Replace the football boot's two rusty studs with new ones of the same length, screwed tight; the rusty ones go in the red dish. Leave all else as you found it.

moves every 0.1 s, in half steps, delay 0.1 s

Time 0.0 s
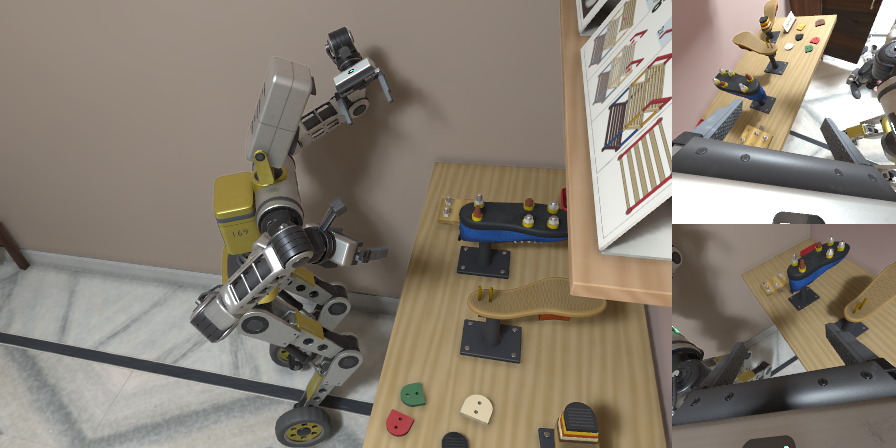C541 R487693457553559561577498436110e407712431 L497679562528560425410543501110e484709637

hold
R500496500 L500496500
R500486500e500486500 L500486500e500486500
R500474500e500472500 L500474500e500474500
R500462500e500462500 L500462500e500462500
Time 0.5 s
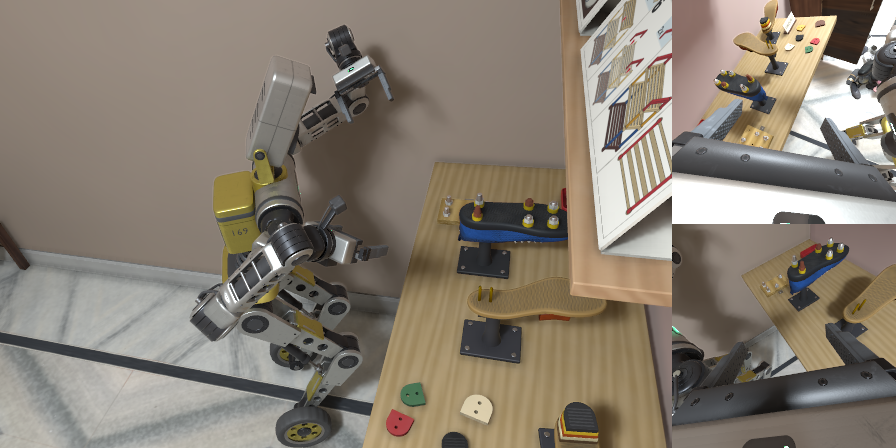C541 R487690457553559561577498436110e407709431 L498676562528560425410543501110e484706637

R500452500e504456500 L500452500e500454498
R500448500e504454500 L500448500e500450498
R500454500e502456500 L500454500e500454500
R500456500e500456500 L500456500e500456500
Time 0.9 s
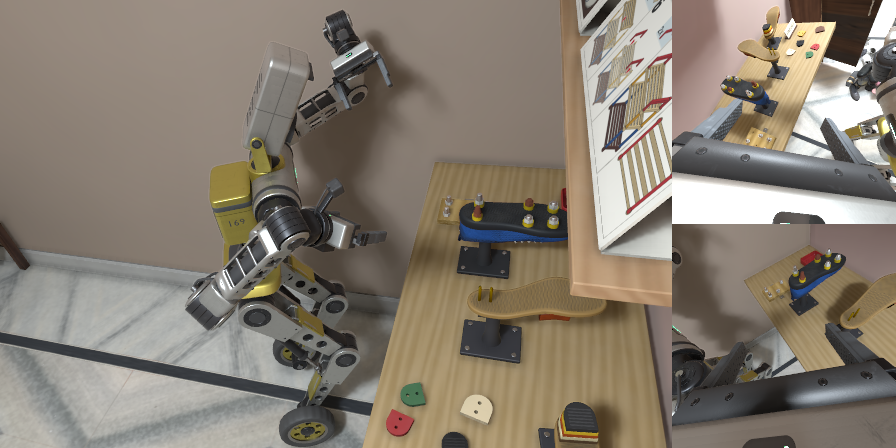C541 R487680457553559561577498436110e408699430 L497665562528560425410543501110e484696637

R500458500e500458500 L500458500e500458500
R500458500e500458500 L500458500e500458500
R500458500e500458500 L500460500e500458500
R500460500e498458500 L500460500e500460500
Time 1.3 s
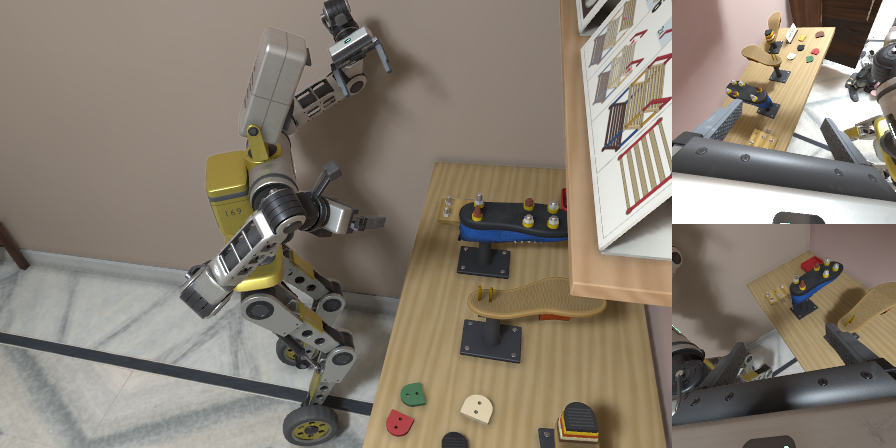C541 R487670457553559561577498436110e408690430 L497656562528560425410543501110e484687637

R500458500e500458500 L500458500e500458500
R500458500e500458500 L500458500e500458500
R500460500e500460500 L500460500e500460500
R500462500e500462500 L500462500e500462500
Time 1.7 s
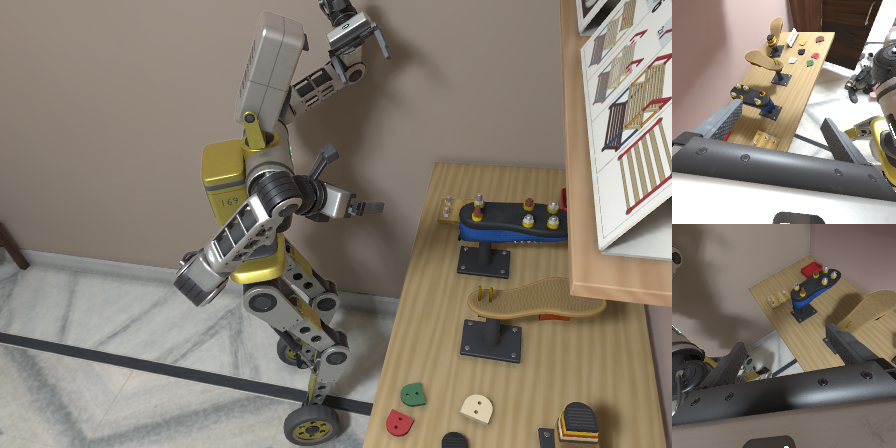C541 R487661457553559561577498436110e408681430 L497647562528560425410543501110e484678637

R500464500e498462500 L500464500e500462502
R500470500e494464501 L500470500e502468504
R500484500e494478501 L500484500e500480504
Le500496502
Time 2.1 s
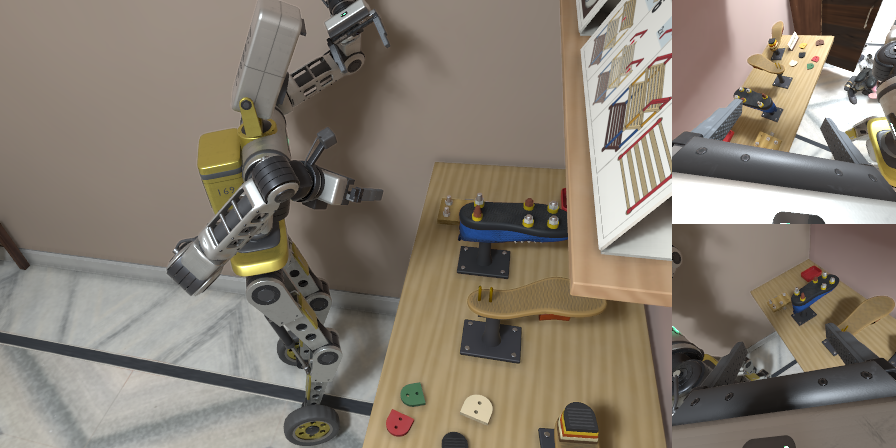C541 R487655457553559561577498436110e407674431 L497641562528560426410543501110e484671638

hold
hold
hold
hold
B500500498
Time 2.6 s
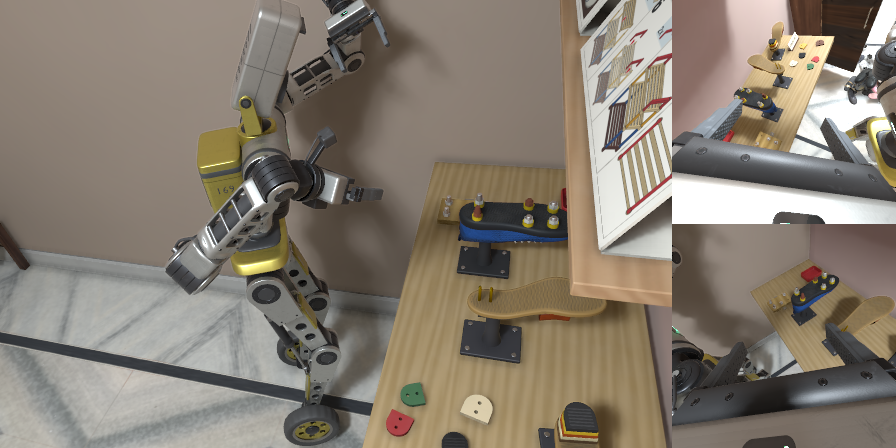C541 R487656457553559561577498436110e407674431 L497641562528560425410543501110e484671637

B500500493
B500500484
B500500475
B500500467
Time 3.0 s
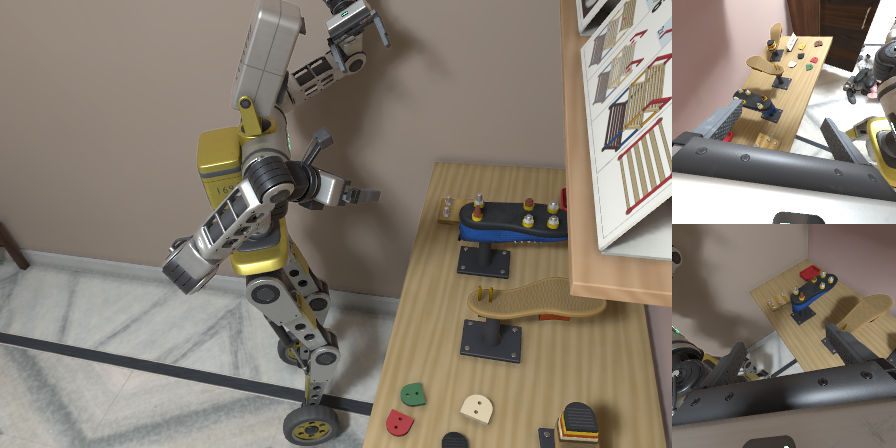C541 R484656455555559560575498434110e402674431 L498641560526560425410543504110e488671634

R498500498 B500500460
L500500498 B500500452
B500500445
B501500439
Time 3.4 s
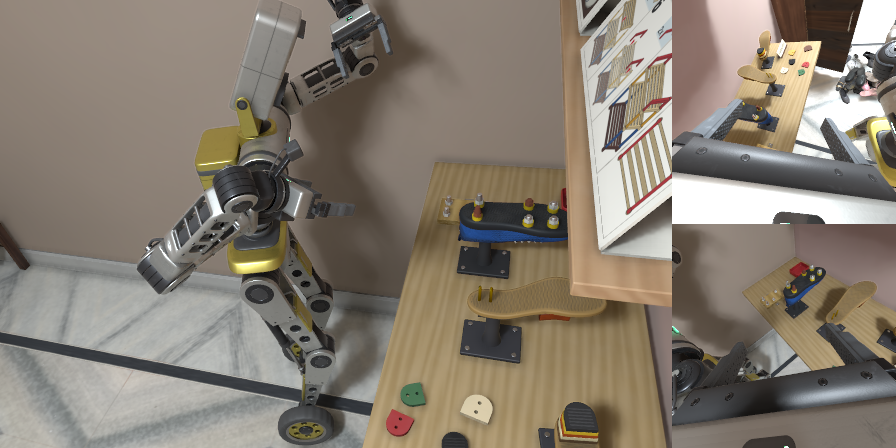C541 R471656447562559552566498425110e385674434 L498641549516560422411543515110e498671623

B501500433
R500498500 B500500428
B500500424
B500500421
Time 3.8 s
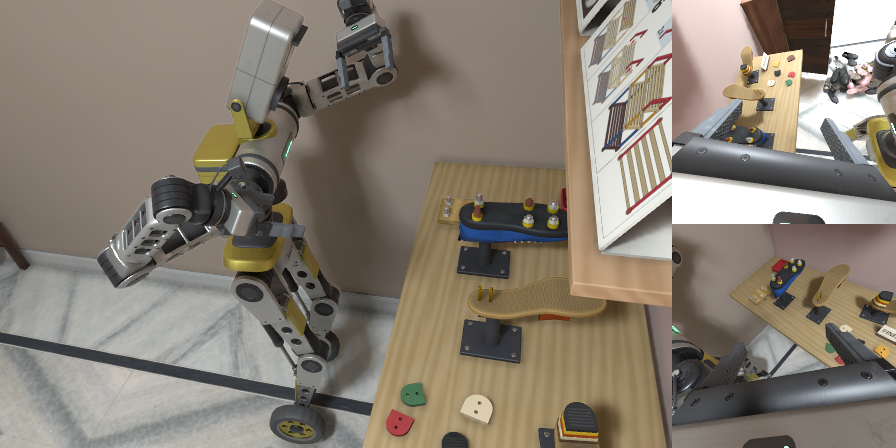C541 R448655437571559538549498413110e361674442 L496641531500560420416543533110e512671604

B500500419
R500500500 B500500417
B501500417
B501500417
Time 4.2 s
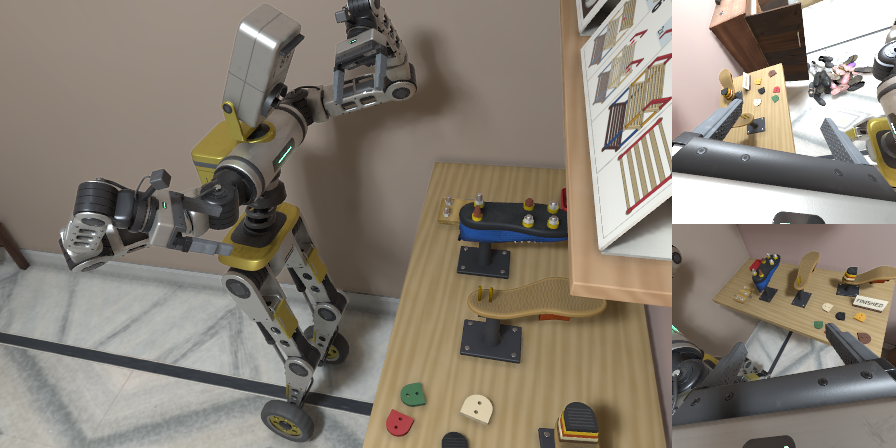C541 R419655433578559520526498404110e336674459 L489641512480560423427543552110e522671578

B500500417
B500500419
L498498500 B500500422
B500500426
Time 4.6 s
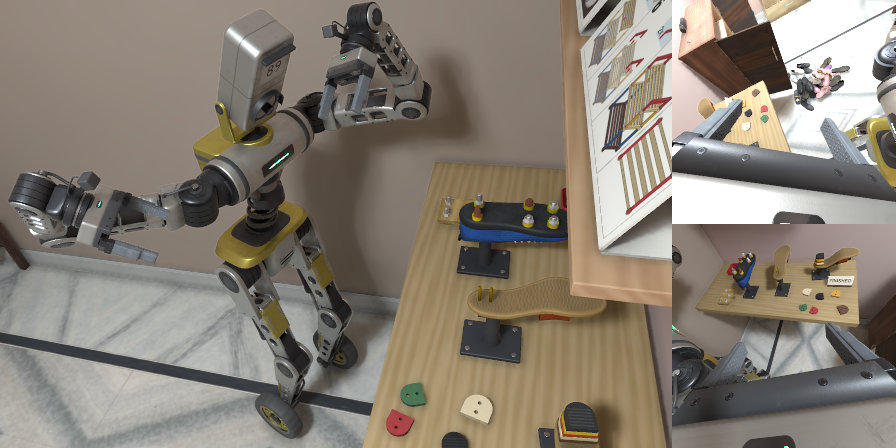C541 R390655435581559500502498400110e317674480 L477641495462560430442543569110e525671551

B500500430
B501500436
B501500442
B500500448
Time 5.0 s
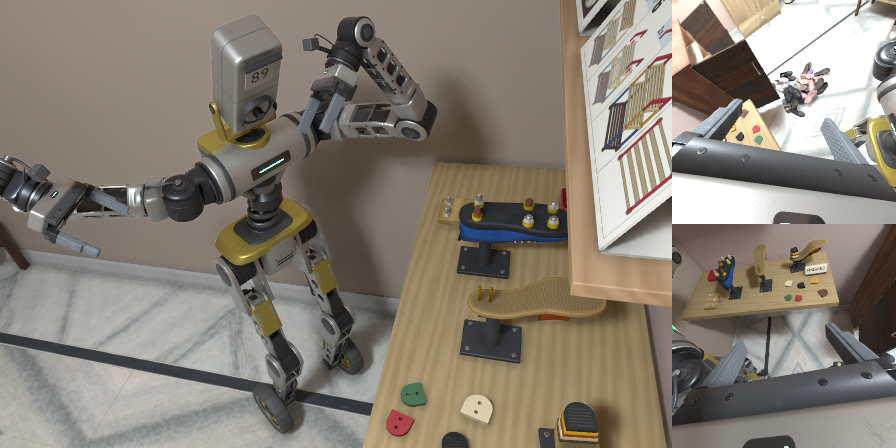C541 R367655442579559484482498402110e305674500 L464641483449560439457543579110e523671530

R502500500 B500500454
L500500502 B500500462
B500500470
B500500479
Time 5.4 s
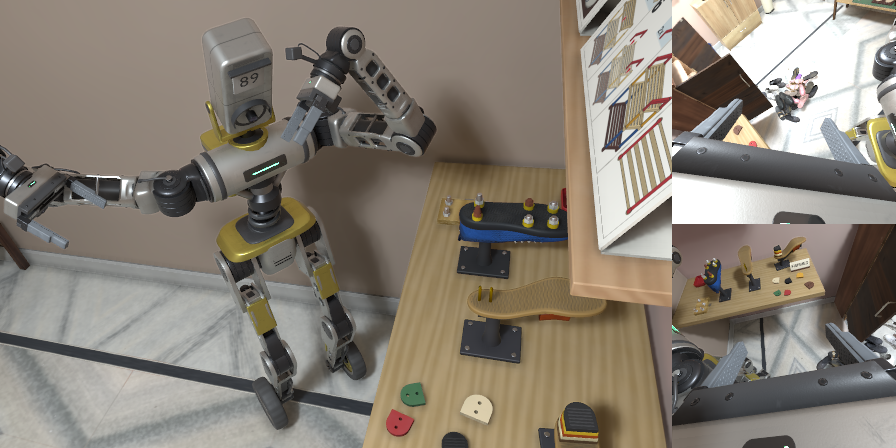C541 R354655449576559474469498405110e299674514 L455641477441560446467543584110e520671517

R502500500 B500500487
L502500500 B502500497
B510500510
B524501527
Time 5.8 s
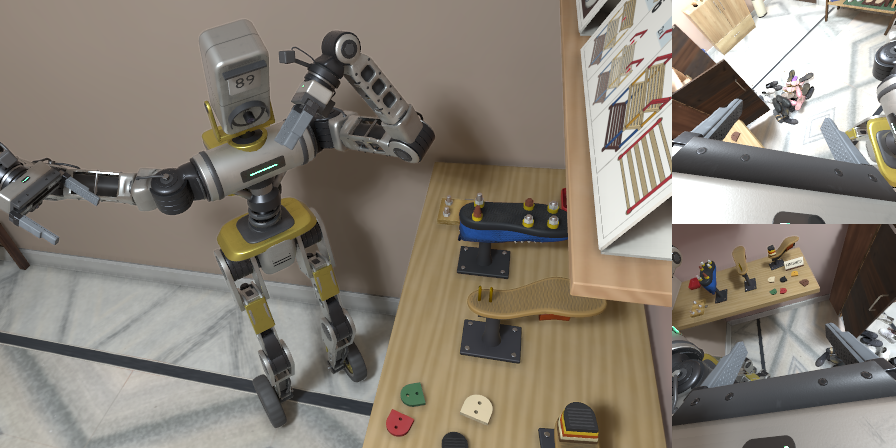C541 R351655450576559472467498406110e300674514 L453641476440560448470543585110e520671514

R505502494 L506502495 B540501543
R509502491 B551502554
L506502495 B555503558
B553503556
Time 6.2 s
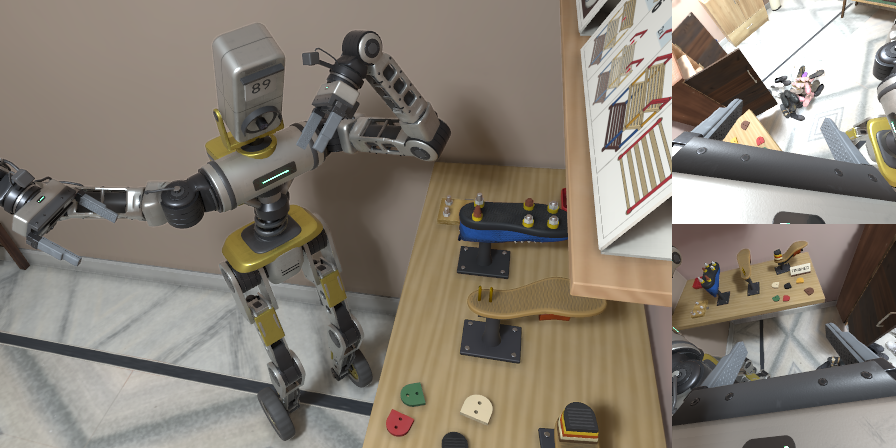C541 R375656427579559482479498402110e317674480 L473641467447560440459543580110e535671514

B545502548
B532501535
B516501518
R492498505
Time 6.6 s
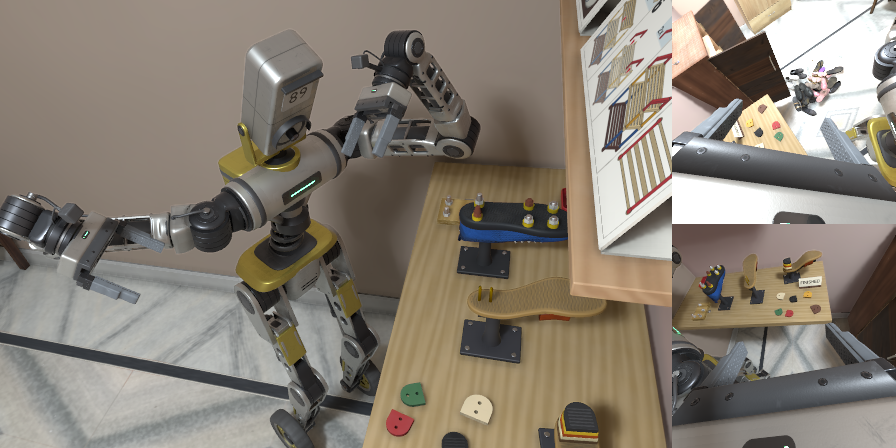C541 R402656408580559493492498400110e334674457 L494641460455560434449543574110e547671515

R491498507 L492498505
hold
hold
L502500498
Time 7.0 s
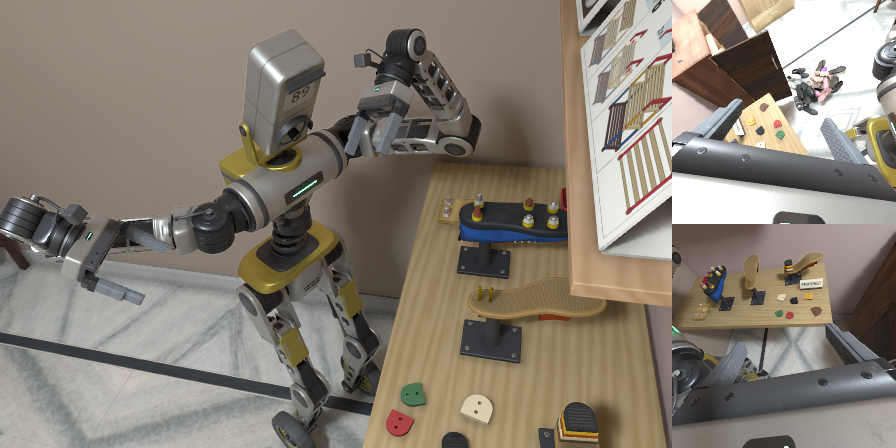C541 R400655409580559492492498400110e333674459 L492641461455560434449543574110e546671515

hold
R500500500
hold
hold
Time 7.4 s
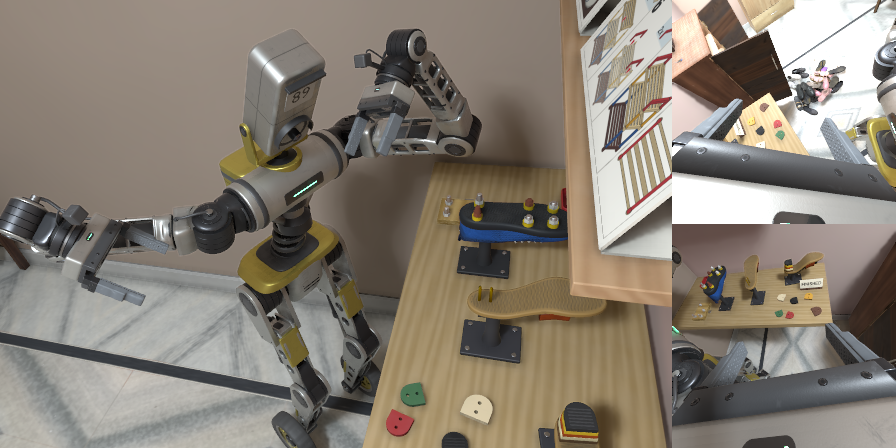C541 R401655409580559492492498400110e333674458 L493641461455560434449543574110e546671515

L509510507501502494460e510498517
L521522514503506488460e517498531
L540538527504514480460e526506548
L558556539506520471460e534510569
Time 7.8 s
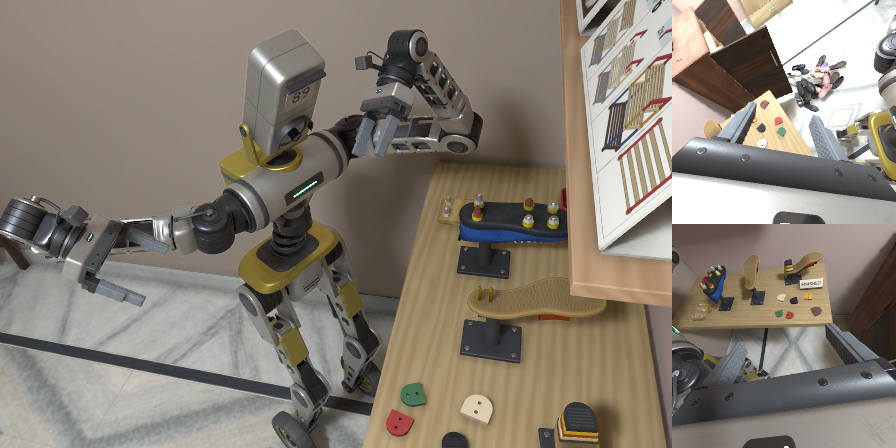C541 R401655409580559492492498400110e333674458 L496644463457564436454545576056e550672521

L568566546507524465479e536506587
L571570552509526463500e530504596
L573572552511528463500e521506584
L573572552513530465500e515508579
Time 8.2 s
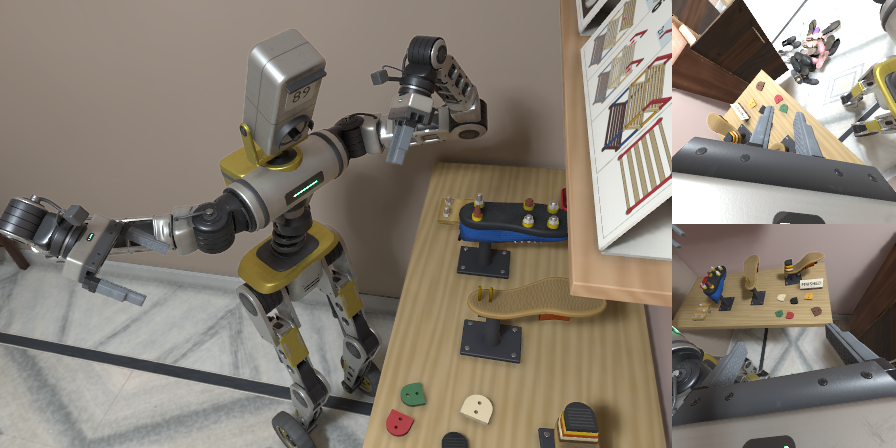C541 R401655409580559492492498400110e333674458 L510658473465577447481549585028e556673540

L573572550513532467500e509502580
L575570552513532467500e505502578
L575570554513534469500e500502568
L573570552516534471500e499510558
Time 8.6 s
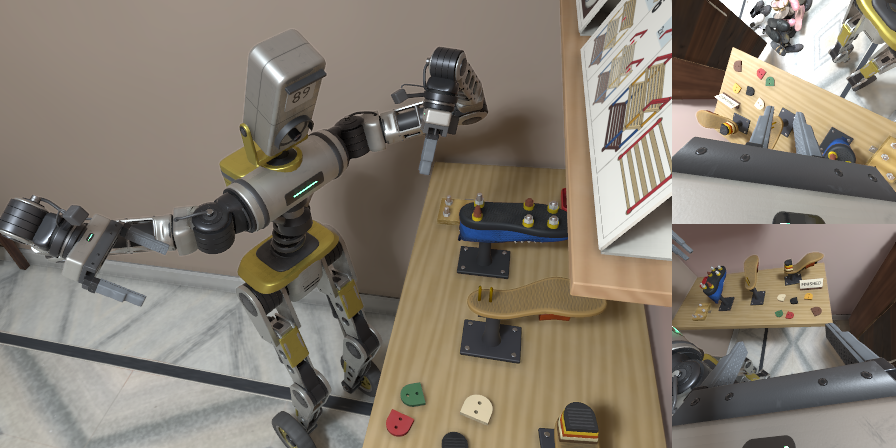C541 R401655409580559492492498400110e333674458 L526674484475589462513542590028e557674556

L573570552516536473500e497510552
L575570552518536472500e494508551
L575568552518536474500e492504547
L573568552520536476500e492504543
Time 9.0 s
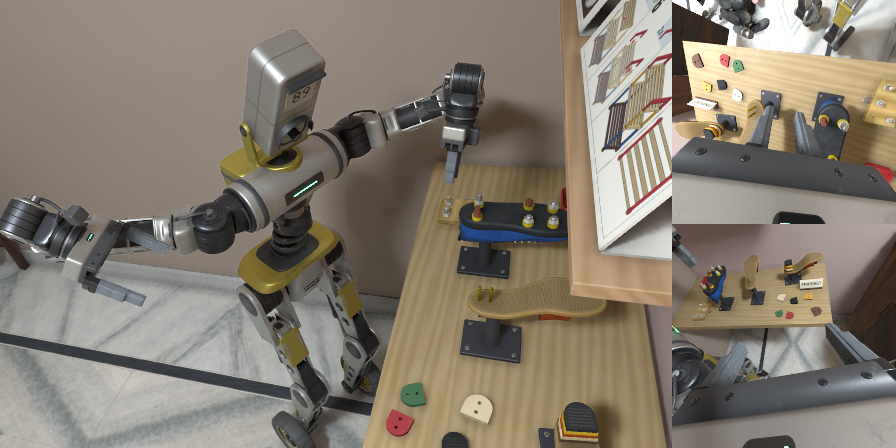C541 R401655409580559492492498400110e333674458 L542689495485597479543525587028e556676567

L566574546520536478500e493512539
L558580541518534480500
L539580529515528487500
L521570516511520491500
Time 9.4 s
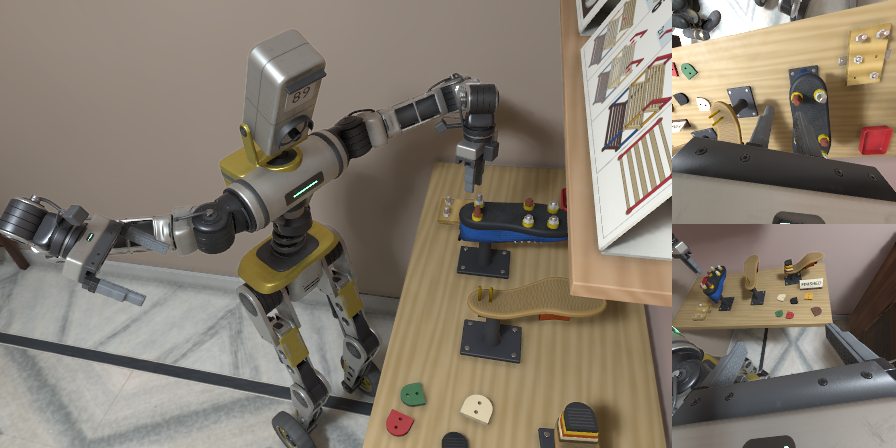C541 R401655409580559492492498400110e333674458 L555705505496600495566506575028e555680574

L511550507507512493500
L504532502504506496500
L500516500
hold
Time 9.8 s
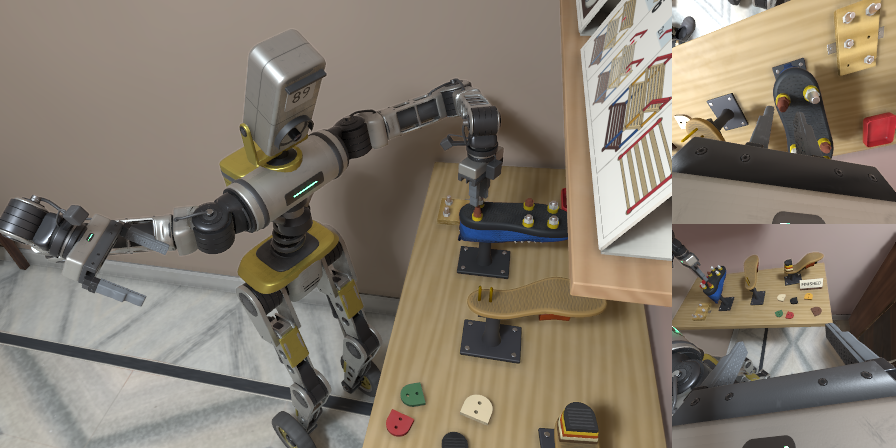C541 R401655409580559492492498400110e333674458 L557715506500600500572500569028e555683575

L500498500500500500500
hold
L500500498
L498510498
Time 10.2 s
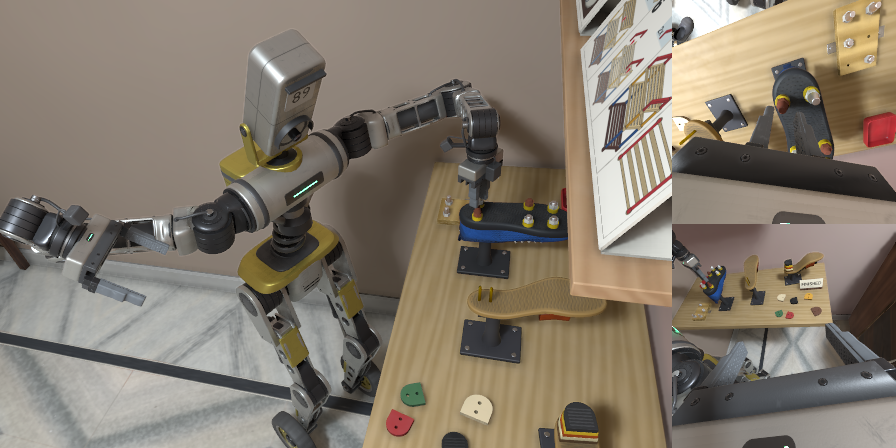C541 R401655409580559492492498400110e333674458 L557715506500600500572500569028e555683575

L498520498
L498532498
L500540500
L500534500
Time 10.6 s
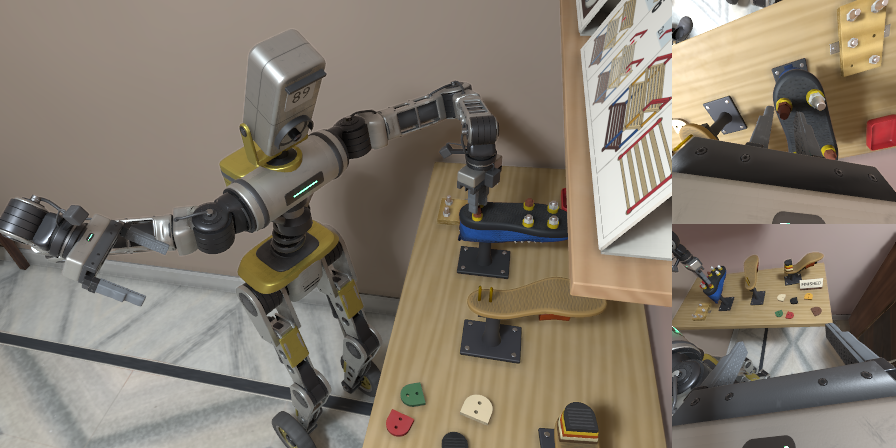C541 R401655409580559492492498400110e333674458 L557722506500600500572500569028e555685576

L500522500
hold
hold
L500500500500500500480
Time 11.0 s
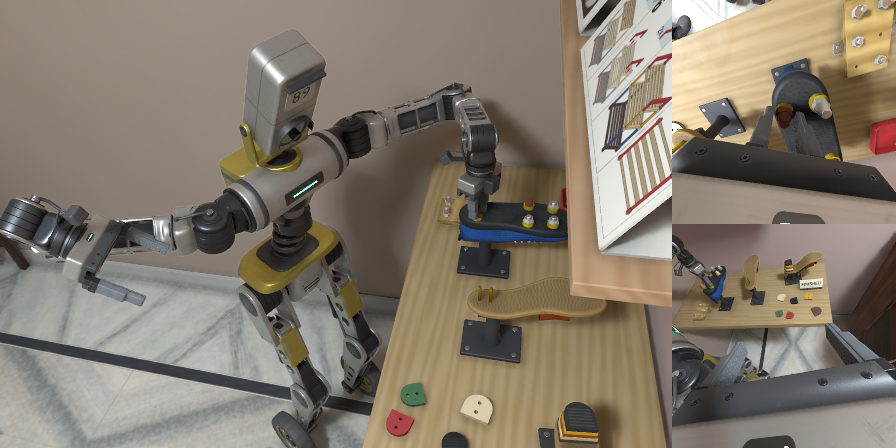C541 R401655409580559492492498400110e333674458 L557724506500600500572500569028e555686576

hold
hold
hold
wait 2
L500500500500462500500
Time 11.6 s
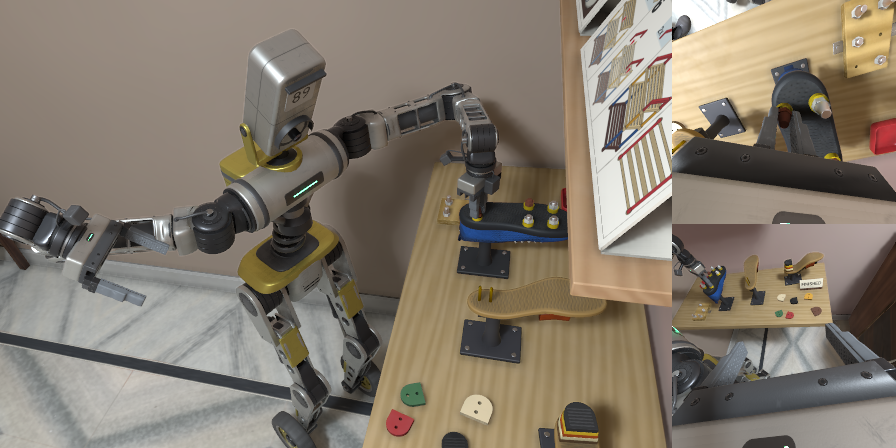C541 R401655409580559492492498400110e333674458 L557724506500600500572500569018e555686576

L500500500500420500500
L500500500500396500500e500494498
L498500500500388500500
L498500500500386500500
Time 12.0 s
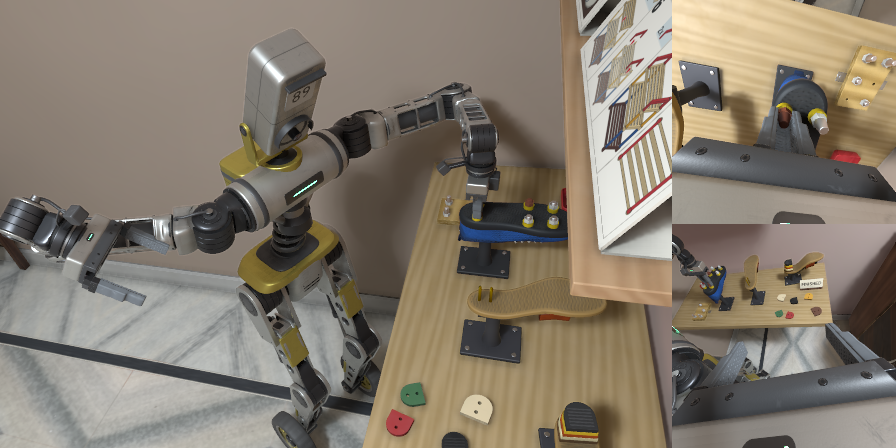C541 R401655409580559492492498400110e333674459 L557724506500600500511500599018e555685576

L498500500500386500500
L498500498500384500500e500496498
L500500498500384500500
L500500498500386500500
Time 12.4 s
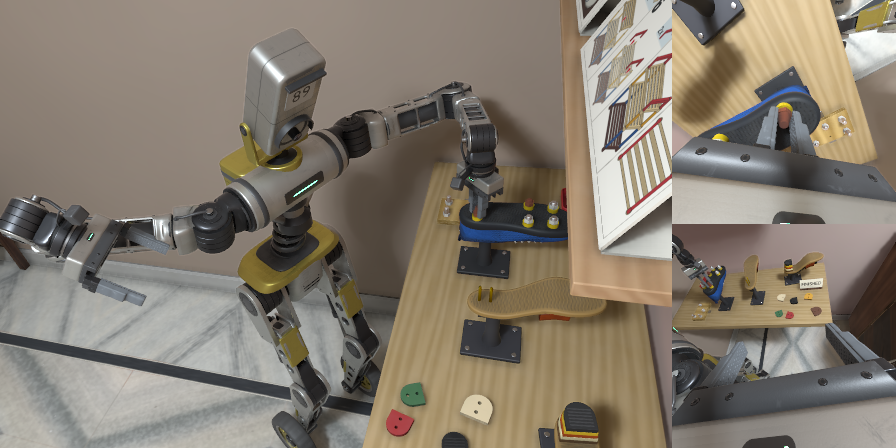C541 R401655409580559492492498400110e333674458 L557724506500600500433500574018e555685576

L500500498500386500500
L500500498500384500500e498490504
L500500498500384500500
L500500498500384500500
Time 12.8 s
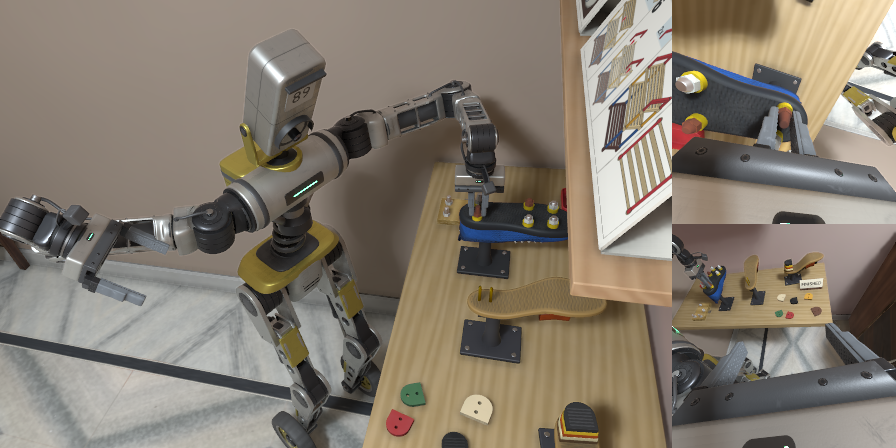C541 R401655409580559492492498400110e333674458 L557724506500600500400500499018e554683576

L500500498500386500500
L500500498500386500500
L500500498500384500500
L500500498500384500500
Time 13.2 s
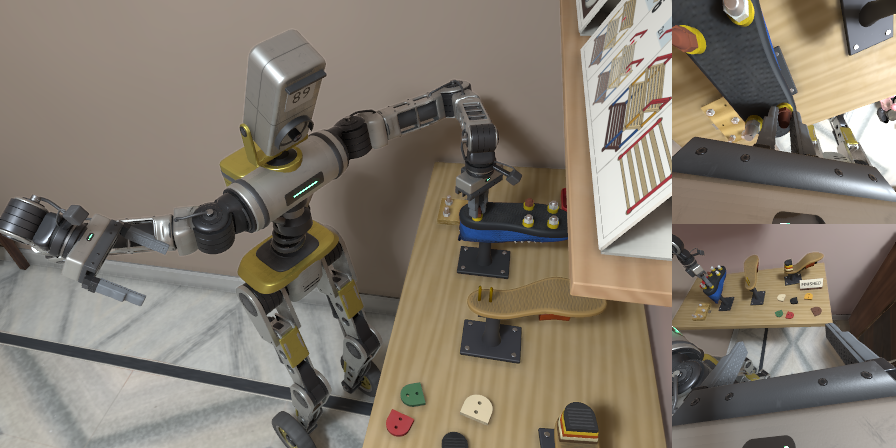C541 R401655409580559492492498400110e333674458 L557724506500600500434500424018e554684576

L500500498500386500500
L500500498500386500500e498490504
L500500498500384498500
L500500500500384498500
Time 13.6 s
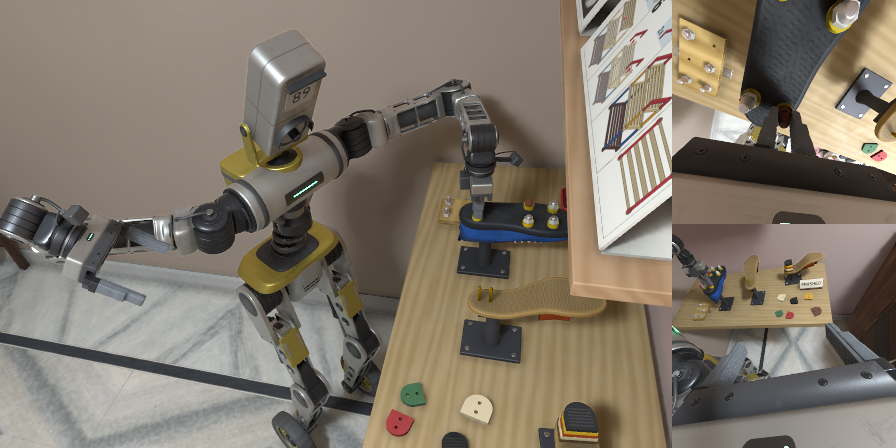C541 R401655409580559492492498400110e333674458 L557724506500600500513500401018e554682577

L500500500500388500500
L500500500500404500500
L500500500500422500500
L500500500500442500500
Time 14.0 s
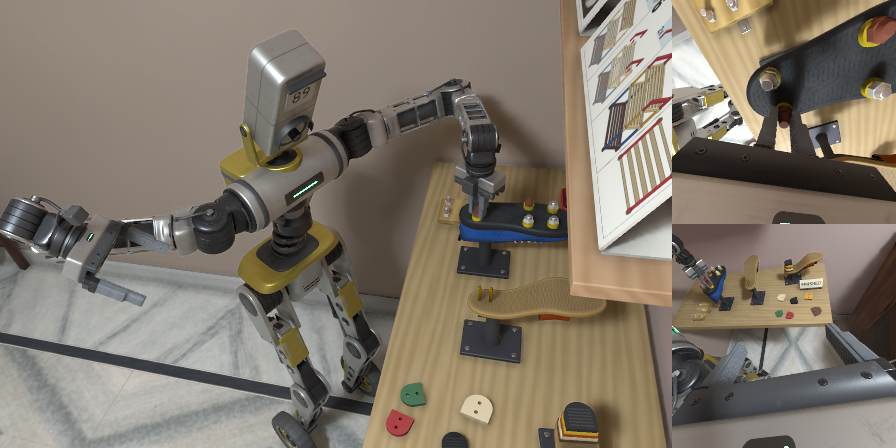C541 R401655409580559492492498400110e333674458 L557724506500600500575500433018e554683577

L500500500500458500510
L500500500500478500508
hold
hold
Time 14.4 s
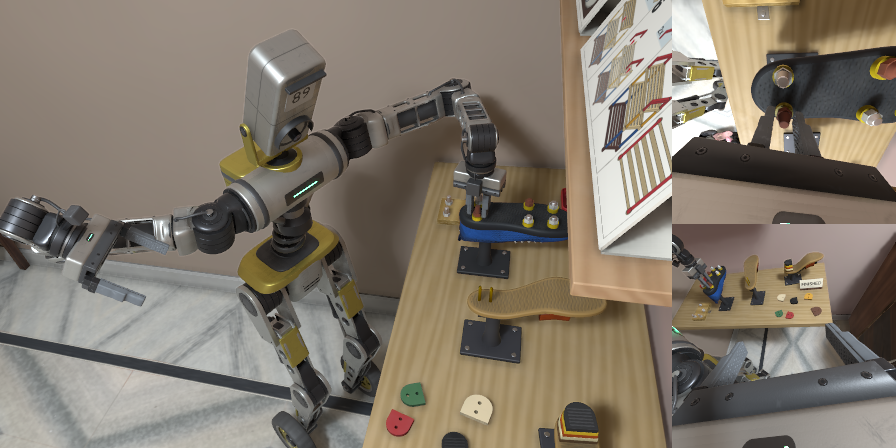C541 R401655409580559492492498400110e333674458 L557724506500600500586500449026e554683577

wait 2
L500500500500542500500
L500500500500586500500
L500500500500608500500e500496498
L500500500500616500500
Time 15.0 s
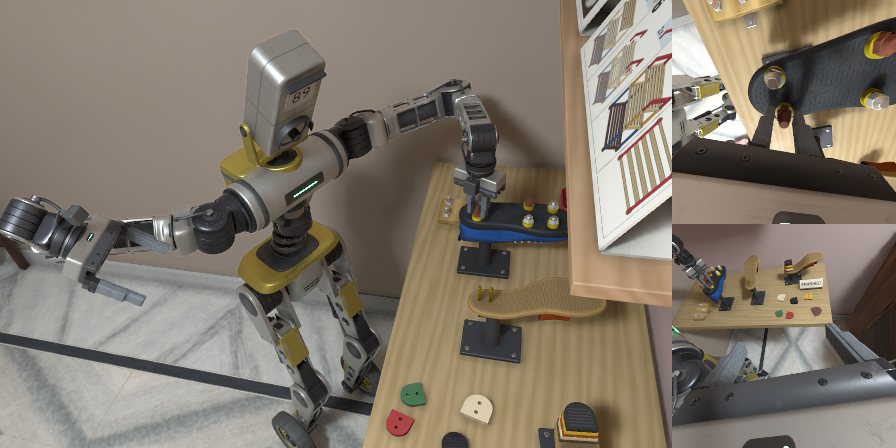C541 R401655409580559492492498400110e333674458 L557724506500600500559500419026e554683577

L500500500500620500500
L500502500500622500500
L500500500500620500500
L500500500500620500500
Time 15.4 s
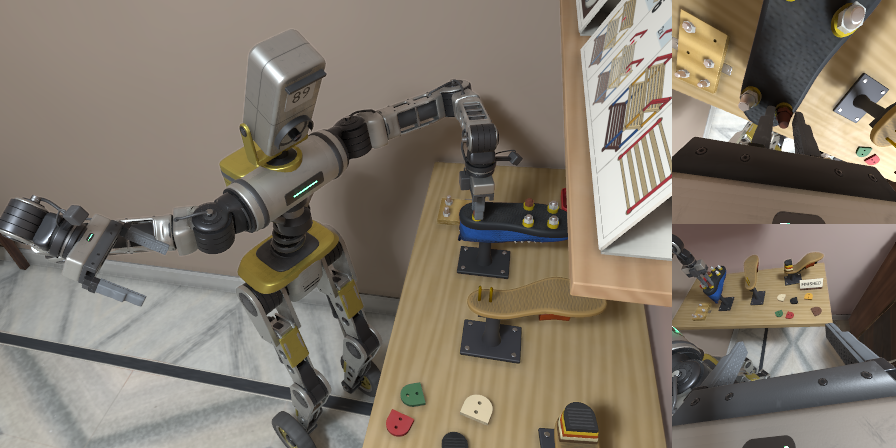C541 R401655409580559492492498400110e333674458 L557724506500600500476500403026e554684576

L500500500500622500500e500500500
L500500500500622500500
L500500500500620500500
L500500500500620500500
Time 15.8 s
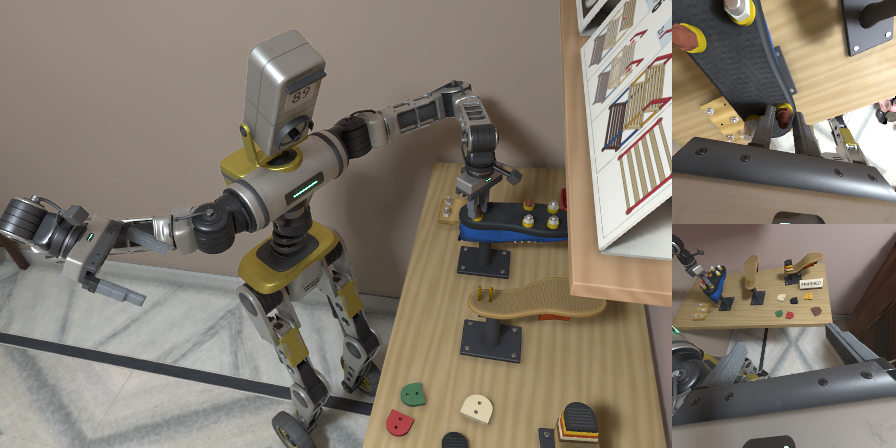C541 R401655409580559492492498400110e333674458 L557724506500600501409500458026e555684576

L500500500500620500500e500500500
L500500500500622500500
L500500500500622500500
L500502500500620502500e500500498
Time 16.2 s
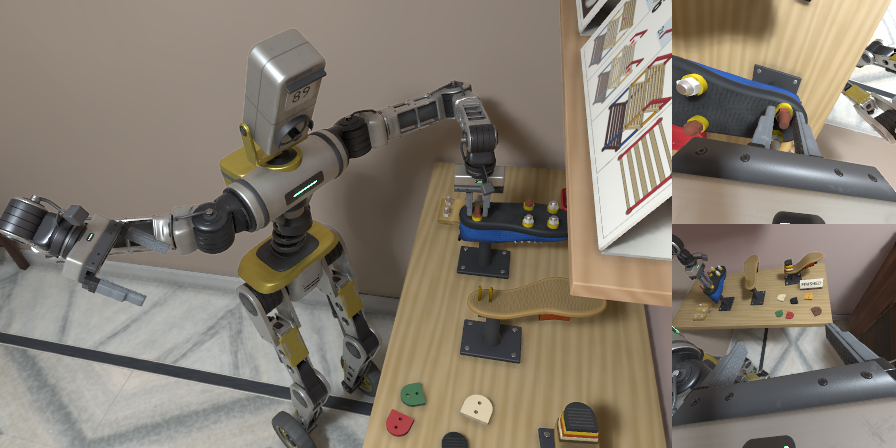C541 R401655409580559492492498400110e333674458 L557724506501600500410500544026e555685576

L500502500500620502500
L500500500500620500500
L500500500500622500500
L500500500500622500500
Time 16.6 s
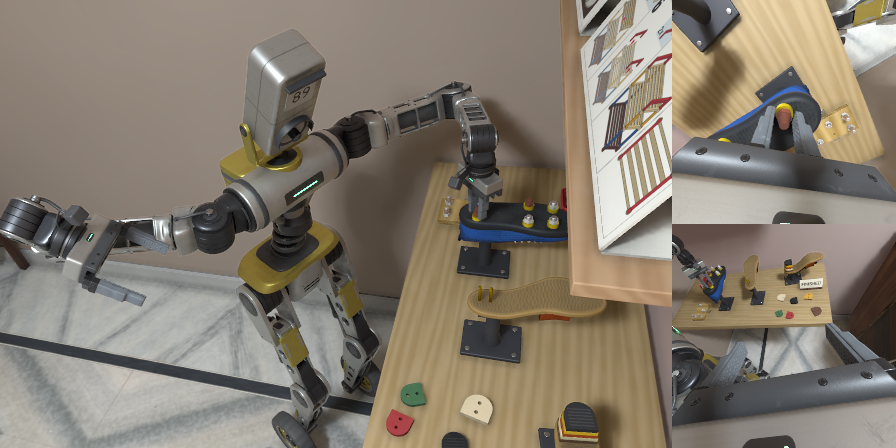C541 R401655409580559492492498400110e333674458 L557724506500600500477500597026e555685576

L500500500500620500500e500498498
L500500500502618500500
L500500500502602500500
L500500500500582500500
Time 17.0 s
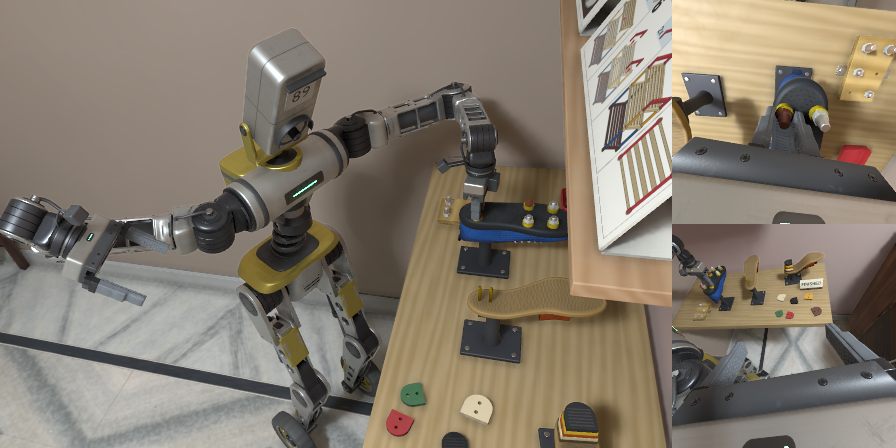C541 R401655409580559492492498400110e333674458 L556724506500600500560499580026e555685576

L500500500500560500500
L500500500500542500487
L500500500500522500500
hold
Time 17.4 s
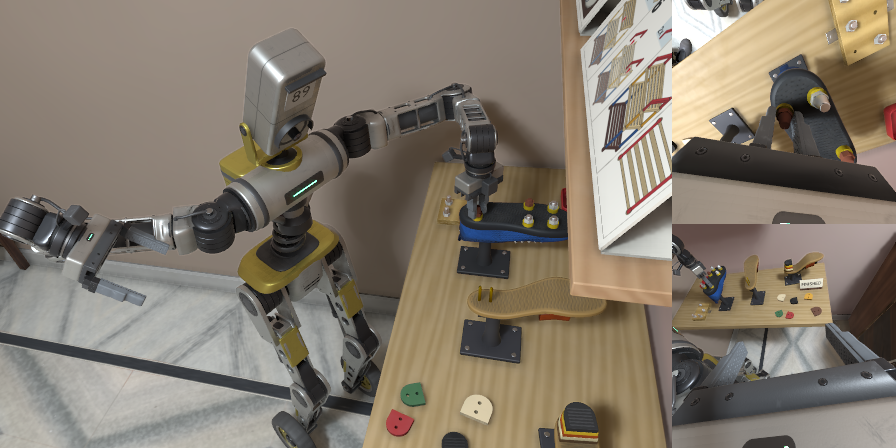C541 R401655409580559492492498400110e333674458 L557724506501600500586499550019e555686576

hold
L500500500500500500500
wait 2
L500500498500458500500
L500500498500414500500e500494498
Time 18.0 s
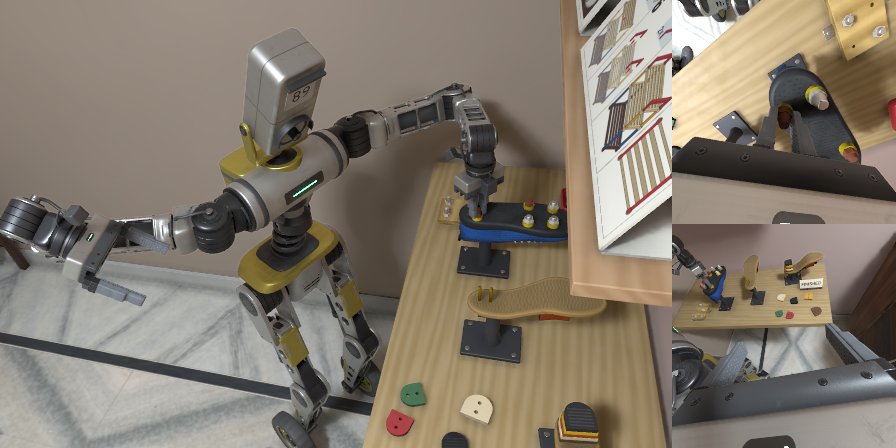C541 R401655409580559492492498400110e333674458 L557724506501600501581499559019e555686576

L500500498500392500500
L500500500498384500500
L500500500498380500500
L500500500500380500500e498494504
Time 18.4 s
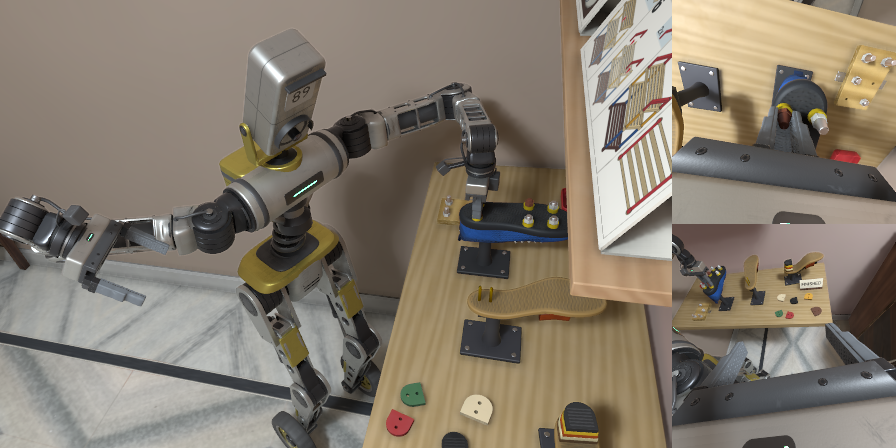C541 R401655409580559492492498400110e333674458 L557724506500600500511500599018e555685576

L500500498500380500500
L500500500500378498500
L500500500500378498500
L500500500500380498500
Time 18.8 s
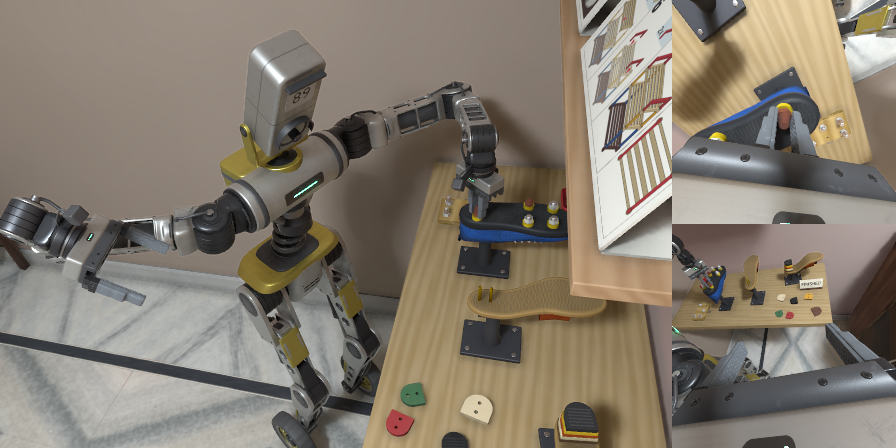C541 R401655409580559492492498400110e333674458 L557724506500600501430500571018e555685576

L500500500500380498500e498492504
L500500500500378498500
L500500500500378498500
L500500500500380498500
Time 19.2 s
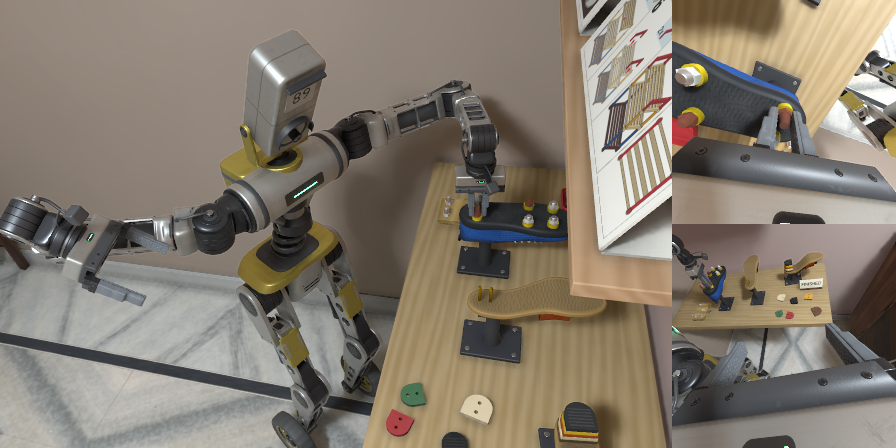C541 R401655409580559492492498400110e333674458 L557724506500600501401500490018e554684576

L500500500500380498500
L500500500500378498500
L500500500500378500500
L500500500500380500500e500494498
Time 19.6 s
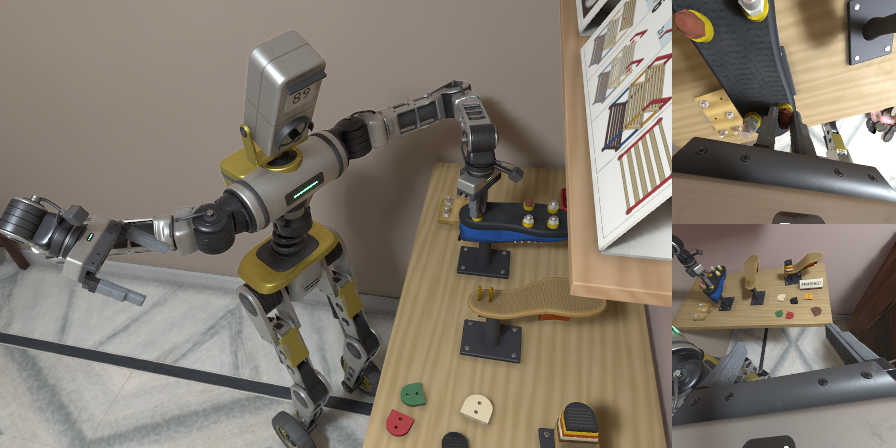C541 R401655409580559492492498400110e333674458 L557724506500600500445500416018e554684576

L500500500500380500500
L500500500500378500500
L500500500500378500500
L500500500500382500500e498492502
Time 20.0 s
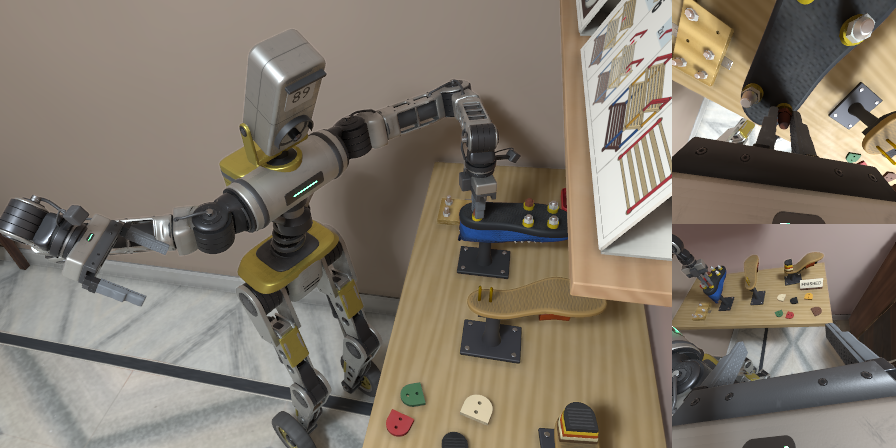C541 R401656409580559492492498400110e333674458 L557724506500600500531500405018e554683577

L500500500500398500500
L500500500500418500500
L500500498500440500500
L500500498500458500510
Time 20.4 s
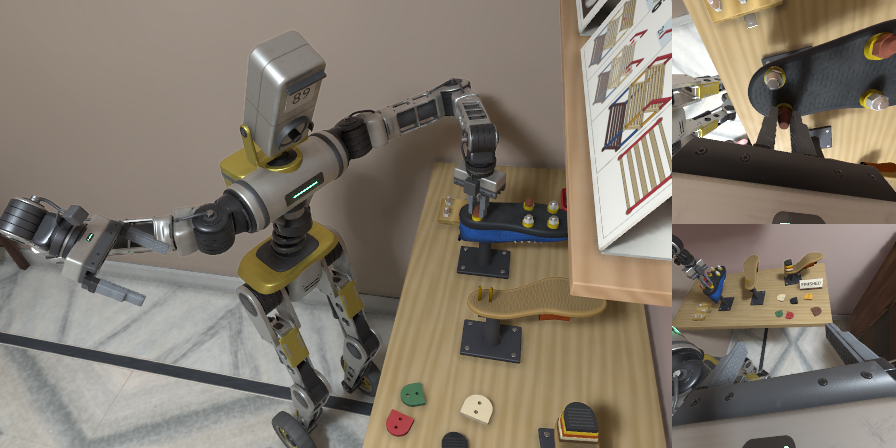C541 R401655409580559492492498400110e333674458 L557724506500600500580500441018e554682577

L500500498500478500507
L500500500500492500500
hold
hold
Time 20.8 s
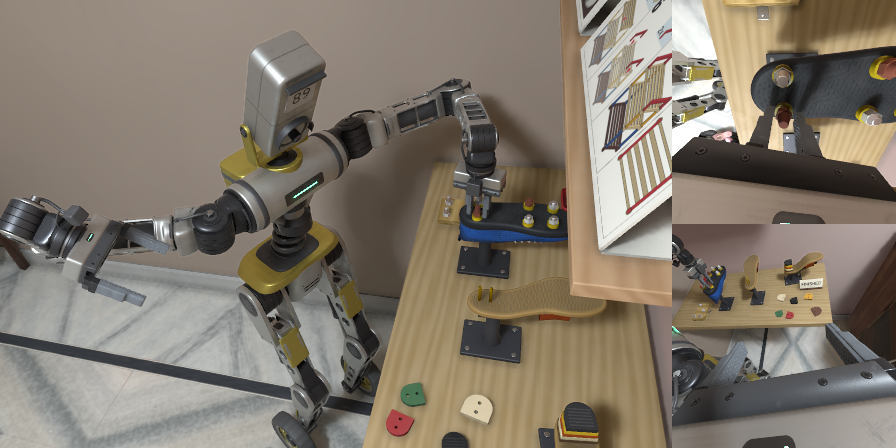C541 R401655409580559492492498400110e333674458 L557724506500600500586500449028e554682577

hold
hold
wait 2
L500500500500542500500
L500500500500586500500
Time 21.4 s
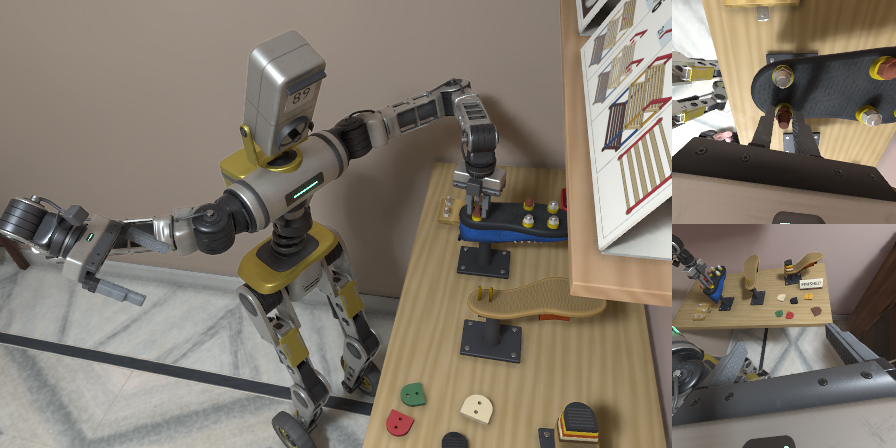C541 R401655409580559492492498400110e333674458 L557724506500600500580500440025e554683577

L500500500500608500500
L500500500500616500500e500498500
L500500500500620500500
L500500500500622500500
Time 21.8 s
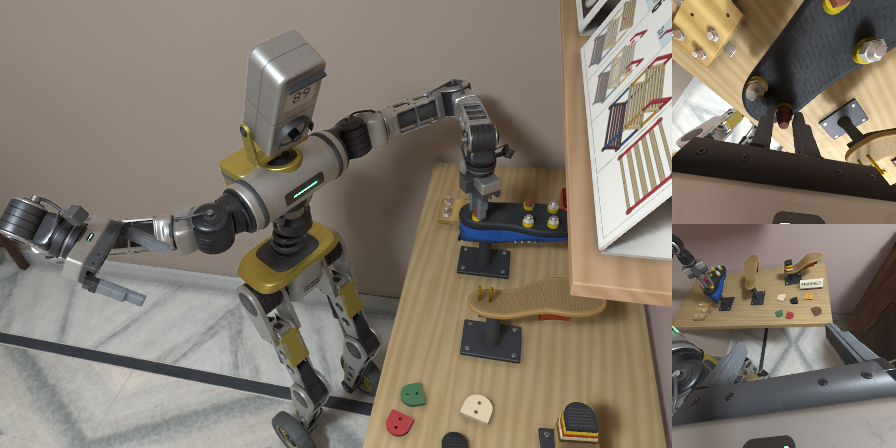C541 R401655409580559492492498400110e333674458 L557724506500600500509500400025e554683577

L500502500500622500500
L500500500500620500500
L500500500500620500500
L500500500500620500500e500498498
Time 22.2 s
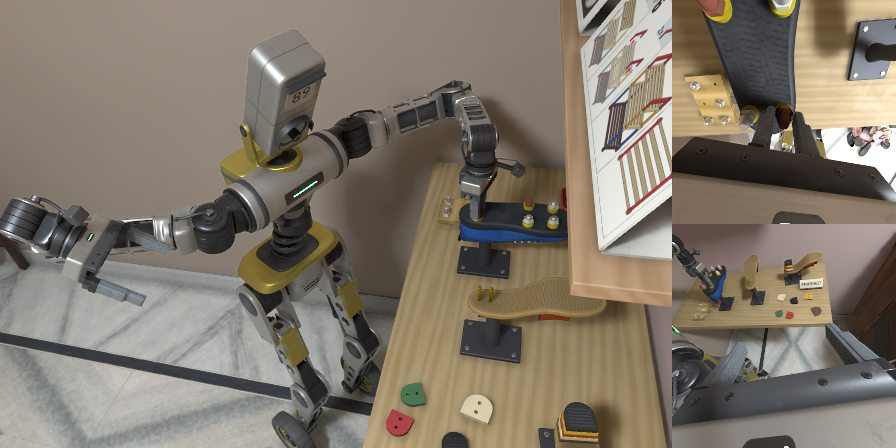C541 R401655409580559492492498400110e333674458 L557724506500600500428500430025e555684576

L500502500500622500500
L500500500500622500500
L500500500500620500500
L500500500500620500500e500498498
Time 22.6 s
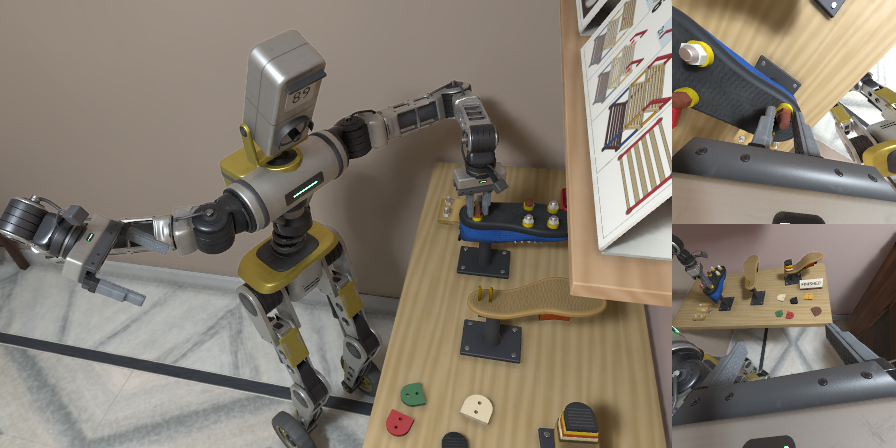C541 R401655409580559492492498400110e333674458 L557724506500600500401500512025e555684576

L500500500500622500500
L500500500500622500500
L500502500500620500500
L500500500500620500500
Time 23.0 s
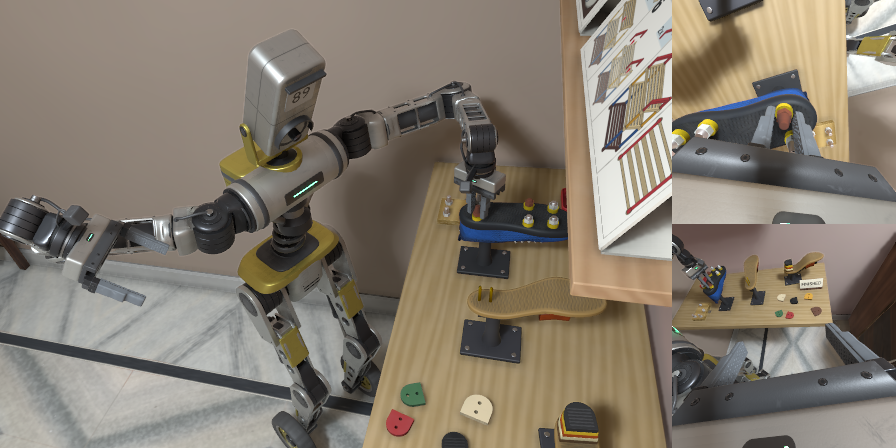C541 R401655409580559492492498400110e333674458 L557724506500600500447500585025e555685576

L500500500500620502500e500500500
L500500500502620502500
L500500500500622500500
L500500500500618500500
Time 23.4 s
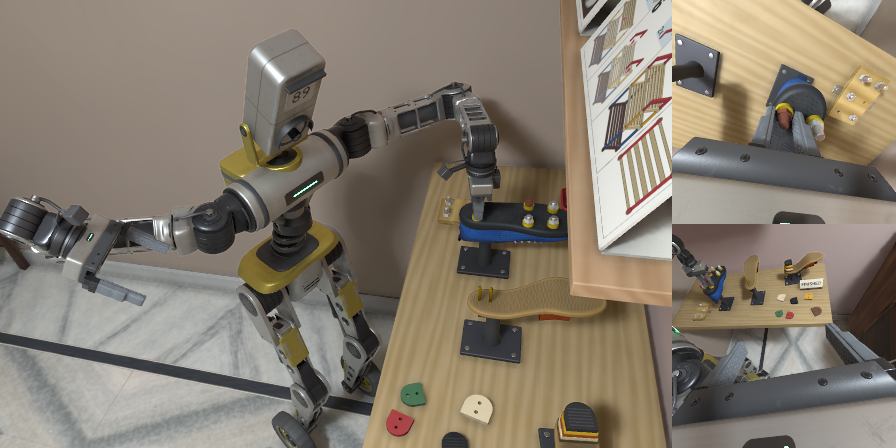C541 R401655409580559492492498400110e333674458 L557724506500600500532500595025e555685576

L500500500500602500500e500498500
L500500500500582500500
L500500500500560500500
L500502500500542500488
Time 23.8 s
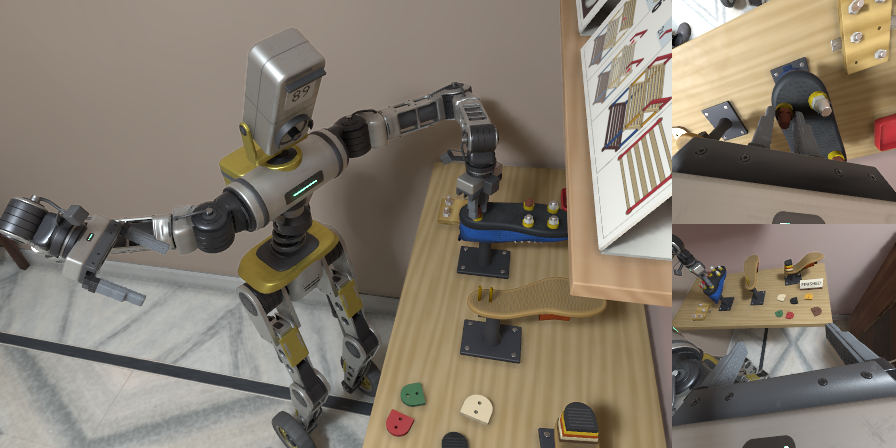C541 R401655409580559492492498400110e333674458 L557724506500600500582500558025e555685576

L500500500500524500500
hold
hold
L500500500500498500493
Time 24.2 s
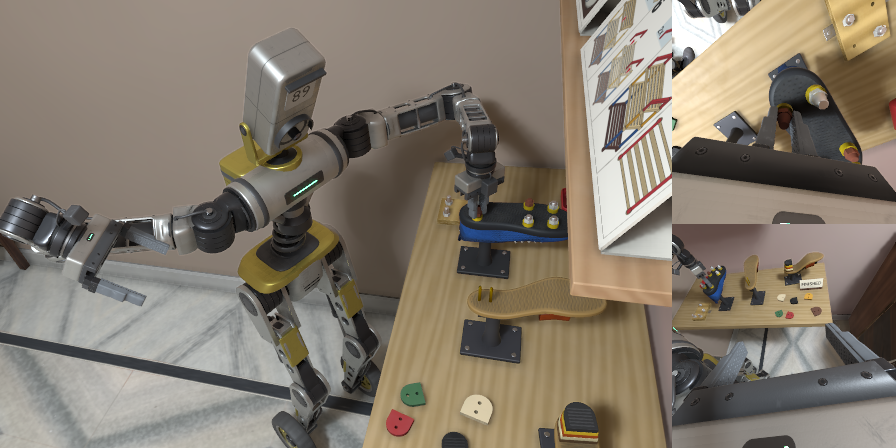C541 R401655409580559492492498400110e333674458 L557724506500600500587500549019e555685576

L500500500500498500504
hold
L500500500500500500500
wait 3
L500500500500458500500
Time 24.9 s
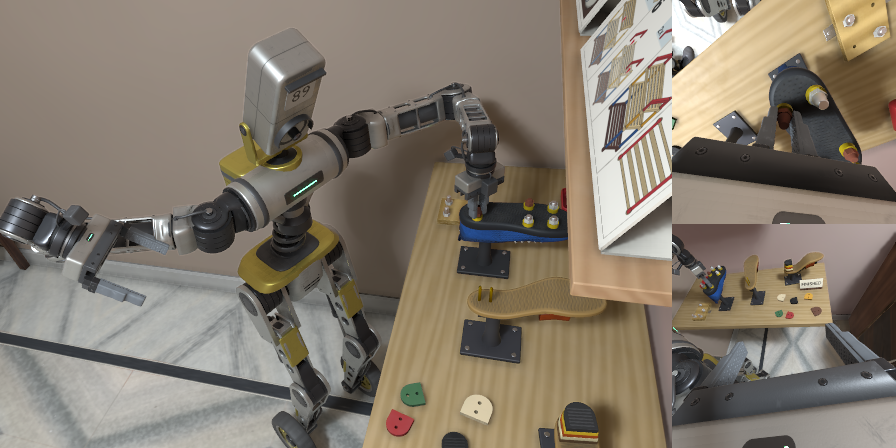C541 R401655409580559492492498400110e333674458 L557724506500600500587500549019e555685576

L500500500500414500500
L500500500500392500500
L500500500500384500500e498490500
L500500500500380500500
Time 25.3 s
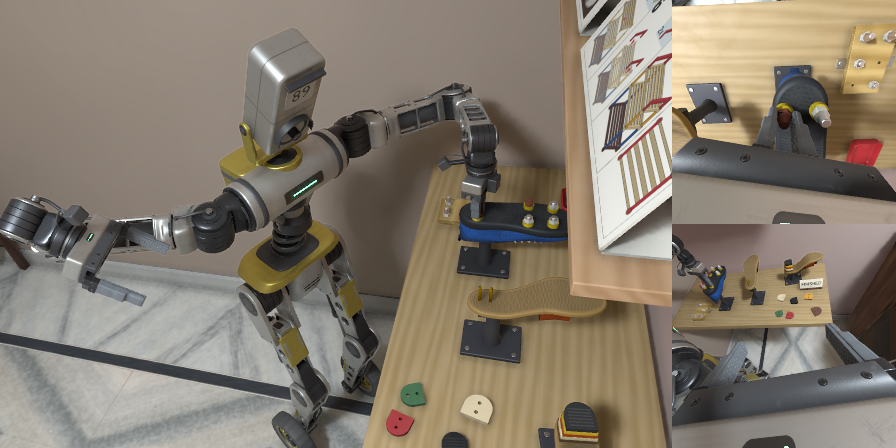C541 R401655409580559492492498400110e333674458 L557724506500600500532500595019e555685576

L500500500500380500500
L500500500500380500500
L500500500500378500500
L500500498500378500500
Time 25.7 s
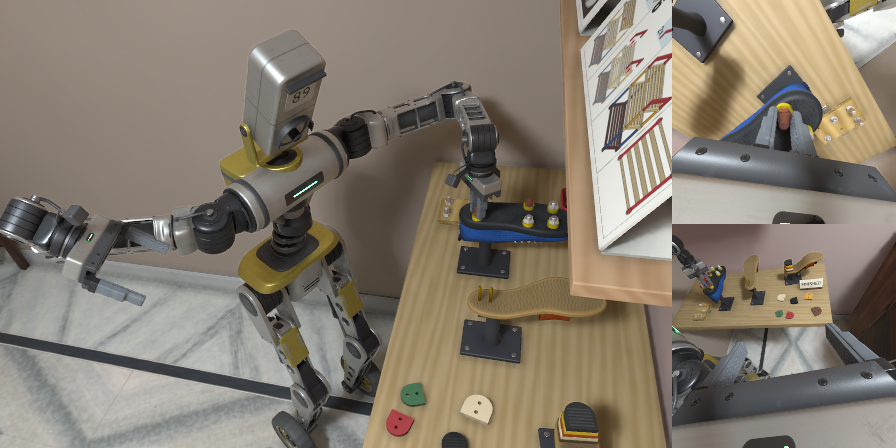C541 R401655409580559492492498400110e333674458 L557724506500600500447500585019e555685576

L500500498500380500500
L500500498500380500500e500494498
L500500498500380500500
L500500498500378500500
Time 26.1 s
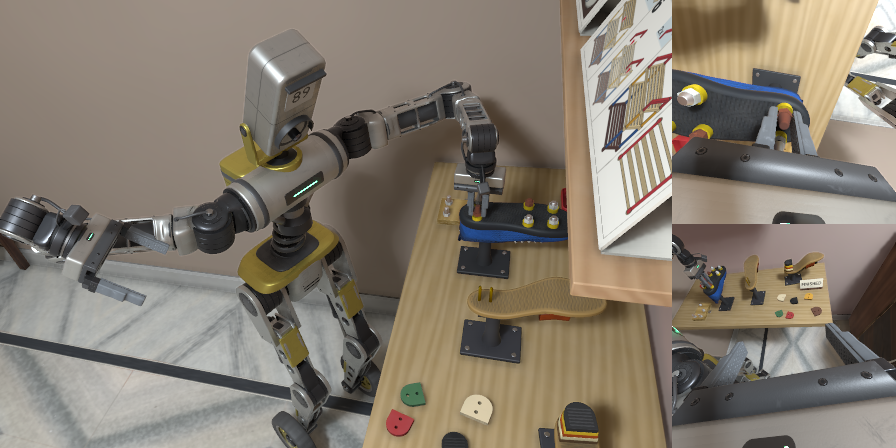C541 R401655409580559492492498400110e333674458 L557724506500600500401500513019e554684576

L500500498500378500500
L500500498500380500500e500496498
L500500498500380500500
L500500498500378500500
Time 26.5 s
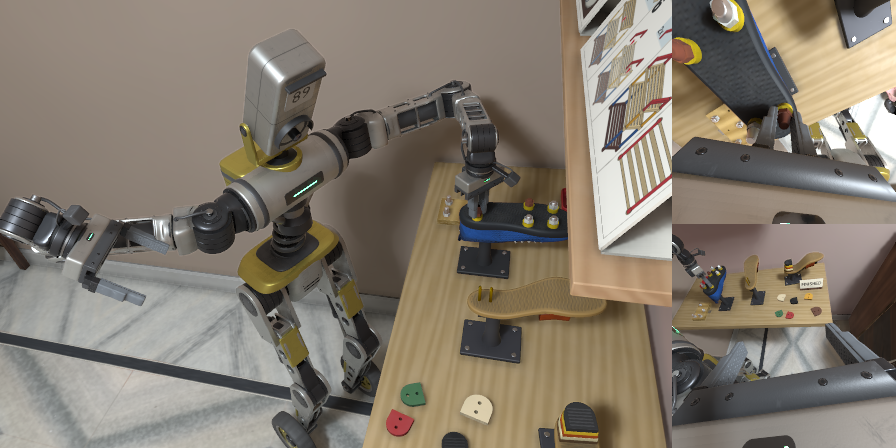C541 R401655409580559492492498400110e333674458 L557724506500600500428500431019e554684576

L500500498500378500500
L500500498500380500500e500494498
L500500498500380500500
L500500500500380500500
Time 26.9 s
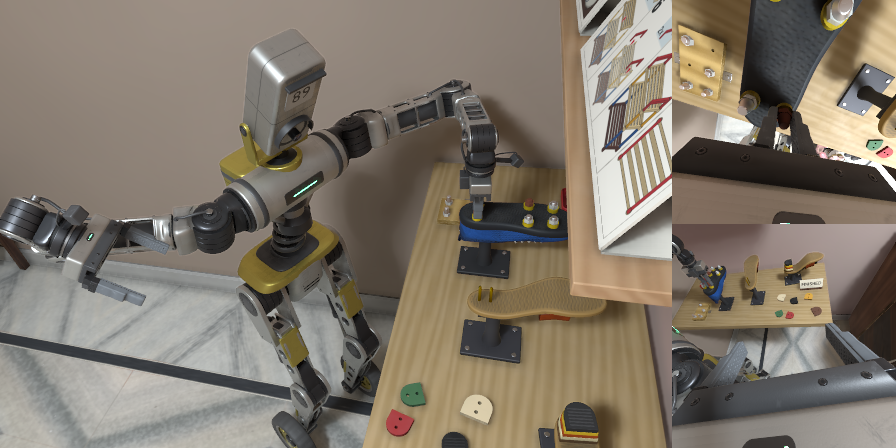C541 R401655409580559492492498400110e333674458 L557724506500600500508500400019e554683576

L500500500500382500500
L500500500500398500500e498492502
L500500500500418500500
L500500500500438500500
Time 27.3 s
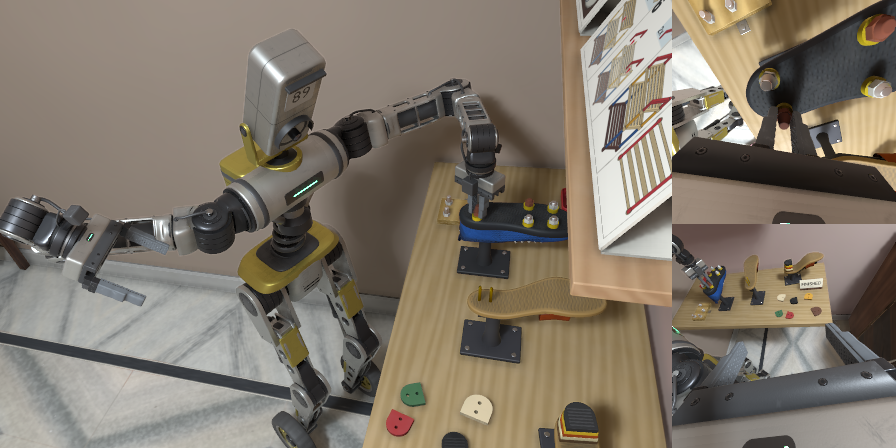C541 R401655409580559492492498400110e333674458 L557724506500600500574500433019e554682577

L500500500500456500510
L500500500500478500506
hold
hold
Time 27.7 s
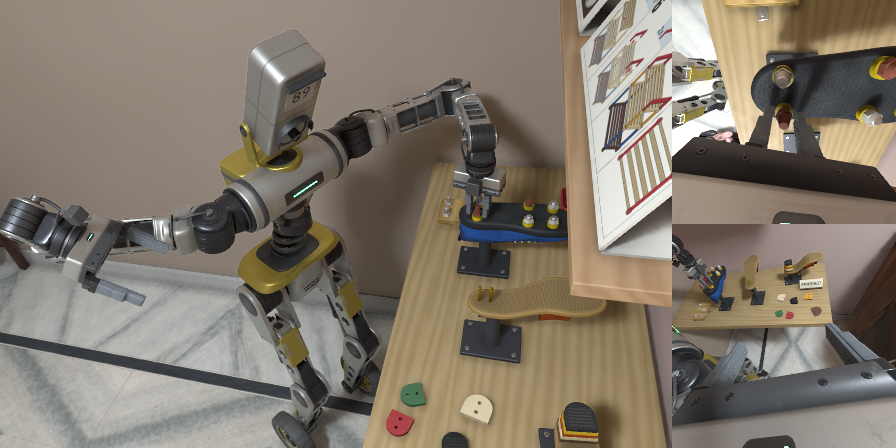C541 R401655409580559492492498400110e333674458 L557724506500600500586500449025e554682577

L500500500500500500500
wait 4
L500500500500542500500
L500500500500586500500
L500500500500608500500
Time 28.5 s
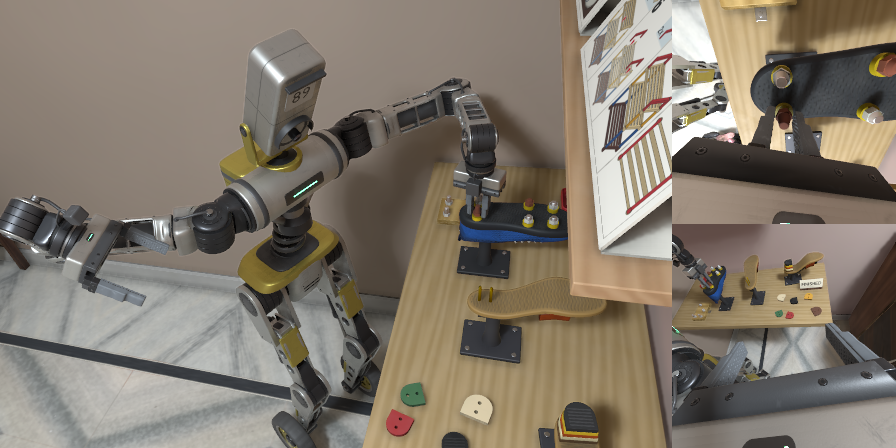C541 R401655409580559492492498400110e333674458 L557724506500600500574500433025e554683577

L500500500500616500500
L500500500500620500500
L500500500500620500500e500496498
L500500500500620500500
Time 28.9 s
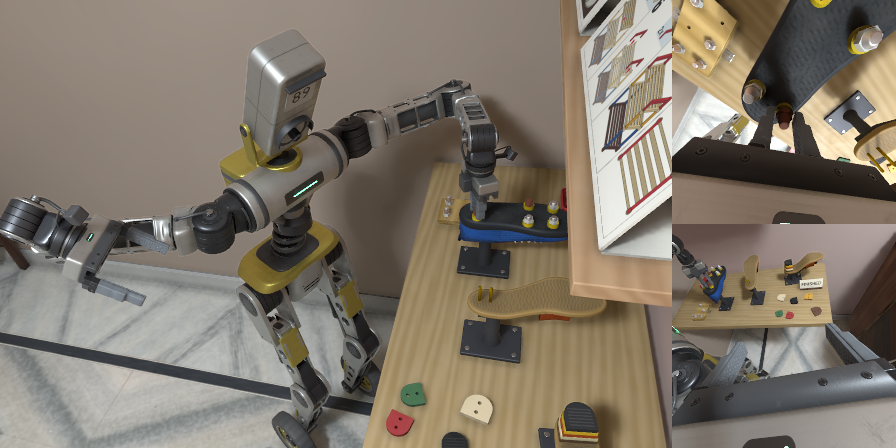C541 R401655409580559492492498400110e333674458 L557724506500600500498500400025e554683577

L500500500500622500500
L500500500500622500500
L500500500500622500500
L500500500500620500500
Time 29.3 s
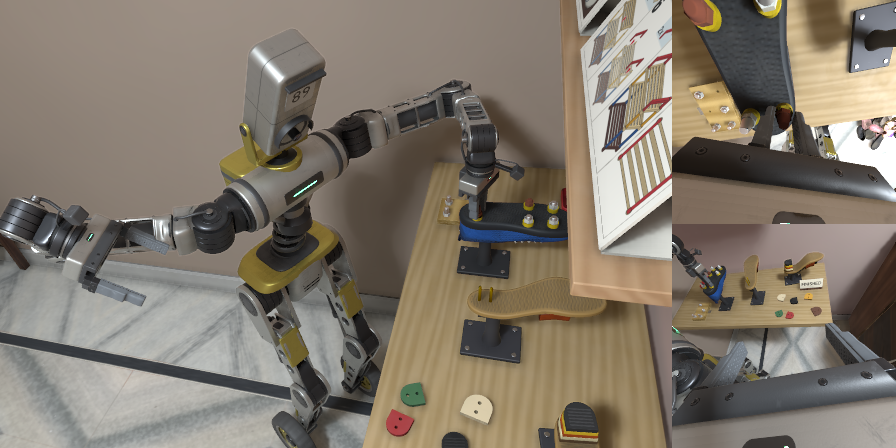C541 R401655409580559492492498400110e333674458 L557724506500600500421500439025e555684576

L500500500500620500500e500498498
L500500500500620500500
L500500500500622500500
L500500500500622500500
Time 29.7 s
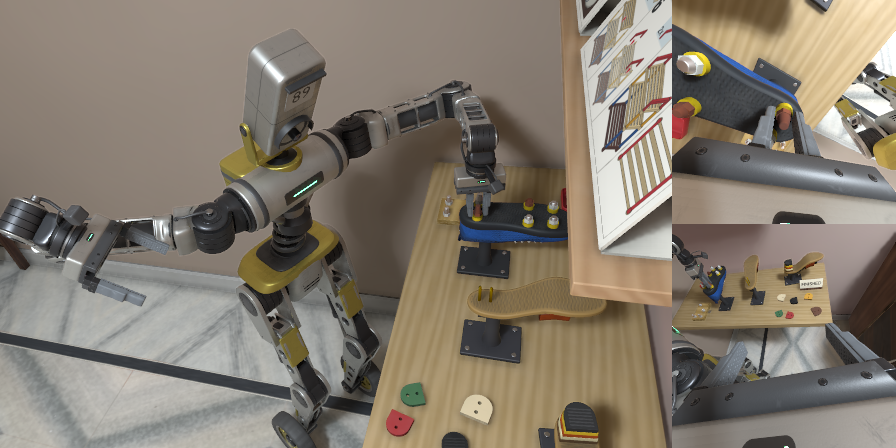C541 R401655409580559492492498400110e333674458 L557724506500600500403500523025e555684576

L500500500500620500500
L500500500500620502500e500498498
L500500500500622502500
L500500500500622500500
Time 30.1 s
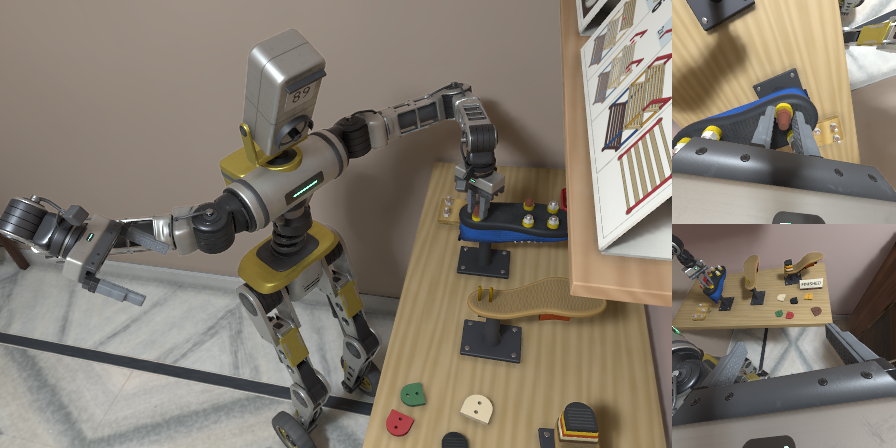C541 R401655409580559492492498400110e333674458 L557724506500600500456500590025e555685576

L500500500500620500500
L500500500500620500500e500498498
L500500500500618500500
L500500500500602500500
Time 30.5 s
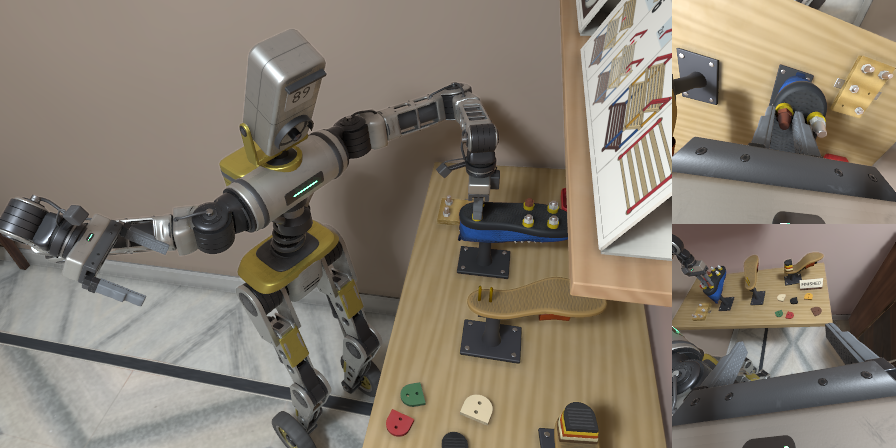C541 R401655409580559492492498400110e333674458 L557724506500600500542500591025e555685576

L500500500500582500500
L500500500500560500500
L500500500500542500488
L500500500500522500500
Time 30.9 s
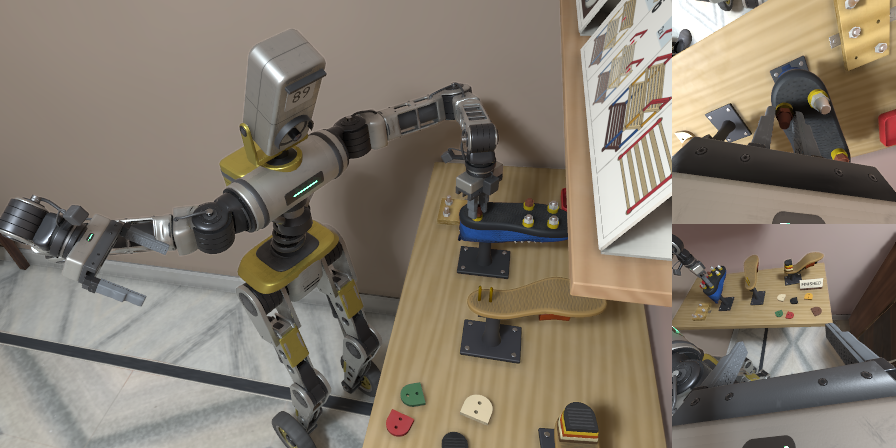C541 R401655409580559492492498400110e333674458 L557724506500600500584500555024e555686576

L500500500500508500500
hold
L500500500500500500492
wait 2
L500500500500458500500
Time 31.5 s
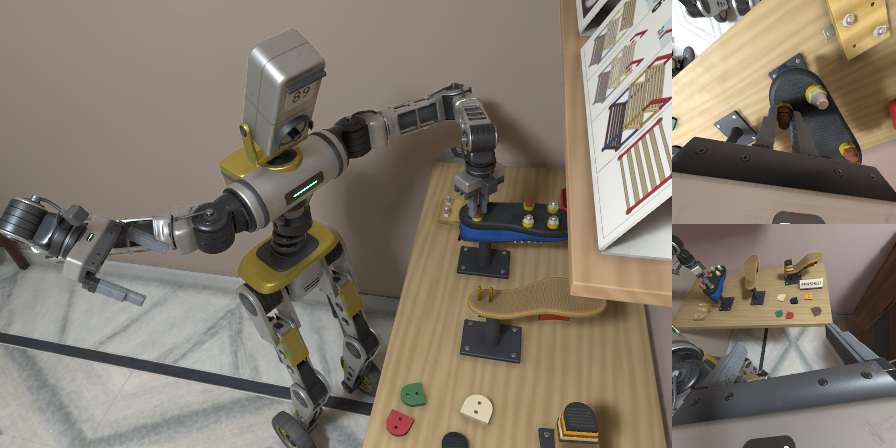C541 R401655409580559492492498400110e333674458 L557724506500600500587500549020e555686576

L500500500500414500500
L500500500500390500500e498492502
L500500500500384500500
L500500500500380500500
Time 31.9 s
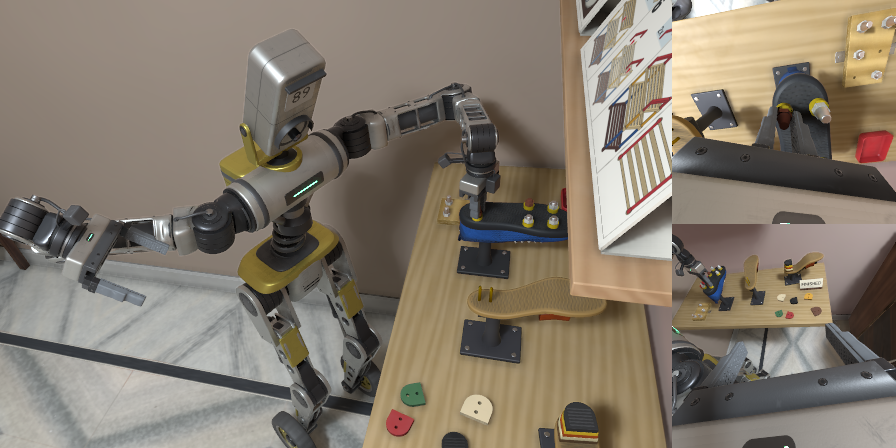C541 R401656409580559492492498400110e333675458 L557724506500600500543500590020e555685576

L500500500500380500500
L500500500500380500500
L500500500500380500500
L500500500500378500500e500494498
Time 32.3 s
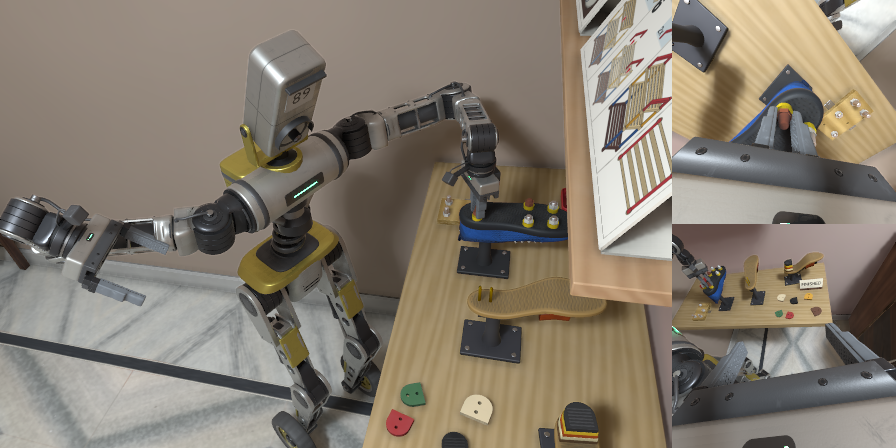C541 R401655409580559492492498400110e333674458 L557724506500600500457500590020e555685576

L500500500500378500500
L500500498500378500500
L500500498500380500500
L500500498500380500500e500494498
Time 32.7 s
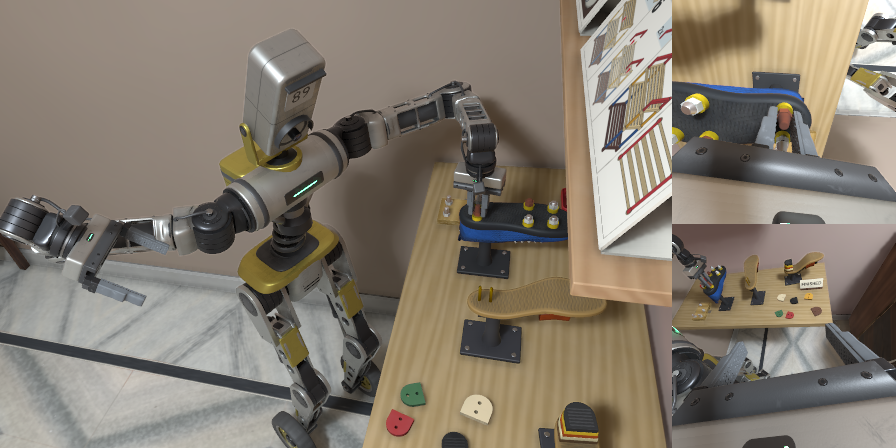C541 R401655409580559492492498400110e333674458 L557724506500600500403500523020e555684576

L500500500500380500500
L500500500500378500500
L500500500500378500500
L500500498500380500500e500496498
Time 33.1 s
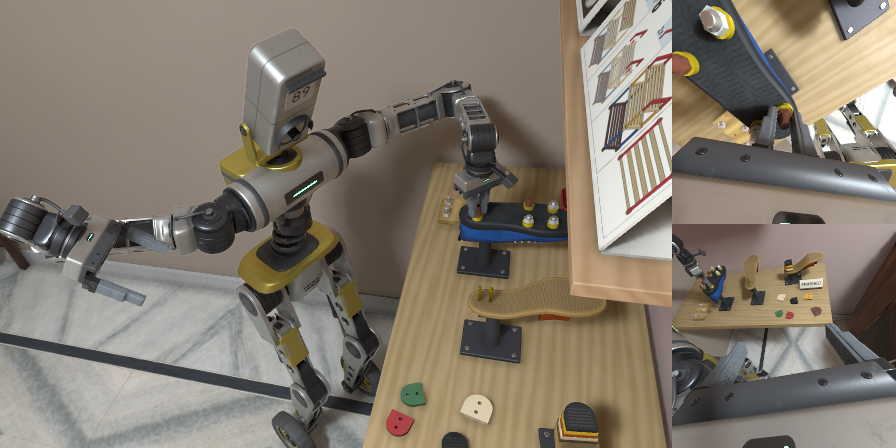C541 R401655409580559492492498400110e333674458 L557724506500600500421500439020e554684576

L500498498500380500500
L500498498500378500500
L500498500500378500500
L500496500500380500500e498490502
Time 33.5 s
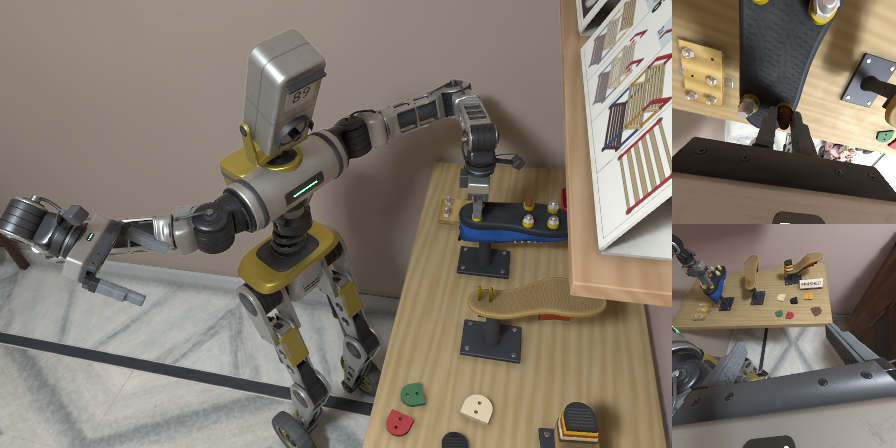C541 R401655409580559492492498400110e333674458 L557724506500600500498500400020e554683576

L500496500500382500500
L500494500500398500500
L500494500500418500500
L500494500500438500500
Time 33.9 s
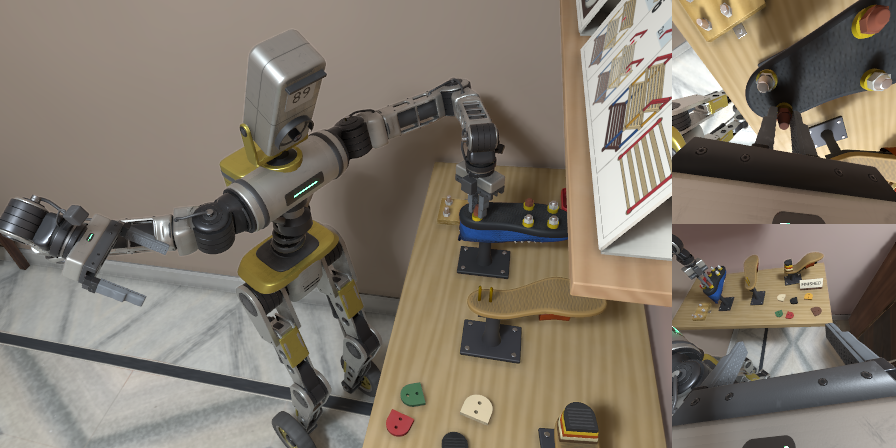C541 R401655409580559492492498400110e333674458 L557724506500600500569500428020e554682577

L500494500500458500500
L500494500500478500500
hold
hold
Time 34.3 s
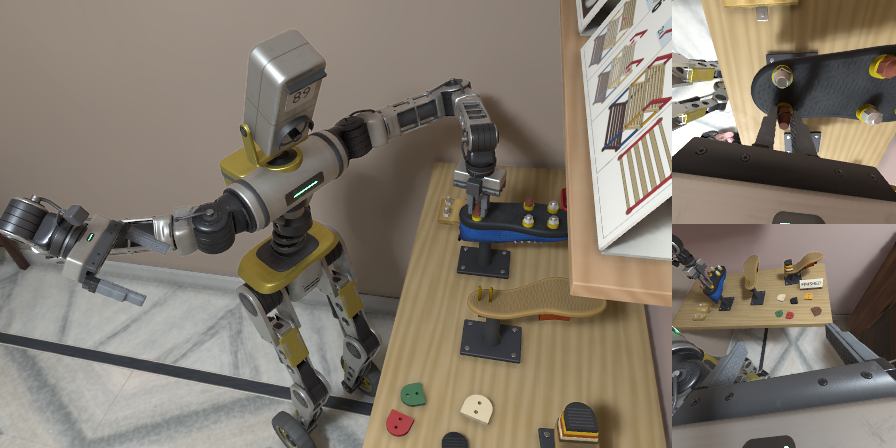C541 R401655409580559492492498400110e333674458 L557724506500600500586500449020e554682577

L500496500500500500510
L500498500500500500506
hold
L498502500502508500500
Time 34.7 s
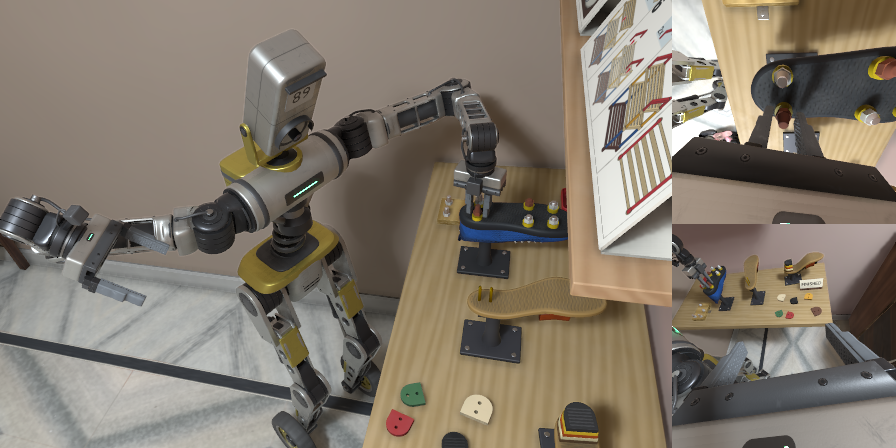C541 R401655409580559492492498400110e333674458 L557723506500600500586500449026e554682577

L500502500502542500500
L500502500500580500500
L500500500500606500500
L500500500500616500500e500498498
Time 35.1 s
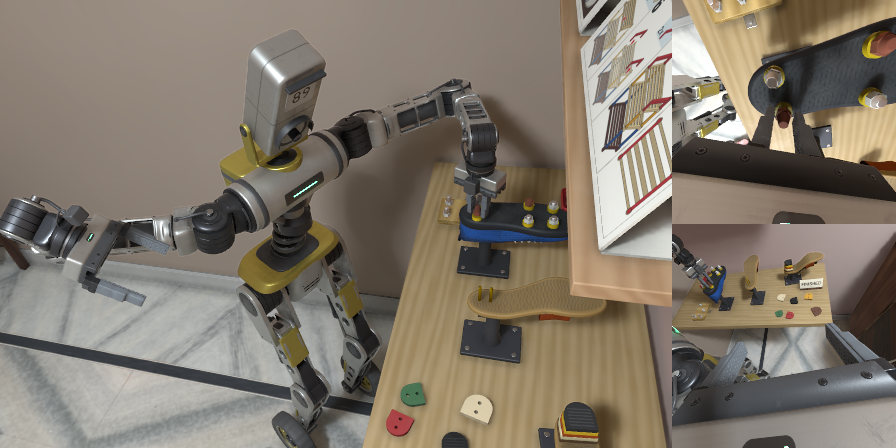C541 R401655409580559492492498400110e333674458 L557724506500600500560500420026e554683576

L500500500500620500500
L500500500500620500500
L500502502500622500500
L500500500500622500500
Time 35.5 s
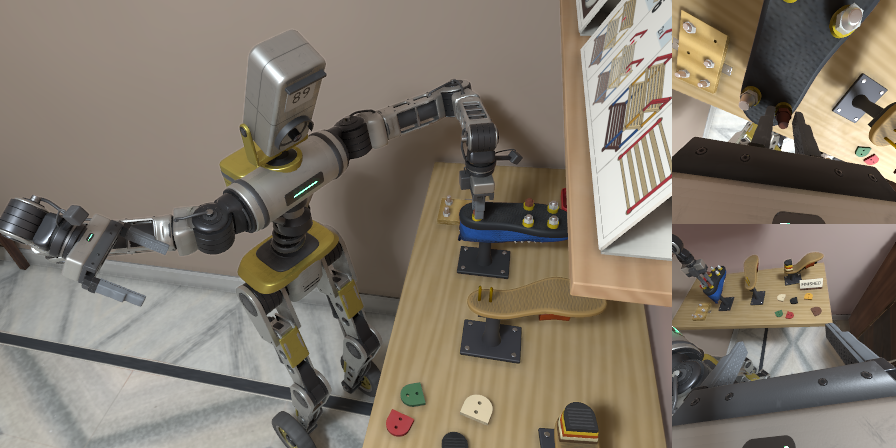C541 R401655409580559492492498400110e333674458 L557724506500600500476500403026e554683576

L500500500500620500500e500496498
L500500500500620500500
L500500500500622500500
L500502500500622500500
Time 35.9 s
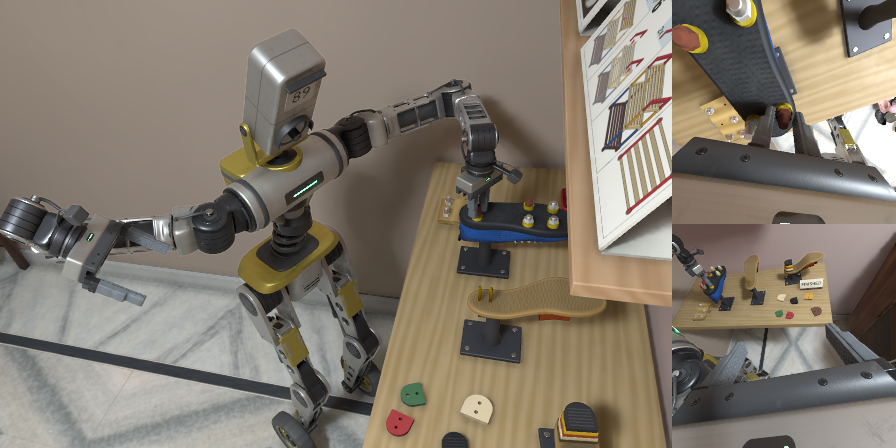C541 R401655409580559492492498400110e333674458 L557724506500600500409500458026e555684576

L500500500500620500500
L500500500500620500500
L500500500500620500500e500498498
L500500500500622500500
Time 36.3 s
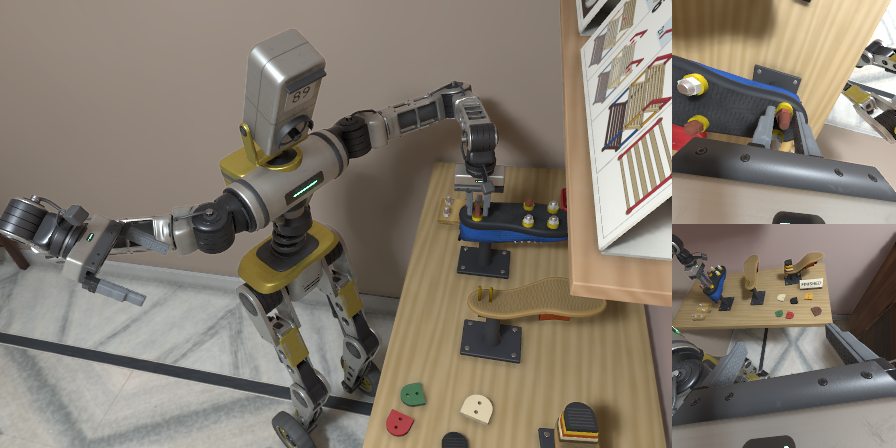C541 R401655409580559492492498400110e333674458 L557724506500600500410500544026e555684576

L500500500500622500500
L500500500502620500500
L500500500502620500500
L500500500500620502500e500498498
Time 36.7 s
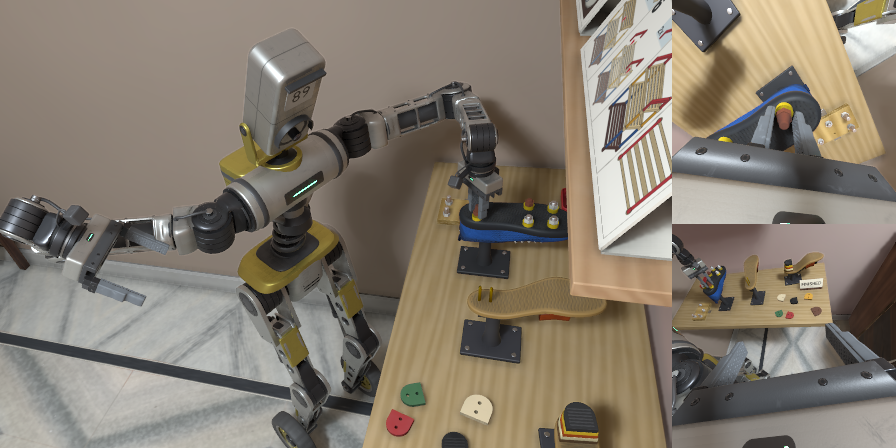C541 R401655409580559492492498400110e333674458 L557724506501600500477500597026e555685576

L500502500500620502500
L500500500500618500500
L500500500500604500500
L500500500500584500500
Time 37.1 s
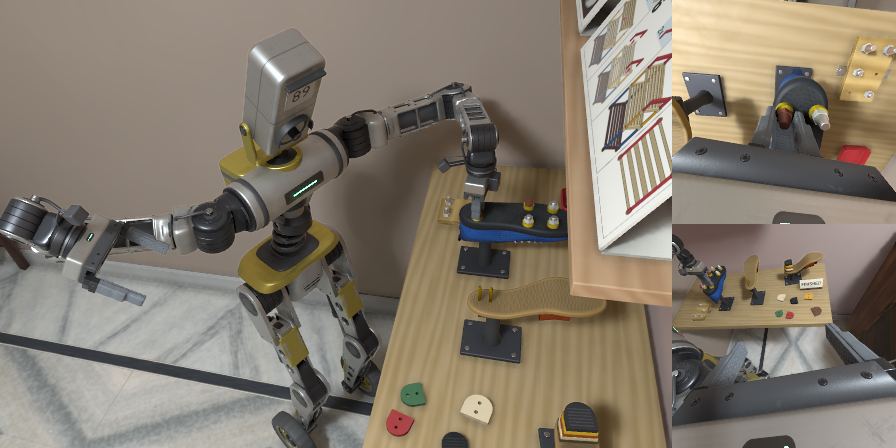C541 R401655409580559492492498400110e333674458 L557724506500600500560500580026e555685576

L500500500500560500500
L500500500500542500487
L500500500500522500500
hold
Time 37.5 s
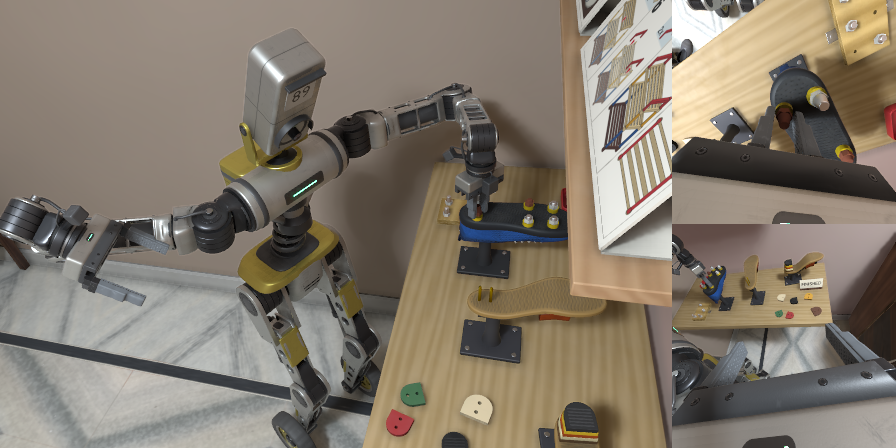C541 R401655409580559492492498400110e333674458 L557724506500600500587500550020e555686576

hold
L500500500500500500492
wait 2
L500500500500458500500e498492502
L500500500500416500500
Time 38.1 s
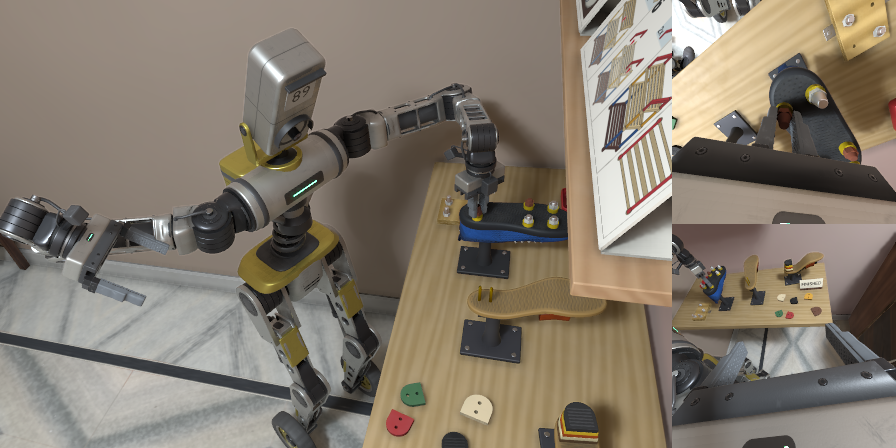C541 R401655409580559492492498400110e333674458 L557724506500600500581500558020e555685576

L500500500500394500500
L500500500500388500500
L500500500500384500500
L498500500500382500500
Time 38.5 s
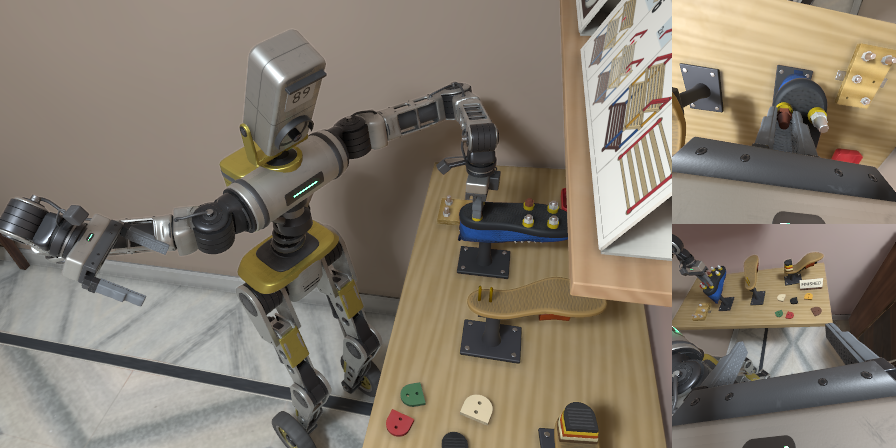C541 R401655409580559492492498400110e333674458 L557724506500600500514500599020e555685576

L498500500500382500500e500494498
L498500500500382500500
L500500498500382500500
L500500498500384500500
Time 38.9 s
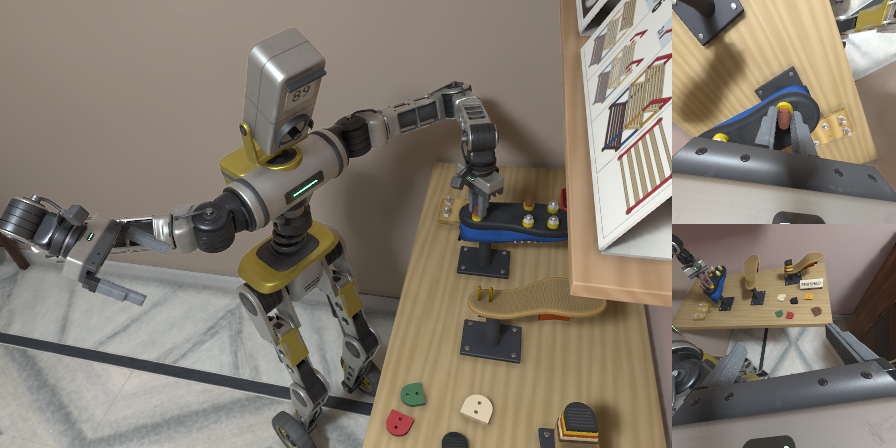C541 R401655409580559492492498400110e333674458 L557724506500600500433500574020e555685576

L500500498500384500500e498492502
L500500498500382500500
L500500498500382500500
L500500498500382500500
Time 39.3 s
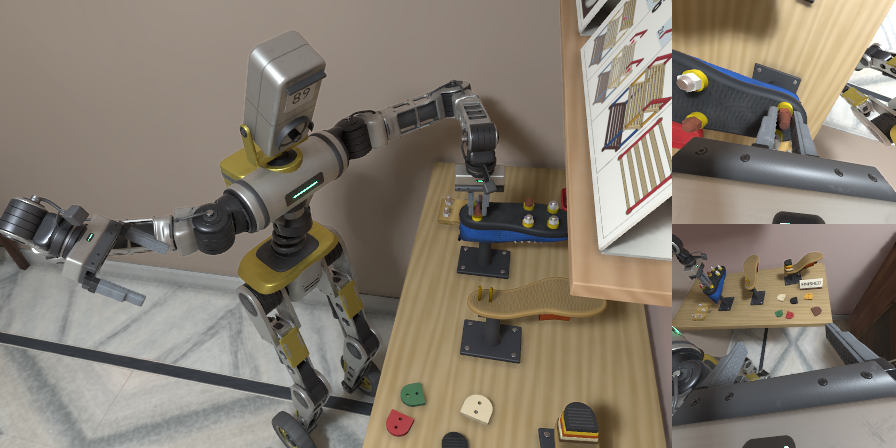C541 R401655409580559492492498400110e333675458 L557724506500600500400500498020e554684576

L500498498500382500500
L500498498500382500500
L500496498500382498500
L500496498500386498500e500490498
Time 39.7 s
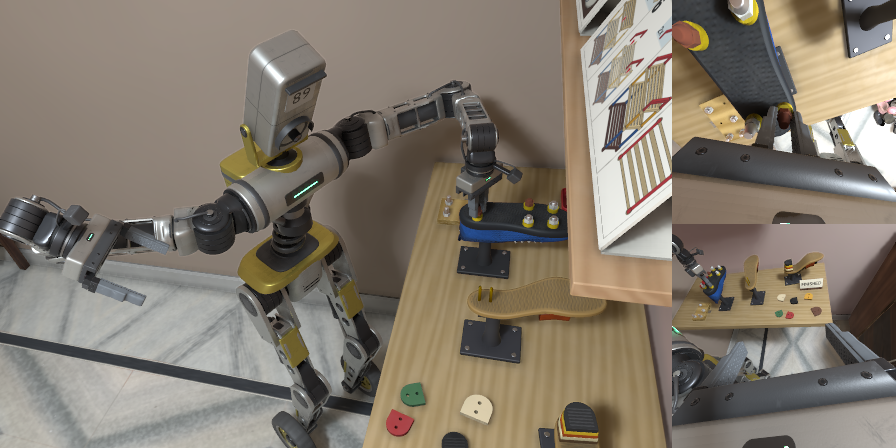C541 R401655409580559492492498400110e333675458 L557724506500600500437500422020e555684576

L500494498500400500500
L500494498500420500500
L500494500500440500500
L500494500500458500500
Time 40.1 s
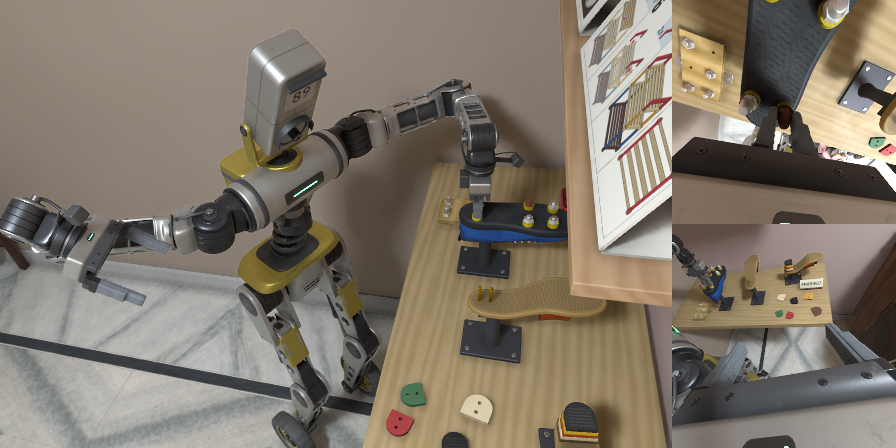C541 R401655409580559492492498400110e333674458 L557724506500600500493500400020e554683576

L500494500500478500500
hold
hold
L500494500500468500500
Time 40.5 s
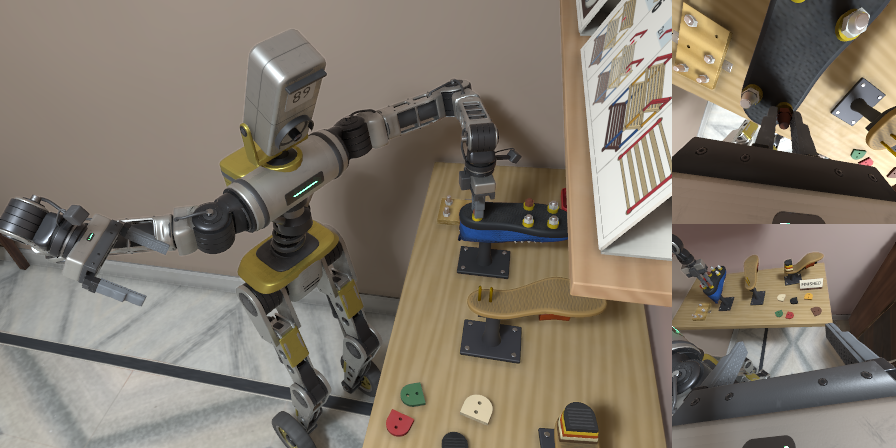C541 R401655409580559492492498400110e333674458 L557724506500600500503500400020e554683577

L500494500500440498500
L500494500500442498500
L500494500500458500500
L500500500500476502500
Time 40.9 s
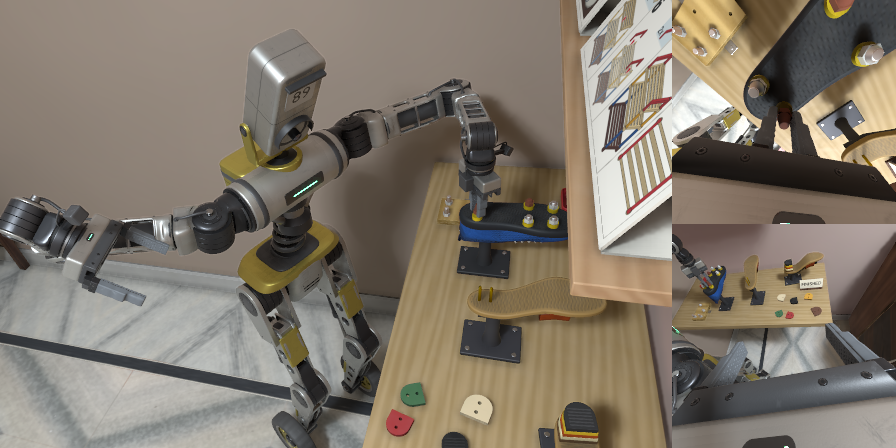C541 R401655409580559492492498400110e333674458 L557723506501600500540500409020e554683576

hold
hold
hold
hold
L500486500
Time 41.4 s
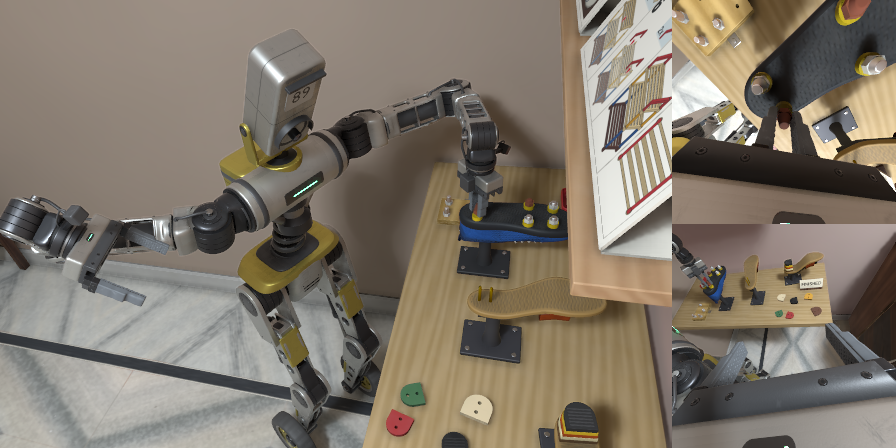C541 R401655409580559492492498400110e333674458 L557723506500600500544500410020e554683576

L500470500502502498500
L504448502501504492500
L515436507501506486500e498472496
L536450521500508482500
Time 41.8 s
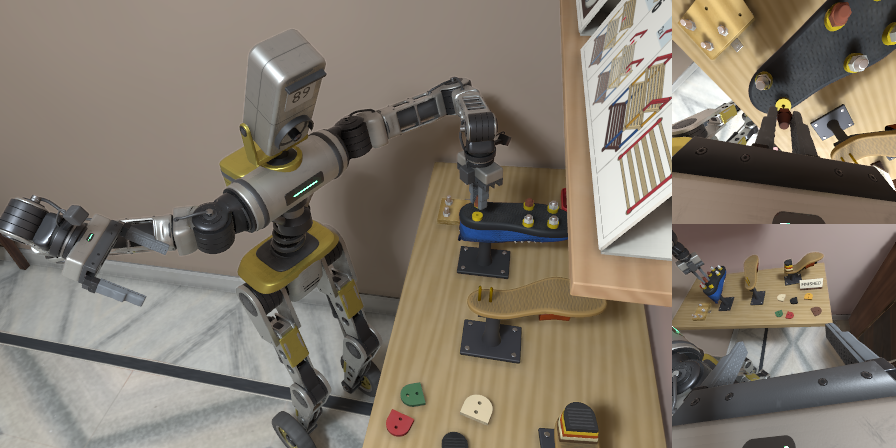C541 R401656409580559492492498400110e333674458 L558713506505600500541498409020e554679575

L557478537502510478500
L577504550502510476500
L589518556504510476500
L594522560504510476500
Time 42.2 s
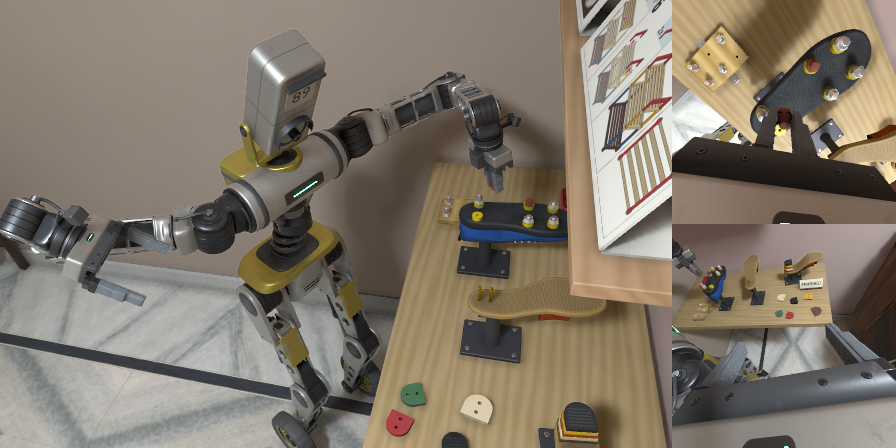C541 R401655409580559492492498400110e333674458 L573712516522598501534493406020e551681583

L594522562504512474500
L594522562504512474500
L594524562506510473500
L594522560506510473500
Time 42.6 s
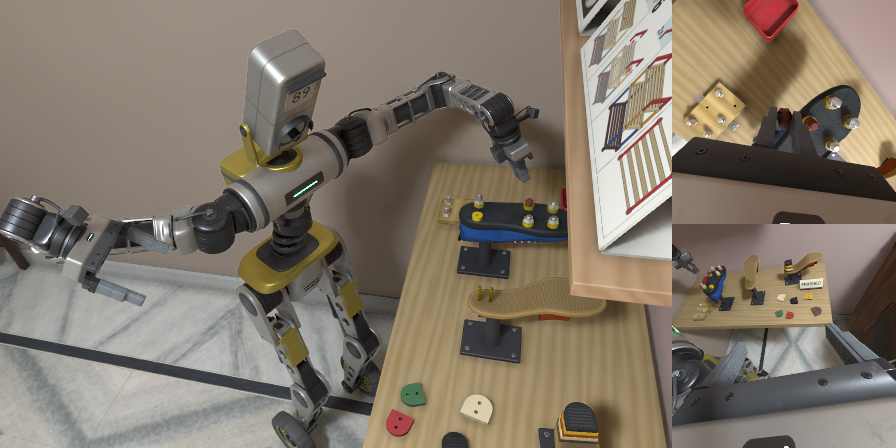C541 R401655409580559492492498400110e333674458 L593717529540592502524491403020e546685593

L594522560506510473500
L594522560506510473500
L594522560506510475500
L593522558506510475500
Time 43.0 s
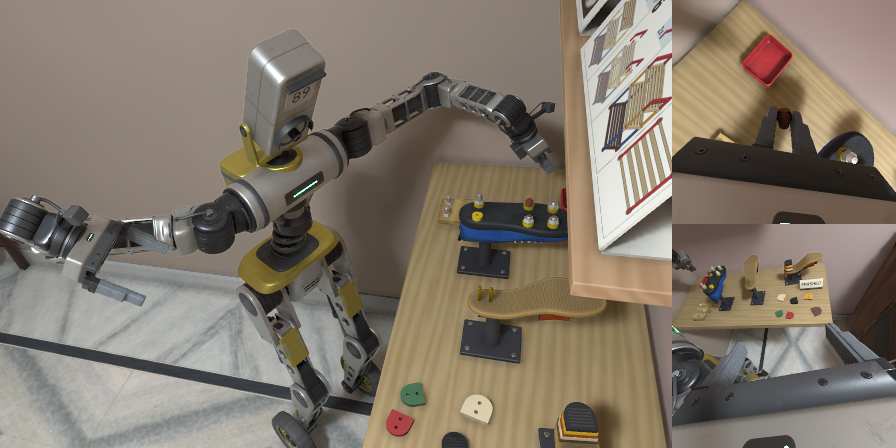C541 R401655409580559492492498400110e333674458 L613722543556583502516492402020e542688600

L591526558508508473500
L589536554508508473500
L585548549506508475500
L578562541506506479500
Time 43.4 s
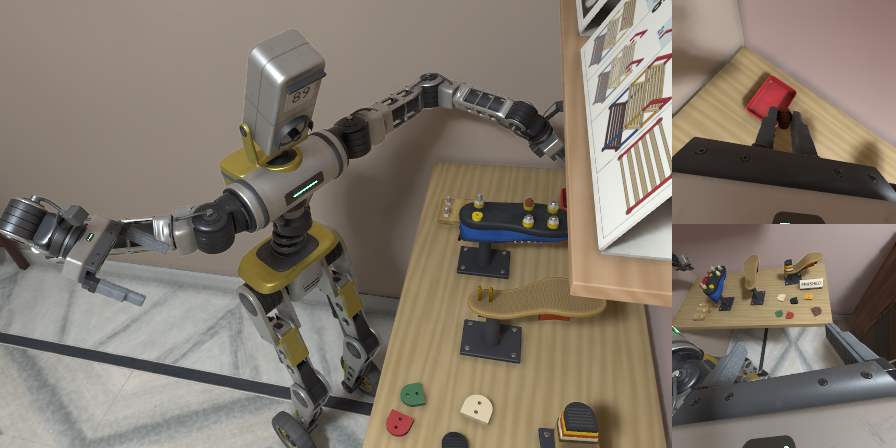C541 R401655409580559492492498400110e333674458 L632729555570571503508496400020e540689601

L569576532506506481500
L556588521504506482500
L545592512503504486500
L533588505503504490500e527514464
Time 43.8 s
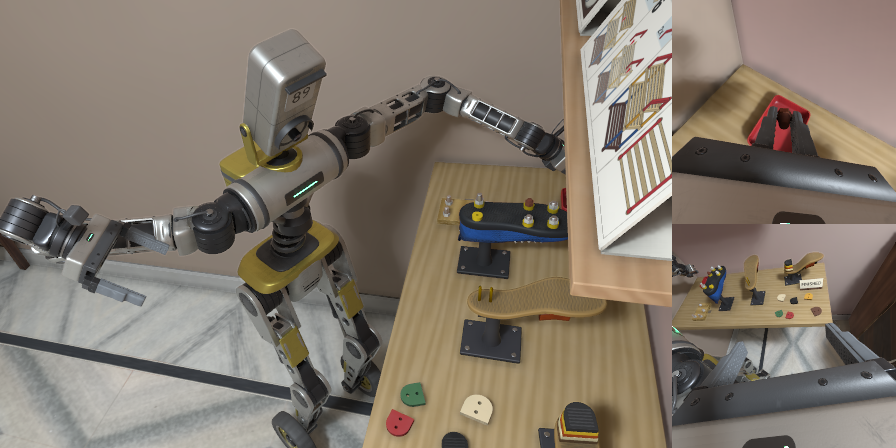C541 R401655409580559492492498400110e333674458 L645746561579562503504500400020e544691597

L524576500501502492500e527512464
L514554497
L508532497500500498500
L502516500
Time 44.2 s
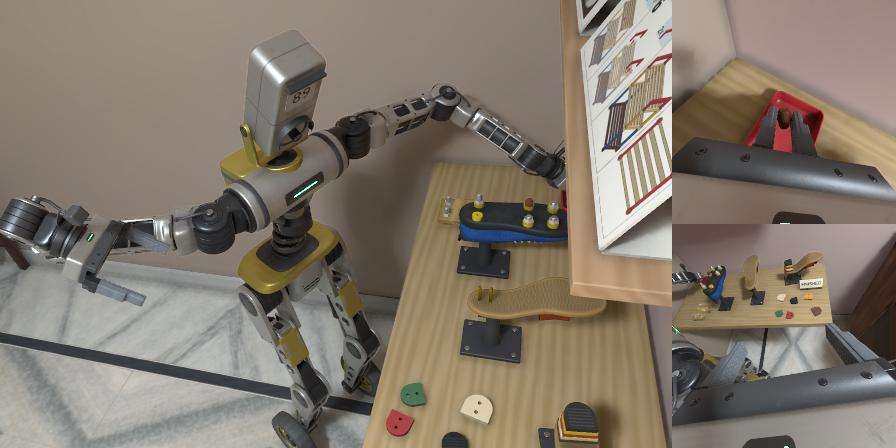C541 R401655409580559492492498400110e333674458 L649759561581559503503501400020e548693591

hold
hold
hold
L502512498
L504524498
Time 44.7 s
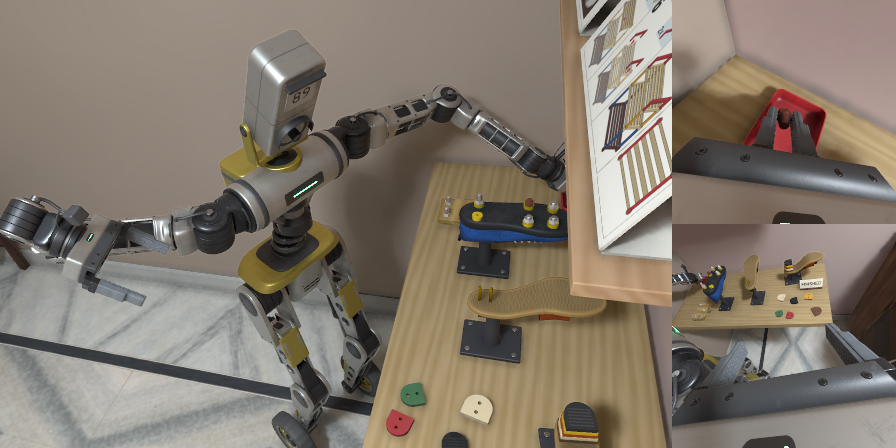C541 R401655409580559492492498400110e333674458 L649760561581558503503501400020e548694590

L506540497
L508548497
L506540497
L502526498
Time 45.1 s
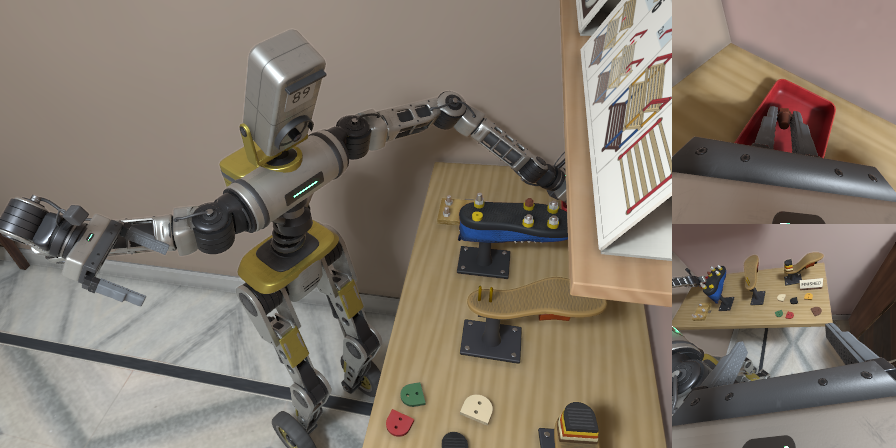C541 R401655409580559492492498400110e333674458 L650769560581559503503501400020e551698585

L500510500
L500504498500500500510
L500500500500500500505
L500500500
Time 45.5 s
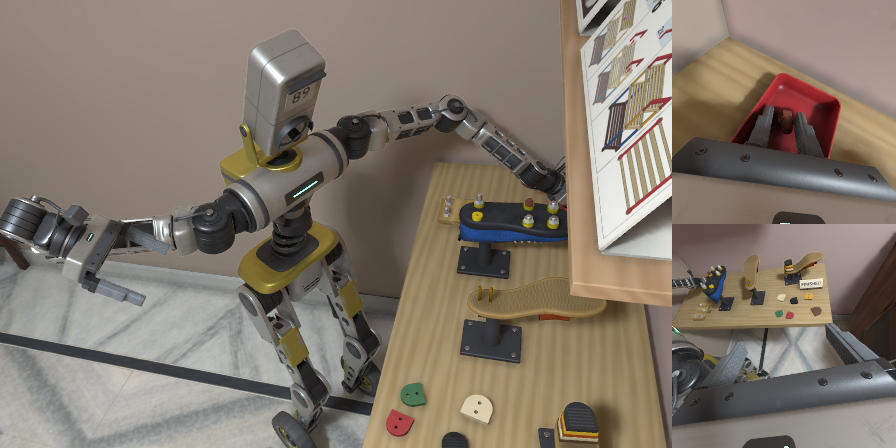C541 R401655409580559492492498400110e333674458 L650770560581558503503501400028e551699584

hold
hold
hold
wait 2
L496486498498500502504
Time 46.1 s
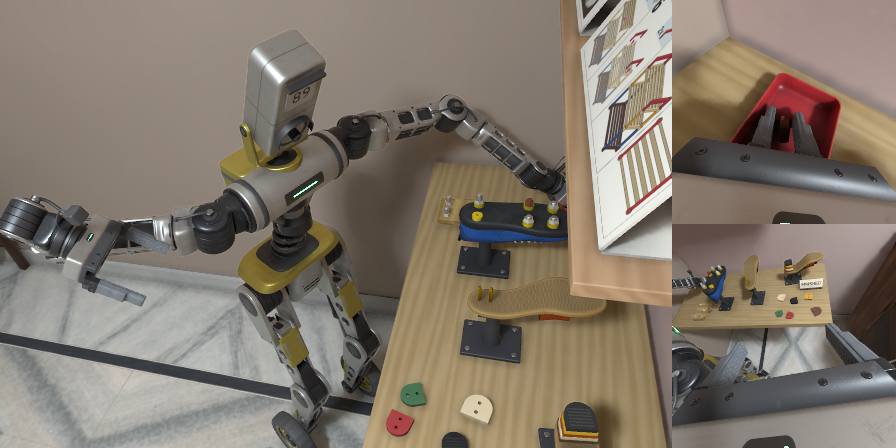C541 R401655409580559492492498400110e333674458 L650770560581558503503501400025e551699584

L490468499496498504500
L474446502493494511500
L454434506489490517500
L424448509486488523500
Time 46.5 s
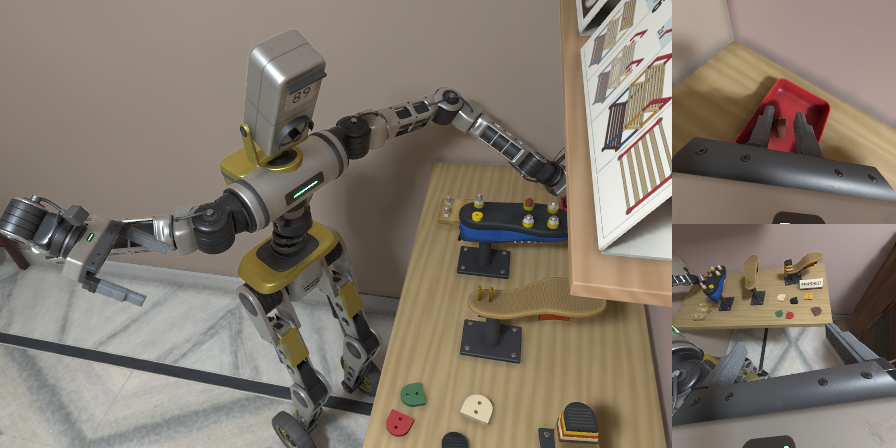C541 R401655409580559492492498400110e333674458 L645760560577564503508496400029e547693592

L399472513482486528500
L385488516483484530500
L383494516485482531500
L381496514485482531500
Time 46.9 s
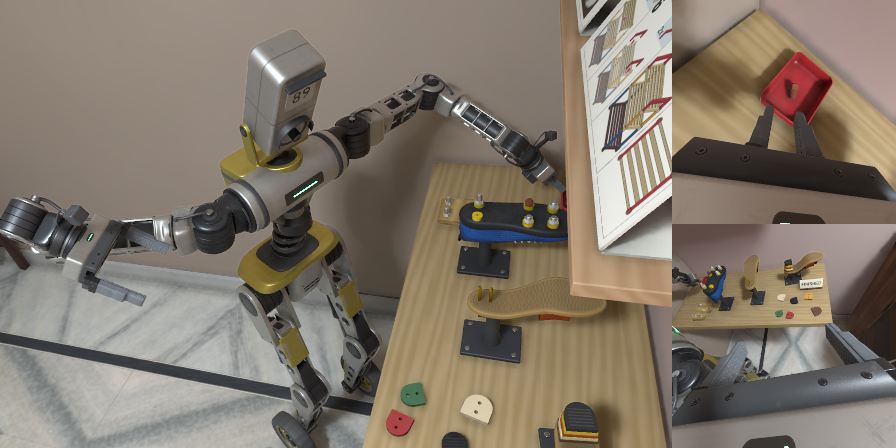C541 R401655409580559492492498400110e333674458 L622756563561579502520487403029e536690606

Re500500500 L381496514487480531500e442502549
L381494516487480531500
L381494516489478531500
L379494519491478531500
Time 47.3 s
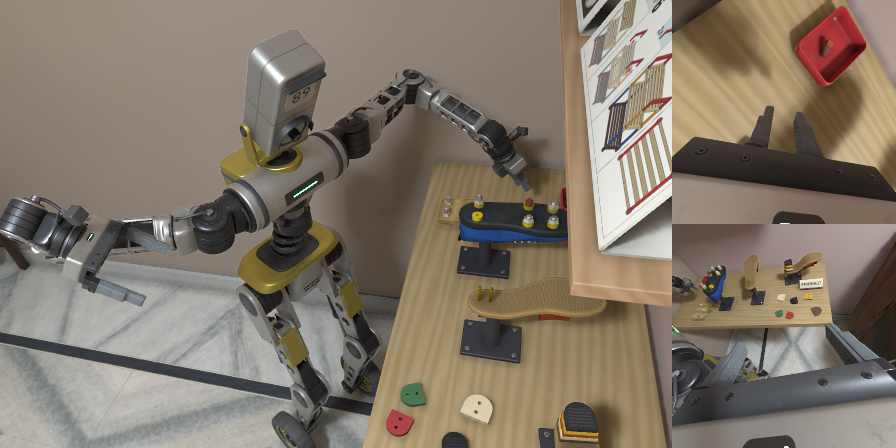C541 R401655409580559492492498400110e333674458 L596754566543590501537484409029e523690616

L379494517491478531500
L379494517493478531500e440502529
L379494517493476531500e438504527
L381496516495476531500e442498523
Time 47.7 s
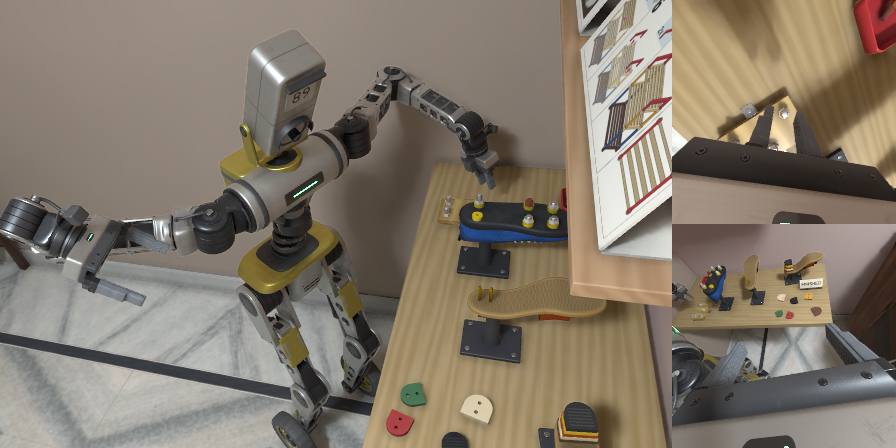C541 R401655409580559492492498400110e333674458 L571752569522597500554488417029e510690622

L387498516497478530500e445494519
L409516514498480526500e461496511
L437536510498482522500
L466540507499488516500
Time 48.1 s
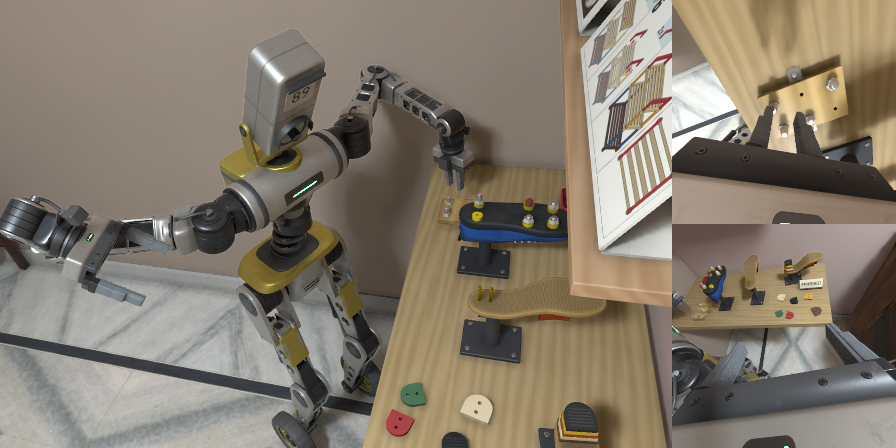C541 R401656409580559492492498400110e333674458 L551756572504600500567497426029e502689625

L486530503501494508500
L496516500
L500506500
hold
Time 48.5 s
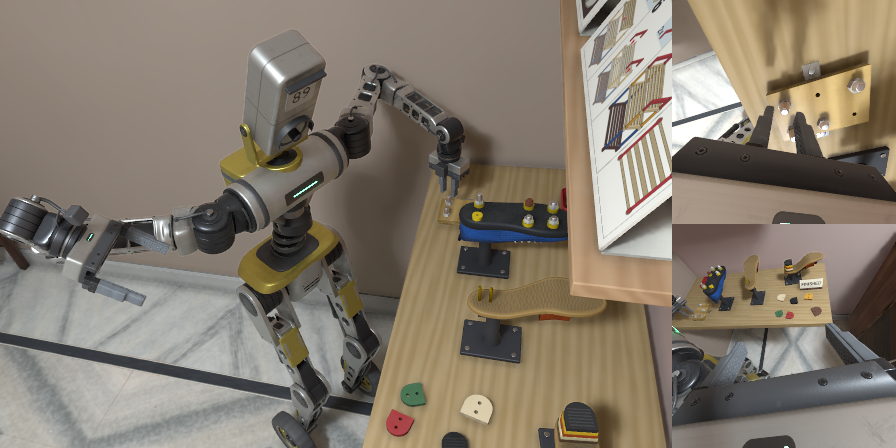C541 R401655409580559492492498400110e333674458 L550760572500600500569500428029e503688624

hold
L500508500
L500520498500500502500
L500532498
L500538498
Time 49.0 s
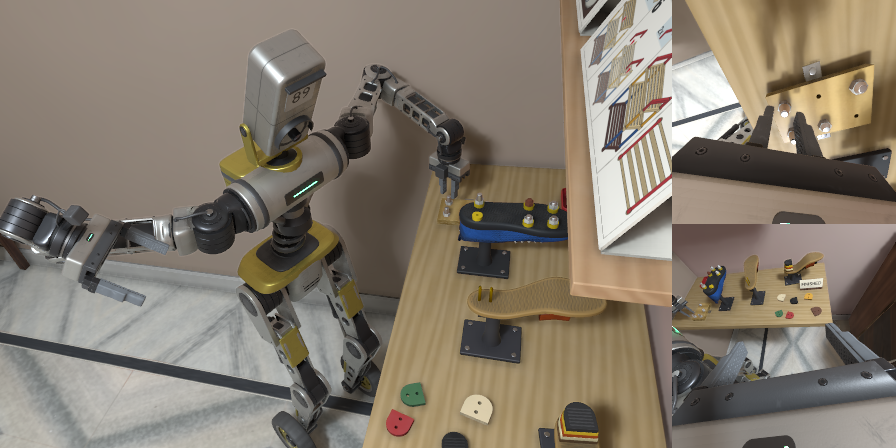C541 R401655409580559492492498400110e333674458 L550763572500600500569500428029e505688624

L500532500e508508499
L500520500
L500508500
hold
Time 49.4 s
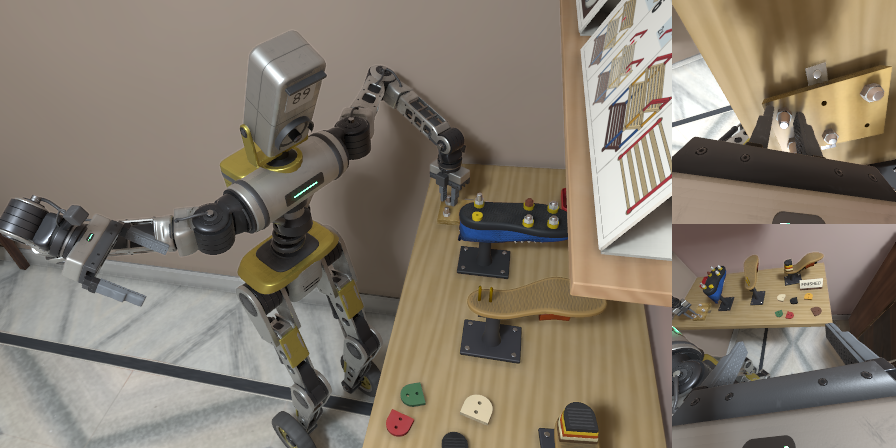C541 R401655409580559492492498400110e333675458 L550768572499600500569500428029e506689624

hold
L500500500500500500483
hold
hold
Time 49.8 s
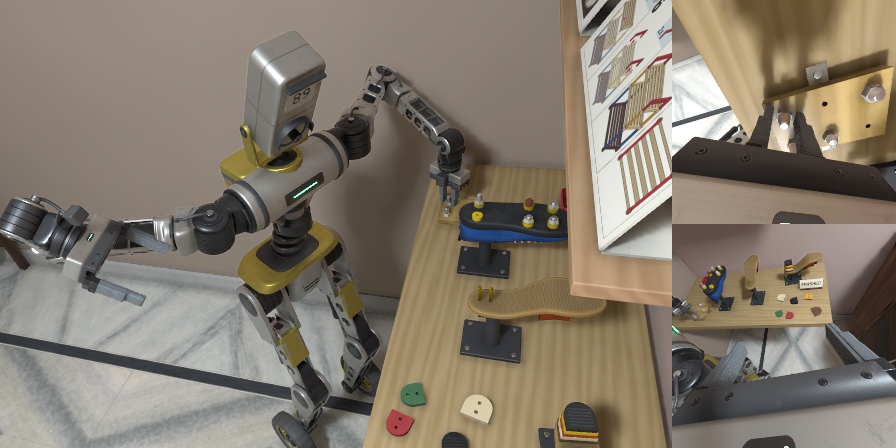C541 R401655409580559492492498400110e333675458 L550768572499600500569500428018e506689624

hold
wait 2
L500488500
L500470500
L500444500
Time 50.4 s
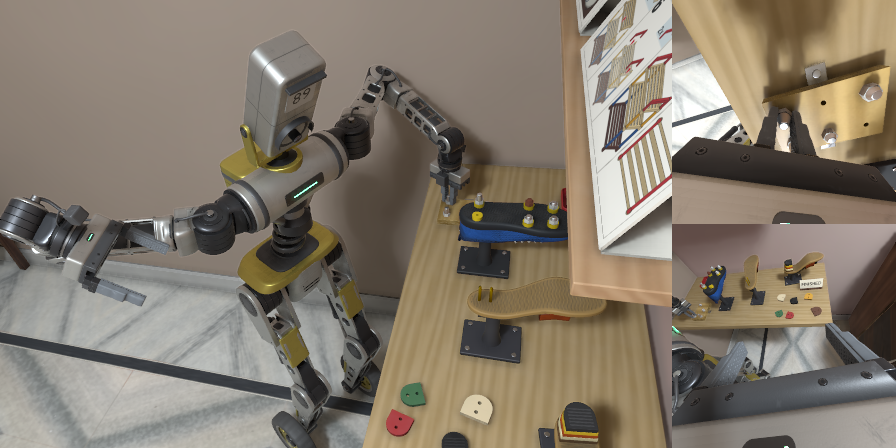C541 R401655409580559492492498400110e333675458 L550766572500600500569500428018e505689624

L500420500500498500500
L498404500500496500500e478502506
L500398502500496500500e484508505
L500394500498496500500e498504502
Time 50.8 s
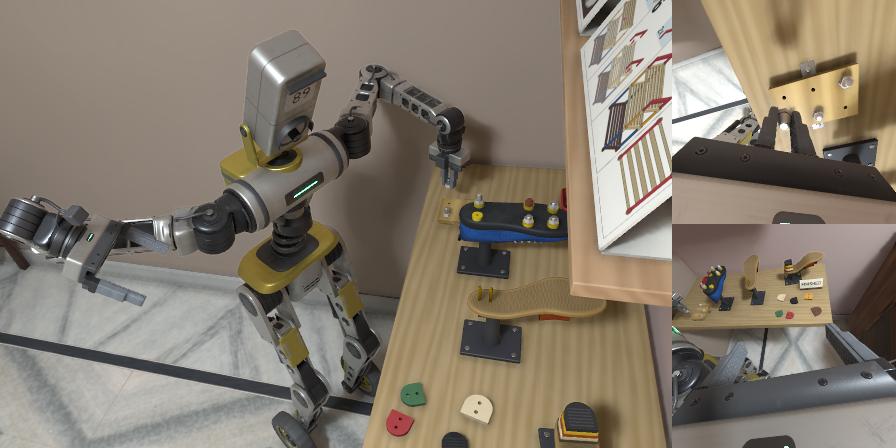C541 R401655409580559492492498400110e333674458 L550746572500600500571500429018e501689625

L500394500500496500500
L500394498500494502500e514472495
L501396492500494502500e518450494
L504406472500496500500e533440485
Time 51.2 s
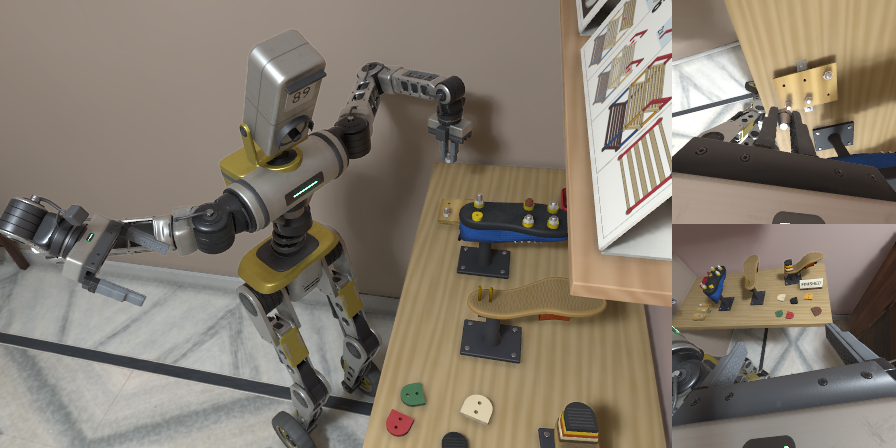C541 R401655409580559492492498400110e333674458 L550724571500600500573500432018e503684624

L505420447500496500500e556450475
L509446419500494500500
L512472403498494500500
L511492395498496502500
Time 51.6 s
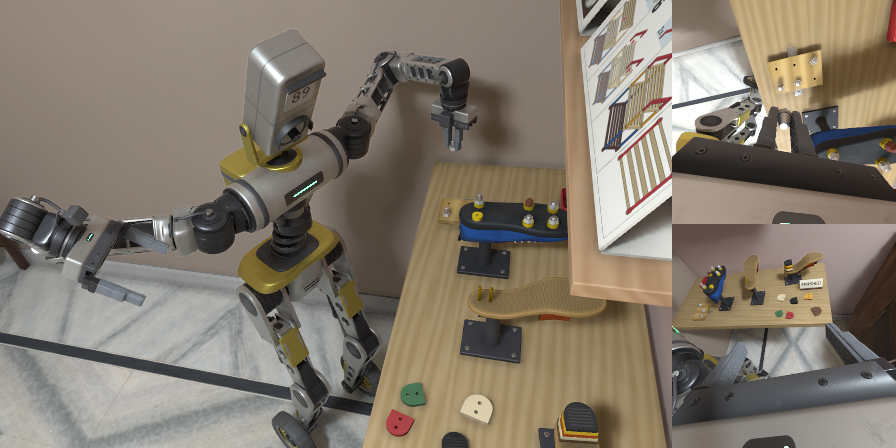C541 R401655409580559492492498400110e333675458 L551711556500600500576500435018e519678617

L511500395498496502500
L509502401500496500500
L508502409500496500500
Re500500502 L508502413500496500500e573534411
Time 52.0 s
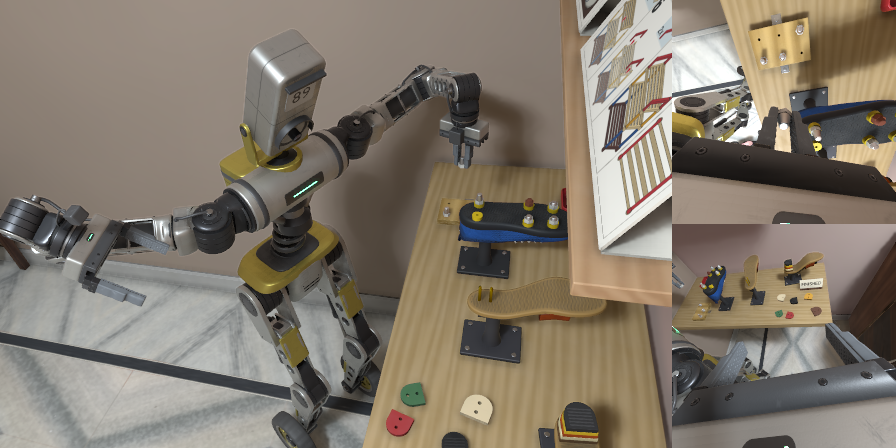C541 R401655409580559492492498400110e333675458 L553711535499600500577500437018e542687599

L510502409498496498500e561512414
Re500498502 L510500405e550498411
Re500502500 L510506403500496500500e541492414
L508512413e528484429
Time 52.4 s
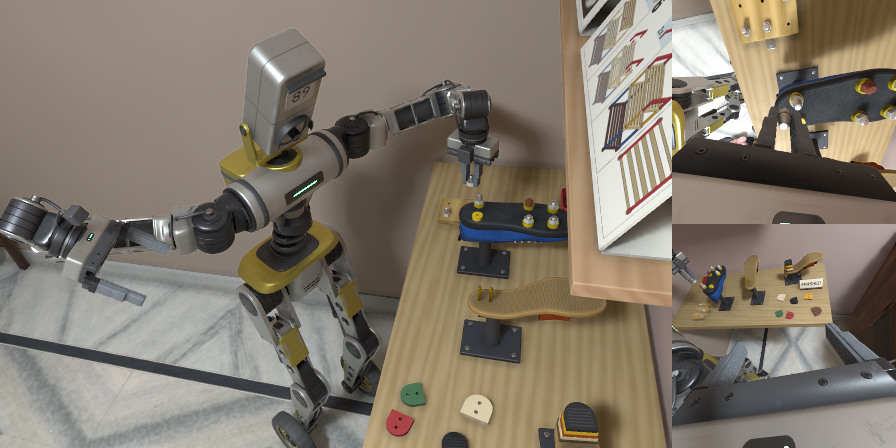C541 R401656409580559492492498400110e333674458 L556712515500600500579500439018e553688580

L507530439e514490459
L503542466
L501538488498498500500
L500524496
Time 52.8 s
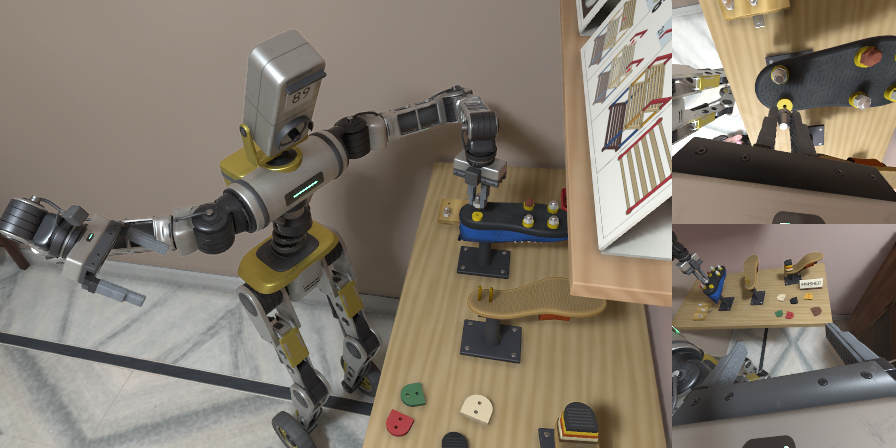C541 R401655409580559492492498400110e333674458 L557719506500600500580500440018e555688574

L500512500
hold
hold
hold
L500506500
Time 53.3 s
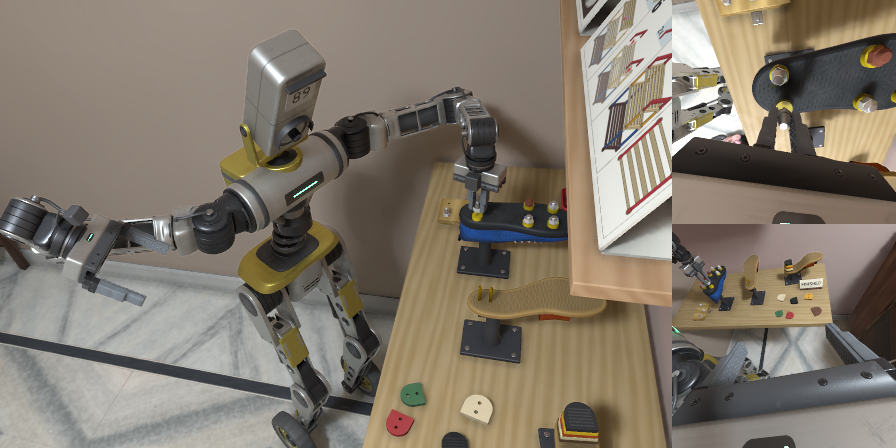C541 R401655409580559492492498400110e333674458 L557720506500600499580500440018e555688575

L500514500502500500500
L500518500
L502514500
L500508500
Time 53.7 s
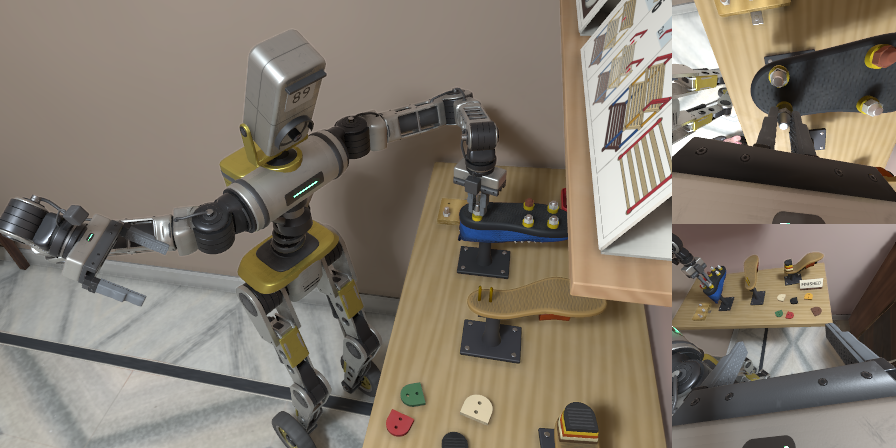C541 R401655409580559492492498400110e333674458 L557724506500600500580500440018e555689575

L500502500500508500500
L500502500500542500500
L500502500500582500500
L500502500500606500500
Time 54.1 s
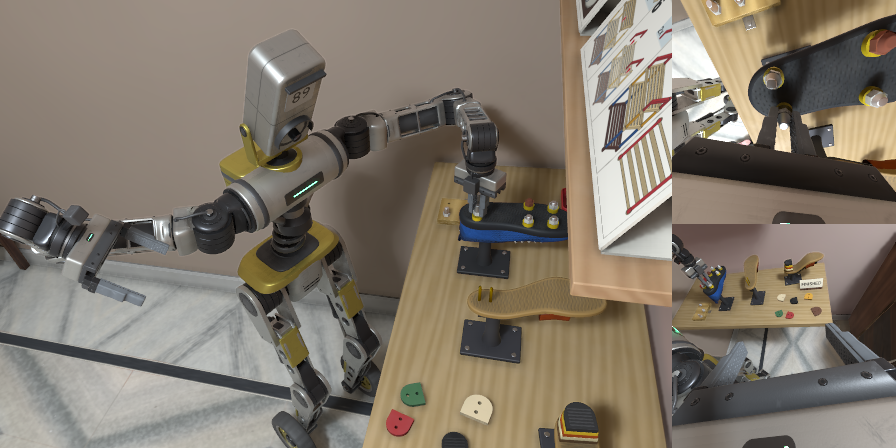C541 R401655409580559492492498400110e333674458 L557724506500600500559500419018e555689575

L500502500500618500500
L500502500500622500500
L500502500500620500500
L500502500500620500500e500496502
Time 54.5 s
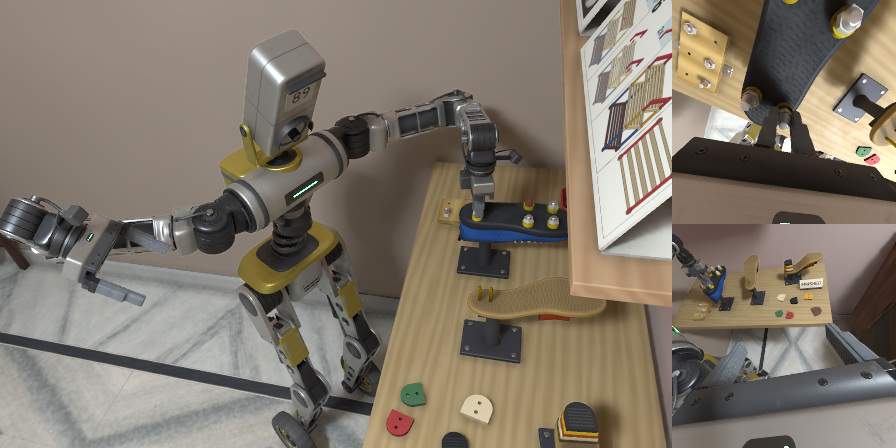C541 R401655409580559492492498400110e333674458 L557724506500600500476500403018e555690574

L500502500500622500500
L500502502500622500500
L500502502500620500500
L500502502500620500500
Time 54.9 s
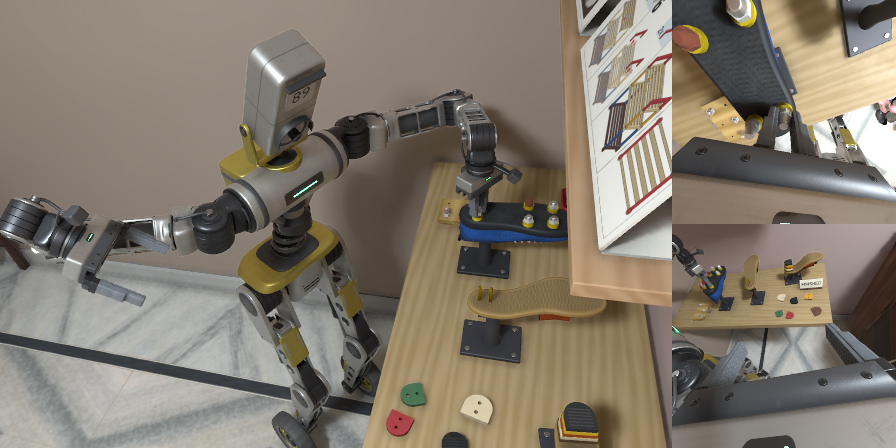C541 R401656409580559492492498400110e333674458 L557724506500600500409500458018e555690575

L500502502500620500500
L500502502502622500500
L500502502502622500500
L500502502500620500500e500494500
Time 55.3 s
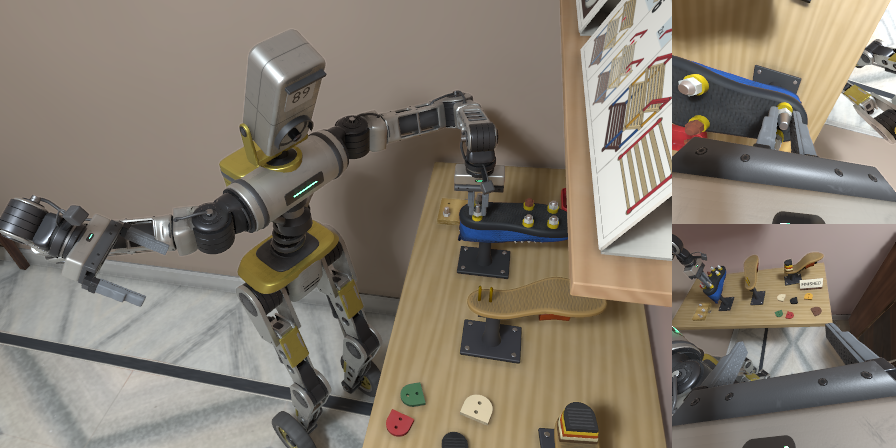C541 R401655409580559492492498400110e333674458 L557724506500600500410500544018e555691574

L500502502502620500500
L500502502502620500500
L502502502502622500500
L502502502502622500500
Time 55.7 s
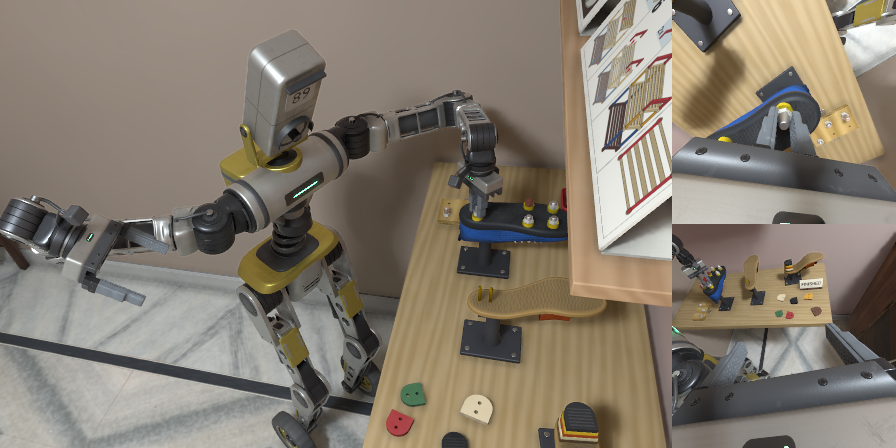C541 R401655409580559492492498400110e333674458 L556724506500600500478500597018e555691575

L502502502502620500500
L502502500502620500500
L502502500502618500500
L502502500500602500500e500494500
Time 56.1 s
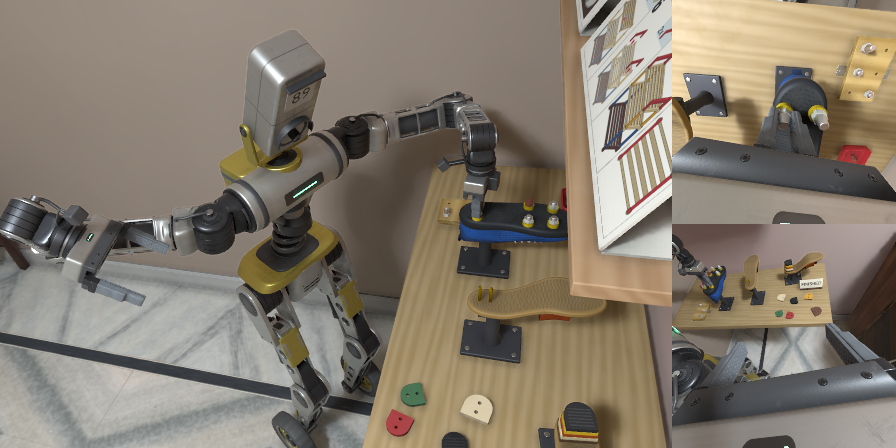C541 R401655409580559492492498400110e333674458 L557724506500600500561500579018e555692574

L502502500500582500500
L502502500500562498500
L500502500500542498500
L500498500500522500500
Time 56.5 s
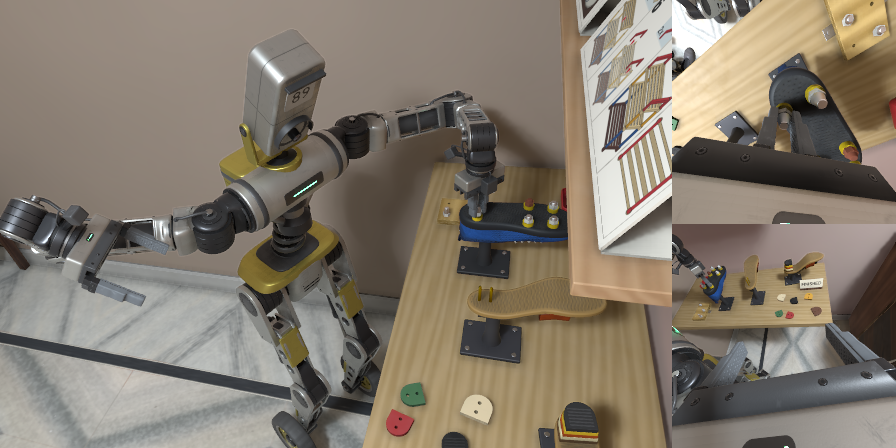C541 R401655409580559492492498400110e333674458 L557724506500600500591500542018e555691575

L500494500
L500492500
hold
hold
L500494500500500500510
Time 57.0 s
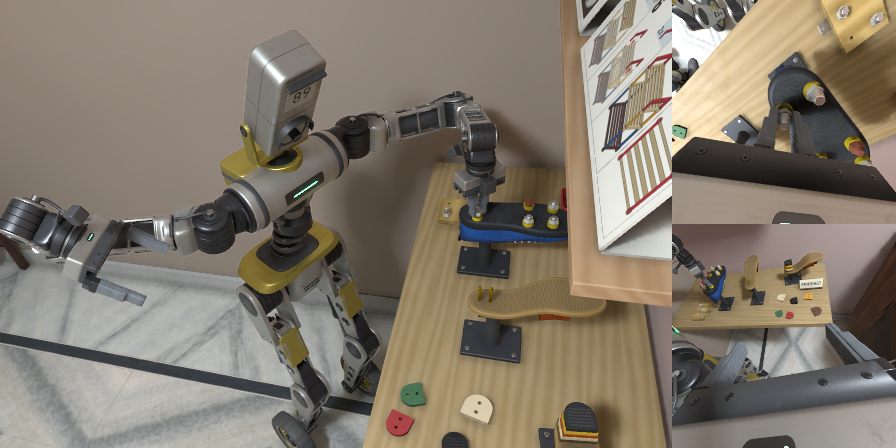C541 R401655409580559492492498400110e333674458 L557724506500600500592500539018e555691575

L500496500500500500507
hold
L500502500502494500500
L500504500502458500500
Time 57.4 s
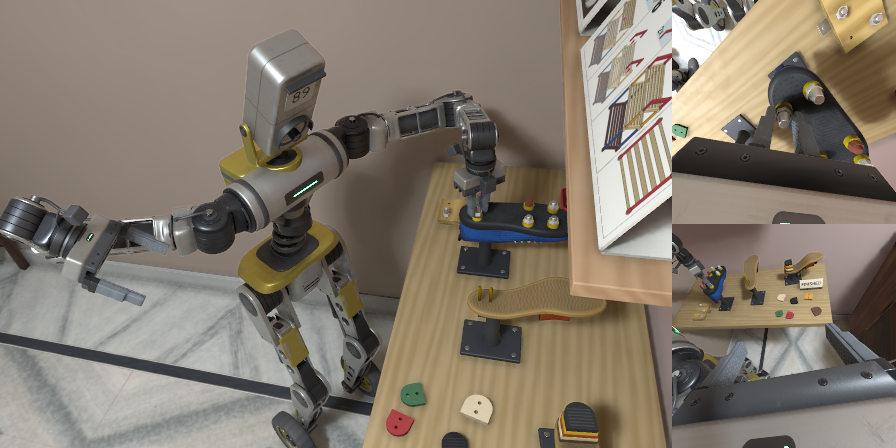C541 R401655409580559492492498400110e333674458 L557723506500600500591500541025e555691574

L500502500500418500500
L500500500500394500500
L500500500500384500500
L500502500500380500500
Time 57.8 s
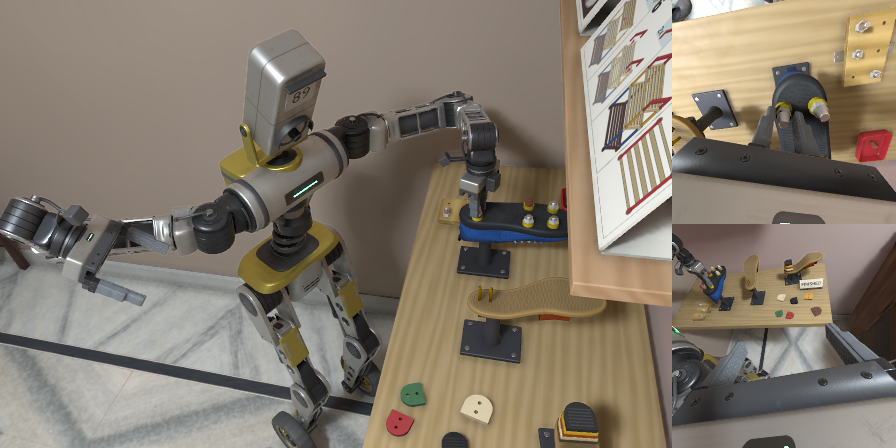C541 R401655409580559492492498400110e333674458 L557723506500600500543500590025e555691574

L500502500500380498500
L500500500500380498500
L500500500500378500500e500492502
L500500500498378500500
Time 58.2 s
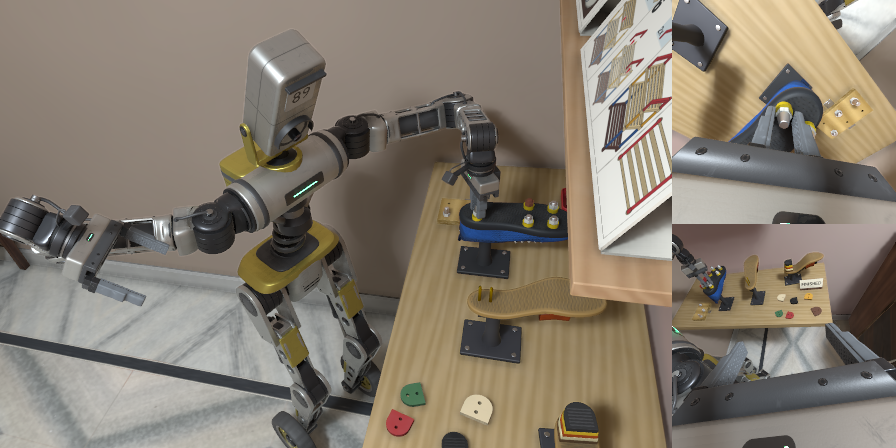C541 R401655409580559492492498400110e333674458 L557724506500600501457500590025e555691574

L500500500498380500500
L500500500500380500500
L500500500500378500500
L500500500500378500500
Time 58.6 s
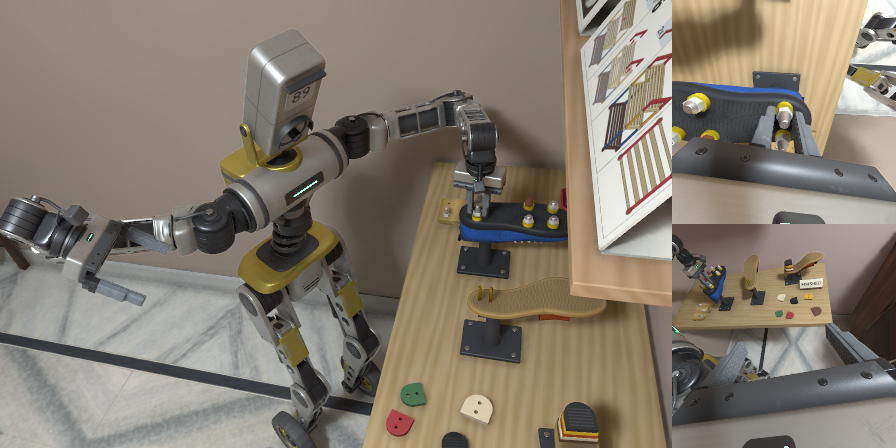C541 R401655409580559492492498400110e333674458 L557724506500600500403500523025e555691575

L500500500500380500500
L500500500500380500500
L500500500500380500500e500492502
L500500500500380500500
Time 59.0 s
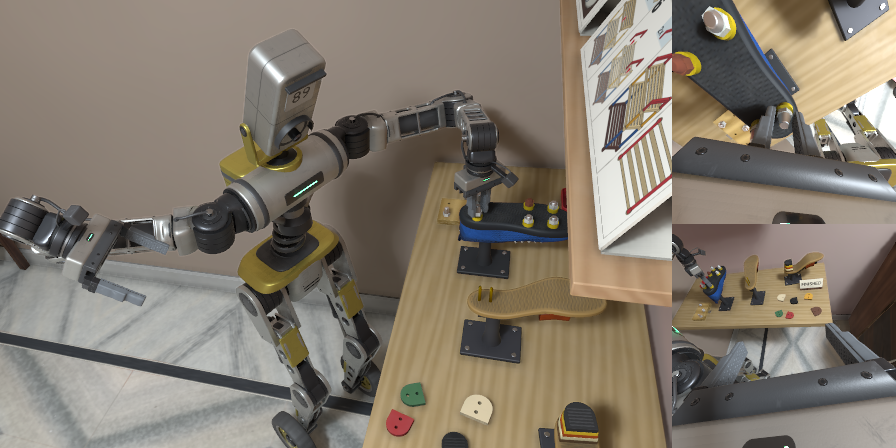C541 R401655409580559492492498400110e333674458 L557724506500600500421500439025e555690575

L500500500500378498500
L500502500500378498500
L500500500500380500500
L500500500500380500500
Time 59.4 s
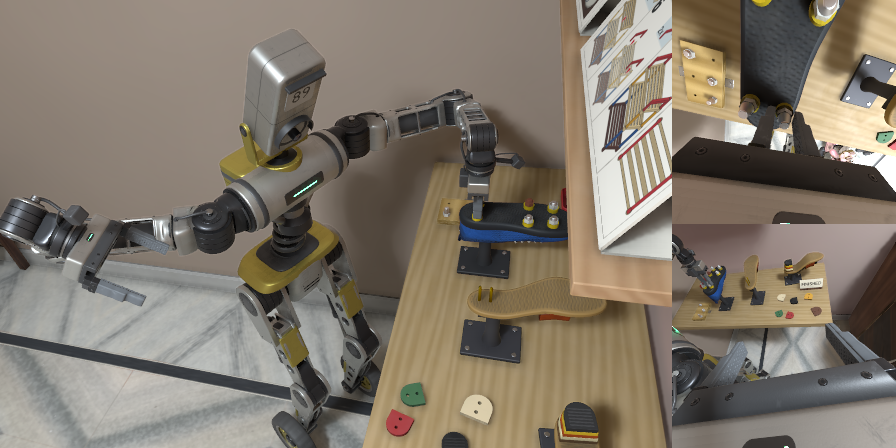C541 R401655409580559492492498400110e333674458 L557724506500600500497500400025e555690575

L500500500500382500500
L500500500500398500500
L500500500500418500500e500494504
L500500500500438500500
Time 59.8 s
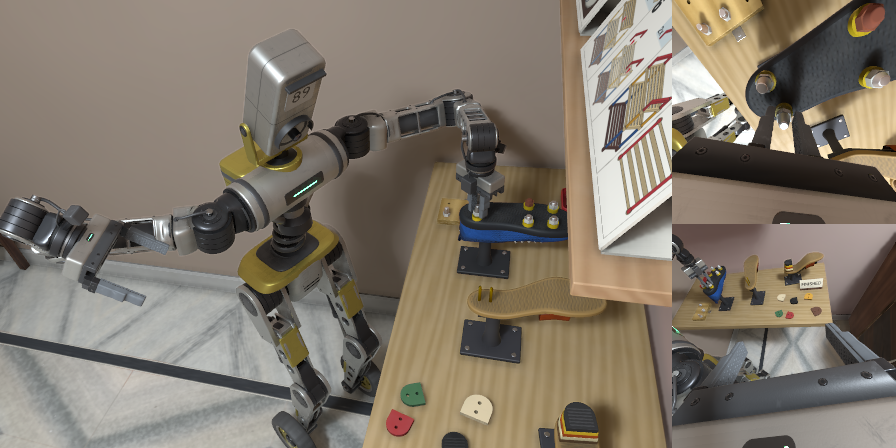C541 R401655409580559492492498400110e333674458 L557724506500600500566500425025e555690575

L500500500500458500488
L500500500500478500500
hold
hold
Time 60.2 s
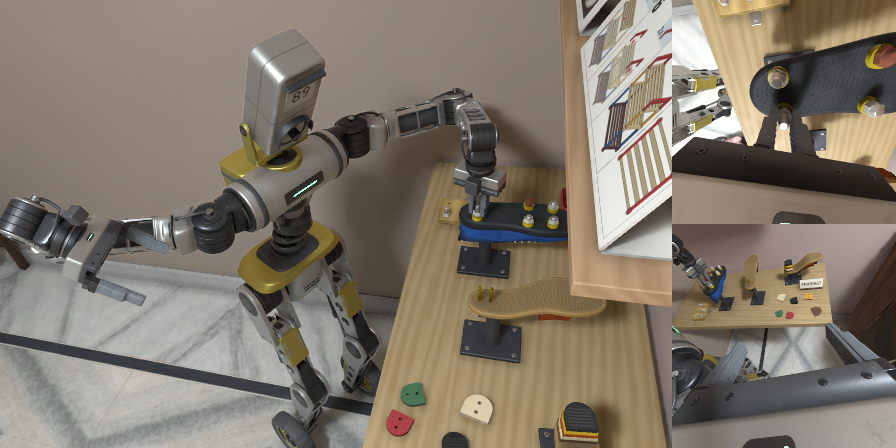C541 R401655409580559492492498400110e333674458 L557724506500600500580500440018e555689575

hold
hold
L500500500500542500500
L500500500500584500500
L500500500500608500500
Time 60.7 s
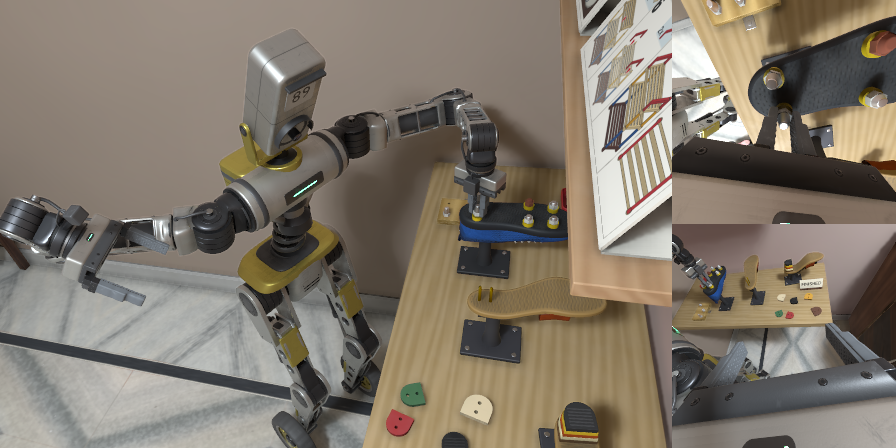C541 R401655409580559492492498400110e333674458 L557724506500600500559500419018e555690575

L500500500500616500500
L500500500500620500500
L500500500500622500500e500498504
L500500500500622500500
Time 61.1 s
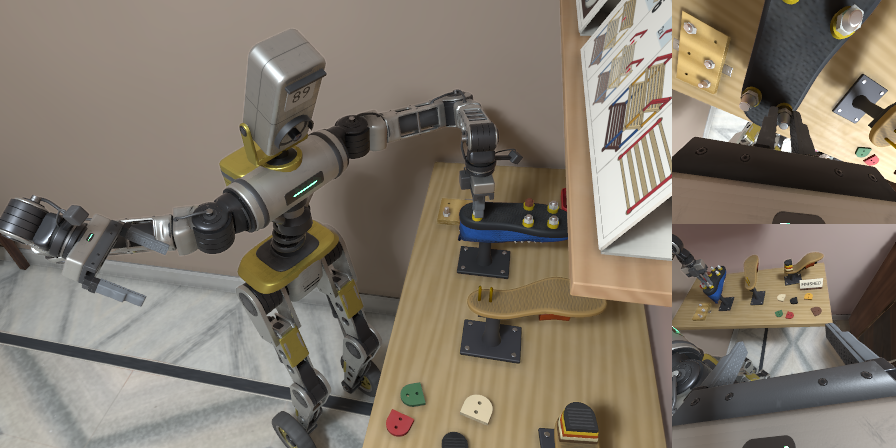C541 R401655409580559492492498400110e333674458 L557724506500600500476500403018e555690575

L500500500500620500500
L500500502502620500500
L500500502502622500500
L500500502502622500500
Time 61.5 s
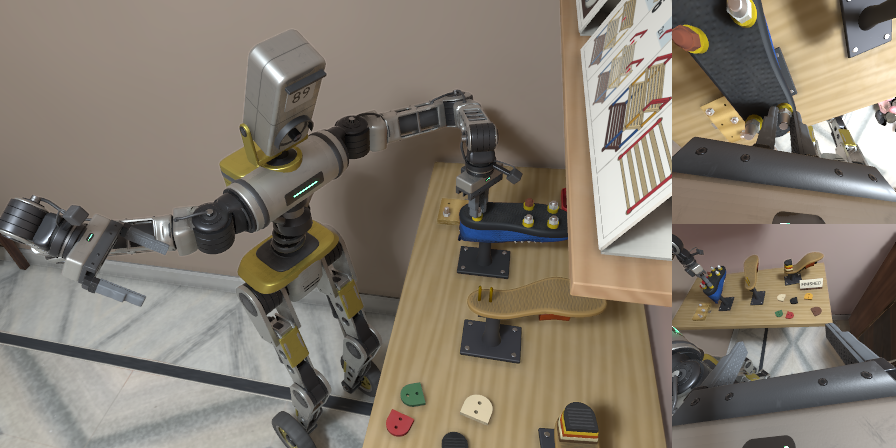C541 R401655409580559492492498400110e333674458 L557724506500600500409500458018e555691575

L500500502502620500500e500496504
L500500502502620500500
L500500502502620500500
L500502502502620500500
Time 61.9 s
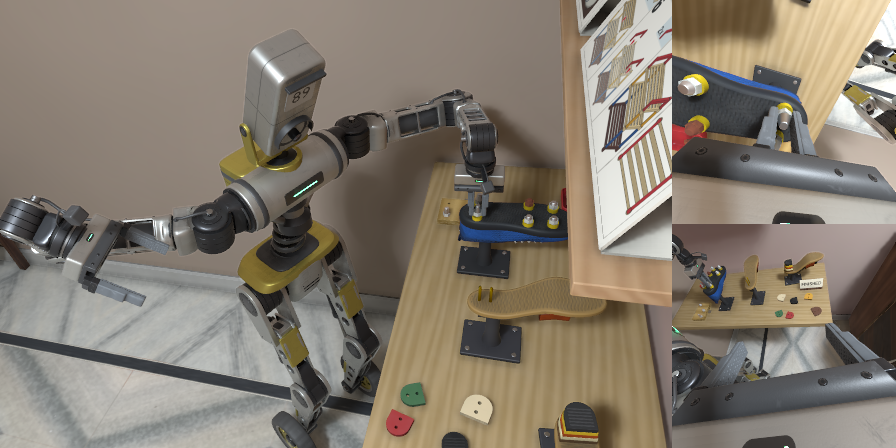C541 R401655409580559492492498400110e333674458 L557724506500600500410500544018e555690575

L502502502502622500500
L502502502502622500500
L502502502502620500500
L502502502502620500500
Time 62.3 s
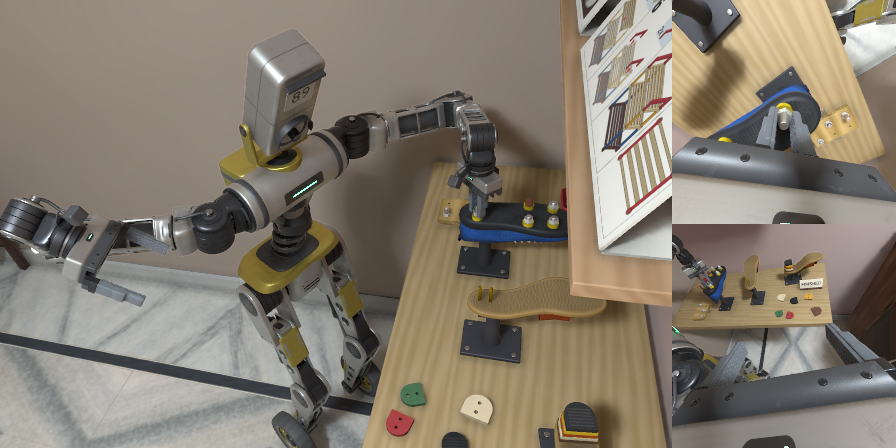C541 R401655409580559492492498400110e333674458 L556724506500600500478500597018e555691575

L502502502502620500500
L502502502502620500500e500496502
L502502500502618500500
L502502500502602498500
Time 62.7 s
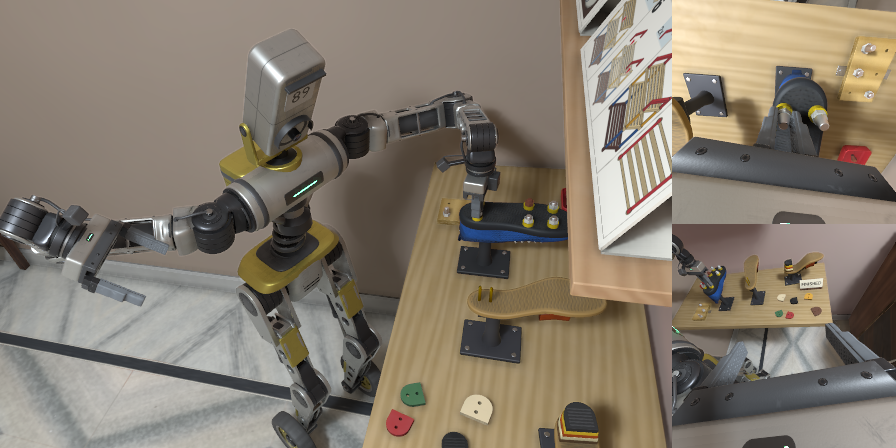C541 R401655409580559492492498400110e333674458 L556724506500600500561500579018e555691575

L502500500502582498500
L502500500502562498500
L502500500500544498510
L502500500500522500507
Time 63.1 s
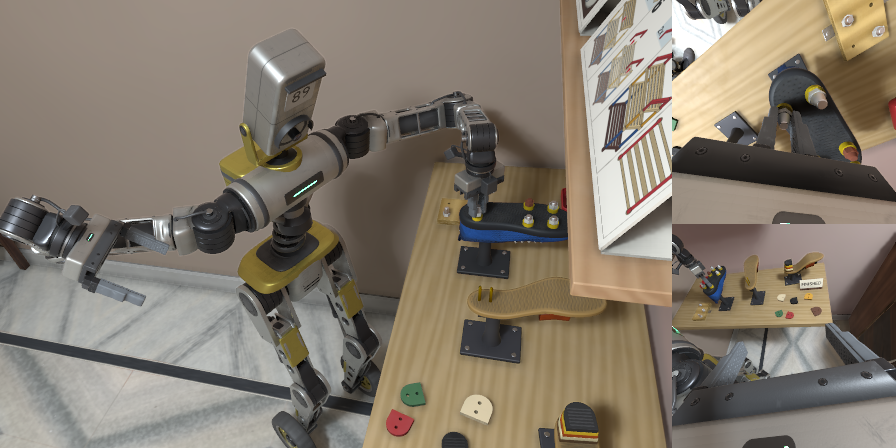C541 R401655409580559492492498400110e333674458 L557724506500600500591500542029e555692574

hold
hold
L498500500500500498500
hold
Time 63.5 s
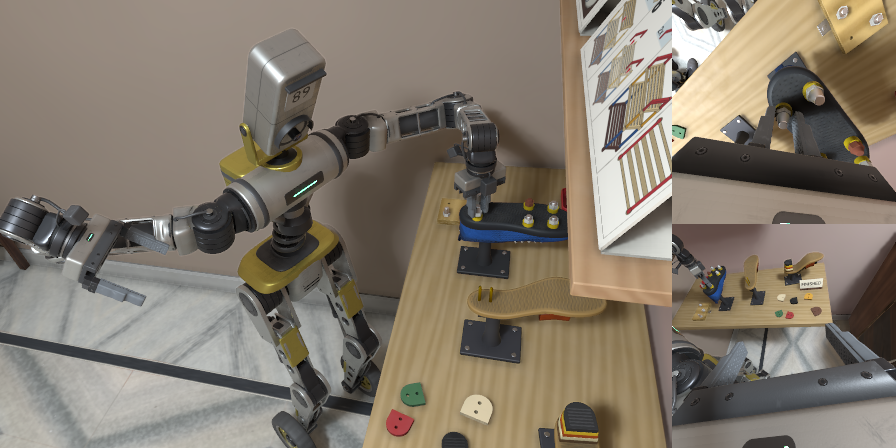C541 R401655409580559492492498400110e333674458 L557724506500600500592500539025e555692574

L500500500
hold
hold
L500500500500458500500
L500500500500416500500
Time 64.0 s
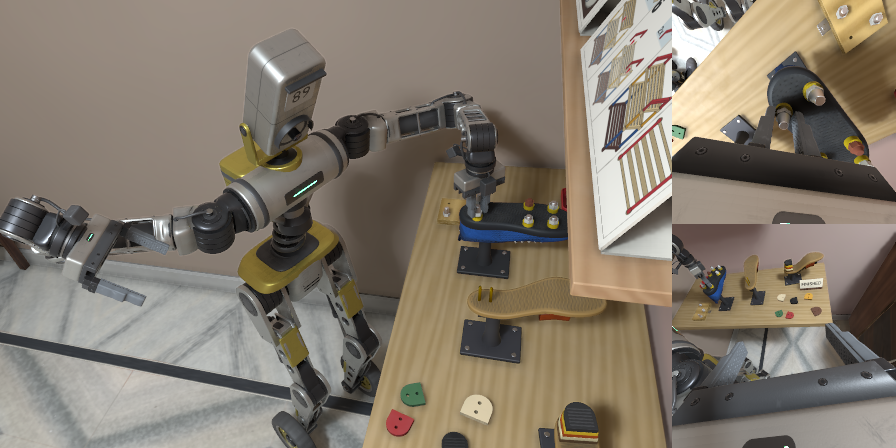C541 R401655409580559492492498400110e333674458 L557724506501600500587499549025e555692574

L500500500500392500500
L500502500500384500500
L500502500500380500500e500494502
L500500500498378500500
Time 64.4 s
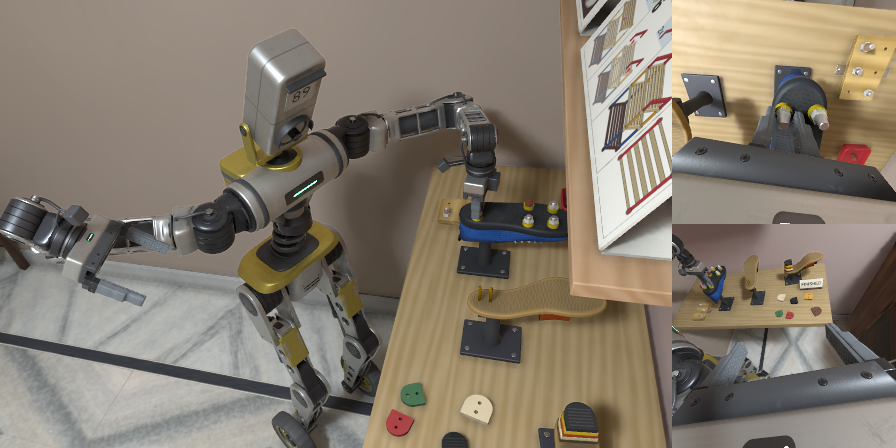C541 R401655409580559492492498400110e333674458 L557724506500600501522499597025e555691574

L500498500498378500500
L500500500500380500500
L500500498500380500500
L500500498500378500500
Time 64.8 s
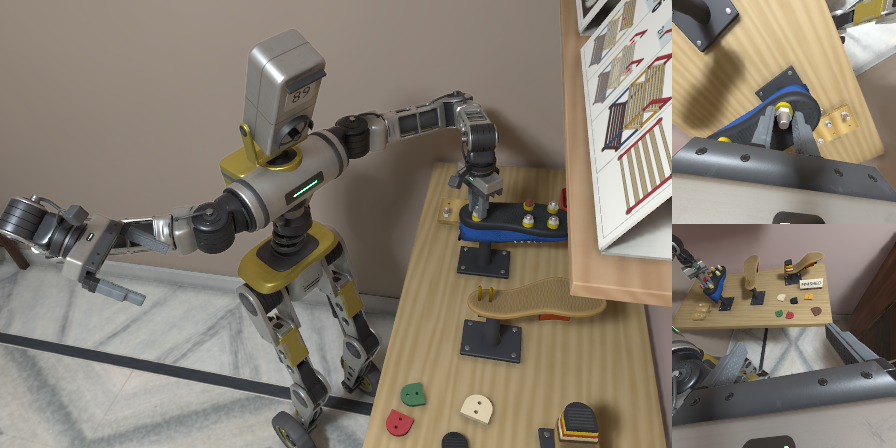C541 R401655409580559492492498400110e333674458 L557724506500600500438500579025e555691574

L500500500500378500500
L500502500500380500500e500492502
L500500500500380500500
L500500500500380498500
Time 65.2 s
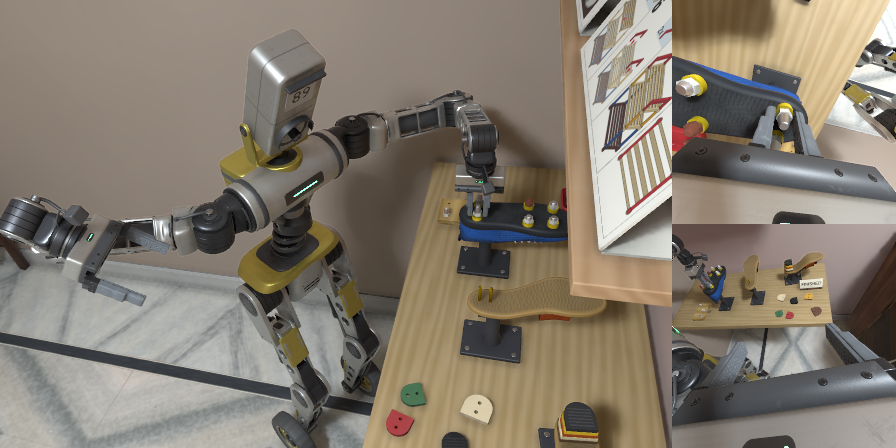C541 R401655409580559492492498400110e333674458 L557724506500600500400500501025e555690575

L500500500500378500500
L500500500500378500500
L502500500500380500500
L500500500500380500500
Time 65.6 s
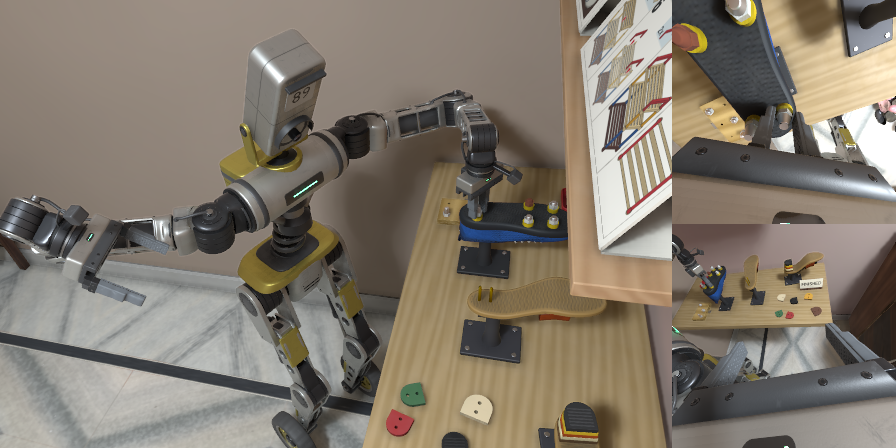C541 R401655409580559492492498400110e333674458 L557724506500600500436500423025e555690575

L500500500500378500500
L500500500500378500500e500492502
L500502500500380500500
L500500500500384500500
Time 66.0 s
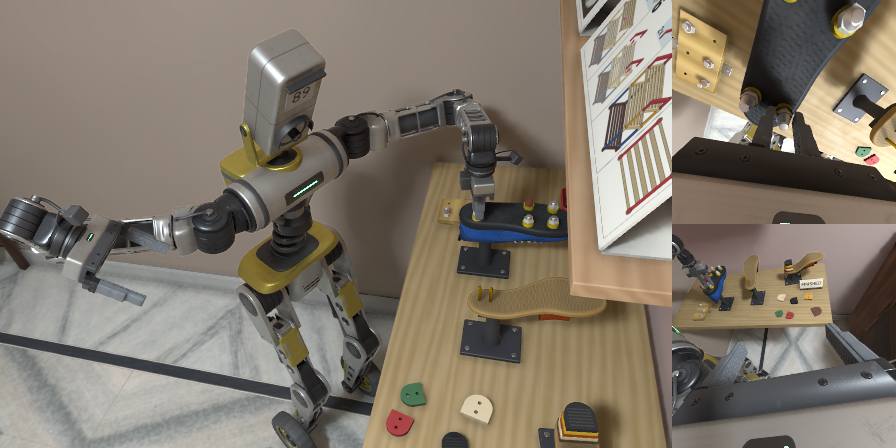C541 R401655409580559492492498400110e333674458 L557724506500600500520500402025e555690575

L500500500502398500500
L500500500502416500500
L500500500500440500500
L500500500500458500488
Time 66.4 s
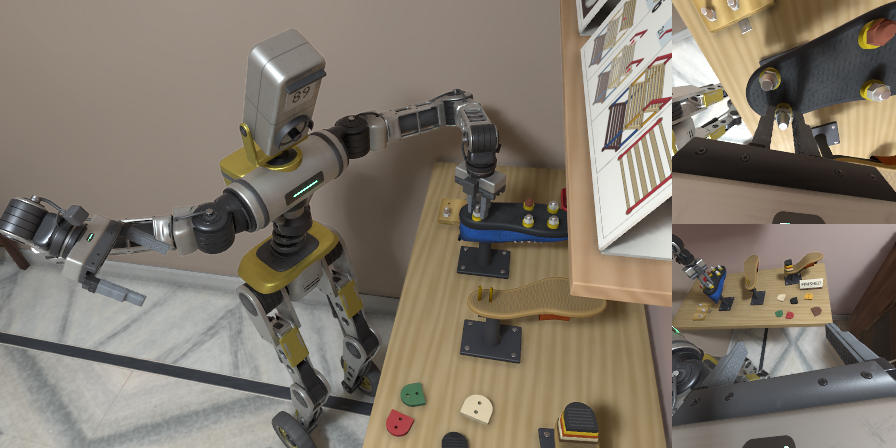C541 R401655409580559492492498400110e333674458 L557724506500600500573500432025e555690575

L500500500500478500500
hold
hold
L500500498500500500494
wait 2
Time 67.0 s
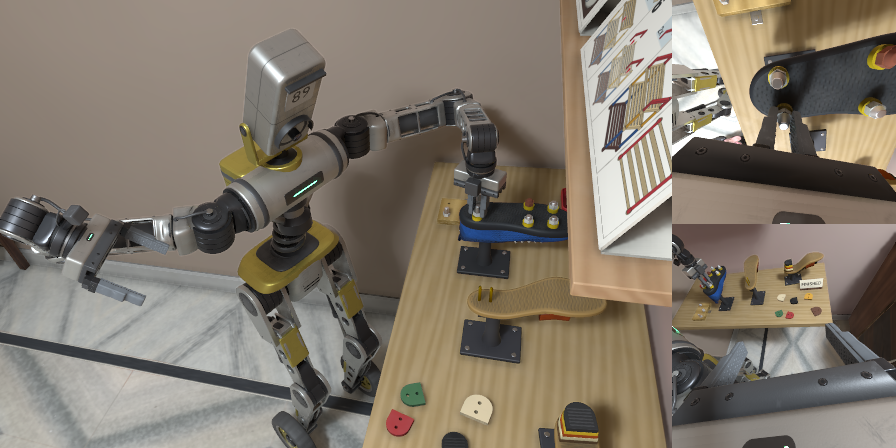C541 R401655409580559492492498400110e333674458 L557724506500600500580500440019e555690575

L500500498500544500500
L500500498498586500500
L500500498498610500500
L500502498500618500500e502494502
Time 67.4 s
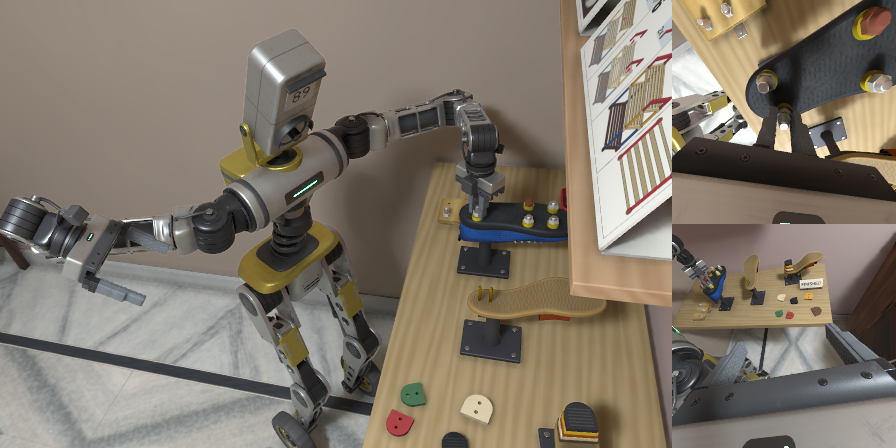C541 R401655409580559492492498400110e333674458 L557724506500600500541500409019e555690575

L500502498500620500500
L500502498498620500500
L500502500500620500500
L500502500500620500500
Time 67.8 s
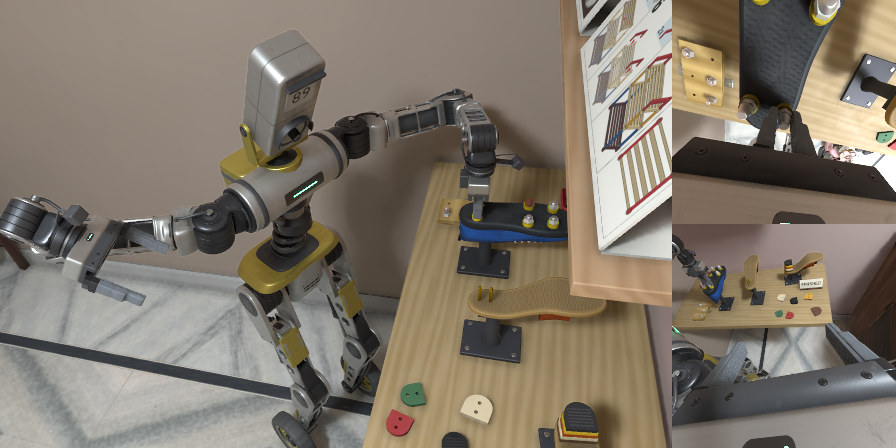C541 R401655409580559492492498400110e333674458 L557724506500600500455500411019e555690575

L500502500500622502500
L500502500500622500500
L500502500500620500500
L500502500500620502500
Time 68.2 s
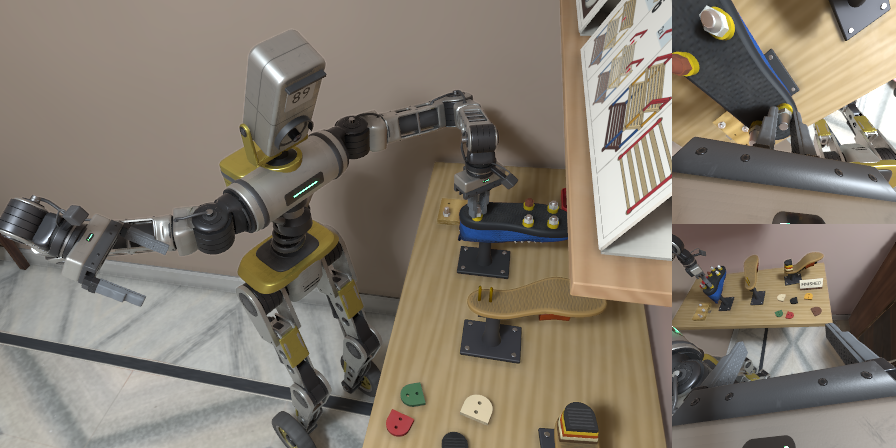C541 R401655409580559492492498400110e333675458 L557724506500600500402500479018e555691575

L500502500500622500500
L500502500500622500500e500496500
L500502500500620502500
L502502500500620500500
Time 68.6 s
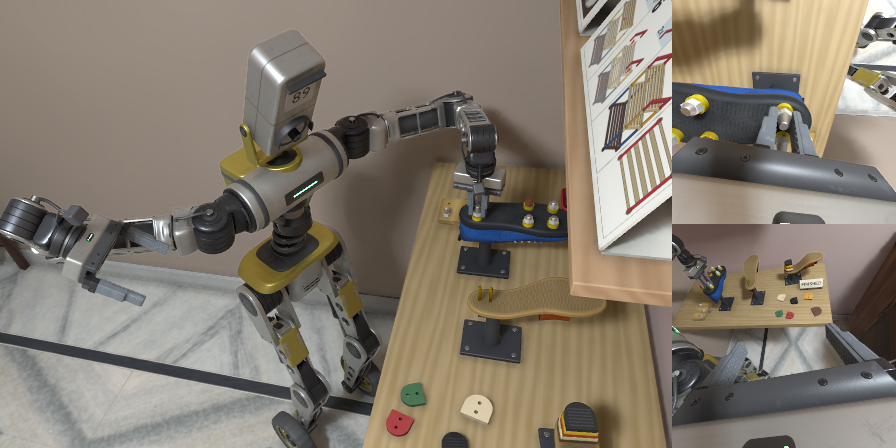C541 R401655409580559492492498400110e333674458 L557724506500600500422500563018e555691575

L502502500500620500500
L502502500500620500500
L502502500500622500500
L502502500500622500500
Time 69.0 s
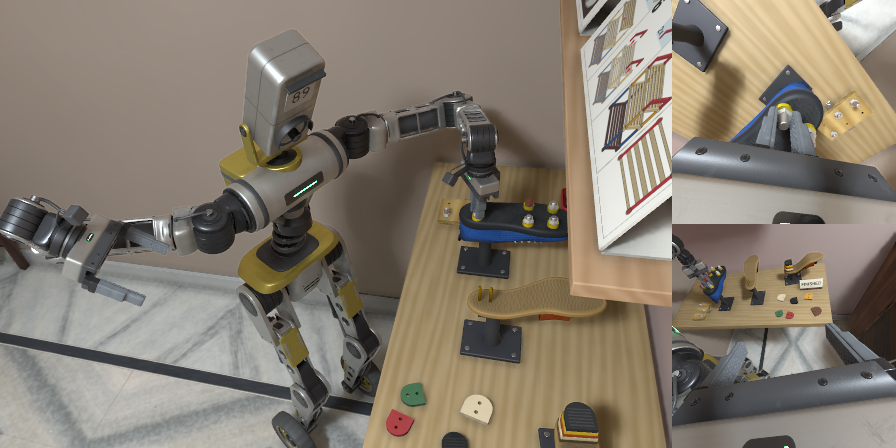C541 R401655409580559492492498400110e333674458 L557724506500600500500500600018e555692574

L502502500500620500500e500496500
L502502500500618500500
L502502498500602500500
L502502498500582500500
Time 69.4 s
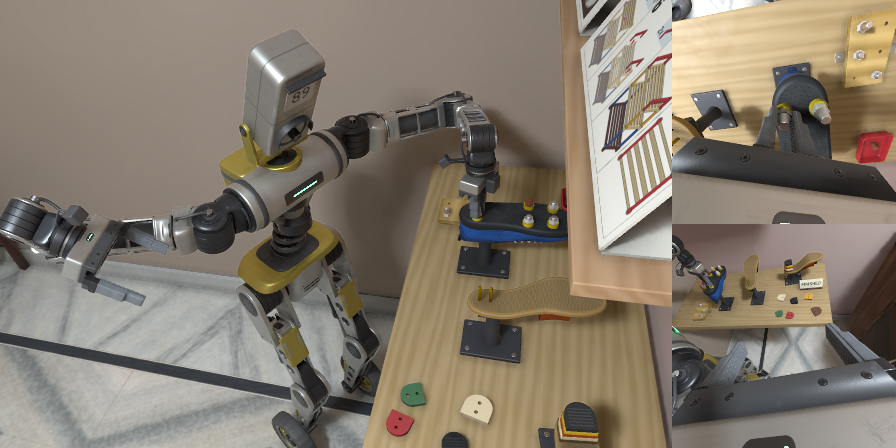C541 R401655409580559492492498400110e333674458 L557724506500600500574500567018e555691575

L502502498500560500500
L502502498500542500510
L502502498500524500507
hold
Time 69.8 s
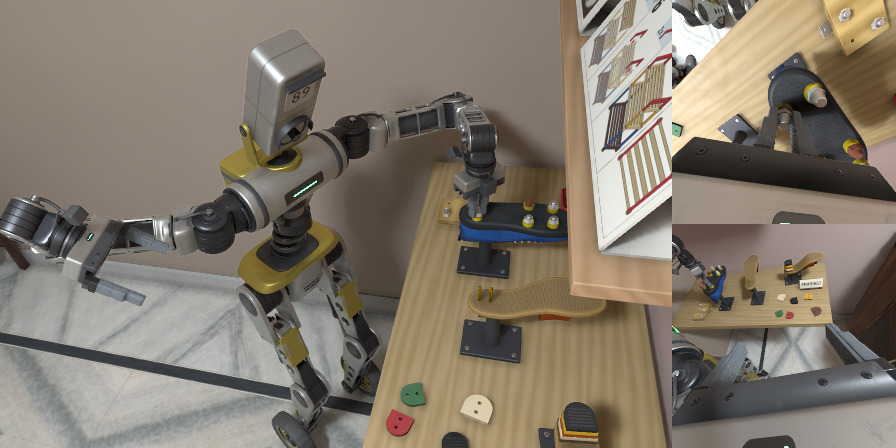C541 R401655409580559492492498400110e333674458 L557725506500600500592500539025e555692574

hold
hold
hold
hold
L500498500500458500500
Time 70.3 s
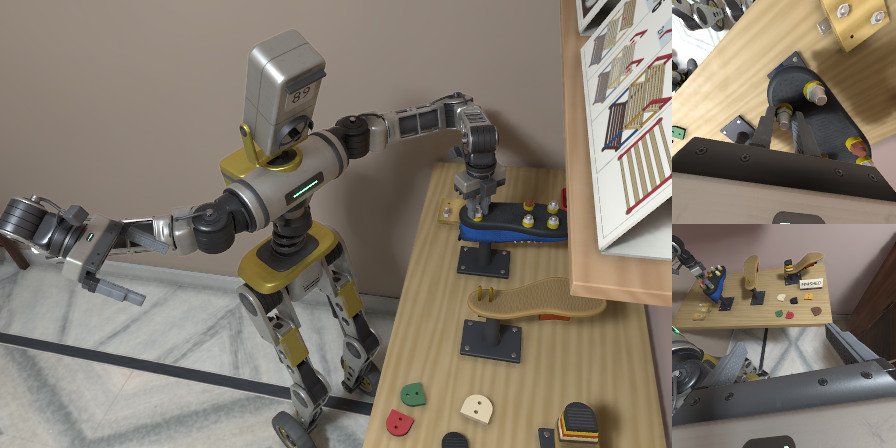C541 R401655409580559492492498400110e333674458 L557725506500600500592500539025e555692574

L500498500500414500500
L500500500500390500500
L500500502500384500500
L500500502500380500500e500492502
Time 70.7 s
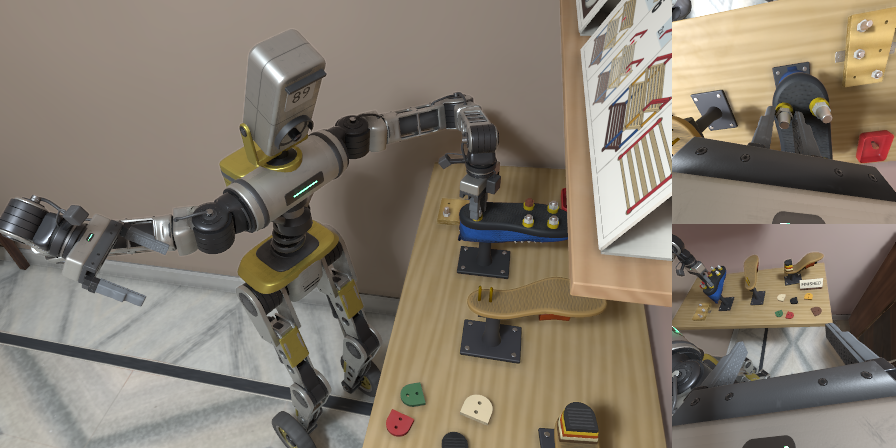C541 R401655409580559492492498400110e333674458 L557725506500600500543500590025e555692574

L498500500500380500500
L500500500500378500500
L500500500500378500500
L500500500500380500500
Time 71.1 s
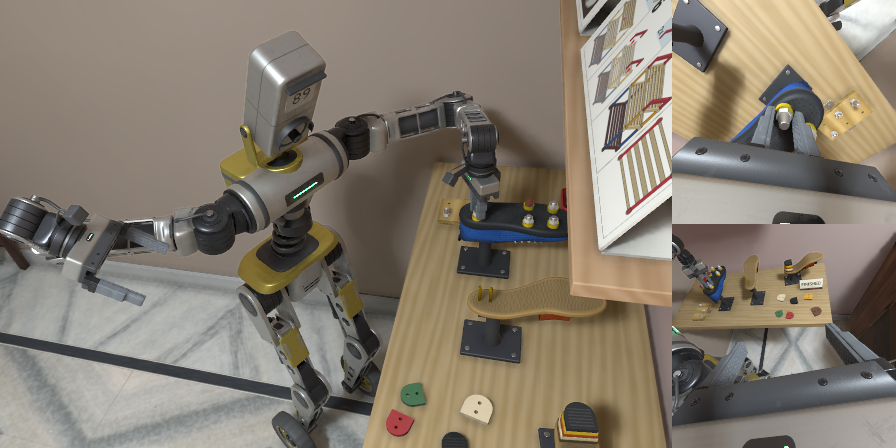C541 R401655409580559492492498400110e333675458 L557724506500600500457500590025e555691575

L500500500500380500500
L500500500500380500500
L500500500500378500500e499494506
L500500500500378500500
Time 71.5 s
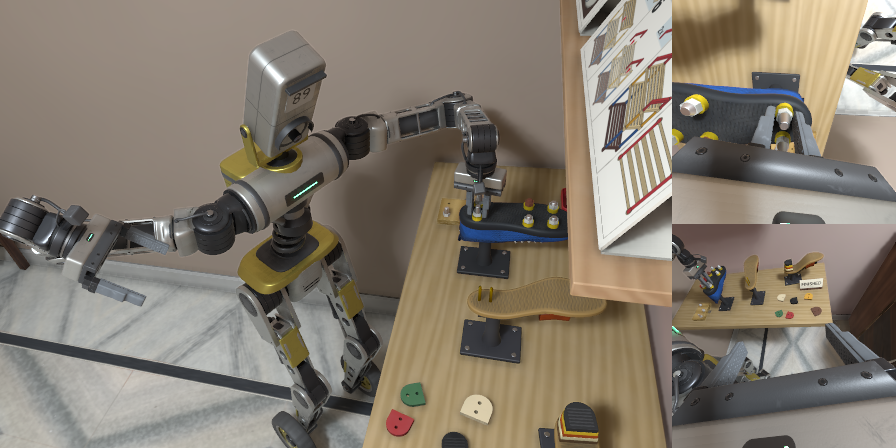C541 R401655409580559492492498400110e333674458 L557724506499600500403499523025e555691575

L500500500500380500500
L500500500500380500500
L500500500500380500500
L498500500502378500500
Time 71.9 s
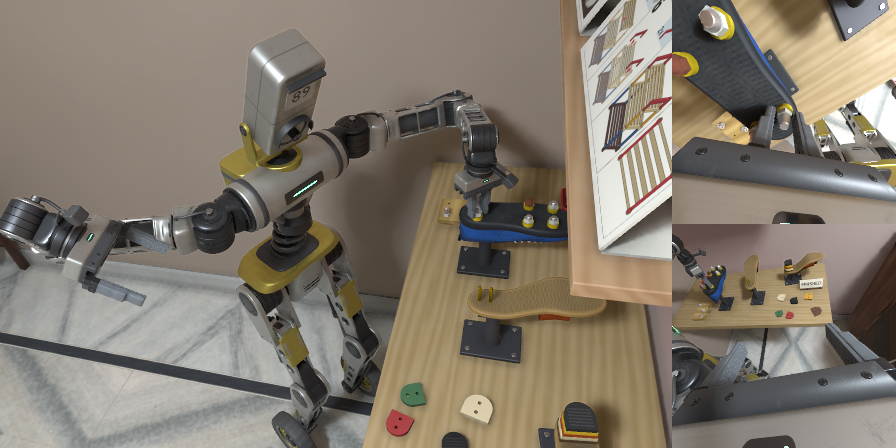C541 R401655409580559492492498400110e333674458 L557724506499600500421499439025e555691575

L500500500502378500500
L500498500500380500500e500492502
L500500500500380500500
L500500500500378500500
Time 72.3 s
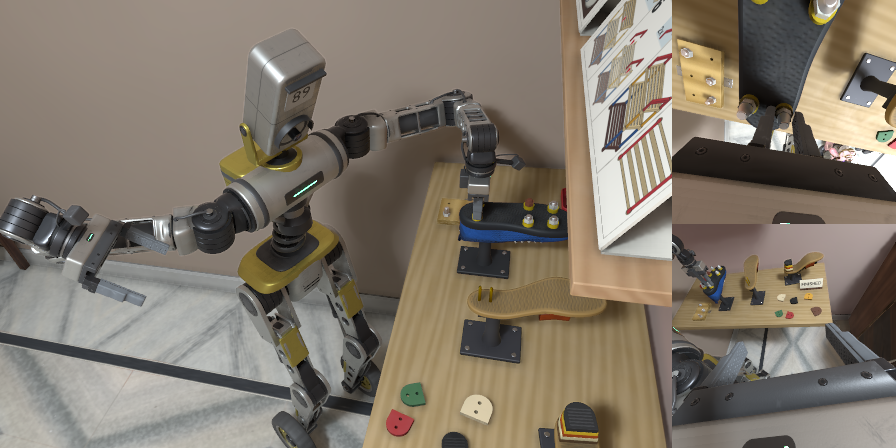C541 R401655409580559492492498400110e333674458 L557724506500600500497500400025e555690575

L500500500500382500500
L500500500500398500500
L500500502500418500500
L500500500500440500500
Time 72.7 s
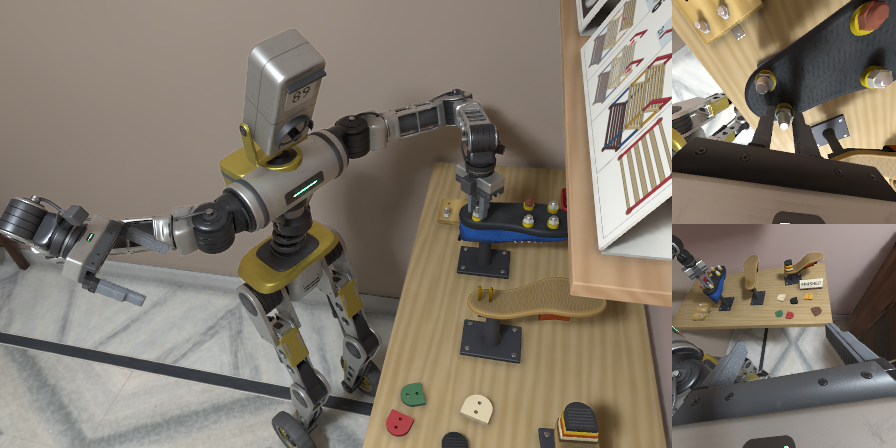C541 R401655409580559492492498400110e333674458 L557724506500600500566500425025e555690575

L500500500500458500488
L500500500500478500500
hold
hold
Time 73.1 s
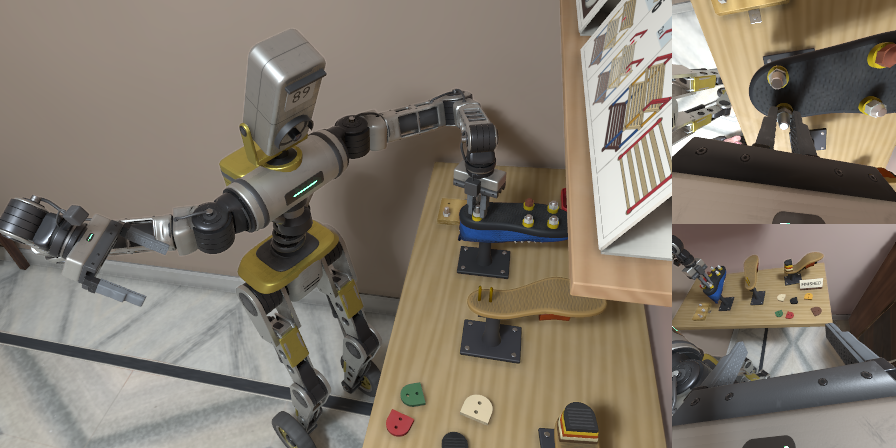C541 R401655409580559492492498400110e333674458 L557724506500600499580500440019e555690575

L500500500502500502493
L500500500502500502504
L500500500500500500500
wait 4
L500500502500542500500
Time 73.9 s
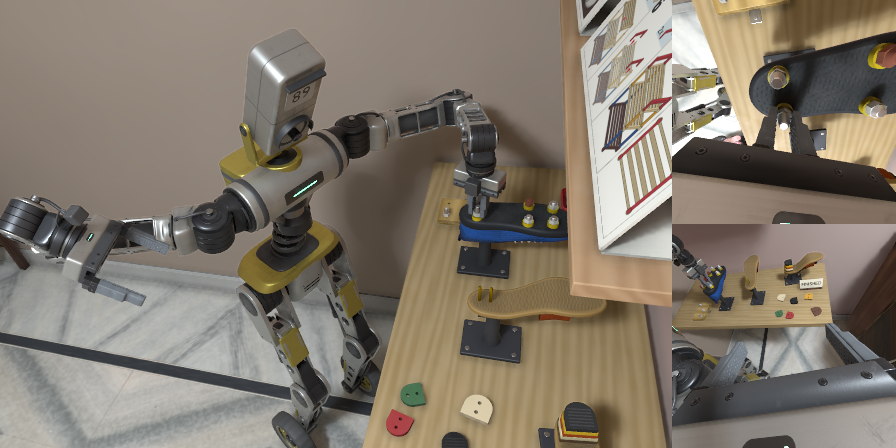C541 R401655409580559492492498400110e333674458 L557724506500600500580500440019e555690575

L500500502500586500500e500496504
L500500500500608500500
L500500500500616500500
L500500500500620500500
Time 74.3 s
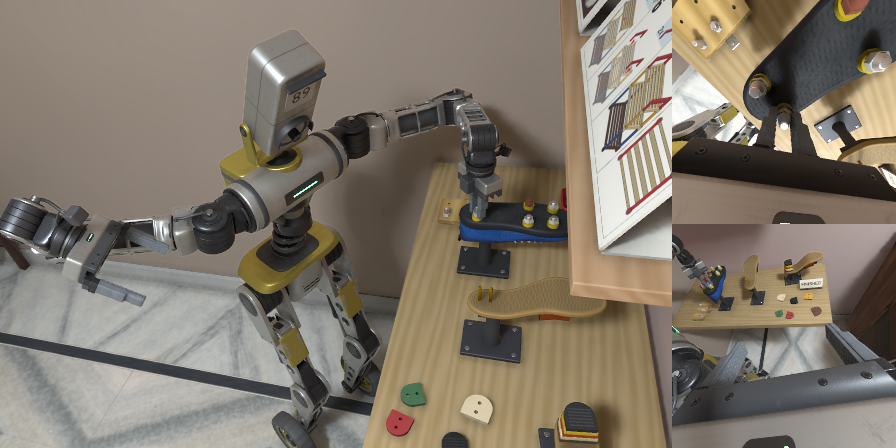C541 R401655409580559492492498400110e333674458 L557724506500600500520500402019e555690575

L500500500500620500500
L500500500500620500500
L500500500500622500500
L500500500498622500500e500494504
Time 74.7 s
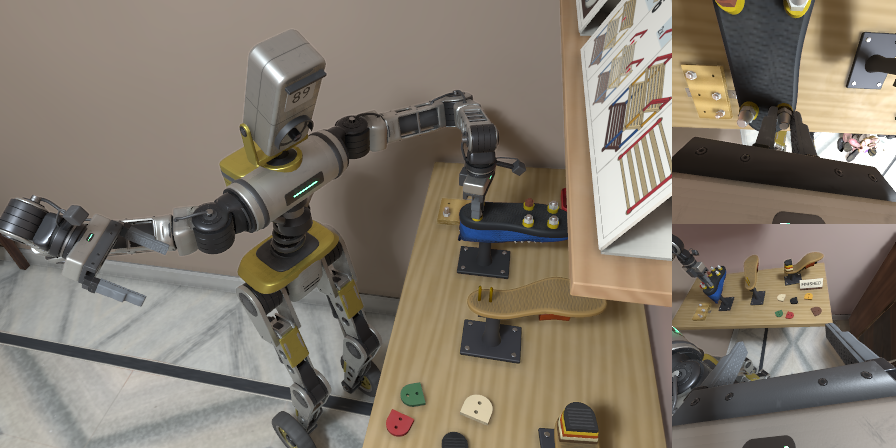C541 R401655409580559492492498400110e333674458 L557724506500600500436500423019e555691575

L500500500498620500500
L500500500500620500500
L500500500500622500500
L500500500500622500500
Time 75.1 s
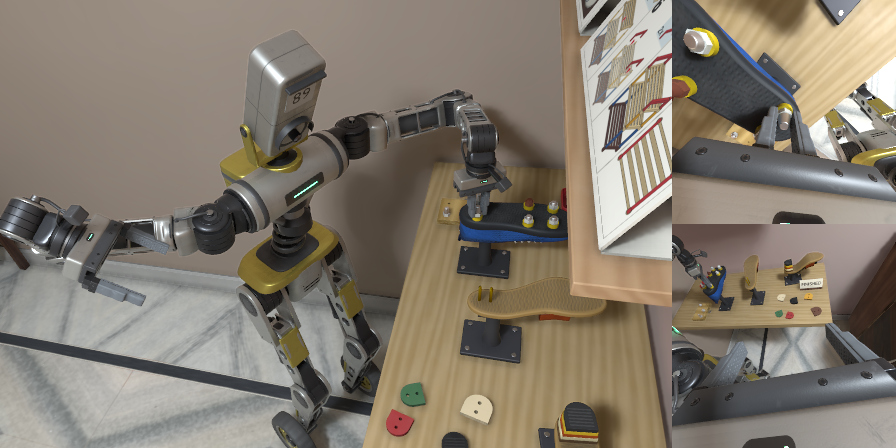C541 R401655409580559492492498400110e333675458 L557724506500600500400500501019e555691575

L500500500500620500500
L500500500500620500500
L500500500500620500500
L498500500500622500500e500496500
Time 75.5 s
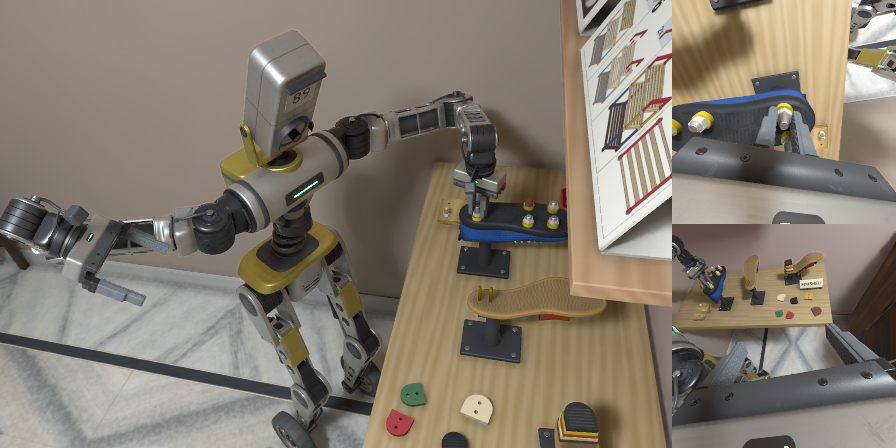C541 R401655409580559492492498400110e333675458 L557725506500600500438500578019e555691575

L498500500500622500500
L498500500500620502500
L498500500500620502500
L500500500500622500500
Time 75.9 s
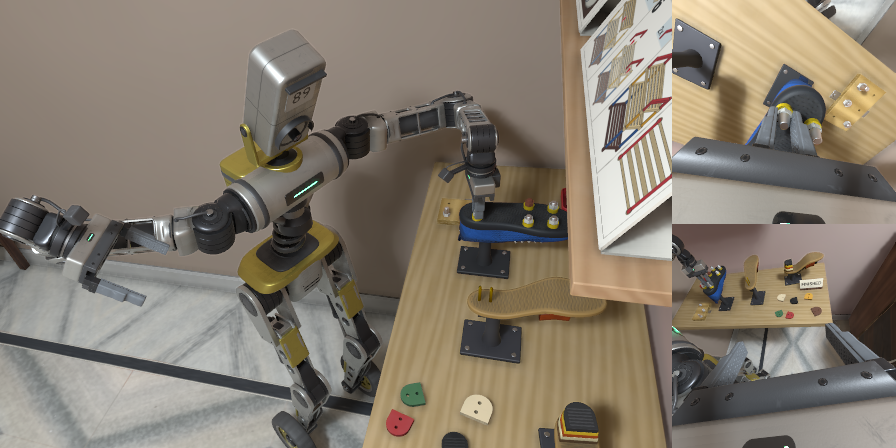C541 R401655409580559492492498400110e333675458 L557725506500600500521500598019e555691575

L498500500500618500500
L498500500500602500500
L498500500500582502500
L498500500500562502500
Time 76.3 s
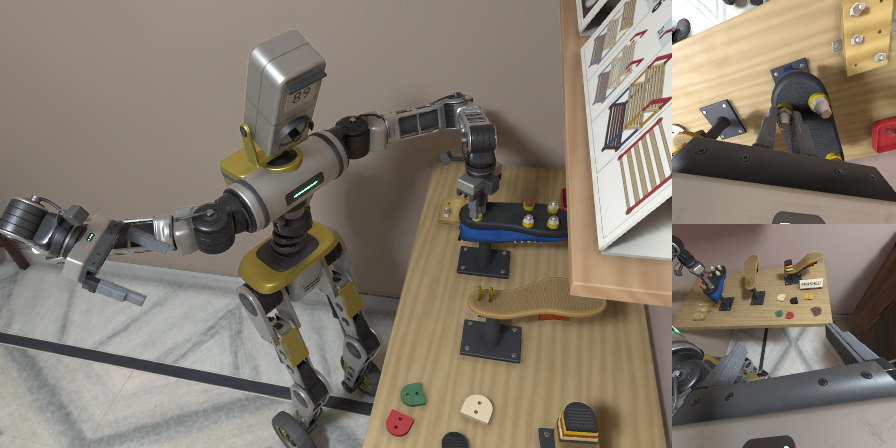C541 R401655409580559492492498400110e333675458 L557725506500600500582500557019e555692574

L500500500500544500510
L500500502500522500506e499492506
hold
L500500500
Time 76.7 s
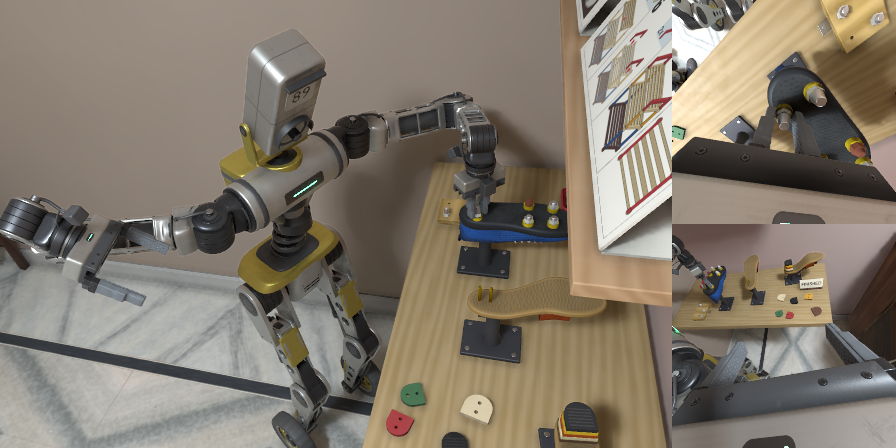C541 R401655409580559492492498400110e333674458 L557724506500600500592500539025e555691575

hold
hold
hold
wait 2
L500498500500460500500
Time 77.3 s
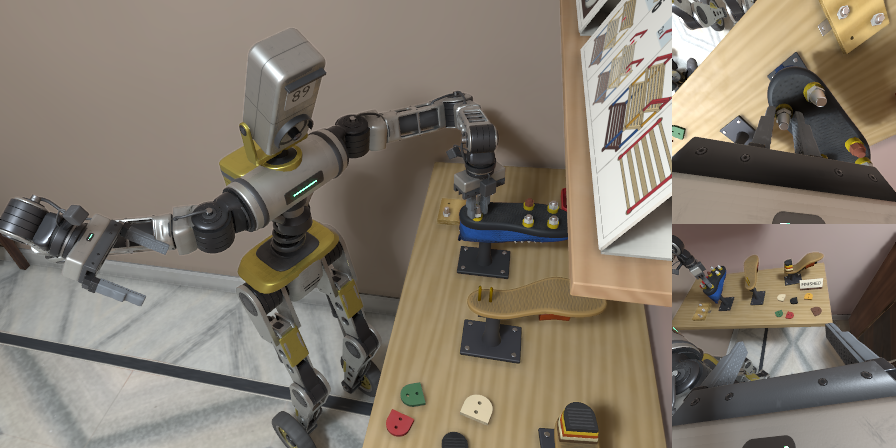C541 R401655409580559492492498400110e333674458 L557725506500600500592500539025e555691575

L500498500500416500500
L500500500500392500500
L500500500500384500500
L500500500500380500500
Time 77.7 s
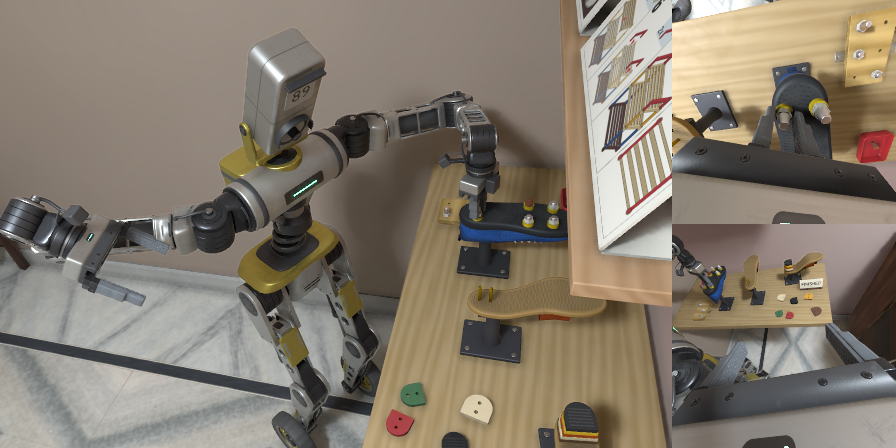C541 R401655409580559492492498400110e333674458 L557724506500600500543500590025e555691575

L500500500500378500500
L500500500500378500500
L500500500500380500500e500492504
L500500500500380500500
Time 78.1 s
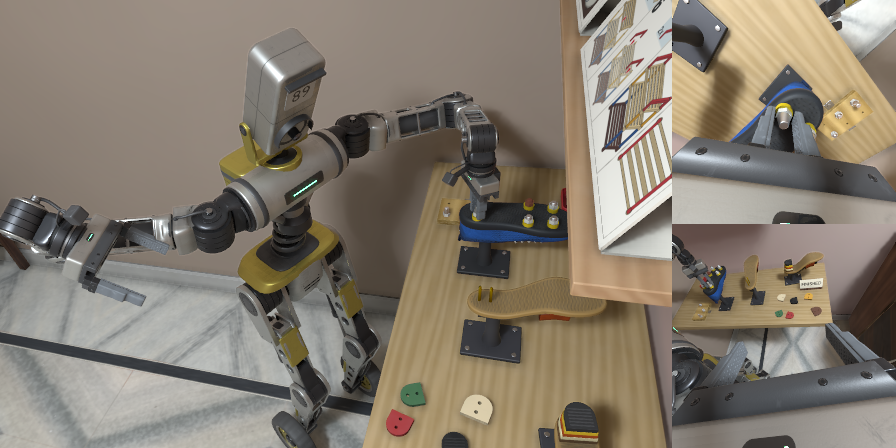C541 R401655409580559492492498400110e333674458 L557725506500600500457500590025e555691575

L500498500500378500500
L500500500500378500500
L500502500500380500500
L500500500500380500500
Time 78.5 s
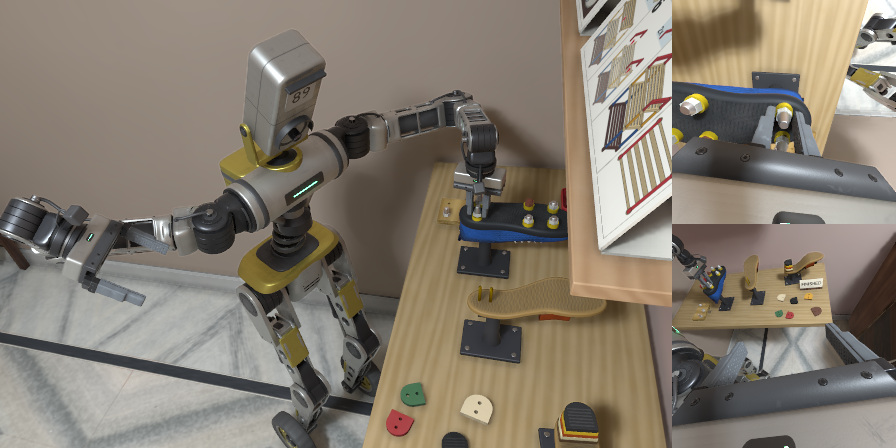C541 R401655409580559492492498400110e333674458 L557724506500600500403500523025e555691575

L500500500500378500500
L500500500500378500500
L500500500500380500500e500492502
L500498500500380500500
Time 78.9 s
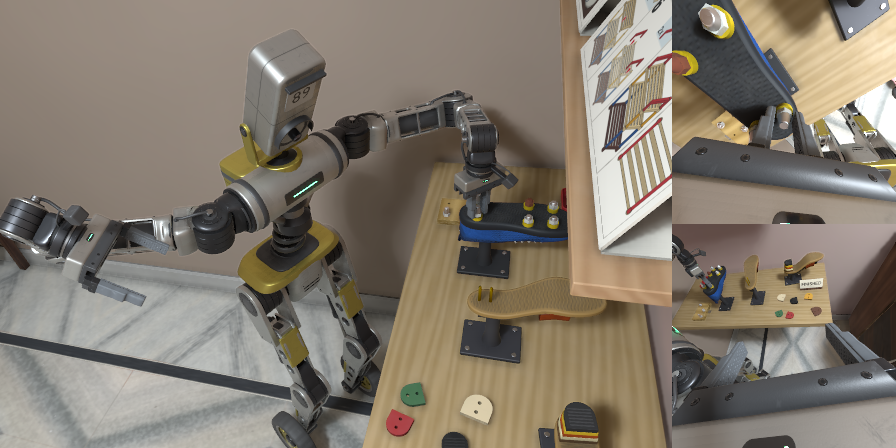C541 R401655409580559492492498400110e333674458 L557724506500600500421499439025e555690575

L500498500500380500500
L500500500500380500500
L500502502500378500500
L500500502500378502500
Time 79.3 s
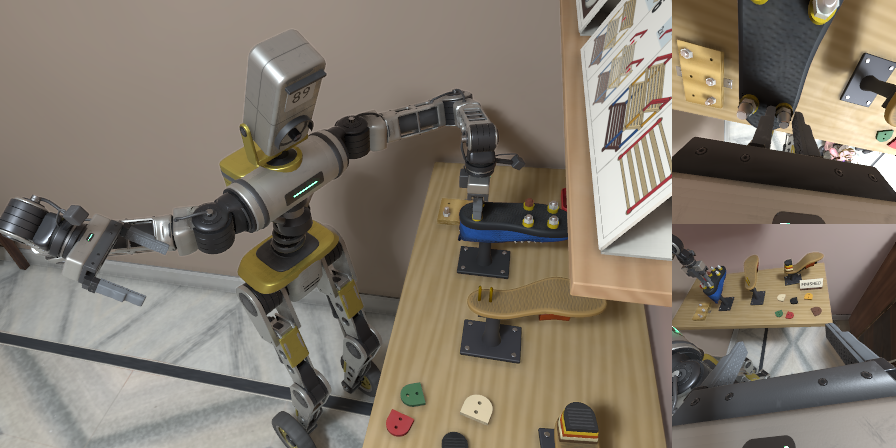C541 R401655409580559492492498400110e333675458 L557724506500600499497499400025e555690575

L500500500500382502500
L500500500502398500500
L500500500502418500500
L500498500500440500500e500494504
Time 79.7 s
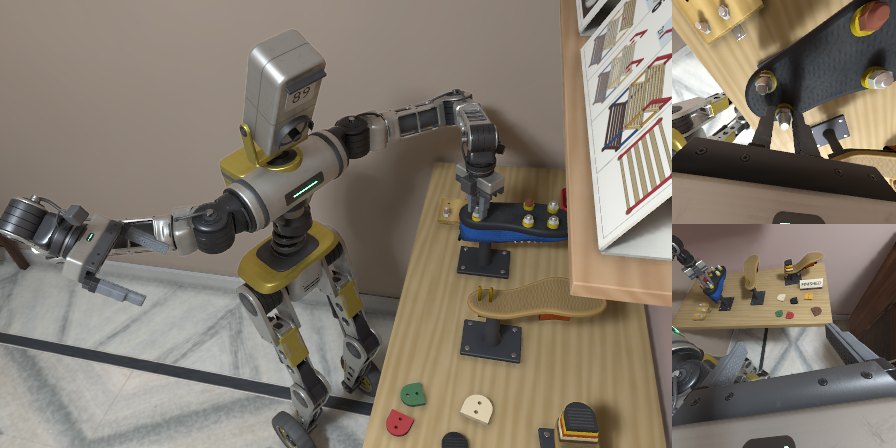C541 R401655409580559492492498400110e333674458 L557724506500600500566500425025e555690575

L500500500500458500484
L500500500500478500500
L498500500
hold
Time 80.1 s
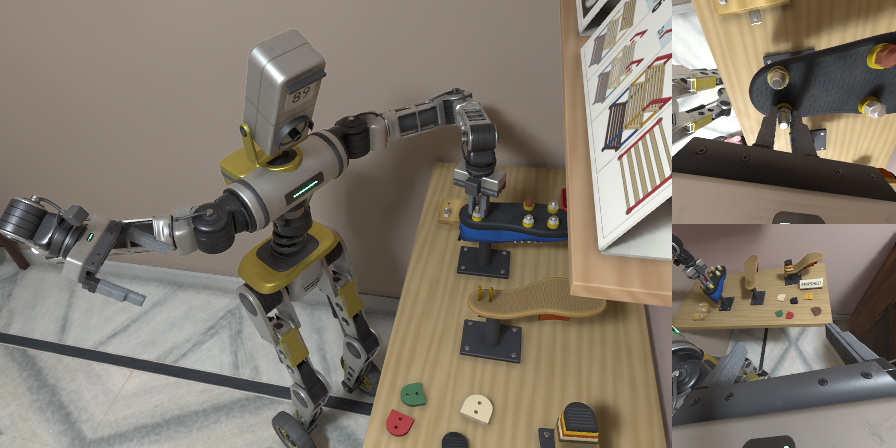C541 R401655409580559492492498400110e333674458 L557724506500600500580500440019e555689576

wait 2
L498500500500540500500
L498500500500584500500
L498500500500608500500
L498500500500616500500
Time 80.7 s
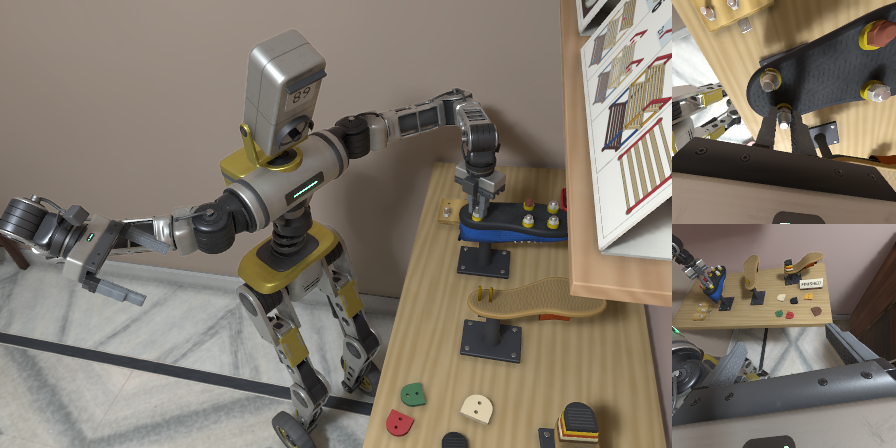C541 R401655409580559492492498400110e333674458 L557724506500600500551500414019e555690575

L498500500500620500500
L498500500500620500500e500498504
L498500500500620500500
L498500500500620500500
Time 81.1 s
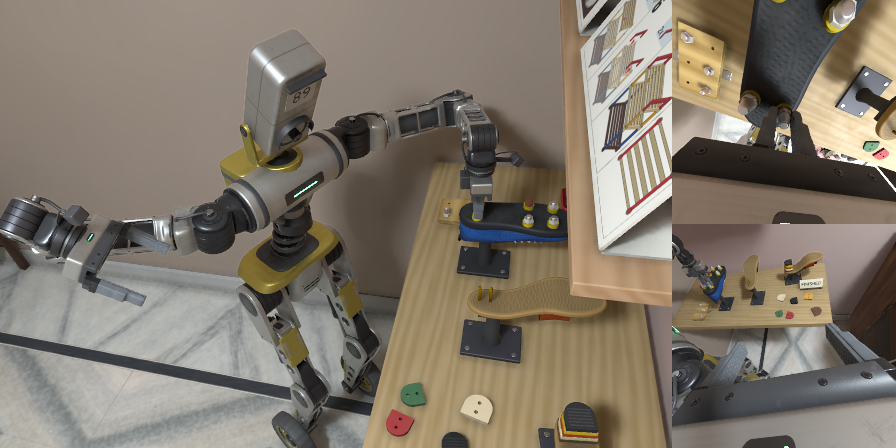C541 R401655409580559492492498400110e333675458 L557724506500600500468500405019e555690575

L498500502500620500500
L498500502500622500500
L498500502500622500500
L498500502498620500500
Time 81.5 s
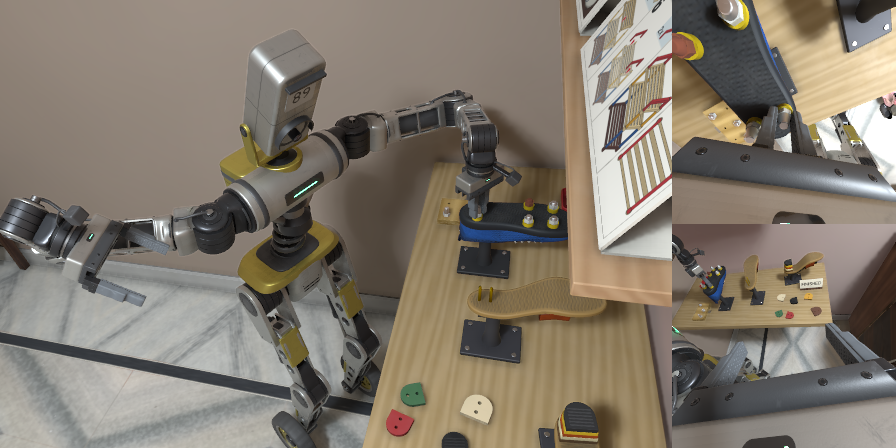C541 R401655409580559492492498400110e333674458 L557724506500600500407500464019e555691575

L498500502498620500500e499498506
L498502502500620500500
L500502502500620500500
L500502502500620500500
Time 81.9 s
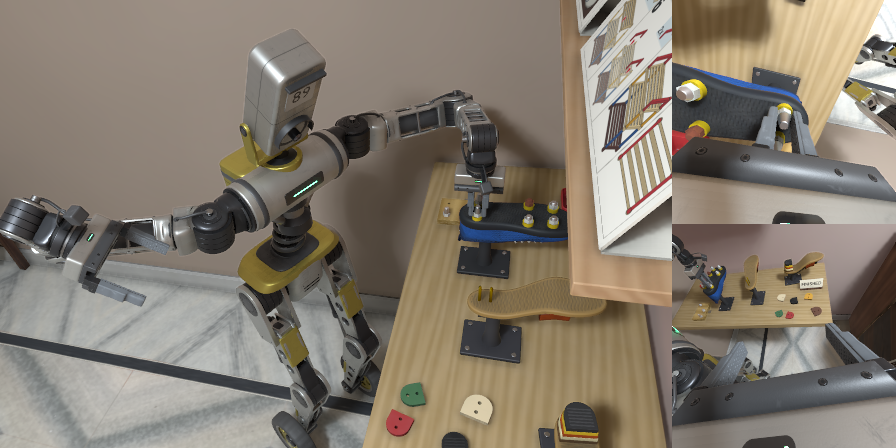C541 R401655409580559492492498400110e333674458 L557724506499600500412500548019e555691575

L500502502500620498500
L500502502498618498500
L500502502498602500500
L500500502498582500500e499494506
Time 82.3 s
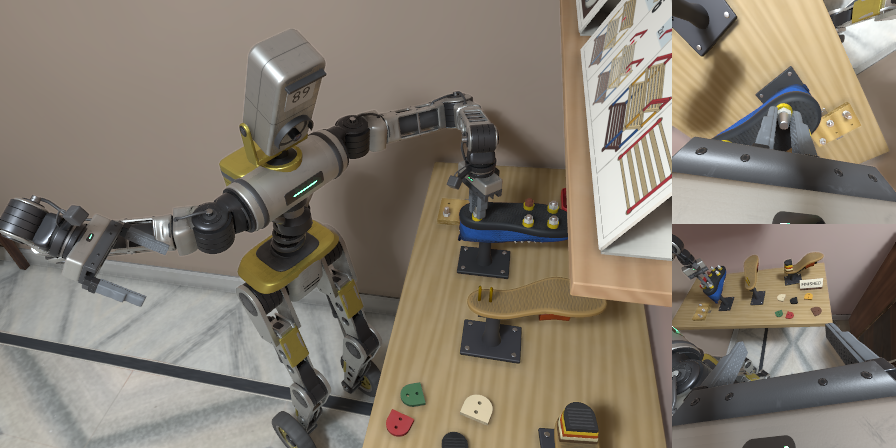C541 R401656409580559492492498400110e333674458 L556724506500600500479500598019e555692575

L500500500500560500500
L500500500500544500500
L500500500498538500500
L500500500500534500500
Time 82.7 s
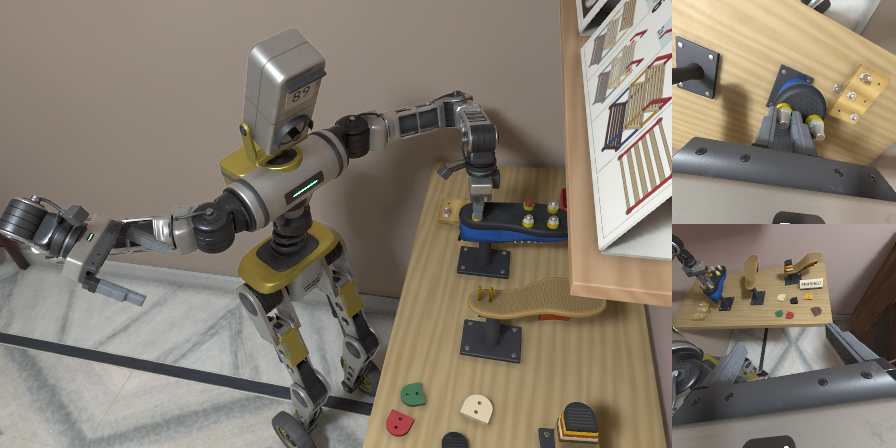C541 R401655409580559492492498400110e333674458 L557724506500600500519500598020e555691575

L498500500500528500500
L498500500500524500500
L500500500500520500500
L500500500500516500500
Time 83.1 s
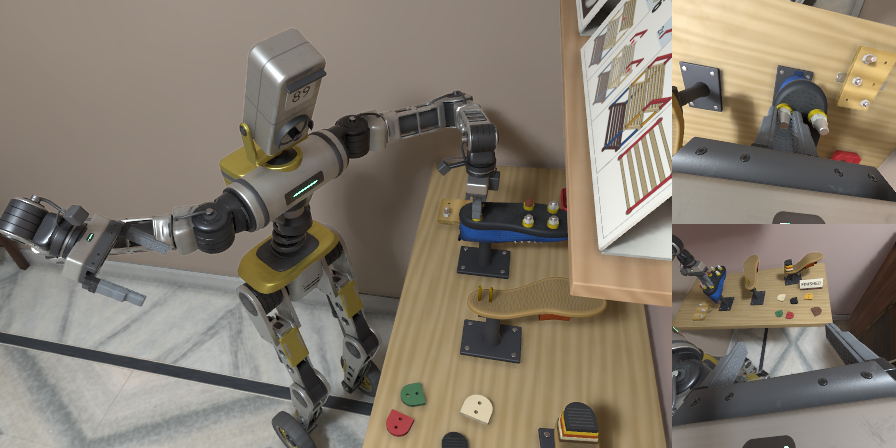C541 R401655409580559492492498400110e333674458 L556724506500600500536500593020e555691575

hold
hold
L500500500500502500510
L500500500500502500508
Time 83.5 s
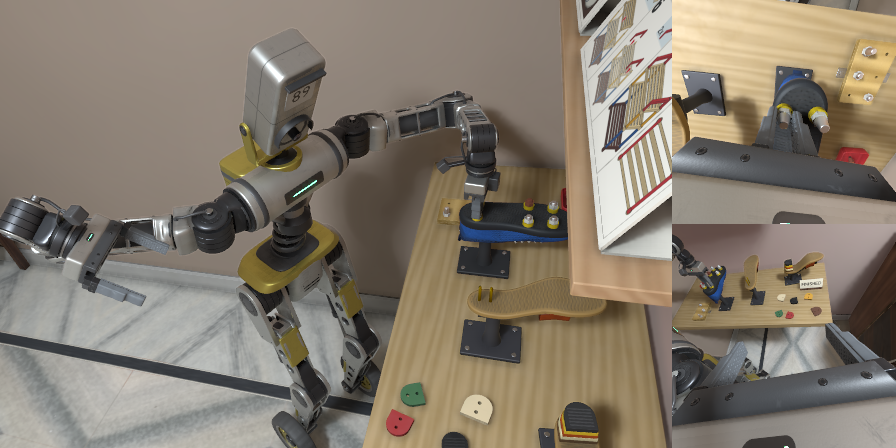C541 R401655409580559492492498400110e333674458 L556724506500600500540500592025e555691575

L500498500
L500488500500498500500
L500474500500494500500
L504452502500486500500
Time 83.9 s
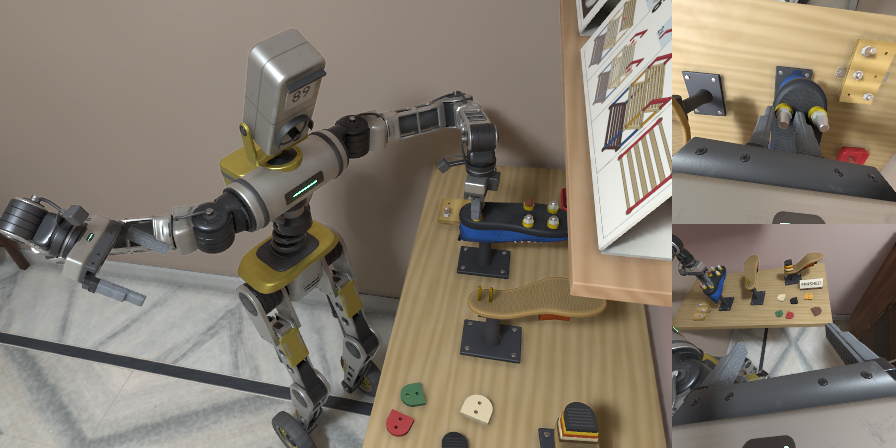C541 R401655409580559492492498400110e333674458 L556723506500600500539500592028e555691574

Re500500502 L510438501500478500500e503466492
L533448505500470500500e500460496
L559468509500464500500e496462504
L581486513500460500500e497476506
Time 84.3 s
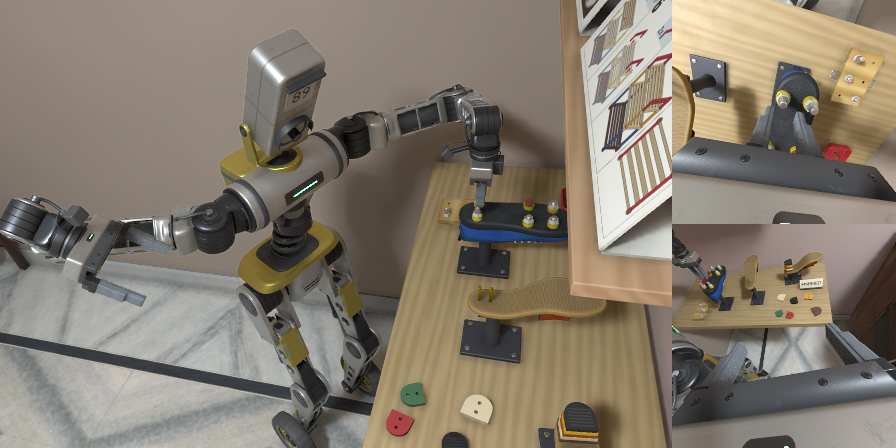C541 R401656409580559492492498400110e333674458 L561712507500600500522500598028e555683573

L596496514500456500500e500490498
L598502514500456500500
L591506512500458498500
L569522508500468498500
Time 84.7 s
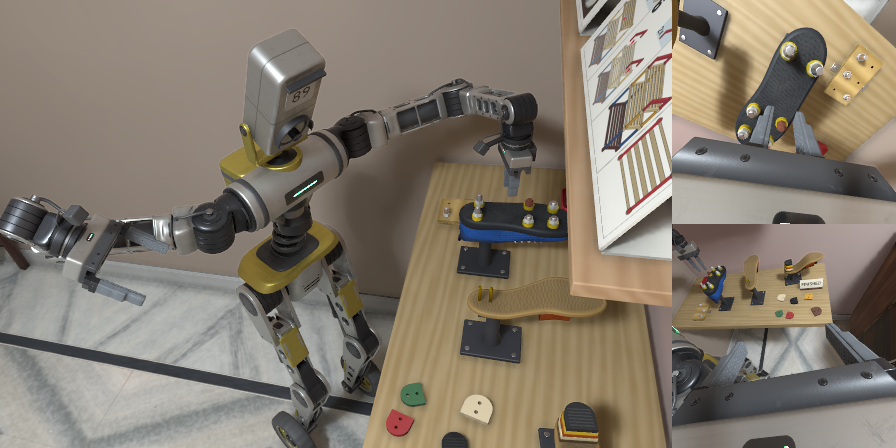C541 R401655409580559492492498400110e333674458 L581711510499600500490500600028e556682572

L545536506502480498500
L522536502502490498500
L508526499
hold
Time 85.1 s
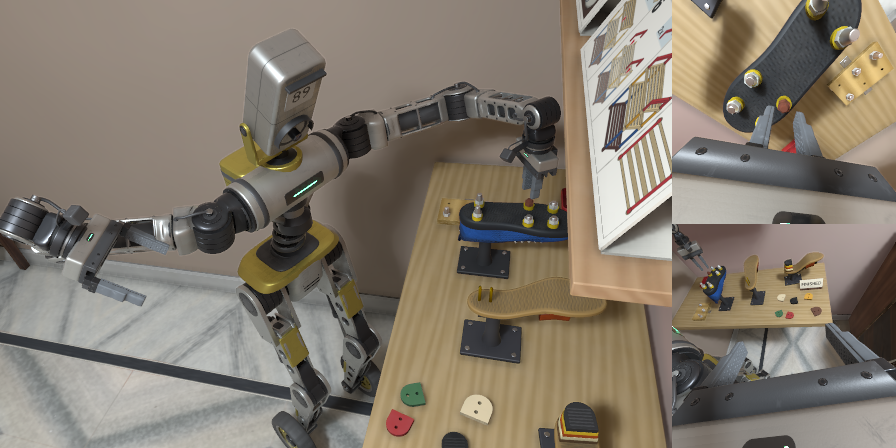C541 R401655409580559492492498400110e333674458 L589717511500600500477500597028e556684571

L500504500
hold
hold
L498514502
L498528502498498500500
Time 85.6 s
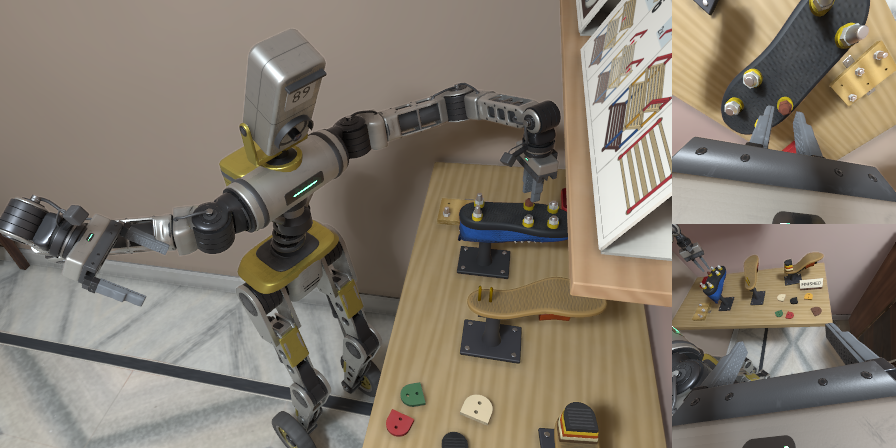C541 R401655409580559492492498400110e333674458 L589718511500600500477500597028e556684572

L498532502
L500526500
L500514500
hold
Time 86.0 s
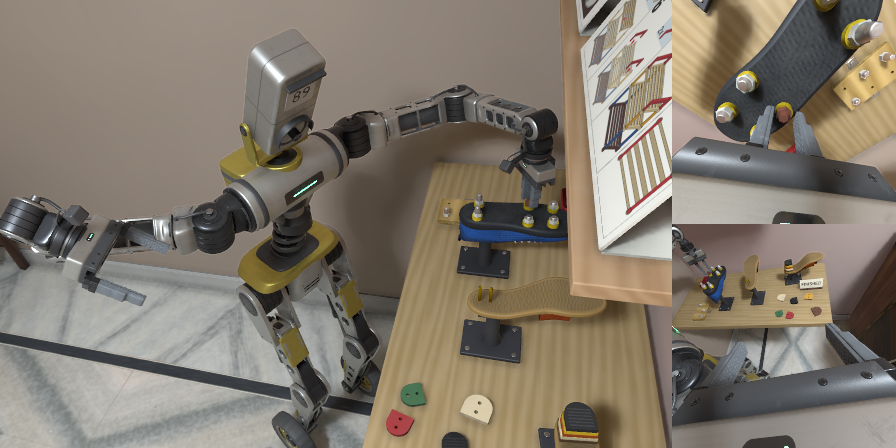C541 R401655409580559492492498400110e333674458 L589724511500600499476501597028e556686573

hold
L500500500500500500481
hold
hold
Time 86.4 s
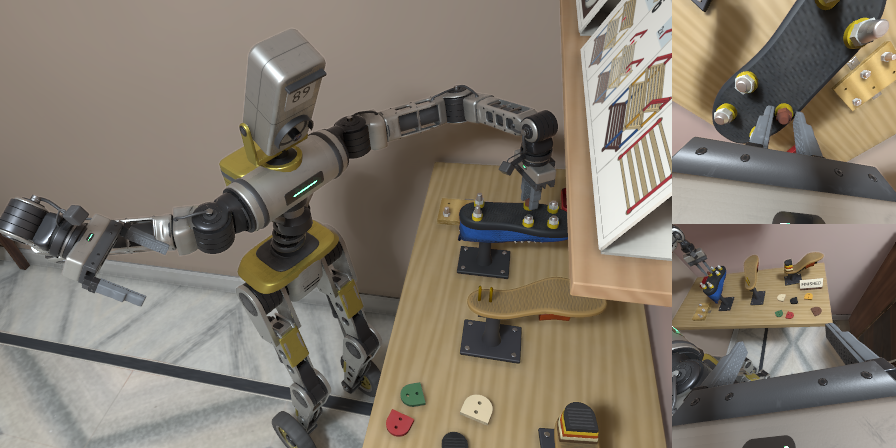C541 R401655409580559492492498400110e333674458 L589725511500600499476501597018e556686573

hold
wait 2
L500500500500462500500
L500500500500422502500
L500500500500400502500
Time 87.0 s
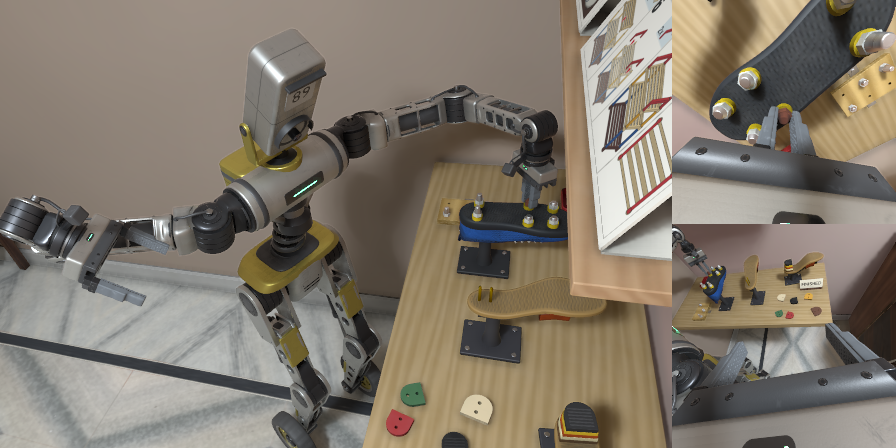C541 R401655409580559492492498400110e333674458 L589725511500600499451501587018e556686573

L500500500500392500500
L500500500500388500500e498494502
L500500500500388502500
L500500500500390502500
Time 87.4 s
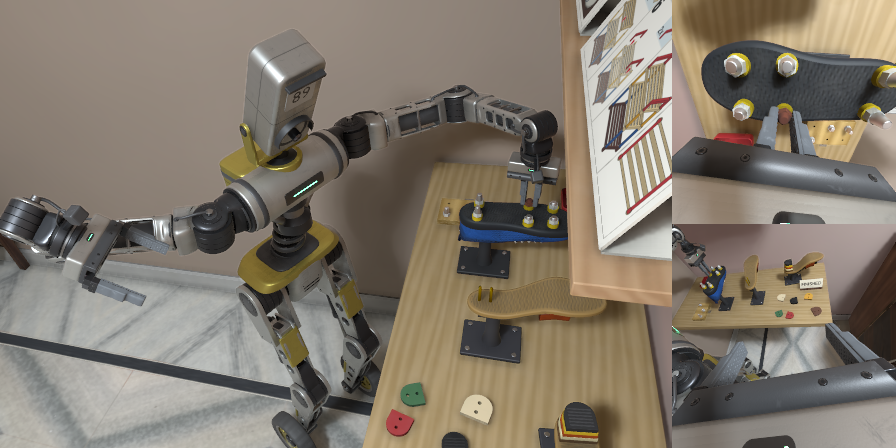C541 R401655409580559492492498400110e333674458 L589725511500600500403500525018e556686573

L500500500500390502500
L500500500500388500500
L500500500500388500500
L500500500498390502500
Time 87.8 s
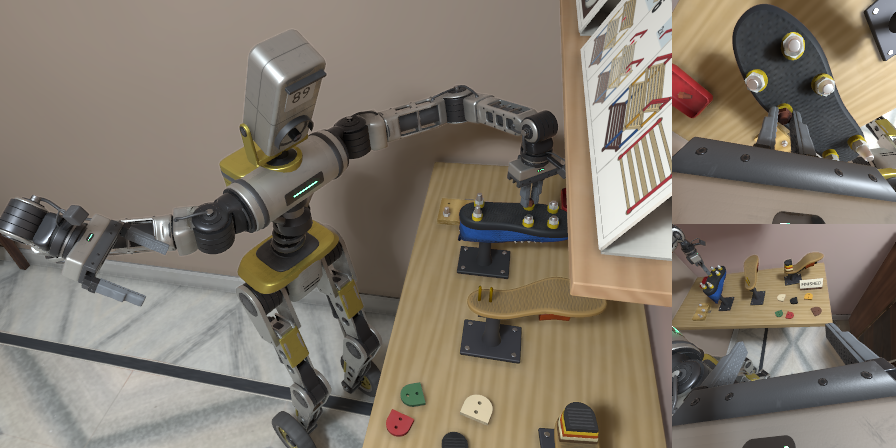C541 R401655409580559492492498400110e333674458 L589725511500600500416500446018e556686573

L500500500498390502500
L500500500500388500500e498492502
L500500500500388500500
L500500500498388500500
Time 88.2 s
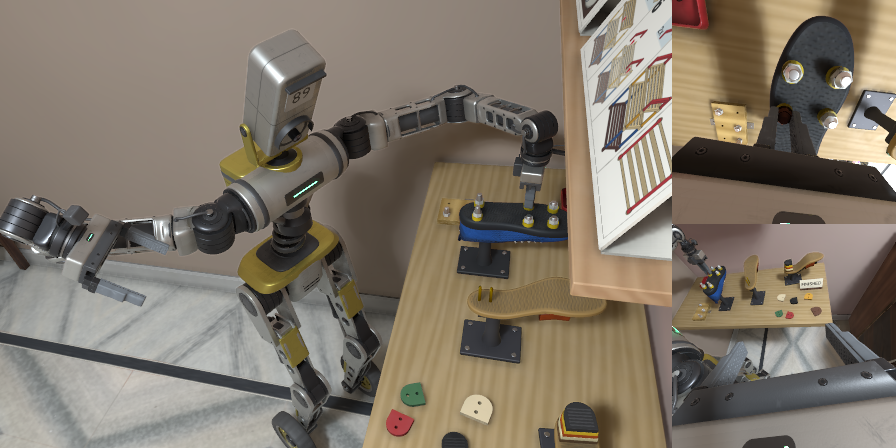C541 R401655409580559492492498400110e333674458 L589724511500600500481500402018e556685573

L500500500498388500500
L500500500500390500500
L500500500500390500500
L500500500498388500500
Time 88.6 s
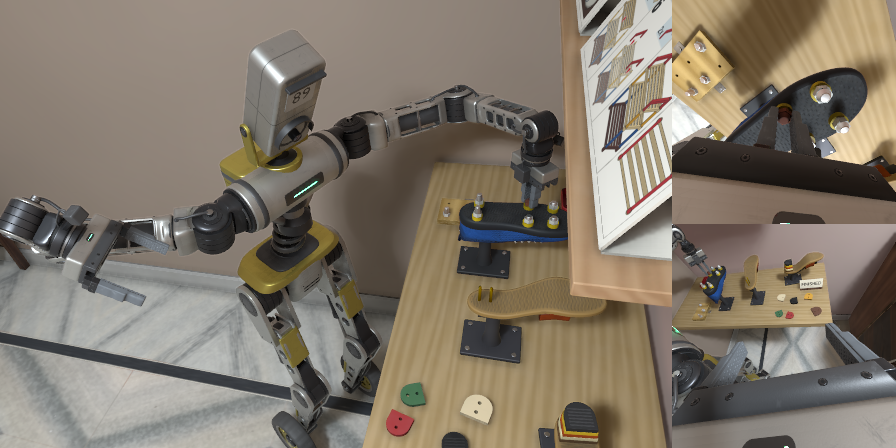C541 R401655409580559492492498400110e333674458 L589724511500600500559500419018e556686573

L500500500498392500500
L500500500500406500500
L500500500500424500500
L500500500500444500500
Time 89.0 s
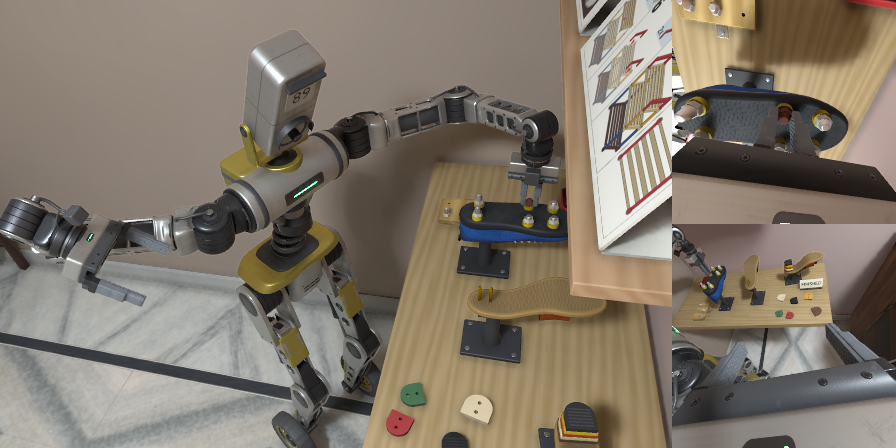C541 R401655409580559492492498400110e333674458 L589724511500600500597500475018e556686573

L500500500500462500510
L500500500500480500508
hold
hold
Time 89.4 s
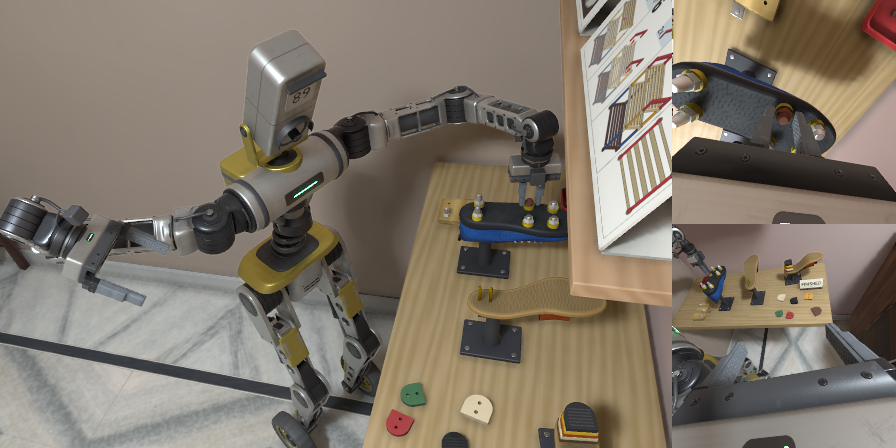C541 R401655409580559492492498400110e333674458 L589724511500600500600500493026e556687573

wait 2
L500500500500542500500e498490502
L500500500500584498500
L500498500498608498500
L500500500500616500500
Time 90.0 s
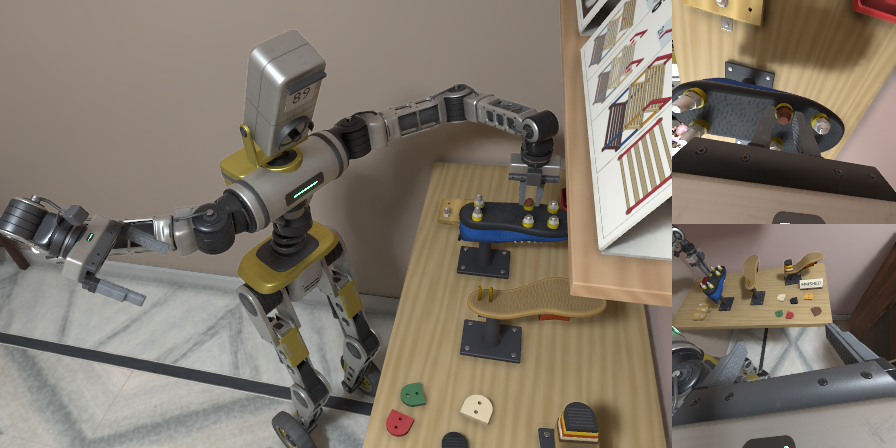C541 R401655409580559492492498400110e333674458 L589724511500600500589500455026e556686573

L500500500500620500500
L500500500500620500500
L500500500500622500500
L500500500500622498500
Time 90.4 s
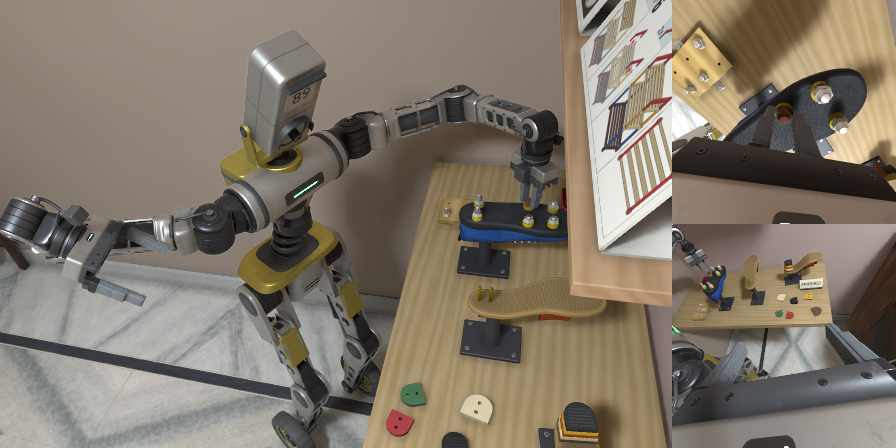C541 R401655409580559492492498400110e333674458 L589724511500600500523500403026e556686573

L500500500500620498500
L500500500500620500500
L500500500500622500500e500494500
L500500500500622500500
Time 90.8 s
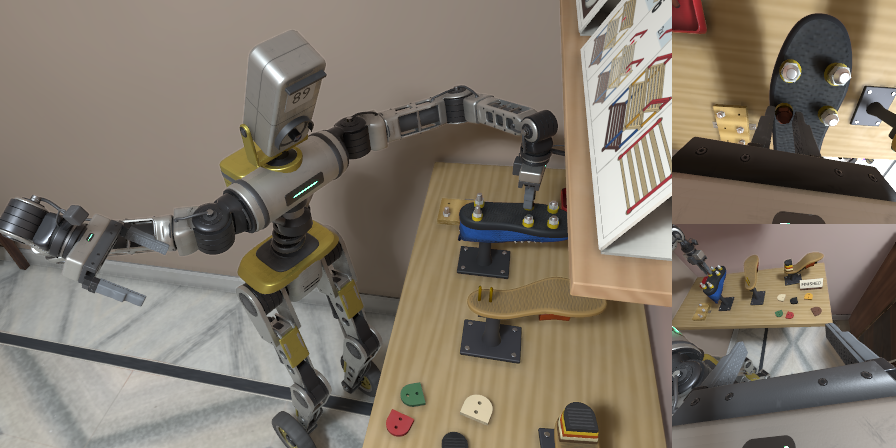C541 R401655409580559492492498400110e333674458 L589724511500600500438500421026e556686573

L500500500500620500500
L500500500500620500500
L502500500500620498500
L500500500500622498500
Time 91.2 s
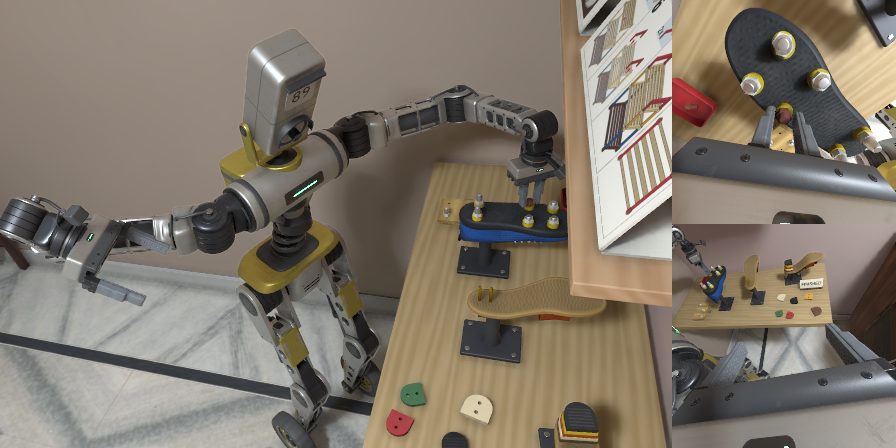C541 R401655409580559492492498400110e333674458 L589724511500600500400500498026e556686573

L500500500500622500500
L500500500500620500500
L500500500500620500500e498494502
L500500500500620500500
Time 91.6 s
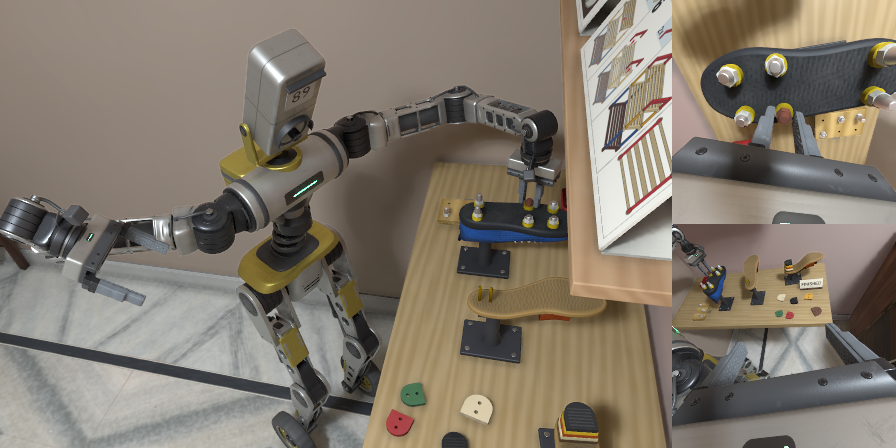C541 R401655409580559492492498400110e333674458 L589724511500600499436501577026e556686573

L500500500500620500500
L500500500502618500500
L500500500502602498500
L500500500500582500500
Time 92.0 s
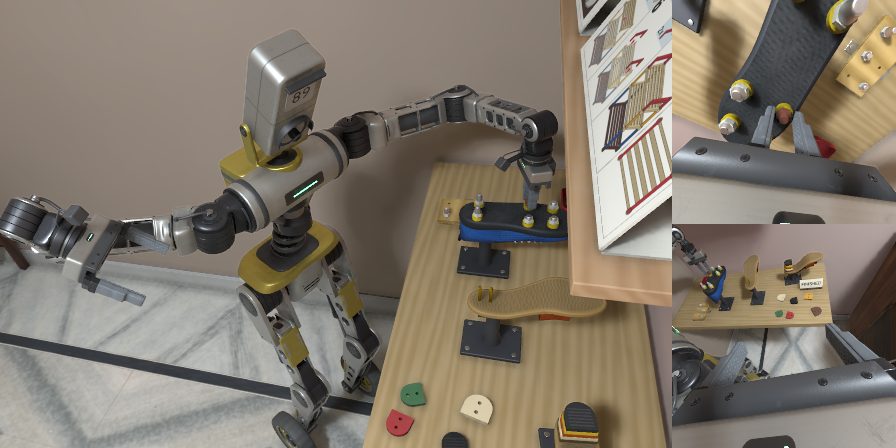C541 R401655409580559492492498400110e333674458 L589724511500600500517500599026e556686573

L500500500500562500500
L500500500500542500487
L500500500500522500500
L500500500500508500500
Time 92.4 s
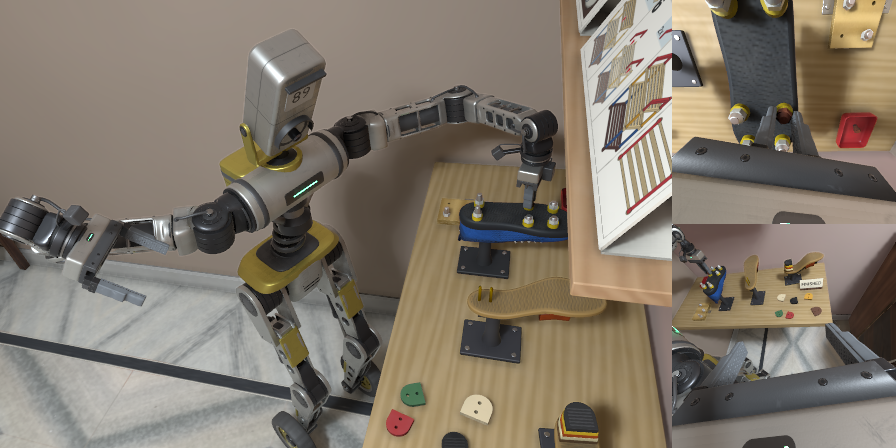C541 R401655409580559492492498400110e333674458 L589724511500600500554500584019e556686573

hold
hold
hold
L500500500500458500500
L500500500500414500500
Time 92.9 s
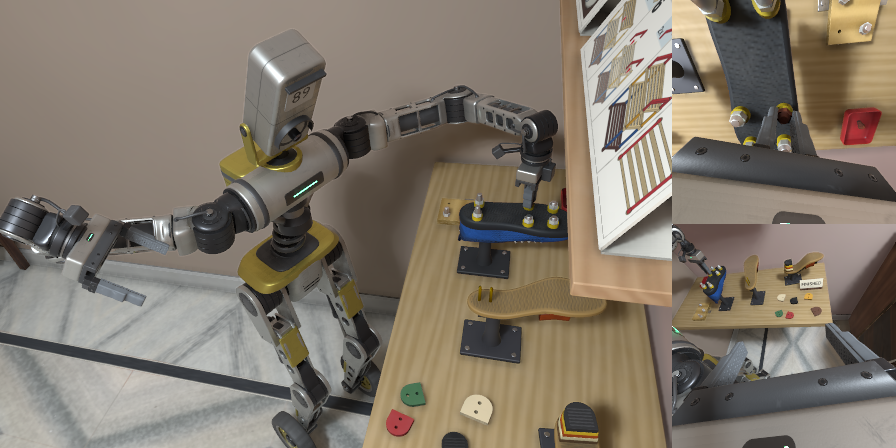C541 R401655409580559492492498400110e333674458 L589724511500600500553500585019e556686573

L500500500500390500500e498492502
L500500500498384500500
L500500500498380500500
L500500500500380500500
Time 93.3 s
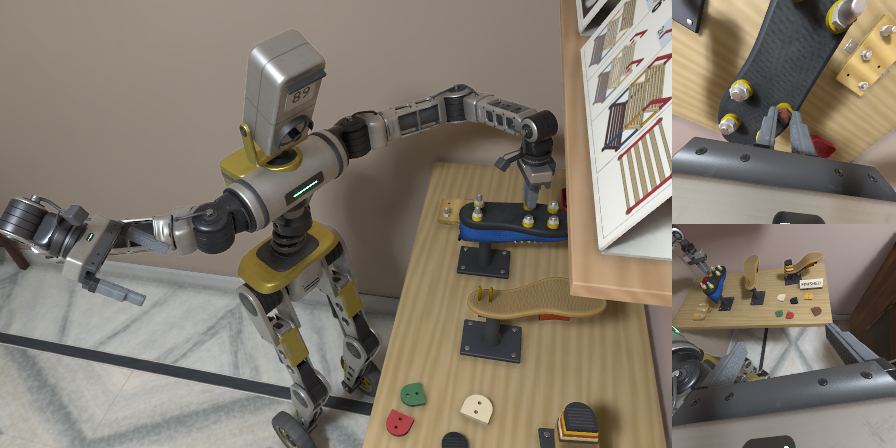C541 R401655409580559492492498400110e333674458 L589724511501600500475501597019e556686573

L500500500500380500500
L500500500498378500500
L500500500498378500500
L500500500500380500500
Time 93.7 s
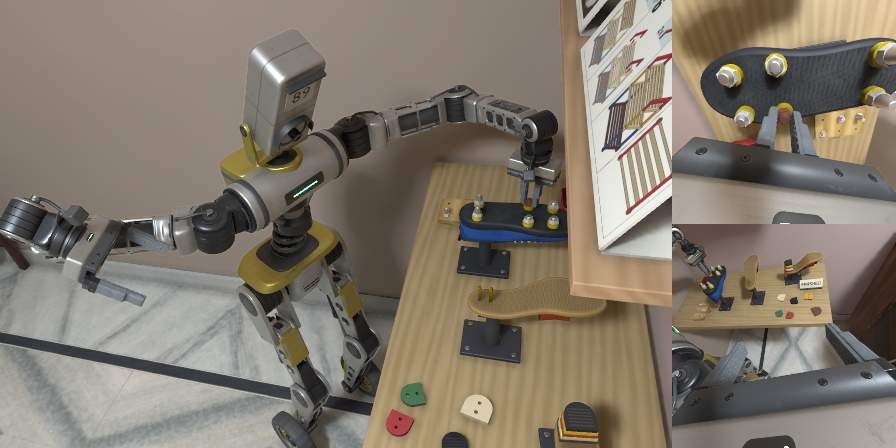C541 R401655409580559492492498400110e333674458 L589724511500600500409500542019e556686573

L500500500500380500500
L500500500500378500500e498492502
L500500500500378500500
L500500500498380500500
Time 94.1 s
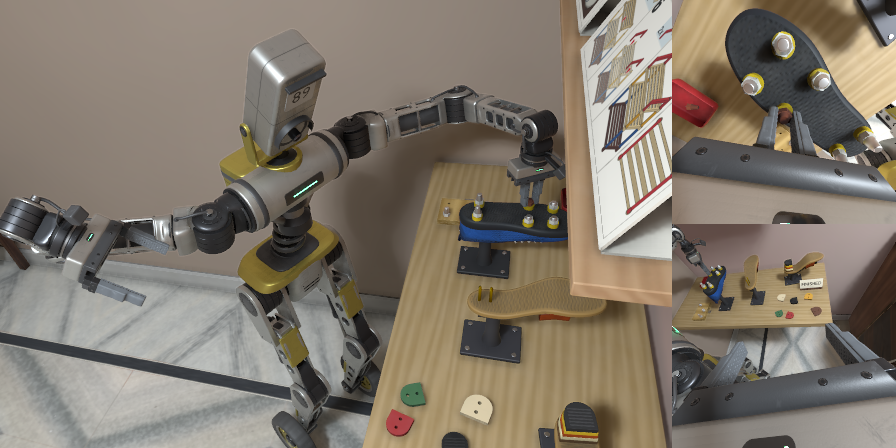C541 R401655409580559492492498400110e333674458 L589724511500600500410500456019e556685573

L500500500498380500500
L500500500500378500500
L500500500500378500500
L500500500498380500500
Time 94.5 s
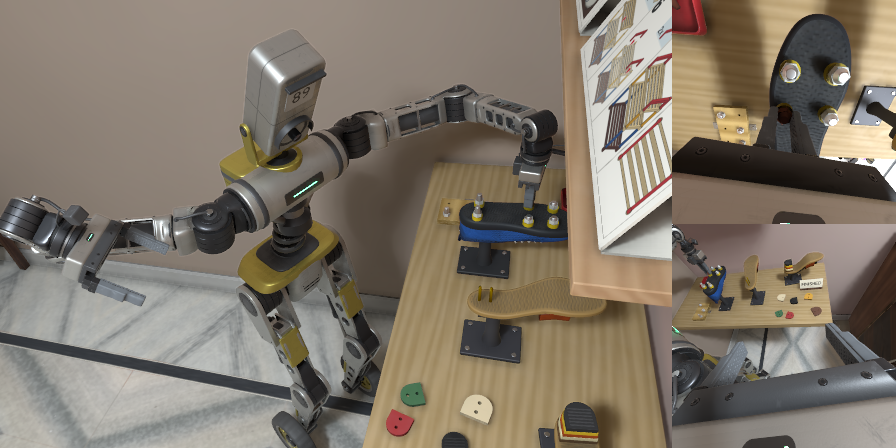C541 R401655409580559492492498400110e333674458 L589724511501600500478500402018e556686573

L500500500498380500500
L500500500500378500500
L500500500500378500500e498494502
L500500500498382500500
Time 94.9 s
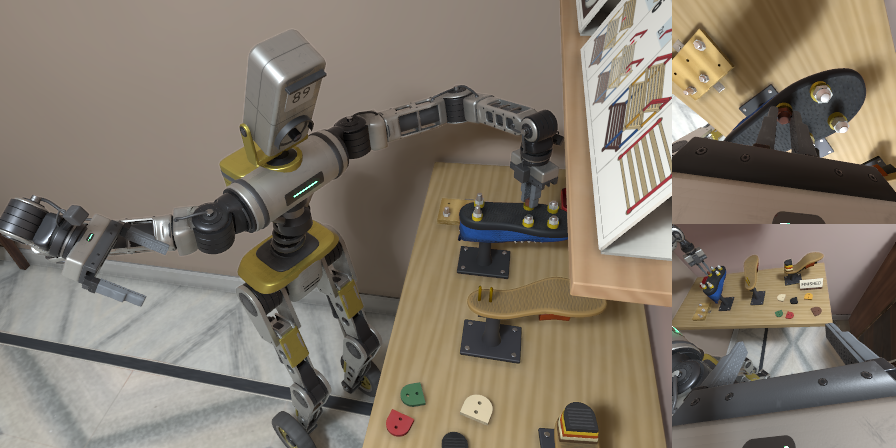C541 R401655409580559492492498400110e333674458 L589724511501600500562500422018e556686573

L500500500498398500500
L500500500500418500500
L500500500500440500500
L500500500500458500510
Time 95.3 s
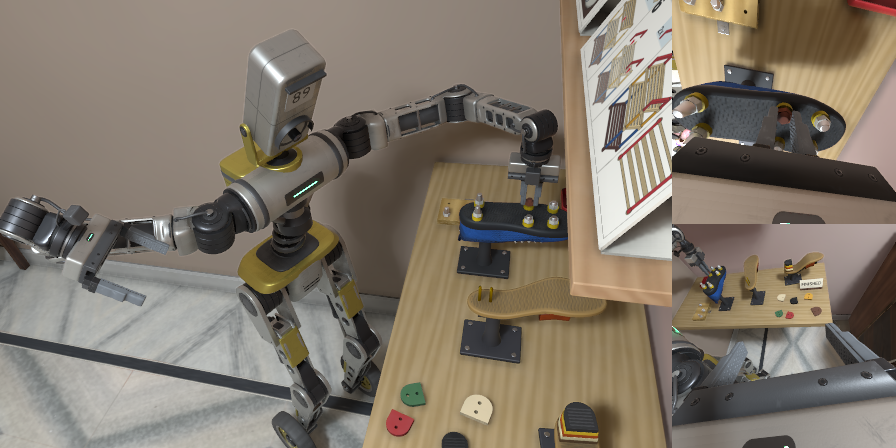C541 R401655409580559492492498400110e333674458 L589724511501600500598499479018e556686573

L500500500500478500507
L500500500500492500500
hold
hold
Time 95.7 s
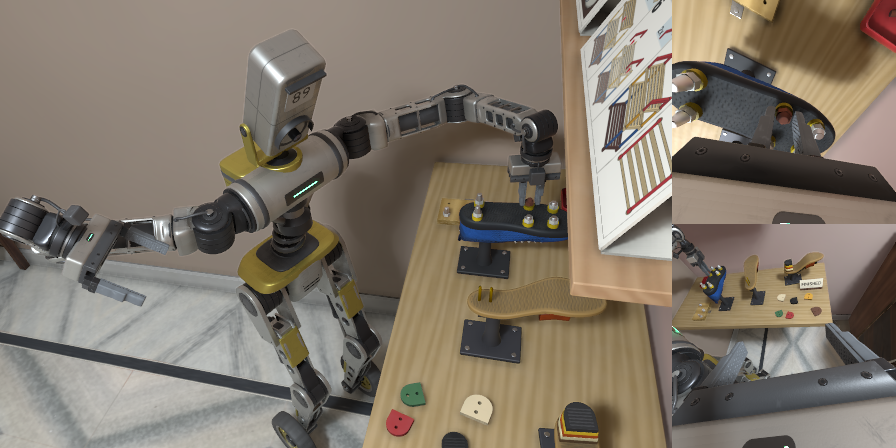C541 R401655409580559492492498400110e333674458 L589724511500600500600499494025e556686573

hold
L500500500500542500500
L500500500500586500500
L500500500500610500500
L500500500500616500500
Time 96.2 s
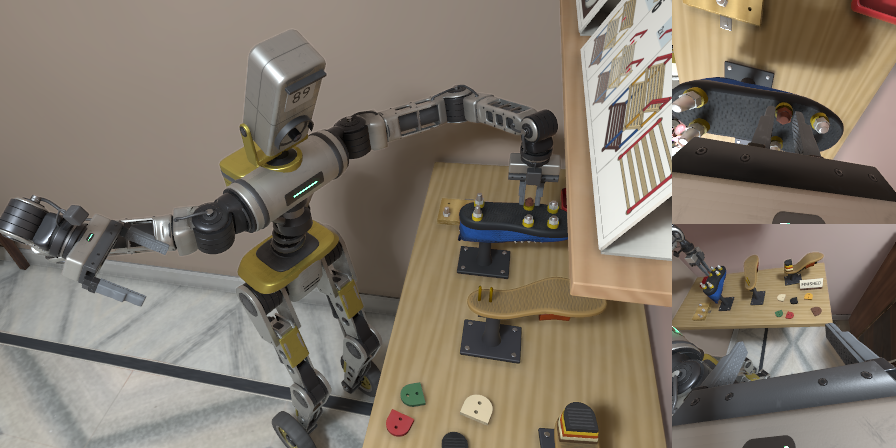C541 R401655409580559492492498400110e333674458 L589724511500600499589500455025e556686573

L500500500500620500500
L500500500502620498500e498494502
L500500500502620498500
L500500500500622500500
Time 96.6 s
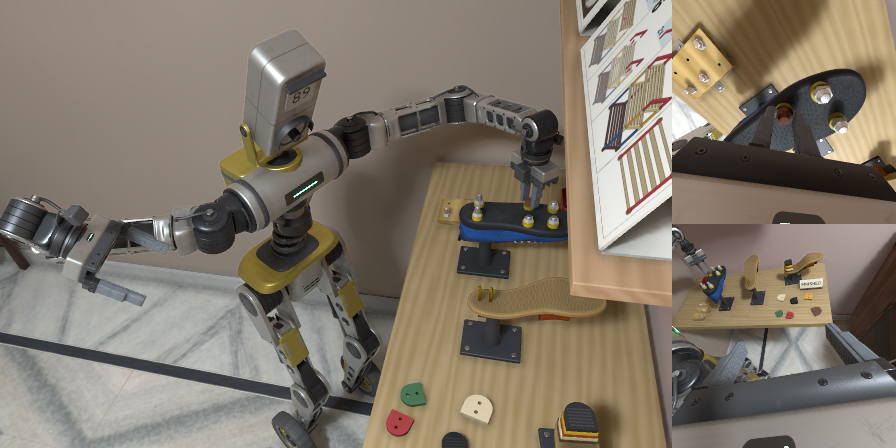C541 R401655409580559492492498400110e333674458 L589724511501600500522500403025e556686573

L500502500500622502500
L500502500500620500500
L500500500500620500500
L500500500500620500500
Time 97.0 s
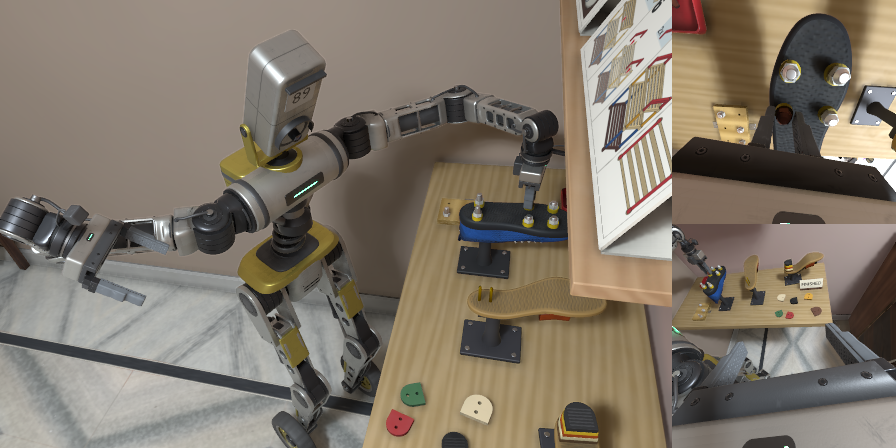C541 R401655409580559492492498400110e333674458 L589724511500600500438500421025e556686573

L500500500500622500500e500496500
L500500500500622500500
L500500500500620500500
L500500500500620500500
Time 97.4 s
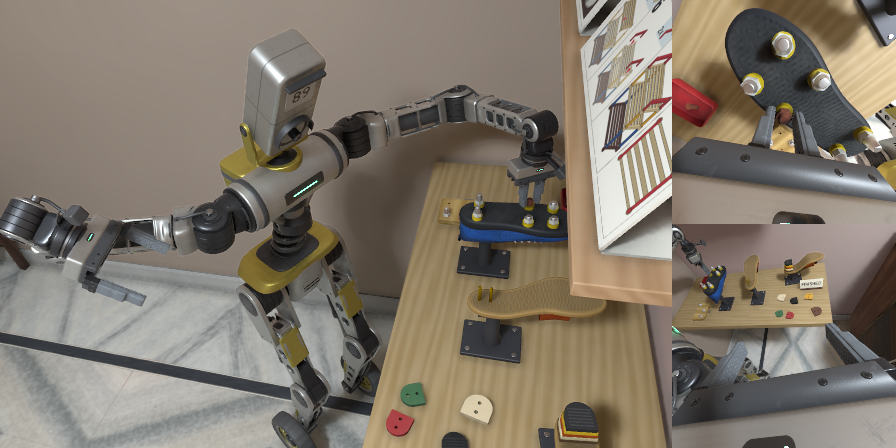C541 R401655409580559492492498400110e333674458 L589724511500600500400500499025e556686573

L500500500500622500500
L500500500500622500500
L500500500500620500500
L500500500500620500500e498494502
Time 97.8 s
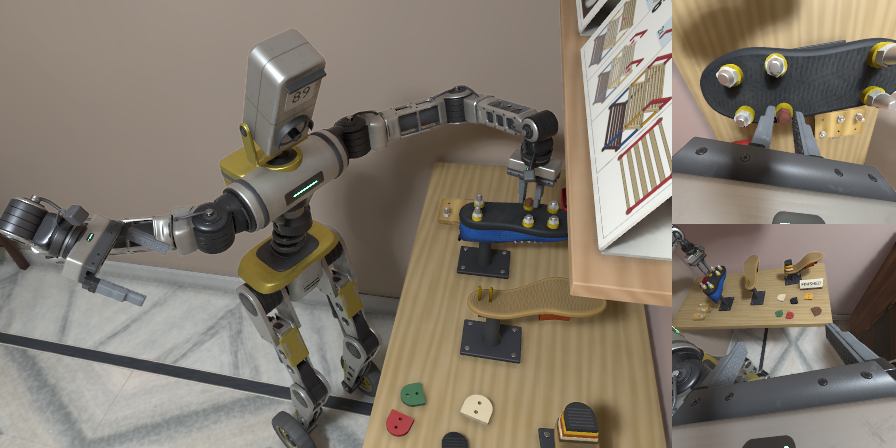C541 R401655409580559492492498400110e333674458 L589724511500600500436500577025e556687573

L500500500500620500500
L500500500500618500500
L500500500500602500500
L500500500500582500500
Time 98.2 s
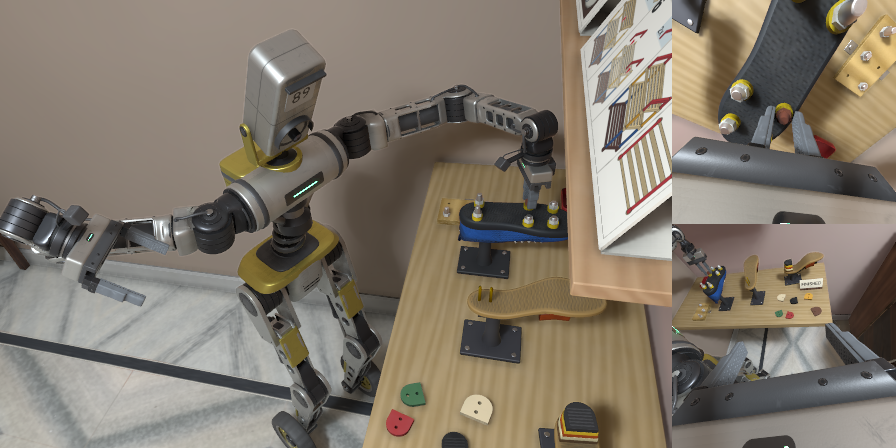C541 R401655409580559492492498400110e333674458 L589724511500600500517500599025e556686573

L500500500500562500500
L500500500500542500488
L500500500500522500500
hold
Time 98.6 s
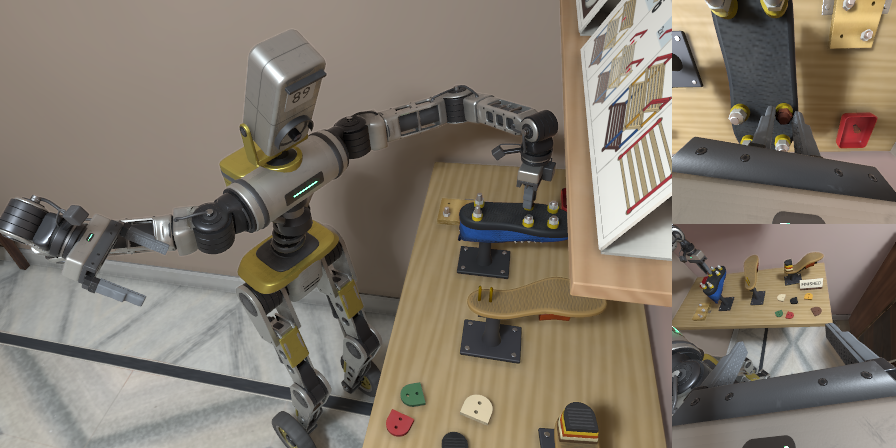C541 R401655409580559492492498400110e333674458 L589724511500600500554500584019e556686573

hold
L500500500500500500493
L500500500500500500504
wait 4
L500500500500458500500
L500500500500414500500
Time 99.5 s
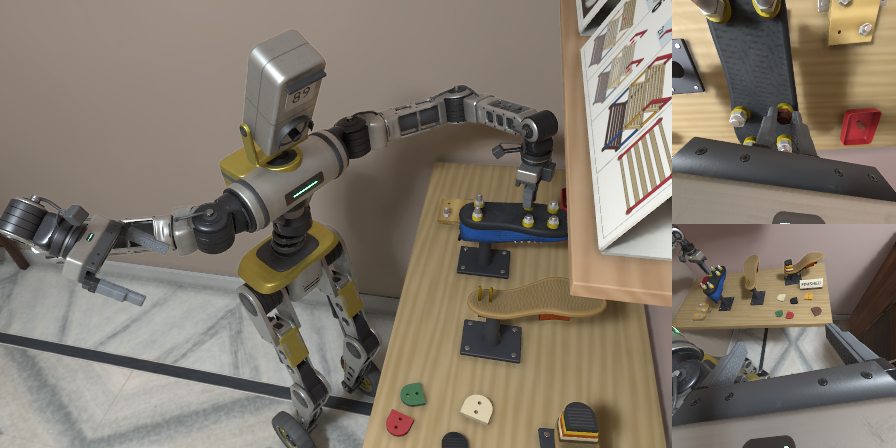C541 R401655409580559492492498400110e333674458 L589724511500600500546500589019e556686573

L500500500500392500500
L500500500500384500500e500496500
L500500500500380500500
L500500500500380500500
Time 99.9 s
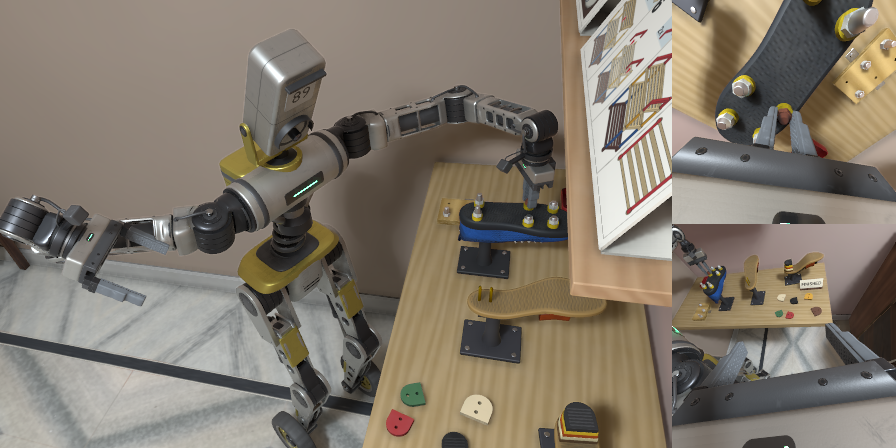C541 R401655409580559492492498400110e333674458 L589724511500600500465500594019e556686573

L500500500500380500500
L500500500500378500500
L500500500500378500500e500492498
L500500500500378500500
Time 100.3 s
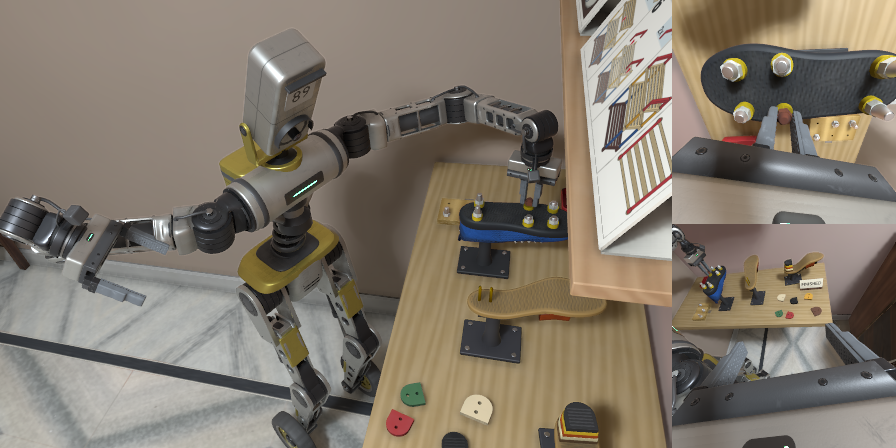C541 R401655409580559492492498400110e333674458 L589724511500600500405500532019e556686573

L500500500500380500500
L500500500500380500500
L500500500500378500500
L500500500500378500500
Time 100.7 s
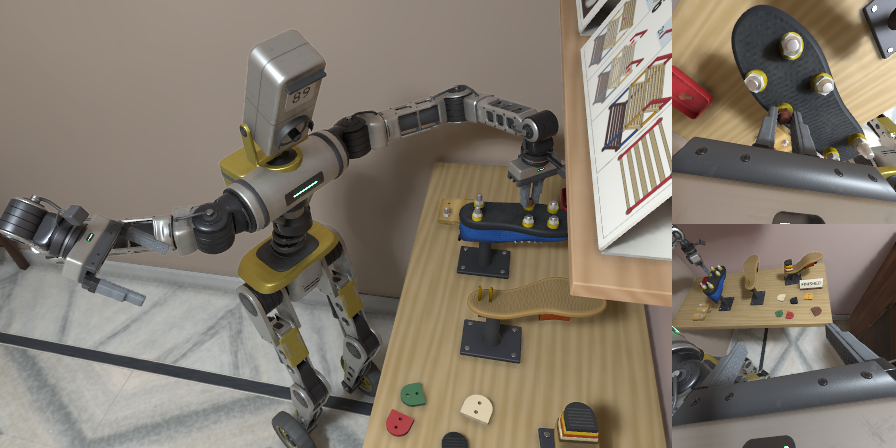C541 R401655409580559492492498400110e333674458 L589724511500600500416500446019e556686573

L500500500500380500500
L500500500500380500500
L500500500500380500500
L500500500500378500500e500496500
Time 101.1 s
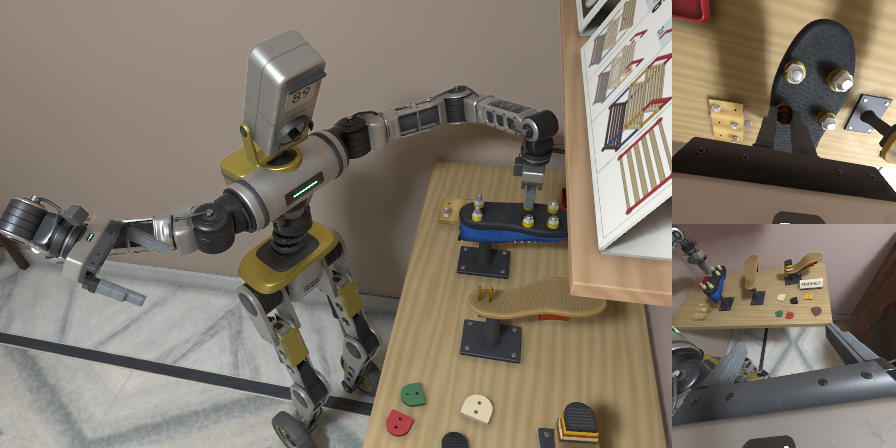C541 R401655409580559492492498400110e333674458 L589724511500600500488500401019e556686573

L500500500500378500500
L500500500500380500500
L500500500500380500500
L500500500500382500500
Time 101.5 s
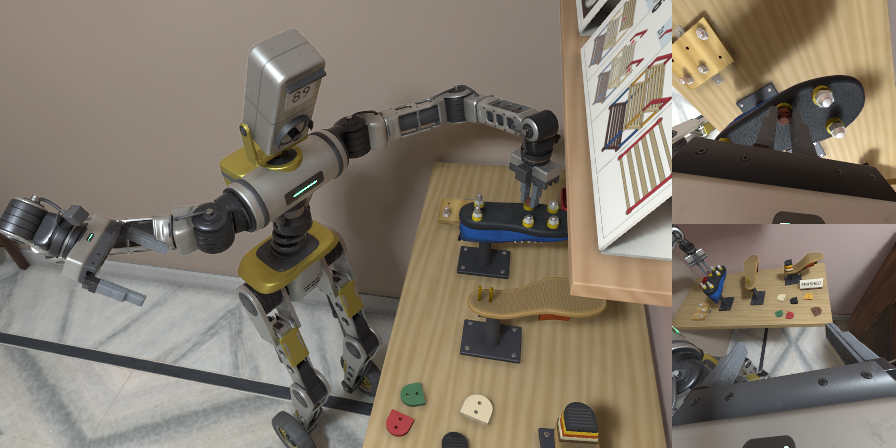C541 R401655409580559492492498400110e333674458 L589724511500600500570500429019e556686573

L500500500500398500500
L500500500500418500500e498494502
L500500500500438500500
L500500500500456500510
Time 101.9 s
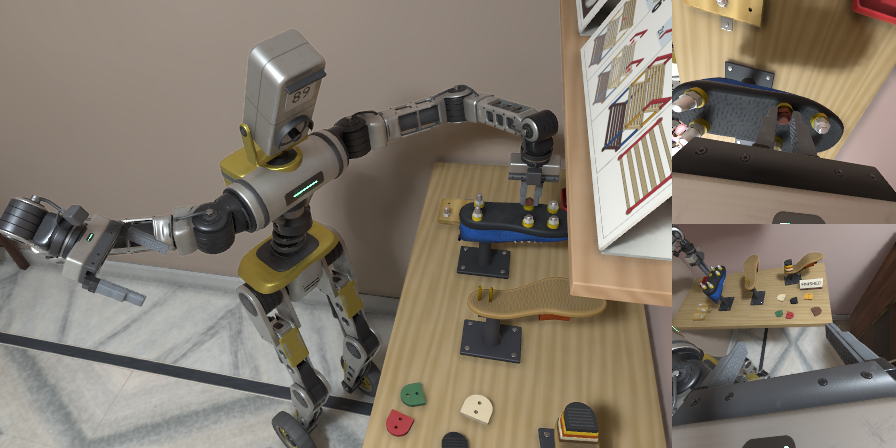C541 R401655409580559492492498400110e333674458 L589724511500600500599500483019e556686573

L500500500500478500506
hold
L500500500500500500500
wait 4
L500500500500542500500
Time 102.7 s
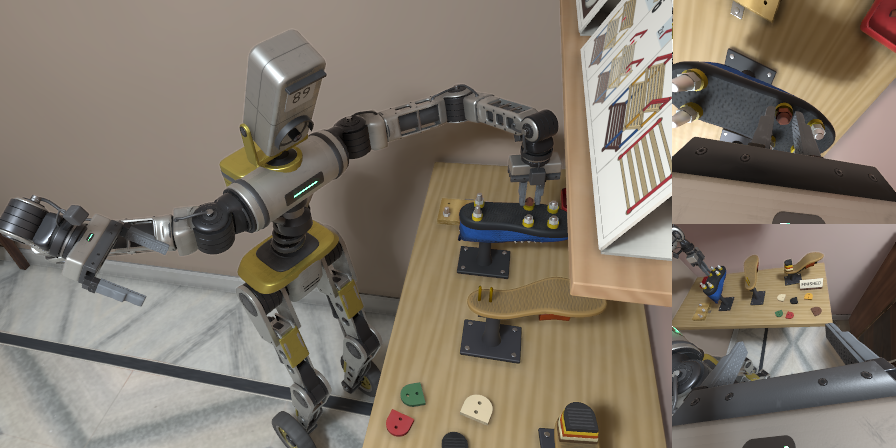C541 R401655409580559492492498400110e333674458 L589724511500600500600500493025e556686573

L500500500500584500500
L500500500500608500500
L500500500500616500500
L500500500500620500500
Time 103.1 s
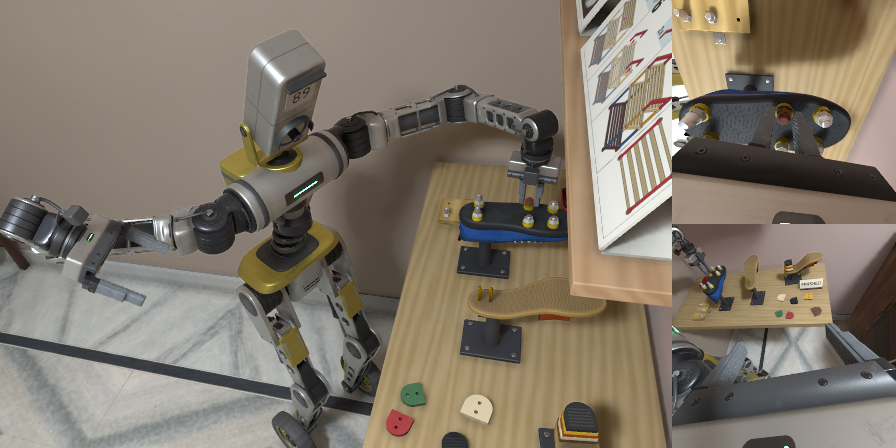C541 R401655409580559492492498400110e333674458 L589724511500600500578500437025e556686573

L500500500500622500500
L500500500500622500500e500496500
L500500500500620500500
L500500500500620500500
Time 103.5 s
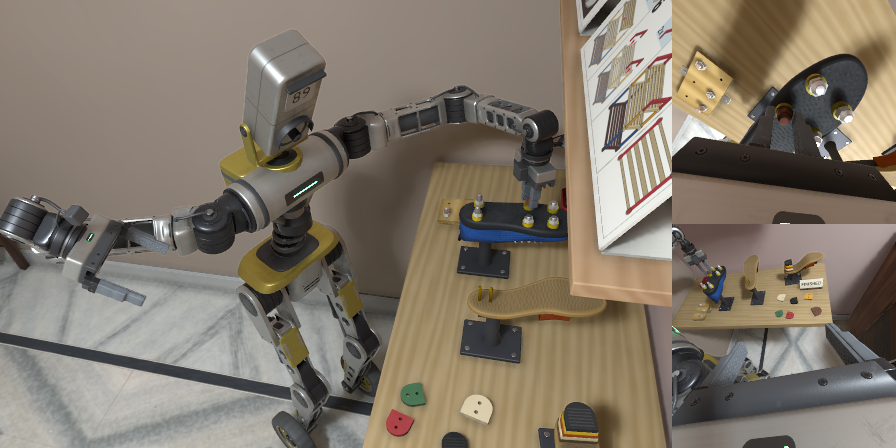C541 R401655409580559492492498400110e333674458 L589724511500600500500500400025e556686573

L500502500500620500500
L500500500500622500500
L500500500500622500500
L500500500500620500500e498494502
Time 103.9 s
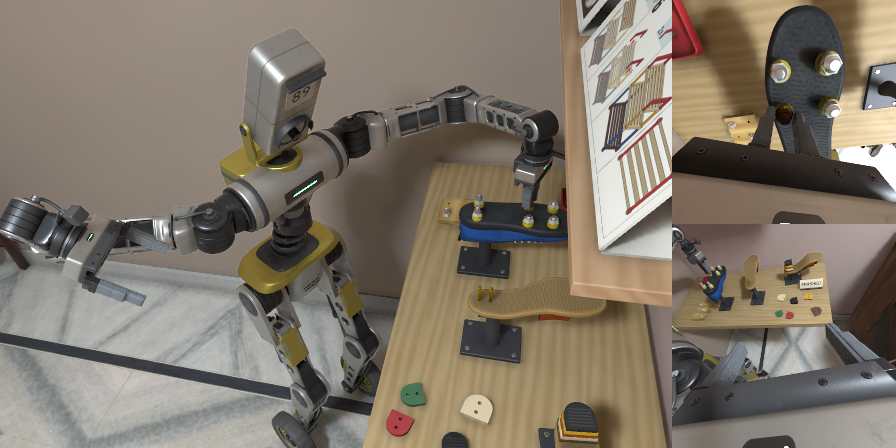C541 R401655409580559492492498400110e333674458 L589724511500600500422500437025e556686573

L500500500500620500500
L500500500500622500500
L500500500500622500500
L500500500500620502500
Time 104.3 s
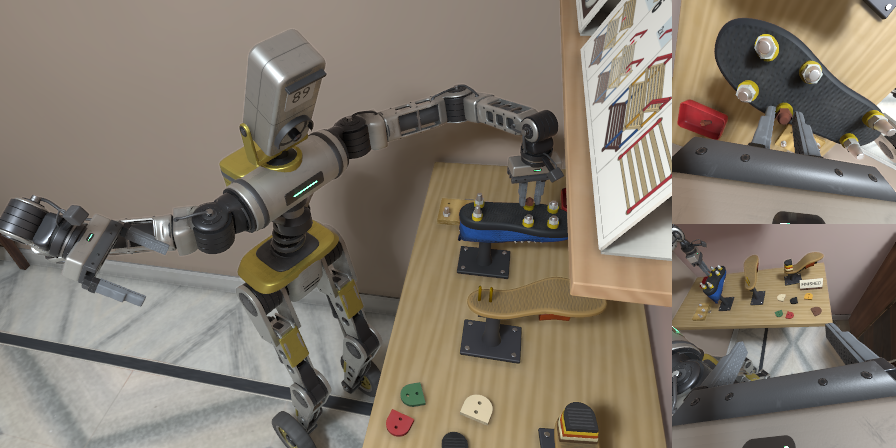C541 R401655409580559492492498400110e333674458 L589724511500600500402500521025e556686573

L500500500500620502500
L500502500500620500500
L500500500500622500500
L500500500500622500500e498492502
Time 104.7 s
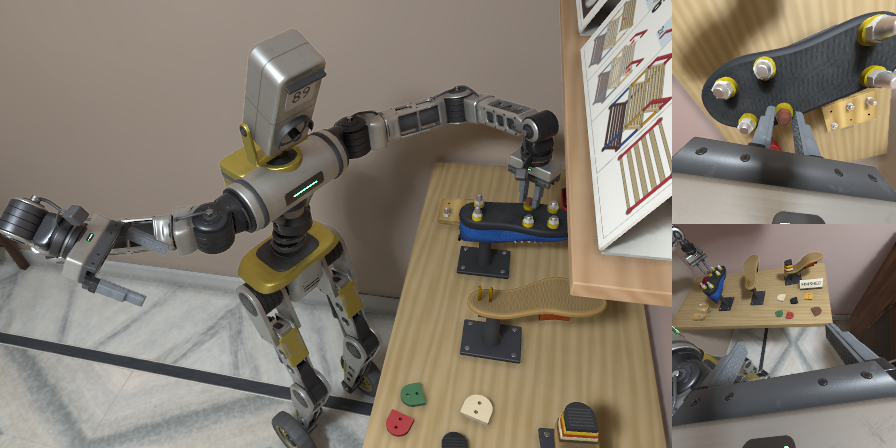C541 R401655409580559492492498400110e333674458 L589724511500600500454500589025e556686573

L500500500500618500500
L500500500500602500500
L500500500500582502500
L500500500500560500500
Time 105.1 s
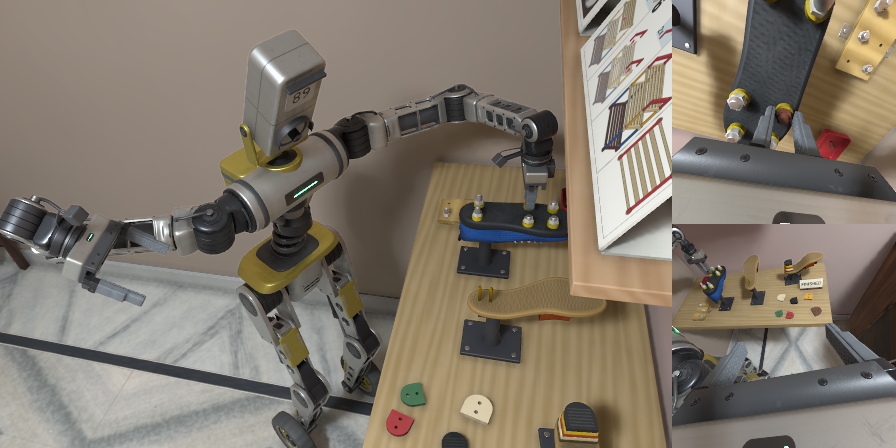C541 R401655409580559492492498400110e333674458 L589724511500600500532500595025e556686573

L500500500500542500488
L500500500500522500500
hold
hold
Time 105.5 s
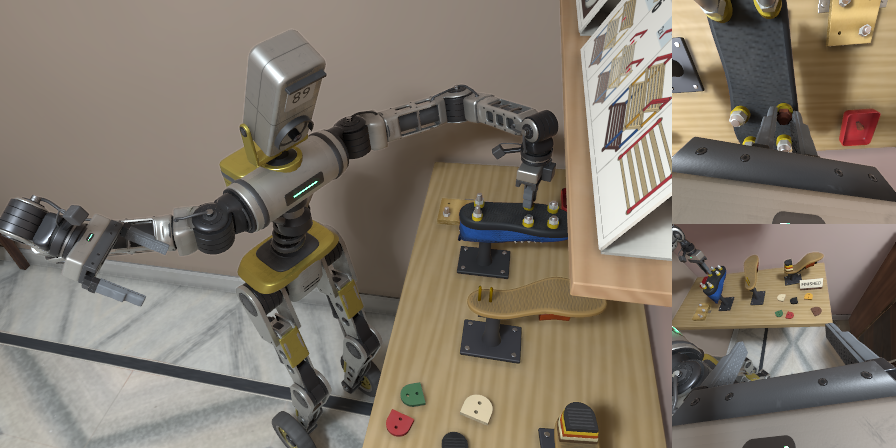C541 R401655409580559492492498400110e333674458 L589724511500600500556500583020e556686573

L500500500500500500493
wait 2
L500500500500458500500
L500500500500414500500
L500500500500392500500
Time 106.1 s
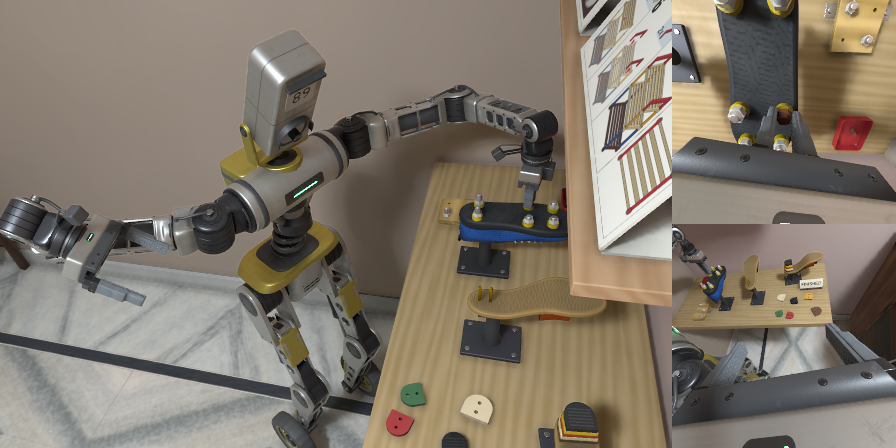C541 R401655409580559492492498400110e333674458 L589724511500600500528500596020e556686573

L500500500500384500500
L500500500500380500500
L500500500500378500500
L500500500500378500500e500496500
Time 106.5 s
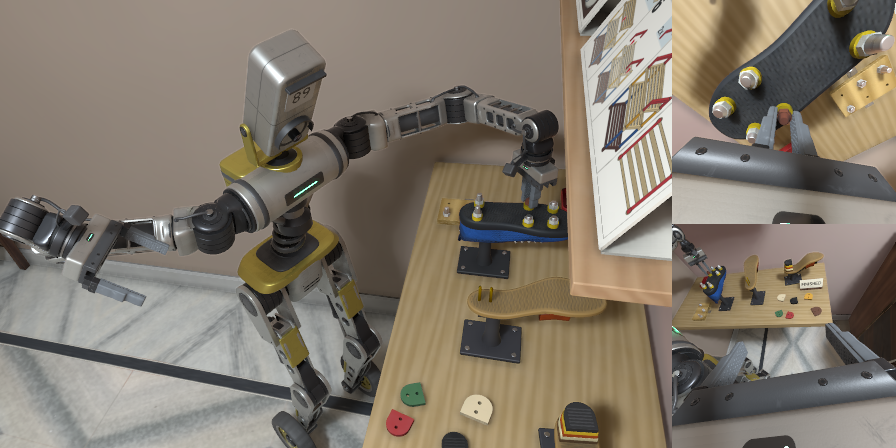C541 R401655409580559492492498400110e333674458 L589724511500600500445500583020e556686572

L500500500500380500500
L500500500500380500500
L500500500500380500500
L500500500500378500500
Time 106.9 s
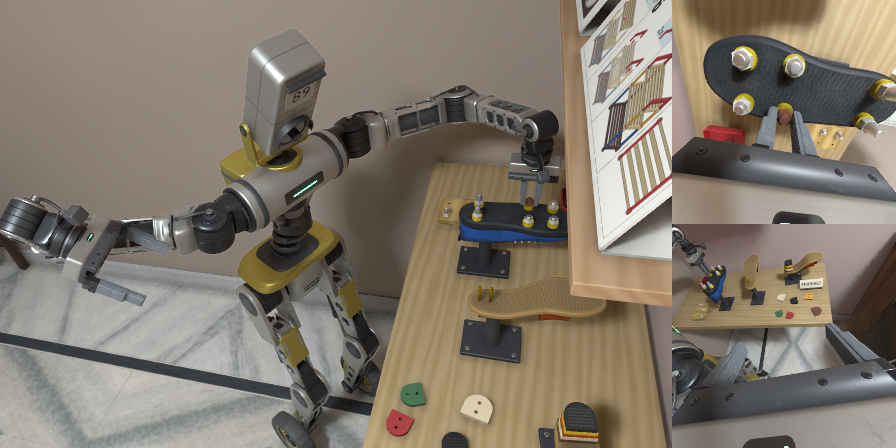C541 R401655409580559492492498400110e333674458 L589724511500600500401500510020e556686573

L500500500500378498500
L500500500502380500500e500494498
L500500500500380500500
L500500500500378500500
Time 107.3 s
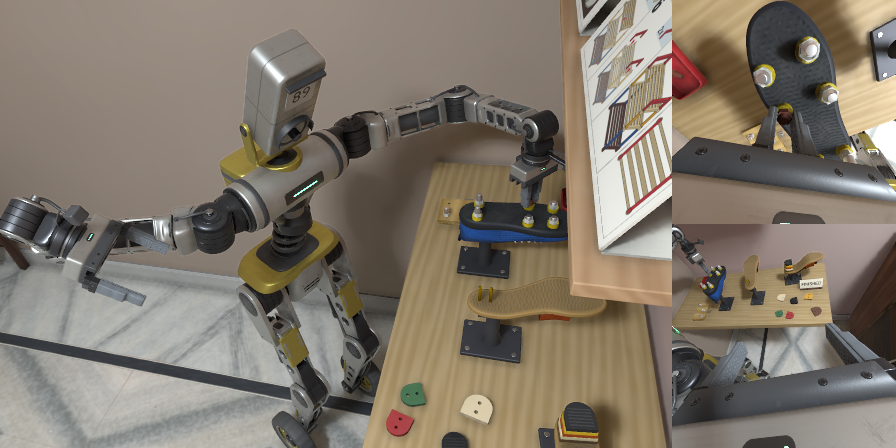C541 R401655409580559492492498400110e333674458 L589724511500600500430500429020e556686573

L500500500500378500500
L500500500502380500500
L500500500502380500500
L500500500500378500500
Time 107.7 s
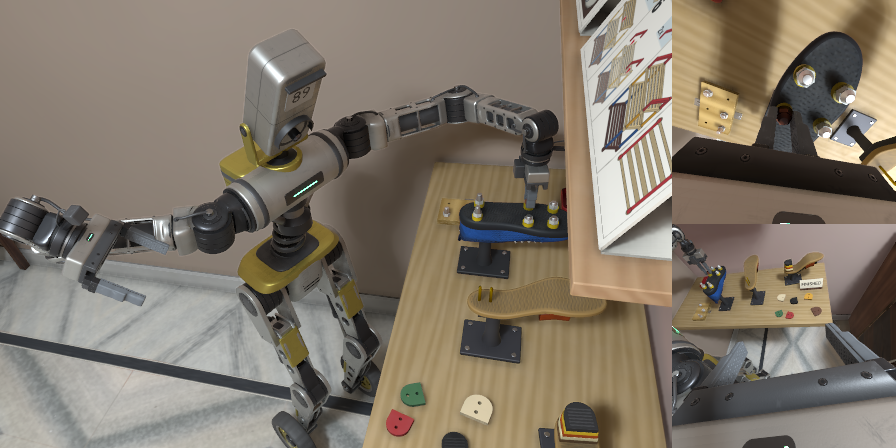C541 R401655409580559492492498400110e333674458 L589724511500600500511500401020e556686573

L500500500500378500500e498492502
L500500500502380500500
L500500500500382500500
L500500500500398500500
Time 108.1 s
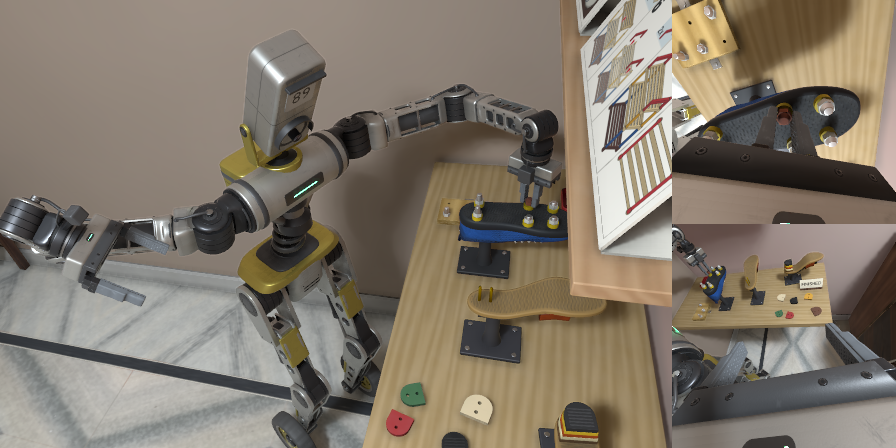C541 R401655409580559492492498400110e333674458 L589724511500600500584500445020e556685573

L500500500500418500500
L500500500500440500500
L500500500500458500510
L500500500500476500506
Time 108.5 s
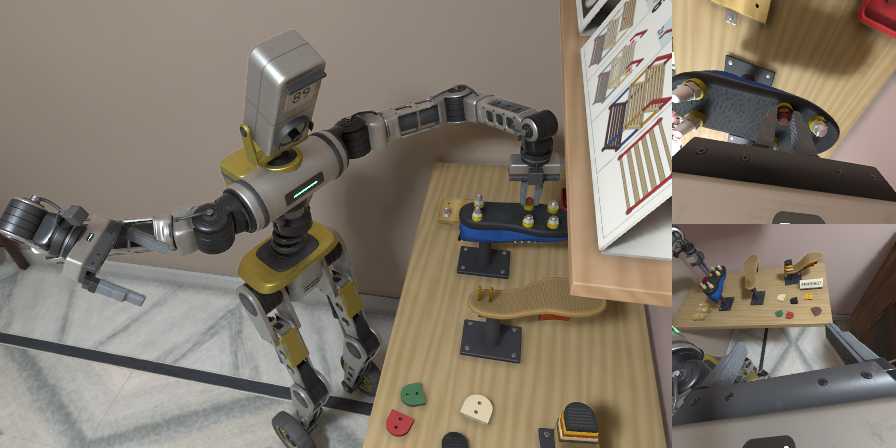C541 R401655409580559492492498400110e333674458 L589724511500600500599500490030e556686573

hold
hold
hold
hold
L500500500500542500500
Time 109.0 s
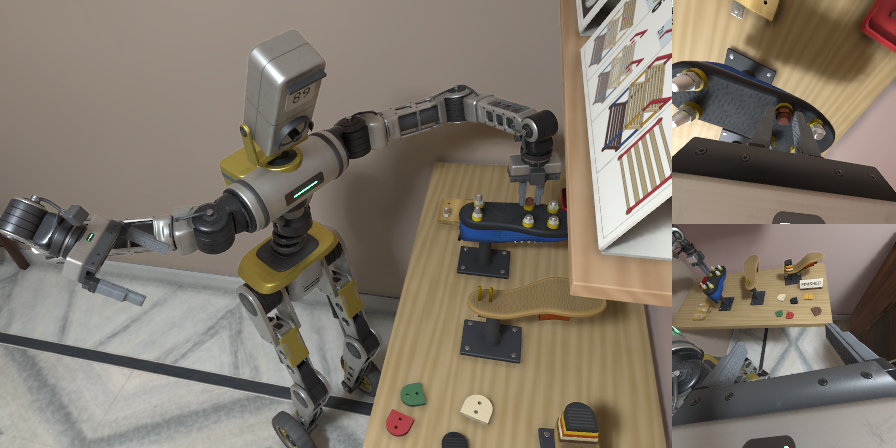C541 R401655409580559492492498400110e333674458 L589724511500600500600500494026e556686573

L500500500500586500500
L500500500500610500500
L500500500500616500500
L500500500502620500500
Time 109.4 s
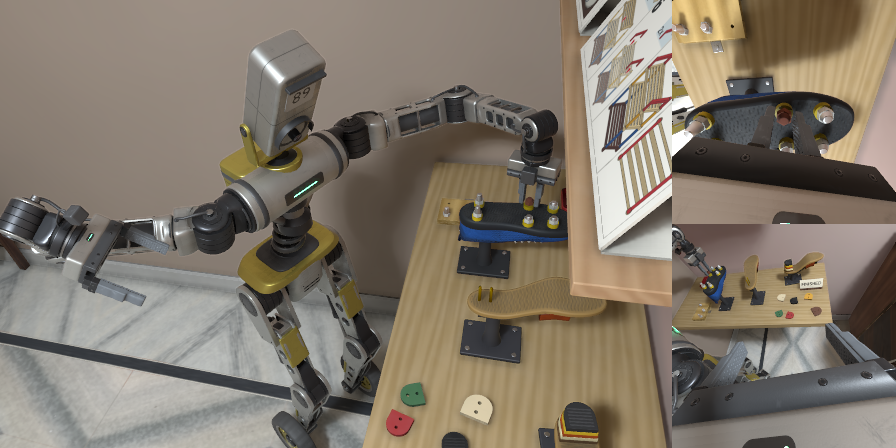C541 R401655409580559492492498400110e333674458 L589724511500600500570500429026e556686573

L500500500502620500500e500492498
L500500500500620500500
L500500500500622502500
L500500500500622502500
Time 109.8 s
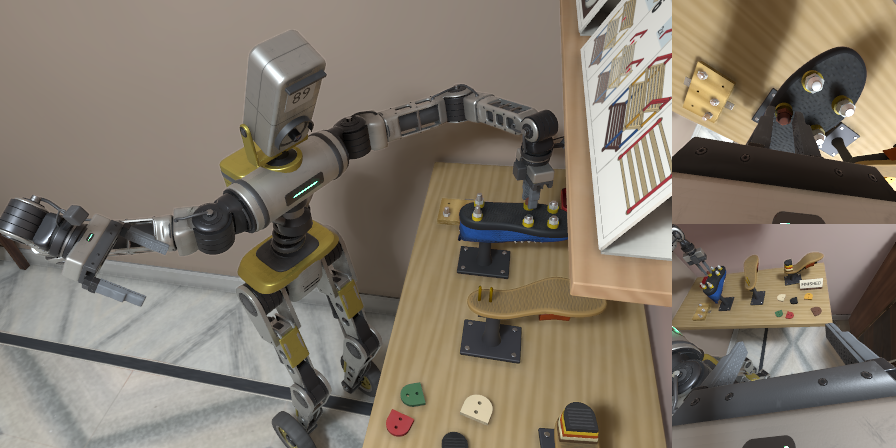C541 R401655409580559492492498400110e333675458 L589724511500600500489500401026e556686573

L500500500500620500500
L500500500498620500500
L500500500500622500500
L500500500500622500500
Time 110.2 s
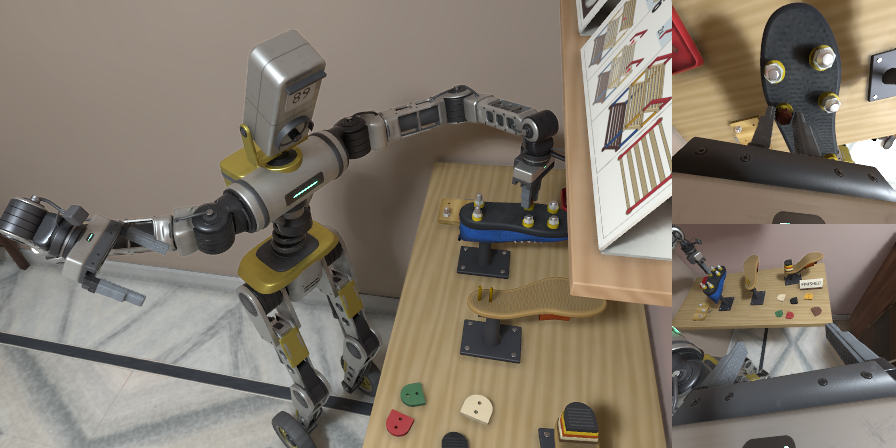C541 R401655409580559492492498400110e333675458 L589724511500600500416500446026e556686573

L500500500500620500500
L500500500500620500500e500494500
L500500500500620500500
L500500500500622502500
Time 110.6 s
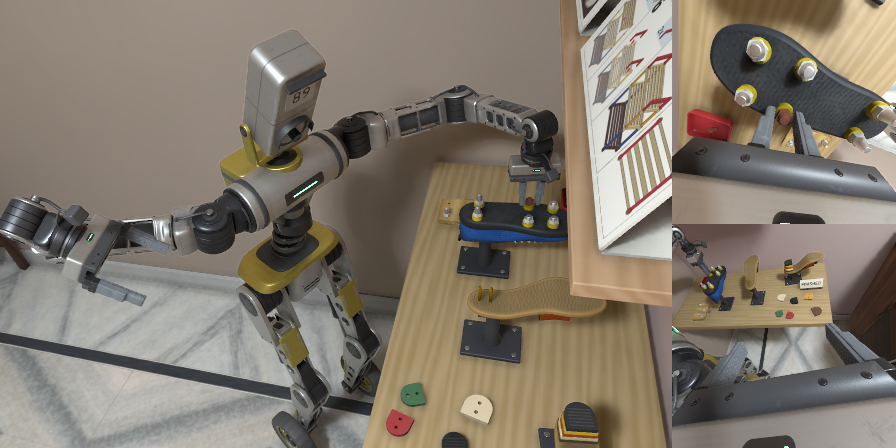C541 R401655409580559492492498400110e333674458 L589724511500600500405500531026e556686573

L500500500500622502500
L500500500500620500500
L500500500500620500500
L500500500500620500500
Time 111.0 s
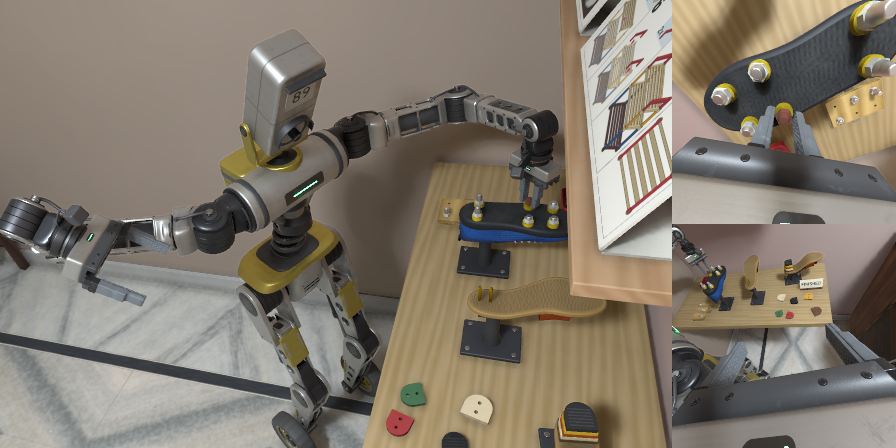C541 R401655409580559492492498400110e333674458 L589724511500600500464500593026e556686573

L500500500500618502500
L500500500500602502500e498496502
L500500500500582500500
L500500500500562500500
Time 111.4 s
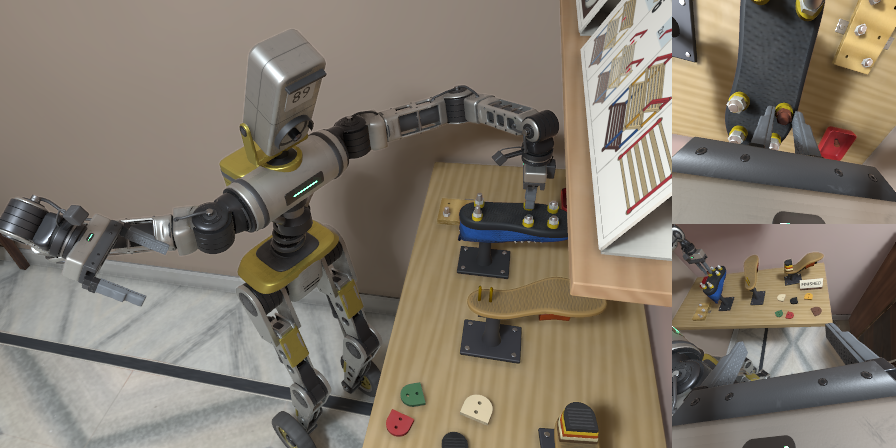C541 R401655409580559492492498400110e333674458 L589724511500600500538500593026e556686572

L500500500500542500487
L500500500500522500500
hold
hold
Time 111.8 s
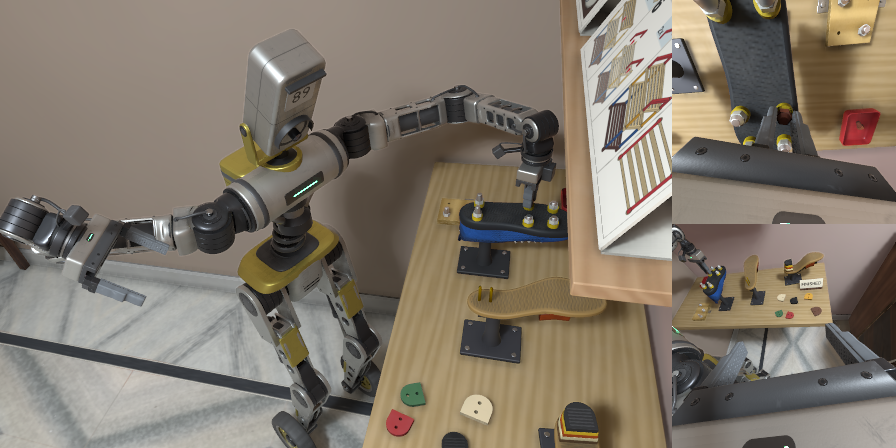C541 R401655409580559492492498400110e333674458 L589724511500600500556500583020e556686572

L500500500500500500492
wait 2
L500500500500460500500
L500500500500420500500
L500500500500398500500
L500500500500390500500
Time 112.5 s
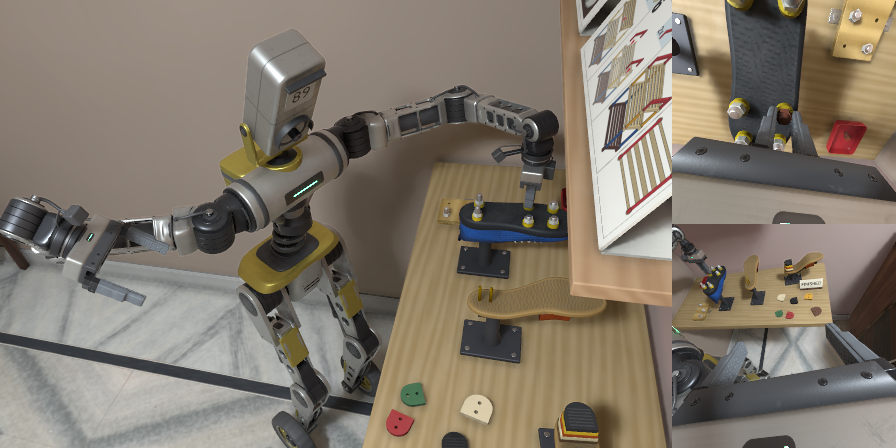C541 R401655409580559492492498400110e333674458 L589724511500600500521500598020e556686572

L500500500500388500500e498492502
L500500500500388500500
L500500500500386500500
L500500500502386500500
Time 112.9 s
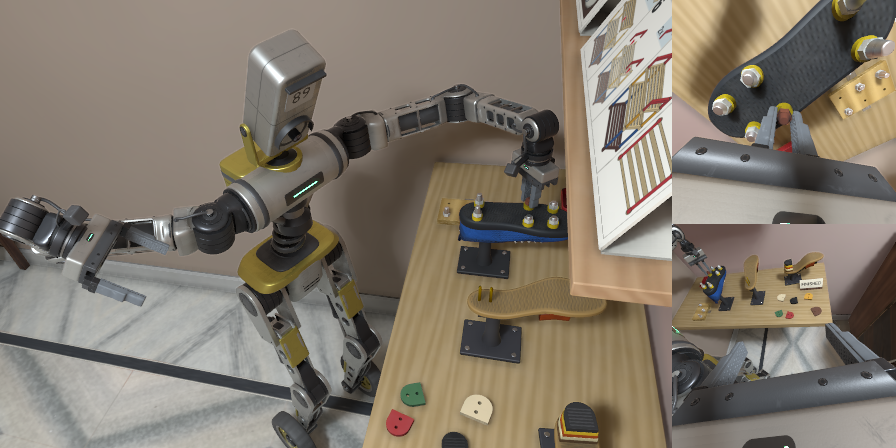C541 R401655409580559492492498400110e333674458 L589724511499600500443500582020e556685573

L500500500502386498500
L500500500500386498500
L500500500500386500500
L500500500502388500500
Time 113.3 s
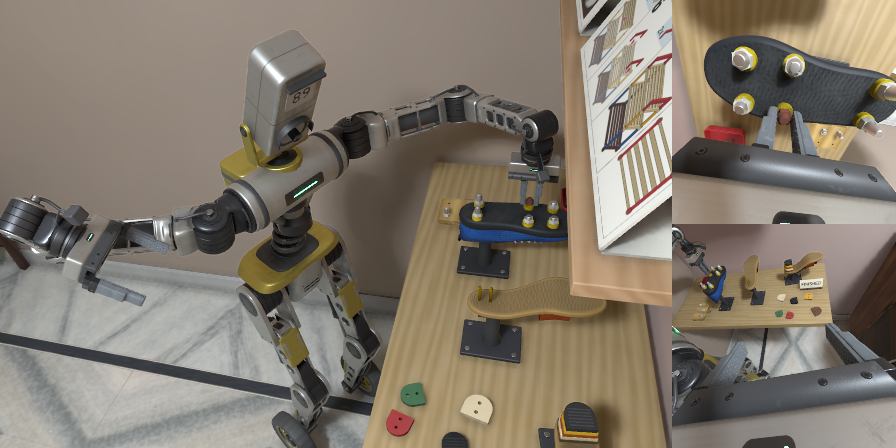C541 R401655409580559492492498400110e333674458 L589724511500600500401500512020e556686573

L500500500502388500500
L500500500500386500500
L500500500500386500500e500494500
L500500500502386500500
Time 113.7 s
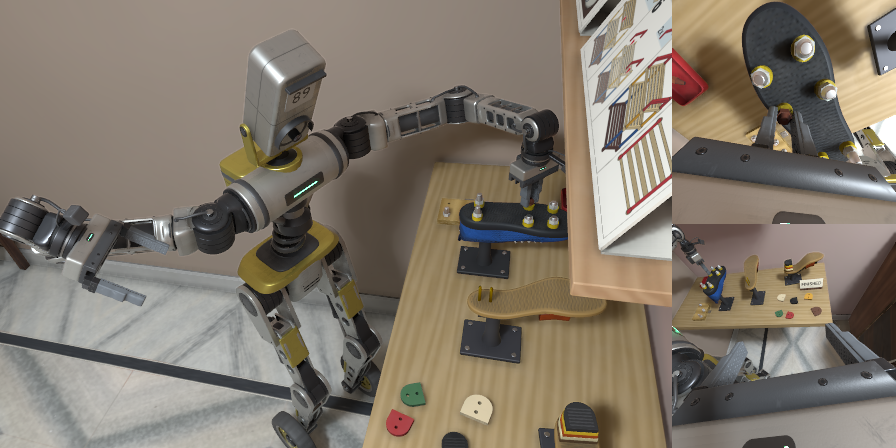C541 R401655409580559492492498400110e333674458 L589724511500600500424499434020e556686573

L500500500502386500500
L500500500502388500500
L500500500502388500500
L500500500500386500500
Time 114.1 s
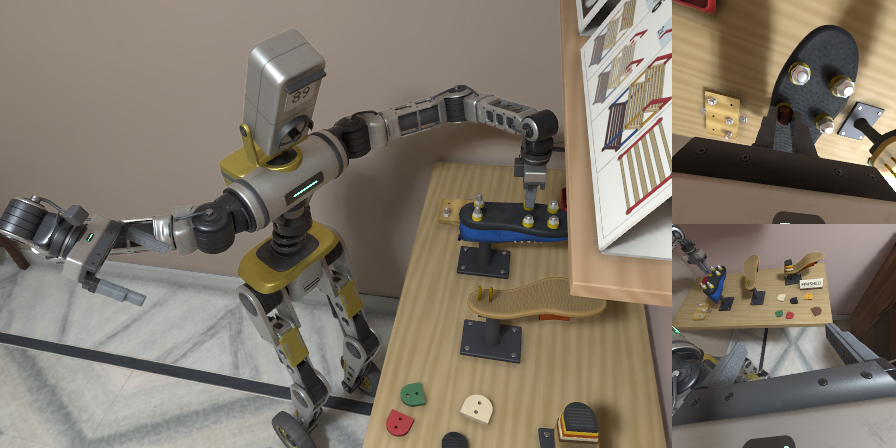C541 R401655409580559492492498400110e333674458 L589724511500600500497500400020e556686573

L500498500500386500500
L500498500502386502500e500496498
L500496500500386502500
L500496500500390500500
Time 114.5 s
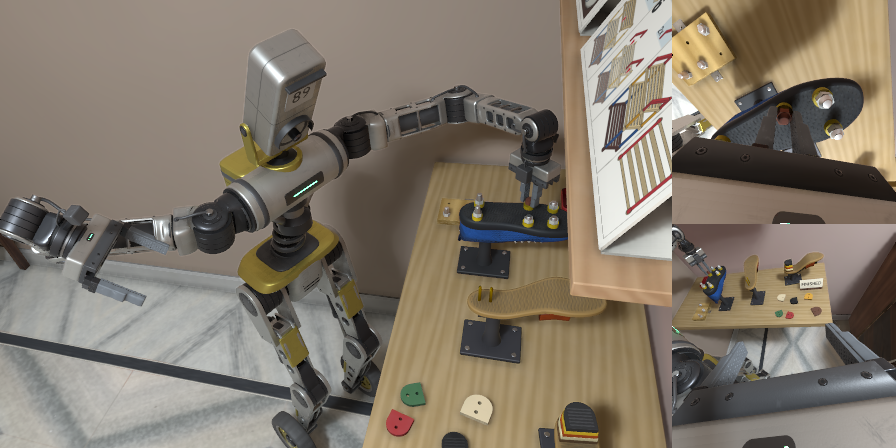C541 R401655409580559492492498400110e333674458 L589724511500600500573500431020e556686573

L500494500500404500500
L500494500500422500500
L500494500500442500500
L500496500500460502500
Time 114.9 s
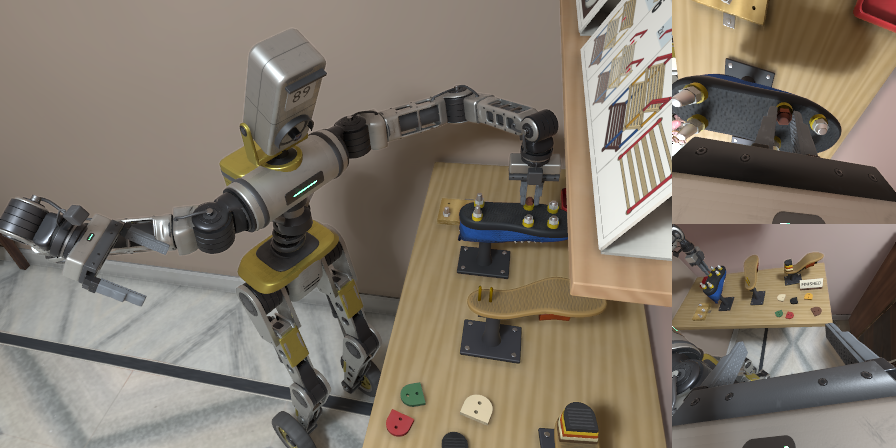C541 R401655409580559492492498400110e333674458 L589723511500600500599500490020e556686573

L500500500500480502500
hold
hold
L500486500502502498500
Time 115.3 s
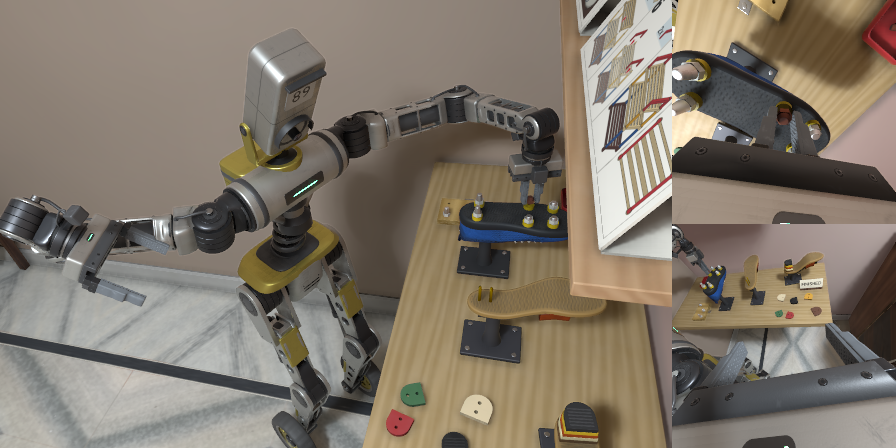C541 R401655409580559492492498400110e333674458 L589723511499600500600501503020e556686572

L502470502502504496500
L509456507503516490500
L519456516507528483500
L537482533512536477500
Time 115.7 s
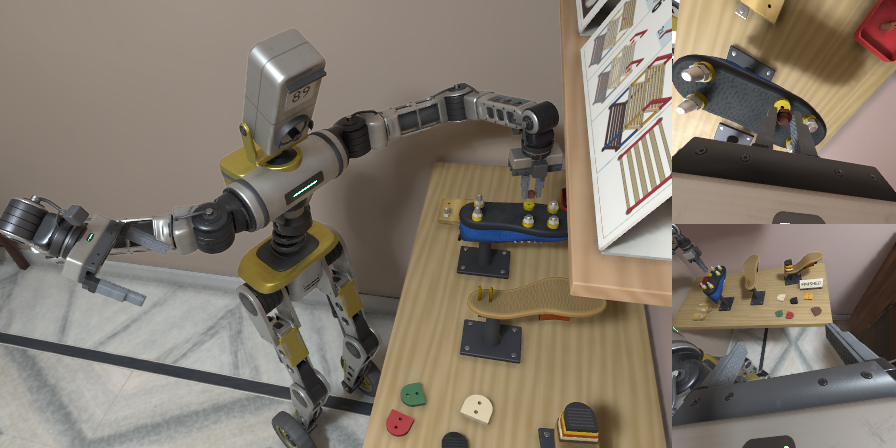C541 R401655409580559492492498400110e333674458 L591716512505600502600495495020e556683572

L556516549516540473500
L570542564517544470500
L576552570521548470500
L578552571525548470500
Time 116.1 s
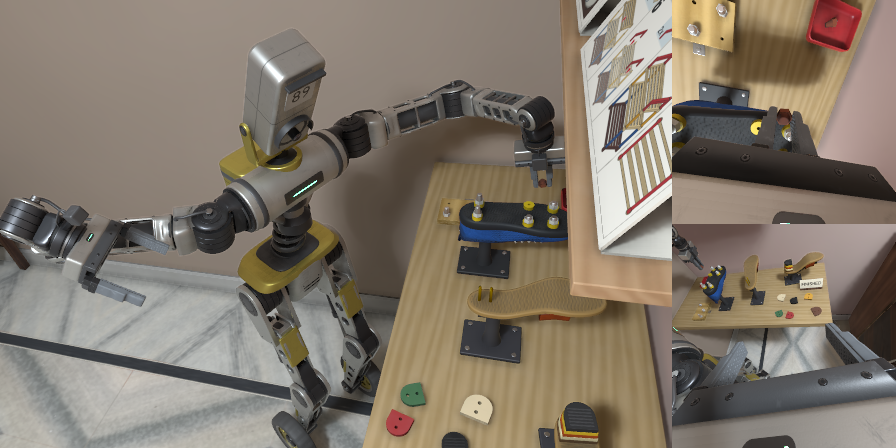C541 R401655409580559492492498400110e333674458 L603720523526596509591478464020e553686580

L578552571528546471500
L578552571532544471500
L578552571534544471500
L577552572536542473500
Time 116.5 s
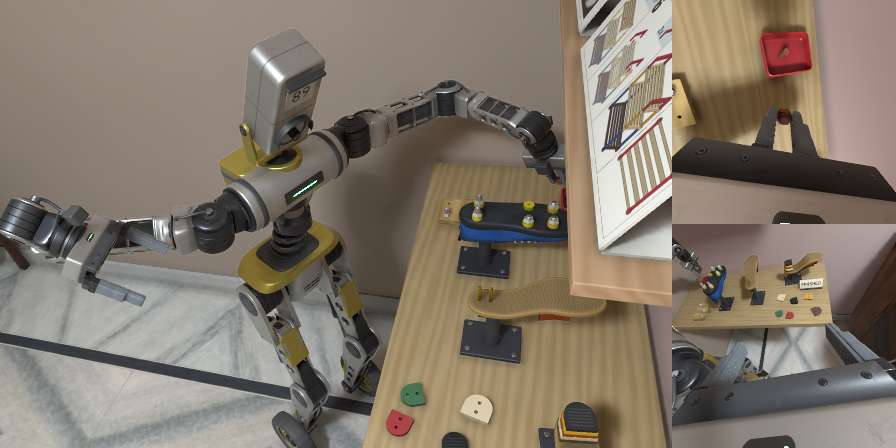C541 R401655409580559492492498400110e333674458 L620731539550585516567474431020e549689589

L576552570538540475500
L572562562540536476500
L565572553538532477500
L549574536532524481500e511512485
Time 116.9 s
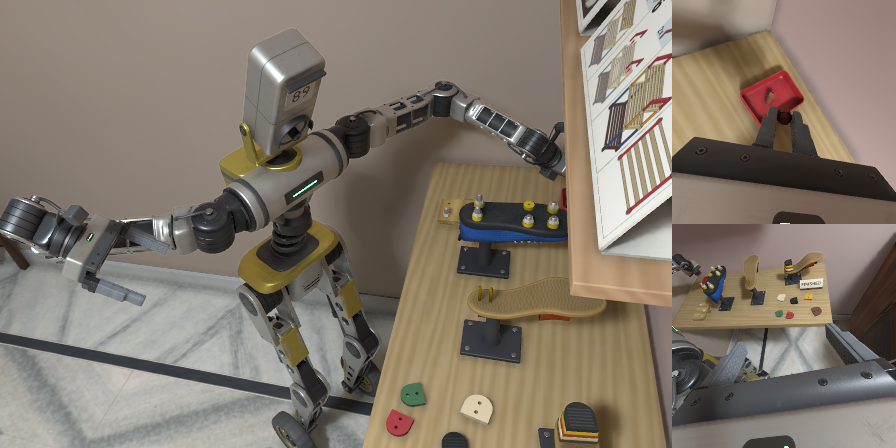C541 R401655409580559492492498400110e333674458 L635744553569569521541487410020e548692591

L532570519525518486500
L521550506515510491500
L508536503508506497500
L504516502
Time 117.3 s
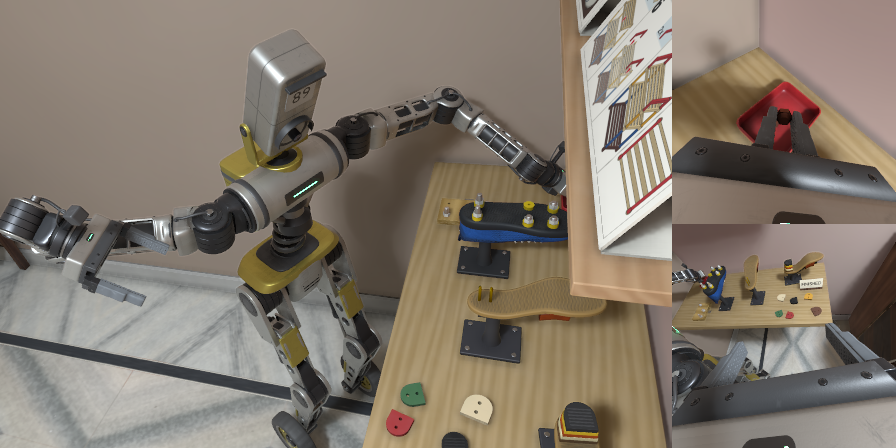C541 R401655409580559492492498400110e333674458 L642757557577559523529499404020e550695587

L500504502502500500500
hold
L500500498
L500502498
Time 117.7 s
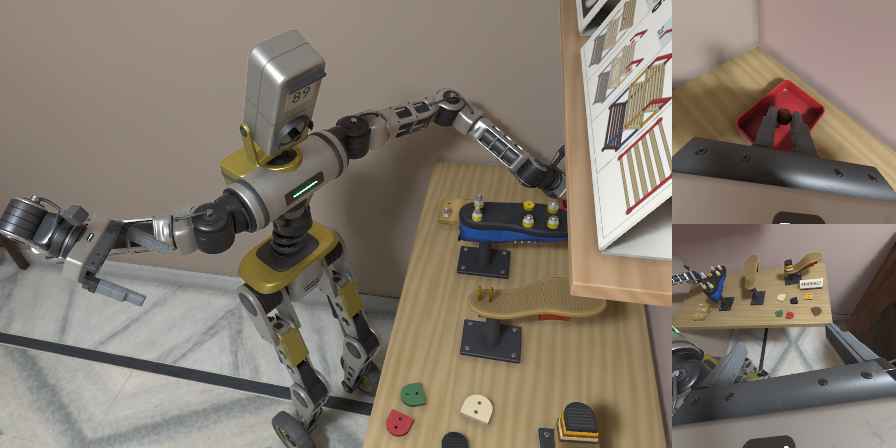C541 R401655409580559492492498400110e333674458 L642758557578559523528501404020e550695587

L502510502
L504522504
L504538504
L504546504
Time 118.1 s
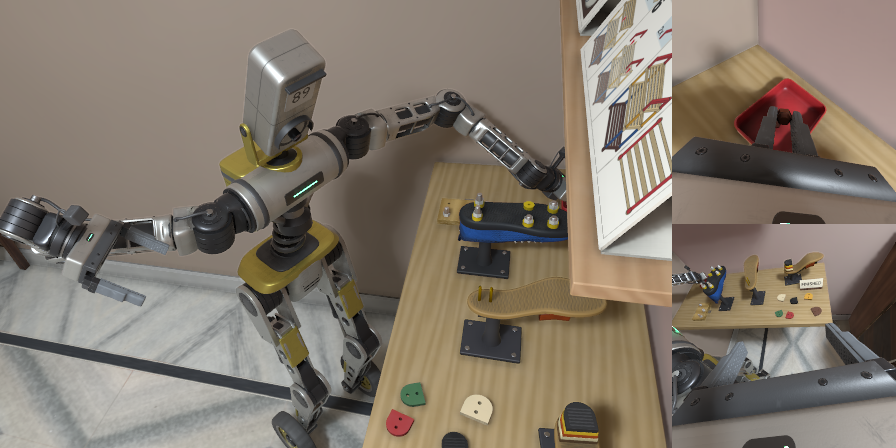C541 R401655409580559492492498400110e333674458 L643761558577559524529501404020e551696585

L504540502
L502526500
L500512500
L498512500498500502510
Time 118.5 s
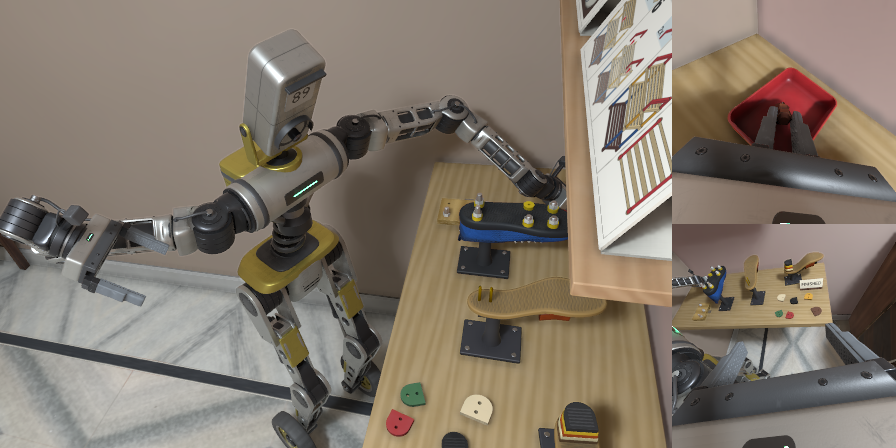C541 R400656409580559492492498400110e333674458 L643767558578558524529501404020e552699582

L500512500498500502505
hold
hold
L498498500
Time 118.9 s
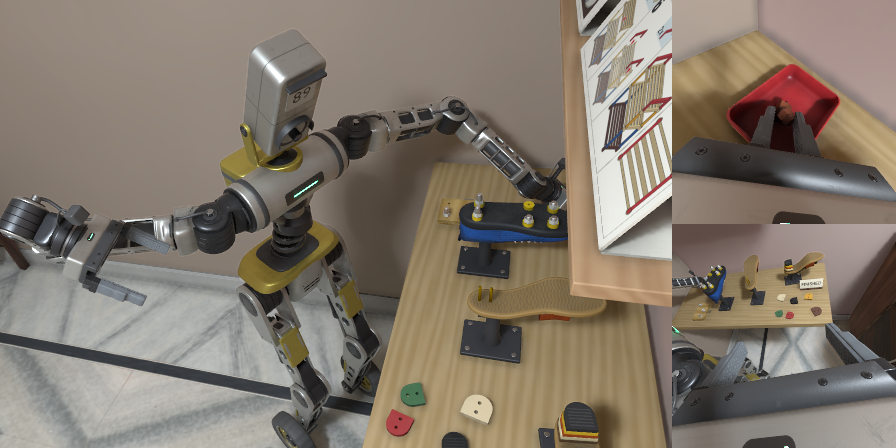C541 R401655409580559492492498400110e333674458 L644769558578558523529500404026e552699582

hold
hold
L500500500
hold
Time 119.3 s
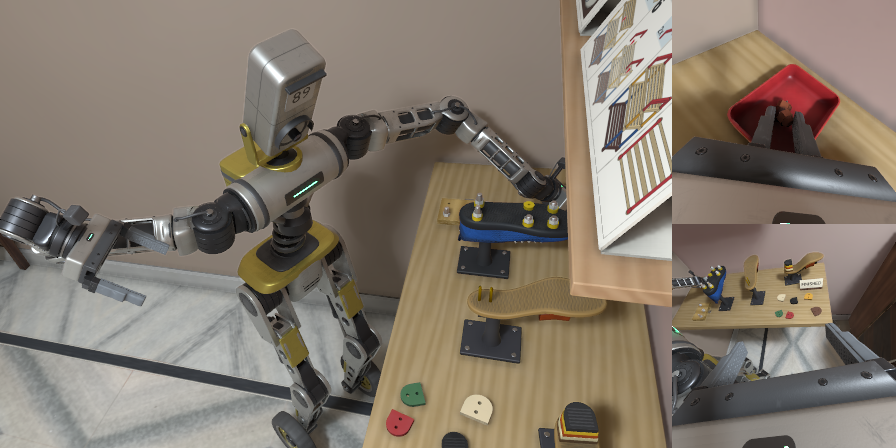C541 R401655409580559492492498400110e333674458 L643769558578558523529500404025e552699582

L500500500500500500503
L498492498500500502500
L494478499498500504500
L482456498493496507500
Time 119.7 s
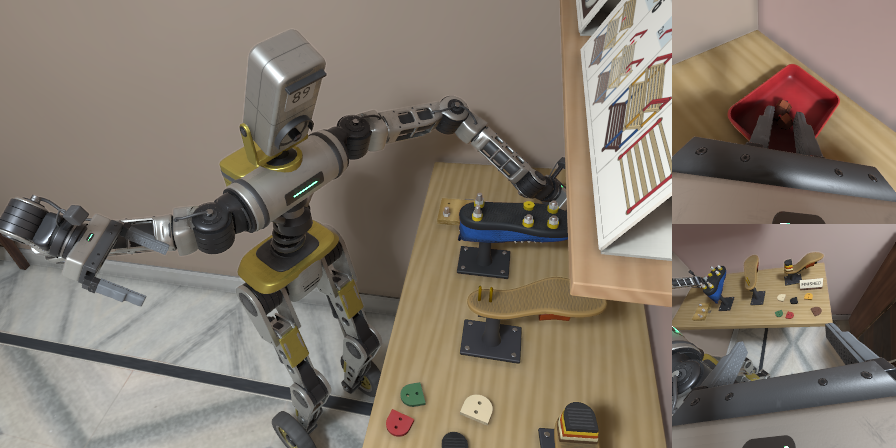C541 R401655409580559492492498400110e333674458 L643767558577559523528500404028e551698584

L468438499489494513500
L444444501484492521500
L418462507479488530500
L399478511477484534500
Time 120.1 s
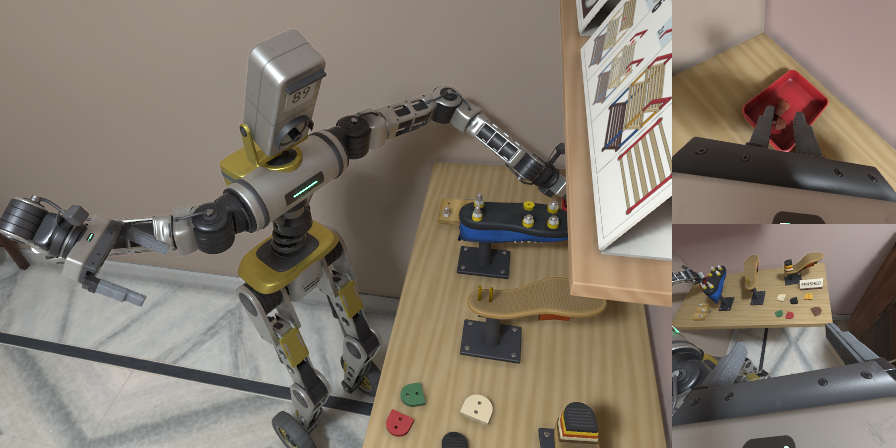C541 R401655409580559492492498400110e333674458 L634756558568570520534494406028e546692594

L391488514477484536500
L389494514477482538500
L389496514477480540500
L389494514479480540500
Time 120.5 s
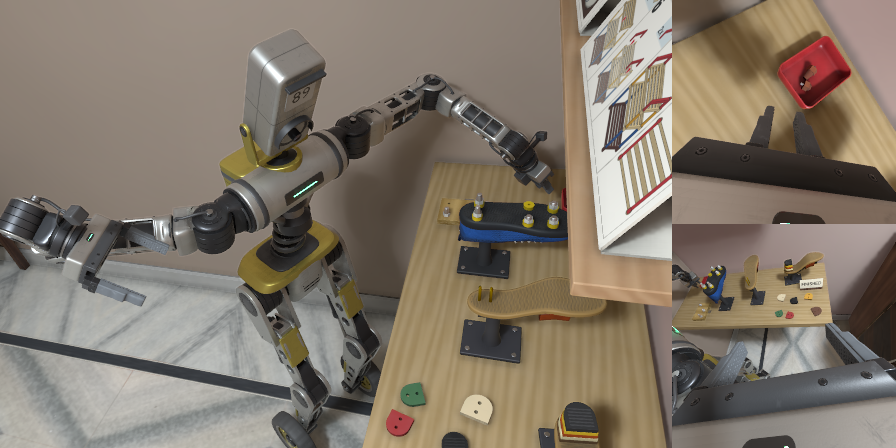C541 R401655409580559492492498400110e333674458 L611754560545588514547489412028e537689605

L387492514479480540500e459496538
L389496514481478540500e461502536
L395500513485478539500e464502529
L416516509489482535500e475500518
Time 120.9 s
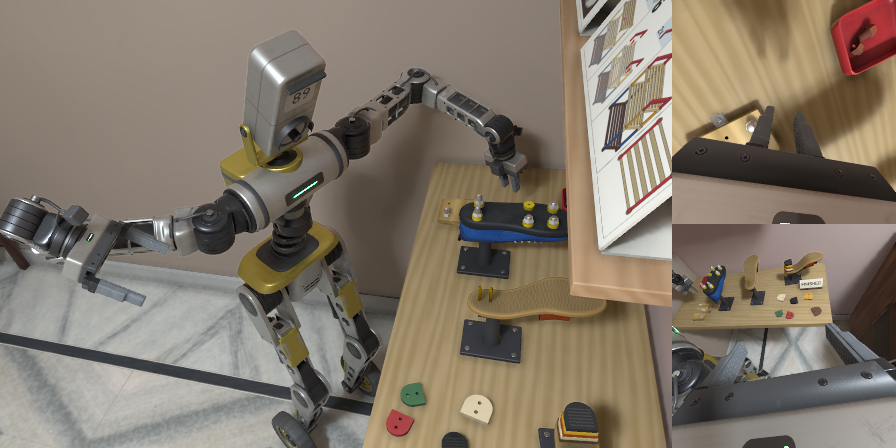C541 R401655409580559492492498400110e333674458 L587752563517598505562493422028e528688613

L442536507492486527500
L470540505495492516500
L488530503497496508500
L496516500498498504500
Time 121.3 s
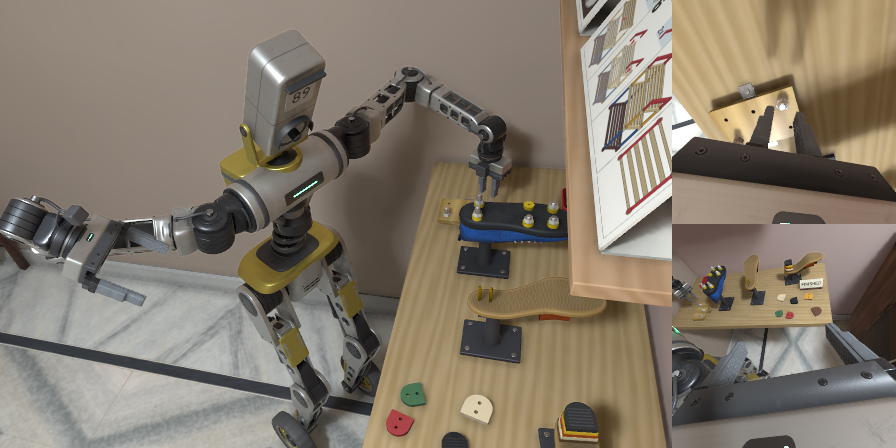C541 R401655409580559492492498400110e333674458 L577758564501600501569500427028e526688614

hold
hold
L502508500
L502520498
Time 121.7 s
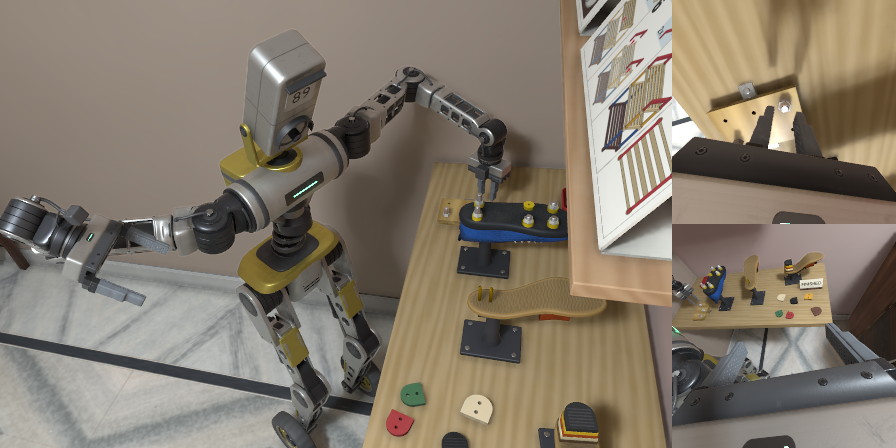C541 R401655409580559492492498400110e333674458 L576760564500600500569500428028e527688613

L502532498
L502538500
L500532500
L500520500
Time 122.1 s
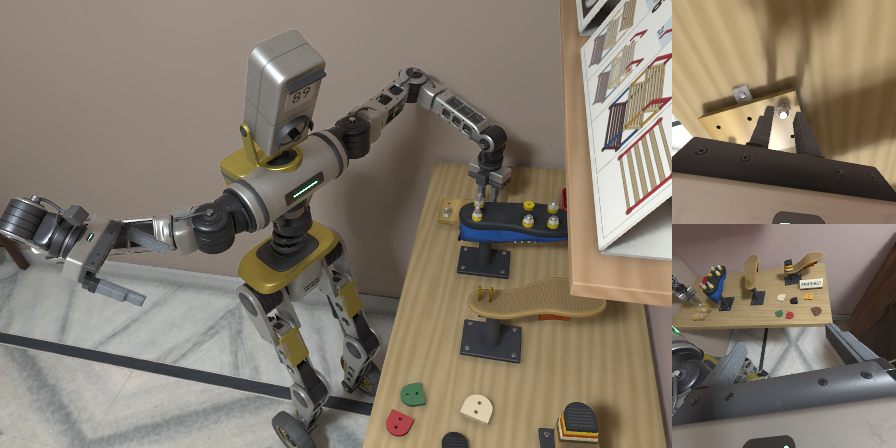C541 R401655409580559492492498400110e333674458 L577767564500600500569500428028e529688612

L500510500
hold
hold
L500500500500500500483
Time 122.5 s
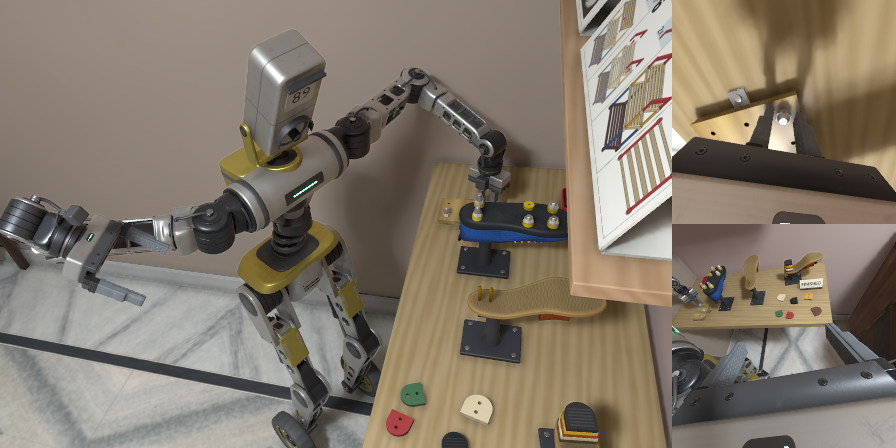C541 R401655409580559492492498400110e333674458 L577769564500600500569500428028e529688612

hold
hold
hold
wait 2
L500486500
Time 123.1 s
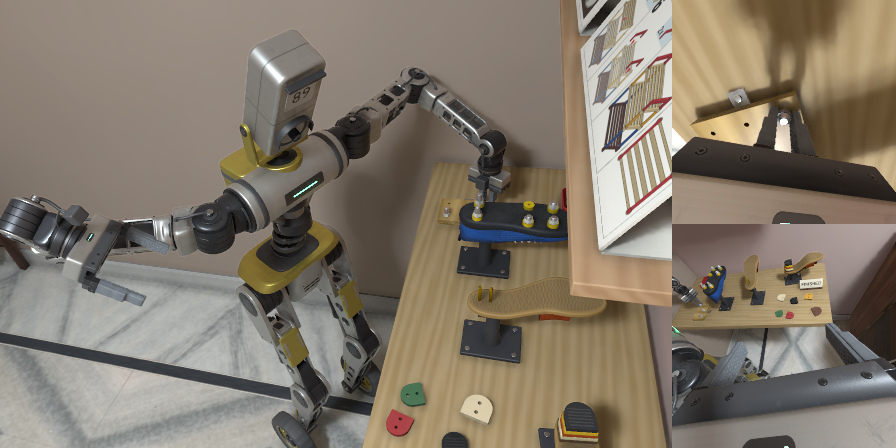C541 R401655409580559492492498400110e333674458 L577769564500600500569500428018e529688612

L500470500
L500444500500496500500
L498420500500492500500
L498404500500486500500e485506513
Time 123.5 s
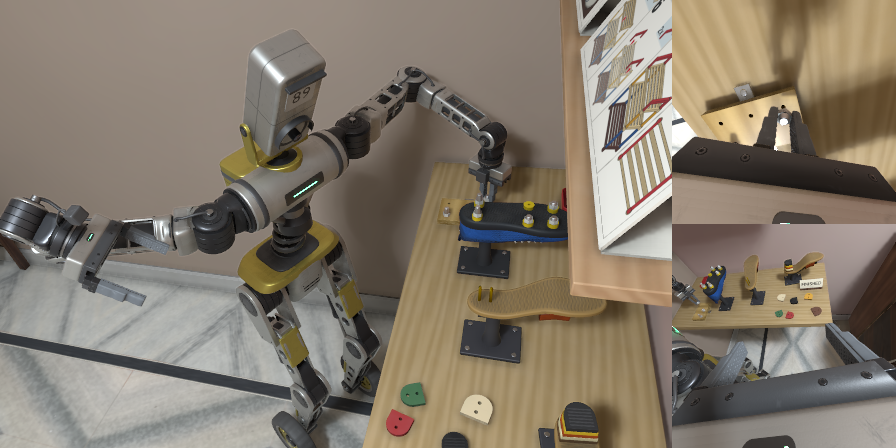C541 R401655409580559492492498400110e333674458 L577757564500600500571500430018e526687614

L500398500500484500500
L500396500500484500500
L500394500500484500500
L500394498500482500500
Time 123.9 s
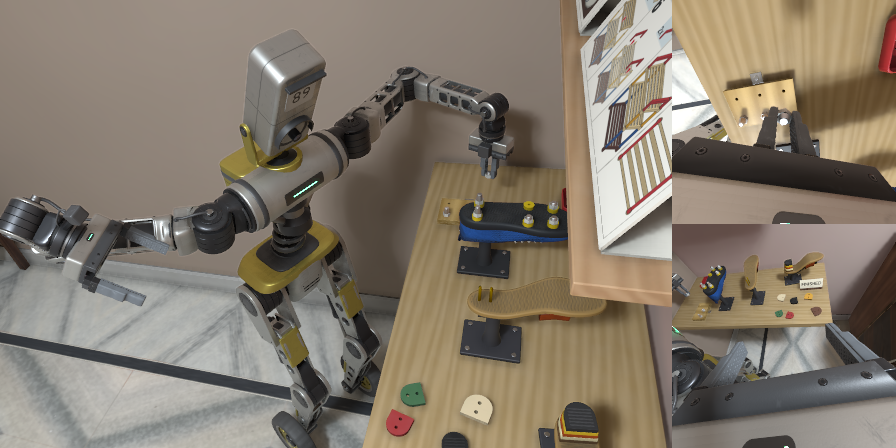C541 R401655409580559492492498400110e333674458 L577735564501600500579499439018e525688615

L501398492500480502500
L508408471500478502500
L514420449500478500500
L517446422502478500500
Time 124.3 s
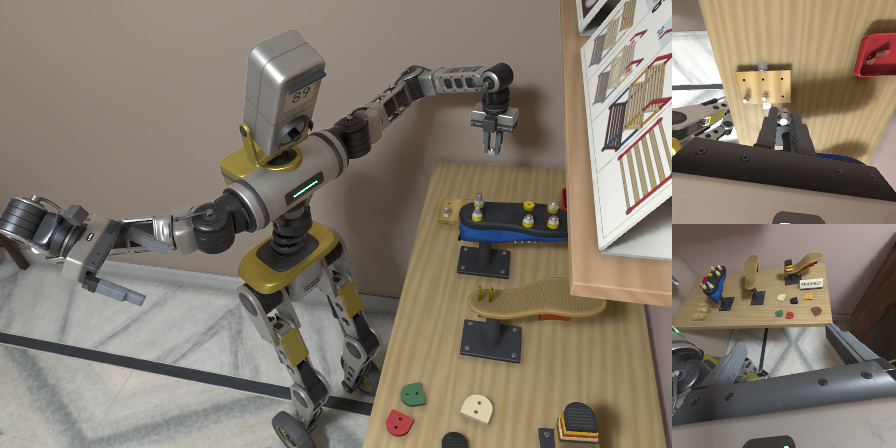C541 R401655409580559492492498400110e333674458 L578715558500600500588499452018e533687608

L522472406500478500500
L525492397500478500500
L525502397500480500500e552490423
L523504398500480500500
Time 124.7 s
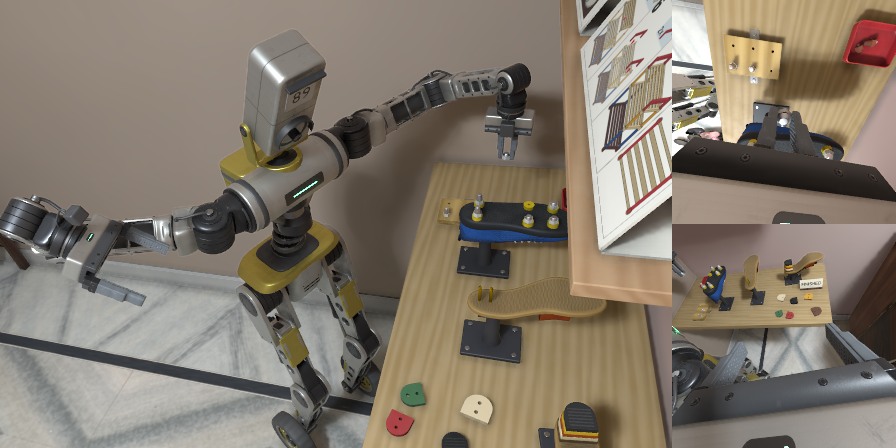C541 R401655409580559492492498400110e333674458 L583711538500600501594501467018e547686592

L523502398498480498500
L523506400498482498500
L522512410500484498500
L516528432500488500500
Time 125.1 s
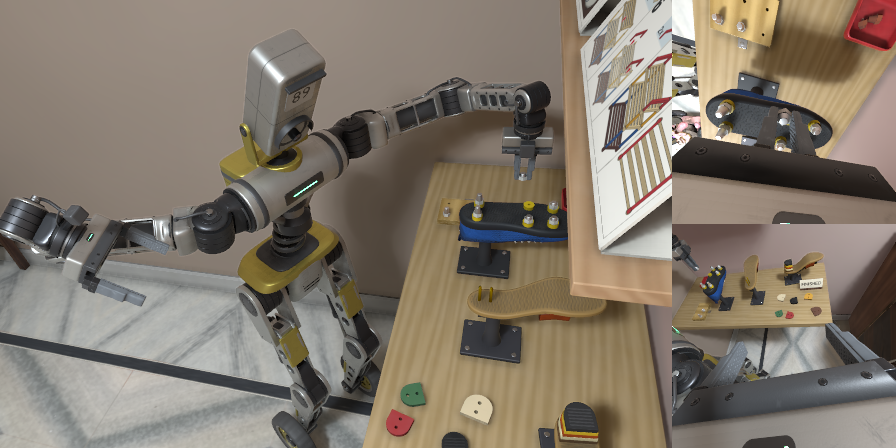C541 R401655409580559492492498400110e333674458 L588713517500600500598500480018e555684575

L508542459500492500500
L505538484
L502528496
L500514500
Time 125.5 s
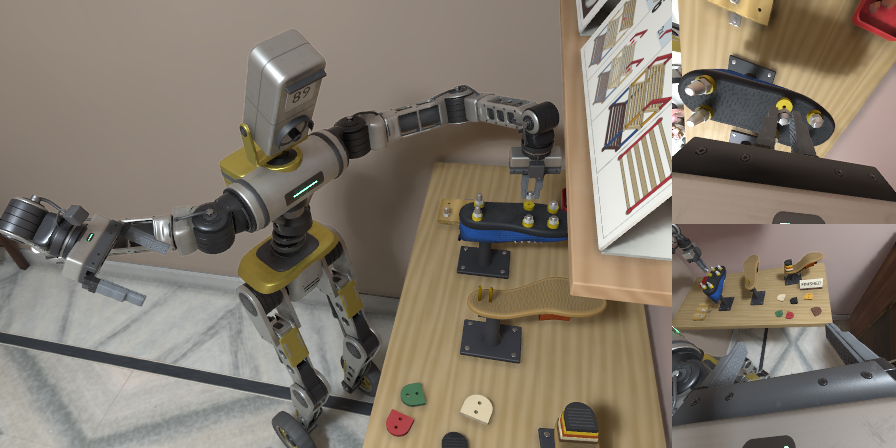C541 R401655409580559492492498400110e333674458 L589720511500600500599500484018e556686571

hold
hold
L500508500498500500500
L500516500
L500518502
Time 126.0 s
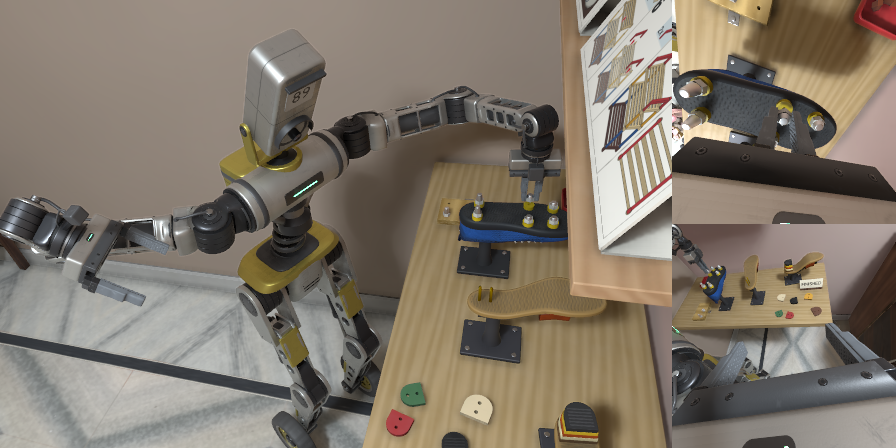C541 R401655409580559492492498400110e333674458 L589722511500600499599500484018e556687572

L500514500
hold
L500504500500506500500
L500504500500542500500
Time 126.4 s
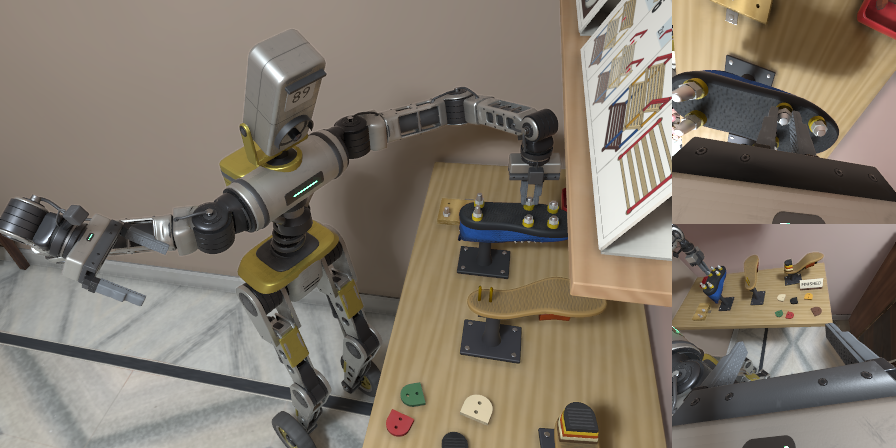C541 R401655409580559492492498400110e333674458 L589724511500600500599500483018e556688572

L500504500500582500500
L500504498500606498500
L500504498500618498500
L500504500500622500500e496494504
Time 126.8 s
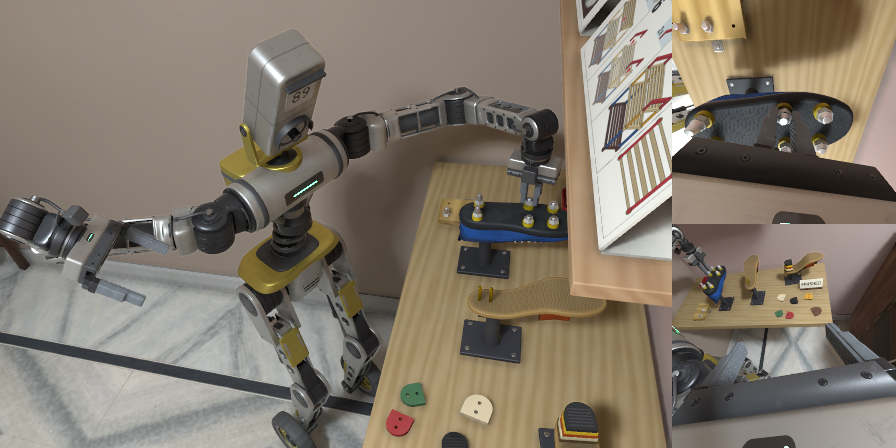C541 R401655409580559492492498400110e333674458 L589724511500600500572500430018e556688572

L500504500500622500500
L500504500500622500500
L498504500500622500500
L498504500500622500500
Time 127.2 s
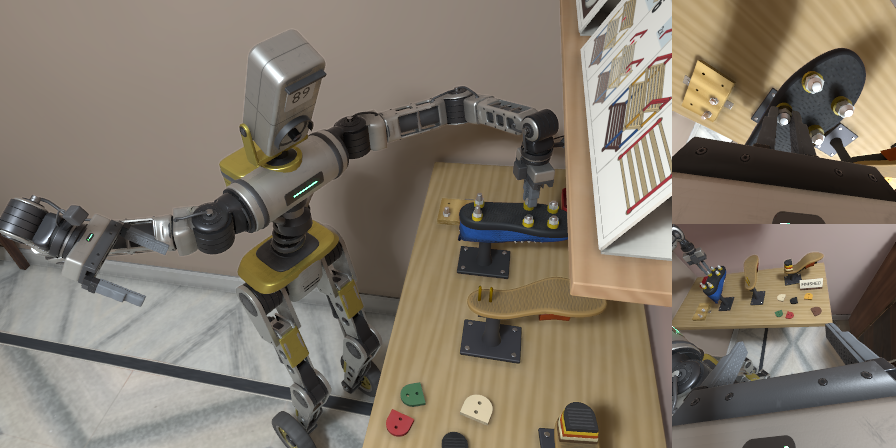C541 R401655409580559492492498400110e333674458 L589724511500600500491500400018e556687572

L498504500500622500500
L498504500500622500500
L500504500500622500500
L500504502500624500500
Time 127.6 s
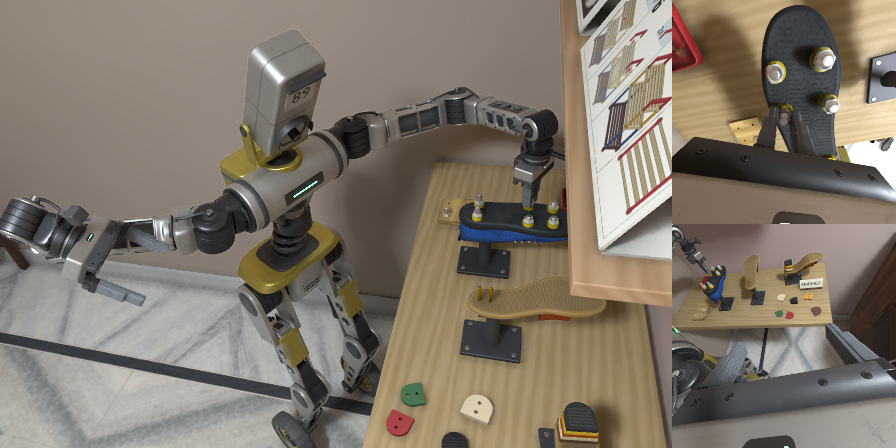C541 R401655409580559492492498400110e333674458 L589724511500600500417500444018e556688572

L500504502500622500500e497496506
L500504502500622500500
L500504502500622500500
L500504502500622500500
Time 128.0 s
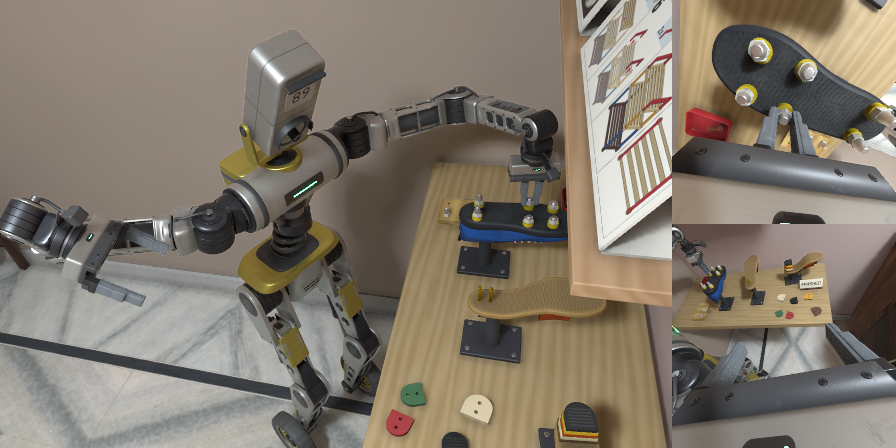C541 R401655409580559492492498400110e333674458 L589724511500600500405500530018e556687573

L500504502500622500500
L500504502500622500500
L502504502500622500500
L502504502500622500500
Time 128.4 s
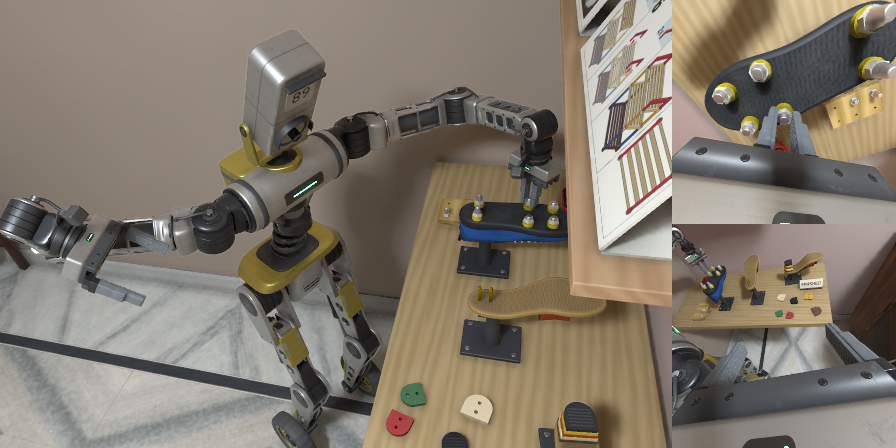C541 R401655409580559492492498400110e333674458 L589724511500600499463501593018e556688573

L502504500500618498500e500498500
L502504500500604498500
L502504500500584500500
L502504500500562500500
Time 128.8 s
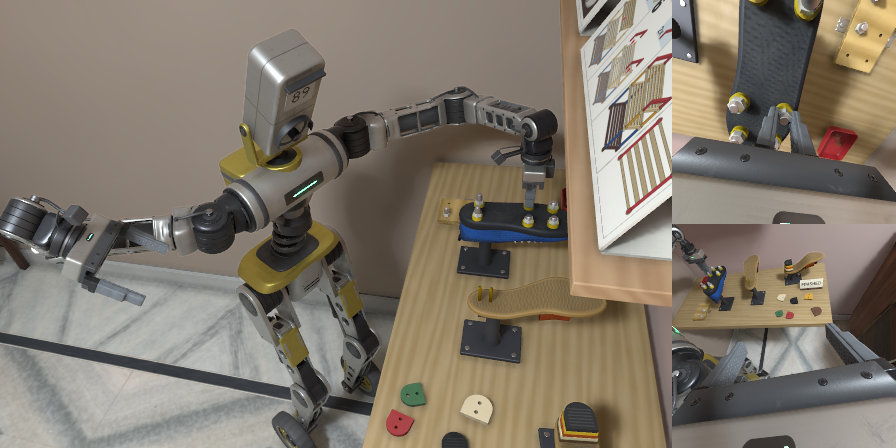C541 R401655409580559492492498400110e333674458 L589724511500600499541501591018e556687573

L502502500500544498500
L502498500500524500500
L502494500500508500500
hold
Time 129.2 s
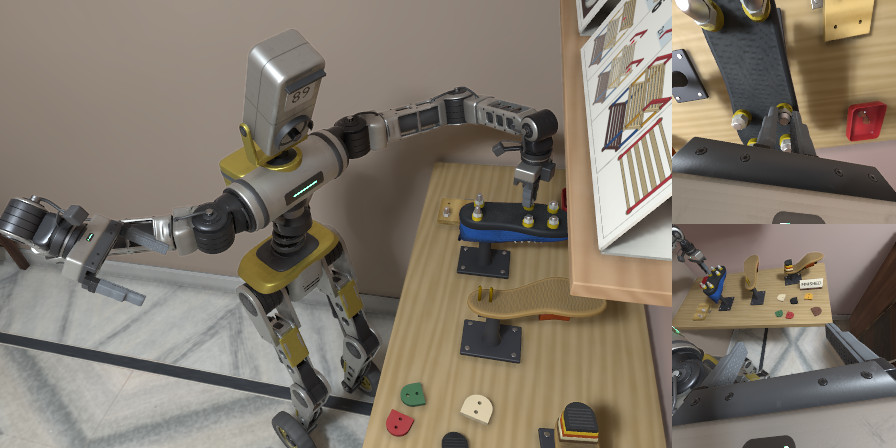C541 R401655409580559492492498400110e333674458 L589724511499600500563501577018e556687572

hold
L502496500500500498510
L502498500500500498508
hold
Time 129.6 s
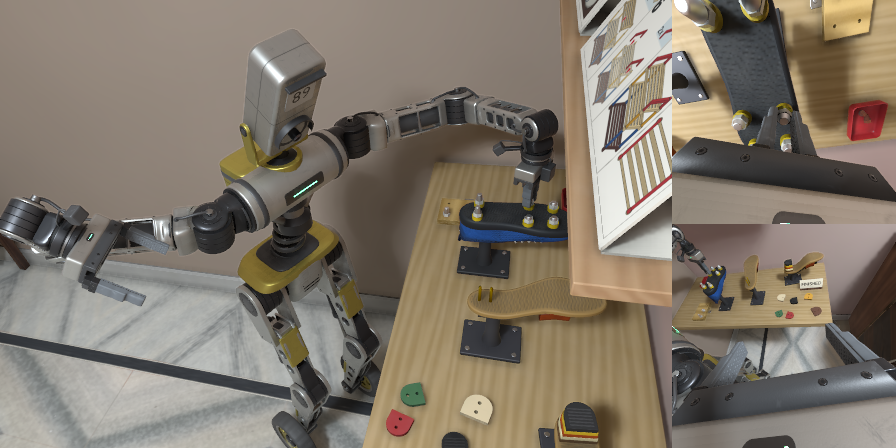C541 R401655409580559492492498400110e333674458 L589724511500600500564500577028e556687573

L500502500500492500500
L500500500500458500500
L500500500500420500500
L500500500500394500500e498496502
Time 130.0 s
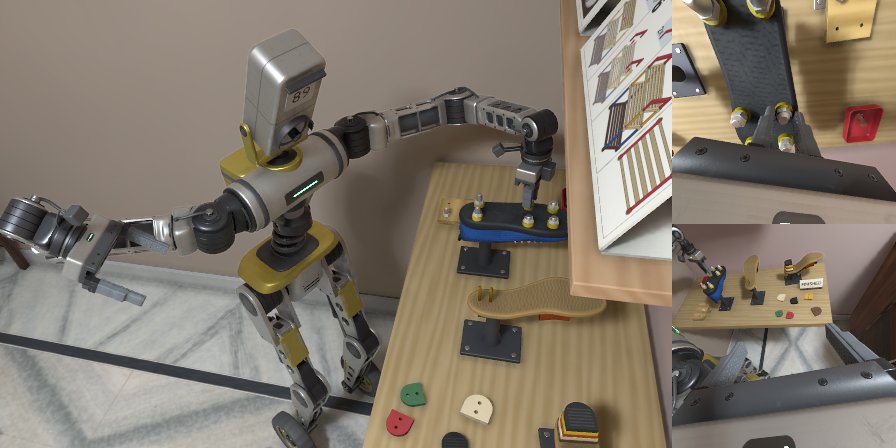C541 R401655409580559492492498400110e333674458 L589724511501600500546500589026e556688572

L500502500498384500500
L500500500498380500500
L500500500500378502500
L500500500500378502500
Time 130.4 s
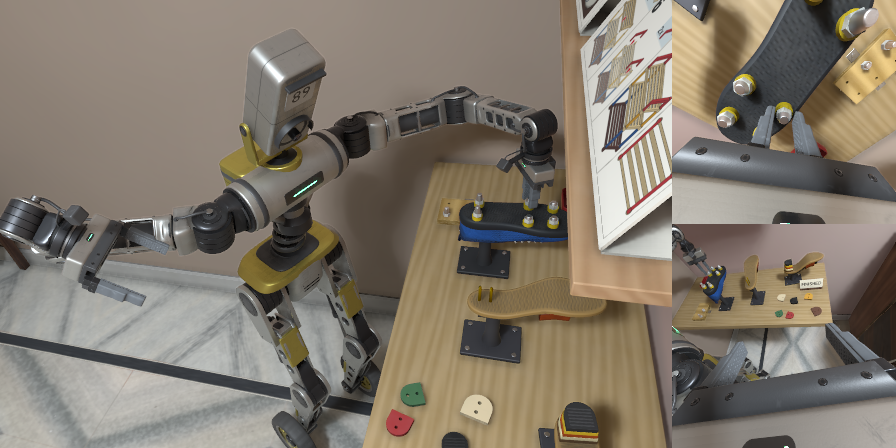C541 R401655409580559492492498400110e333674458 L589724511501600500464501593026e556687572

L500500498500380500500
L500500500500380500500e498498502
L500500500500380500500
L500500500498380500500
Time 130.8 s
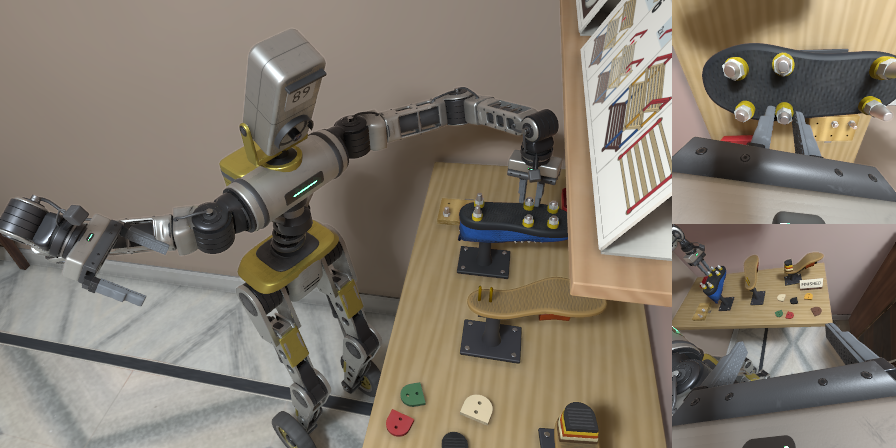C541 R401655409580559492492498400110e333674458 L589724511500600500405500530026e556687572

L500500500500380500500
L500500500500378500500
L500500498500378500500e498496500
L500502500500380500500
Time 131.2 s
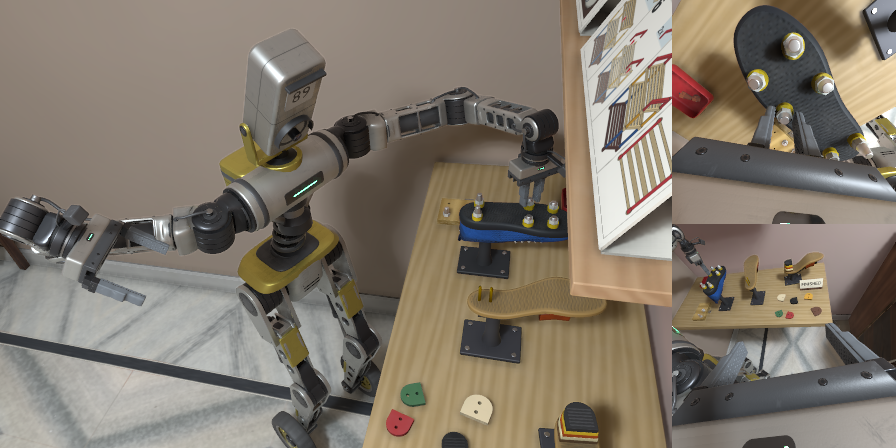C541 R401655409580559492492498400110e333674458 L589724511500600500416500445026e556687572

L500500500500380500500
L500500500500378500500
L500500500500378500500
L500500500500380500500
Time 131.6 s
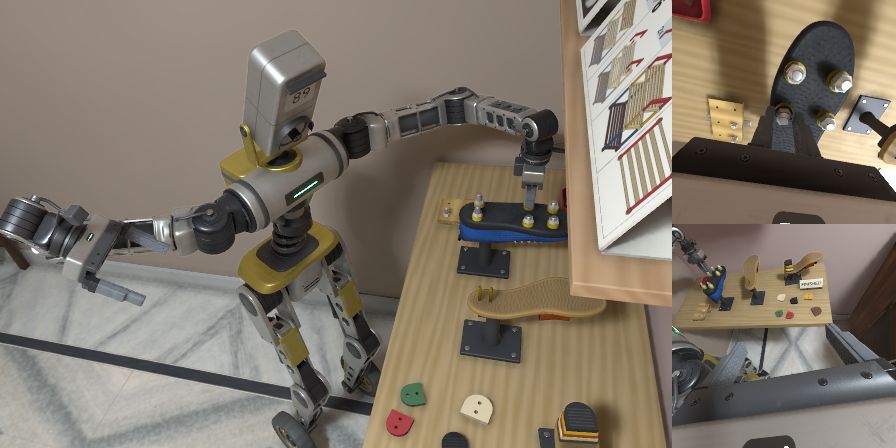C541 R401655409580559492492498400110e333675458 L589724511500600500490500400026e556688572

L500500500500380500500
L500500500498380500500e500494500
L500502500498382500500
L500500500500398500500
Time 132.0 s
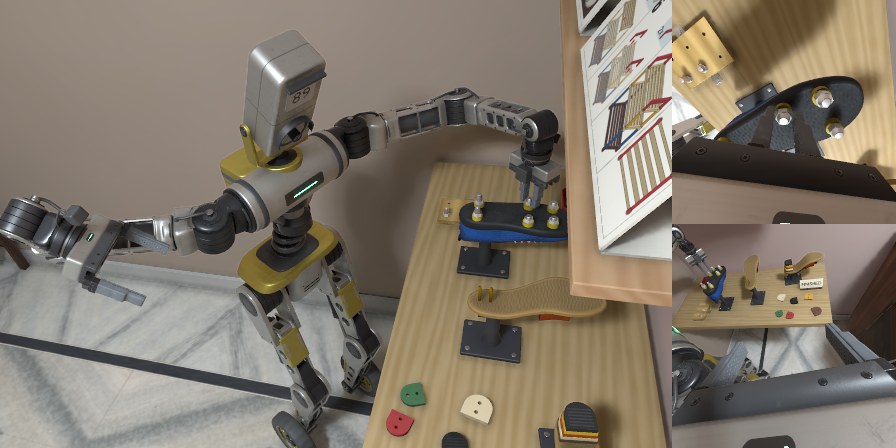C541 R401655409580559492492498400110e333674458 L589724511500600499571499429026e556687573

L500500500500418500500
L500500500500438500500
L500500500500456500487
L500500500500478500500
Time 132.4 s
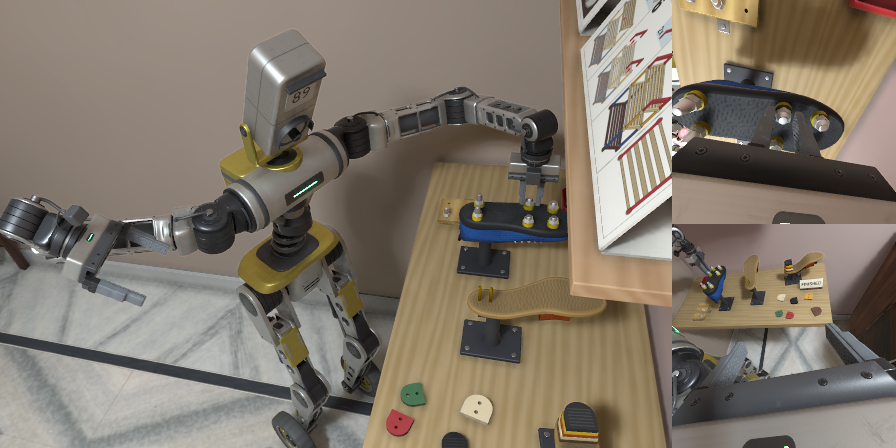C541 R401655409580559492492498400110e333674458 L589724511501600500597499478023e556688573

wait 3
L502500500500500500500
hold
hold
L502500498500542500500
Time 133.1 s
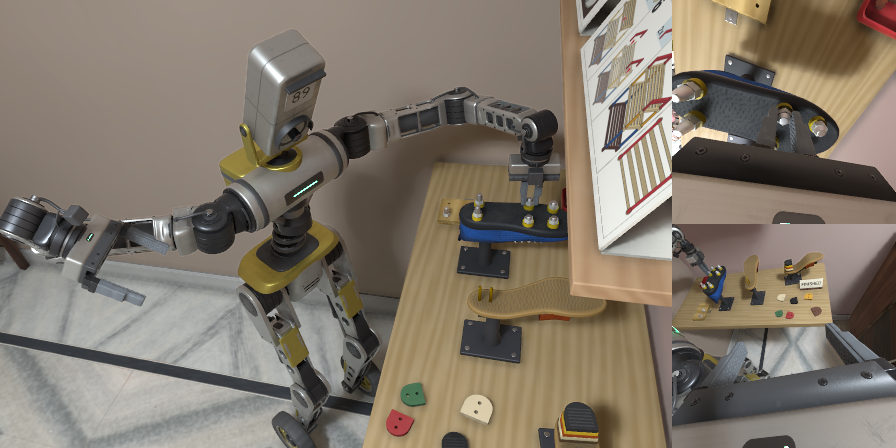C541 R401655409580559492492498400110e333674458 L589724511501600500599499484018e556688572

L502500498500586500500
L502500500500610500500
L502500500500618500500
L502500500500620500500
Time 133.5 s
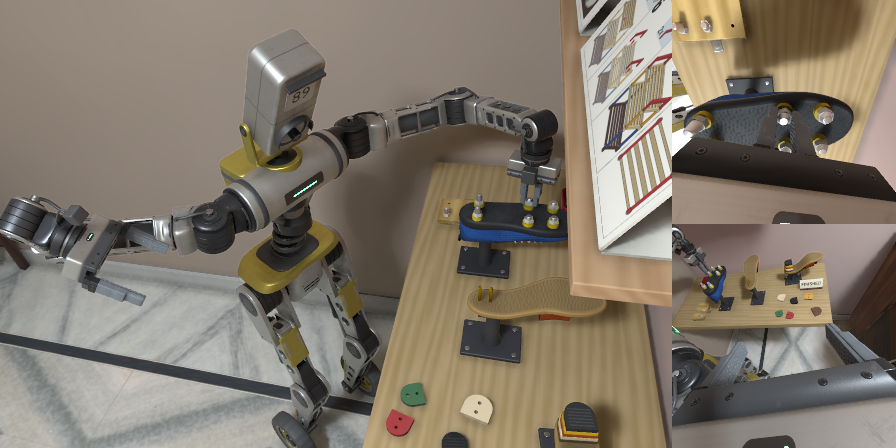C541 R401655409580559492492498400110e333674458 L589724511500600500571500430018e556688572

L502500500500622500500e500496498
L502500500500622498500
L502500500500622498500
L502500500502622498500
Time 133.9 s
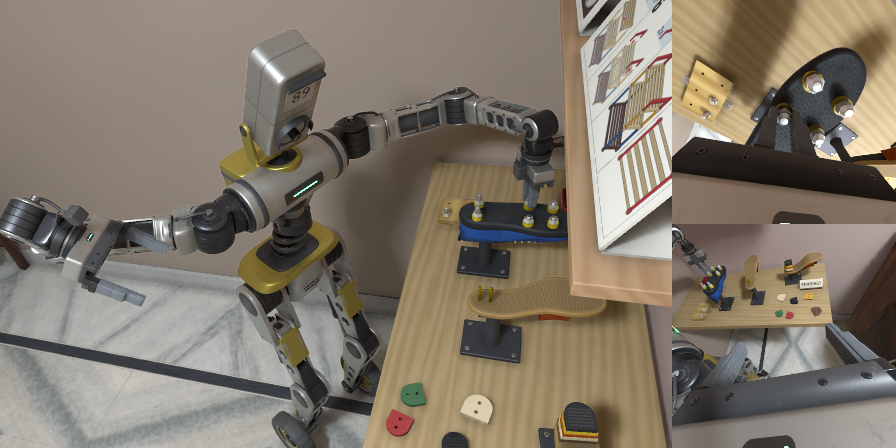C541 R401655409580559492492498400110e333674458 L589724511500600499491499400018e556688573

L502500500502622498500
L502500500500622498500e498494502
L502500500500620498500
L502500500500620498500
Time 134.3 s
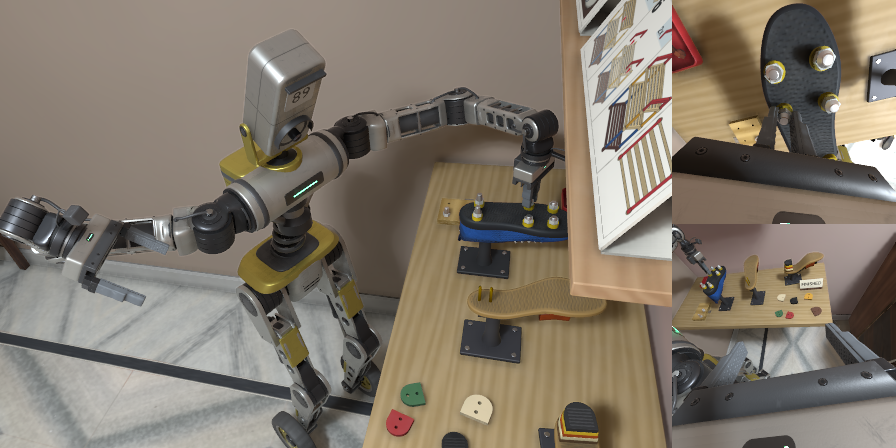C541 R401655409580559492492498400110e333674458 L589724511500600499416499445018e556687573

L502500500500620498500
L502500500500620498500
L502500500500622498500
L502500500500622498500
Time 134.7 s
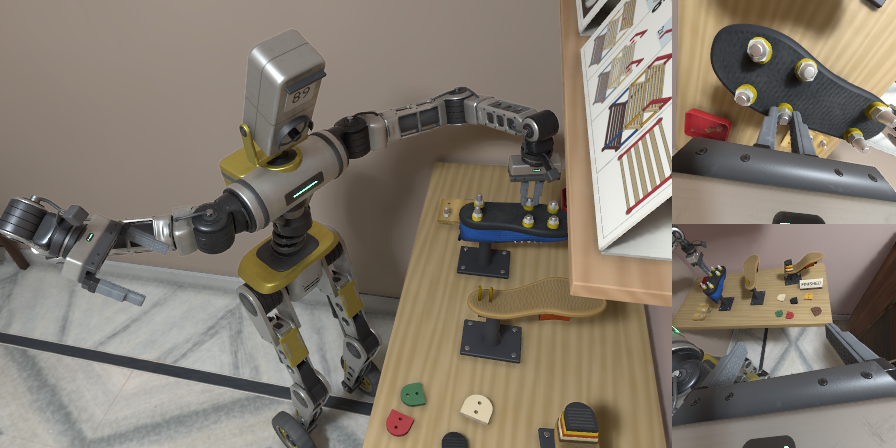C541 R401655409580559492492498400110e333674458 L589724511500600500405500530018e556688572

L502500500500620498500
L502500500498620498500e498496504
L502500500498622498500
L502500500500622498500
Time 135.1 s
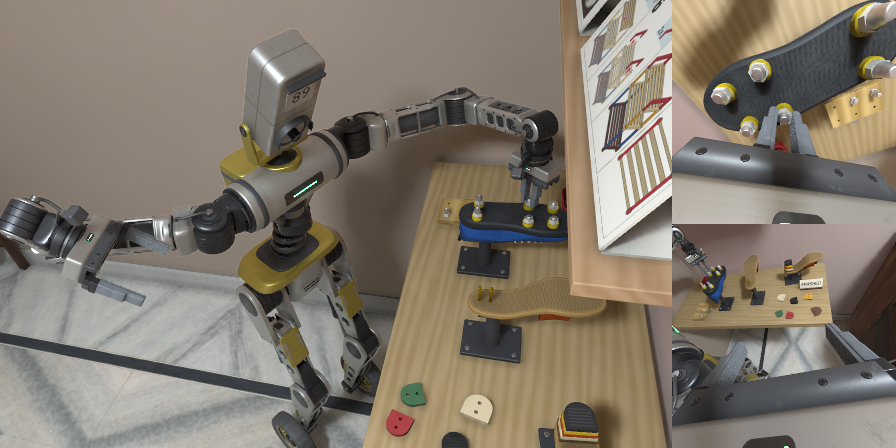C541 R401655409580559492492498400110e333674458 L589724511500600500463500593018e556687572

L502500500500618500500
L502500500500602500500
L502500500500582500500
L502500500498560500500
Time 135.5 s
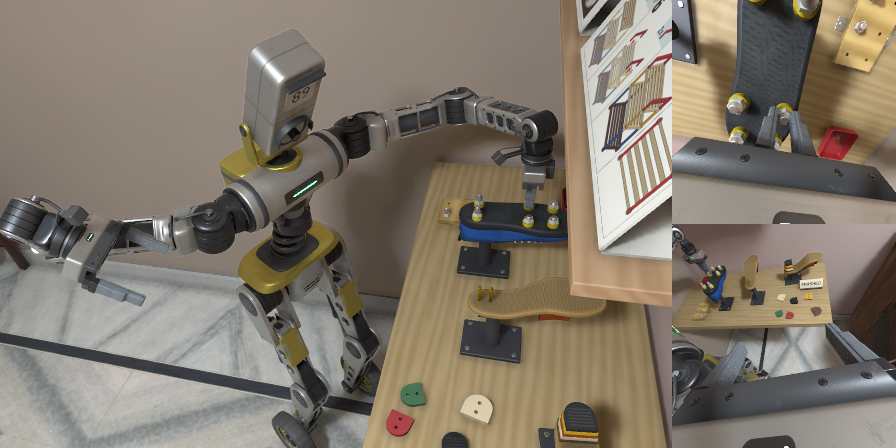C541 R401655409580559492492498400110e333674458 L589724511500600500541500591018e556688572

L502500500498542500510
L502500500500522500507
L500500500500508500500
hold
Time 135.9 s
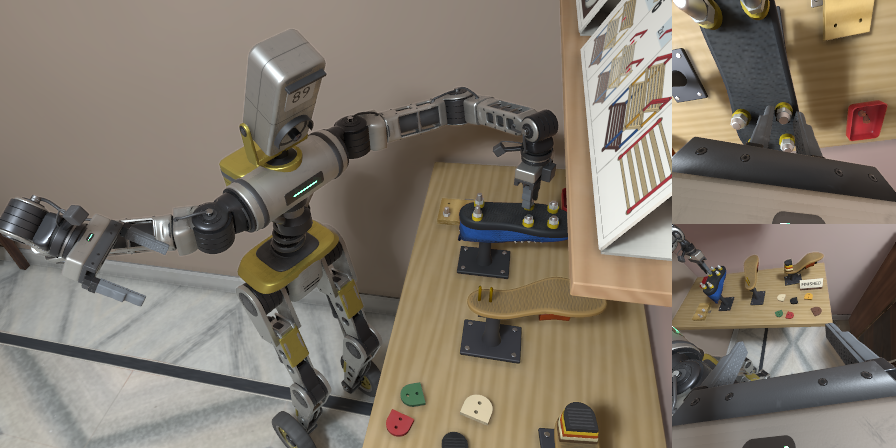C541 R401655409580559492492498400110e333674458 L590724511500600500564500577025e556688572

hold
hold
L500502500500458500500
L500500500500414500500e500494498
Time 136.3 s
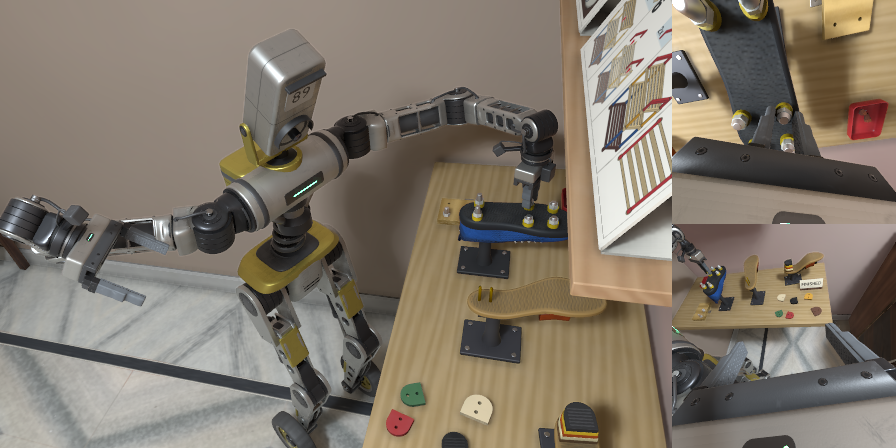C541 R401655409580559492492498400110e333674458 L589724511500600500561500579025e556688573

L500500500500390500500
L500500500498384500500
L500502500500380500500
L500500500500378500500
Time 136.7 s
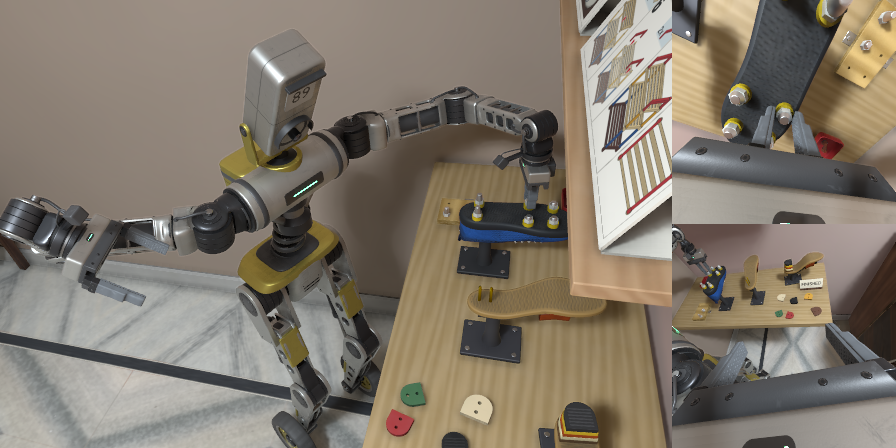C541 R401655409580559492492498400110e333674458 L589724511501600500485501599025e556687573

L500500500500378500500
L500500500498380500500
L500500500498380500500e498496502
L500500500500380500500
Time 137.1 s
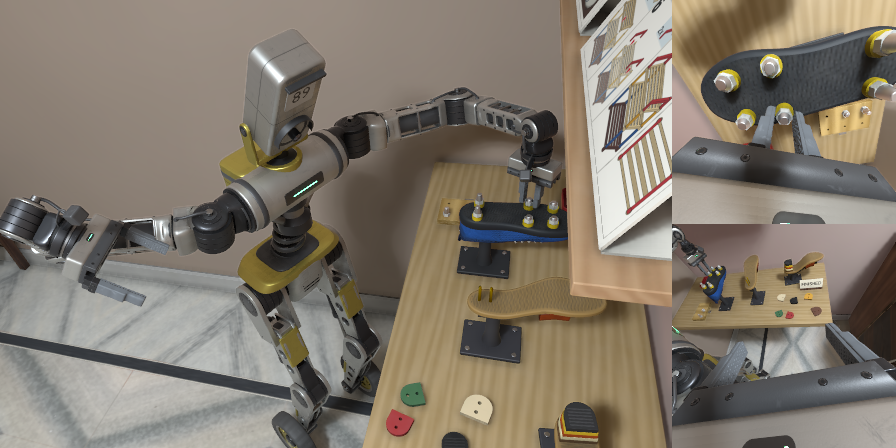C541 R401655409580559492492498400110e333674458 L589724511501600500414501551025e556688573

L500498500500380500500
L500500500500378500500
L500500500500378500500
L500500500498380500500
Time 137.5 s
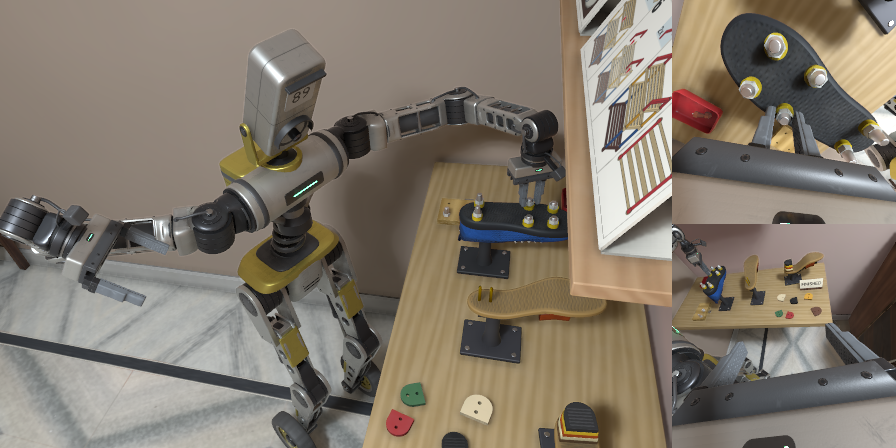C541 R401655409580559492492498400110e333674458 L589724511500600500406500465025e556688572

L500500500498380500500e498494502
L500500500500378500500
L500500500500378500500
L500500500500380500500
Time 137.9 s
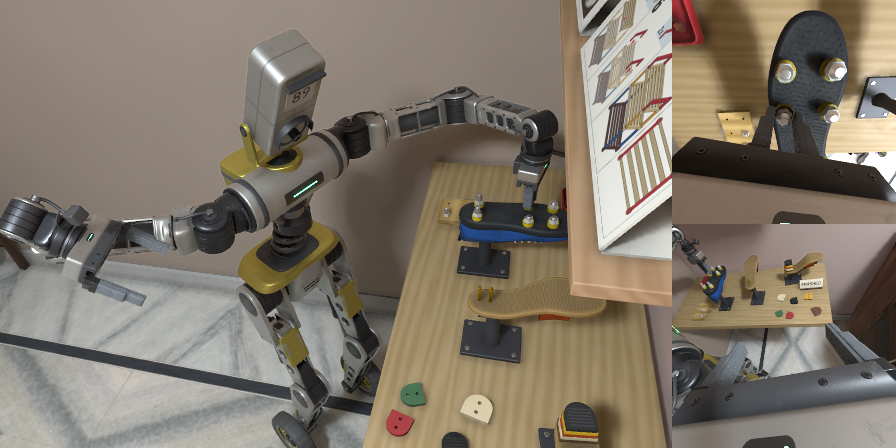C541 R401655409580559492492498400110e333674458 L589724511500600500469500405025e556687573

L500500500500380500500
L500500500500380500500
L500500500500380500500
L500500500500382500500
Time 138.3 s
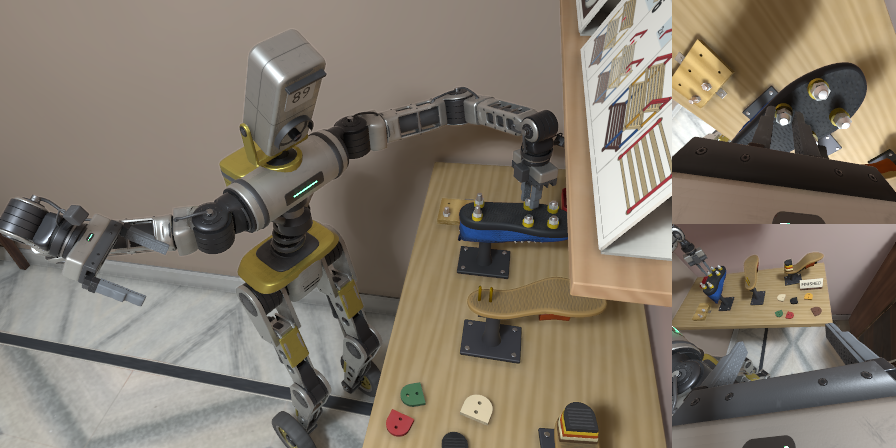C541 R401655409580559492492498400110e333674458 L589724511500600500553500415025e556688572

L500500500500398500500
L500500500500418500500e500494498
L500500500500438500500
L500500500498456500488
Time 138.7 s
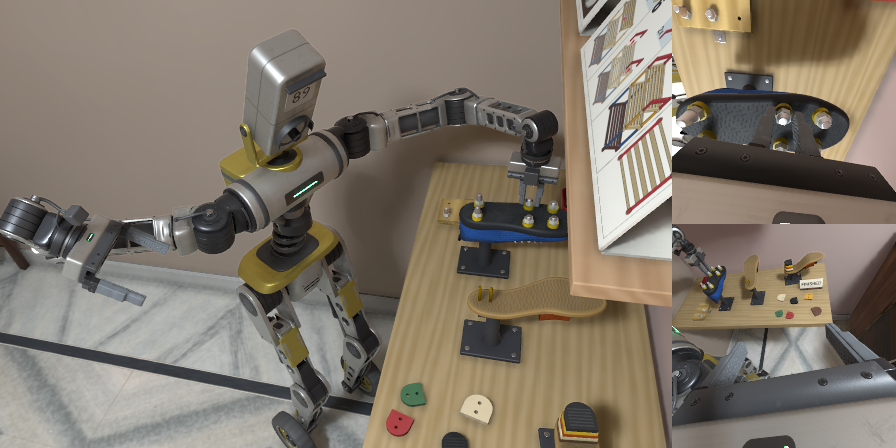C541 R401655409580559492492498400110e333674458 L589724511500600500595500469025e556687572

L500500500500478500500
L502500500500494500500
hold
L502500500500500500494
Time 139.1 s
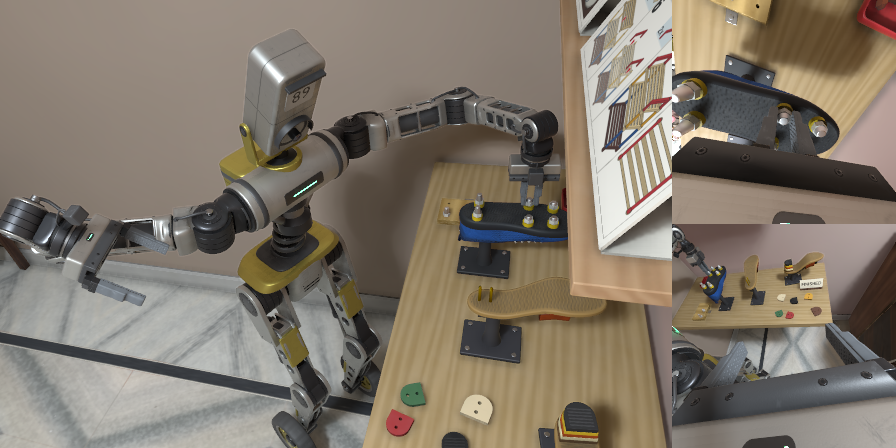C541 R401655409580559492492498400110e333674458 L589724511500600500599500484018e556687572

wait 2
L502500498500542500500
L502500500500586500500
L502500500500610500500
L502500500500618500500
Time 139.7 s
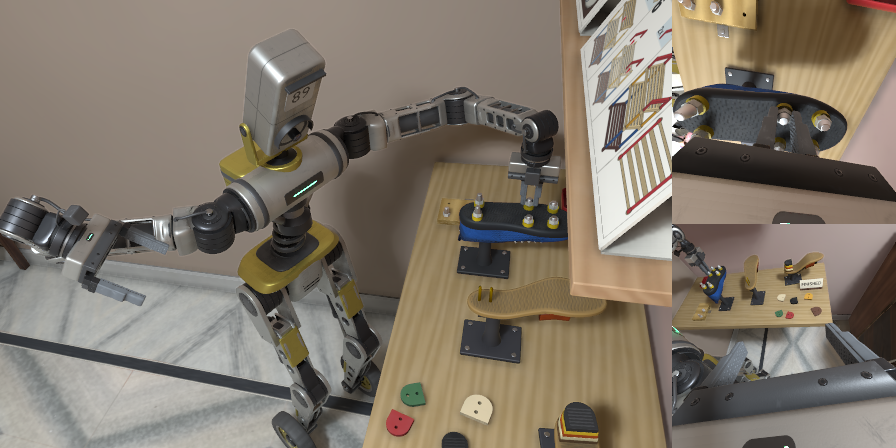C541 R401655409580559492492498400110e333674458 L589724511500600500585500447018e556688572

L500500500500622500500
L500500500500622500500
L500500500500620500500e500494498
L500500500500620500500
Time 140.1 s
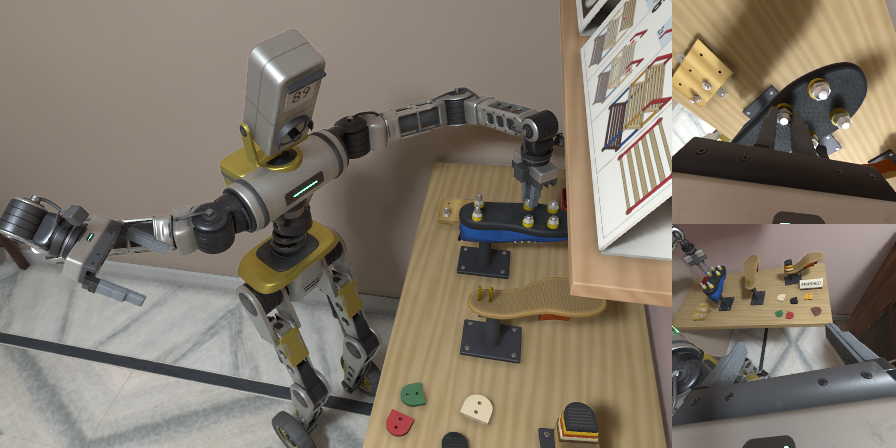C541 R401655409580559492492498400110e333674458 L589724511500600500512500401018e556687572

L500500500500620500500
L500502500500622500500
L500502500500622500500
L502502500500620500500
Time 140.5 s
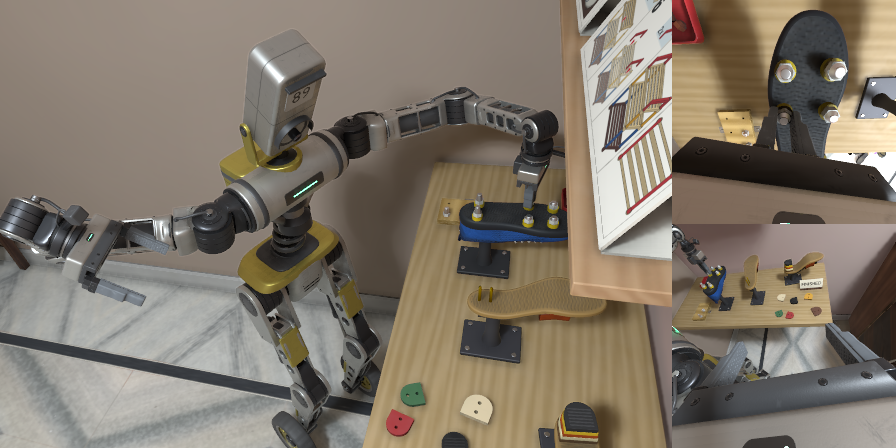C541 R401655409580559492492498400110e333674458 L589724511500600500431500428018e556688572

L502502500500620500500
L502502500500622500500
L502502500500622500500e498496502
L502502500500620500500
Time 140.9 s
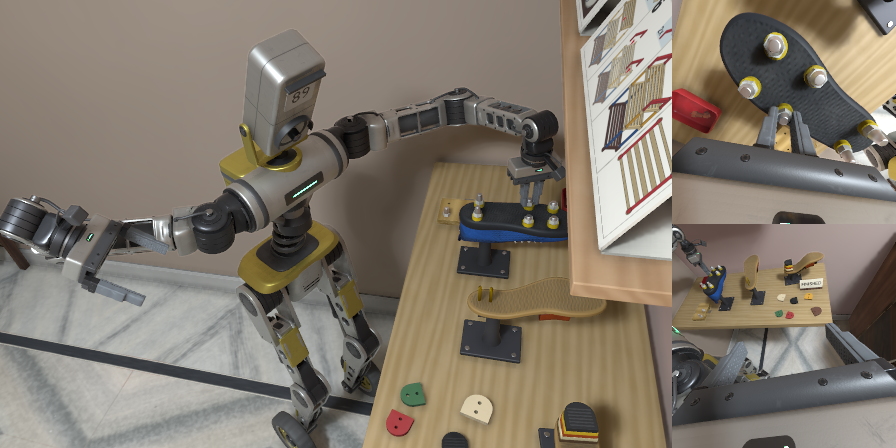C541 R401655409580559492492498400110e333674458 L589724511500600500400500509018e556688572

L502502500500620500500
L502502500500620500500
L502502500500620500500
L502502500500622500500
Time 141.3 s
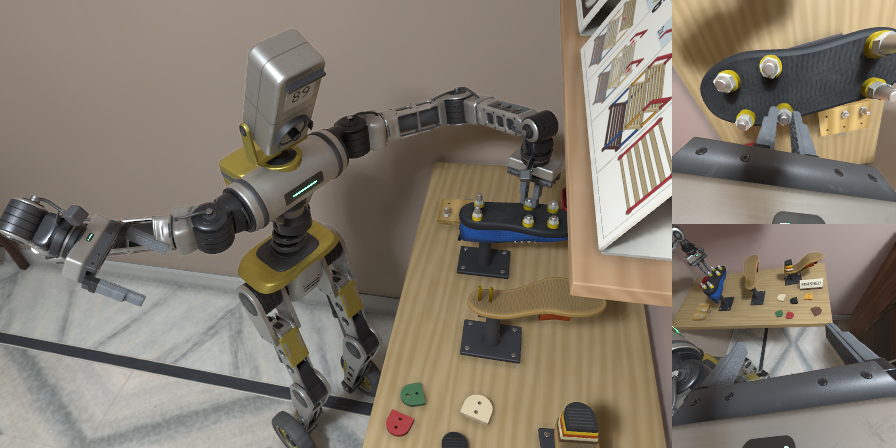C541 R401655409580559492492498400110e333674458 L589724511500600500444500583018e556688572

L502502500500622500500
L502502500500618500500e498492500
L502502500500602500500
L502502500500582500500
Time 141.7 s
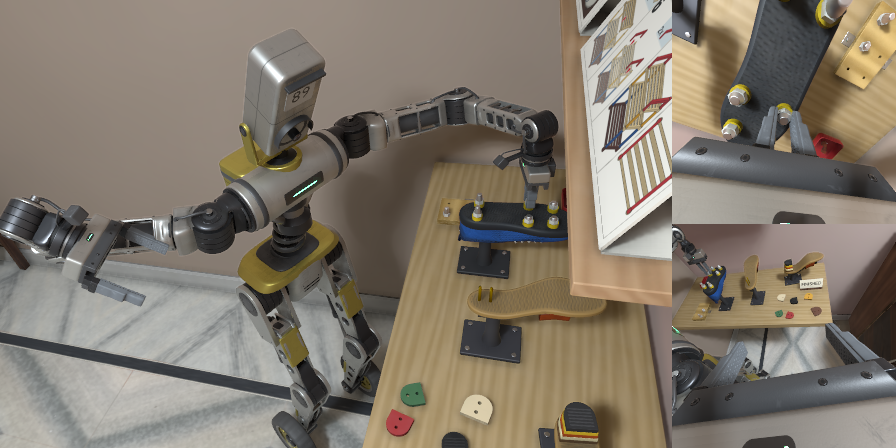C541 R401655409580559492492498400110e333675458 L589724511500600500527500596018e556687572

L502502500500560500500
L502502500500542500510
L502500500500522500507
L502500498500508500500
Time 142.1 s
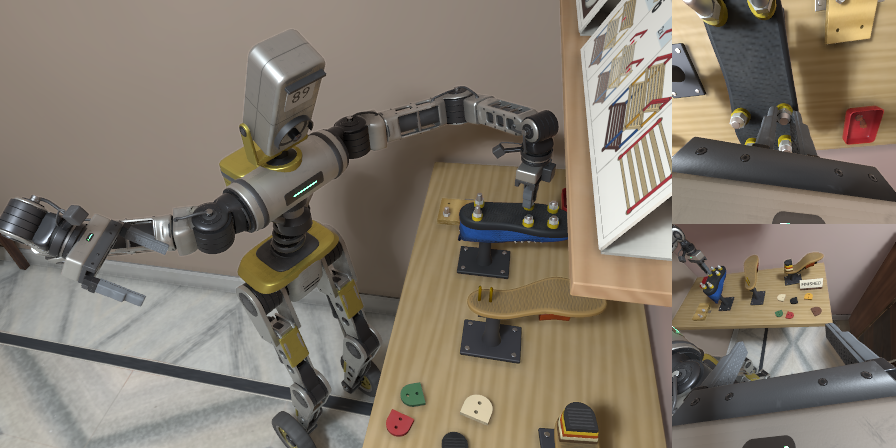C541 R401655409580559492492498400110e333674458 L589725511500600500563500578028e556687572

hold
hold
hold
L500500500500458500500
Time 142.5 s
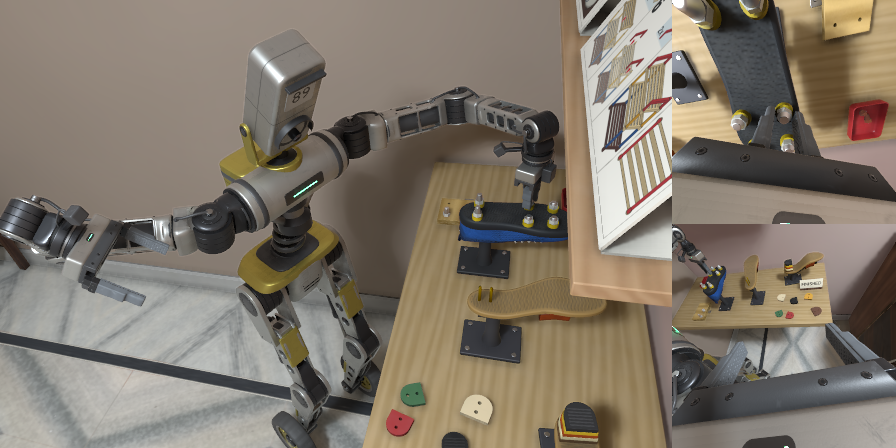C541 R401655409580559492492498400110e333674458 L589725511500600500564500577025e556687572

L498500500500414500500
L498500500500390500500
L500500502500384500500
L500500502500380500500
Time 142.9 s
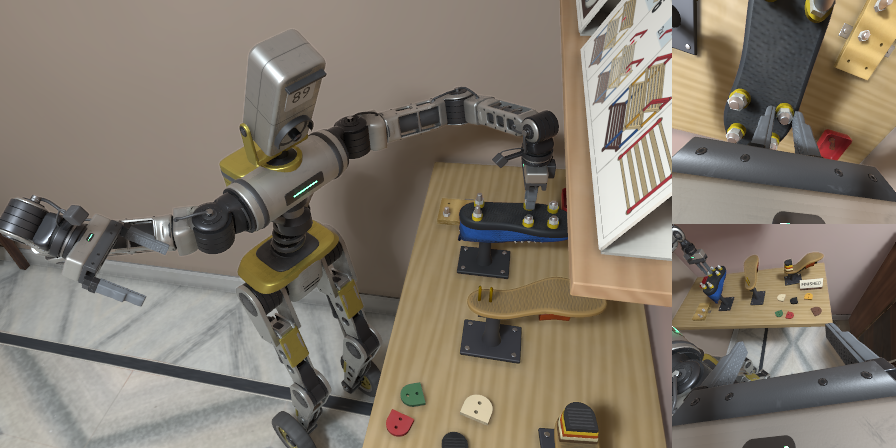C541 R401655409580559492492498400110e333674458 L589724511500600500496500600025e556687572

L500500500500380500500
L500500500500380500500
L500500500500378500500e498496502
L500500500500378500500
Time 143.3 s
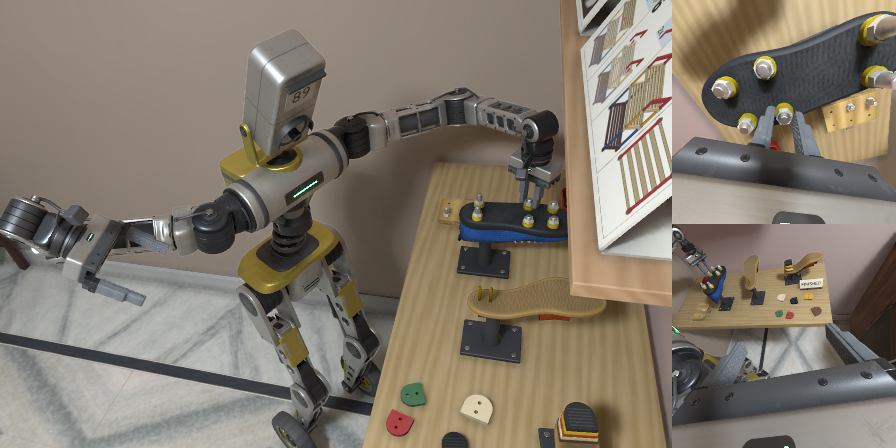C541 R401655409580559492492498400110e333674458 L589725511500600500420500560025e556688572

L500500500500380498500
L500502500500380500500
L500500500500378500500
L500500500500378500500
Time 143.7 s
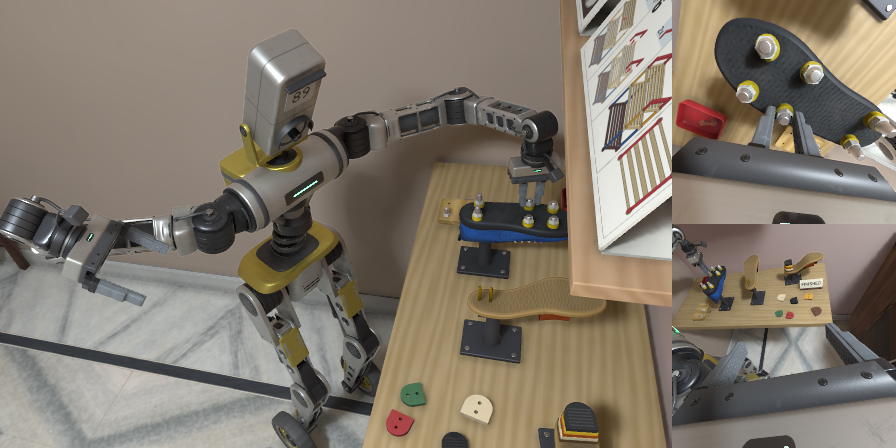C541 R401655409580559492492498400110e333674458 L589725511500600500403500475025e556688572

L498500500500380500500
L498500500500380500500e496494504
L500500500500380500500
L500498500500380500500
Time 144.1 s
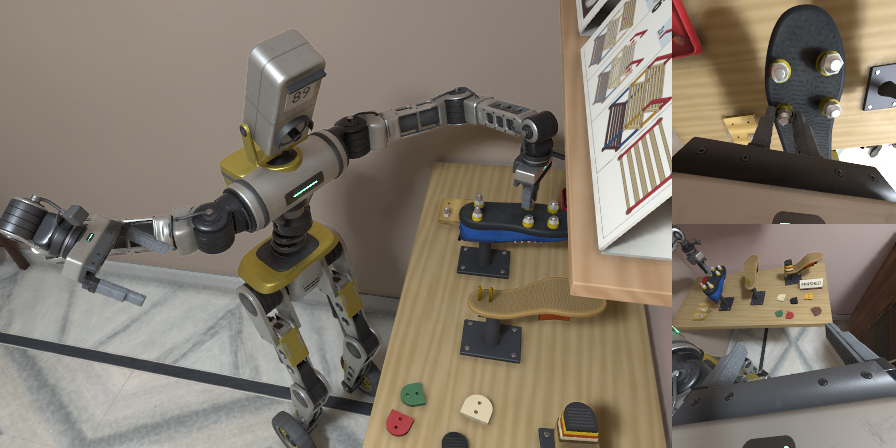C541 R401655409580559492492498400110e333675458 L589725511500600500458500409025e556687573

L500500500500378500500
L500500500500378500500
L500500500500380500500
L500500500500380500500
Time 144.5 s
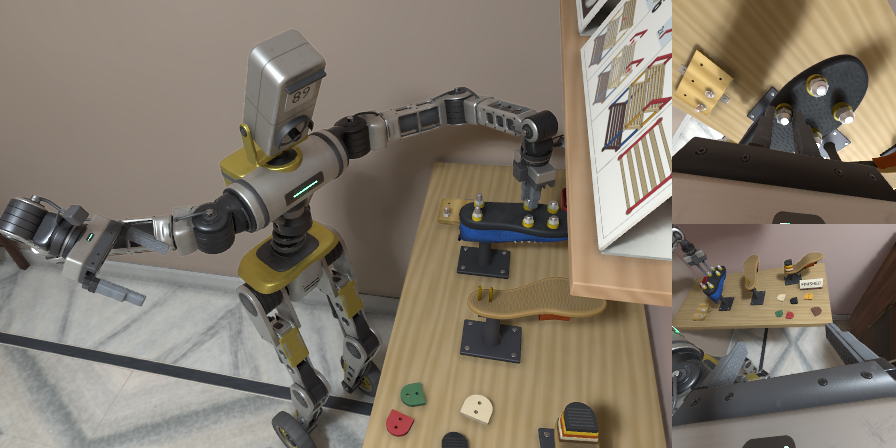C541 R401655409580559492492498400110e333674458 L589724511500600500544500410025e556688573

L500500500500382500500
L500500500500398500500
L500500500500418500500e496494504
L500500500500438500500
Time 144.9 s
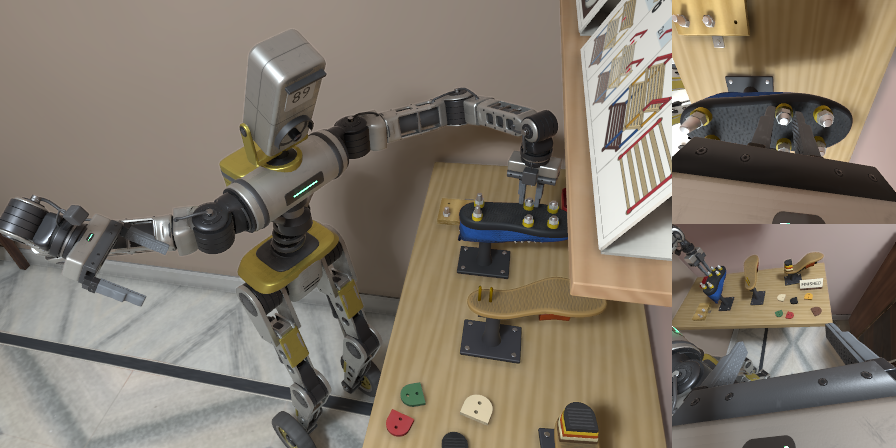C541 R401655409580559492492498400110e333675458 L589725511500600500593500464025e556688573

L500500500500458500488
L500502500500478500500
hold
hold
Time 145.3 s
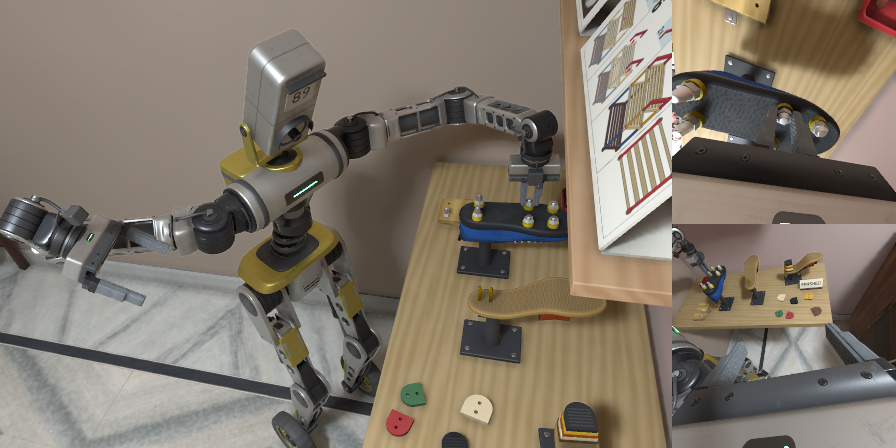C541 R401655409580559492492498400110e333675458 L589724511500600500599500484019e556687573

L500502500500500500493
L500502500500500500504
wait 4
L500502500500542500500
L500502500500586500500
L500502500500610500500
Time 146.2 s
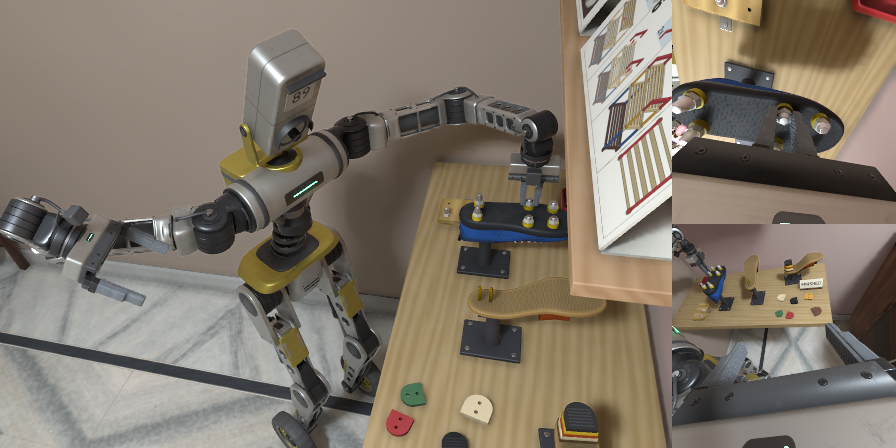C541 R401655409580559492492498400110e333675458 L589724511500600500589500455019e556687573

L500502500500616500500
L500502500500620500500
L500502500500620500500
L500502500500620498500
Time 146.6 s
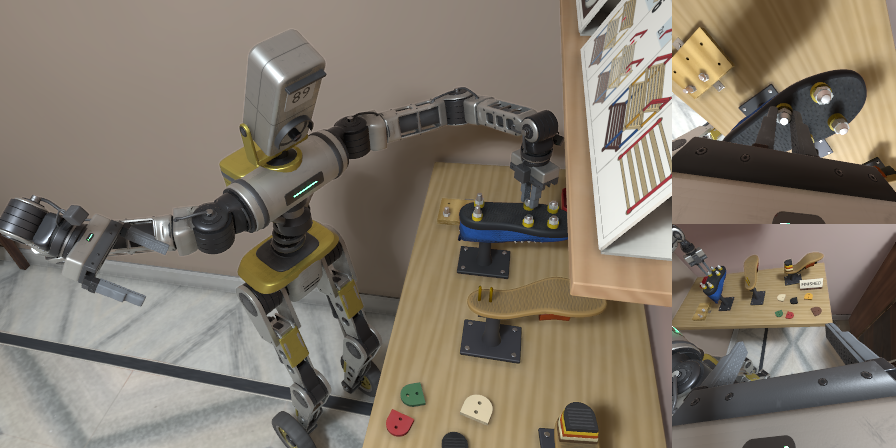C541 R401655409580559492492498400110e333675458 L589724511500600500523500403019e556688572

L500502500500620498500
L500502500500622500500e496494504
L500502500502622500500
L500502500500620500500
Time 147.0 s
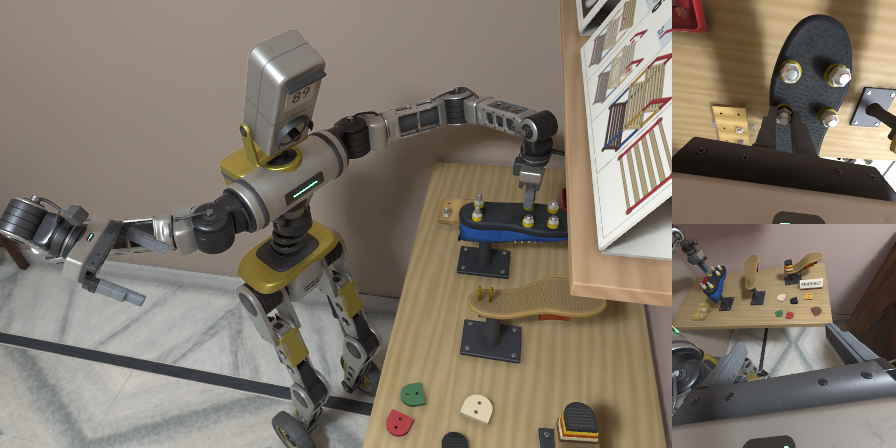C541 R401655409580559492492498400110e333675458 L589724511500600500439500421019e556687573

L500502500500620500500
L500502502500622500500
L500502502502622498500
L500502502502620498500
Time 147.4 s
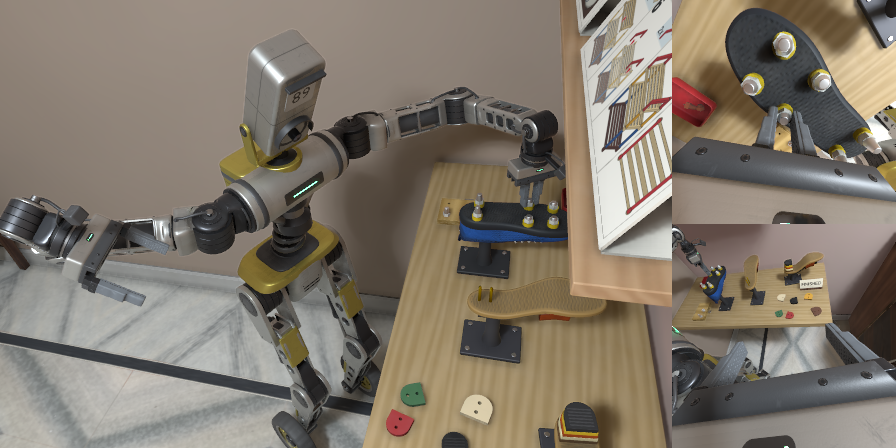C541 R401655409580559492492498400110e333675458 L589725511500600500400500498019e556688573

L500502500500620500500
L500502500500620500500
L500502500500620500500e498494502
L500502502500622500500
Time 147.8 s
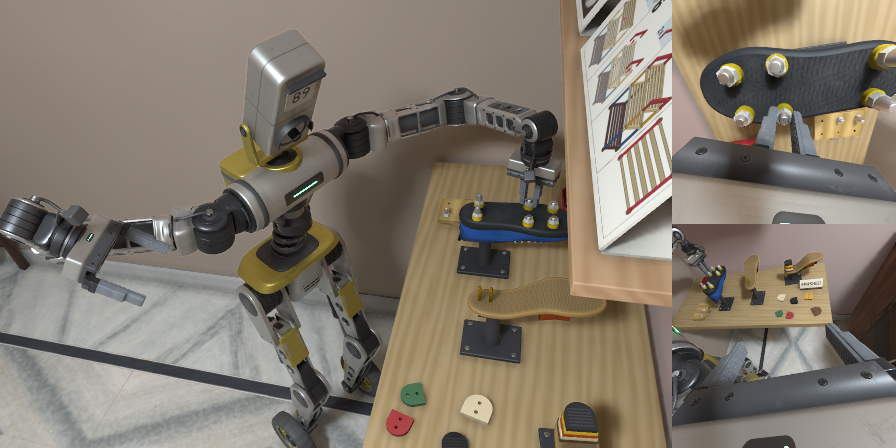C541 R401655409580559492492498400110e333674458 L589725511500600500435500576019e556687573

L500502502500622500500
L500502500500620498500
L500502500500618500500
L500502500500602500500
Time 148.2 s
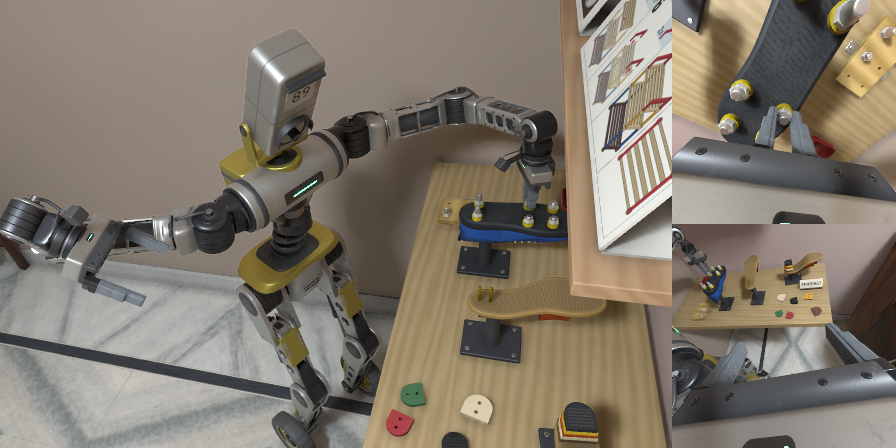C541 R401655409580559492492498400110e333674458 L589725511500600500517500598019e556687573

L500502500500582500500
L500502500500560500500
L500502500500542500510
L500502500500522500506
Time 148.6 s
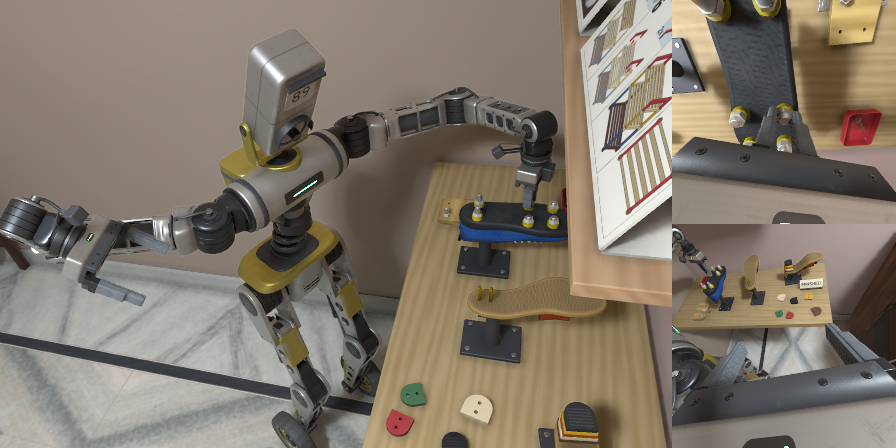C541 R401655409580559492492498400110e333674458 L589725511500600500561500579028e556688573

L500500500500508500500
hold
hold
L500500500
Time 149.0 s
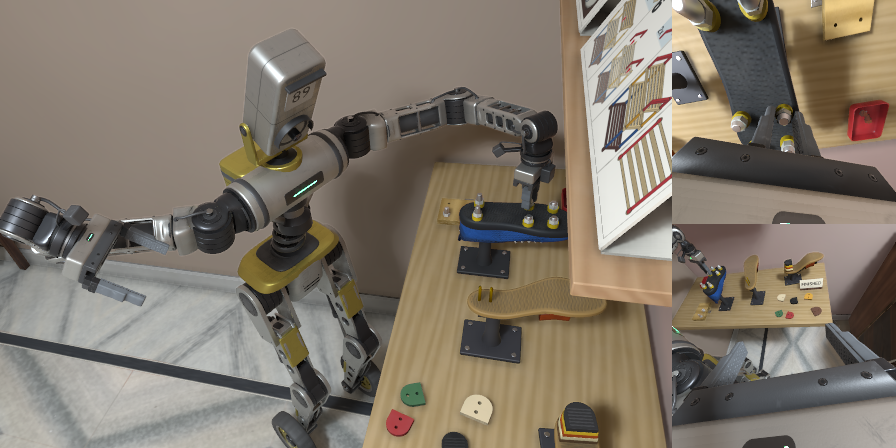C541 R401655409580559492492498400110e333674458 L589725511500600500564500577025e556688573

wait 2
L500500500500458500500
L500500500500414500500
L500500500500392500500e498496500
L500500500500384500500
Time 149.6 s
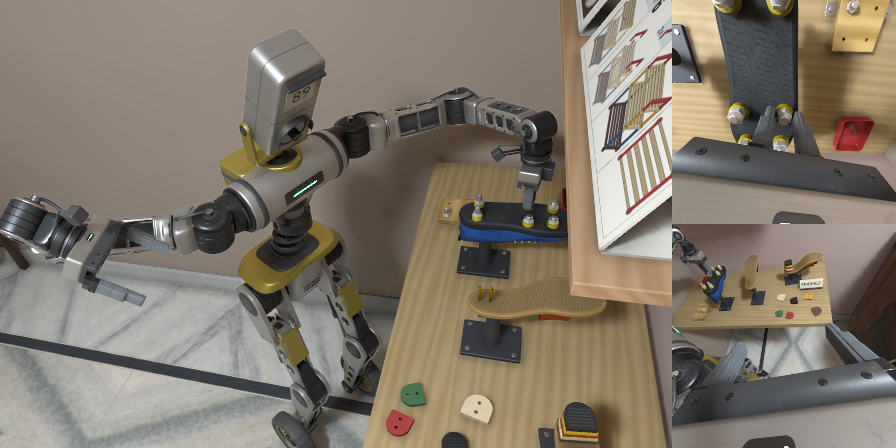C541 R401655409580559492492498400110e333674458 L589725511500600500528500596025e556688573

L500498500500380500500
L500500500500378500500
L500500500500378500500
L500500500498380500500
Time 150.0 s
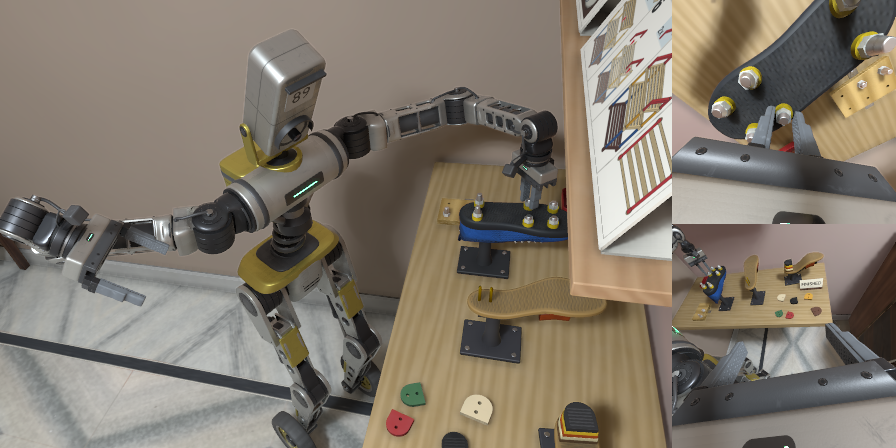C541 R401655409580559492492498400110e333675458 L589725511500600500444500583025e556688573

L500500500498380500500e498494502
L500500500500380500500
L502498500500378500500
L502500500500378500500
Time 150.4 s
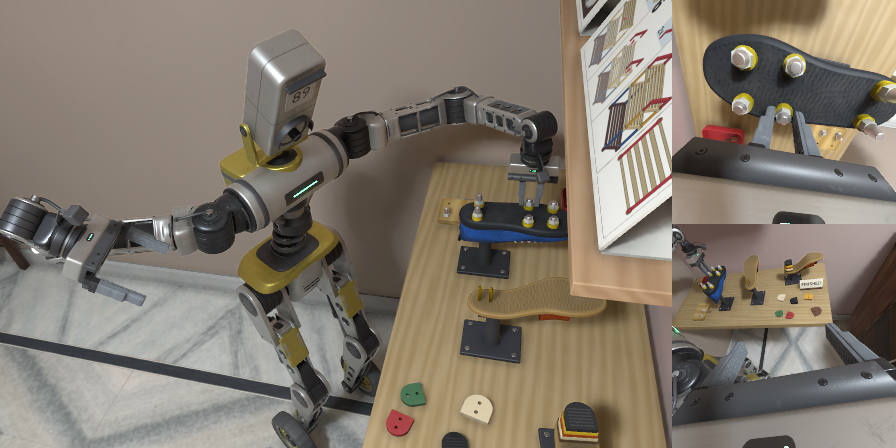C541 R401655409580559492492498400110e333675458 L589725511500600500400500509025e556687573

L500500500500380500500
L498500500500380500500
L500500500500380500500
L500500500500380500500
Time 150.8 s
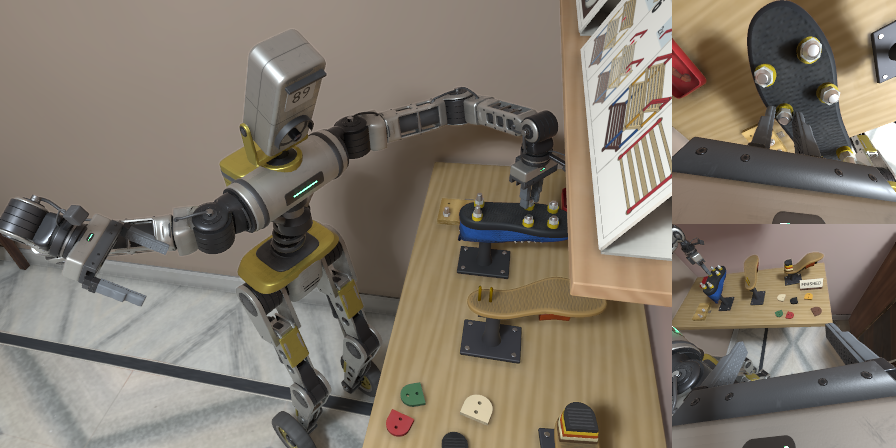C541 R401655409580559492492498400110e333675458 L589725511500600500430500428025e556688572

L500500500500378500500e498496502
L500500500500378500500
L500500500500380500500
L500500500500380500500
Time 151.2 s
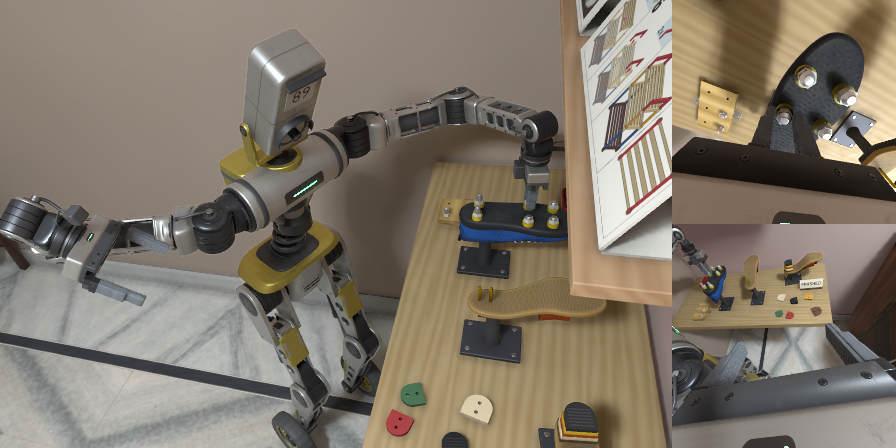C541 R401655409580559492492498400110e333674458 L589725511500600500512500401025e556688573

L500500498500380500500
L500500500500382500500
L500500500500398500500
L500500500500416500500
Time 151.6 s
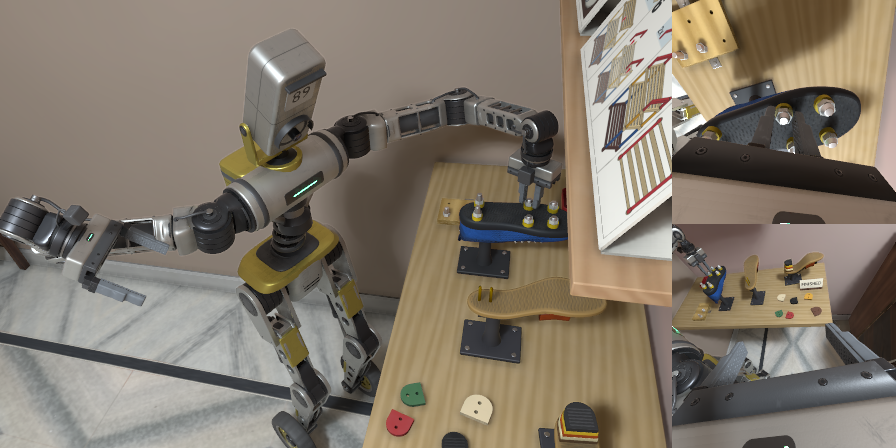C541 R401655409580559492492498400110e333674458 L589725511500600500583500445025e556688572

L500500500500438500500e498494500
L500500500500458500483
L500500500500478500500
hold
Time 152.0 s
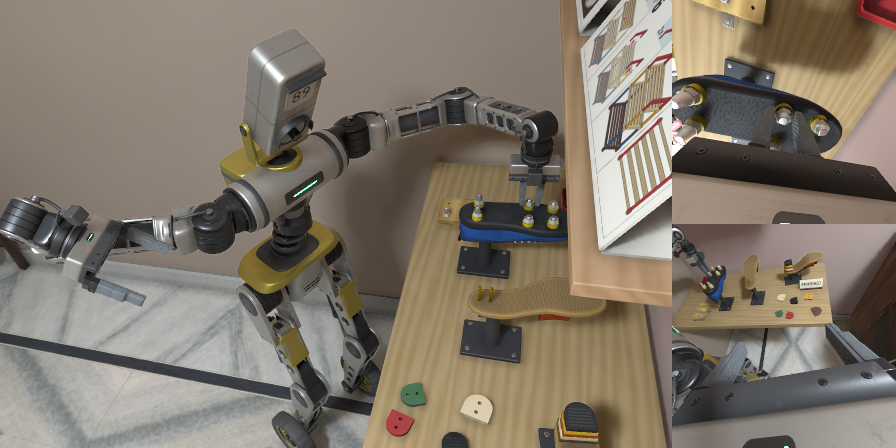C541 R401655409580559492492498400110e333674458 L589725511500600500598500483020e556687573

hold
hold
hold
L500500500500542500500
L500500500500584500500
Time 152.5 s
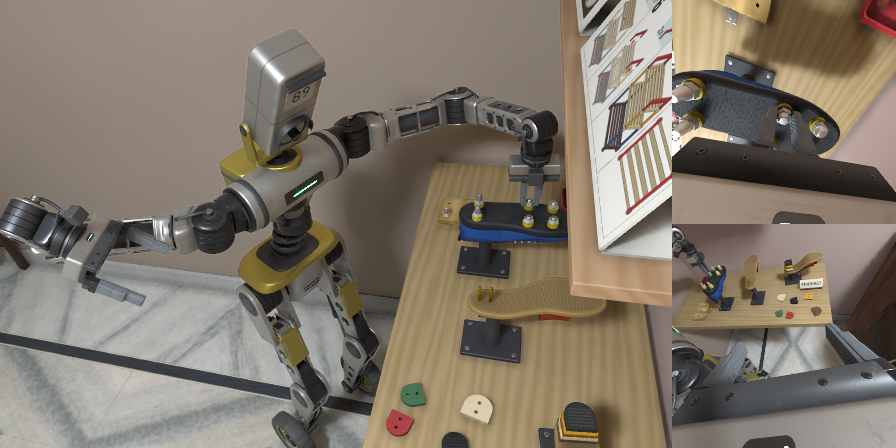C541 R401655409580559492492498400110e333674458 L589725511500600500596500473020e556687573

L500500500500606500500
L500500500500614500500
L500500500500618500500
L500500500500618500500
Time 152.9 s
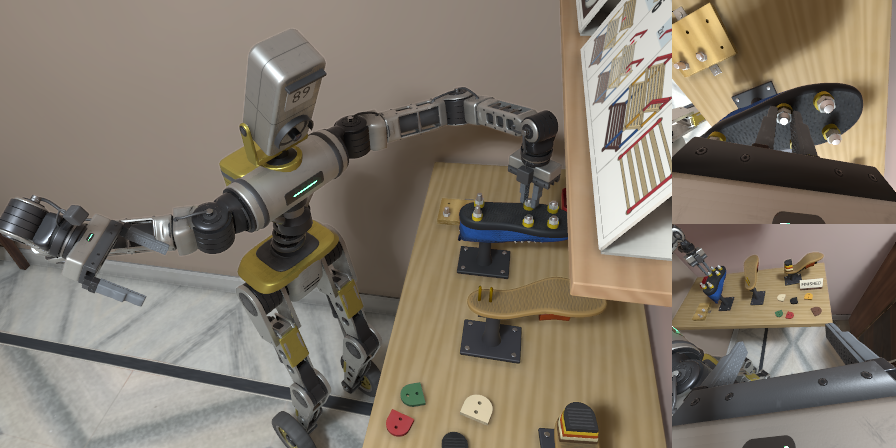C541 R401655409580559492492498400110e333674458 L589725511500600500546500411020e556688572

L500500500500618500500
L500500500500618500500e498494500
L500500500500620500500
L500500500500620500500
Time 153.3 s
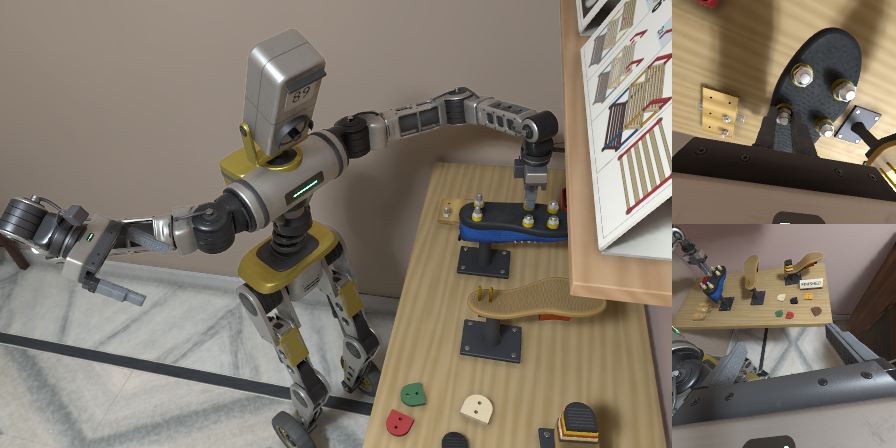C541 R401655409580559492492498400110e333675458 L589725511500600500461500408020e556687573

L500500500500618500500
L500500500500618500500
L500500500500618500500
L500500500500618500500
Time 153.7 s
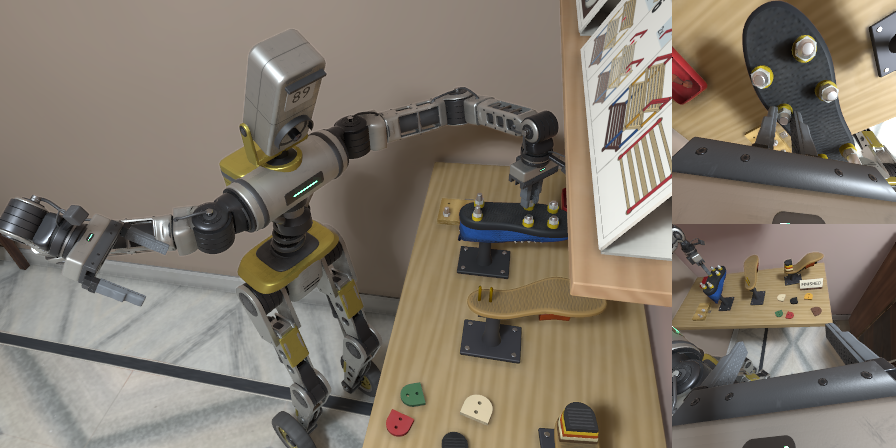C541 R401655409580559492492498400110e333674458 L589725511500600500404500470020e556688572

L500500500500620500500
L500500500500620500500e498494500
L500500500500618500500
L500500500500614500500
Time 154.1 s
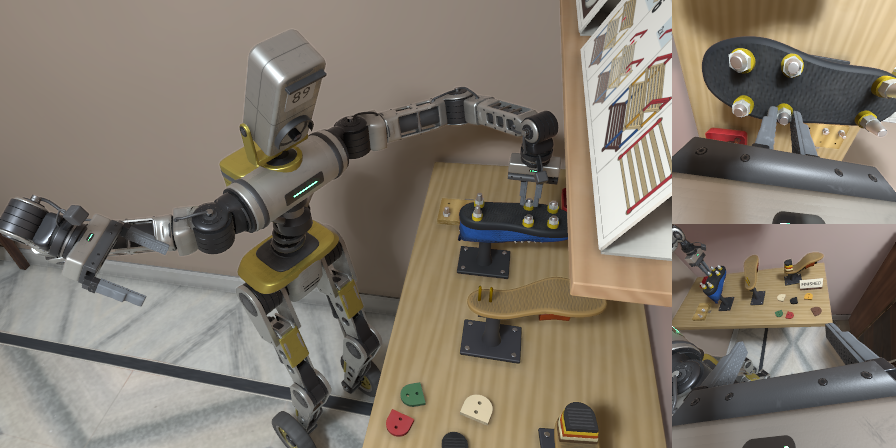C541 R401655409580559492492498400110e333675458 L589725511500600500416500554020e556687572

L500500500500600500500
L500500500500582500500
L500500500500562500500
L500500500500546500500
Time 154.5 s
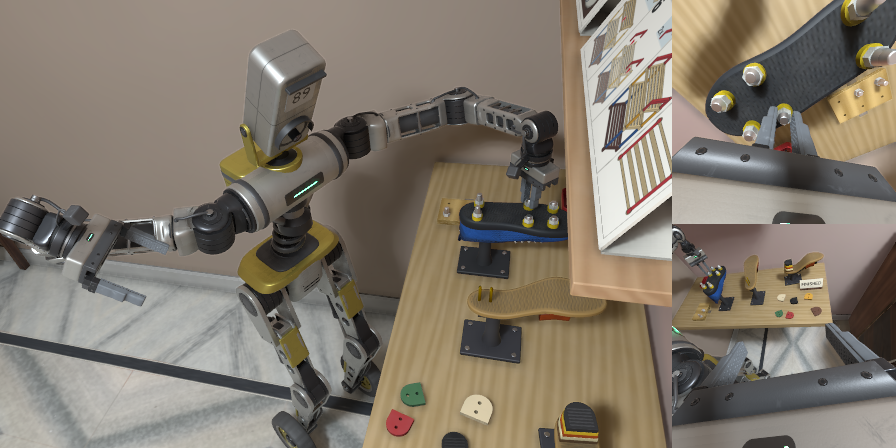C541 R401655409580559492492498400110e333675458 L589725511500600500463500593020e556688572

L500500500500534500500
L500500500500532500500
L500500500500528500500
L500500500500524500500
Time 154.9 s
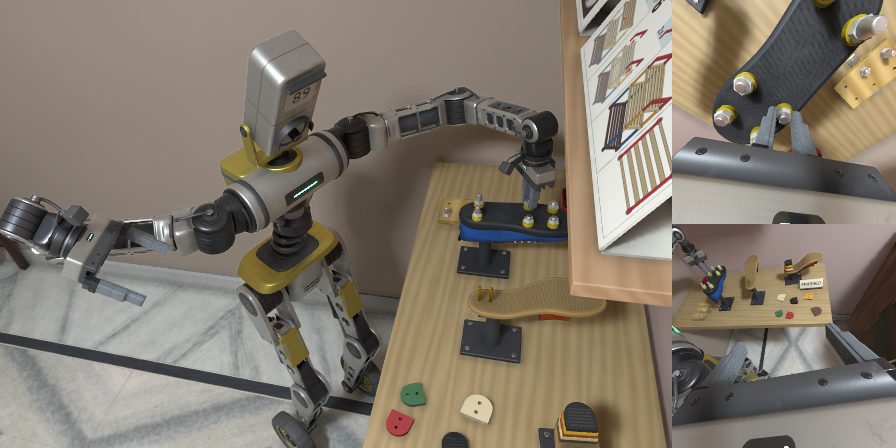C541 R401655409580559492492498400110e333675458 L589725511500600500483500599021e556688572

L500500500500520500500
L500500500500516500500
hold
hold
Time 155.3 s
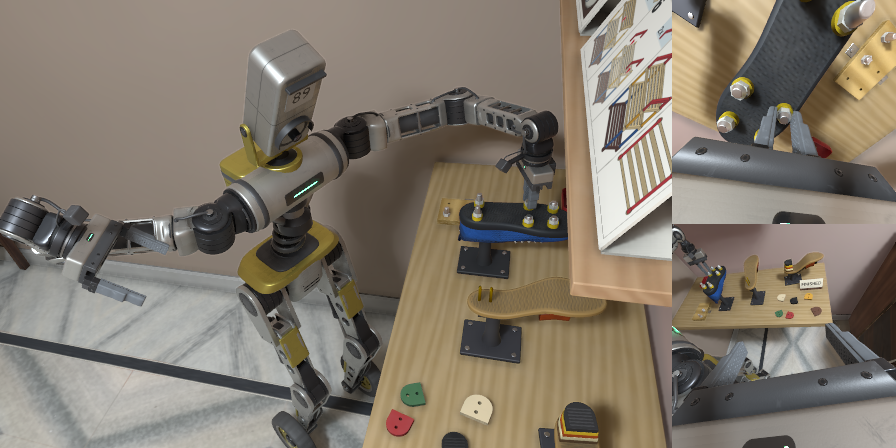C541 R401655409580559492492498400110e333675458 L589725511500600500493500600020e556688572

L500500500500502500511
hold
hold
hold
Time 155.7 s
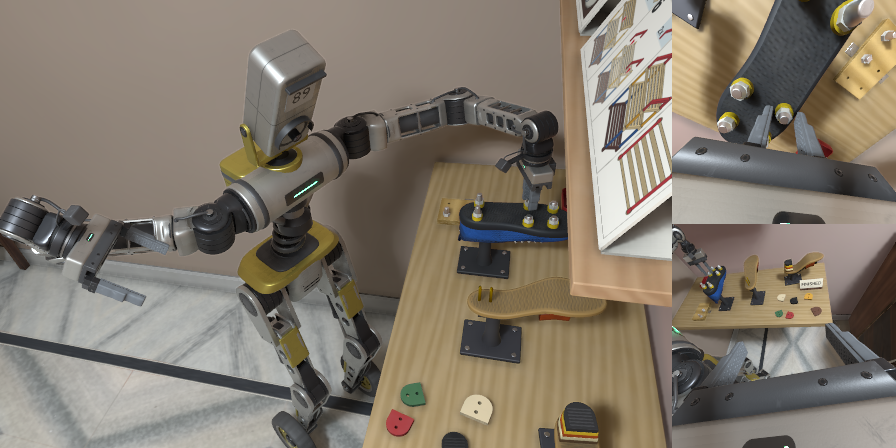C541 R401655409580559492492498400110e333675458 L589725511500600500493500600031e556688572

L500498500
L500486500500492496500
L502468500495480492500
L502442500490458483500
L502426500484438475500
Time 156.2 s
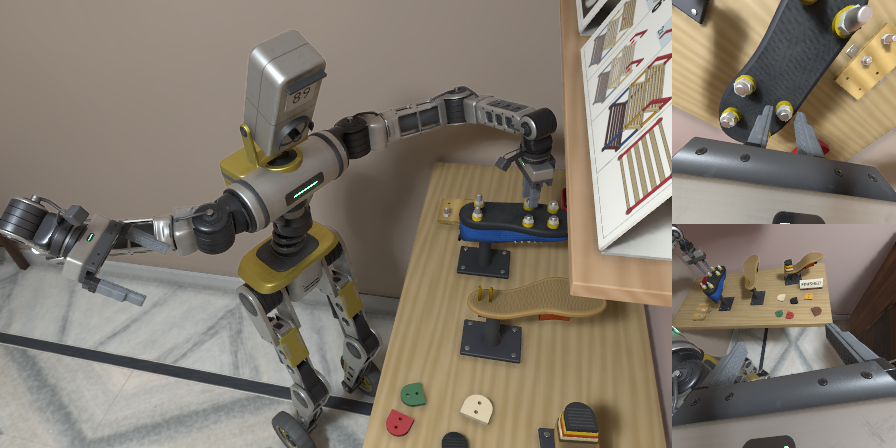C541 R401655409580559492492498400110e333675458 L590720511504600498483503599031e555686574

L496434500475426472500
L492452503470420473500e485490539
L490464505462418475500e482496546
L488470505456418478500e480500546
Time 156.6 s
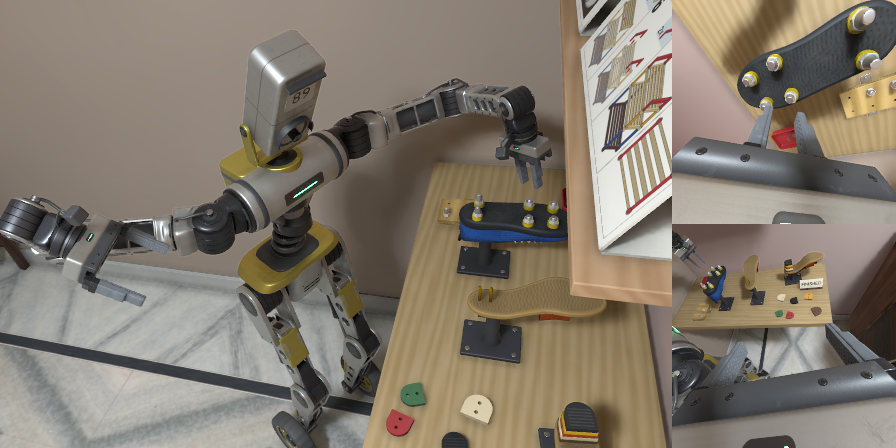C541 R401655409580559492492498400110e333675458 L589707511528595489437527573031e552684582

L486472505452420480500
L486470503448424480500
L486470505442428483500
L488472505438432485500
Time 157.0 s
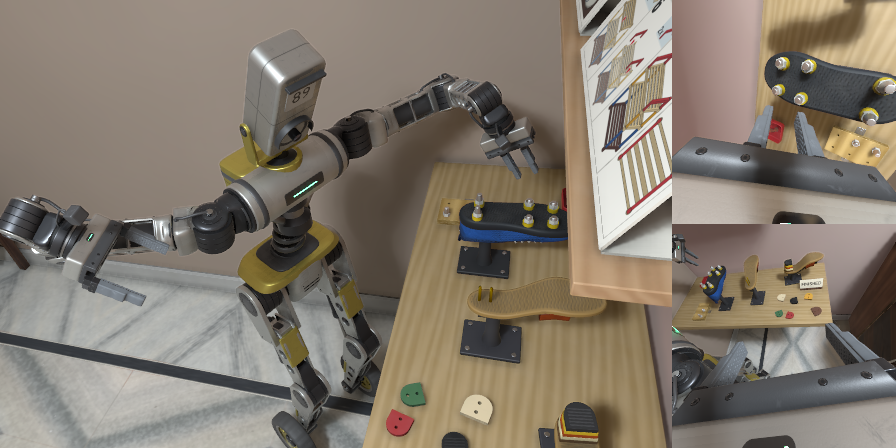C541 R401655409580559492492498400110e333675458 L586701512552583479418556513031e548685590

L488474505441442489500
L490478503449454490500
L492484503463468493500
L496490502476482496500
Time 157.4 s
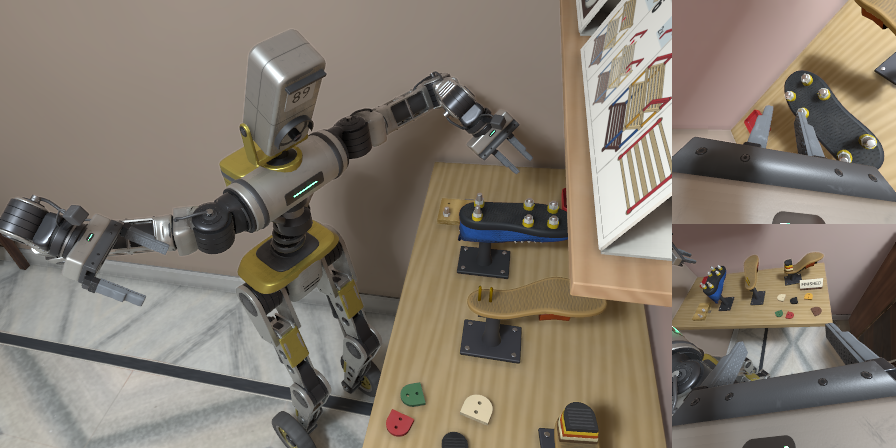C541 R401655409580559492492498400110e333675458 L583696513569567472428557459031e545686596

L498494500488492499500
L500498500
hold
hold
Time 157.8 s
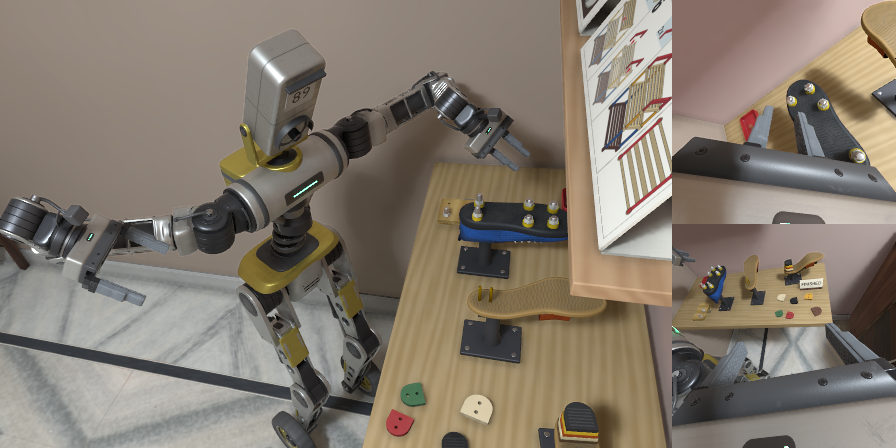C541 R401655409580559492492498400110e333675458 L583694513571564471432554451031e544686596

hold
hold
hold
hold
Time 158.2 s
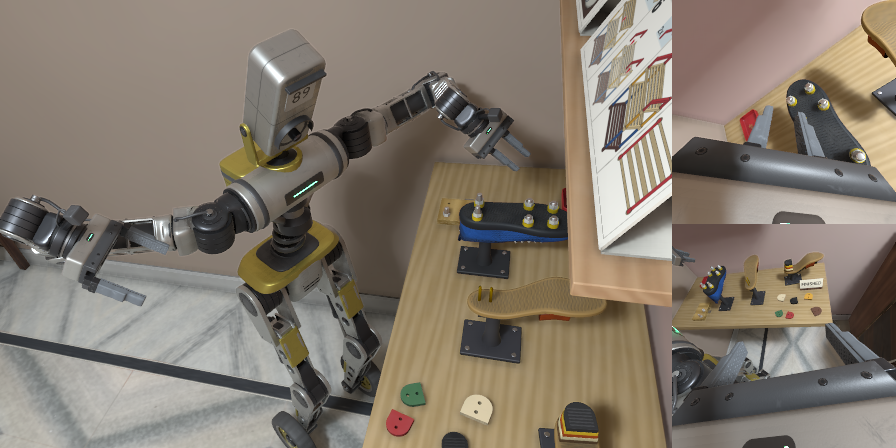C541 R401655409580559492492498400110e333675458 L583695513571564471432554451031e544686596

hold
hold
hold
hold
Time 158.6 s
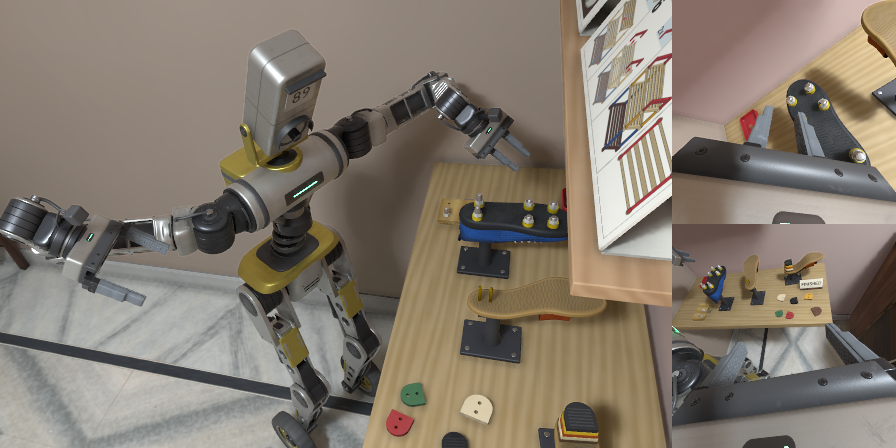C541 R401655409580559492492498400110e333675458 L583695513571564471432554451031e544686596

done
